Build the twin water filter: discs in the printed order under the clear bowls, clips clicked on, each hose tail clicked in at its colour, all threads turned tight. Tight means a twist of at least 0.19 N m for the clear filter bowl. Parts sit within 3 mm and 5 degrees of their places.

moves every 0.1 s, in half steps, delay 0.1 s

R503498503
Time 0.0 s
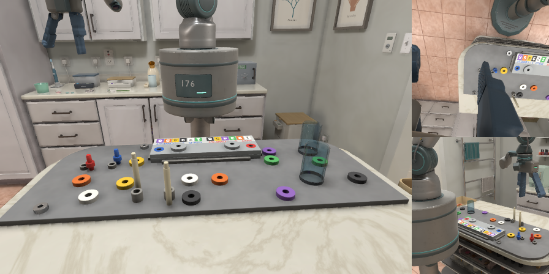C523 R406513440500600500599500488090e457380485

R503502503
R503510503e499514499
R503524503e499530499
R503536503e499542499
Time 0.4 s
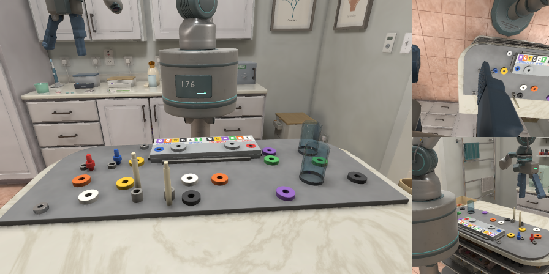C523 R406515440500600500599500488090e457381484

R501546501e496546496
R503550500e494548494
R504550501e494548494
R503544503e497546497
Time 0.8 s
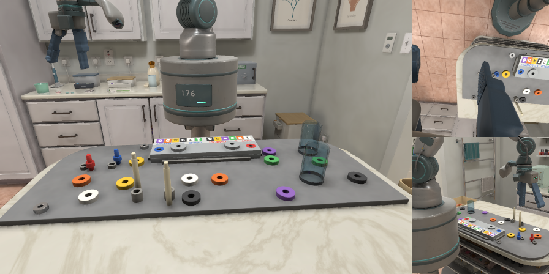C523 R406526440500600500599500488090e456390484

R503540503e499544499
R503536503e500542500
R503536503e500542500
R501538501e500544500
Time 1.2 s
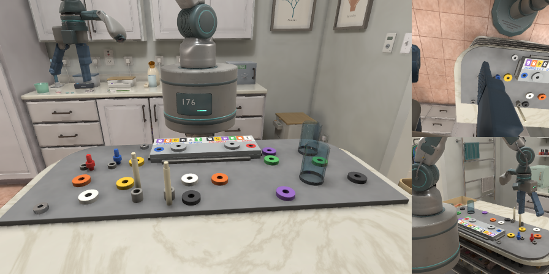C523 R406535440500600500599500488090e456399484

R501544501e497546497
R504540501e499544499
R504538501e499542499
R503536503e500542500
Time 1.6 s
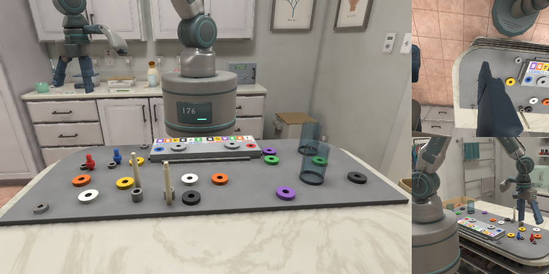C523 R406544440500600500599500488090e456408484

R501536501e500542500
R501526501e504540504
R501514501e504524504
R503502503
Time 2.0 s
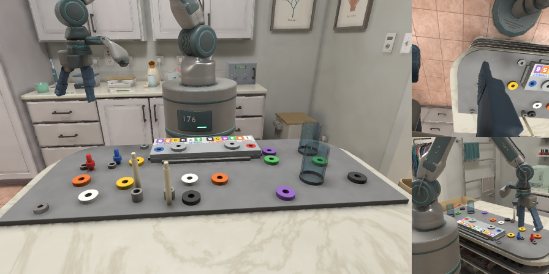C523 R406551440500600500599500488090e457417484

hold
hold
hold
hold
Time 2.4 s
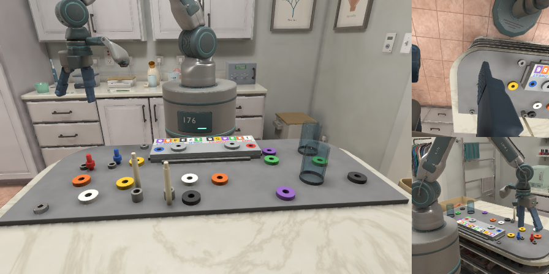C523 R406551440500600500599500488090e457418485

R513484490500500500460
R526470472500498500460
R550470442500494500460
R568484418500492500500
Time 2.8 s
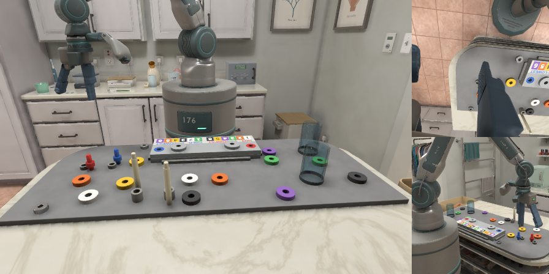C523 R410547436500600500599500489086e459417485

R581500403500492500460
R585508399499492499476
R587510397497492500500
R587510397497492500500
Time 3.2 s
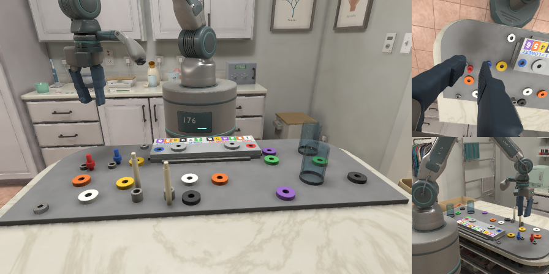C523 R426547416500600500600500494027e465418476

R587510397499492499500
R585512396499492499500
R585512396499492499500
R587512397499490499500
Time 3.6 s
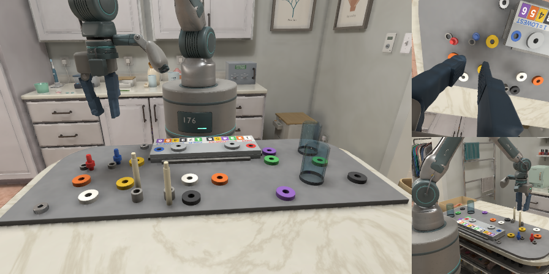C523 R444550394500600501600500500027e471423464

R584518400499490499500
R575526408497492500500
R555534434
R534536461497498497500
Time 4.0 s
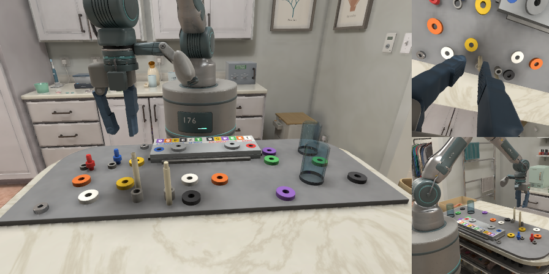C523 R460555374499600501600501506027e477431451

R514524483497498497500
hold
hold
hold
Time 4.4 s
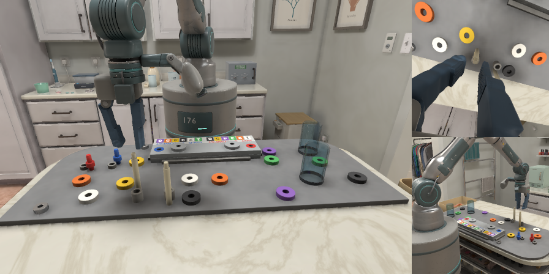C523 R463559371500600500600500507027e479435445

R500500503
hold
R500508503
R501526501
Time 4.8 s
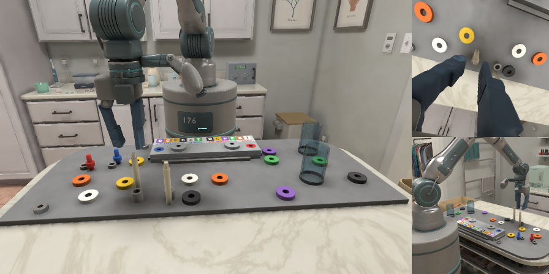C523 R463559371501600500600499507027e479435445

R503544503
R503554503
R501554504
R501550504
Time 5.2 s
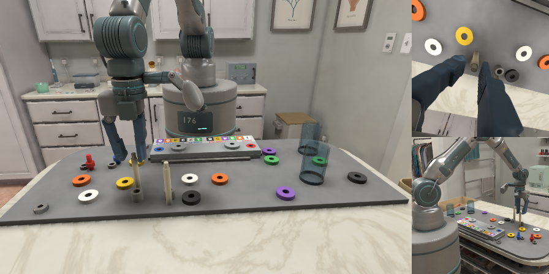C523 R464569371501600500600499507027e478439442

R499536501500500500473
R496516501
R493500501
hold
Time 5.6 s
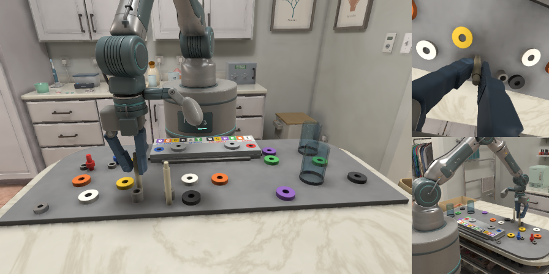C523 R463576371501600500600499507013e477444438

hold
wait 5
R501496504
hold
hold
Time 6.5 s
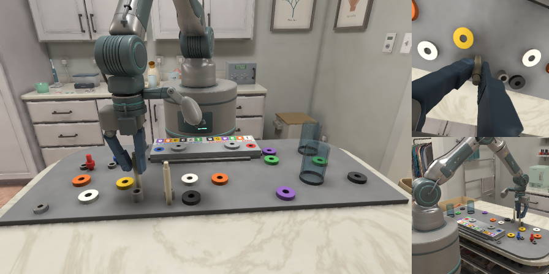C523 R463575371501600500600499507012e477443439

R501496501
hold
R501494501
R501476501
R503454506
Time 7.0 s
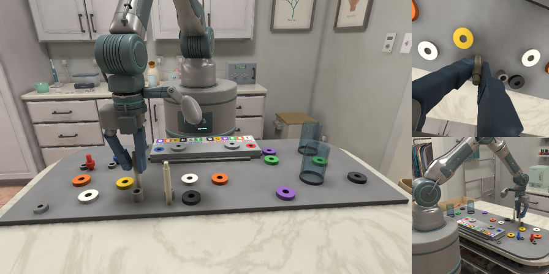C523 R463575371501600500600499507012e477443439

R510434527
R521430552
R535442581
R545462602
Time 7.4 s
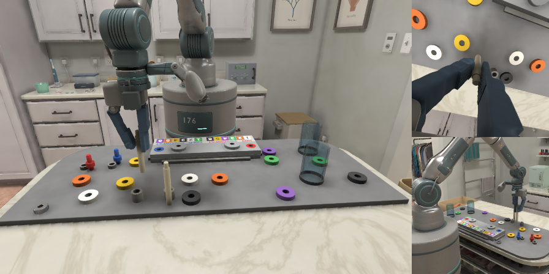C523 R465562378501600499600500507012e479434447

R549478615
R548484616
R546488612501500499500
R543494603
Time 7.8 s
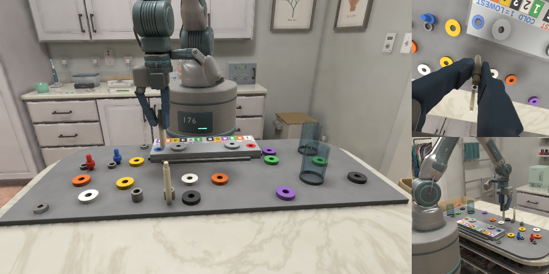C523 R475558401500600499600500507012e484422462

R536504588
R529516569
R518524541
R508526520
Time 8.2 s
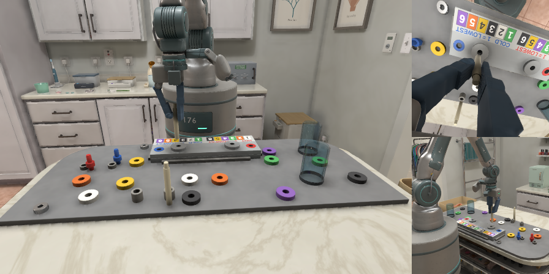C523 R482559417501600499600499507012e488416471

R501516507
hold
R500498503
hold
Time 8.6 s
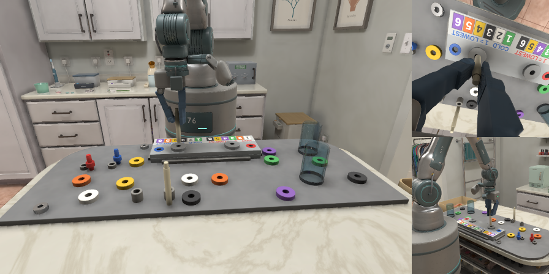C523 R482563419501600500600499507012e488417469

hold
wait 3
R500498500
hold
hold
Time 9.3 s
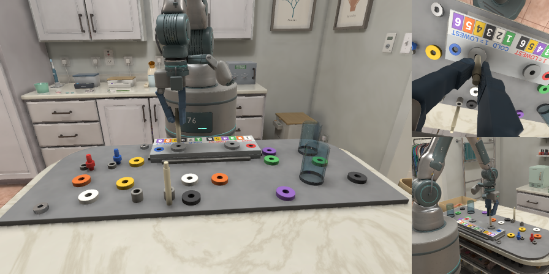C523 R482563418501600500600499507012e488417469

hold
R500500503
R499504501
R499508499
R499510499
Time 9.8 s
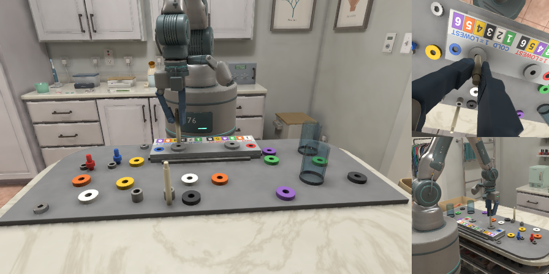C523 R482563418501600500600499507012e488417469

R500510500
R500508503
R500508503
R500510503
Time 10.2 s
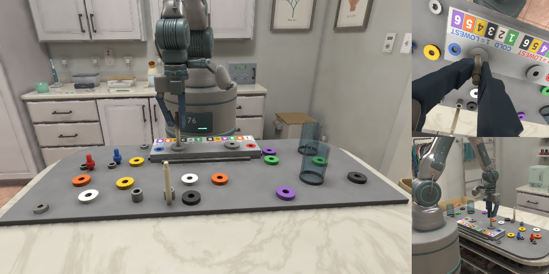C523 R482566418501600500600499507012e488419466

R500512503
R500512503
R500514503
R500516503
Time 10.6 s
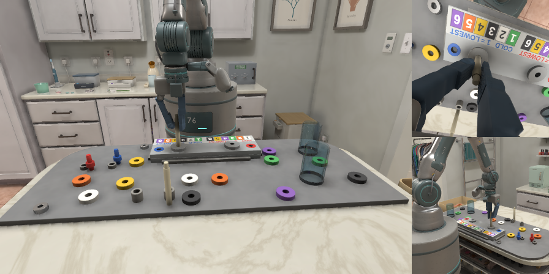C523 R482567418501600499600499507012e487419465

R500516503
R500516503
R501516504
R501518504
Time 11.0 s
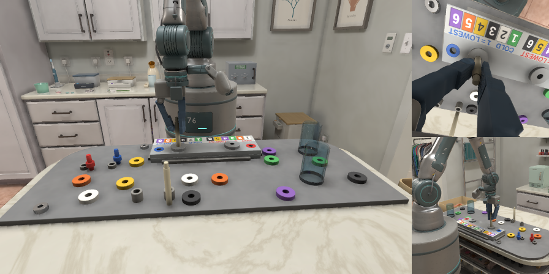C523 R482570418501600500600499507012e487421463

R501518504
R501516504
R500516506
R500522506
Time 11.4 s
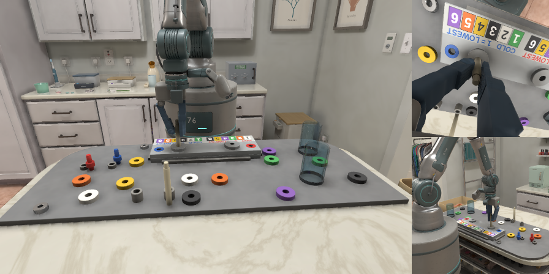C523 R482572418500600499600500507012e487422461

R501524507
R500498503500500500500
hold
hold
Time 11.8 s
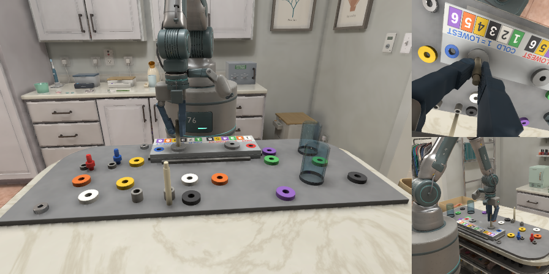C523 R482572418500600499600500507012e487422461

hold
hold
R500498503
R501498504500500500511
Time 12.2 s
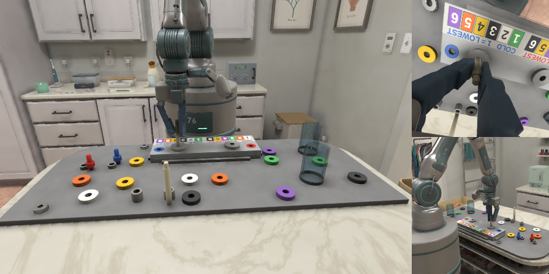C523 R482572418500600499600500507012e487422462

hold
hold
hold
hold
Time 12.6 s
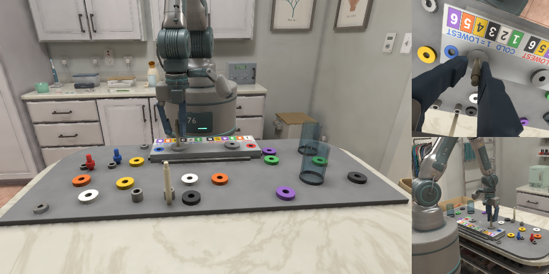C523 R482572418500600499600500507023e487422462

hold
R504496501
R506488503
R506464503
R503436500500500500504
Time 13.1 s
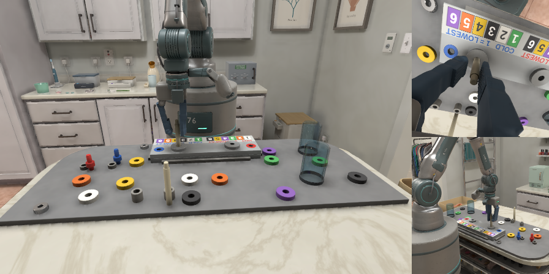C523 R483571418500600499600500507023e487421462

R500406489
R500390472
R500404435
R500434401
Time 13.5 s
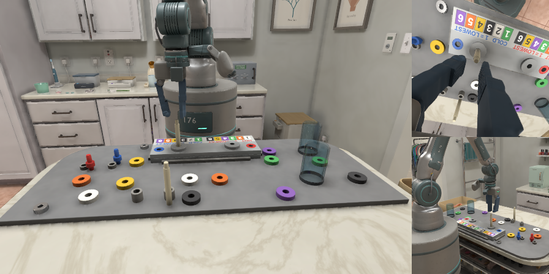C523 R483553415500600499600500507027e489414475

R502476377
R502504368
R503520367
R503522370
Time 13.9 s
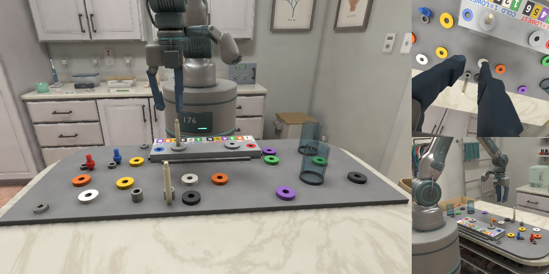C523 R484546392501600500600499507027e489419465

R503530376
R502538388
R502546422
R500546458
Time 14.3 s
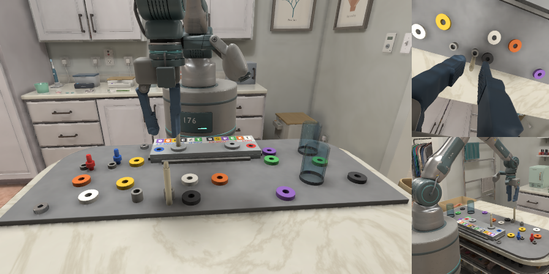C523 R484552366501600500600499507027e489434446

R500528486
R500510497
hold
hold
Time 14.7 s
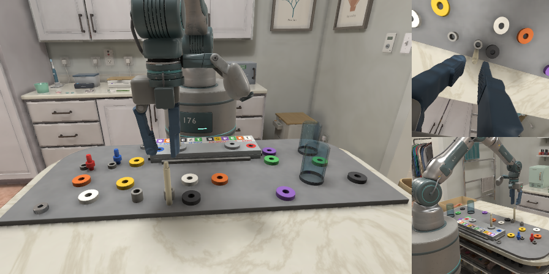C523 R484559360501600500600499507027e489440440

R499518501
R500538503
R500552503
R500554503
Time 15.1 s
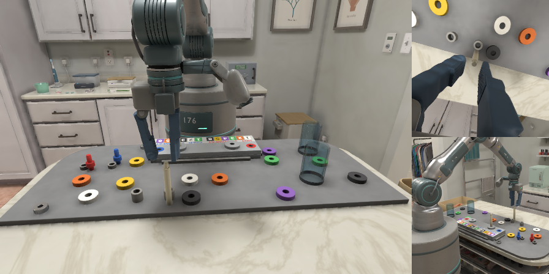C523 R484563360501600499600499507027e489442438

R500552503
R499544504500500500473
R494524503
R492508503
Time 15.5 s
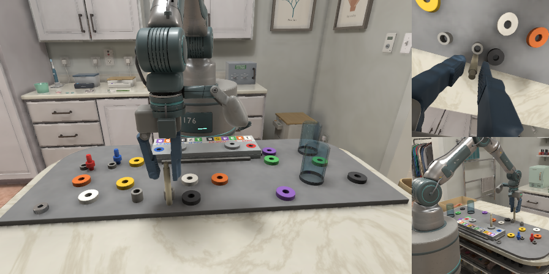C523 R484574360501600500600499507027e488447434

R493498501
hold
hold
hold
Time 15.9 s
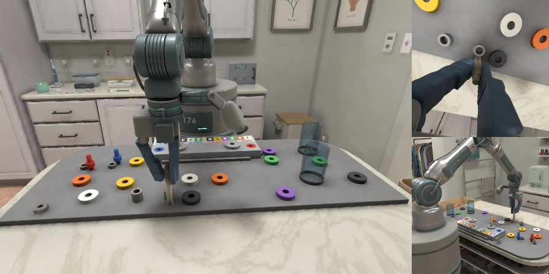C523 R483575360501600500600499507012e488448434

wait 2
R500474503
R503448506
R520428531
R541430561
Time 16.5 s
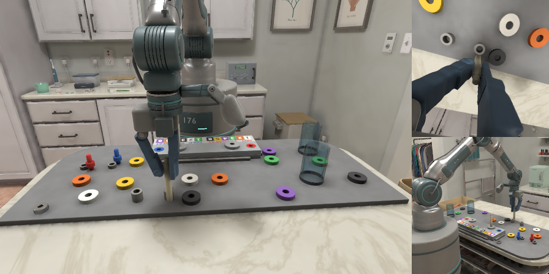C523 R483570360501600499600499507012e488445436

R559446588
R572468604
R577484612501500499500
R577488612
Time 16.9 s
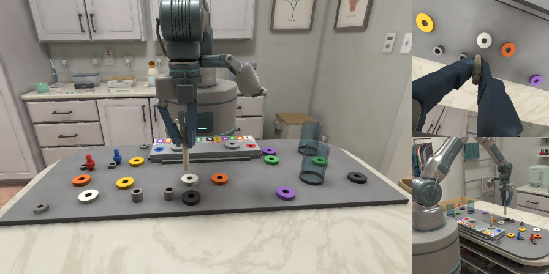C523 R494560376500600499600500507012e494431449

R576488613
R576488613
R574490612
R572494606
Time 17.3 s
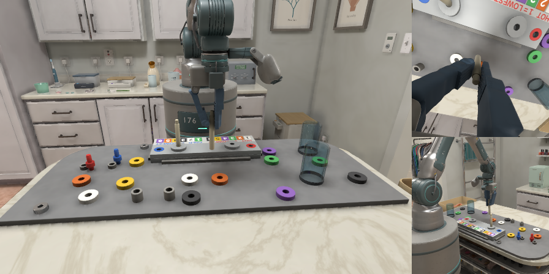C523 R510557399500600499600500507012e501421463

R562504591
R548514574
R530524544
R514528523
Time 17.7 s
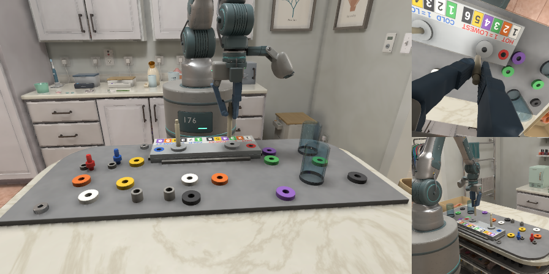C523 R523558418500600499600500507012e507416473

R503520508
hold
R499498504
hold
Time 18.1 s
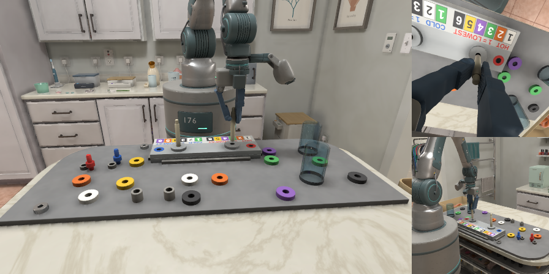C523 R525562421501600500600499507012e508417471

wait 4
R497498503
hold
hold
hold
R499500501
R499504501
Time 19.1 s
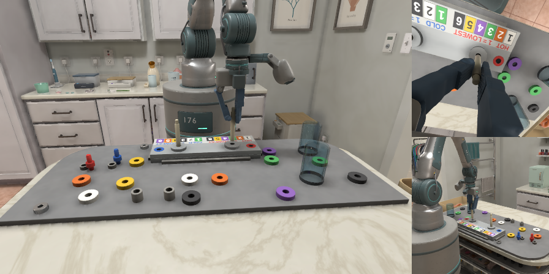C523 R525562421501600500600499507012e508417471

R499508501
R499510501
R499510501
R499508501
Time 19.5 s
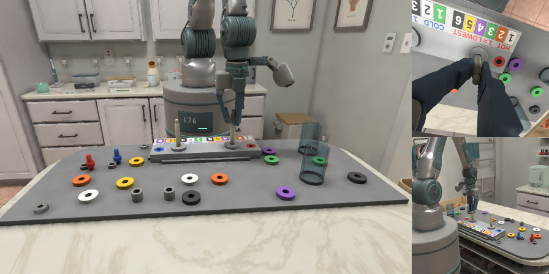C523 R525565421501600500600499507012e509418469

R499508501
R499510501
R499512501
R499514501
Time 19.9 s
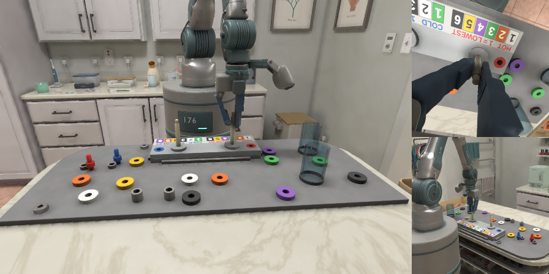C523 R525566421501600500600499507012e509419467

R499514501
R499516501
R499516501
R499516501
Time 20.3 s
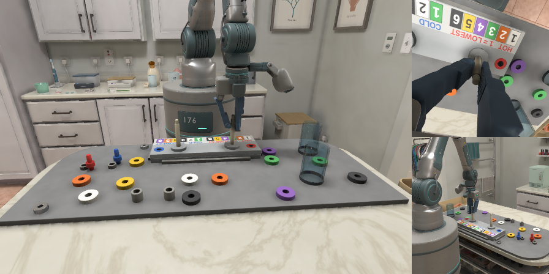C523 R525569421501600500600499507012e510420465

R499516501
R497516503
R497516503
R499516504
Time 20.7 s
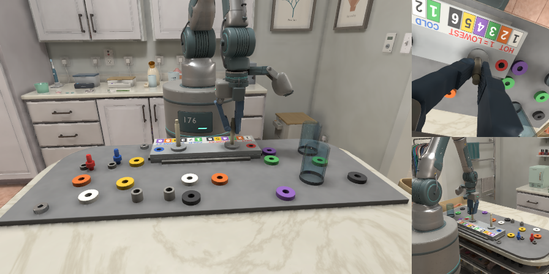C523 R525571421501600500600499507012e511422463

R499520504
R497524506
R499498501
hold
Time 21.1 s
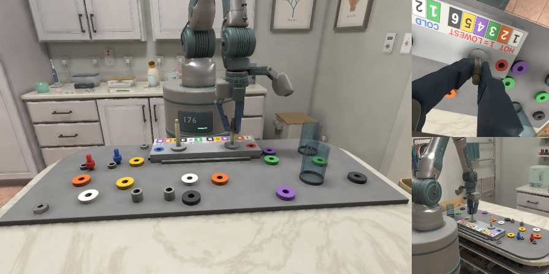C523 R525571421501600499600499507012e511422463

hold
hold
hold
hold
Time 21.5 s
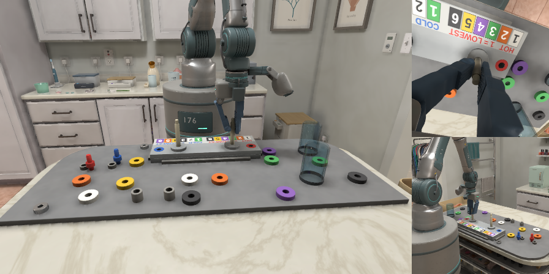C523 R525571421501600500600499507012e511422463

R500498503500500500511
hold
hold
hold
hold
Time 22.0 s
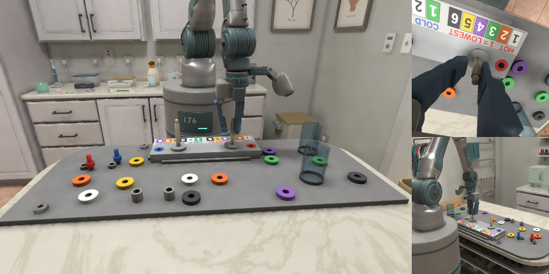C523 R525571421501600500600499507023e511422463

hold
R501494501
R503488503
R503462503
R504434501500498500532
R517404497500494497500
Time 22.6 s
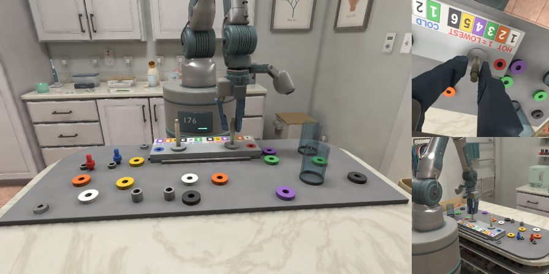C523 R526568421501600500600499507023e510420466

R535398490500488497500
R571446478500478494500
R601512468501470493500
R612564462504468493500
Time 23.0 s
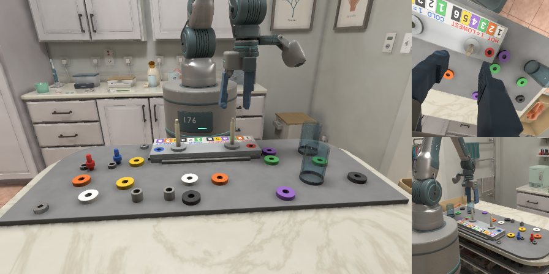C523 R533551419503600499599497516055e509414477

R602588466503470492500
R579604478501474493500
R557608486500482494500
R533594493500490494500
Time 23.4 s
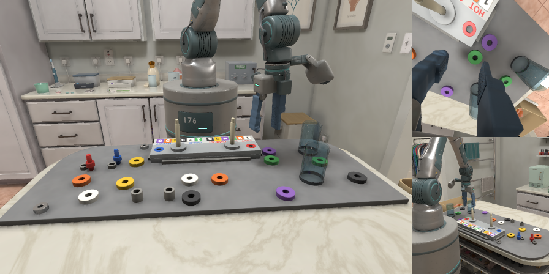C523 R554567412507600503593493536055e523426461

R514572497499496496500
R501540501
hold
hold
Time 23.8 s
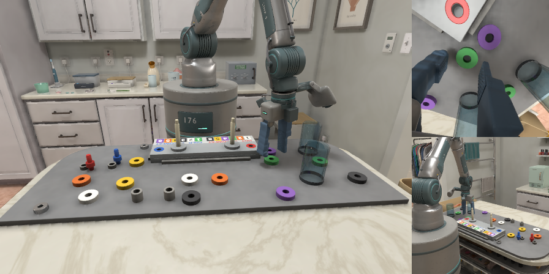C523 R559583411508600503591491540055e529436452

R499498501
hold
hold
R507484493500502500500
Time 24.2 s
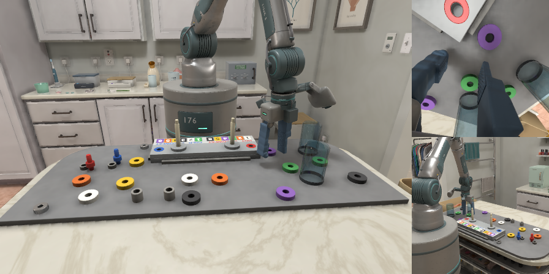C523 R559583411509600503591491540055e529436452

R517474483500504500500
R536478465500508500500
R547494451500512500500
R543512455500510500500
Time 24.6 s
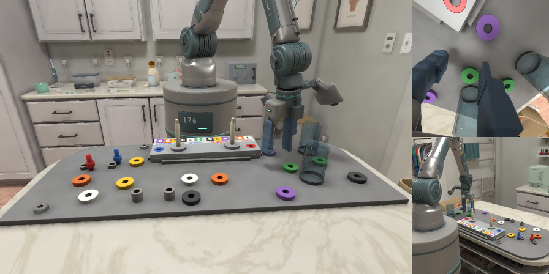C523 R563580407509600503592491538055e530437452

R527520470500506500500
R510514490
hold
hold
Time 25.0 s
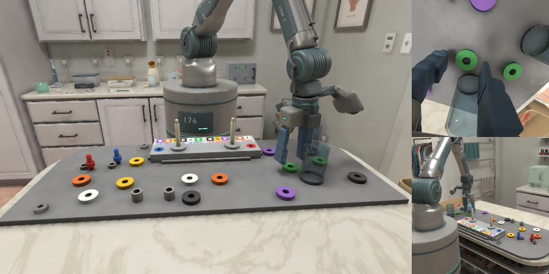C523 R569583400508600503594491533055e534443448

hold
R499498501
R499506501
R499518501
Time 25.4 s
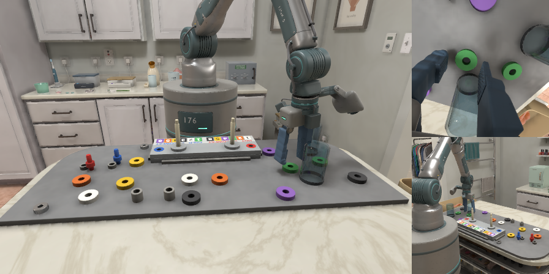C523 R569583400509600503594491533055e534443448

R497528503
R496532501
R494524500499500499477
R493510501
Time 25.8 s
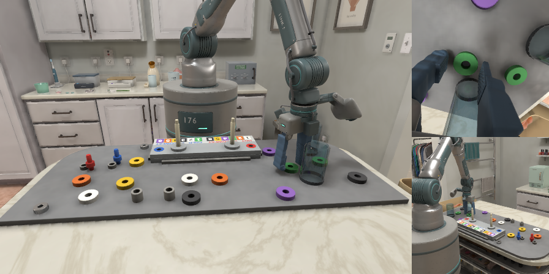C523 R569589400508600503594491533055e535446446

R492500503
hold
hold
hold
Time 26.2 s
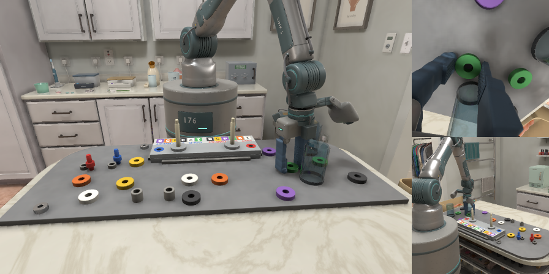C523 R568591399509600503594491533042e535447445

R499498501
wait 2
R492474503500502500500
R480450506
R448430515500506500500
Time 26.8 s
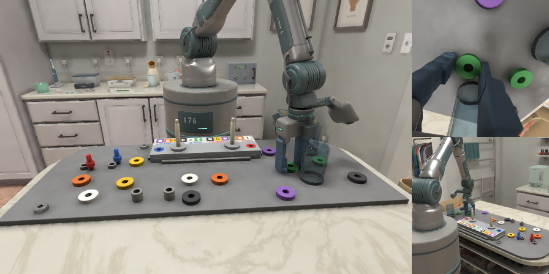C523 R568589399509600503594491532042e534446445

R412428525500508500500
R388430529500510500500
R380438532501510501500
R375442533501510501500
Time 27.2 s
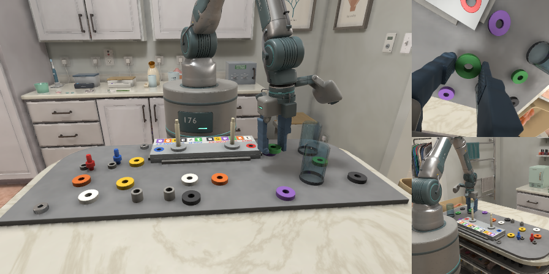C523 R552575403510600501596490527042e522433453

R374444532501512501500
R374442532501512501500
R374444535501512504500
R374444535501510504500
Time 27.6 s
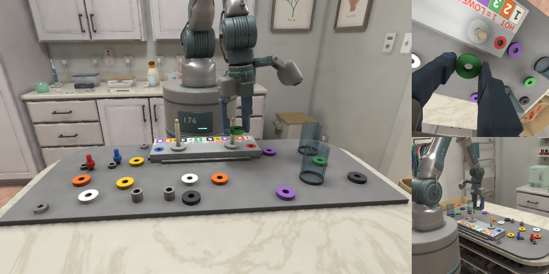C523 R527564409511599501598490519042e507421463

R374444532501510501500
R374452532501512501500
R380470532501512501500
R404506525500508503500
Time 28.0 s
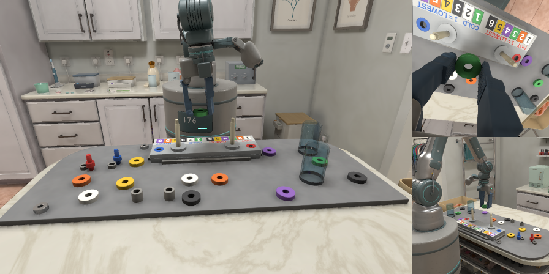C523 R501553415511599500599490511042e494414475

R435538517501506504500
R467550507
R489542503
R500524503
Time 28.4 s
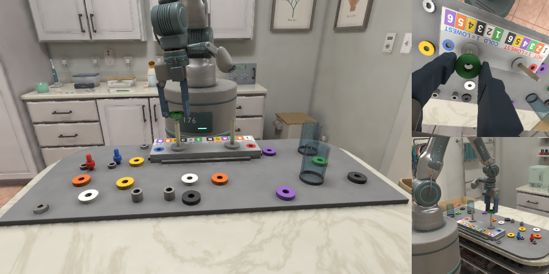C523 R486558418509600500599491507042e488415473

hold
R501498504
hold
hold
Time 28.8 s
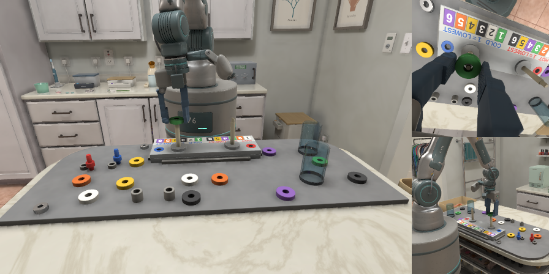C523 R486561418509600500599491507042e487417470

hold
R500500500
R500502497
R501510499
R501518501
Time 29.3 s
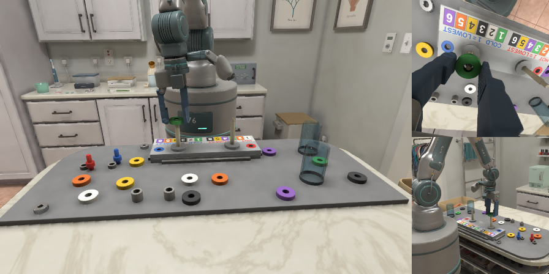C523 R485562418509600500599491507042e487417470

R501530501
R501540501
R501550501
R501554501
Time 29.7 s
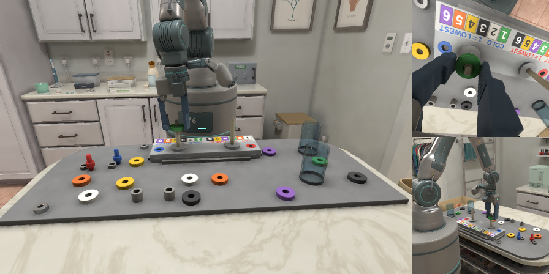C523 R486568418509600500599491507042e486420464

R501548501
R501536501499500499510
R501518501
R500506503
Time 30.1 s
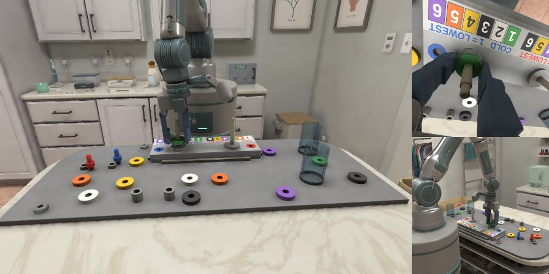C523 R486578418509600500599491507042e485426455

hold
hold
R501496501
hold
hold
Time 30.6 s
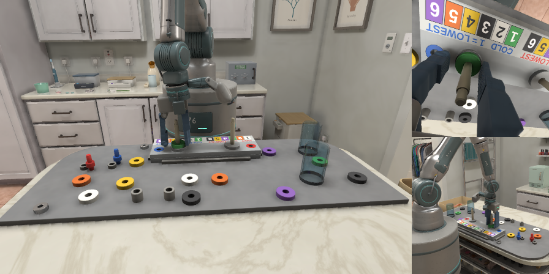C523 R486579418509600500599491507052e485427455

hold
hold
hold
R503498503
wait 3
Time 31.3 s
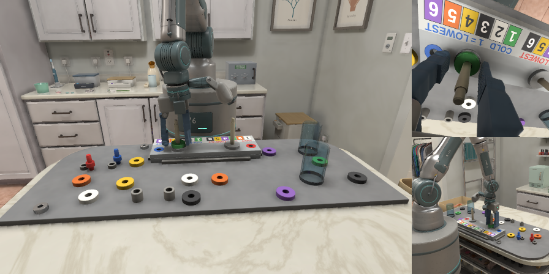C523 R486579418509600500599491507052e485426455

R503496503
R506488503
R506466503
R501438501
R497408500
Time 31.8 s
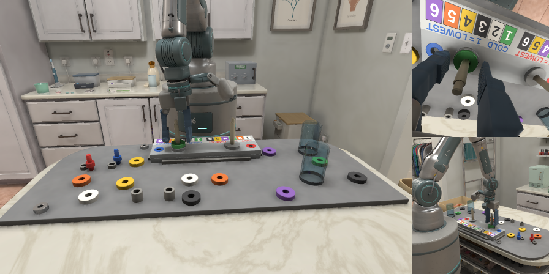C523 R487575418509600500599491507052e486425457

R492390494500500500503
R473392473
R452414449
R431466428
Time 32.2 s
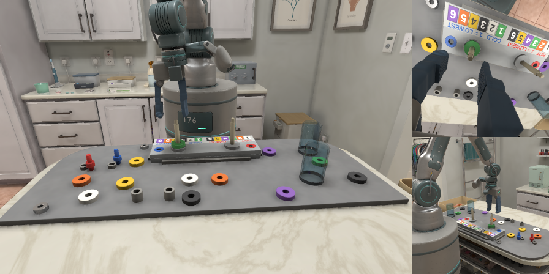C523 R484554414509600499599491507055e487415473

R420514416
R417544413
R420550413
R420552416
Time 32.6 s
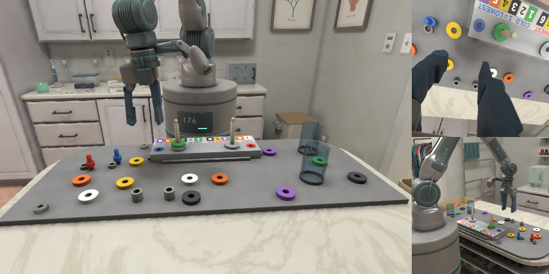C523 R468557397510599501599490507055e480421463

R418554415
R418556415
R421556415
R427560423
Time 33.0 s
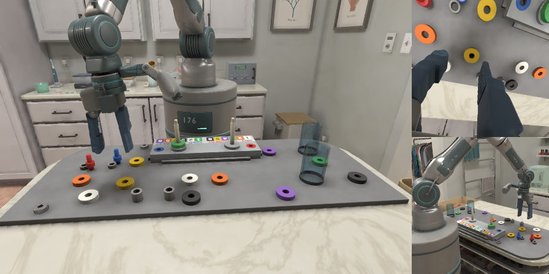C523 R451568379510599501599490507055e470436447

R437564433
R458562455
R477552474
R494530491
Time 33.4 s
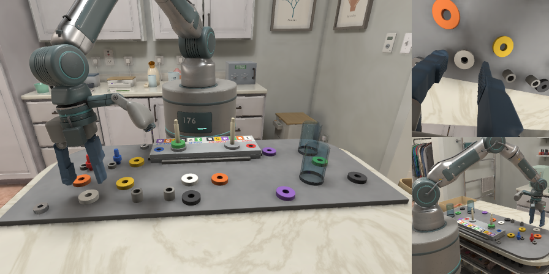C523 R440581367510599501599490507055e461453436

R500510500
R503500503
hold
hold
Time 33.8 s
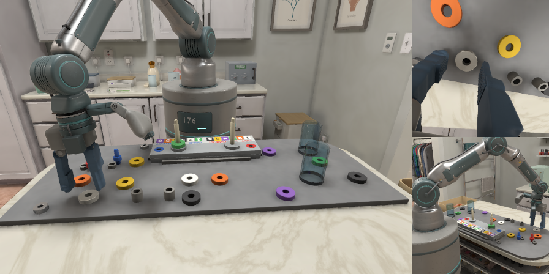C523 R439583366510600500599490507055e460457434

hold
R503498500
hold
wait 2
R503510503
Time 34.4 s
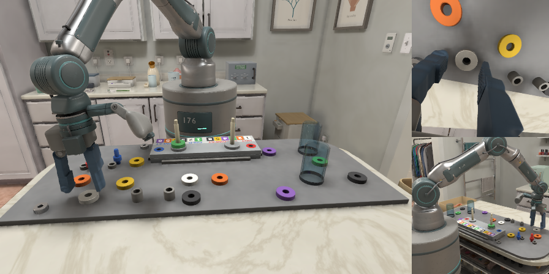C523 R439584366509600500599491507055e460457434

R503524503
R501534501501500501500
R500530500500500503477
R499518501
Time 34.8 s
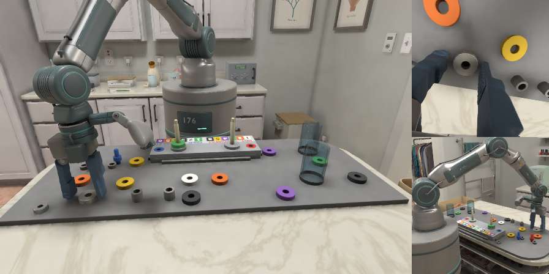C523 R439589366509600500599491507055e460460433

R496502501
R496496501
hold
hold
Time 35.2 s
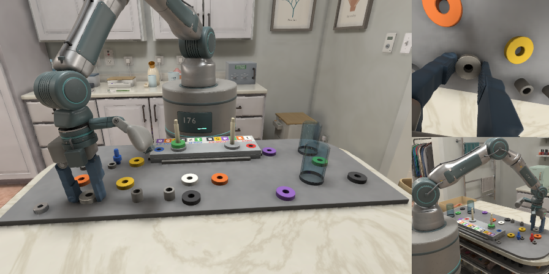C523 R438591366508600500599492507042e459461432

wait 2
R506474506
R513450516
R537428540
R559426565
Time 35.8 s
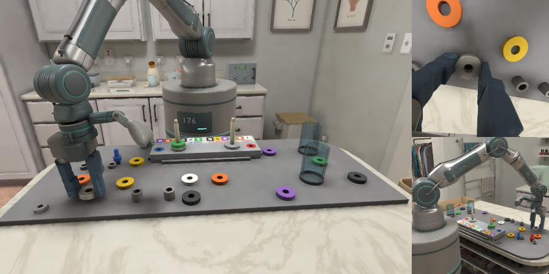C523 R439586367508600500599492507041e460457434

R577426581501500499500
R583434589
R586438592
R587438594
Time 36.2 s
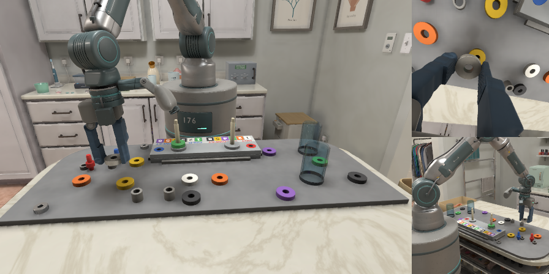C523 R453572382508600499599492507041e469438446

R587438594
R586440595
R584444594
R582454591
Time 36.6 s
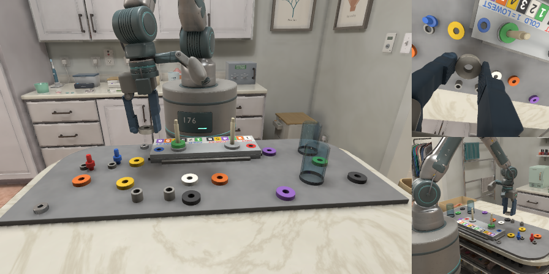C523 R470559401508600499599492507041e480422462

R569486575
R552518555
R530536530
R511534511
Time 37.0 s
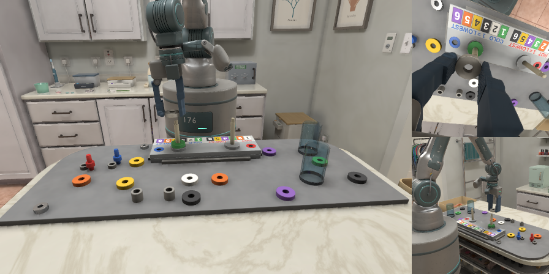C523 R484556416508600500599492507041e487415473

R501520504
R499506504
hold
hold
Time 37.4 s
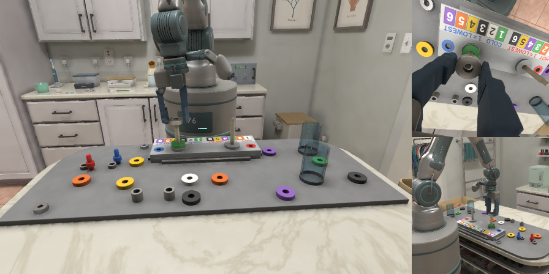C523 R485561418509600500599491507041e487417470

hold
hold
hold
R499498501
hold
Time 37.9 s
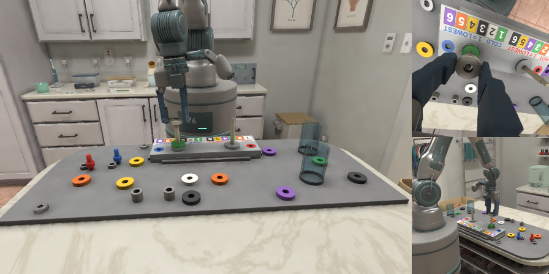C523 R485561418509600500599491507041e487417470

hold
hold
R501500501
R501502501
R500508503
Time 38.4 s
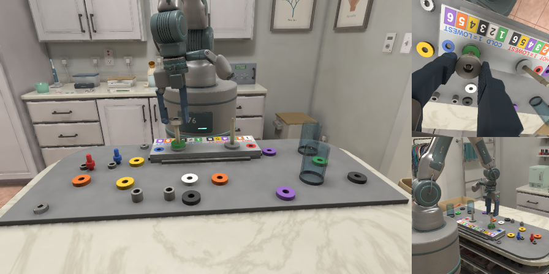C523 R485561418509600500599491507041e487417470

R500514503
R500524503
R501532501
R503542503
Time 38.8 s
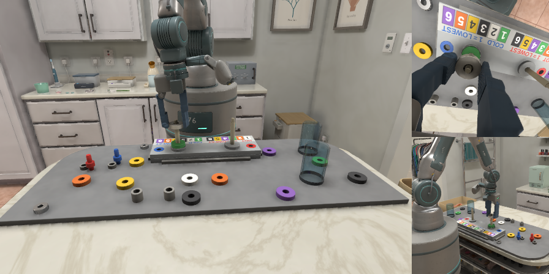C523 R485566418509600500599491506041e486418467

R503546503
R503542503
R503530503499500501511
R503514503
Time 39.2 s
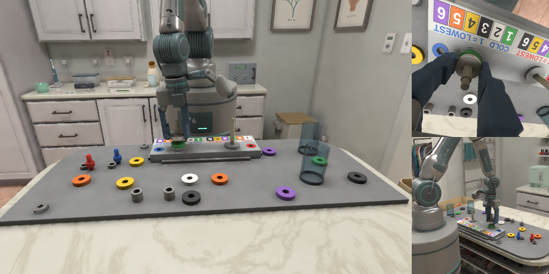C523 R486575418509600501599491507041e486423459

R503504503
hold
hold
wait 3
R503494503
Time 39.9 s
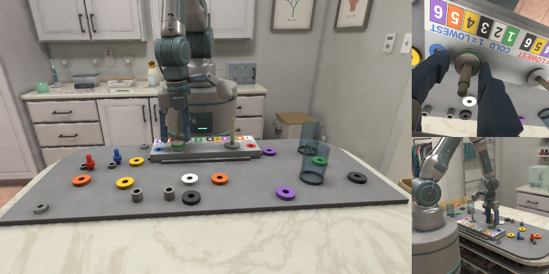C523 R486576418508600500599492507053e486425457

R506488503
R506466497500498500500
R506448486500492500503
R513448451500478500500
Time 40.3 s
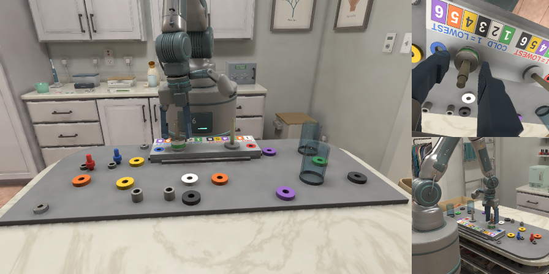C523 R487572417508600500599492508053e487423459

R520466415500466500500
R526494387501456499500
R526518381501452499500
R527530383499452499500
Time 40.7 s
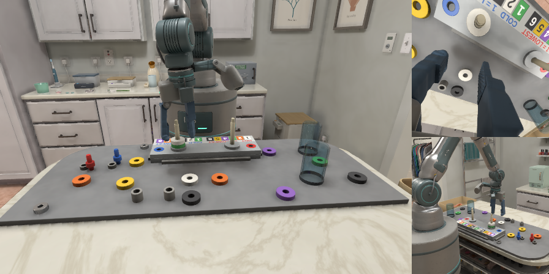C523 R491567399508600503594491533056e489425457

R527534386497452500500
R524540394497456500500
R522548405499462499500
R514550435499474499500
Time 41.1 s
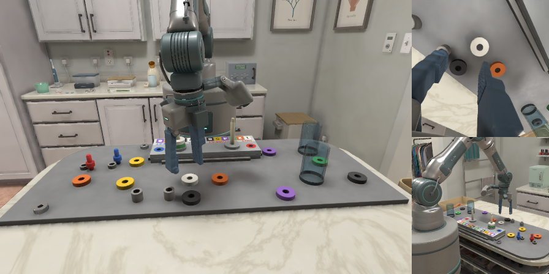C523 R497575376507600506578491562056e493439440

R509544466497486500500
R503526492497494500500
hold
hold
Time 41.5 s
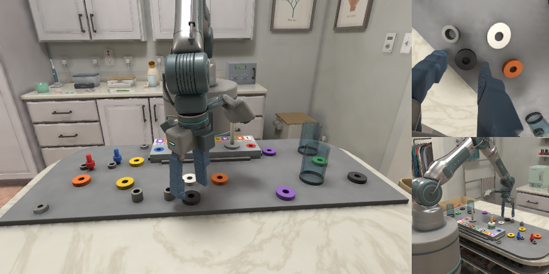C523 R499583369507600506571491569056e494450432

R499498501
hold
hold
R499510501
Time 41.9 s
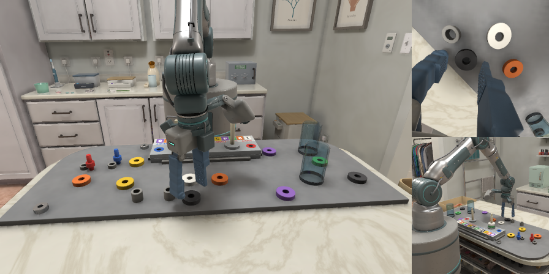C523 R499583369507600506572491569056e494450432

R499524501
R499534501
R499532501500500500477
R496518499
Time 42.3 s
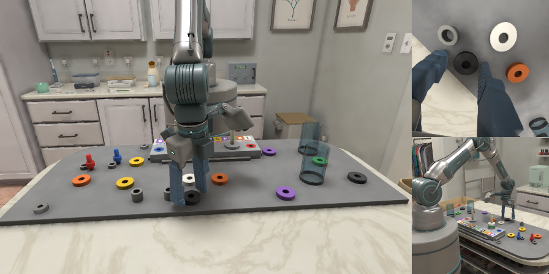C523 R498589369507600506572491569056e494453430

R494504497
hold
hold
hold
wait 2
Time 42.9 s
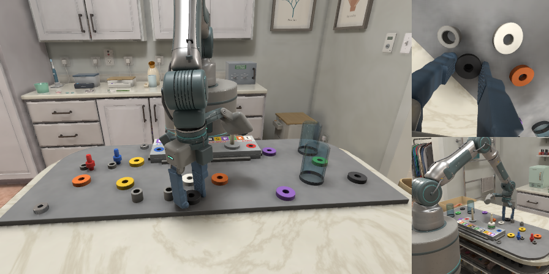C523 R498591368507600506572491569042e493455429

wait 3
R497496503
hold
hold
R500498503
R500494503
R500474503
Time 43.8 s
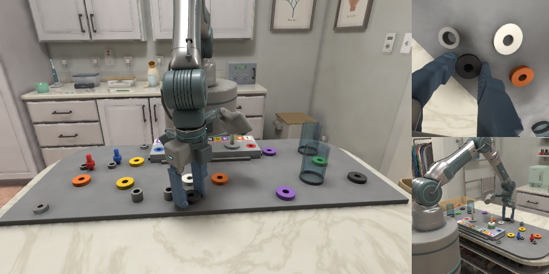C523 R497591368507600506572491569042e493455429

R499448507499504501500
R494418528499510501500
R490400552500518500500
R481404581501530499500
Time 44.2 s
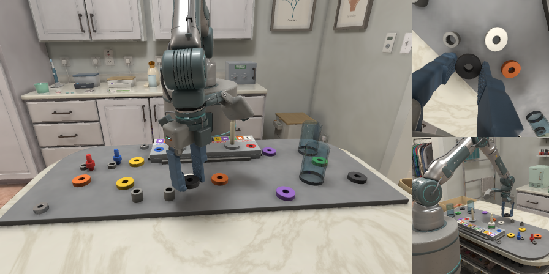C523 R497579371506600505575492566042e493447434

R474418602501540499500
R471434616501546499500
R471442621501548499500
R473450623503548500500
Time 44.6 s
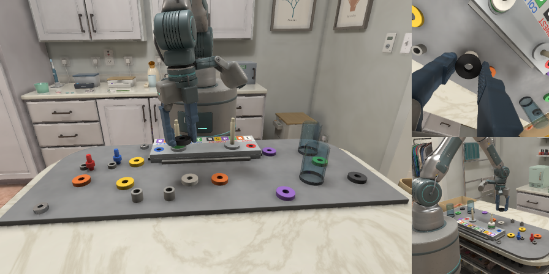C523 R492563392509600502591491541042e490428452

R474458616503546500500
R477478602503540500500
R481500581503532500500
R490522547501518501500
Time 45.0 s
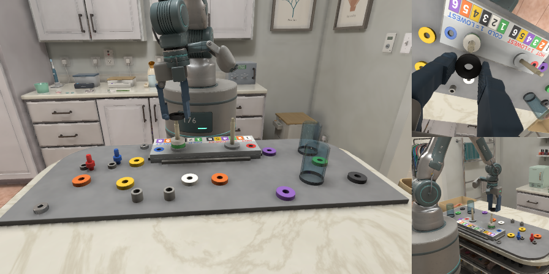C523 R486556414509600500599491512042e488416471

R497530517
R500522503
hold
hold
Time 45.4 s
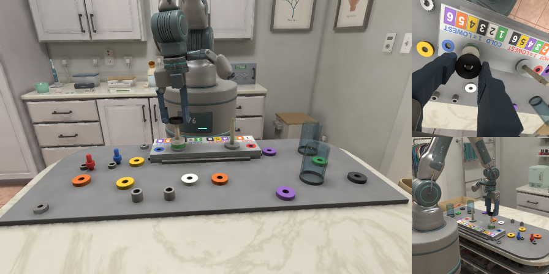C523 R485561417509600500599491507042e487417470

hold
R500500503
R500504500
R500510500
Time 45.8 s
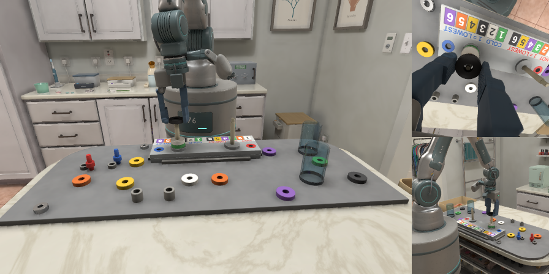C523 R485561418509600500599491507042e487417470

R501518501
R503532503
R503544503
R501544504
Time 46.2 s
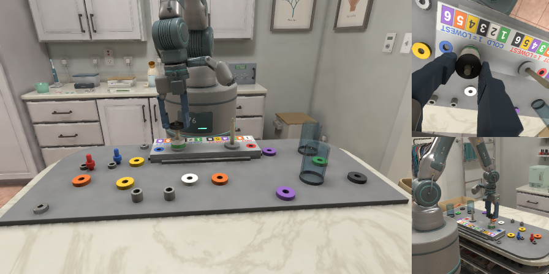C523 R486567418509600500599491507042e487419466

R501536504500500500511
R501520504
R503506503
hold
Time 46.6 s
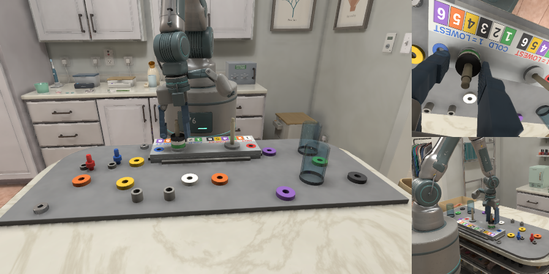C523 R486573418509600500599491506053e486423460

R501496501
hold
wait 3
R503496503
R506488503
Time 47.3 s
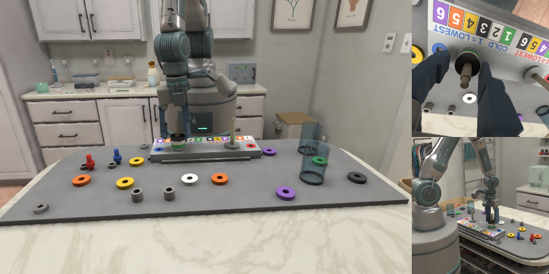C523 R486573418509600500599491507053e486423460

R506468503
R501442501
R496414501499504499500
R487398496500510500503
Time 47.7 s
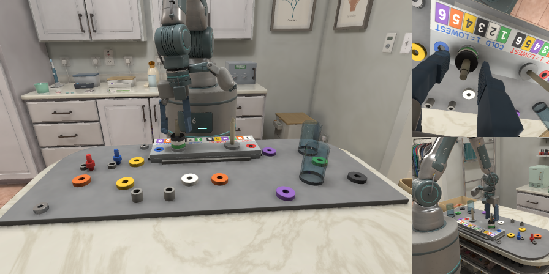C523 R487567418509600500599491507053e487419465

R463420486500530500500
R438460471500552500500
R420516461501566499500
R417558459501568499500
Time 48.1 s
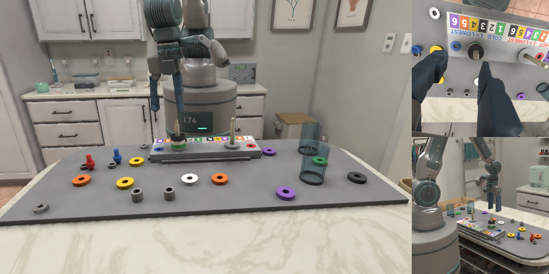C523 R480552415509600498599491486056e486414476

R418582463500568500500
R421586466500566503500
R429588471500558503500
R441586474499550501500
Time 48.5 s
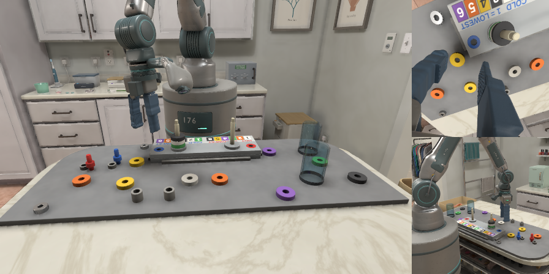C523 R463566406508600495580490441056e475423462

R460574483497534503500
R480554491497516503500
R497528500
R501508501499502501500
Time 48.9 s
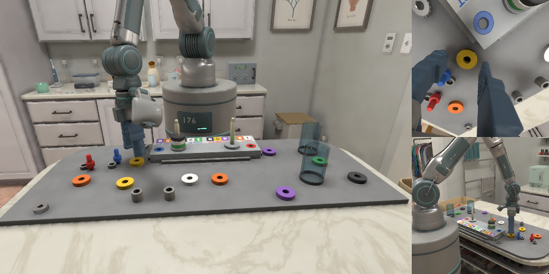C523 R453582402506600493563491423056e467434451

hold
hold
hold
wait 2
R503498500
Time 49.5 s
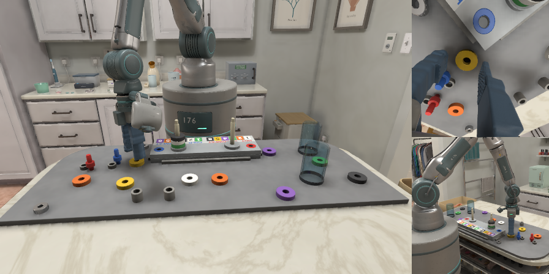C523 R453583402506600492562490422056e467435450

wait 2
R503498503
hold
R501506501
R501518501
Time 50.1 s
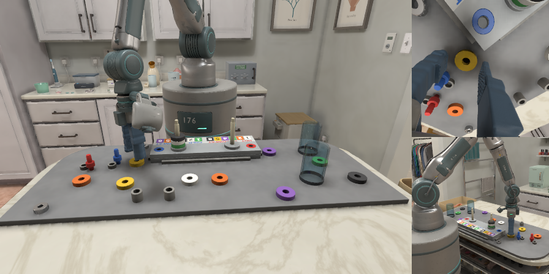C523 R454583402506600492562490422056e467435450

R500530503
R500532503
R499526504500500500477
R499510507
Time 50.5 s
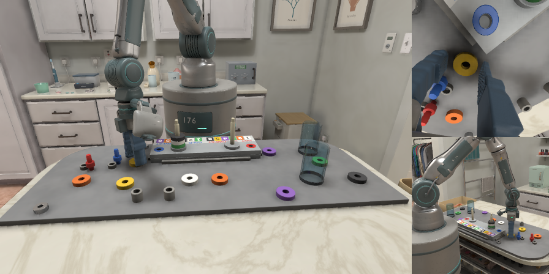C523 R453589402506600493562491422056e465439447

R499500507
hold
hold
hold
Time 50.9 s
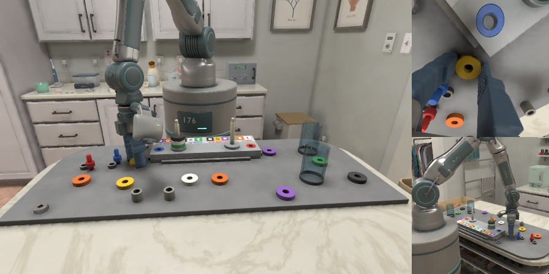C523 R453591403506600493562491422041e465440446

hold
R500476503
R503448503499498501500
R508412506500494500500
R518390510500488500500
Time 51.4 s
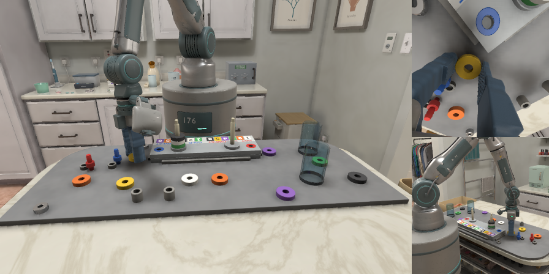C523 R453584403505600492563491423041e466436449

R535382519500470500500
R558390527501452501500
R579416537503436500500
R592442541501426499500
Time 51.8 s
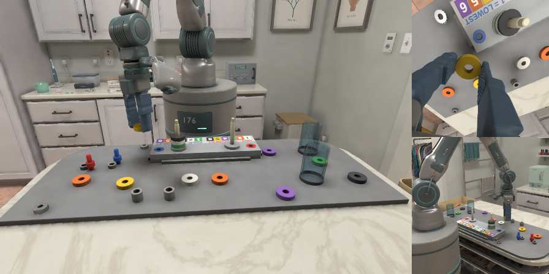C523 R461561407506600493580491441041e475422464

R593466543501424499500
R588480540501428499500
R575500536501438499500
R559518529501450499500
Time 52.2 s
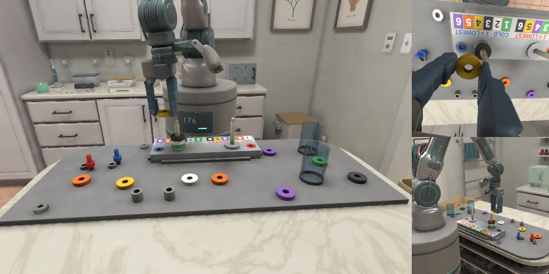C523 R480554415508600498599492489041e485415474

R534532517501470499500
R513532507
R501520504
R500506503
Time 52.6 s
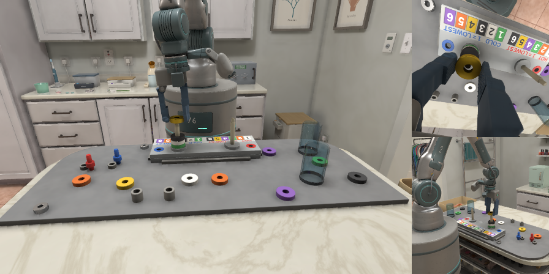C523 R486561418509600500599491507041e488416471

R500498503
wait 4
R499498501
hold
hold
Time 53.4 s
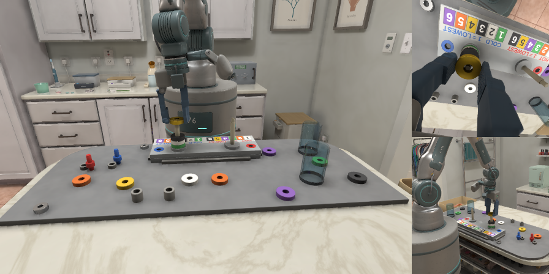C523 R486561418509600500599491507041e487417470

hold
R500500503
R500502503
R500508503
R501516501
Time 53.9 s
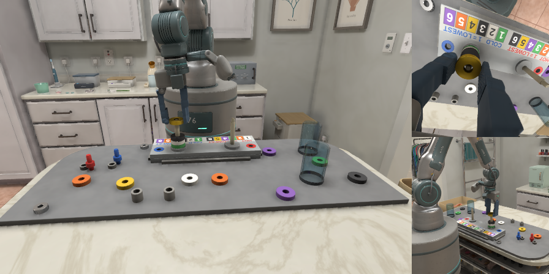C523 R485562418509600500599491507041e487417470

R501526501
R503532503
R503532503
R501528504500500500511
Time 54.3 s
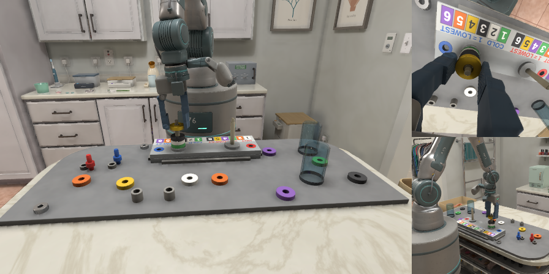C523 R486567418509600500599491507041e487419465

R503516503
hold
hold
hold
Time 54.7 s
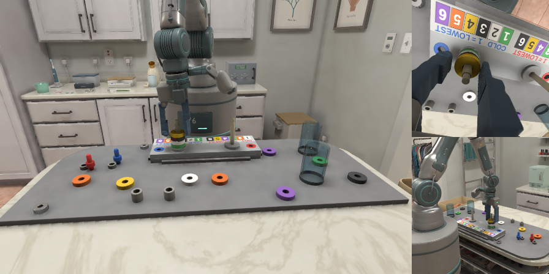C523 R486571418509600500599491507053e486422462

hold
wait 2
R503496503
R506488503
R506466503
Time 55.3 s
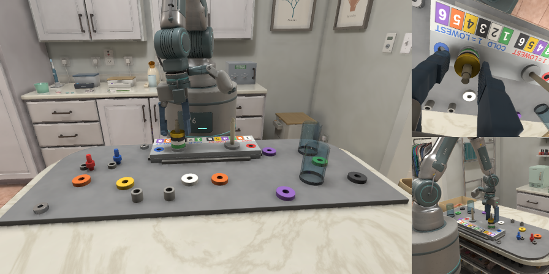C523 R486571418509600500599491507053e486421462

R501440501
R494410500
R486394494500500500503
R458408477
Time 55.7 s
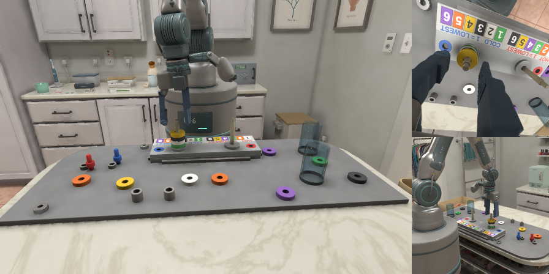C523 R486560418509600500599491507053e488416472

R427442460
R405492447
R401532443
R403556444
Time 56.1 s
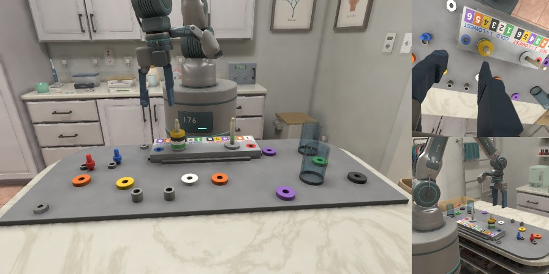C523 R474547411509600500599491507056e484414476

R401560446
R403560447
R403560447
R404562446
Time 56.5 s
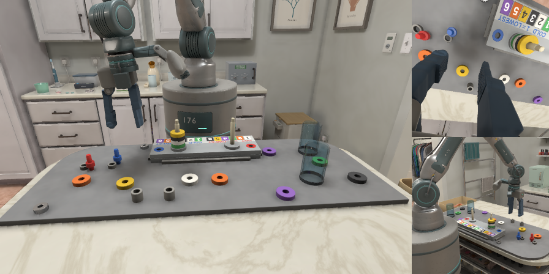C523 R453559399509600501599491507056e471425460

R404564446
R411566450
R424568457
R451564473
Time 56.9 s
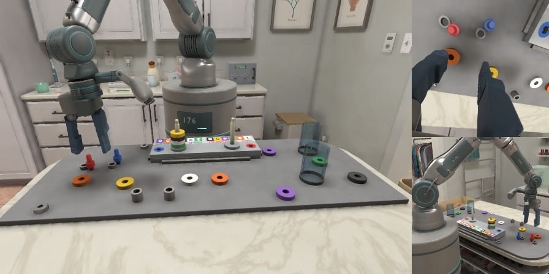C523 R433572387509600501599490507056e459440448

R476554487
R494530497
hold
hold
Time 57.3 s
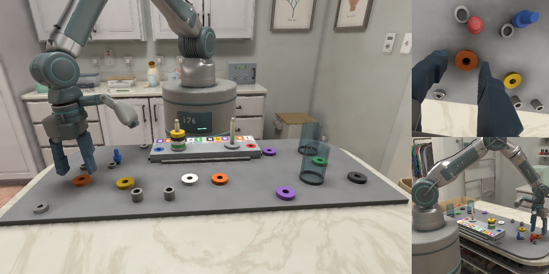C523 R426583383509600501599491507056e453450442

R501498501
R503500500
R503512500
R501524501
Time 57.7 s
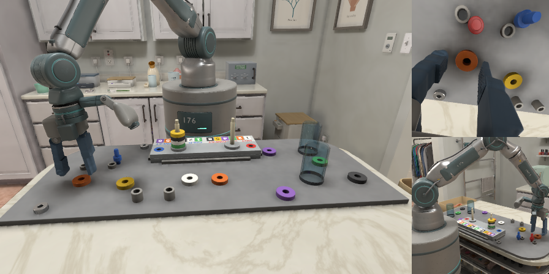C523 R426584383509600500599491507056e453450442

R501532501
R500530500500500500477
R497518500
R496506501
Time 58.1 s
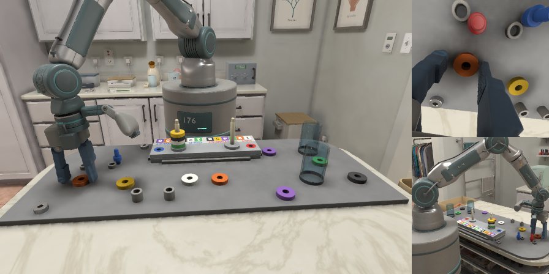C523 R426590383509600500599491507056e452454440

hold
hold
hold
hold
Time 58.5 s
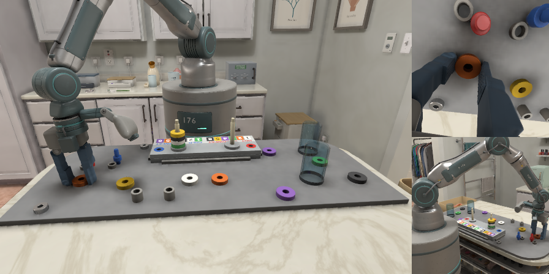C523 R425591383509600500599491507043e451455440

hold
R508474506
R517450511
R544430527
R573426543
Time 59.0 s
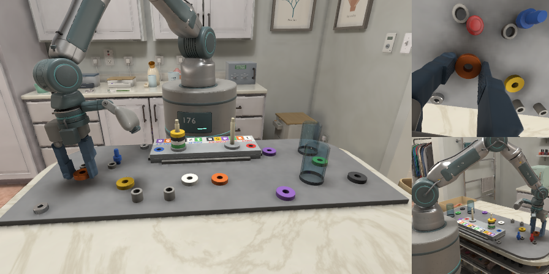C523 R427585384509600500599492507042e453451442

R597426556
R606432561
R609438561
R609440561
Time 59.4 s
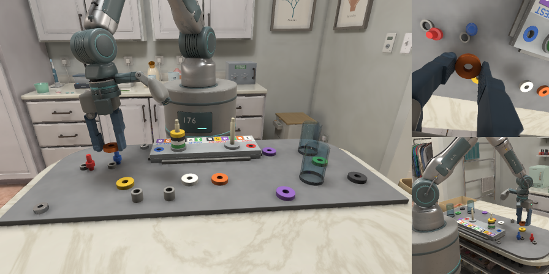C523 R447570395508600500599492507042e464434451

R610438563
R610438563
R610444563
R604456560
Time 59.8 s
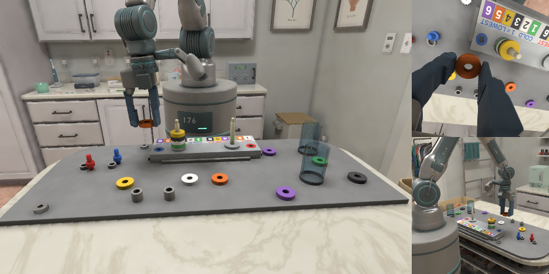C523 R469558408508600500599492507042e478421465

R587486551
R565516537
R537534520
R513536507
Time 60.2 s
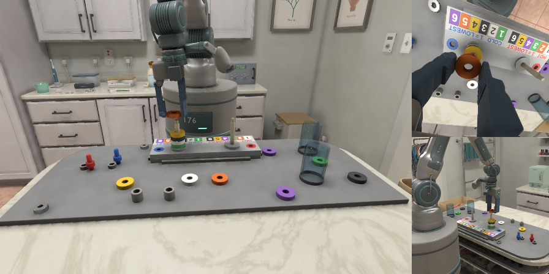C523 R485557417508600500599492507042e487415474

R501522501
hold
hold
hold
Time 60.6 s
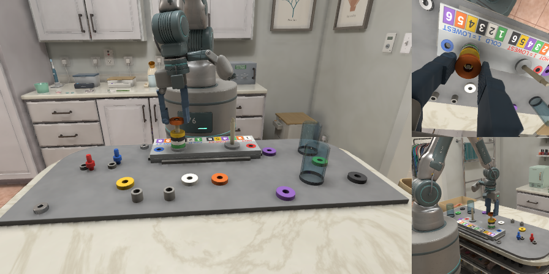C523 R486561418509600500599491507042e487417470

R500500503
R500504503
R500508503
R501510501
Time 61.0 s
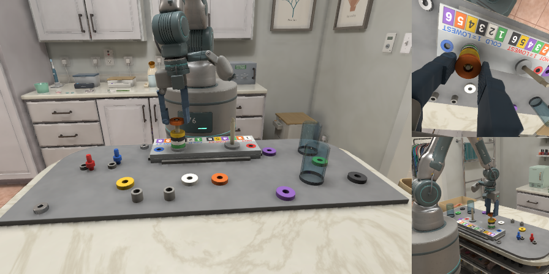C523 R486562418509600500599491507042e487417469

R501518501
R500524503
R501524504
R501520504499500499510
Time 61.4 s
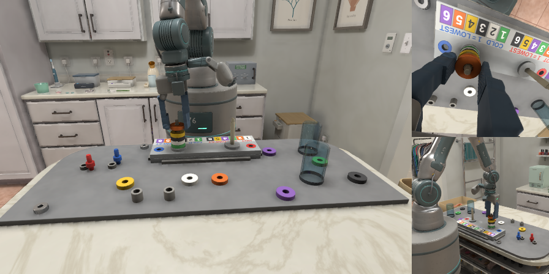C523 R486566418509600500599491507042e487419466

R503510503
R503502503
hold
hold
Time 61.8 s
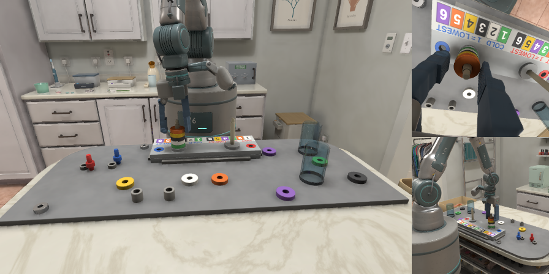C523 R486569418509600500599491507053e487420464

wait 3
R503496503
R506488503
R504464501
R507436499500500500503
R521410487
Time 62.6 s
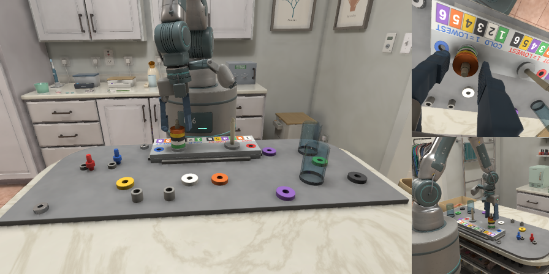C523 R487566418509600500599491507053e487419466

R541402473
R570438451
R594486433
R605526424
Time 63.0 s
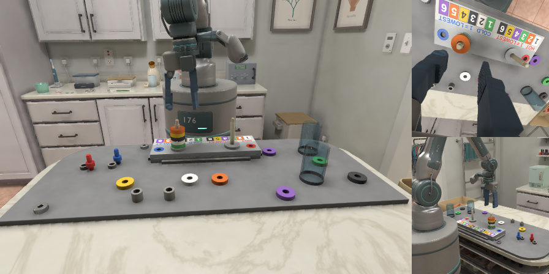C523 R495549413509600499599491507056e492413476

R606542423500500500500
R604550428
R604550428
R602550427
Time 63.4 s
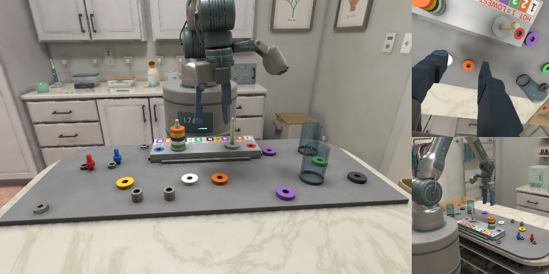C523 R517556397508600501599492507056e502422461

R604550425
R602550427
R602552427
R596558433
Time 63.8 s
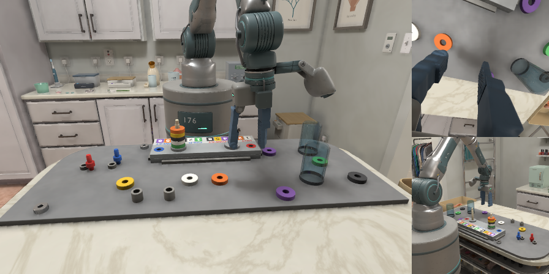C523 R538567381508600501599492507056e514435447

R584562440
R558560459
R531554478
R510532493
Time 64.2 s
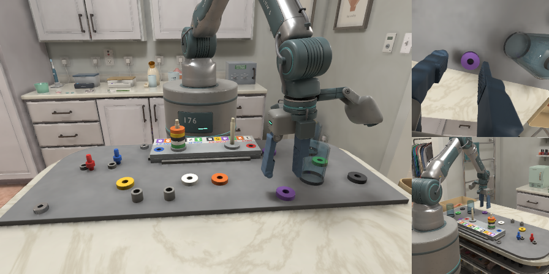C523 R556579369508600501599492507056e524451437

hold
R500500503
hold
hold
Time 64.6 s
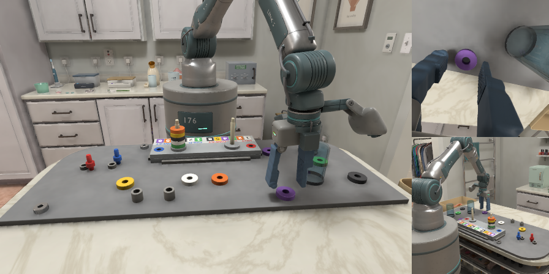C523 R557583368509600500599491507056e525454435

hold
R496510501
R496524501
R496534501
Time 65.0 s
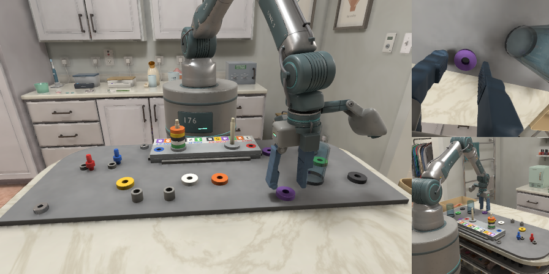C523 R557584368509600500599491507056e525455434

R497530500500500500477
R494518503
R492502503
hold
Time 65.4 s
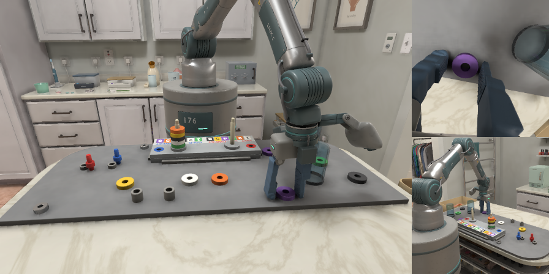C523 R557591368509600501599491507055e526459432

R496496501
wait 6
R497496503
hold
R497496503
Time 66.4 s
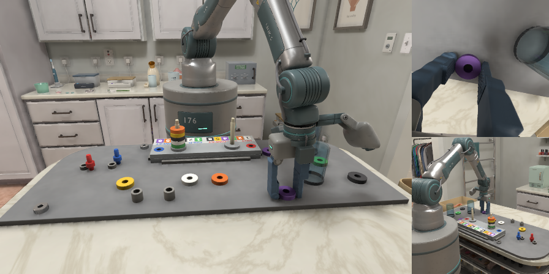C523 R556591368509600501599491507042e525459432

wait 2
R493474507
R483450514
R455432534
R428432555
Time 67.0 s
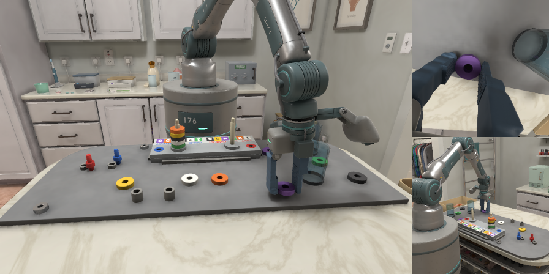C523 R554586369509600500599491507042e524455434

R408434569
R398442576
R395446579
R395448579
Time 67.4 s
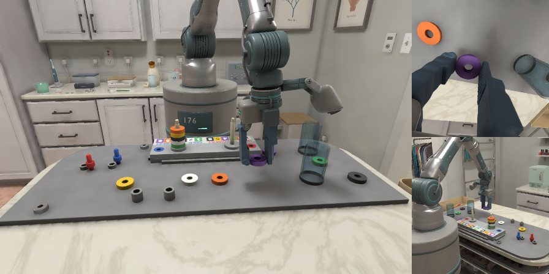C523 R537573381510600499599490507042e513438444

R395448579
R395448579
R395448579501500501500
R395450579
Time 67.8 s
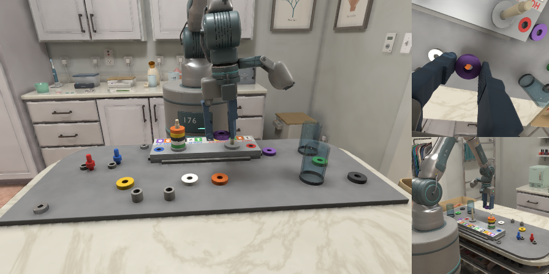C523 R516562397510600499599490507042e501424458

R395454579
R399464575
R416494563
R439524546
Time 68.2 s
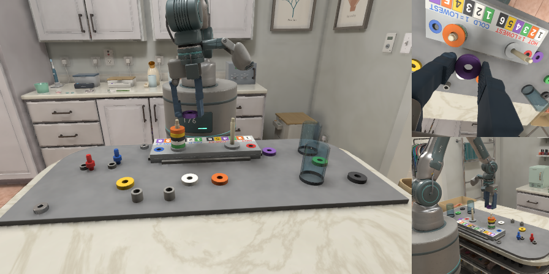C523 R494553412510600499599490507042e491415473

R467540524
R487538510
R497522503
hold
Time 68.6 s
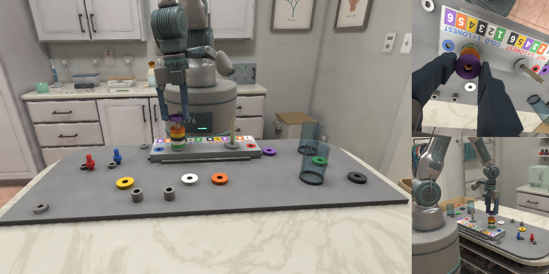C523 R485560418509600500599491507042e487416471

hold
hold
R501498501
hold
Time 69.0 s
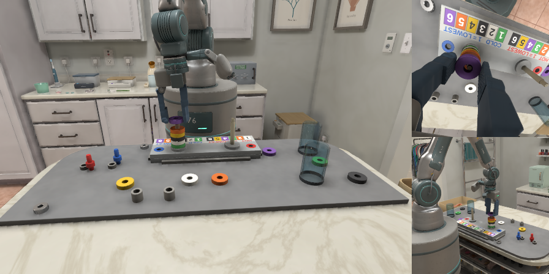C523 R485561418509600500599491507042e487417470

R503498500
R503498500
hold
hold
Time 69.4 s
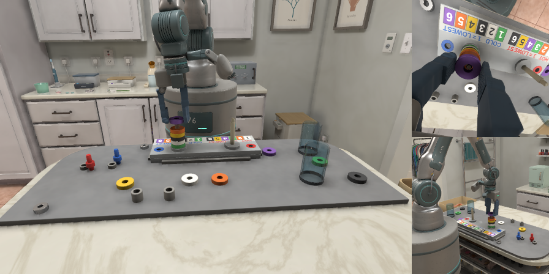C523 R486561418509600500599491507042e487417470

R500498503
hold
R501500501
R501502501
R501504501
R500508503
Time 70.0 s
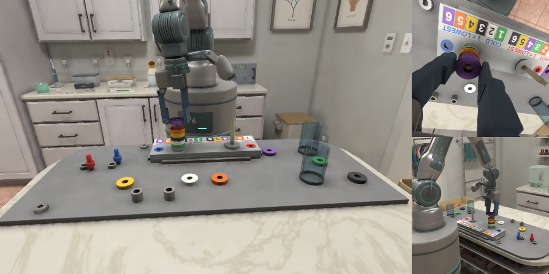C523 R486562418509600500599491507042e487417470

R500514503
R500520506
R500516506500500500510
R501506504
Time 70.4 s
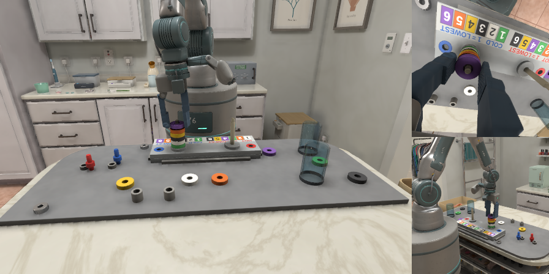C523 R486565418509600500599491507042e487418467

hold
R503498503
hold
hold
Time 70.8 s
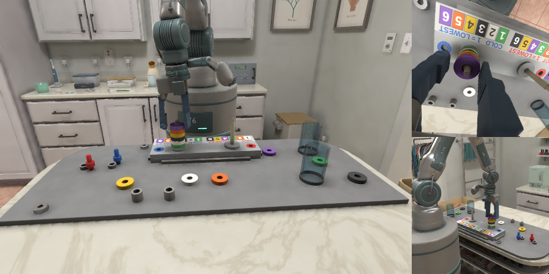C523 R486566418509600500599491507052e487419466

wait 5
R501494504
R504488501
R506464494
R509446480500500500503
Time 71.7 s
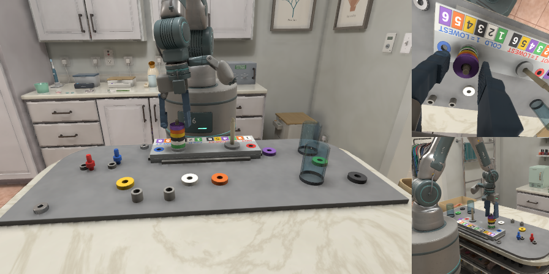C523 R487564418509600500599491507052e487418467

R520462444
R532498401
R537536381
R536560386
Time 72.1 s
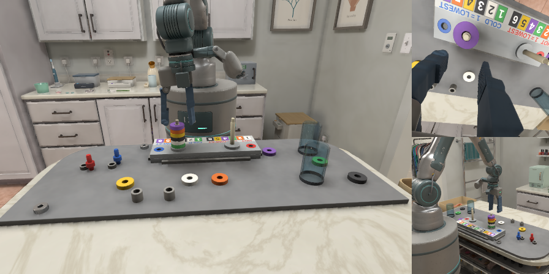C523 R492560404509600501599491507055e490419465

R532580404
R526590424
R516582453
R507564482
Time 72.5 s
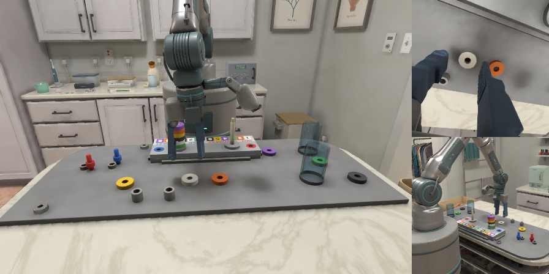C523 R498577385509600502599491507055e492434445

R500536497
hold
hold
hold
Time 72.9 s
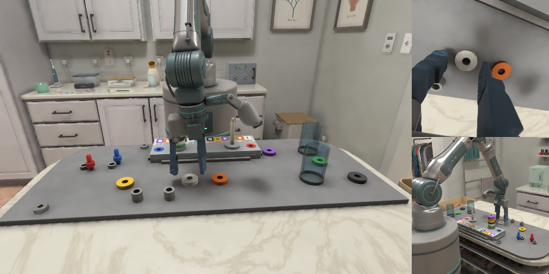C523 R498583383509600501599491507055e493441439

R499512501
R499526501
R499534501
R499530501497500500477
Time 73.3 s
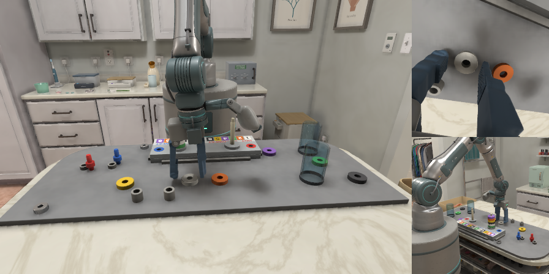C523 R498587383509600501599491507055e493443437

R496518504
R493504504
R493496501500500500500
hold
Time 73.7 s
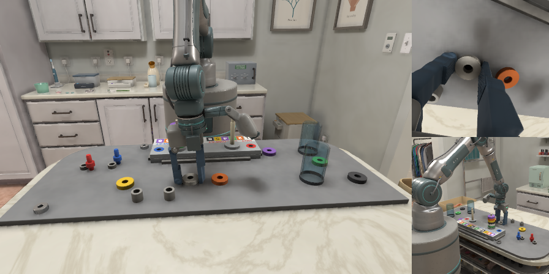C523 R497591383509600500599491507042e492445435

hold
hold
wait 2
R501474504
R506448509
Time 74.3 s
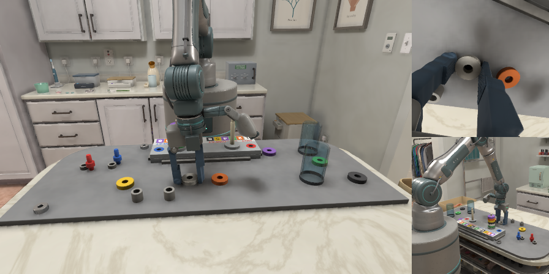C523 R497591383509600500599491507042e492445435

R518420524
R535406544
R553406565
R565416579
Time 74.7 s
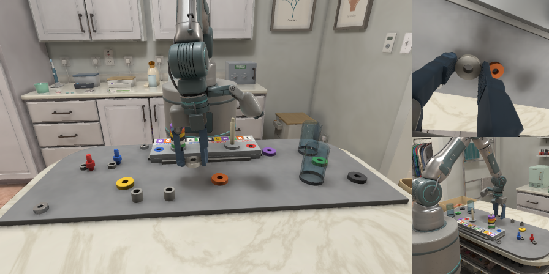C523 R501576388509600499599491507042e494434445

R570426588
R573432591
R576438591
R573450588
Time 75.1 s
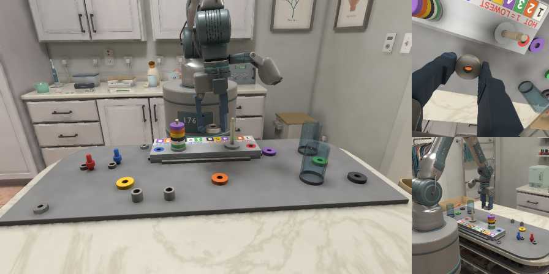C523 R515560405508600499599492507042e501420464

R559482574
R544514555
R524534530
R508534511
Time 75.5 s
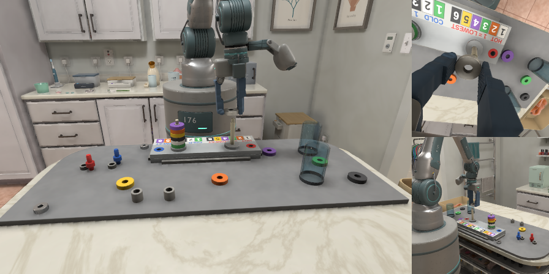C523 R527556420508600499599492507042e506415475

R500520503
hold
hold
hold
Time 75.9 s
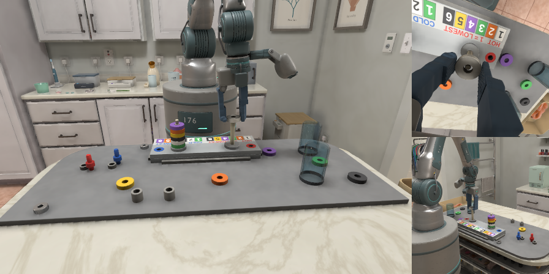C523 R529561421509600500599491507042e507417472

R499500501
R497504503
R497510503
R497516503
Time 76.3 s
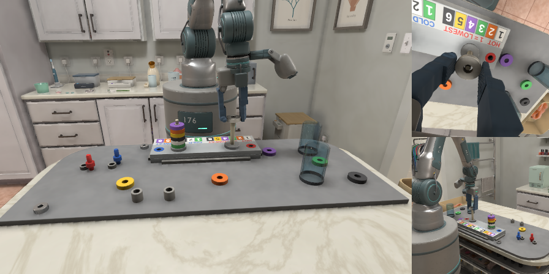C523 R529561421509600500599491507042e508417471

R500530503
R500542503
R500550503
R499554501
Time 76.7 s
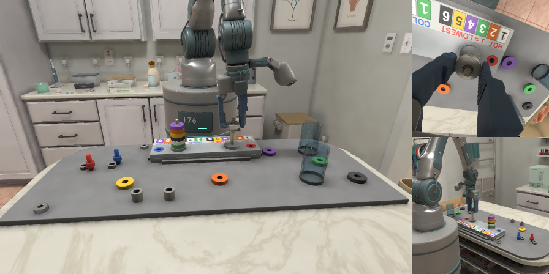C523 R529568421509600500599491507042e509420466

R499548501
R499536501500500500511
R500518503
hold
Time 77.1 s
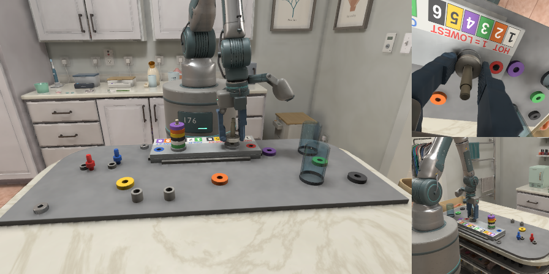C523 R529578421509600500599491507042e512426458

hold
hold
R500498503
hold
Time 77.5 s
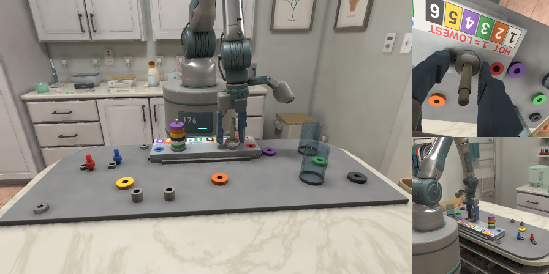C523 R529579421509600500599491507053e512426457

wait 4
R497496503
hold
R497498503
R497498503
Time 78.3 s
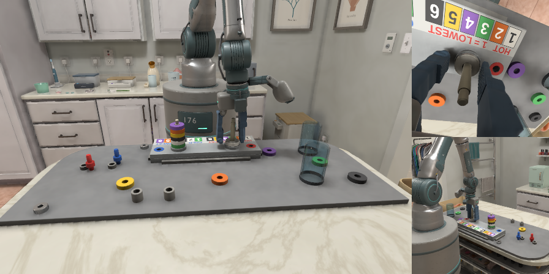C523 R529579421509600500599491507053e512426457

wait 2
R501496501
R503488503
R503466503
R500440503
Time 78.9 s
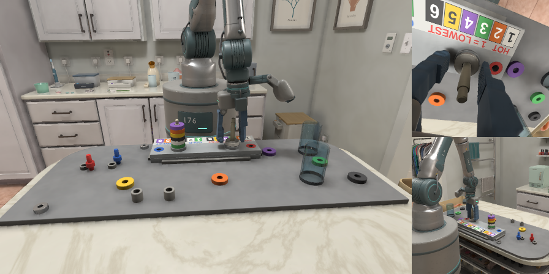C523 R529578422509600500599491507053e512426458

R497408500
R496392493500500500503
R486402466
R478434435
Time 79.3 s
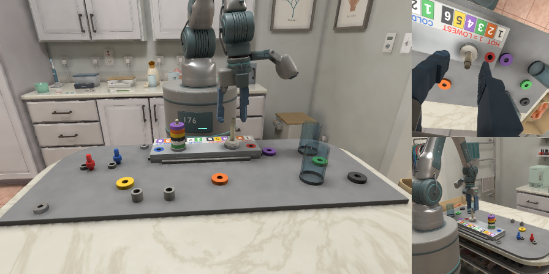C523 R529559420509600500599491507053e508417471

R471494411
R469546404
R469576404
R471580408
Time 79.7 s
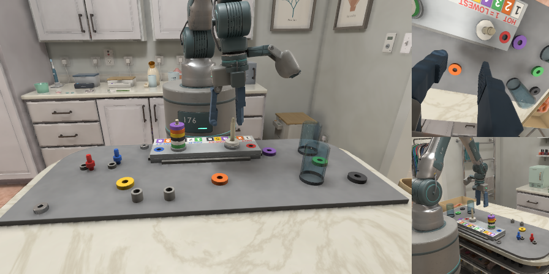C523 R524560402509600501599491507056e505420464

R473584419
R476584431
R483572455
R490556476
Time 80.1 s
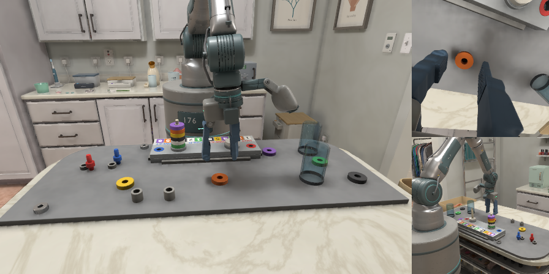C523 R519577386509600501599491507056e504435445

R496530493
hold
hold
hold
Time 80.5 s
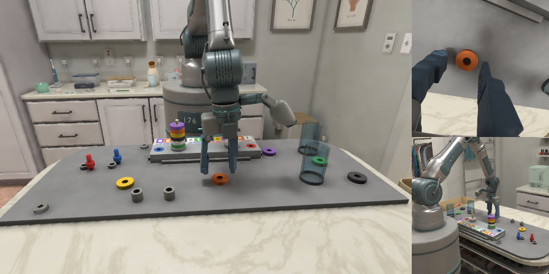C523 R518583384509600501599491507056e504441440

R499514501
R499528501
R499534501
R499530501499500499477
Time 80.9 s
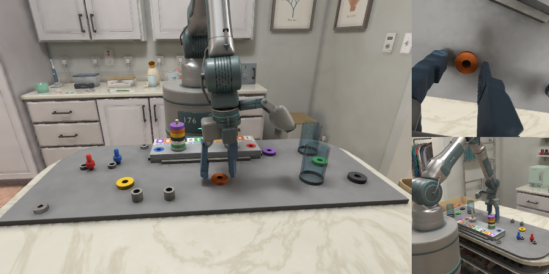C523 R518587384509600500599491507056e504443438

R494518503
R492504503
hold
hold
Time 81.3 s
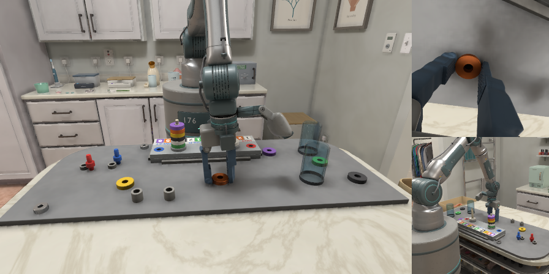C523 R517591384509600500599491507042e504446436

R499498501
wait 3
R500478503
R500454506
R504426521
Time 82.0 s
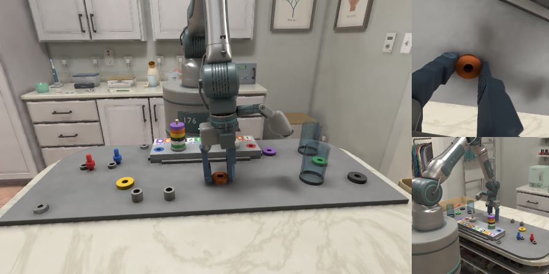C523 R517588384509600500599491507042e504445436

R510410541
R520406562
R524410578
R526420589
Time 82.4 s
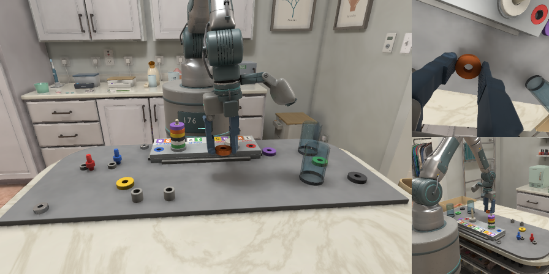C523 R520571393509600499599491507042e504432449

R526426595
R528436596
R528450591
R522484574
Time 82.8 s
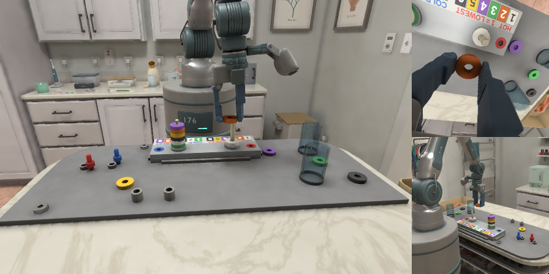C523 R526556412509600499599491507042e505418468

R515516552
R508532528
R503530511
R499518504
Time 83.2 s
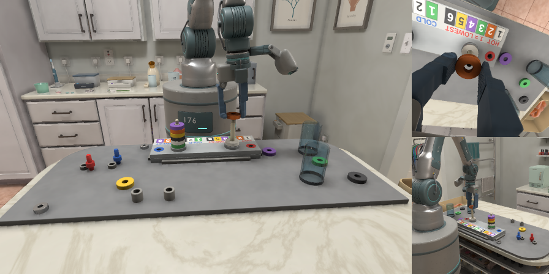C523 R529559421509600500599491507042e507416474

hold
hold
hold
R499500501
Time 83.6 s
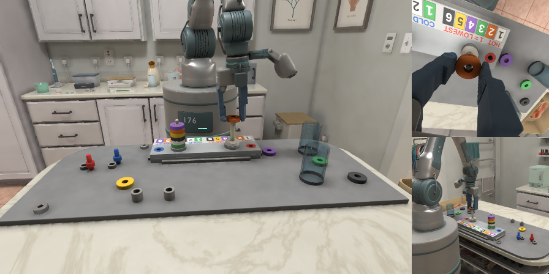C523 R529561421509600500599491507042e507417472

R500502500
R499508501
R499514501
R497524503
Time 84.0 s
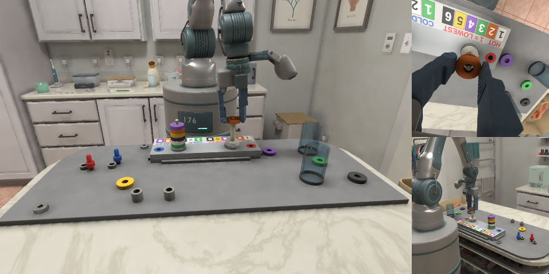C523 R529562421509600500599491507042e508417471

R499532501
R499542501
R500546503
R499540504
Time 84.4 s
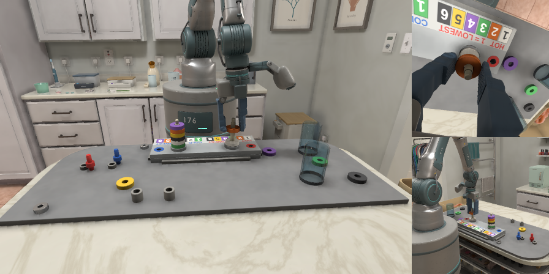C523 R529570421509600500599491507042e509421465

R497528503500500500511
R499514501
R501504501
hold
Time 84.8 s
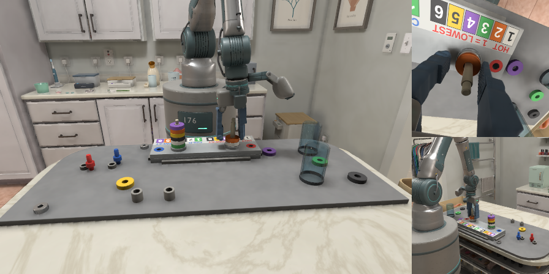C523 R529576421509600500599491507053e511425459

hold
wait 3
R500494503
R503488503
R503466503
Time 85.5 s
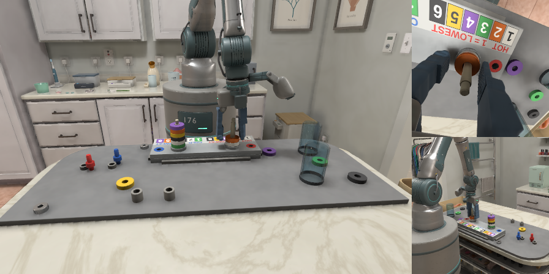C523 R529576421509600500599491507053e511425459

R503440503
R504410501
R513394499500500500503
R542400492
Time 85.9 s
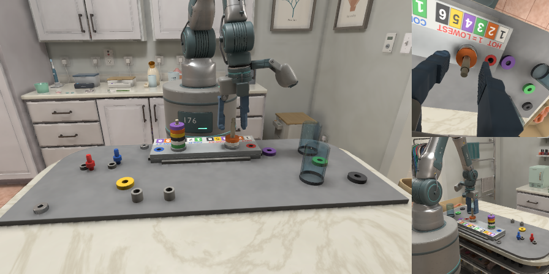C523 R530565421509600500599491507053e509418468

R576424483500500500500
R602470478
R615508474
R619534472
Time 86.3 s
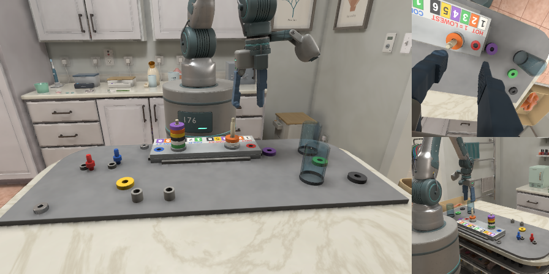C523 R544549418509600500599491507056e511415477

R617540474
R616542475
R615542476
R612550476
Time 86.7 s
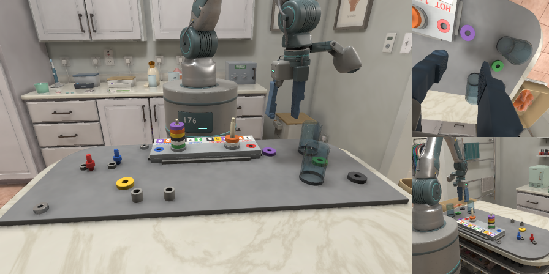C523 R568557412508600501599492507056e526424468

R605562478
R585578481
R562588486
R534578494
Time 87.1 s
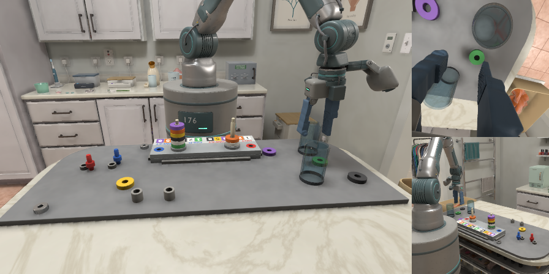C523 R590570408508600501599492507056e541437459

R513560499
R501532501
hold
hold
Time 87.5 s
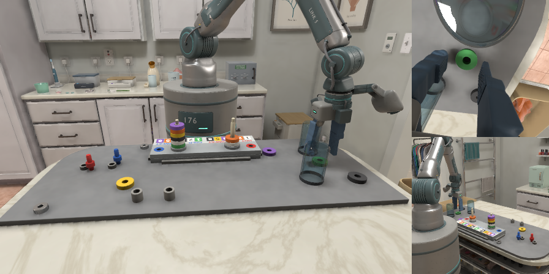C523 R595583407509600501599491507056e547446454

R497498503
R497500503
R497512503
R497526503
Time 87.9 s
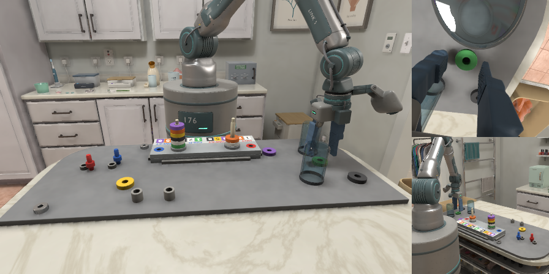C523 R595583407509600500599491507056e547446454

R497534500
R497530500500500500477
R494518503
R492504503
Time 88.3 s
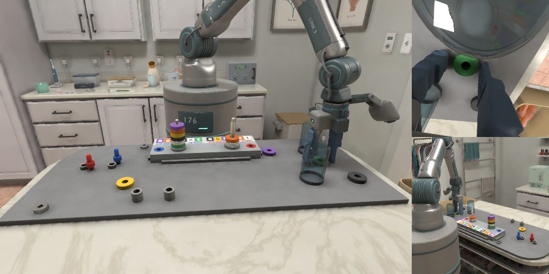C523 R594590407509600501599491507056e549450452

hold
hold
hold
hold
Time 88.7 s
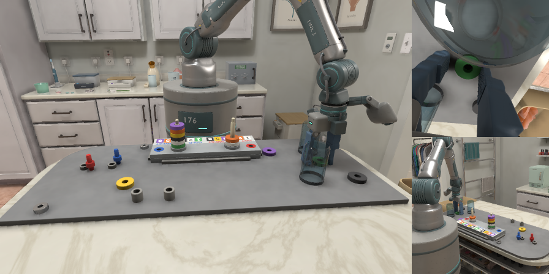C523 R593591407509600500599491507044e549451451

hold
hold
R499474501
R497448503
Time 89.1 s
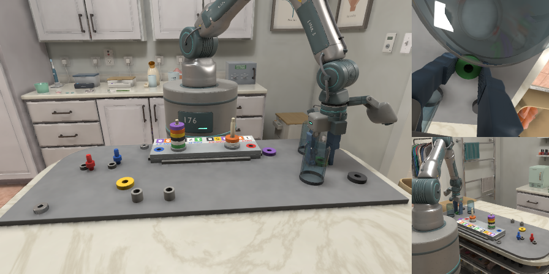C523 R593591407509600501599491507041e549451451

R492414503
R482394507
R460386511
R436394518
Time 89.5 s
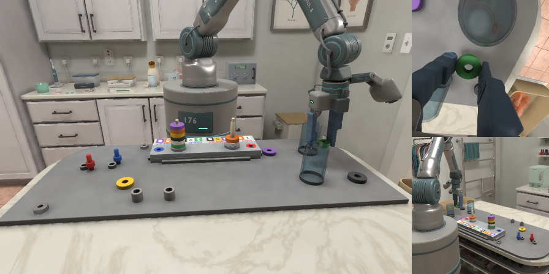C523 R591573407510600500599490507041e543441457

R409416522
R390440528
R378462531
R375472531
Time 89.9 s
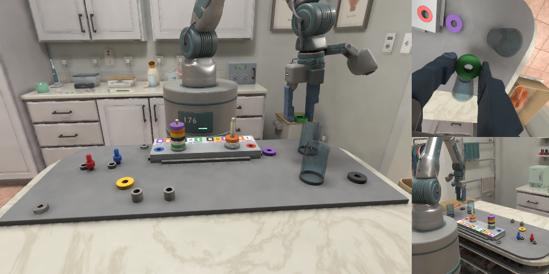C523 R572557411510599500599490507041e529426466

R373474531
R374476532
R377484532
R385496529
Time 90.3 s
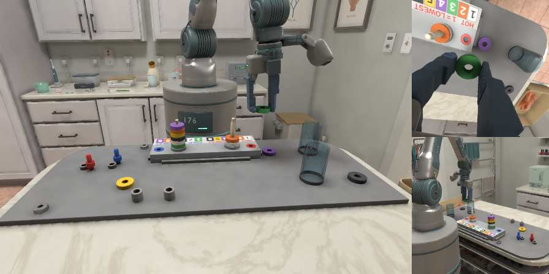C523 R546552417510599500599490507041e514417474

R408518524
R436540515
R467546507
R487538504
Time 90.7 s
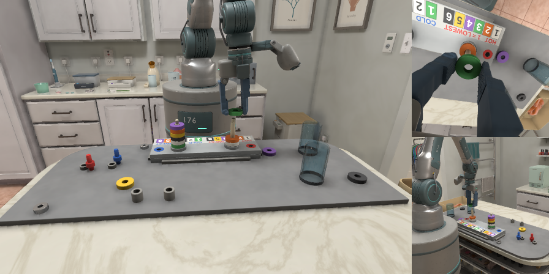C523 R529557421510600501599490507041e507415475

R497520503
hold
hold
hold
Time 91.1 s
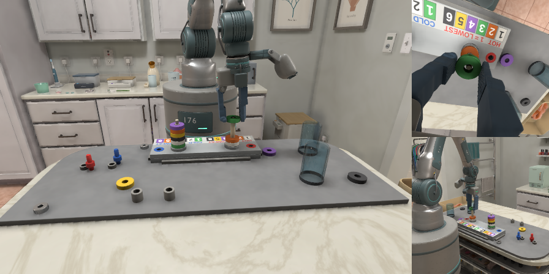C523 R529561421509600500599491507041e507417471

R500500503
R499504501
R499510501
R499518501
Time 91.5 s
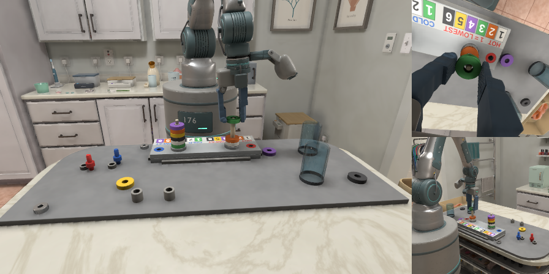C523 R529562421509600500599491507041e508417471

R500532503
R499542504
R499544504
R499536501500500500511
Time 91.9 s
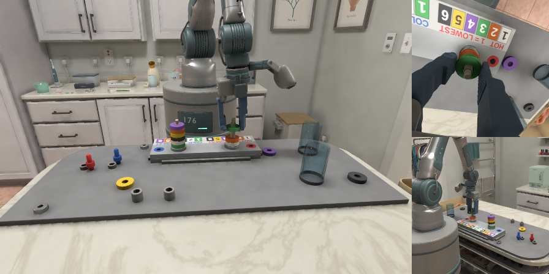C523 R529570421509600501599491507041e509420465

R500520503
hold
hold
hold
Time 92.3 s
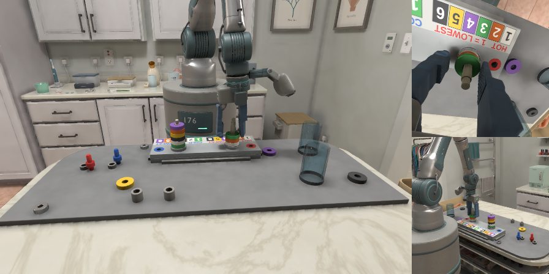C523 R529574421509600501599491507053e511423461

hold
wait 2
R503494503
R504488501
R503464503
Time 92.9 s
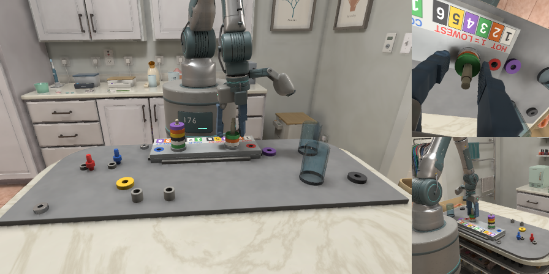C523 R529573421509600501599491507053e511423461

R500436503499502499500
R504404501499512499500
R511390500500526500503
R527418496500548500500
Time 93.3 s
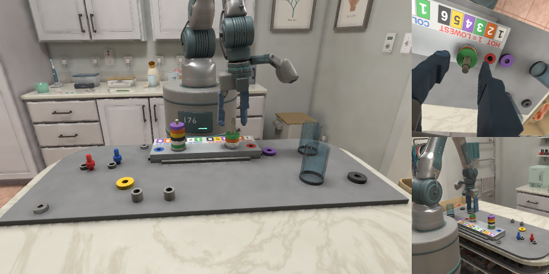C523 R530561421509600500599491504053e508417471

R538464493500568500500
R544508490503578500500
R544530490500580500500
R544544493500580500500
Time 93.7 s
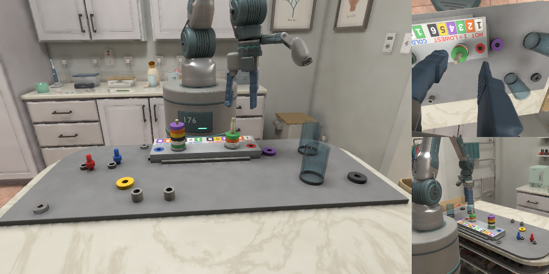C523 R537552420508600497592491461056e509414478

R542550495499580499500
R541556493499580499500
R541562493499580499500
R540572495499576499500
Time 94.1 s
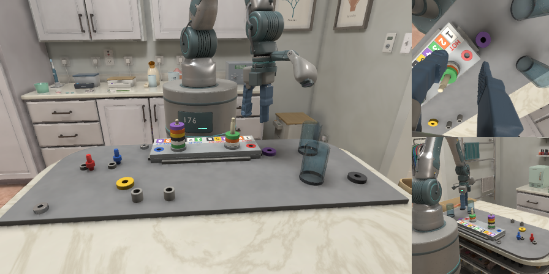C523 R546563418505600493556491417056e518419470

R537580495499570499500
R525574497500550500500
R511558500500526500500
R501530501497510500500
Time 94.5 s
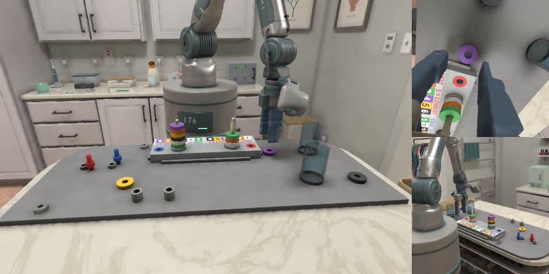C523 R554579416501600492511492401056e529430460

hold
hold
hold
R499498501
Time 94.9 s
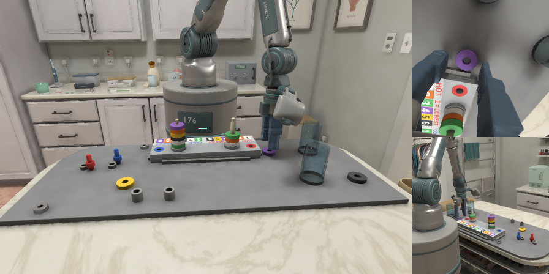C523 R554583416501600491506491401056e531432458

hold
R499506501
R499518501
R500530503
R499532504
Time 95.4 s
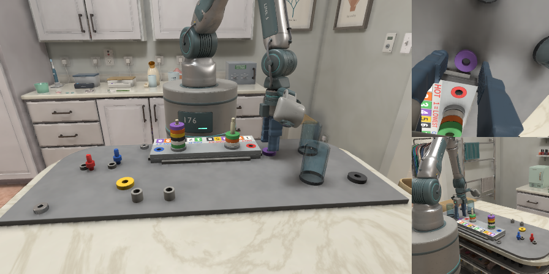C523 R555585416501600491507490401056e532434456

R499526507500500500477
R497510508
R497500508
hold
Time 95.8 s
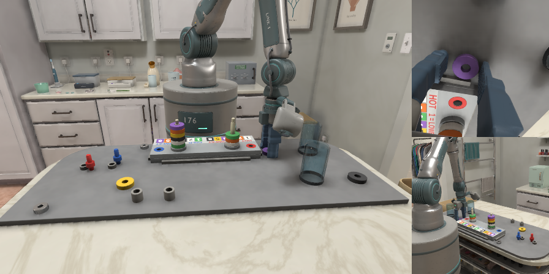C523 R555591417501600491507491401055e534438454

hold
hold
hold
hold
R497476503
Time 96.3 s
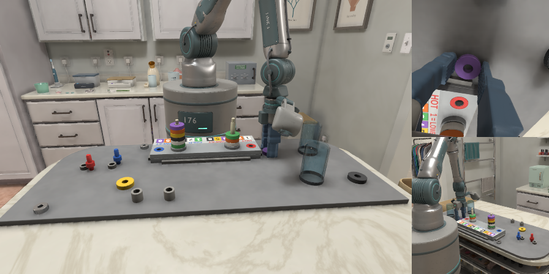C523 R554591417501600491507491401042e534437454

R497450503
R493418504500494500500
R484398504501486499500
R469386503501472499500
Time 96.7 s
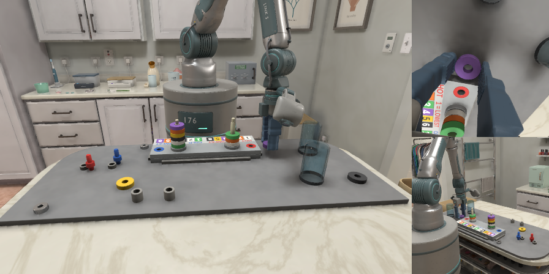C523 R554582417501600490508490401042e530431459

R450388501500456500500
R434406501500440500500
R424430503501430501500
R424454503501430501500
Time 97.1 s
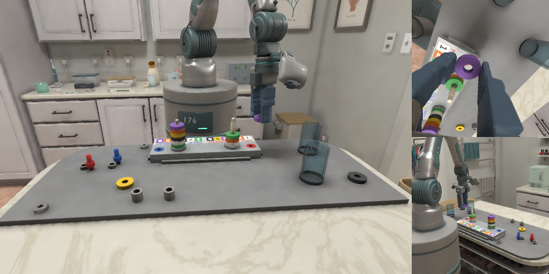C523 R545560417504600491537490408042e516418473

R428474504499434501500
R442502504499446501500
R458526503500460500500
R476538501501478501500
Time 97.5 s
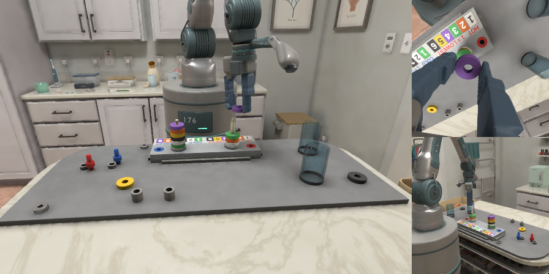C523 R531554418508599493574490434042e507414477

R490534501
R500520503
hold
hold
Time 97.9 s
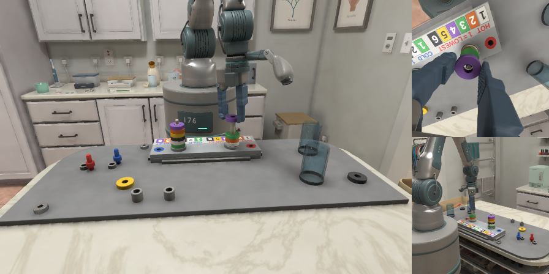C523 R528561417508600495580491441042e507417471

R497496503
hold
R499500501
R499502501
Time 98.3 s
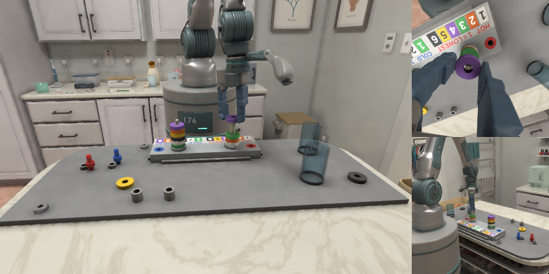C523 R528561417508600495580491441042e507417471

R499508501
R497514503
R497526503
R500532503
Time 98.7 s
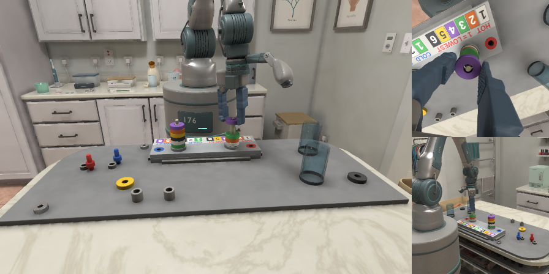C523 R528563417507600495580491441042e508418470

R500534503
R500528503500500500510
R499516501
hold
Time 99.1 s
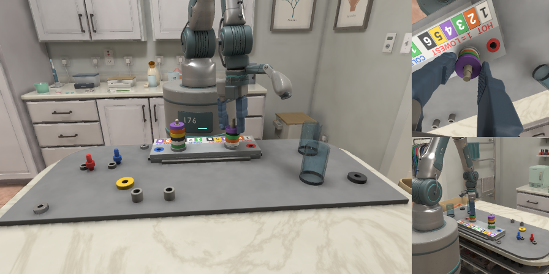C523 R528570417507600495580491441043e510421464

hold
R500496503
hold
hold
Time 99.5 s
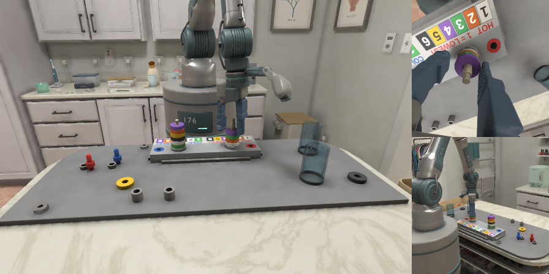C523 R528571417507600495580491441053e510422463

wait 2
R500494500
R501488499
R503462500
R499432501
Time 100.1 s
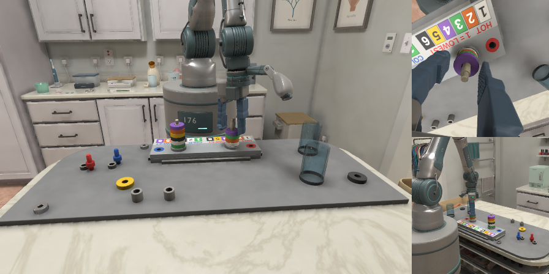C523 R528570417507600495580491441053e510421464

R490400499499498499500
R475386491499494499503
R442410473500484500500
R408452456501474501500
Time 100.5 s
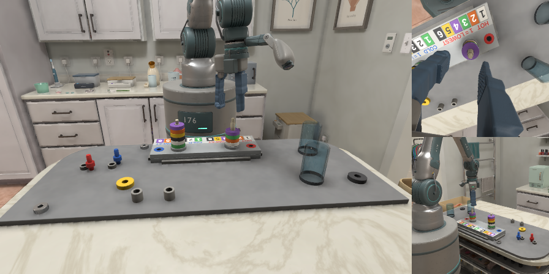C523 R525549415508599494582490444053e505413478

R390504443501470501500
R386540442500470500500
R386558444500468500500
R386558444499468501500
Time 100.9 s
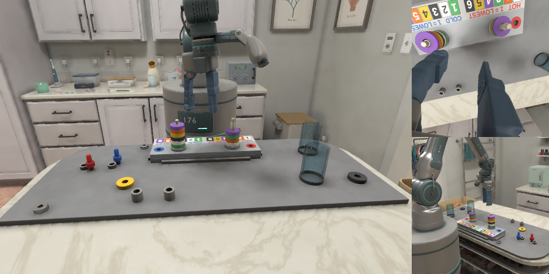C523 R503551403509599497592490463056e496415473

R384558446499470501500
R384560446499470501500
R386562444499468501500
R389562444499468501500
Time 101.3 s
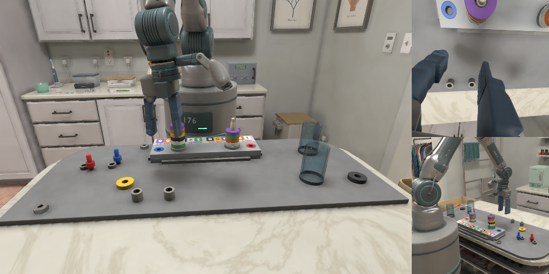C523 R480563392510599499598490484056e485425457

R394566450497470503500
R405570456497474503500
R435568469500482503500
R465558481500490503500
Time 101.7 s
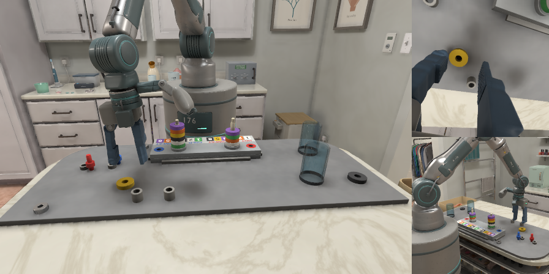C523 R459577381510599500599490504056e472439444

R487536496
hold
hold
hold
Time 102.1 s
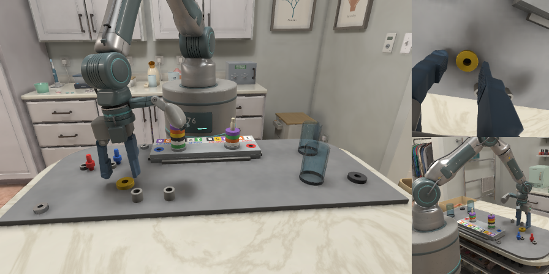C523 R456583380509600500599491507056e469446439

hold
hold
R503498500
R506498500
hold
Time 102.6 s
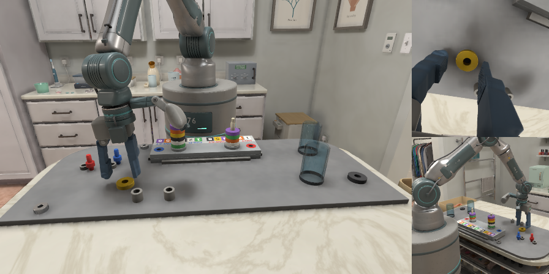C523 R456584380509600500599491507056e469446439

hold
hold
R500512503
R500526503
R499534501
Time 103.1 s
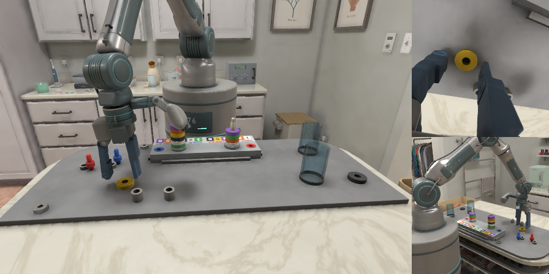C523 R457584379509600500599491507056e469446438

R500528500500500500477
R497516500
R494504503
hold
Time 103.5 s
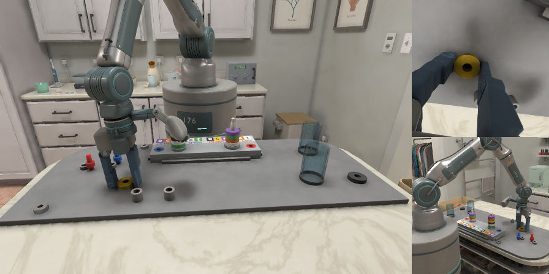C523 R456591379509600501599491507042e468450436

hold
hold
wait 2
R507476504
R518452510
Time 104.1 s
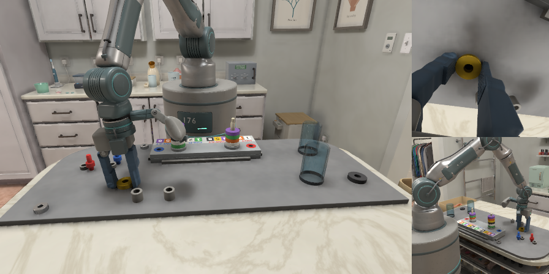C523 R455591379509600500599491507041e468450436

R547434527
R575432544
R597436556
R609442561
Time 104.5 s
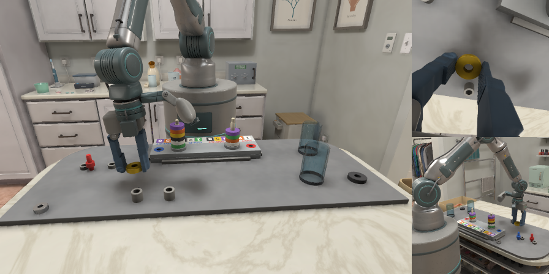C523 R464580384509600500599491507041e474440443

R611446561
R610446563
R611446564
R611448564
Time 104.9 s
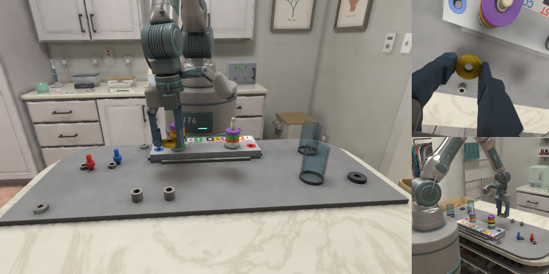C523 R486568397508600500599492507041e487427454

R611448564
R610448563
R609454561
R604466560
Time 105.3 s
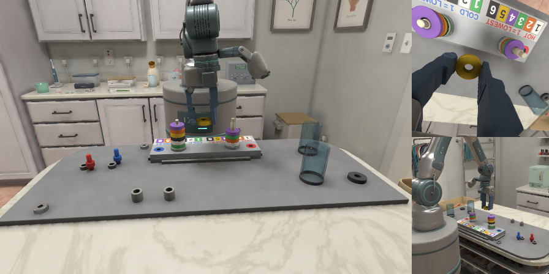C523 R509557410508600500599492507041e498417469

R586494550
R563522536
R534538517
R511536509
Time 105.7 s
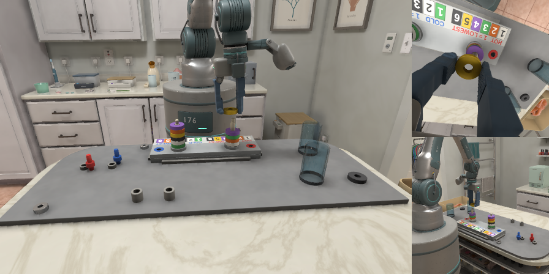C523 R527556420508600500599492507041e506415475

R500520503
hold
hold
hold
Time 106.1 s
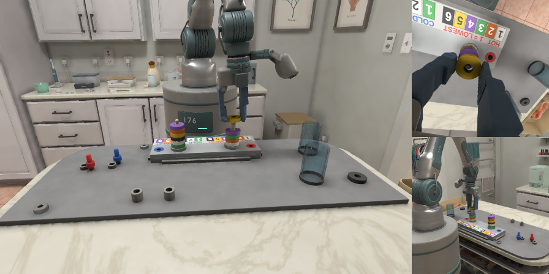C523 R529561421509600501599491507041e508417471

hold
hold
R497498503
R494498503
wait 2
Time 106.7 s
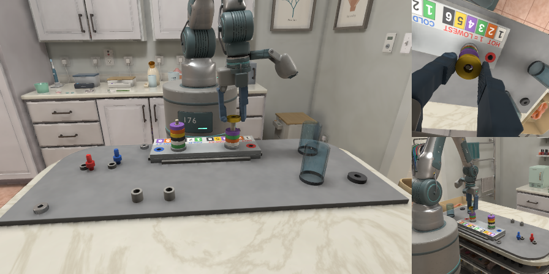C523 R529561421509600501599491507041e507417471

hold
hold
R499502501
R499506501
R499512501
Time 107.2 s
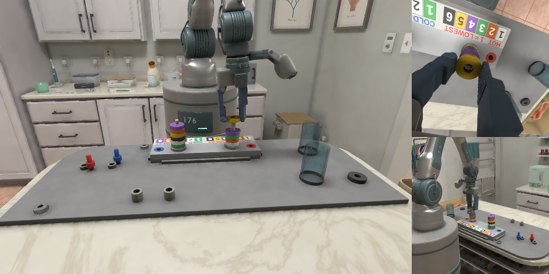C523 R528562421509600501599491507041e507417471

R499518504
R500524506
R500524506
R500520503499500499511
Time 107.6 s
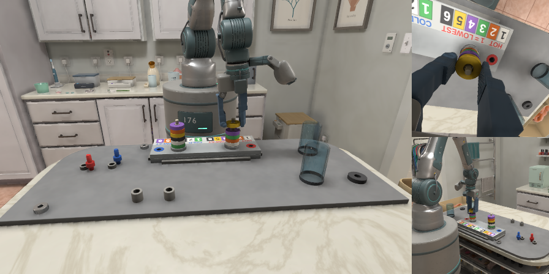C523 R529566421509600501599491507041e508419468

R500510503
R500502503
hold
hold
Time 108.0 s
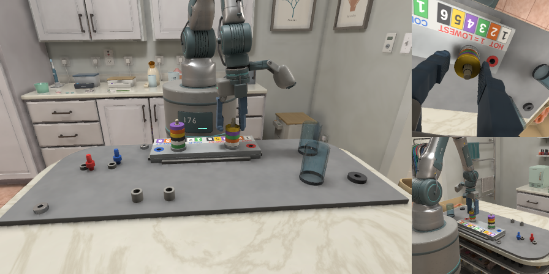C523 R529568421510600500599490507052e509420465

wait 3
R503494503
R506488503
R504464501
R503438500500500500503
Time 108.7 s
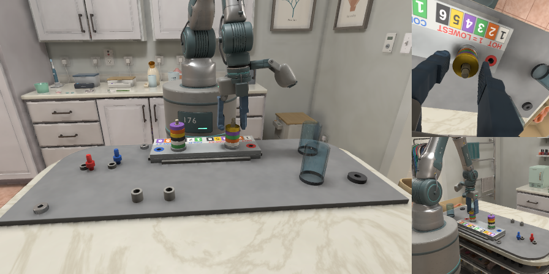C523 R530567421510600500599490507052e509420466

R514410494
R535398485
R569420468
R599458455
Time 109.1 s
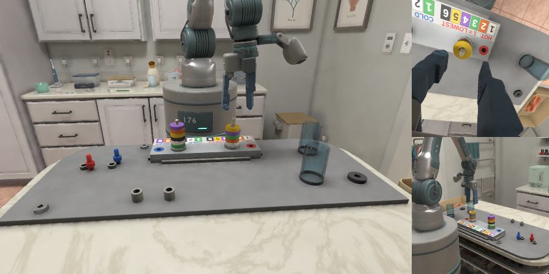C523 R535549419510600500599490507056e507414478

R616496447
R619516444500500500500
R618526445
R618526448
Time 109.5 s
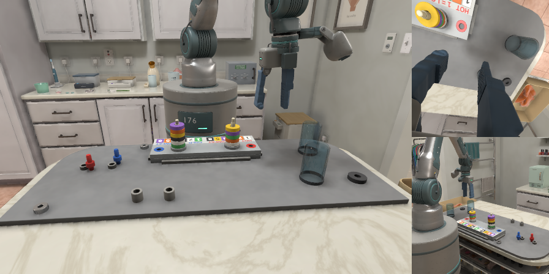C523 R559549408508600501599492507055e517419472

R616526447
R616526447
R616528447
R615532448
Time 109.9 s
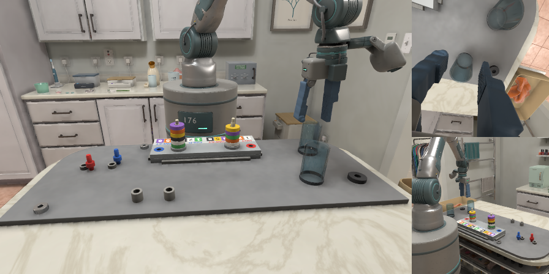C523 R583554397508600501599492507055e532431460

R608548450
R596566455
R571588466
R547600479
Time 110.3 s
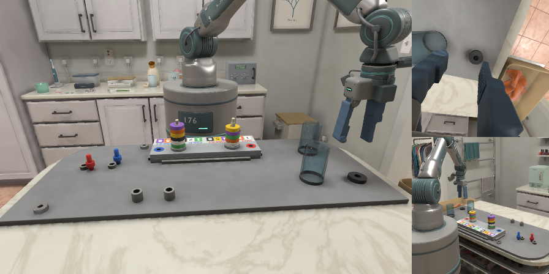C523 R605566387508600501599492507055e546449451

R521590490
R508566497
R501534501
hold
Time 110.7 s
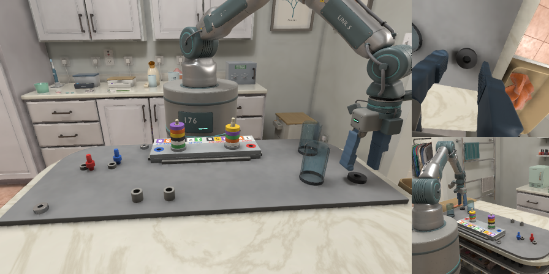C523 R609583385509600501599491507055e552463445

hold
hold
R497512503
R496526501
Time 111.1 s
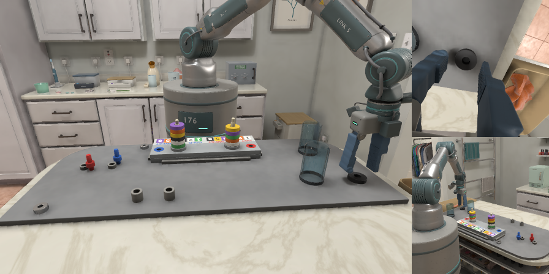C523 R610583385509600500599491507055e553464445

R496534501
R496528501500500500477
R493518504
R492504503
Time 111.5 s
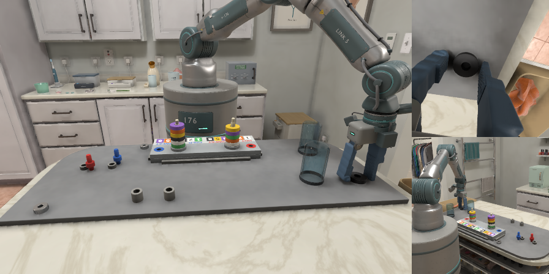C523 R609590385509600501599491507050e554468444

hold
hold
hold
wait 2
R497472503
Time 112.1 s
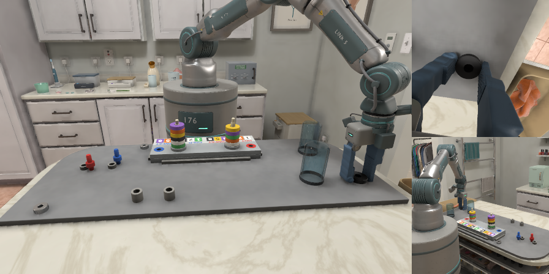C523 R608591385509600501599491507041e553468443

R494444503
R487410507
R473392515
R448388527
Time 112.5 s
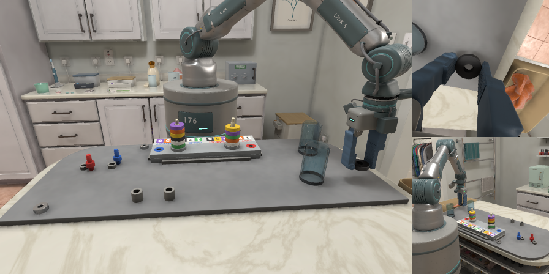C523 R607578385510600500599490507041e551461446

R421404539
R397432549
R385456555
R378470559
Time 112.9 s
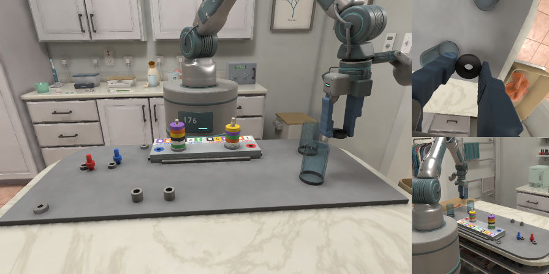C523 R590561393510599500599490507041e540441454

R378474559
R377474560
R377474560
R377474560
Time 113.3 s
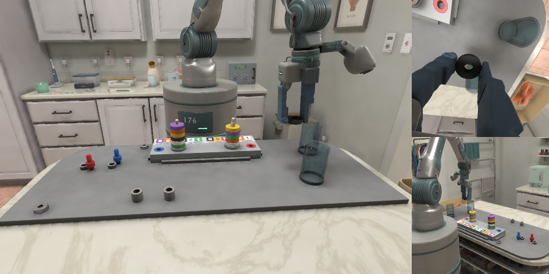C523 R565555404510599500599490507041e525426463

R378476559
R380484557
R385494555
R409518545
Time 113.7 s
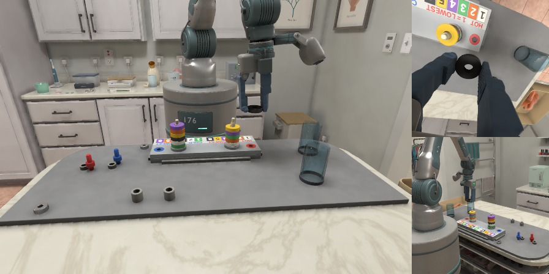C523 R540551416510599500599490507041e512416474

R436538532
R466546517
R487540507
R499522501
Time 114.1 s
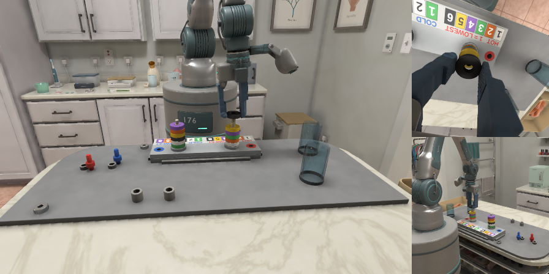C523 R529559421509600501599491507041e507415474

hold
hold
hold
R497500503
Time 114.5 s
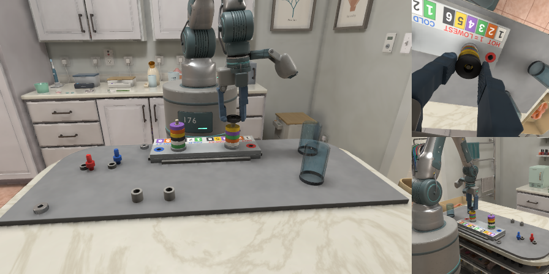C523 R529561421509600500599491507041e507417471

R497502503
R497508503
R497512503
R497516503
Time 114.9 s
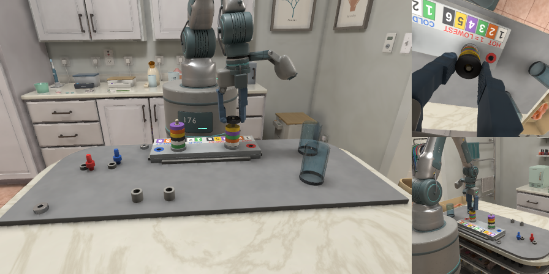C523 R529562421509600500599491507041e508417471

R499516504500500500511
R499510504
R500502503
R500498503
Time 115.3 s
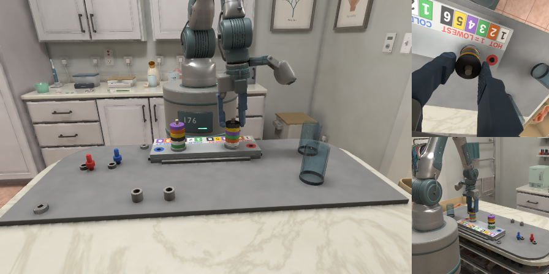C523 R528565421509600501599491507051e508419468

R500498503
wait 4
R501494501
R503488503
R500464503
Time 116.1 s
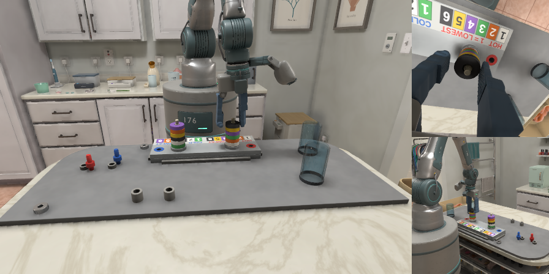C523 R529565421509600501599491507053e509419468

R491438506499496499486
R459420513499484499500
R425422521500470500500
R395454528501458499500
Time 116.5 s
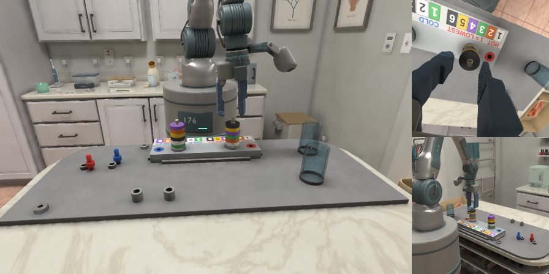C523 R526555422509600500599491511038e505414478

R378490531501450499500
R370516531503448500500
R368522532501448501500
R368526535501446501500
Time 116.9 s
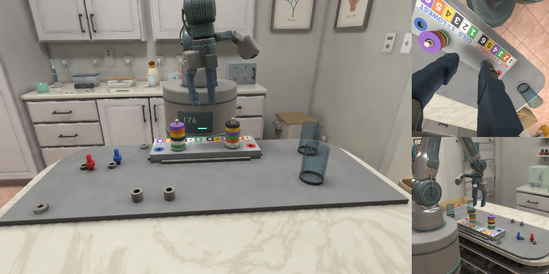C523 R503550427510599503590489543039e495411484

R368526535501446501500
R368528535501448501500
R370530533501448501500
R377546532501450504500
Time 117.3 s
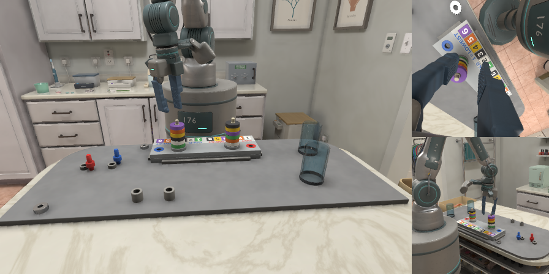C523 R475555434509599507567488573039e484412481

R388564529501454504500
R415588522501466504500
R445602515503476503500
R472592508
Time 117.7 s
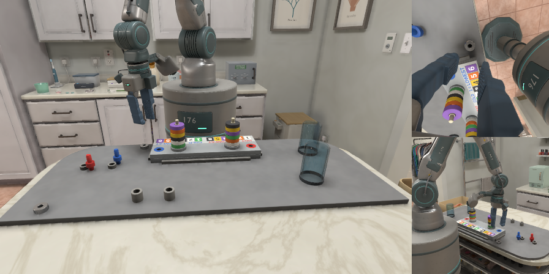C523 R452568439506599510541488590039e469419471

R490568504500494503500
R500534503
R503510503
hold
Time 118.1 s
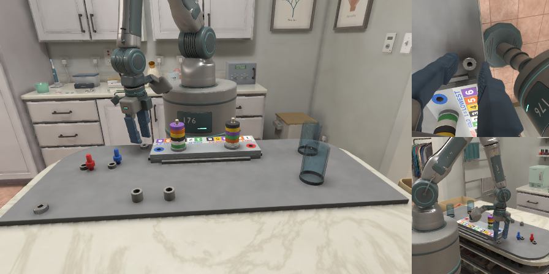C523 R449583440505599511535488593039e461429460

hold
hold
hold
R504498501
hold
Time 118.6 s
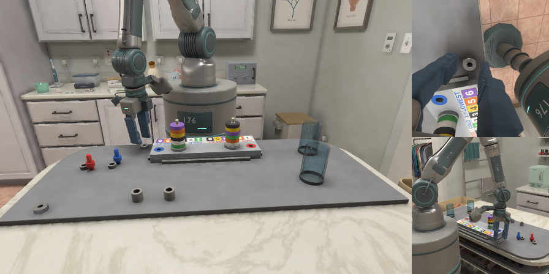C523 R449583440505599511535488593039e461429460

R504498501
hold
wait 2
R501512501
R501526501
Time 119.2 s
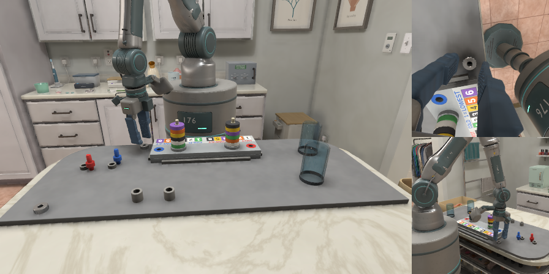C523 R449583440505599511535488593039e461429460

R501534501
R503530500500502500478
R501518499
R499504496499500501500
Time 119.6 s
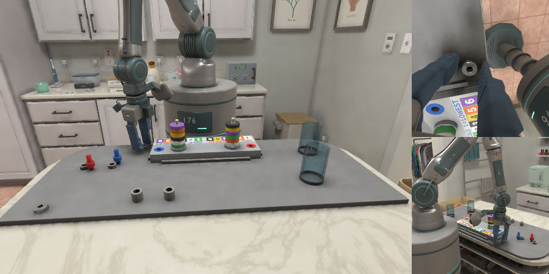C523 R449590440505599511536488593039e459434455

hold
hold
hold
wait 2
R503476500
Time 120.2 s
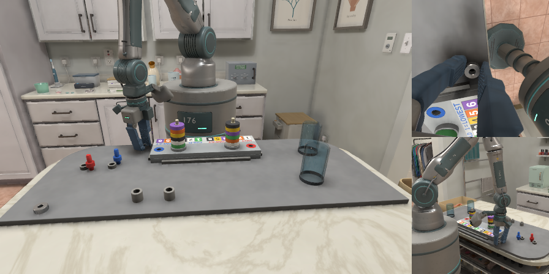C523 R449591439504599511536488593026e458434455

R504450501500502500500
R510418499500506500500
R521398493500514500500
R540390480500530500500
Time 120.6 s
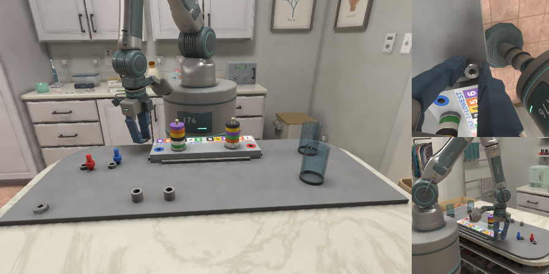C523 R449582439504599511538489592026e463428461

R560396469501546499500
R578414456501560499500
R591434449500568497500
R594454449499572499500
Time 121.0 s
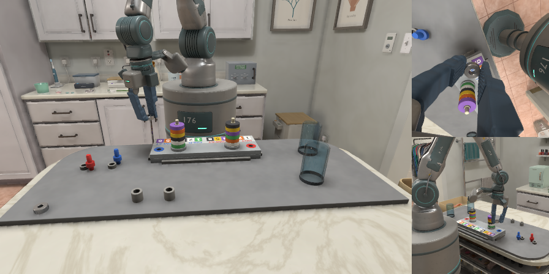C523 R460561433507599509563488576026e476416474

R591468452499570499500
R578484459497560497500
R562496466497548497500
R540512478500532497500
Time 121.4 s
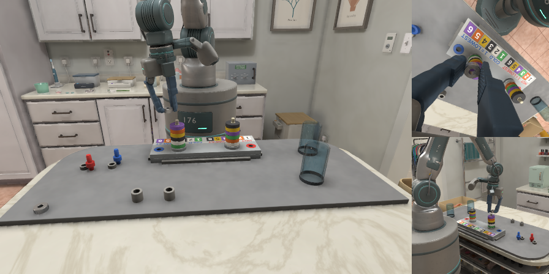C523 R478554423510599505592489538026e485414477

R521522487500516497500
R507518496499506499500
hold
hold
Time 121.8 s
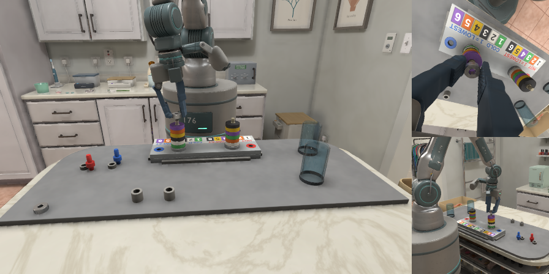C523 R484557419512599503596487524026e486415473

hold
R501502501
R501506501
R501510501
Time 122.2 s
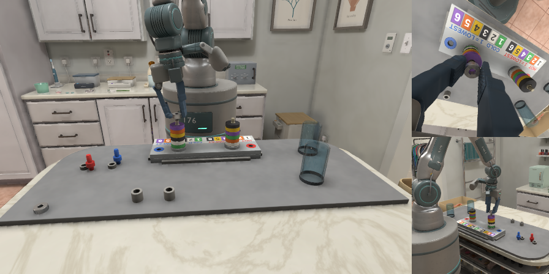C523 R484557419512599502596488524026e486415473

R500510503
R500510503
R500510503
R500510503
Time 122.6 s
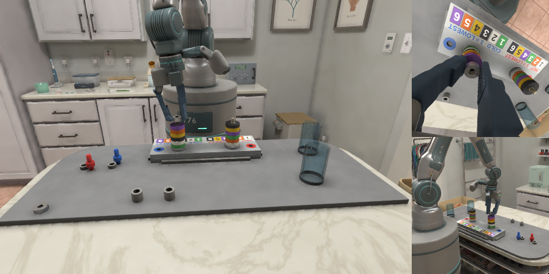C523 R484560419512599503596488524026e486416471

R500508503
R501504504
hold
hold
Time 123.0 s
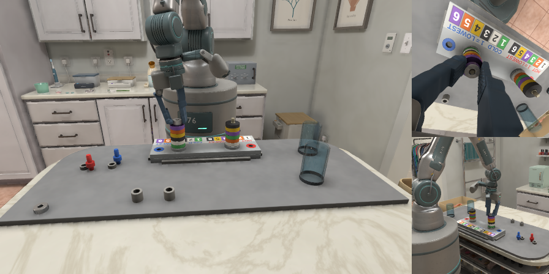C523 R484562420512599502596488524026e485417469

R501498501500500500510
R503498503500500500509
hold
hold
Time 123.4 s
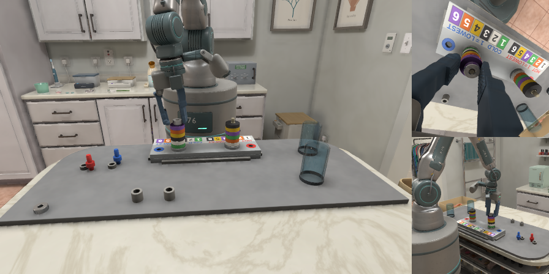C523 R484562420512599502596488524036e485417469

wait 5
R499498501
hold
R500498503
hold
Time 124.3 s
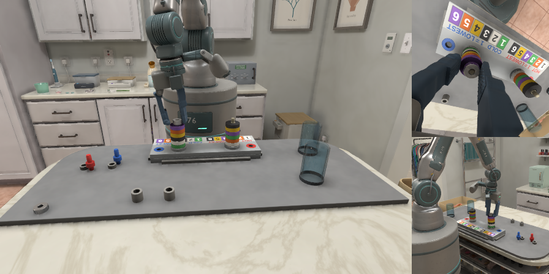C523 R484562420512599502596488524035e485417469

hold
R501494501
R503488503
R503478503
R500472503501500499475
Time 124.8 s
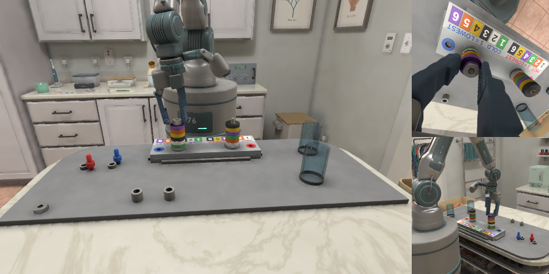C523 R484561420512599502596488524035e486417470

R493478496501500493500
R489488491504500484500
R490496493506500475500
R496502499509500466500
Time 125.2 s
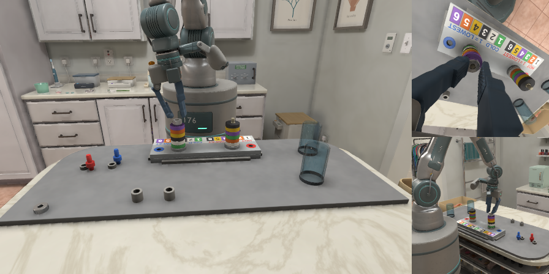C523 R483557419517598504596482524010e484416472

R499504501509500463500
R500506500507500465500
R501504501504500479500
hold
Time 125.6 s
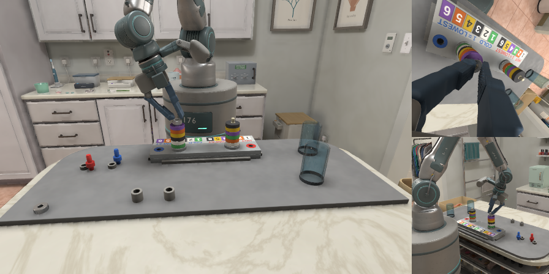C523 R482558418541591510588458522010e475422465

R504498504500500500500
hold
hold
R500502500
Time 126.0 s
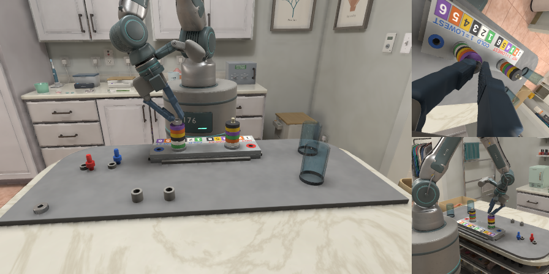C523 R482559418544589510587455522010e474423463

R501506501
R501510504
R501514504
R501520504
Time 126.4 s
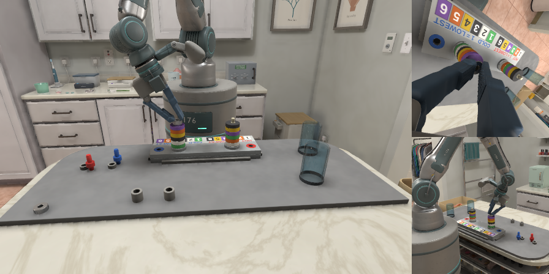C523 R482559418544589510587455522010e473423463

R503524503
R504526504
R504526504
R504522504
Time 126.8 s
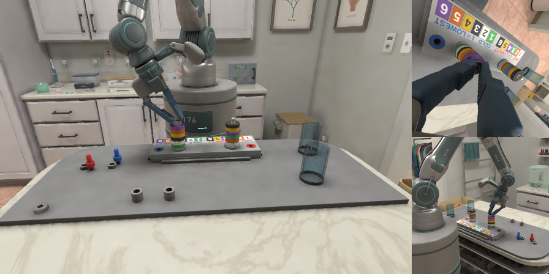C523 R482560418544589510586455522009e473424462

R504514504
R504500504
R503488503
R504486504
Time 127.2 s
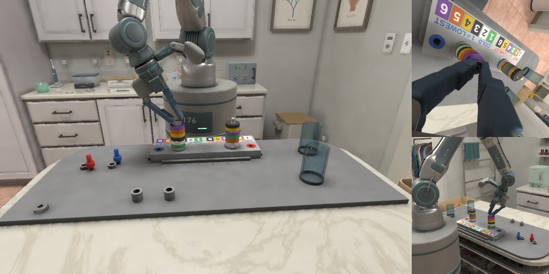C523 R482559418544589510587455522010e473423462

hold
R501496504
hold
R499496499500500500528
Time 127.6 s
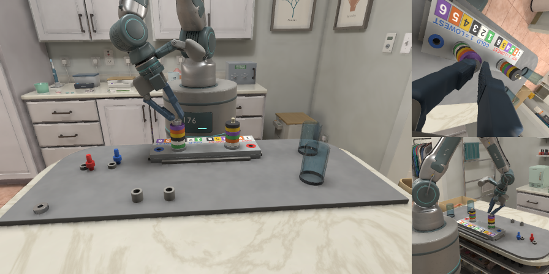C523 R482558418544589510587455522010e474422464

R490484493499502501500
R477476480499502504500
R454484459499504507500
R431502436499504510500
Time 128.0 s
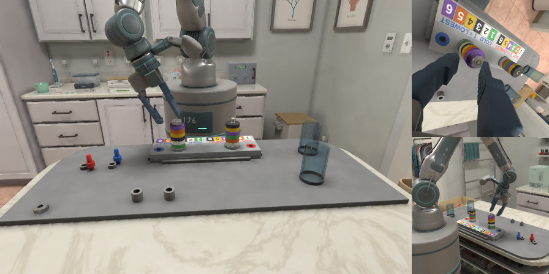C523 R479555415542590509588457521038e474422465

R415520423497506511500
R411528419496508513500
R411530419497508514500
R410530420497506514500
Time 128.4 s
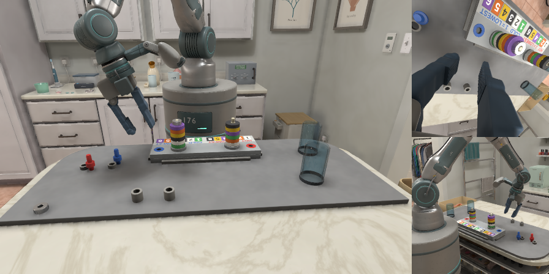C523 R462560399536593506592464517038e467429457

R411532419497506514500
R411532419496508516500
R411532419496508516500
R411532419496506516500
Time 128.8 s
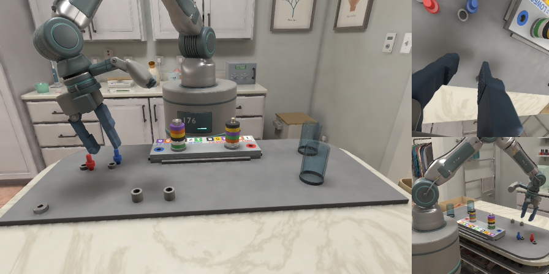C523 R443566382527596504595473513038e459441447

R411534419497506514500
R413534420497508514500
R418538426497508514500
R428542433497506514500
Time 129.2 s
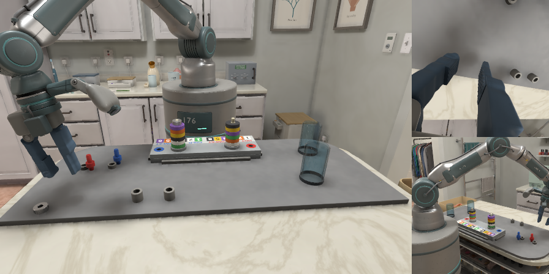C523 R424574365518598502598482509038e452458438

R451544453
R473540473497502506500
R490524490
hold
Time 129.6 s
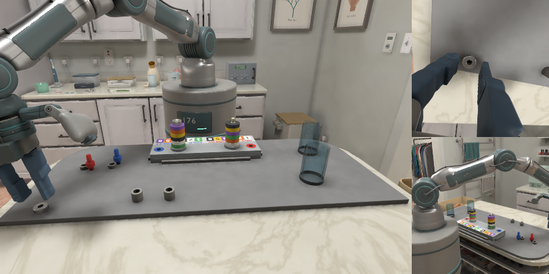C523 R415583356513599501599487507038e447475432

hold
R503496503499500501500
hold
hold
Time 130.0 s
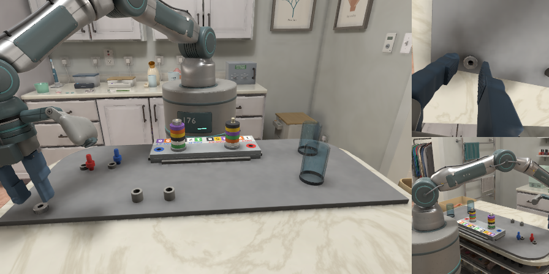C523 R415583356513599500599487507038e447475431

hold
hold
R504496501
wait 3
R504512501
R504526501
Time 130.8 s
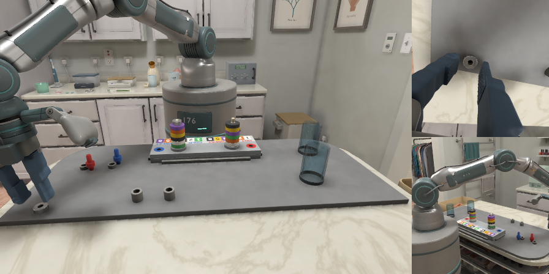C523 R415583356513599500599487507038e447475431

R504534501
R501528501500500500479
R499518501
R496504501499500501500
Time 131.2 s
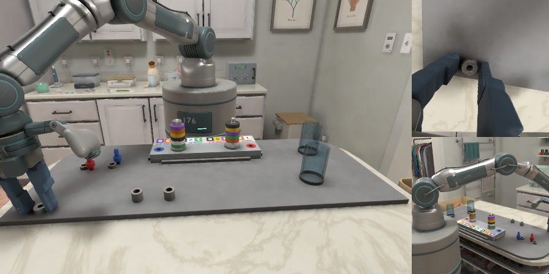C523 R415590356513599501599487507038e447480430

R499498501
hold
hold
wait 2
R508476506
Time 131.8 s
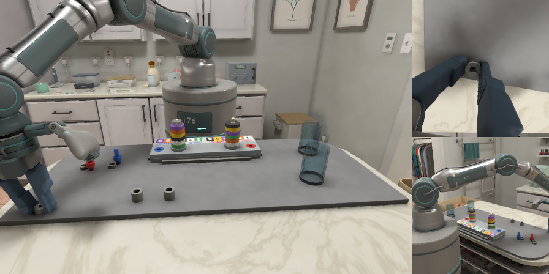C523 R414591356512599500599488507026e447480430

R520454511
R548438528
R580442547
R602450560
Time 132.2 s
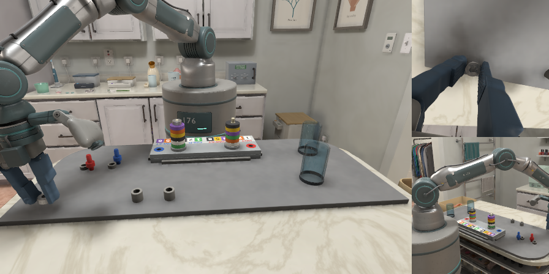C523 R419584358512599500599488507026e449471432

R613458566
R614464567
R614464567
R614466567
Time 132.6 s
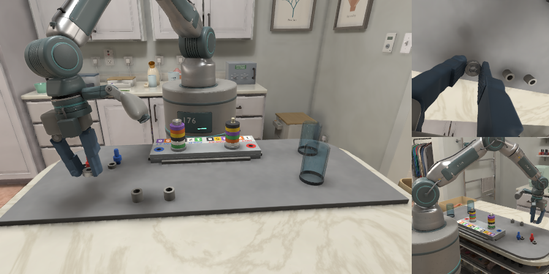C523 R440575371512599499599489507026e461449439

R616466566
R616466566
R614464567
R614464567
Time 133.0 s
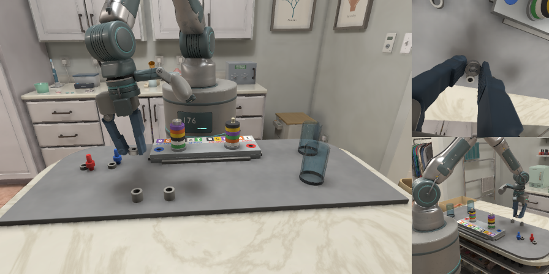C523 R464568384512599499599488506026e474434448

R614466567
R614466564
R614466564
R613466566
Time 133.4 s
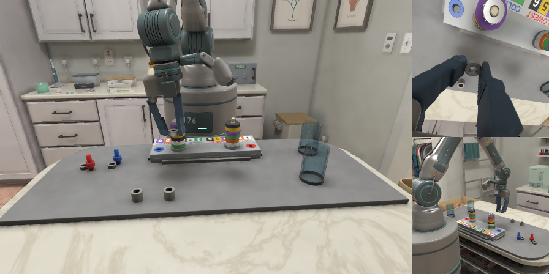C523 R487561398512599500599489506026e487423459

R613466566
R611468564
R606474561
R592486553
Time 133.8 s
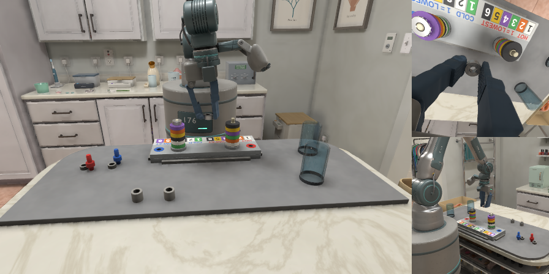C523 R510555411511599499599489506026e498416472

R575500541
R548514526
R524524513
R507518504
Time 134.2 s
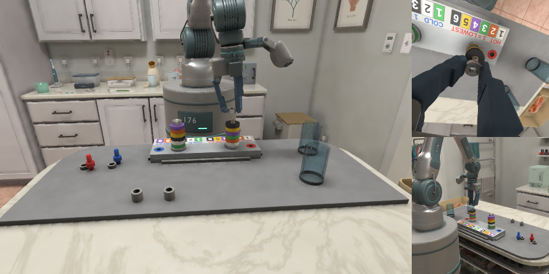C523 R526555420512599500599488507026e504414476

R500506503
hold
hold
hold
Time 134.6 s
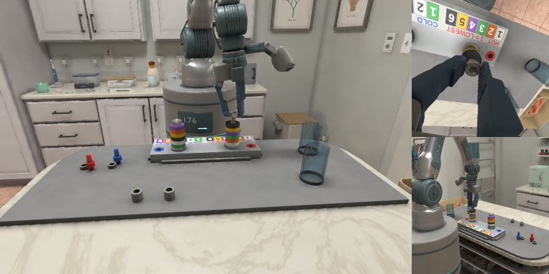C523 R527557421512599500599488506026e505415475

hold
hold
R496498501
hold
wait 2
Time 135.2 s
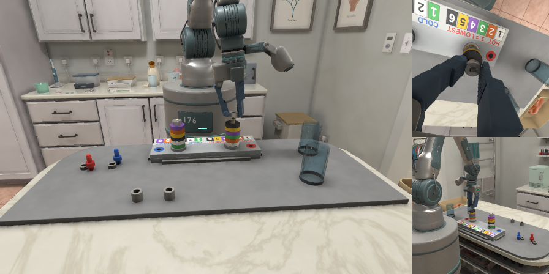C523 R527557421512599500599488506026e505415474

R500502503
R499506501
R499508501
R499510501
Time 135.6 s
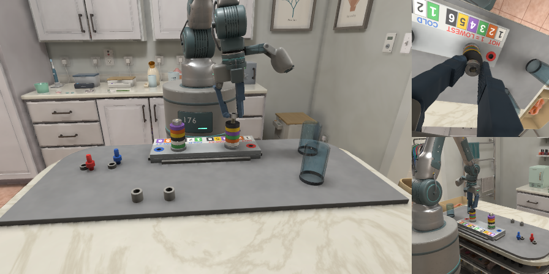C523 R527558421512599500599488506026e505415474

R499510504
R499510504
R499510504
R499508504
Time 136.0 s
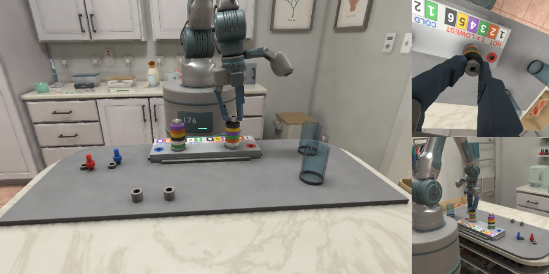C523 R527561421512599500599488506026e505416472

R500504503
hold
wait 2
R500498503500500500510
R500498503500500500509
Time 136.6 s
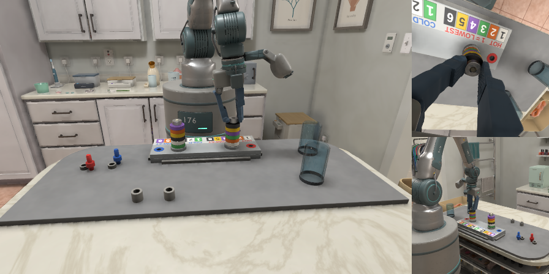C523 R527562421512599500599488507026e506417471

hold
hold
R499498501
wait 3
R500492503
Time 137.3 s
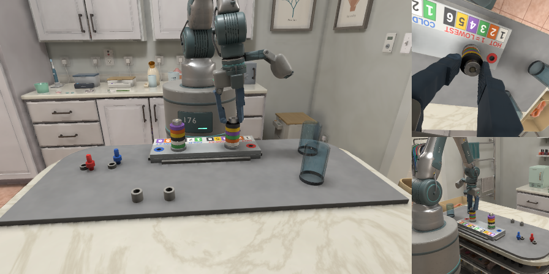C523 R527562421512599500599488507035e506417470

R500486503
R500478503
R499474501501500499475
R492478503501500493500
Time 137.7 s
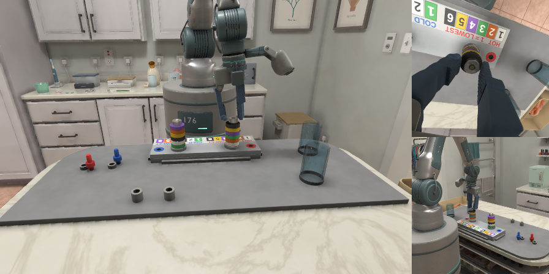C523 R527559421512599500599488507035e505416472

R484488501501500484500
R487496501502500473500
R494500503502500465500
R499504501502500462500
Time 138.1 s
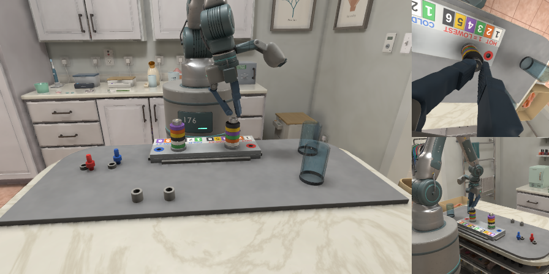C523 R525557421526597502596474506009e501415473

R500506500502500465500
R500504500500500477500
hold
hold
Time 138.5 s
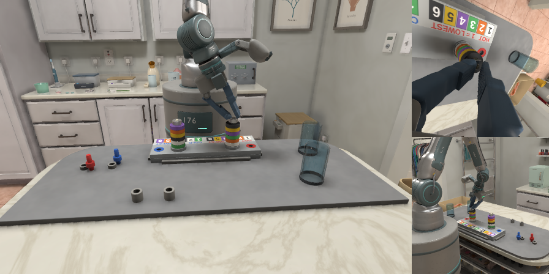C523 R525559420545589502589455506009e495418467

R501498504500500500500
hold
R499498501
R499498501
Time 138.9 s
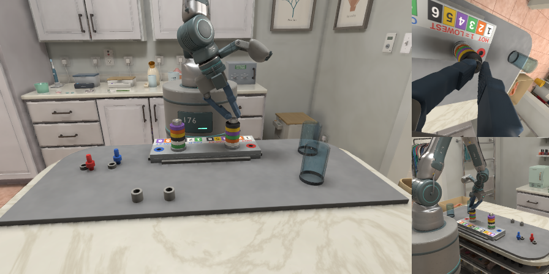C523 R525559421545589502589455506009e495418467

R499502501
R500506503
R500510503
R500514503
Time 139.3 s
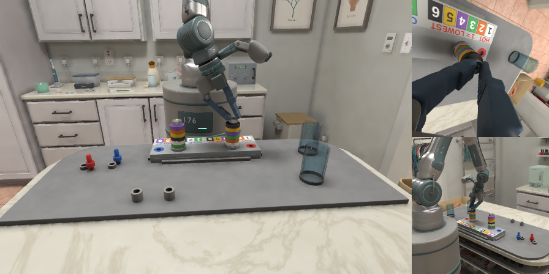C523 R525559421545589502589455506009e495418466

R499520504
R500524503
R501526504
R501526504
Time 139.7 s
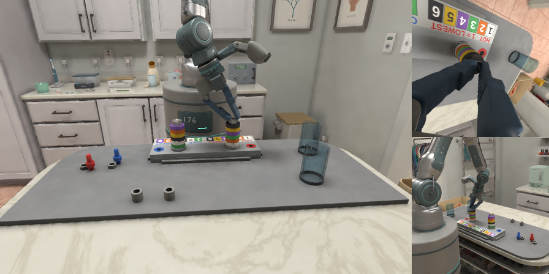C523 R525560421546589502589454506009e494419465

R501522504
R503514503
R503500503
R503488503
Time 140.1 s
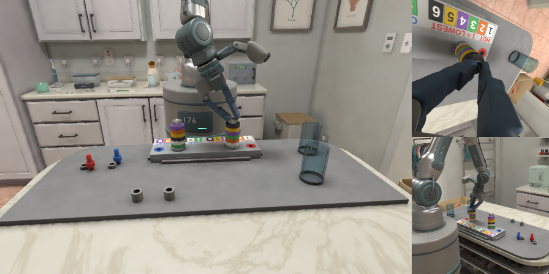C523 R525560420546589502589454506009e494419465

R503486506
hold
hold
hold
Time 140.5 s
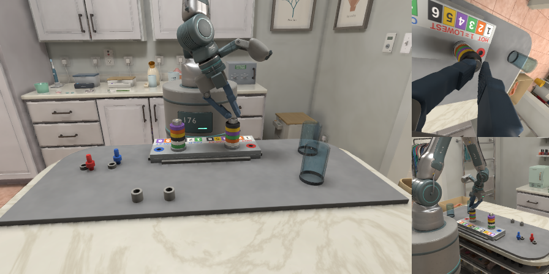C523 R525558421545589502589455506009e495418468

R486482497500500503514
R467468496500500506500
R434468493500500508500
R405480490499498513500
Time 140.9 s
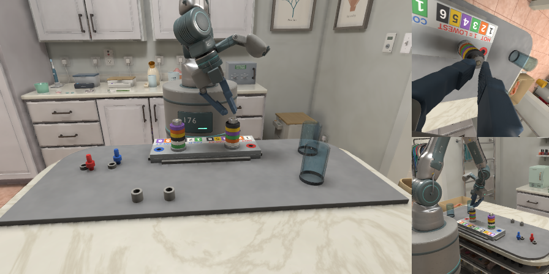C523 R521554420543590502590457506017e494416470

R383492484500500517500
R374500484500500520500
R371504484500500520500
R371506484498500521500
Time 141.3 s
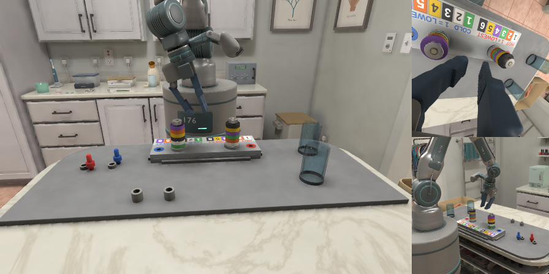C523 R497553416533595502594467506023e487416472

R371506484498500521500
R373506482498500521500
R373504482498500521500
R371508484498500521500
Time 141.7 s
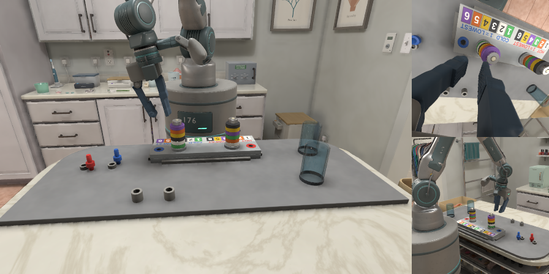C523 R470554412520598501598480506023e479417471

R374518484500500520500
R383534484499500518500
R405558487499498516500
R432576491499498513500
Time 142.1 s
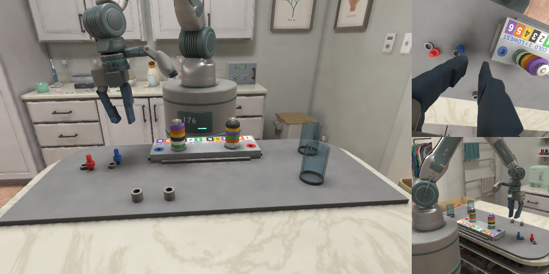C523 R445559409508600500599492507024e469422466

R462574496500500508500
R486558500
R499532501
hold
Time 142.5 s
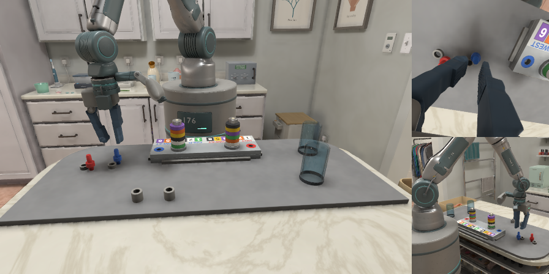C523 R437574408504600501600496507023e462430458

hold
R504498501499500501500
hold
hold
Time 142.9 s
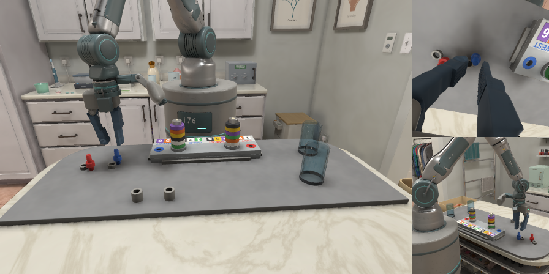C523 R437574408503600500600497507023e462431457

hold
hold
hold
R504496501
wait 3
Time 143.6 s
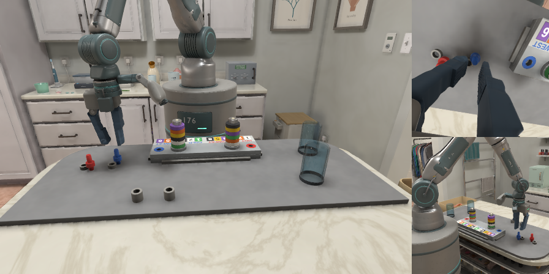C523 R438574408503600500600497507023e462431457

R501518504
R501536504
R500546503
R501542501500500500477
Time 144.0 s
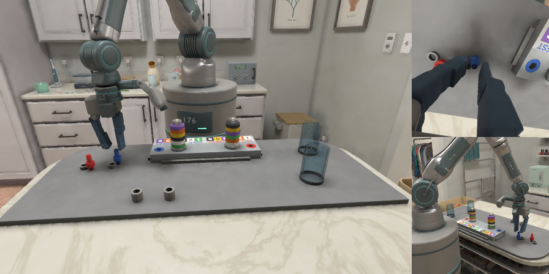C523 R438579408503600500600497507023e461433455

R500526503
R497508503
hold
hold
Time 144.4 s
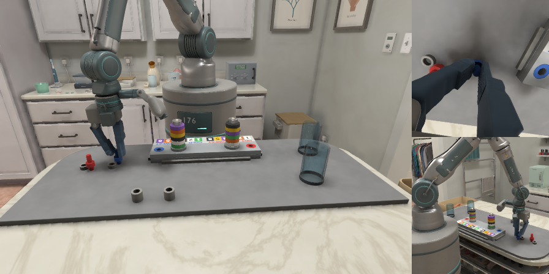C523 R437584408503600500600497507012e458437452

hold
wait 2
R503474500500502500500
R510450501500508500500
R534438509500530500500
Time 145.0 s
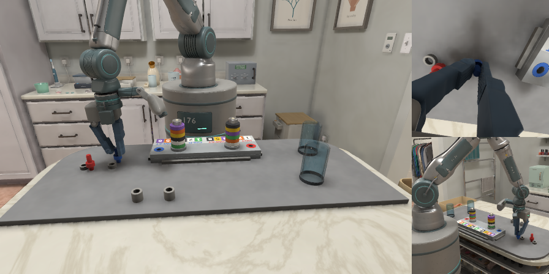C523 R437581408503600500600497506012e459436452

R559446517500556500500
R573458520500572500500
R578470522500576500500
R576480520500576500500
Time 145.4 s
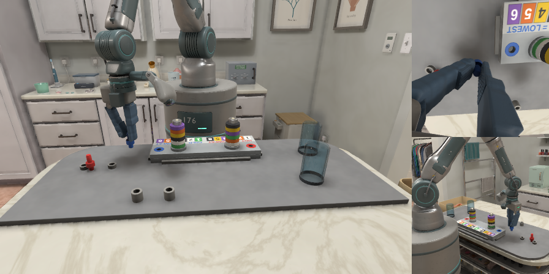C523 R449571411503600499594497465012e467427459

R573488520500574500500
R562498517500564500500
R551508514499552499500
R532520510499534499500
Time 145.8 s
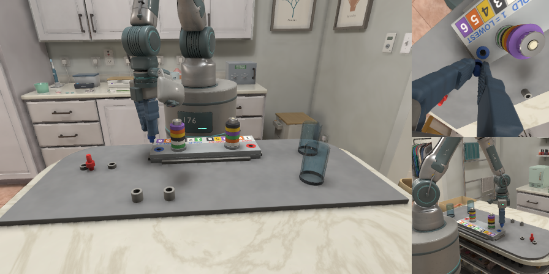C523 R463570414501600498566497425012e476423462

R518528507501520499500
R507520504
hold
hold
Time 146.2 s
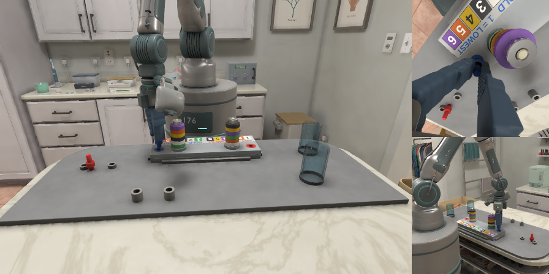C523 R466575415502600498556497417012e477425459

hold
hold
R500502500
R500506500
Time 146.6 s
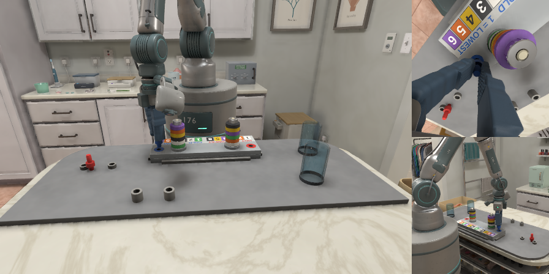C523 R466574415502600498556497417012e477425459

R500510500
R499510501
R500510503
R500508503
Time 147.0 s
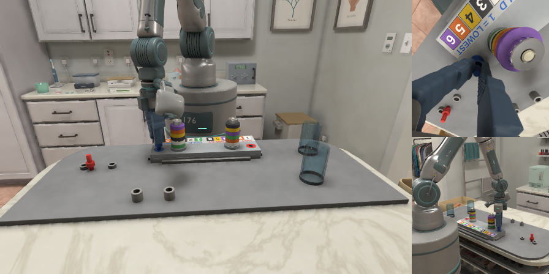C523 R466577415502600498556497417012e477426457

R501508501
R501508501
R501510501
R500510503
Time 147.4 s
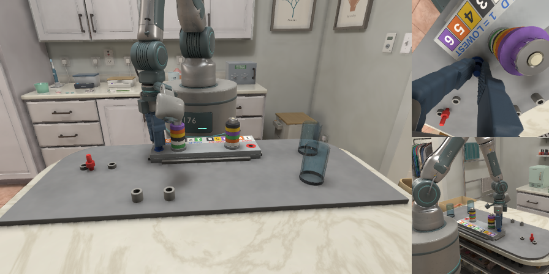C523 R466579415502600498556497417012e476427456

R501510504
R501514504
R501518504
R503520503499500499500
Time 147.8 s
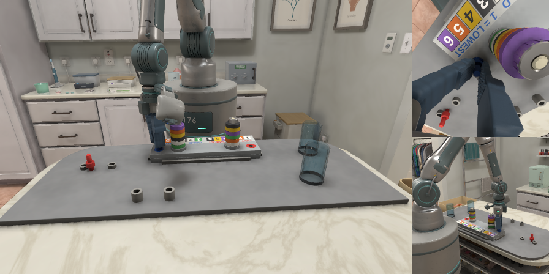C523 R466580415501600498556497417011e476428455

R501526504
R503530506
R500498500500500500500
hold
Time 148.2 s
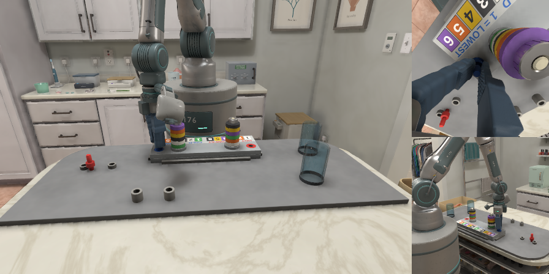C523 R466580415501600497556497417011e476428454

R501498501
hold
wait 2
R501496501
R501494501500500500500
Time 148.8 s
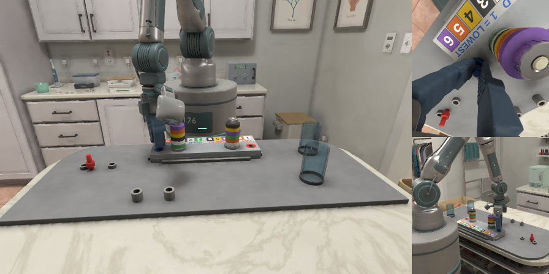C523 R466580415501600498556498417011e476428455

hold
hold
hold
R501498501
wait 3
R501496501500500500511
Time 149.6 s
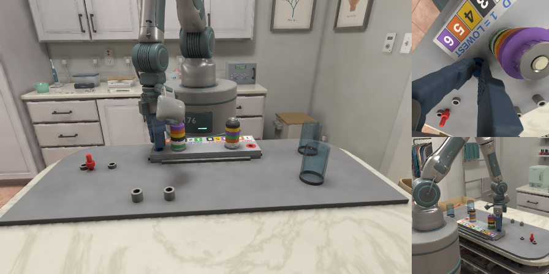C523 R466580415501600498556498417012e476428455

hold
R503494500
hold
hold
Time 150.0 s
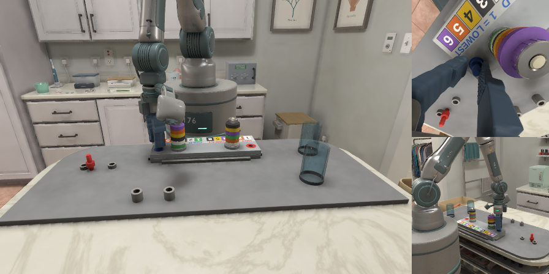C523 R466580415501600498556498417023e476428455

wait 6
R500498503
hold
hold
R501496499
R503488497
R500468497500496500500
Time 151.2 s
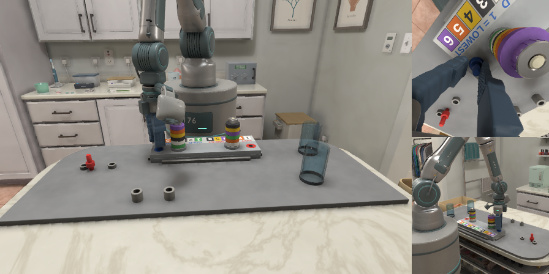C523 R466579415501600498556498417023e476428455

R489448497500490500500
R459438487497472500500
R427442477499452499500
R404462468500438500500
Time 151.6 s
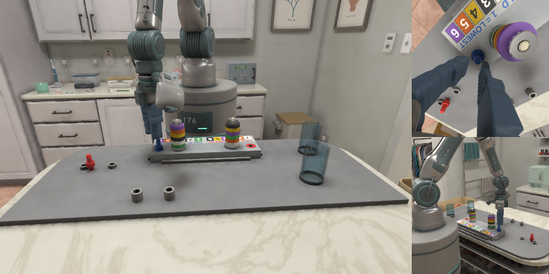C523 R463571413501600497564497423023e476423461

R394484464500432500500
R391498464500428500500
R391504467500428500500
R397512470501430501500
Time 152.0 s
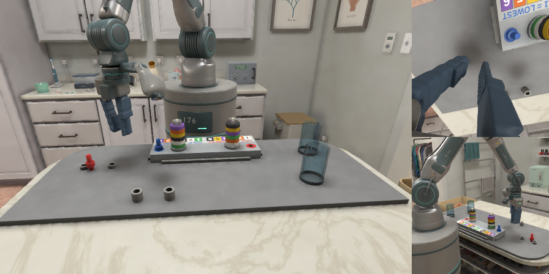C523 R441566406503600498592497461023e466426461

R410522471500438503500
R438532480499456501500
R468534490499476501500
R490522499
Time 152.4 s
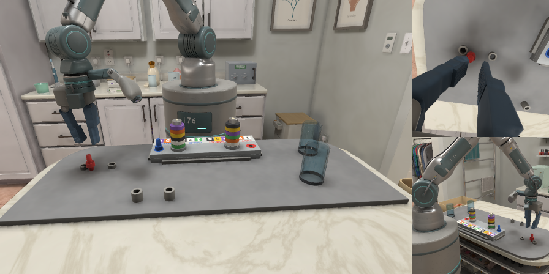C523 R422571400504600499600496503023e455435455

R500506500500498503500
R503498503
hold
hold
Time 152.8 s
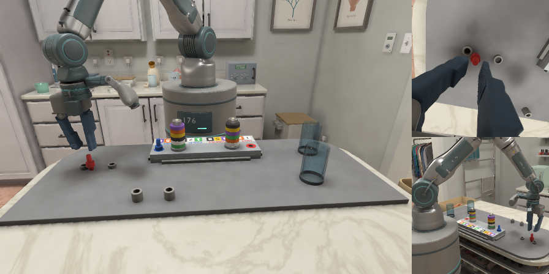C523 R421574399503600500600497507023e454438454

hold
R503496500
hold
hold
hold
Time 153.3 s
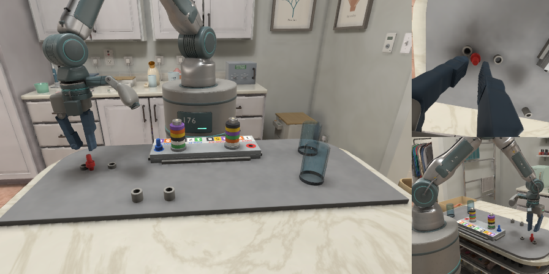C523 R421574399503600500600497507023e454438454

R503516503
R503536503
R503548503
R501544501500500500477
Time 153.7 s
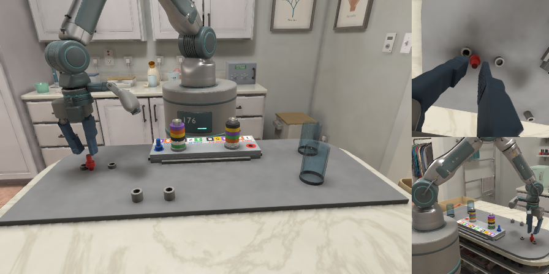C523 R421579399503600500600497507023e453440452

R500526503
R499506501
R499496501
hold
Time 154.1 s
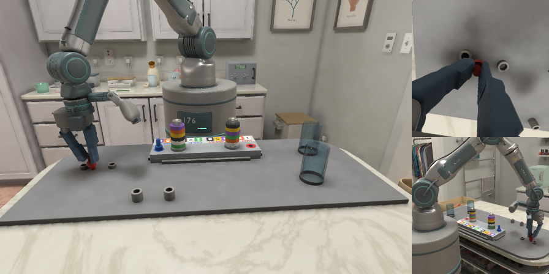C523 R421584399503600500600497507012e451444449

hold
hold
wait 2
R501474501
R503448503
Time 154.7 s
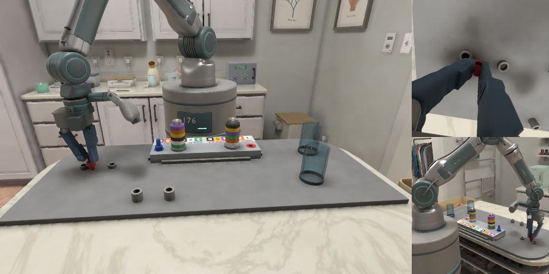C523 R420584399503600500600497507012e451444449

R510414504500502500500
R523396506500504500500
R548390509500510500500
R573402514501518499500
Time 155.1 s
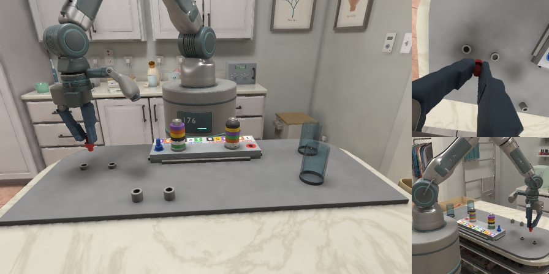C523 R423566400502600499600498505012e456434456

R600430519501526499500
R617456522501530499500
R627476523501530499500
R630482523499532499500
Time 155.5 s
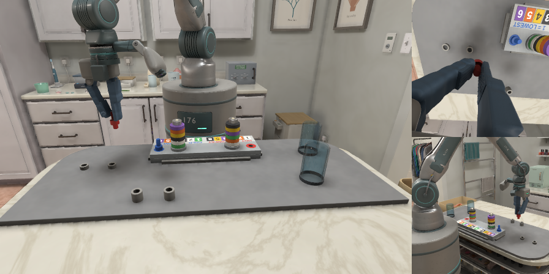C523 R444553403502600499599498486012e469422466

R630484523499532499500
R631484525500532497500
R631486525500532497500
R630486523500532497500
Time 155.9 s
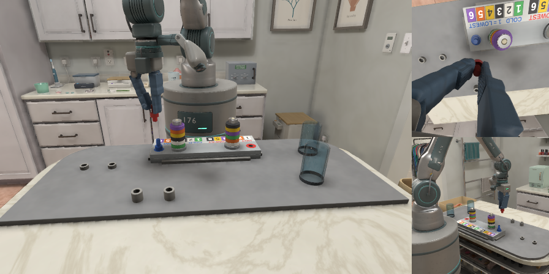C523 R471550408502600498593498464012e483416473

R630486523500532497500
R629486525500532497500
R629486525500532497500
R630484523500532497500
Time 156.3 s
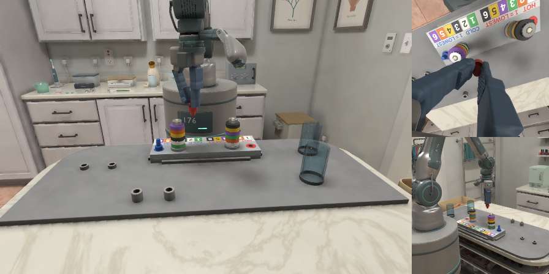C523 R497547413502600498582497443012e494412479

R630486523500532497500
R627492523500532497500
R622514523500532497500
R612542522500528497500
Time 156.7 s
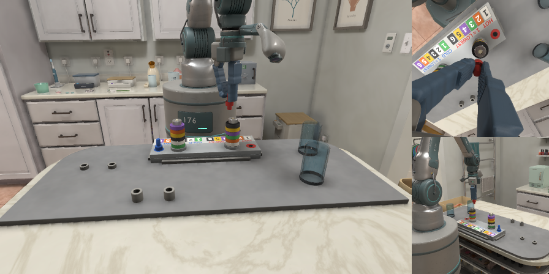C523 R524545418501600497567497426012e503411483

R582576514500520497500
R551596509500512497500
R523598506500506497500
R506584503
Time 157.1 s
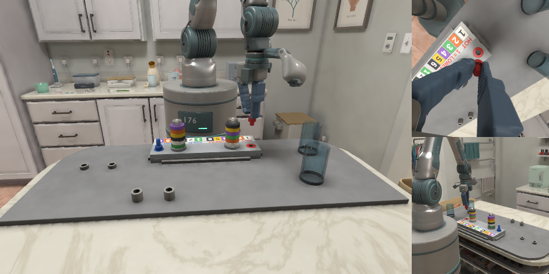C523 R539561421501600498556497418012e514417473

R500562503
R499542501
R499520501
hold
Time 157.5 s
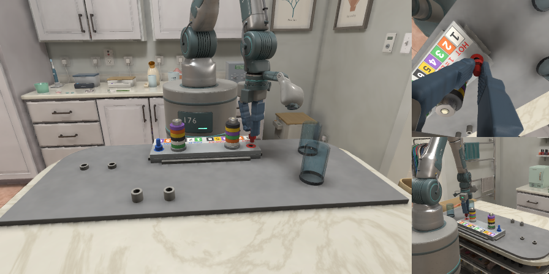C523 R540574421502600497556497417012e519424463

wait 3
R497498503
hold
hold
R497498503
hold
hold
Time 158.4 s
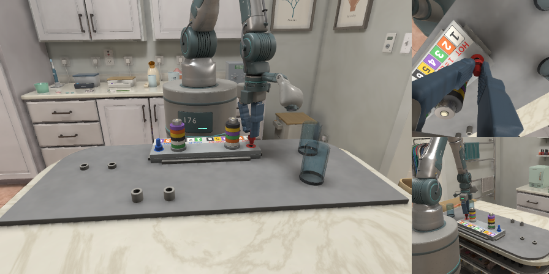C523 R539574421502600497556496417012e519424462

R499500501
R499504501
R499508501
R499510501
R499510501
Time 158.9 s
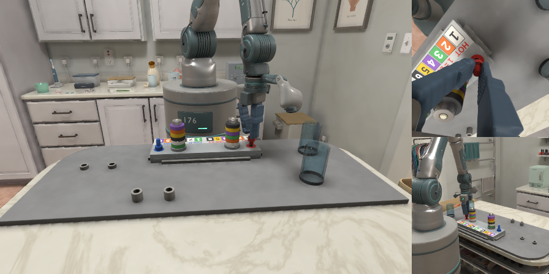C523 R539575421502600497556497417012e520425461

R497508503
R497508503
R499510501
R499510501
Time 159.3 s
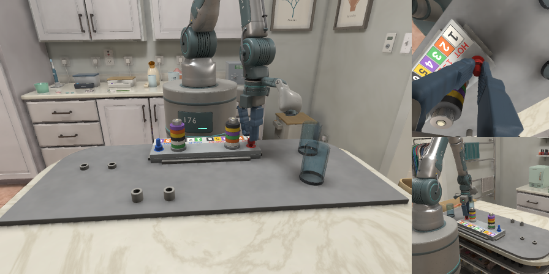C523 R539578421502600497556496417012e520427460

R499508501
R499510501
R500510503
R499514504
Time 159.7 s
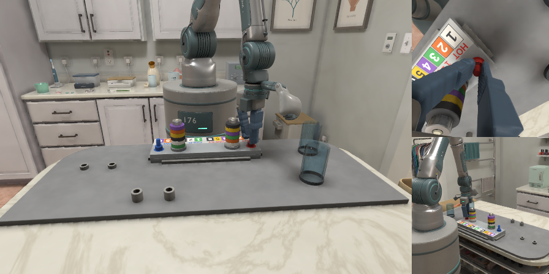C523 R539580421502600497556497417012e521428458

R499518504
R499522504
R499526504
R497528506
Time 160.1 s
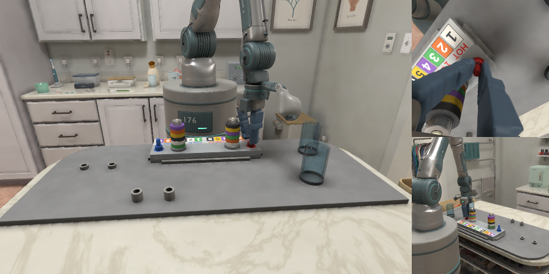C523 R539580421502600498556497417012e521428458

R499498501500500500500
hold
hold
hold
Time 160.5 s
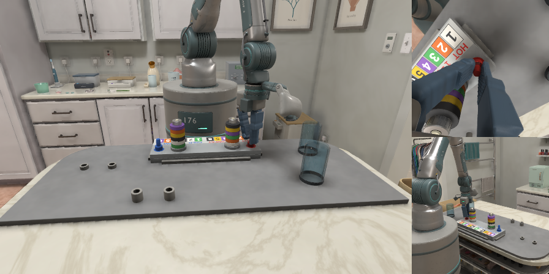C523 R539580421501600499556498417012e521428458

hold
hold
R499496501
R499494501500500500500
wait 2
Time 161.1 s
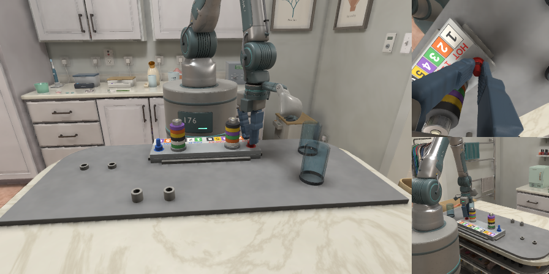C523 R539580421501600499556498417012e521428458

hold
R500494500500500500511
hold
hold
hold
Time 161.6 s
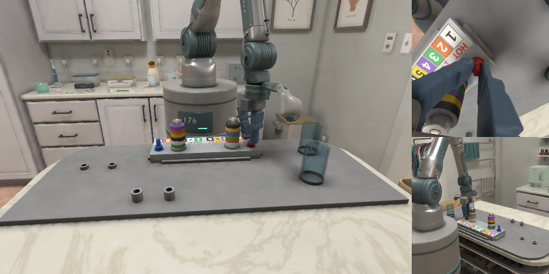C523 R540580420501600498556498417021e521428458

hold
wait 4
R500494500
R503488497
R504466499499496499500
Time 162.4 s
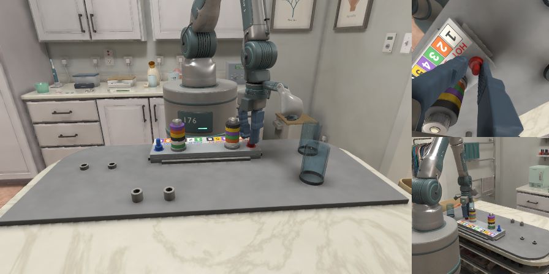C523 R540579420501600499556498417023e521428458

R513444501499490499540
R540426509500470500540
R571424514500448500540
R592440516500432500536
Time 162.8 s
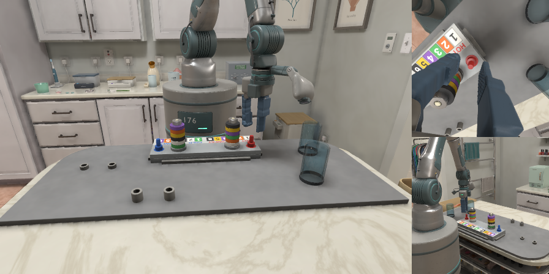C523 R546567421501600498568498427049e520423465

R598458519500426500500
R599472517501424501500
R600474519501424499500
R600478519501424499500
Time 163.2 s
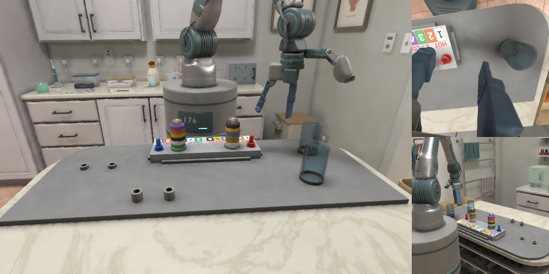C523 R566559424501600499596499472073e526421473

R598480519501424499500
R596488517501428499500
R589496516501434499500
R564514513500452497500
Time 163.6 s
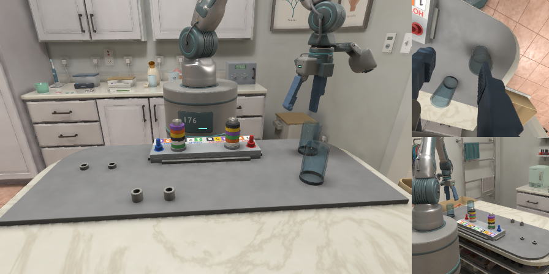C523 R587556428501600500597499525073e536424475

R535528510500472497500
R513522504501488499500
hold
hold
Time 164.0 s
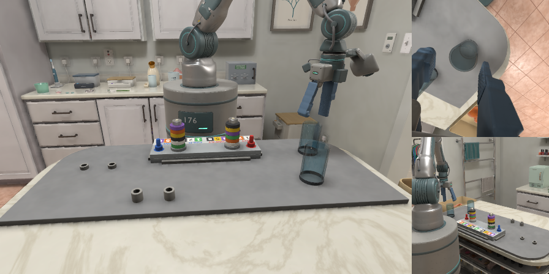C523 R595561429501600501590499543073e542428474

hold
hold
R499514501
R499532501
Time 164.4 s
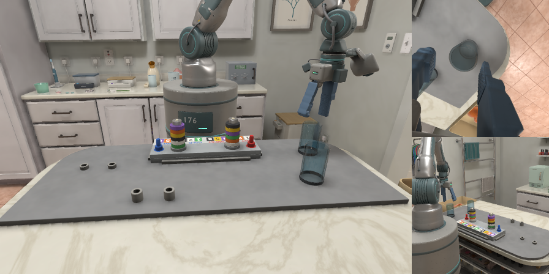C523 R594561429501600501590499543073e542428474

R499544501
R497546500
R496544501499500499500
R496536501499500499475
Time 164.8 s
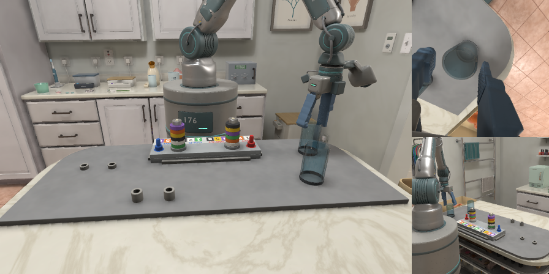C523 R594570429501600501590499543073e546432470

R493520501
R490506499
R492498500
hold
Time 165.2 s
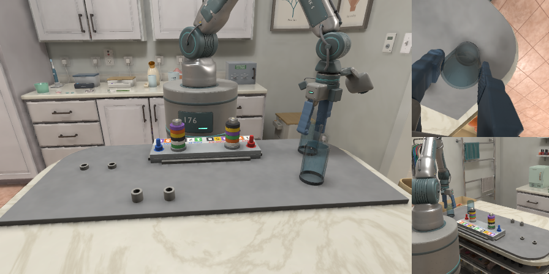C523 R593574428502600500590498543060e547435468

hold
hold
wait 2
R493476501499498501500
R484450501499496501500
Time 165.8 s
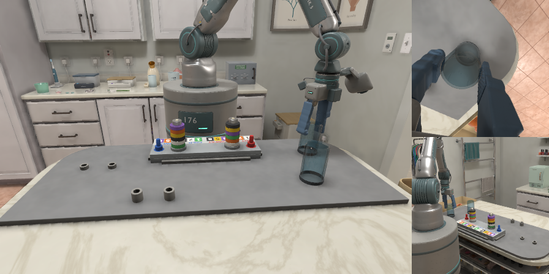C523 R593574428502600500590498543060e547435468

R459424501500486500500
R428416504500474500500
R400420504501464499500
R385430504501458499500
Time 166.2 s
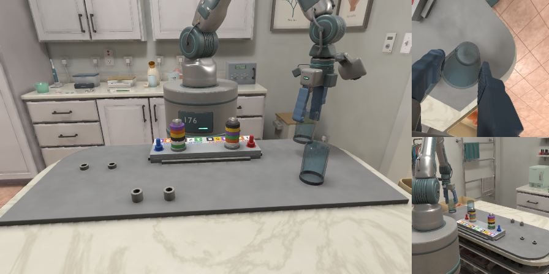C523 R585561428502600500586498552060e537426473

R378438502501454501500
R377440504501454501500
R377440504501454501500
R376442505501454501500
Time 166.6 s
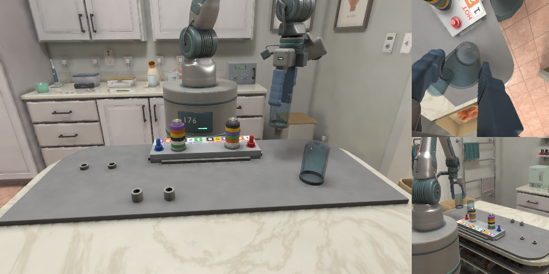C523 R561548428503600501565497576060e519415481

R377448504501454501500
R381456502501456501500
R398480502501464504500
R421508502501472504500
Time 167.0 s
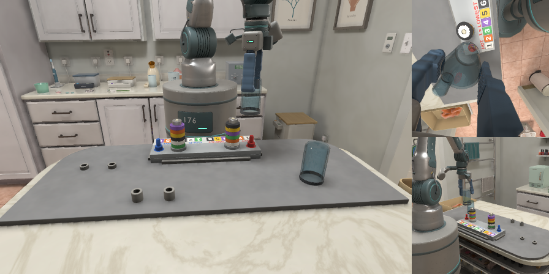C523 R536537428504600503537496593060e505409492

R455528500500482503500
R482532501
R496520501
R500506503
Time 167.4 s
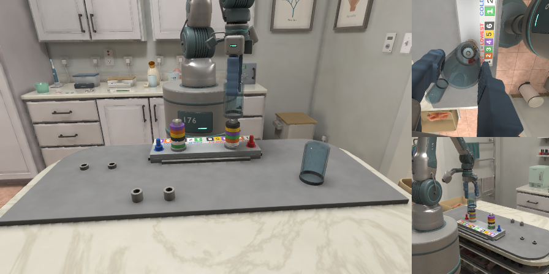C523 R525542428502600504524496597060e503409490

hold
hold
R500502503
R500508503
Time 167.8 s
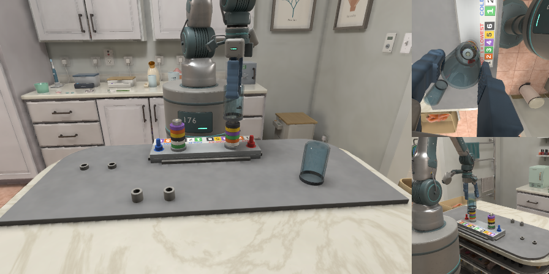C523 R525543428502600503524496597060e503409489

R500518503
R499528501
R499542501
R499552501
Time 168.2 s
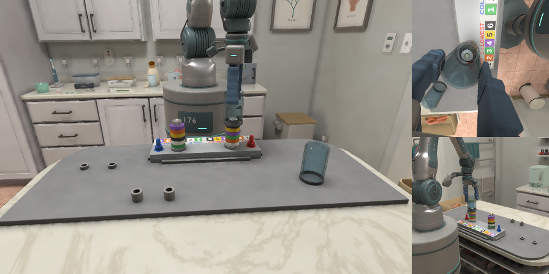C523 R525548428502600504524496597060e504410486

R499554504
R499552504
R499544504
R499536501
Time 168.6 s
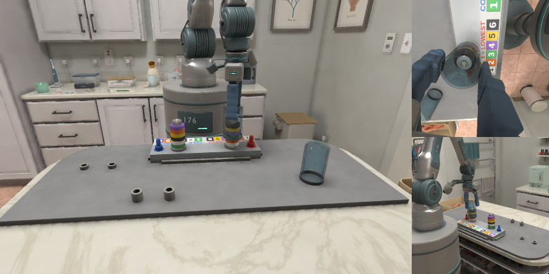C523 R525560428502600504524496597060e507414477

R499524501
R499516501
R499506501
hold
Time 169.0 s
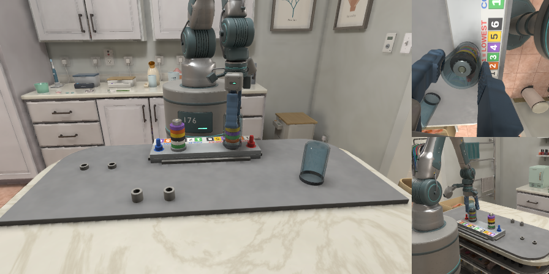C523 R525565428502600504524496597060e509417471

hold
hold
R504498501500524500500
R510498499500552500500
R516498493500582500500
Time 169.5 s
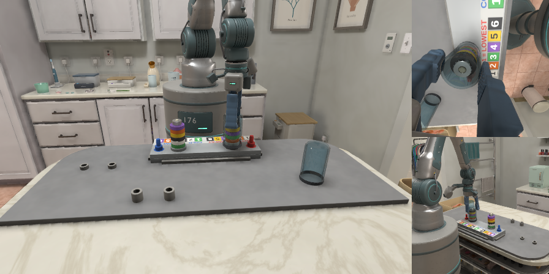C523 R526565428502600504529496596060e509417471

R518498487500602500500
R518498482499614499500
R513498476499618499500
R509498475499618499500
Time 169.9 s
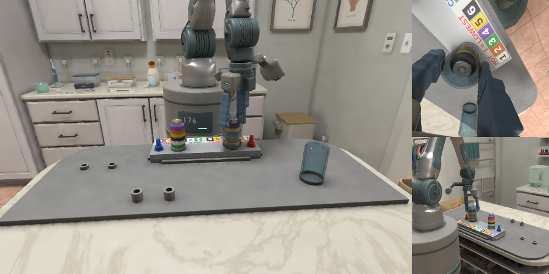C523 R529565425504600502583496555060e510418470

R502498473497618500500
R494498475497618500500
R489498474497618500500
R483498477499618501500
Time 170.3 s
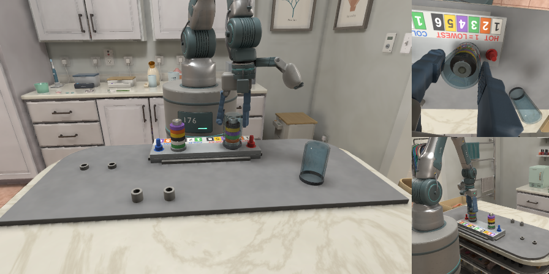C523 R530565419505600499596495474060e511419468

R476498482499618501500
R473498487499618501500
R470498493499618501500
R467498498500620503500
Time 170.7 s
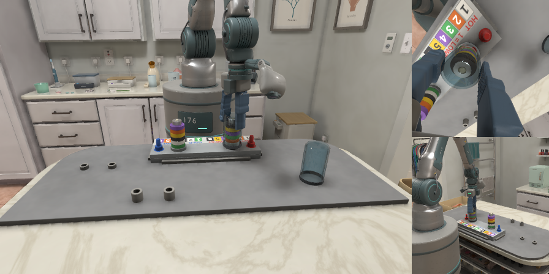C523 R526565414503600496544495410060e509420466

R467498504500620503500
R469498511501618501500
R472498517501614501500
R479498518501594501500
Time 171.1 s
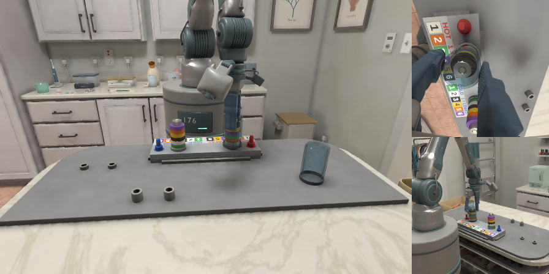C523 R520565414499600495460495408060e507419466

R486498517501568501500
R493498510501536501500
hold
hold
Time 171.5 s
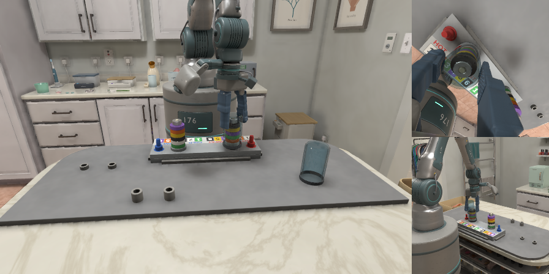C523 R517565416497600497420496440060e507419467

R499498504501500501500
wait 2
R497498503501500501515
R497498500503496500500
R500498494503476497500
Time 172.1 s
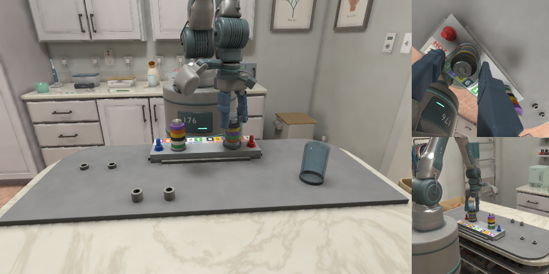C523 R517565416497600497420496440060e507419467

R506500489504448496500
R514500483504414496500
R523500483504390496500
R528498489503378497500
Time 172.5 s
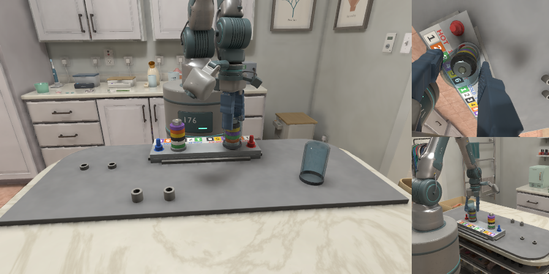C523 R520565414499600498454498411070e507420465

R533496499501376499500
R534496509500378497500
R534498514500378497500
R528498520500378497500
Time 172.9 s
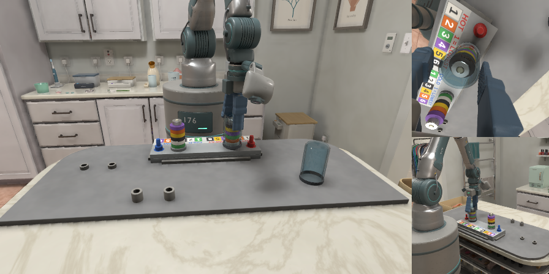C523 R526566414500600499539499408075e510421464

R523498526500378500500
R517498531500378500500
R511498534501376499500
R503498537501378499500
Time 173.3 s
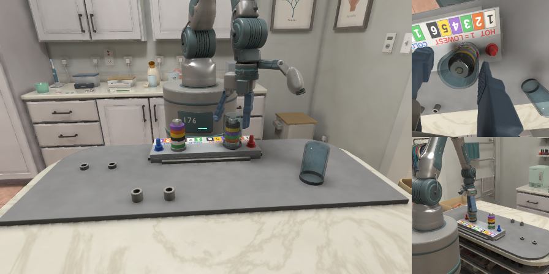C523 R531566419500600499596499473075e512420467

R494496537501378499500
R486496537501378499500
R480498531501378499500
R474498525500378500500
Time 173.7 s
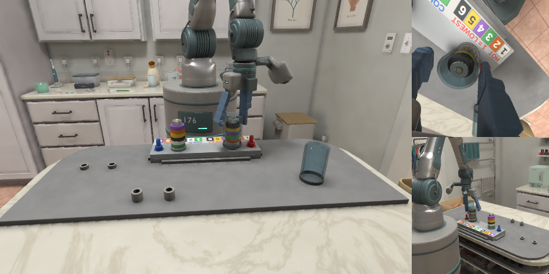C523 R530565426501600500582499557075e512418470

R470498521500378500500
R466498514500376500500
R463498508501376501500
R465498498500378503500
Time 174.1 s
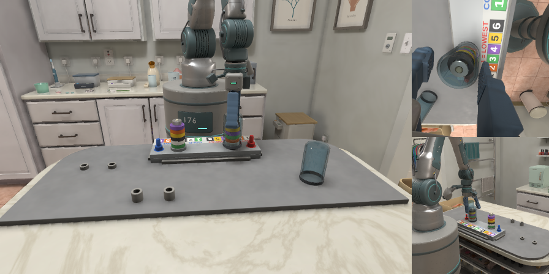C523 R524566429501600500507500600075e509417472

R466498491499378501500
R468498484500378500500
R473498482500382500500
R483498480499402501500
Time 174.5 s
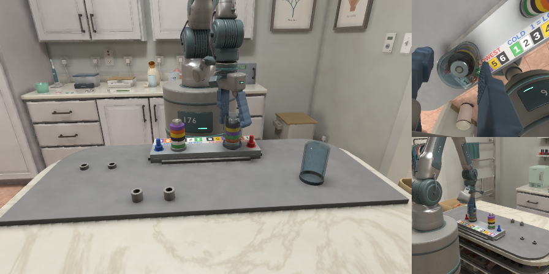C523 R517566427501600501428500569075e506417471

R492496483499428501473
R499496490499462501500
R503498497499486501500
hold
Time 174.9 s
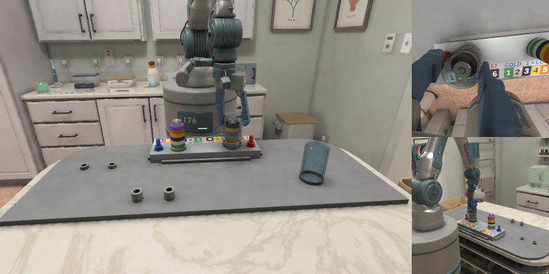C523 R516565423500600500405500531061e505417469

hold
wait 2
R501500510501526501500
R506500517501554501500
R511500523501586501500
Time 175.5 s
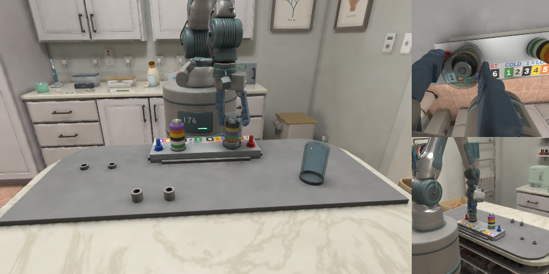C523 R516565423500600500407500536060e505417469

R518500524501610501500
R525500523500622500500
R528500517501622499500
R532500510503622497500
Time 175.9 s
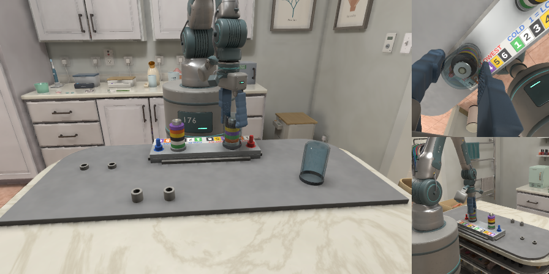C523 R519565427499600499455500589060e507417471

R534500503501622496500
R533500496500622494500
R531500489499622496500
R527500482499622496500
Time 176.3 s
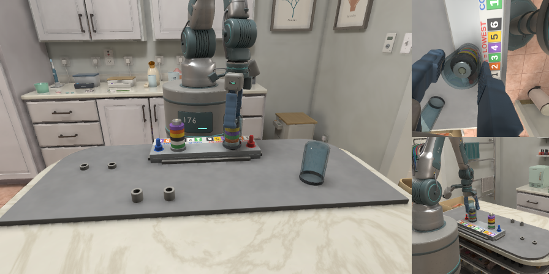C523 R526565428499600501540500591060e510417471

R521500476497624497500
R516500473497624497500
R507500470496622499500
R500500469496622499500
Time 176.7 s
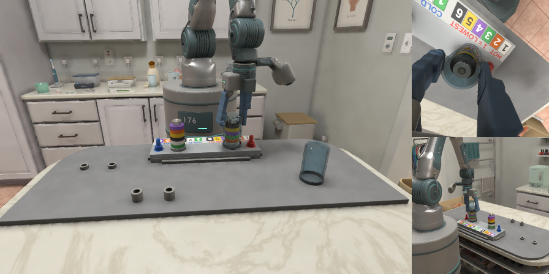C523 R530565423500600502597499526060e512419469

R493500470494624500500
R486500472496624501500
R479500476496624501500
R475500480497624503500
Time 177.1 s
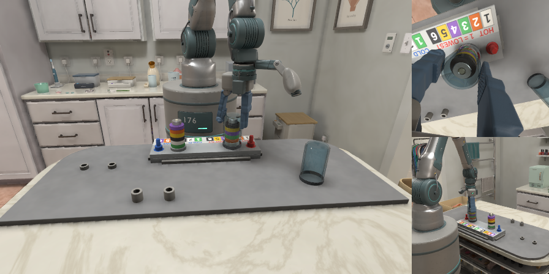C523 R529566417502600501581499442060e511420466

R470500487497622503500
R468500493497622503500
R465500501499624504500
R466500508500624503500
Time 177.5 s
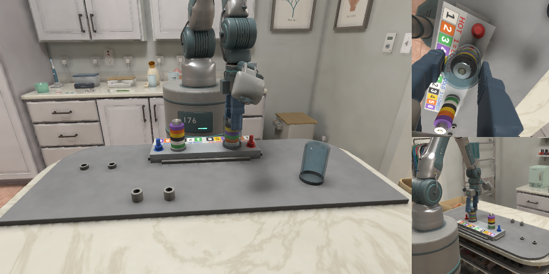C523 R524566414502600499507499400060e508421464

R469500514501618504500
R477500517501596504500
R483500517503572503500
R491500511503538503500
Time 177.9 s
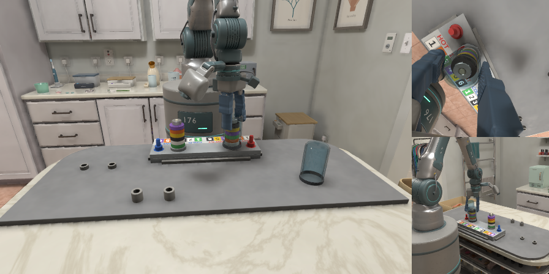C523 R518566415501600498431499427060e506420466

R496500507503514503500
hold
hold
R497500503501498501515
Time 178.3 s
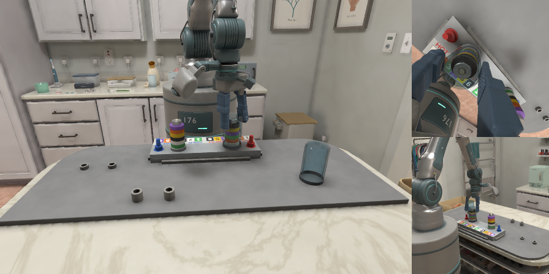C523 R517566416501600498419500441060e506419466

R496500501501494501500
R499500496501474501500
R503500489501448501500
R516498485500416503500
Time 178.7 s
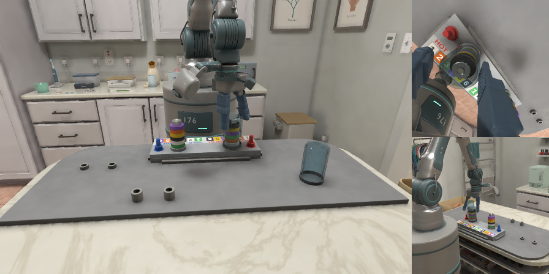C523 R517566415500600499427500432075e506420465

R526496486499390501500
R533496493500378500500
R533498499500378500500
R531498506499378499500
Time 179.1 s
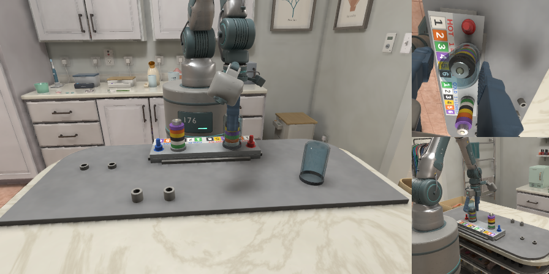C523 R523566413500600499497499400075e508421464

R531498514500378497500
R527496521500378497500
R524498527500378500500
R517498531500378500500
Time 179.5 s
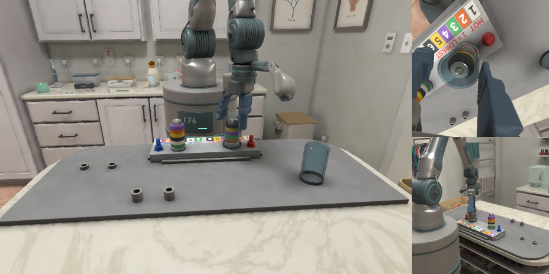C523 R529566416501600499575499434075e511421465

R511498534501378499500
R501498535501378499500
R494496537501378499500
R487496535501378499500
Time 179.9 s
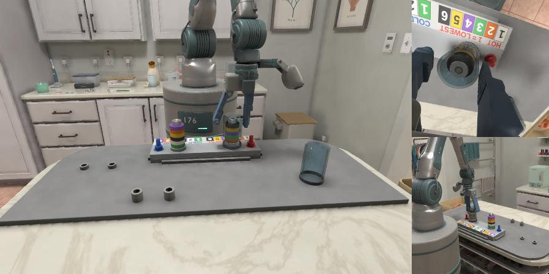C523 R531566422501600499599499517075e513419468

R481498532501378499500
R474498525500378500500
R470498521500378500500
R466498514500378500500
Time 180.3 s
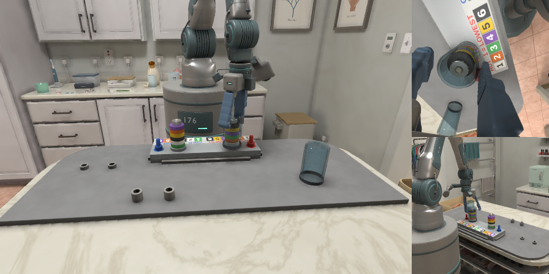C523 R527566428501600500549500587075e511418471

R463498508501378501500
R463498500500378503500
R466498491499376501500
R469498486500376500500
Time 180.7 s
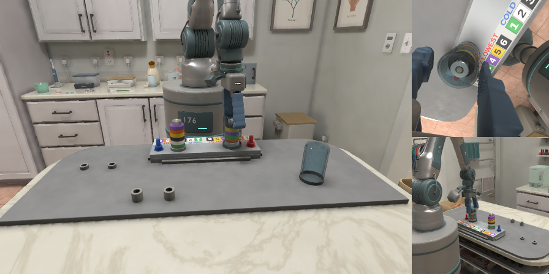C523 R520566429500600500464500593075e508417471

R475498480500382500500
R482498479499402501500
R492498483499428501473
R499498493499462501500
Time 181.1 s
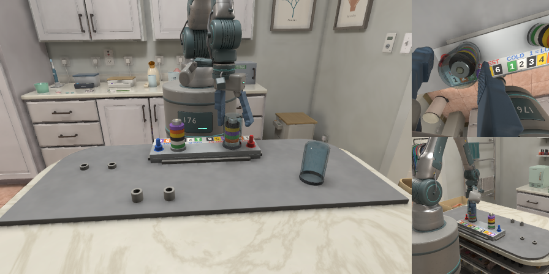C523 R516566424500600500409500541075e505417469

R503498497499488501500
hold
hold
hold
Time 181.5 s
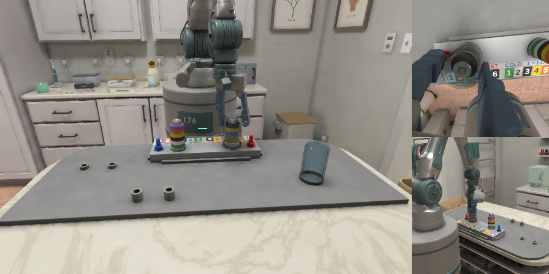C523 R516566423500600500405500531061e505418469

hold
R501498507500524500500
R506498514500554500500
R511498520500586500500
R517498523500608500500
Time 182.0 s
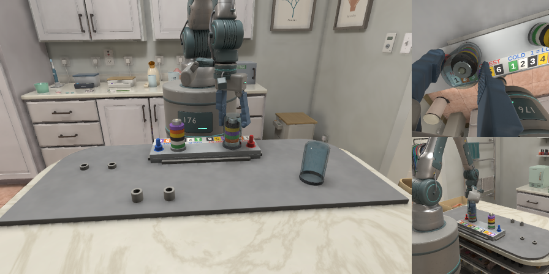C523 R517566425500600500416500554061e505418469

R523498520500620500500
R527498516501622499500
R530498510501622499500
R531498503500622497500
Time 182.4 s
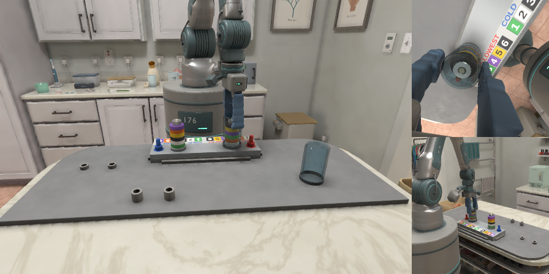C523 R522566428499600500486500599061e508417471

R530498496499622496500
R528498489499622496500
R524498482499622496500
R520498477497622497500
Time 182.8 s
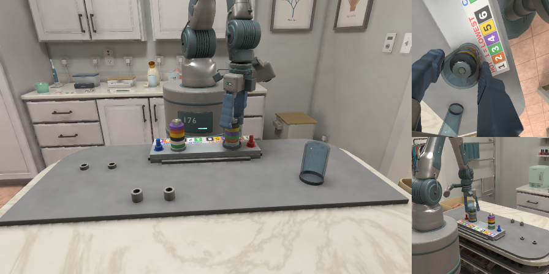C523 R528566426499600501568500573061e511418470

R514498475497622497500
R506498472496624499500
R499498470496624499500
R492498472494622500500
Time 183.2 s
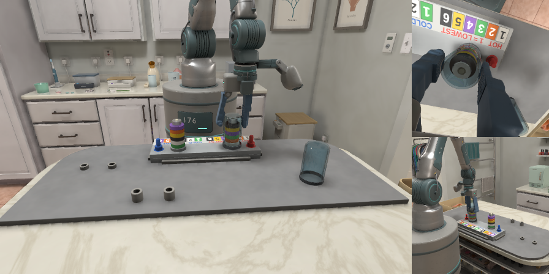C523 R530566421501600502600499493061e512420467

R486498474496622501500
R480498477496622501500
R475498483497624503500
R472498489497624503500
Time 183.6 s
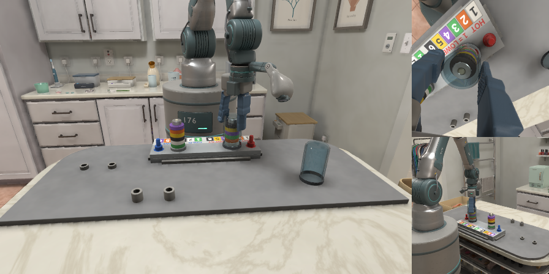C523 R527566415502600500558499419061e511421465

R469498494499624504500
R467498501499622504500
R469498508500622503500
R472498514501618504500
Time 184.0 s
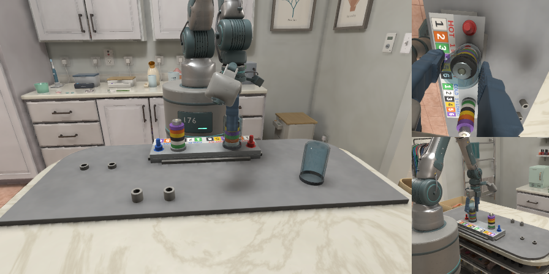C523 R521566414502600499473499404061e508421464

R479498515501598504500
R486498514503572503500
R493498510503540503500
hold
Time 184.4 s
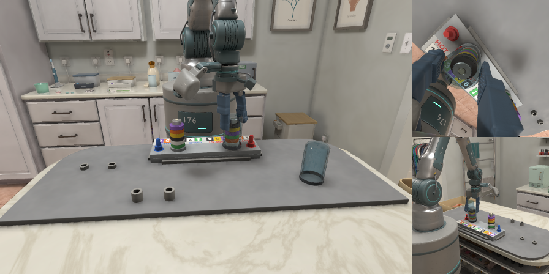C523 R517566416501600498421500439061e506420465

hold
hold
R499498501501500501514
R497498500501496501500
R500498494501476501500
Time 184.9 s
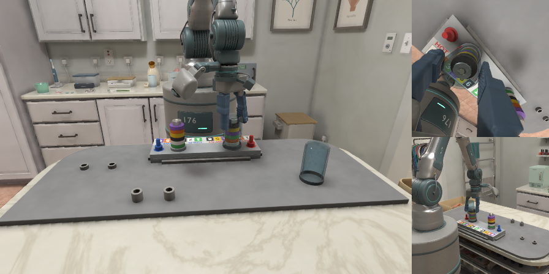C523 R517566417500600499420499441061e506420465

R504498487501450501500
R514498486500418500500
R524498487500394500500
R530498493499384501500
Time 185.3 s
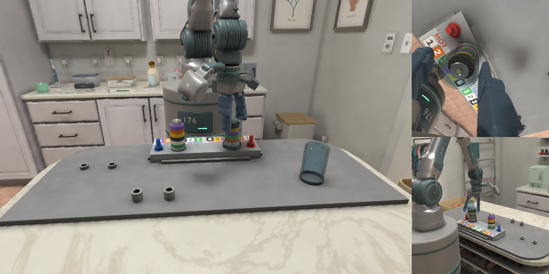C523 R519566414500600499444499417075e506421464

R533496499500382500500
R533496504499382499500
R531498511499382499500
R527498518499382499500
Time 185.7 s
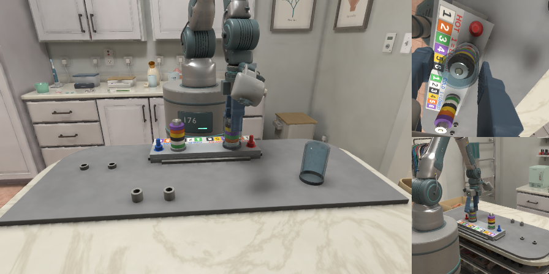C523 R525566413500600499525499403075e510421464

R524496524501382499500
R517496528501382499500
R511498534501382499500
R504498535501382499500
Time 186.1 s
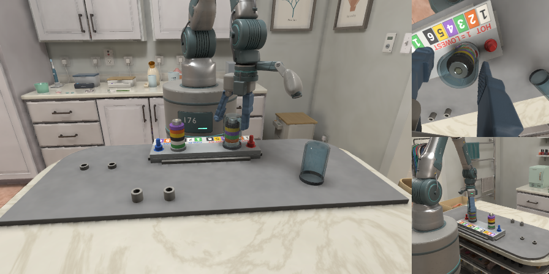C523 R531566417500600499590499456075e512421466

R498498535501382499500
R490498535500382500500
R484498532500382500500
R477498528500382500500
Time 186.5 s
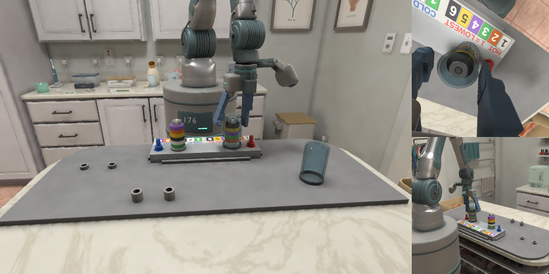C523 R531566424501600500592499539075e512419469

R473498524501382499500
R469498517501382501500
R466498511501382501500
R465498504501380501500
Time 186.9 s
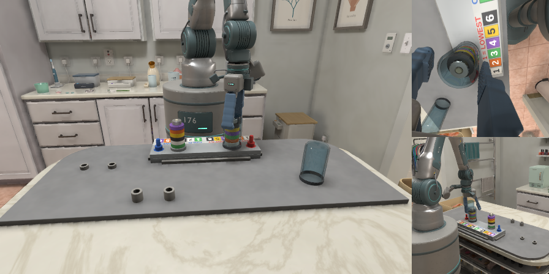C523 R526566429501600500531500595075e510417471

R463498497500380500500
R468498490500382500500
R470498484499382501500
R476498479499382501500
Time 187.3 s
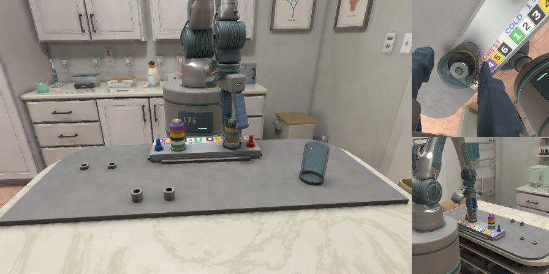C523 R519566428501600501448500585075e506417470

R483496474499384501500
R490496476499406501500
R497498483499432501473
R501498493499462501500
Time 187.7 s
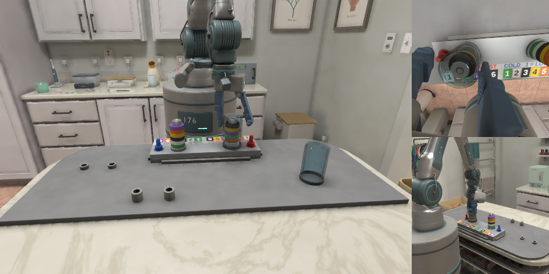C523 R515566423500600500403500522075e505418468

R503498500
hold
R500498503
hold
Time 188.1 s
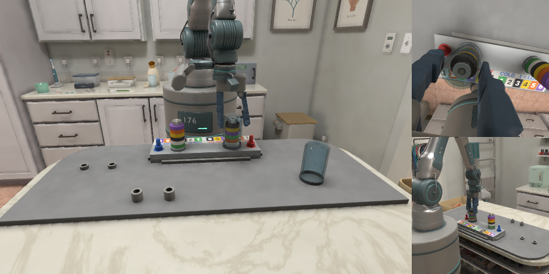C523 R516566421500600500400500505061e505418468

hold
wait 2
R500498508500524500500
R501498516500554500500
R506498523500586500500
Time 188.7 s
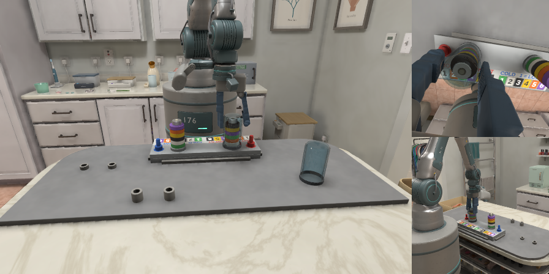C523 R516566422500600500401500512061e505418468

R513498527500608500500
R518498527500618500500
R524498521501620499500
R528498517501620499500
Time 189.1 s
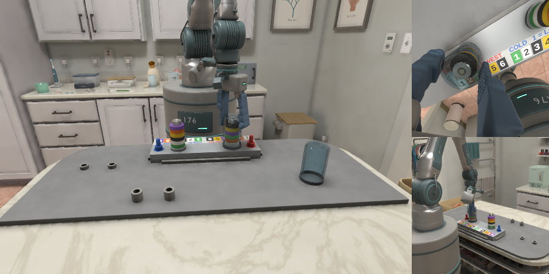C523 R518566426499600499433500575061e507417470

R530498510500622497500
R531498503501622496500
R531498497499622496500
R530498490499622496500
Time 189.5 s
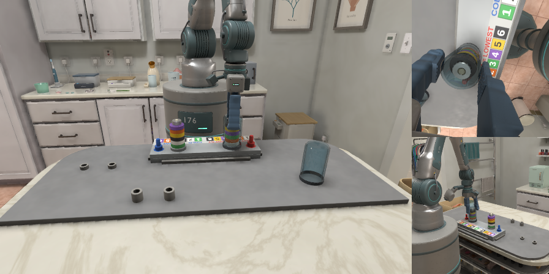C523 R524566428498600501515499599061e510418470

R526498483497622497500
R521498479496620496500
R514498475496620499500
R509498472496622499500
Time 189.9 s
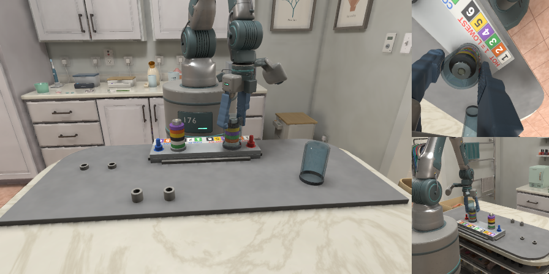C523 R529567425500600502586499551061e512419469

R502498470496622499500
R494498472496622501500
R489498474496616501500
R487498482496588501500
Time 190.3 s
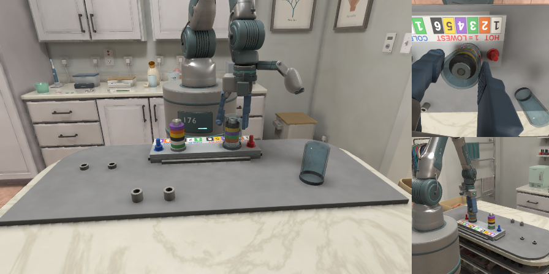C523 R530567419502600501594499467061e512421466

R490498490497556503500
R494498494497536503500
R493498496497534503500
R493498496497534503500
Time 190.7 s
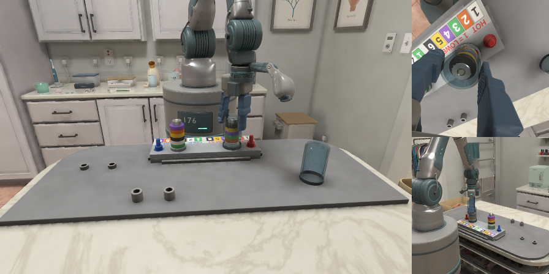C523 R528567416502600500568499427061e511421464

R493498496499534501500
R492498497499534501500
R492498497499534501500
R492498497499534501500
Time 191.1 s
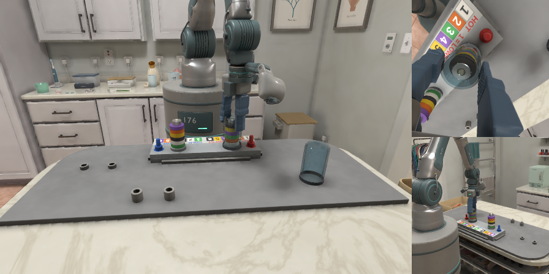C523 R527567415502600499548499412061e510421464

R490498499499534501500
R490498499500534503500
R492498500500534503500
R492498500500534503500
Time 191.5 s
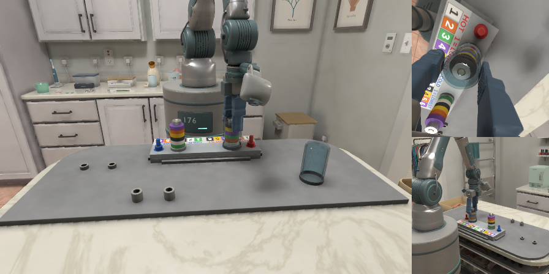C523 R525567414502600499526499403061e509421464

R490498501500534503500
R493498501500526503500
R496498501500518503500
R496498501500514503500
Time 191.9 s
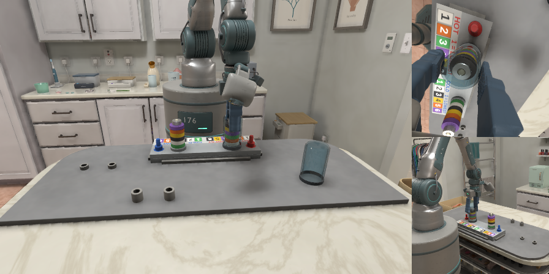C523 R524567414501600499504499400061e509421464

R496498501500514503500
R496498501500512503500
R500498503500500500500
hold
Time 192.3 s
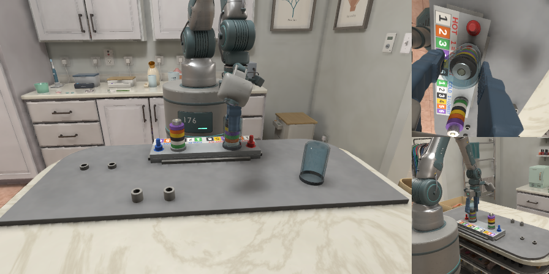C523 R523567414501600499500499400061e509421464

hold
hold
hold
R500498500500500500512
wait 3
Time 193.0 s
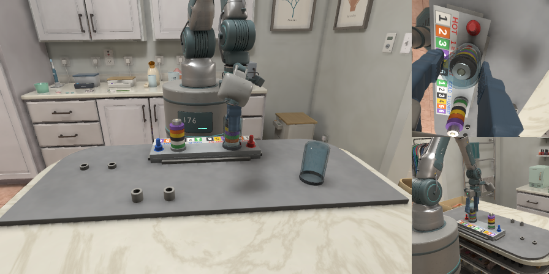C523 R523567413501600499500499400069e509421464

hold
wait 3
R499494499
R499488496
R500468497499498499500
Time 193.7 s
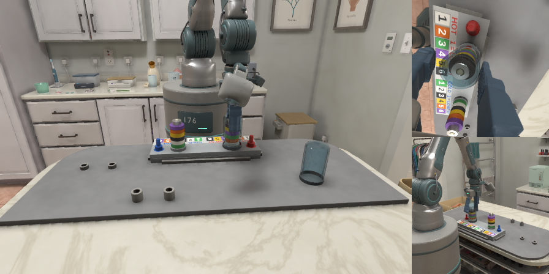C523 R523566413501600499500499400073e509421464

R506446497499494499500
R528428489500476500500
R555426473500458500500
R579444461500442500500
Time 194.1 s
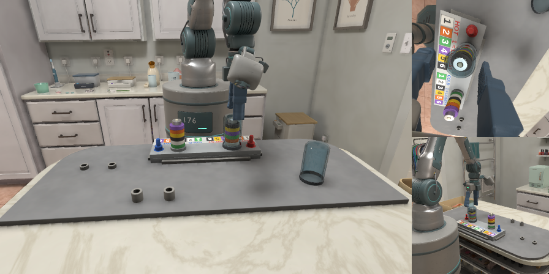C523 R527555411501600498511498401073e508418470

R591470455500432500500
R596490452500428500500
R598496454500428500500
R598498454499428499500
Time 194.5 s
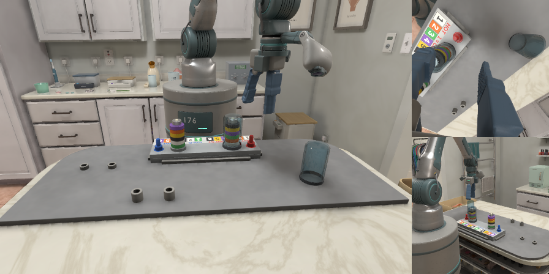C523 R547549401501600499556499417073e515420468

R596500455500428497500
R595502454500428497500
R595506454500430497500
R589520457497434497500
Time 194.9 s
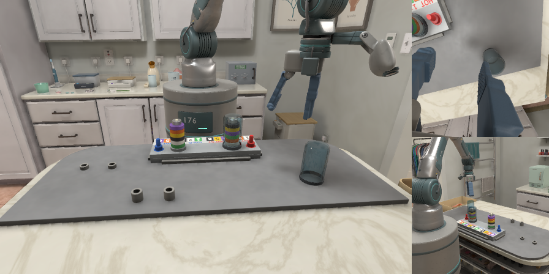C523 R567550391501600500590499457073e526428460

R578534462497442497500
R551544475499460499500
R524542490500480497500
R504526499
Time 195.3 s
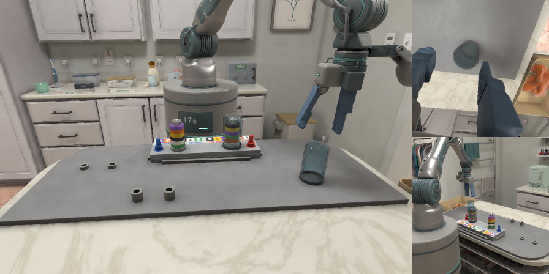C523 R582558384501600500600499492073e536440452

hold
hold
R497498503
hold
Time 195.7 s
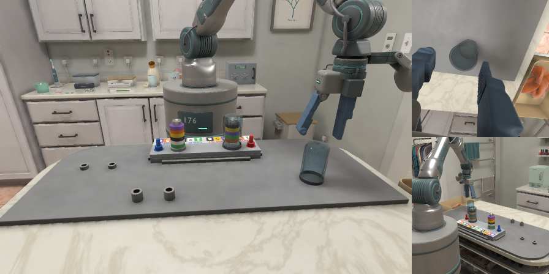C523 R582560384502600500600498493073e537442451

hold
R499514501
R499530501
R497544503
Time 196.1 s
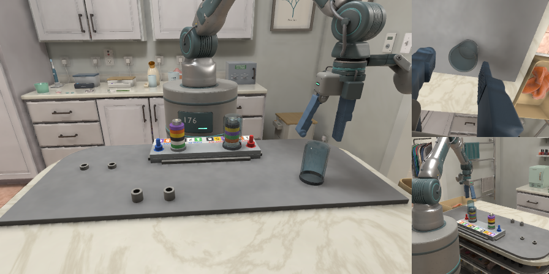C523 R582563384502600500600498493073e537442450

R497546503
R497544503
R496536501499500501475
R492522503
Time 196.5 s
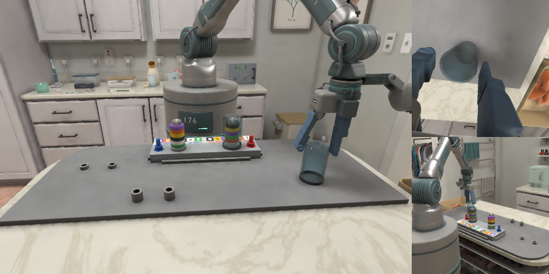C523 R582572384502600500600498493073e539447447

R489506503
R490496504
hold
hold
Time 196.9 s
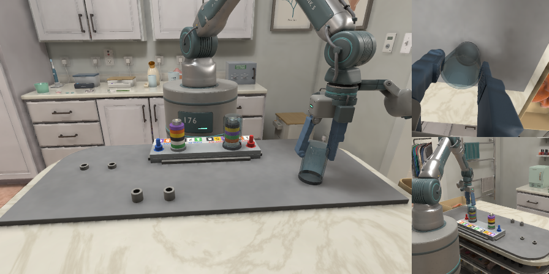C523 R580574384501600500600499493060e539448446

hold
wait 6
R497472503
R497442503
R493406504
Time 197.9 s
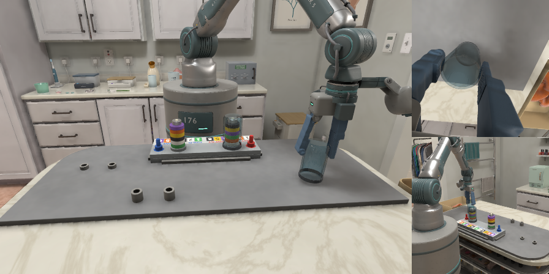C523 R580571384501600500600499493060e539447447

R486386508500496500500
R462378518500488500500
R436390529501482499500
R406420542501474499500
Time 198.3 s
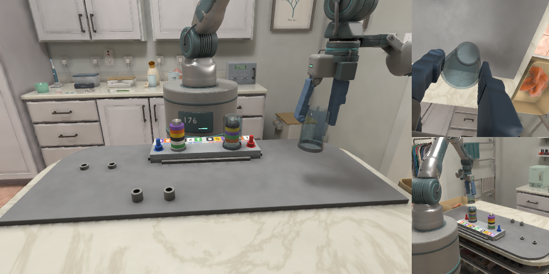C523 R575549387502600499600498499060e532435455

R385452549500468500500
R374476555500464500500
R372484556501464501500
R372488556501462501500
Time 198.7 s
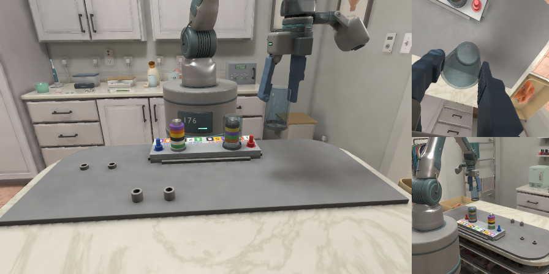C523 R552539396504600499598497522060e518421467

R372490556501462501500
R371490557503464500500
R371490557503464500500
R371490557501462501500
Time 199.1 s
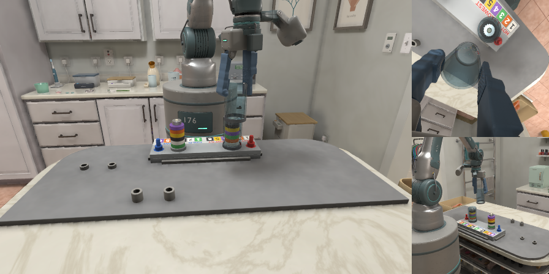C523 R526537407505600500588496547060e505414478

R371490557501462501500
R375492556501464501500
R381498553501466501500
R398510545501470501500
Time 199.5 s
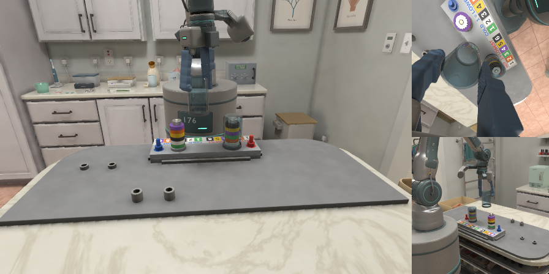C523 R500536418505600501573495569060e495409489

R418522536501476501500
R450532521501486504500
R479534510
R496522501
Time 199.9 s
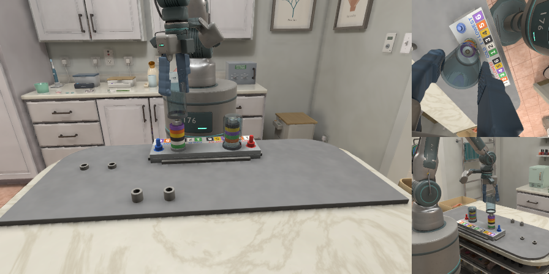C523 R485541424504600503562495578060e491409490

R500508503500500500500
hold
hold
hold
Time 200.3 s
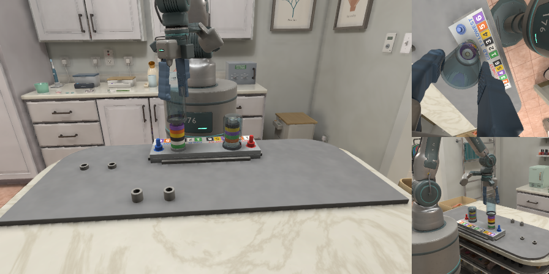C523 R485543424504600503562495578060e490409488

hold
R501498501
R503500500
hold
R501498501
hold
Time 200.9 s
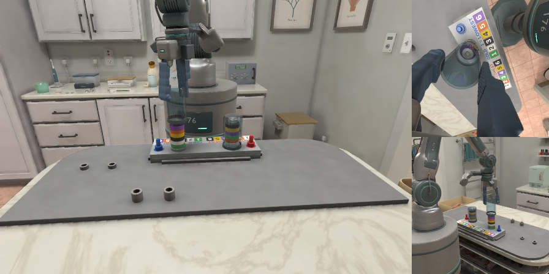C523 R485543423504600503562495578060e490410487

hold
R500504503
R500510503
R500518503
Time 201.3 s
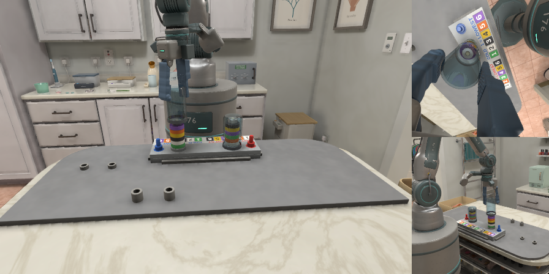C523 R485544424504600503562495578060e490410487

R500528503
R500540503
R501550501
R501554501
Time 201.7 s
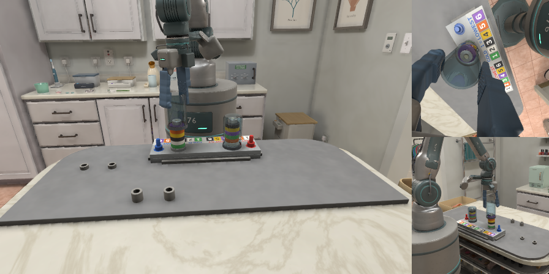C523 R485550424504600503562495578060e490411482

R500552503
R500542503
R500534503
R500524503
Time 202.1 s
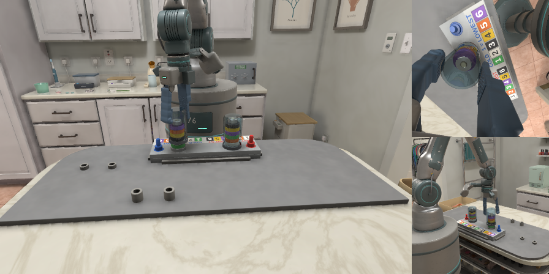C523 R485561424504600503562495578060e489415472

R500516503
R500506500
hold
R499506501
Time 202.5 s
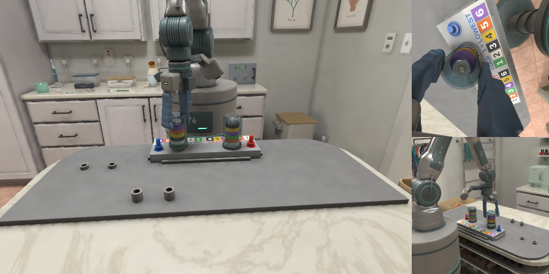C523 R485564424503600502562496578060e489417470

hold
hold
R497504500
R496500501
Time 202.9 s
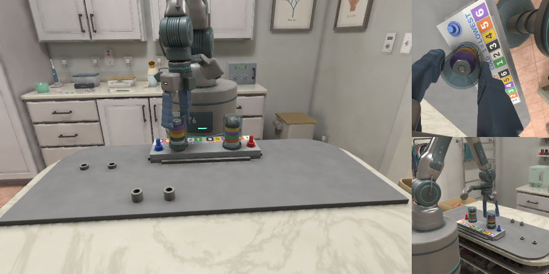C523 R485564424503600502562496578060e488417470

R496500504
hold
R501500504
R503502503
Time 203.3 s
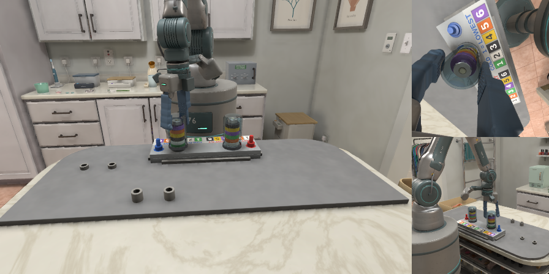C523 R485565424504600503562495578060e488417469

hold
hold
hold
R500500503500504500500
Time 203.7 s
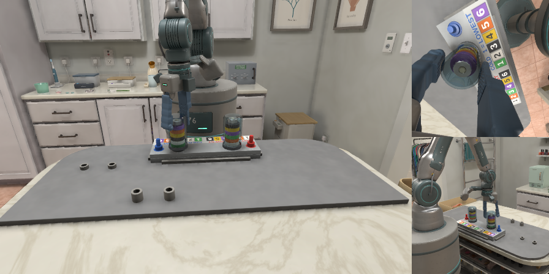C523 R485565424503600502562496578060e488417469

R504500499500524500500
R507498493501550499500
R511500486501580499500
R511500480499604499500
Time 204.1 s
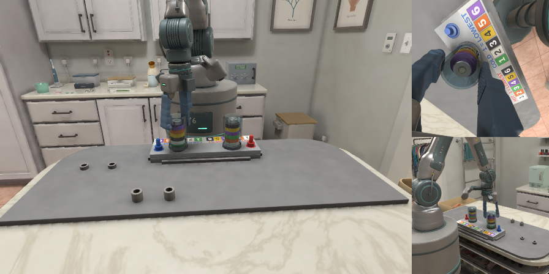C523 R486565423504600502574496567060e488417469

R509500475499616499500
R503500472499620499500
R494500472499620499500
R489500474499618499500
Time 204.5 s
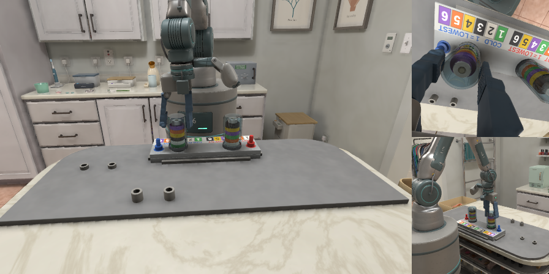C523 R488565417504600499600496494060e489418467

R483500477497618500500
R477498480497618500500
R473498484497620500500
R469500491499620501500
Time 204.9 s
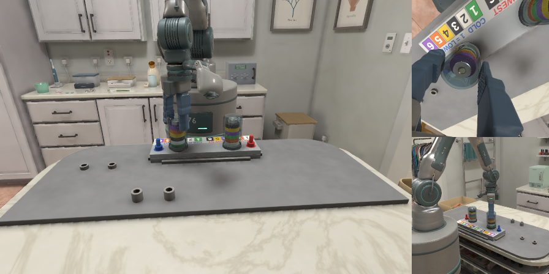C523 R485565412503600496561495421060e488419465

R469500497499618501500
R467500504499616501500
R469500511499618501500
R472500517500618503500
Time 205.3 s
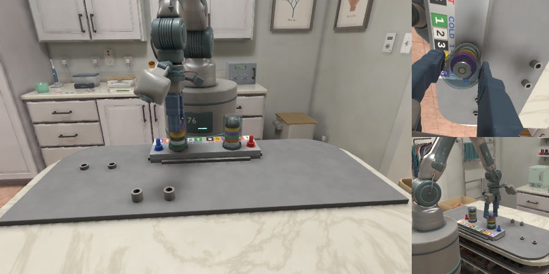C523 R479565411500600495481495402060e486420464

R474500523501616501500
R480500525501614501500
R487500524501594501500
R491500520501568501500
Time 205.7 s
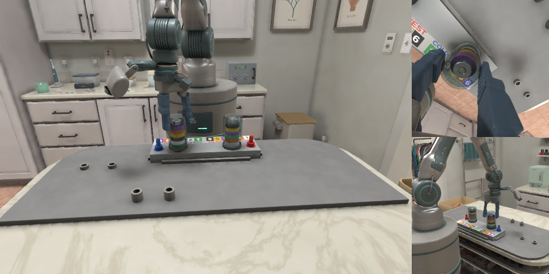C523 R474565414497600497414496450060e485419466

R496500513501536501500
hold
R499498504501502501500
hold
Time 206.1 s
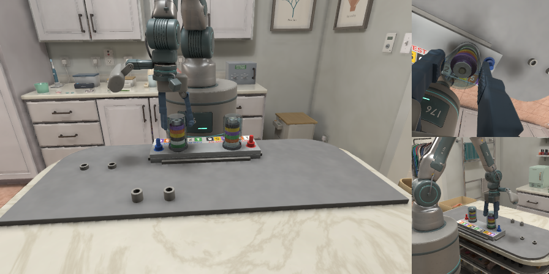C523 R473565416496600499402496479060e484419466

hold
R497500503501498501515
R496500501501494501500
R497500494501474496500
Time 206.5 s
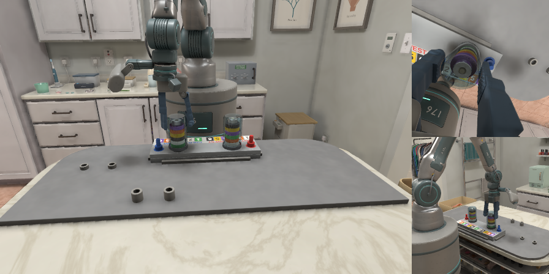C523 R473565416496600499402496480060e484419466

R500500486501448493500
R510498479501416496500
R518496476501390499500
R528496477500378500500
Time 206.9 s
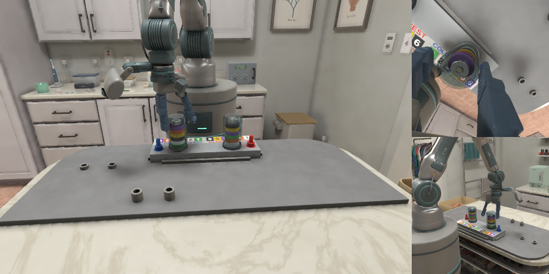C523 R474566413500600499421499439075e483420464

R531498483499378499500
R534498492497378500500
R534496500499378499500
R535496507499378499500
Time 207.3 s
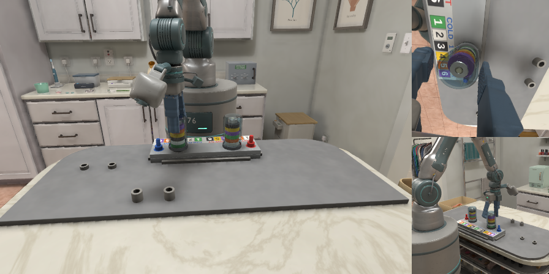C523 R480566410500600499498499400075e486421463

R532498513499378499500
R530498521499378499500
R524498527500378500500
R517498531500378500500
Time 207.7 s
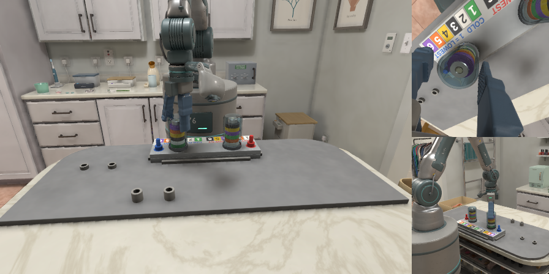C523 R487566413501600499576499435075e490420464

R511498534500378500500
R504498535501378499500
R497498537501378499500
R487498535500378500500
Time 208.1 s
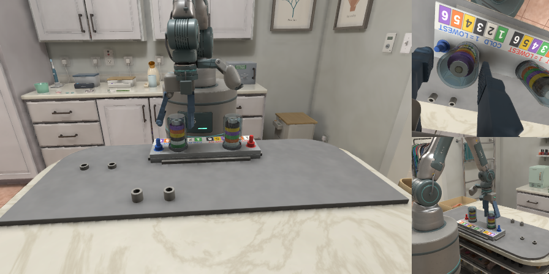C523 R489566419501600499598499518075e491418467

R481498532500376500500
R476498527500376500500
R472498520501378501500
R467498513501378501500
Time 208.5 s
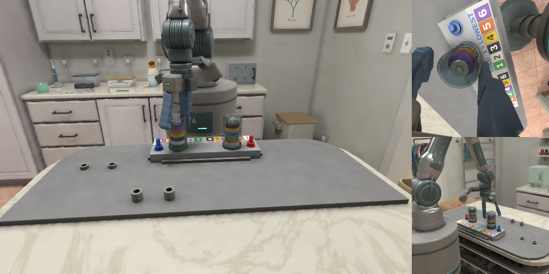C523 R484566425501600500548500588075e489417470

R465498507501378501500
R465498498500378500500
R468498493499382501500
R477498489499402501500
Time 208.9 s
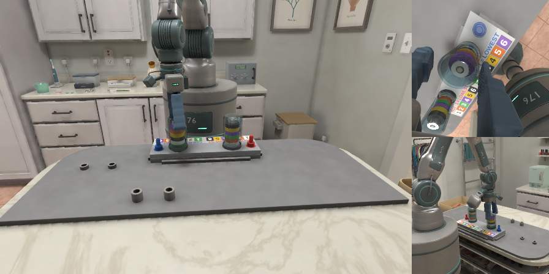C523 R477566425501600500463500593075e485417470

R486498489499428501473
R496498493500462503500
R501498496500486503500
hold
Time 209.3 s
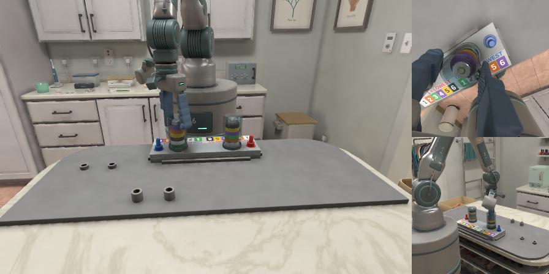C523 R475565423500600500427500568061e484417469

hold
R501498504500502500500
hold
hold
R507498507500524500500
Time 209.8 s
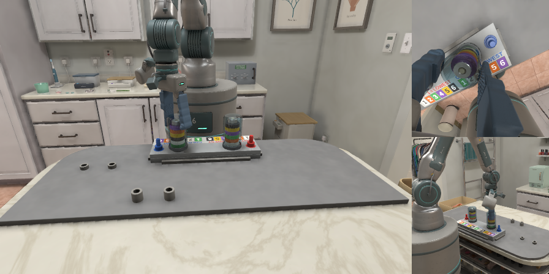C523 R475565423500600500427500568061e484417469

R513500513500554500500
R521500516500586500500
R528500514500608500500
R532500510501620499500
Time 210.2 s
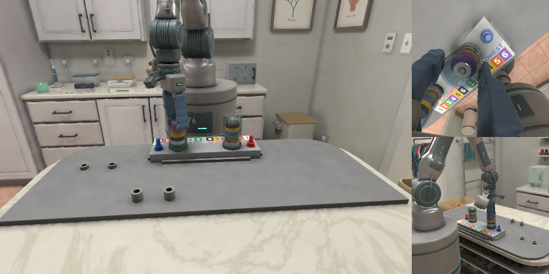C523 R477566424500600500455500589061e485417470

R534500503500622497500
R534500494500622497500
R533500487499622496500
R528498480499622496500
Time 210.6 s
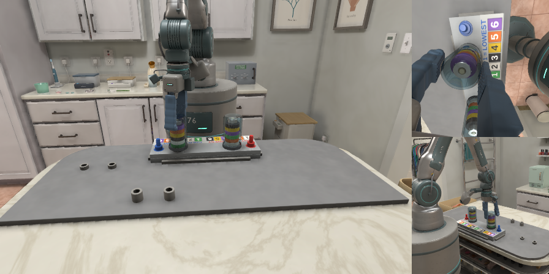C523 R483566425499600501540500592061e489417470

R524500476497622497500
R517500472497622497500
R509498469497622497500
R503500469496622499500
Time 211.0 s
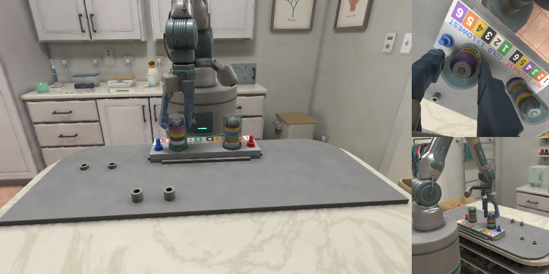C523 R487566420500600501596499527061e490418467

R494498469496622499500
R487500470497622500500
R483498474496622501500
R476498479496622501500
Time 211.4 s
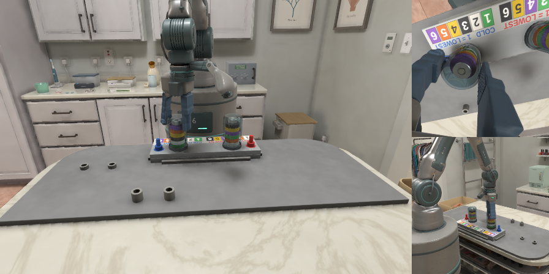C523 R486566414502600501582499443061e490420464

R472498486497622503500
R469498491497622503500
R469500500500622503500
R467500507500622503500
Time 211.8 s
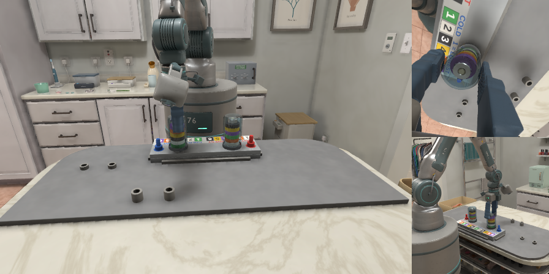C523 R481566411502600499507499400061e487421463

R470498515500622503500
R473500521501622501500
R480500525503618503500
R487498524503596503500
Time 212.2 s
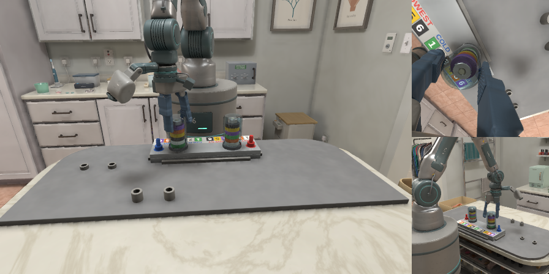C523 R475566413501600498427499432061e484420464

R493500521503570500500
R497500514503538500500
hold
hold
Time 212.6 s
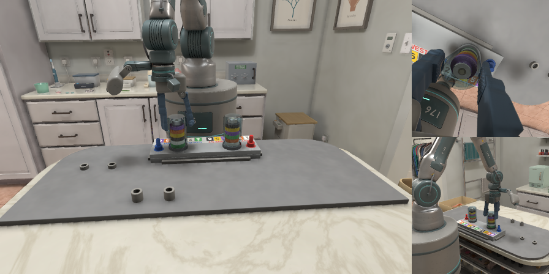C523 R473566416500600498402499479061e483419466

hold
R499498504503498500514
R499498501503494500500
R499498496503474500500
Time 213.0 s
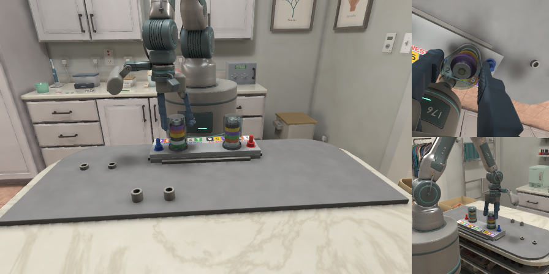C523 R473566416500600498402499479068e483419466

R501498487501448501500
R509498480500416500500
R518498476500392500500
R526498477500380500500
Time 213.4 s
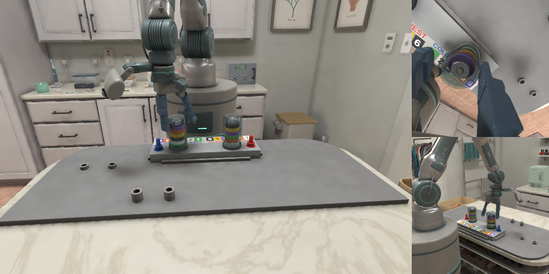C523 R474566413500600499421499439075e483420464

R530498485497378500500
R533498493497378500500
R535498499499378499500
R537498506499376499500
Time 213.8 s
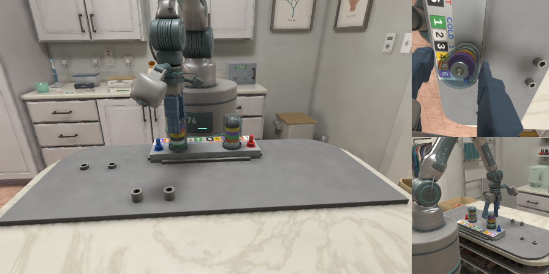C523 R480566410500600499497499400075e486421463

R532498513499378499500
R528496523500378500500
R524496527500378500500
R517498531500378500500
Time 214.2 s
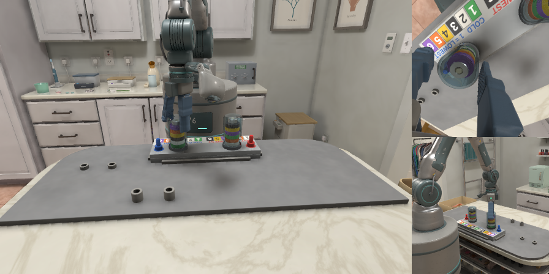C523 R487566413500600499576499435075e490420464

R511498534501378499500
R504498535501378499500
R497498537501378499500
R487498535500378500500
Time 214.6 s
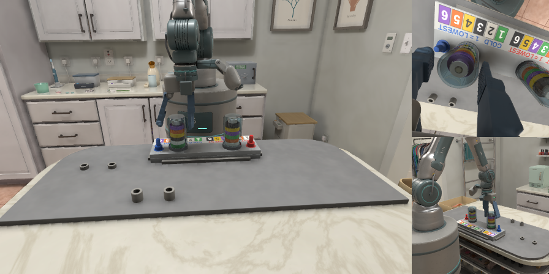C523 R489566419501600499598499518075e491418467

R481498532500378500500
R476498527500378500500
R472498520500376500500
R467498513501376501500
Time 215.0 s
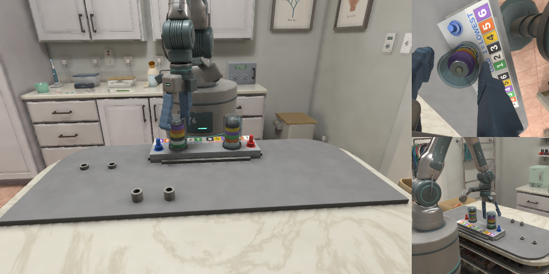C523 R484566425501600500549500587075e489417470

R465498507501378501500
R466498500500378503500
R468498493499382501500
R477498489499402501500
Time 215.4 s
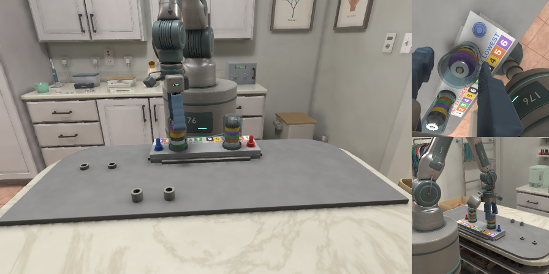C523 R477566425500600500463500593075e486417470

R486498486500428500473
R494498491500462503500
R500498497499488501500
hold
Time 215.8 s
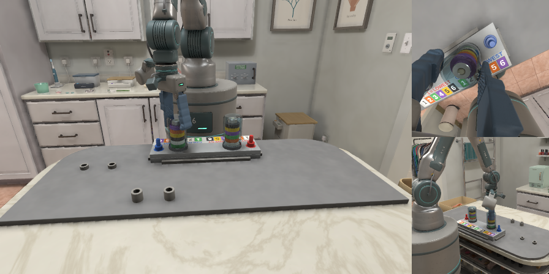C523 R475566423500600500427500568061e484418469

R503498503500500500500
hold
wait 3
R508500509500526500500
R513500513500554500500
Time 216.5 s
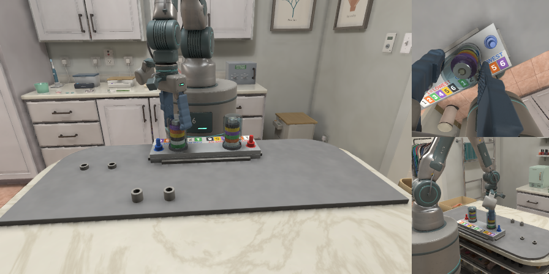C523 R475566423500600500426500568060e484418469

R521500516500586500500
R528500514500608500500
R532500510501620499500
R534500503501622499500
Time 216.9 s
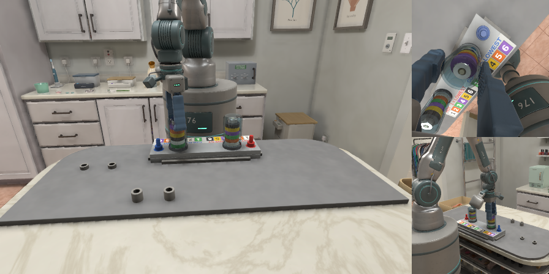C523 R478566425500600500474500597060e486417470

R534500494500624497500
R533500487500624497500
R530498482499622496500
R524498476499622496500
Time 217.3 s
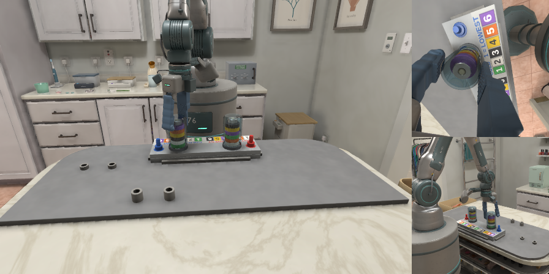C523 R484566424499600501559500581060e489417469

R517500472497622497500
R511498469497622497500
R503498469497622497500
R496498467496624499500
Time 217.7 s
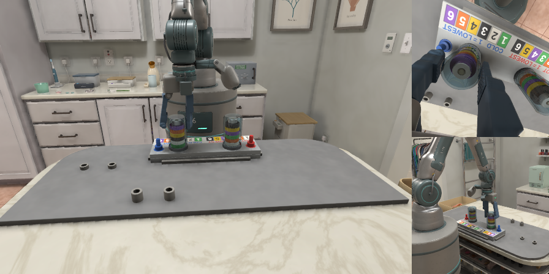C523 R487566419500600501600499506060e490419466

R487500470497624500500
R482498473497622500500
R476498479497622500500
R472500486499622501500
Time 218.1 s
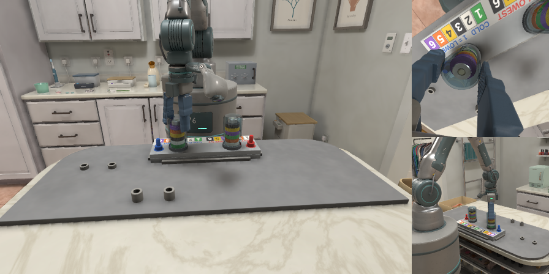C523 R485566413501600500567499426060e489420463

R469500491499622501500
R467500498499622501500
R467500507500622503500
R470498513500622503500
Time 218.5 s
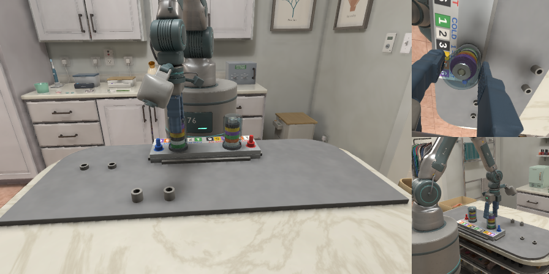C523 R480566411501600499485499401060e486421463

R474498520500622503500
R479500524501618501500
R486500525501598501500
R491498520501570501500
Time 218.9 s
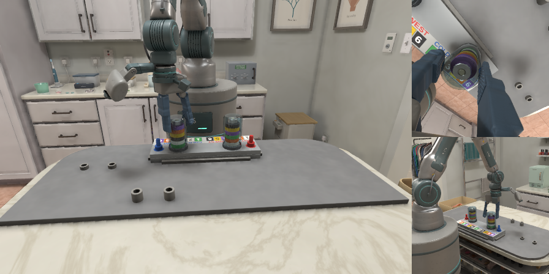C523 R474566414500600498414499448060e484420464

R496498513501538501500
R499498507
hold
hold
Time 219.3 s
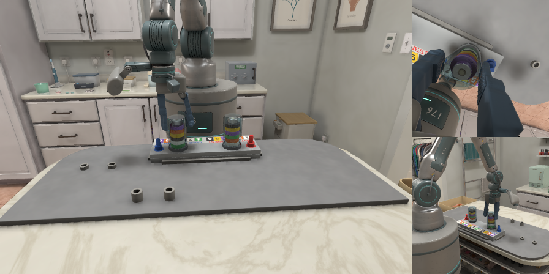C523 R473566416500600498402500480060e483420466

R499498504501500501515
R497498503501496501500
R497498497501474501500
R499498487501448501500
R509498480500418500500
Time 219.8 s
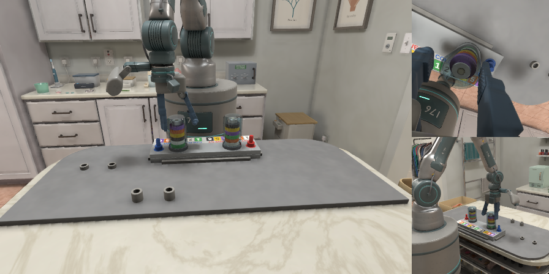C523 R473566416500600499404499473075e483420465

R518498476500396500500
R524498479500384500500
R530498485500382500500
R533498490497382500500
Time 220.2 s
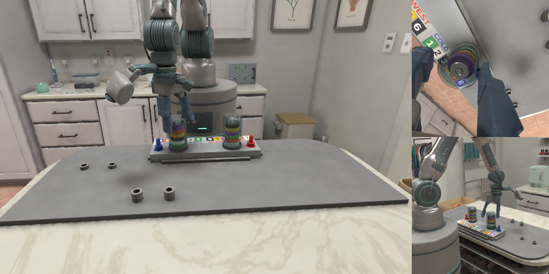C523 R476566411500600499443499418075e485421463

R534498497497382500500
R534498506499380499500
R532496510499380499500
R528498517499382499500
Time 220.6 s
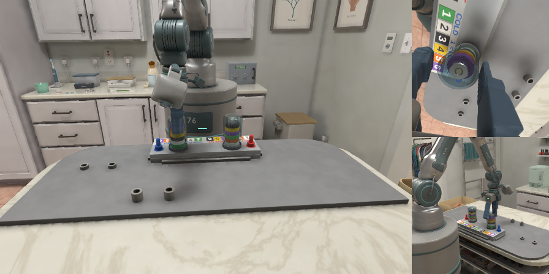C523 R483567410500600499525499403075e488421462

R525498526500382500500
R520498531501382499500
R513498533501382499500
R506498534500382500500
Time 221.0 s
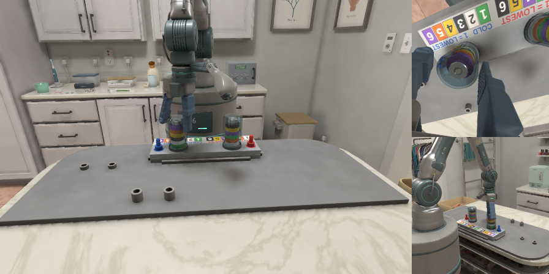C523 R488566414501600499590499456075e490420464

R500498534500382500500
R493498535500382500500
R486498534500382500500
R479498527500382500500
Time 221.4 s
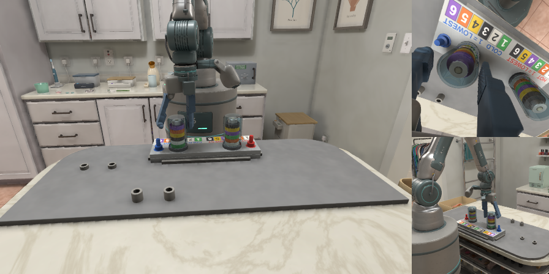C523 R488566421501600499592499539075e490418467

R473498524501382501500
R469498517501382501500
R467498513501382501500
R467498504500380500500
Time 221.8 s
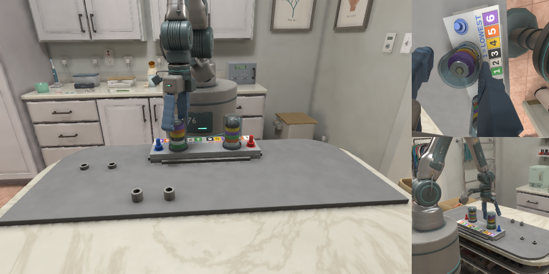C523 R483566425501600500531500595075e488417470

R469498497500380500500
R470498490500382503500
R473498484500386503500
R480498483499406501500
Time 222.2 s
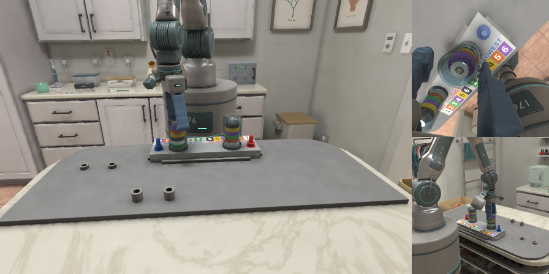C523 R476566425501600500448500585075e484417469

R490498484499432501473
R499498490499462501500
R503498497
R504498501
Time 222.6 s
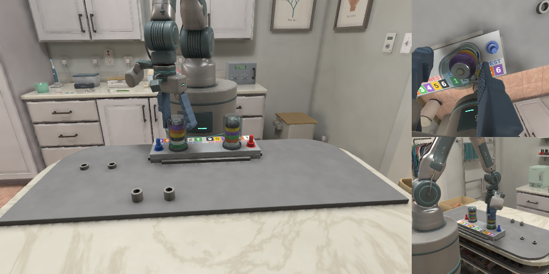C523 R473567421500600500412500547072e483418467

hold
hold
hold
hold
R504498507500524500500
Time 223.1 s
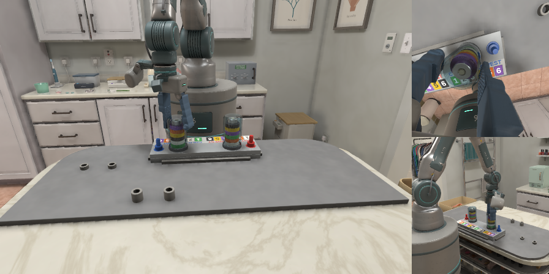C523 R474567421500600500412500547061e484418467

R508498514500552500500
R515498518500586500500
R524498518500608500500
R530498516500618500500
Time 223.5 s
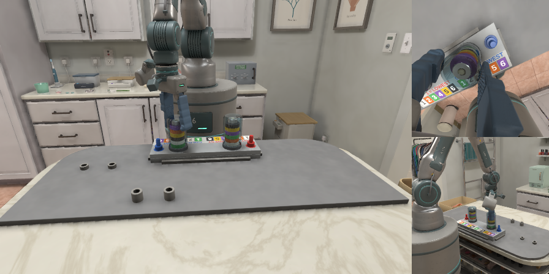C523 R475567423500600500433500575061e484418468

R532498510501620499500
R534498503500620497500
R533498496500622497500
R531498489500622497500
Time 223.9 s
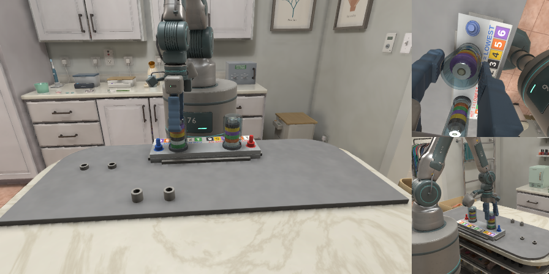C523 R481567425499600500514500599061e488417469

R528498483499620496500
R523498477499620496500
R518498473497622497500
R510498470497622497500
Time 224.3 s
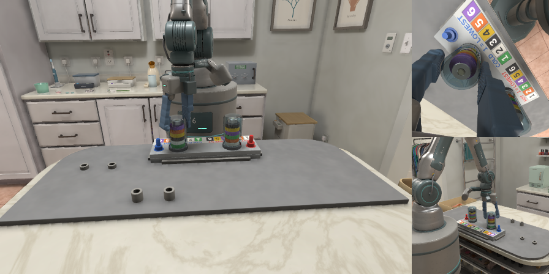C523 R486567422500600501585500552061e490418467

R504498470496620499500
R497498469496620499500
R490498470496622499500
R483498474496622501500
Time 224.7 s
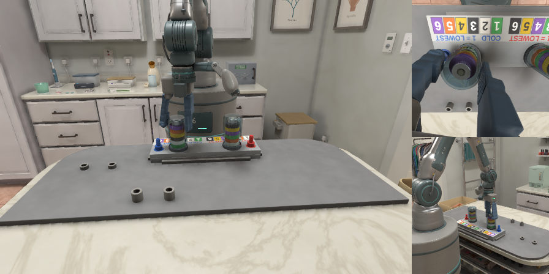C523 R487567416501600501595499467061e490420464

R479498479496616501500
R482498487497588503500
R487498493497556503500
R490496496497538503500
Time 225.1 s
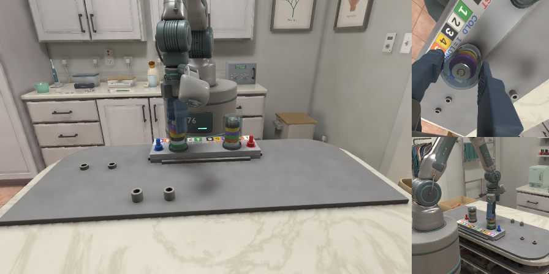C523 R484567411502600500543499410061e488421462

R492496497497534503500
R490496499497534503500
R490498499499536501500
R490498499499536501500
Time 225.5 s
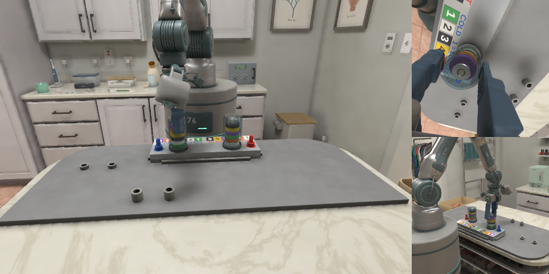C523 R482567411502600499517499402061e487421462

R490498501499536501500
R490498501500536503500
R490498501500536503500
R493498501500528503500
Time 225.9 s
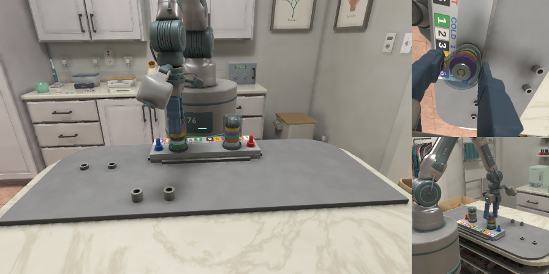C523 R480567411501600499492499400061e486421462

R494498503500520503500
R504498501501494499500
hold
hold
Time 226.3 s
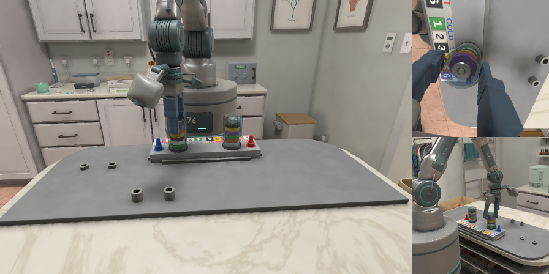C523 R479567411501600498483499401061e486421462

hold
hold
R503498500500498500512
hold
hold
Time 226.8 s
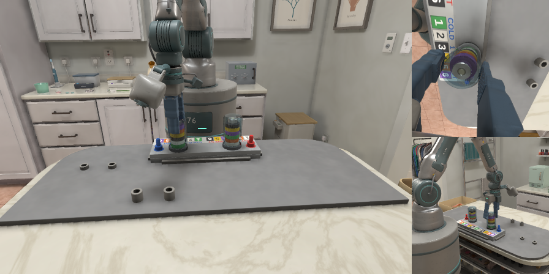C523 R479567411501600498486499401061e486421462

hold
R501498501
R500498503
hold
hold
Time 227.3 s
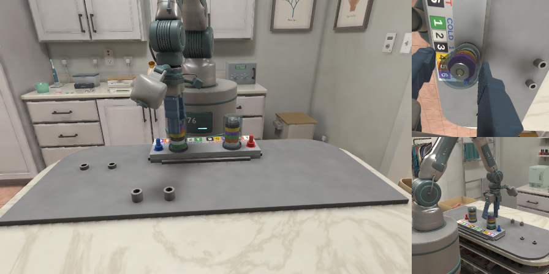C523 R479567410501600499486499401073e486421462

hold
R500494500
R500488497
R500472497
R500454500
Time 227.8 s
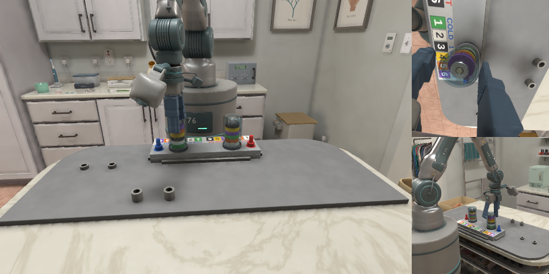C523 R479565410501600499486499401073e486421463

R500428503
R499410507500496500500
R500408520501486499500
R498420533501476499500
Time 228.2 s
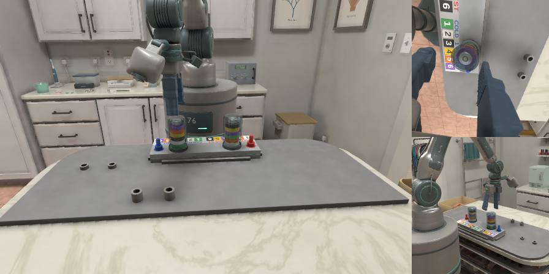C523 R479550410501600498489498401073e488415473

R497444540501468501500
R497464542501466501500
R498480544501466501500
R498488541500468500500
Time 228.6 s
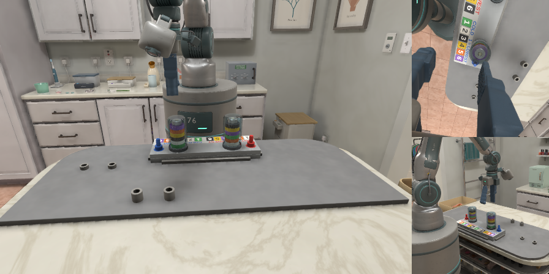C523 R479540418501600499511499401073e489410487

R498494535500472500500
R498496527503480500500
R497496514503490500500
R500498506500496500500
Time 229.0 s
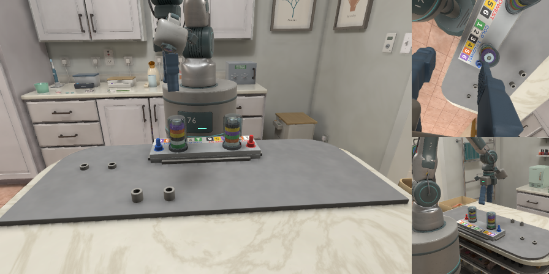C523 R478539424501600500529500404073e490408493

hold
R501498504500500500500
R500498503
hold
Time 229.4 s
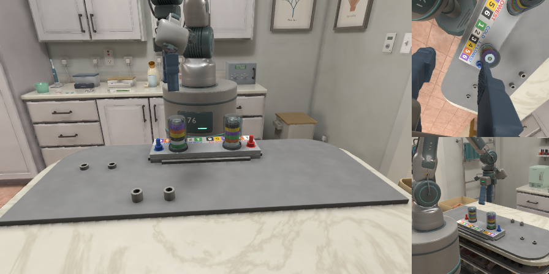C523 R478539425501600500530500405073e490408493

hold
hold
hold
hold
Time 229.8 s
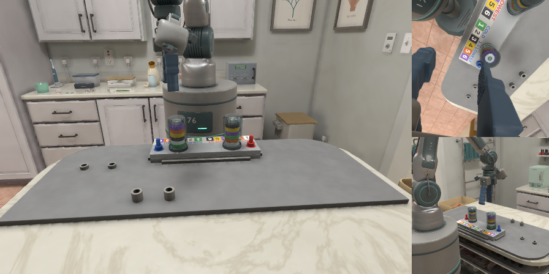C523 R478539425501600500530500404073e490408493

hold
hold
hold
hold
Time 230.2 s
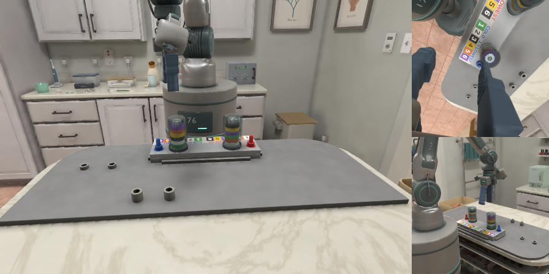C523 R478539425501600500530500404073e490408493

done
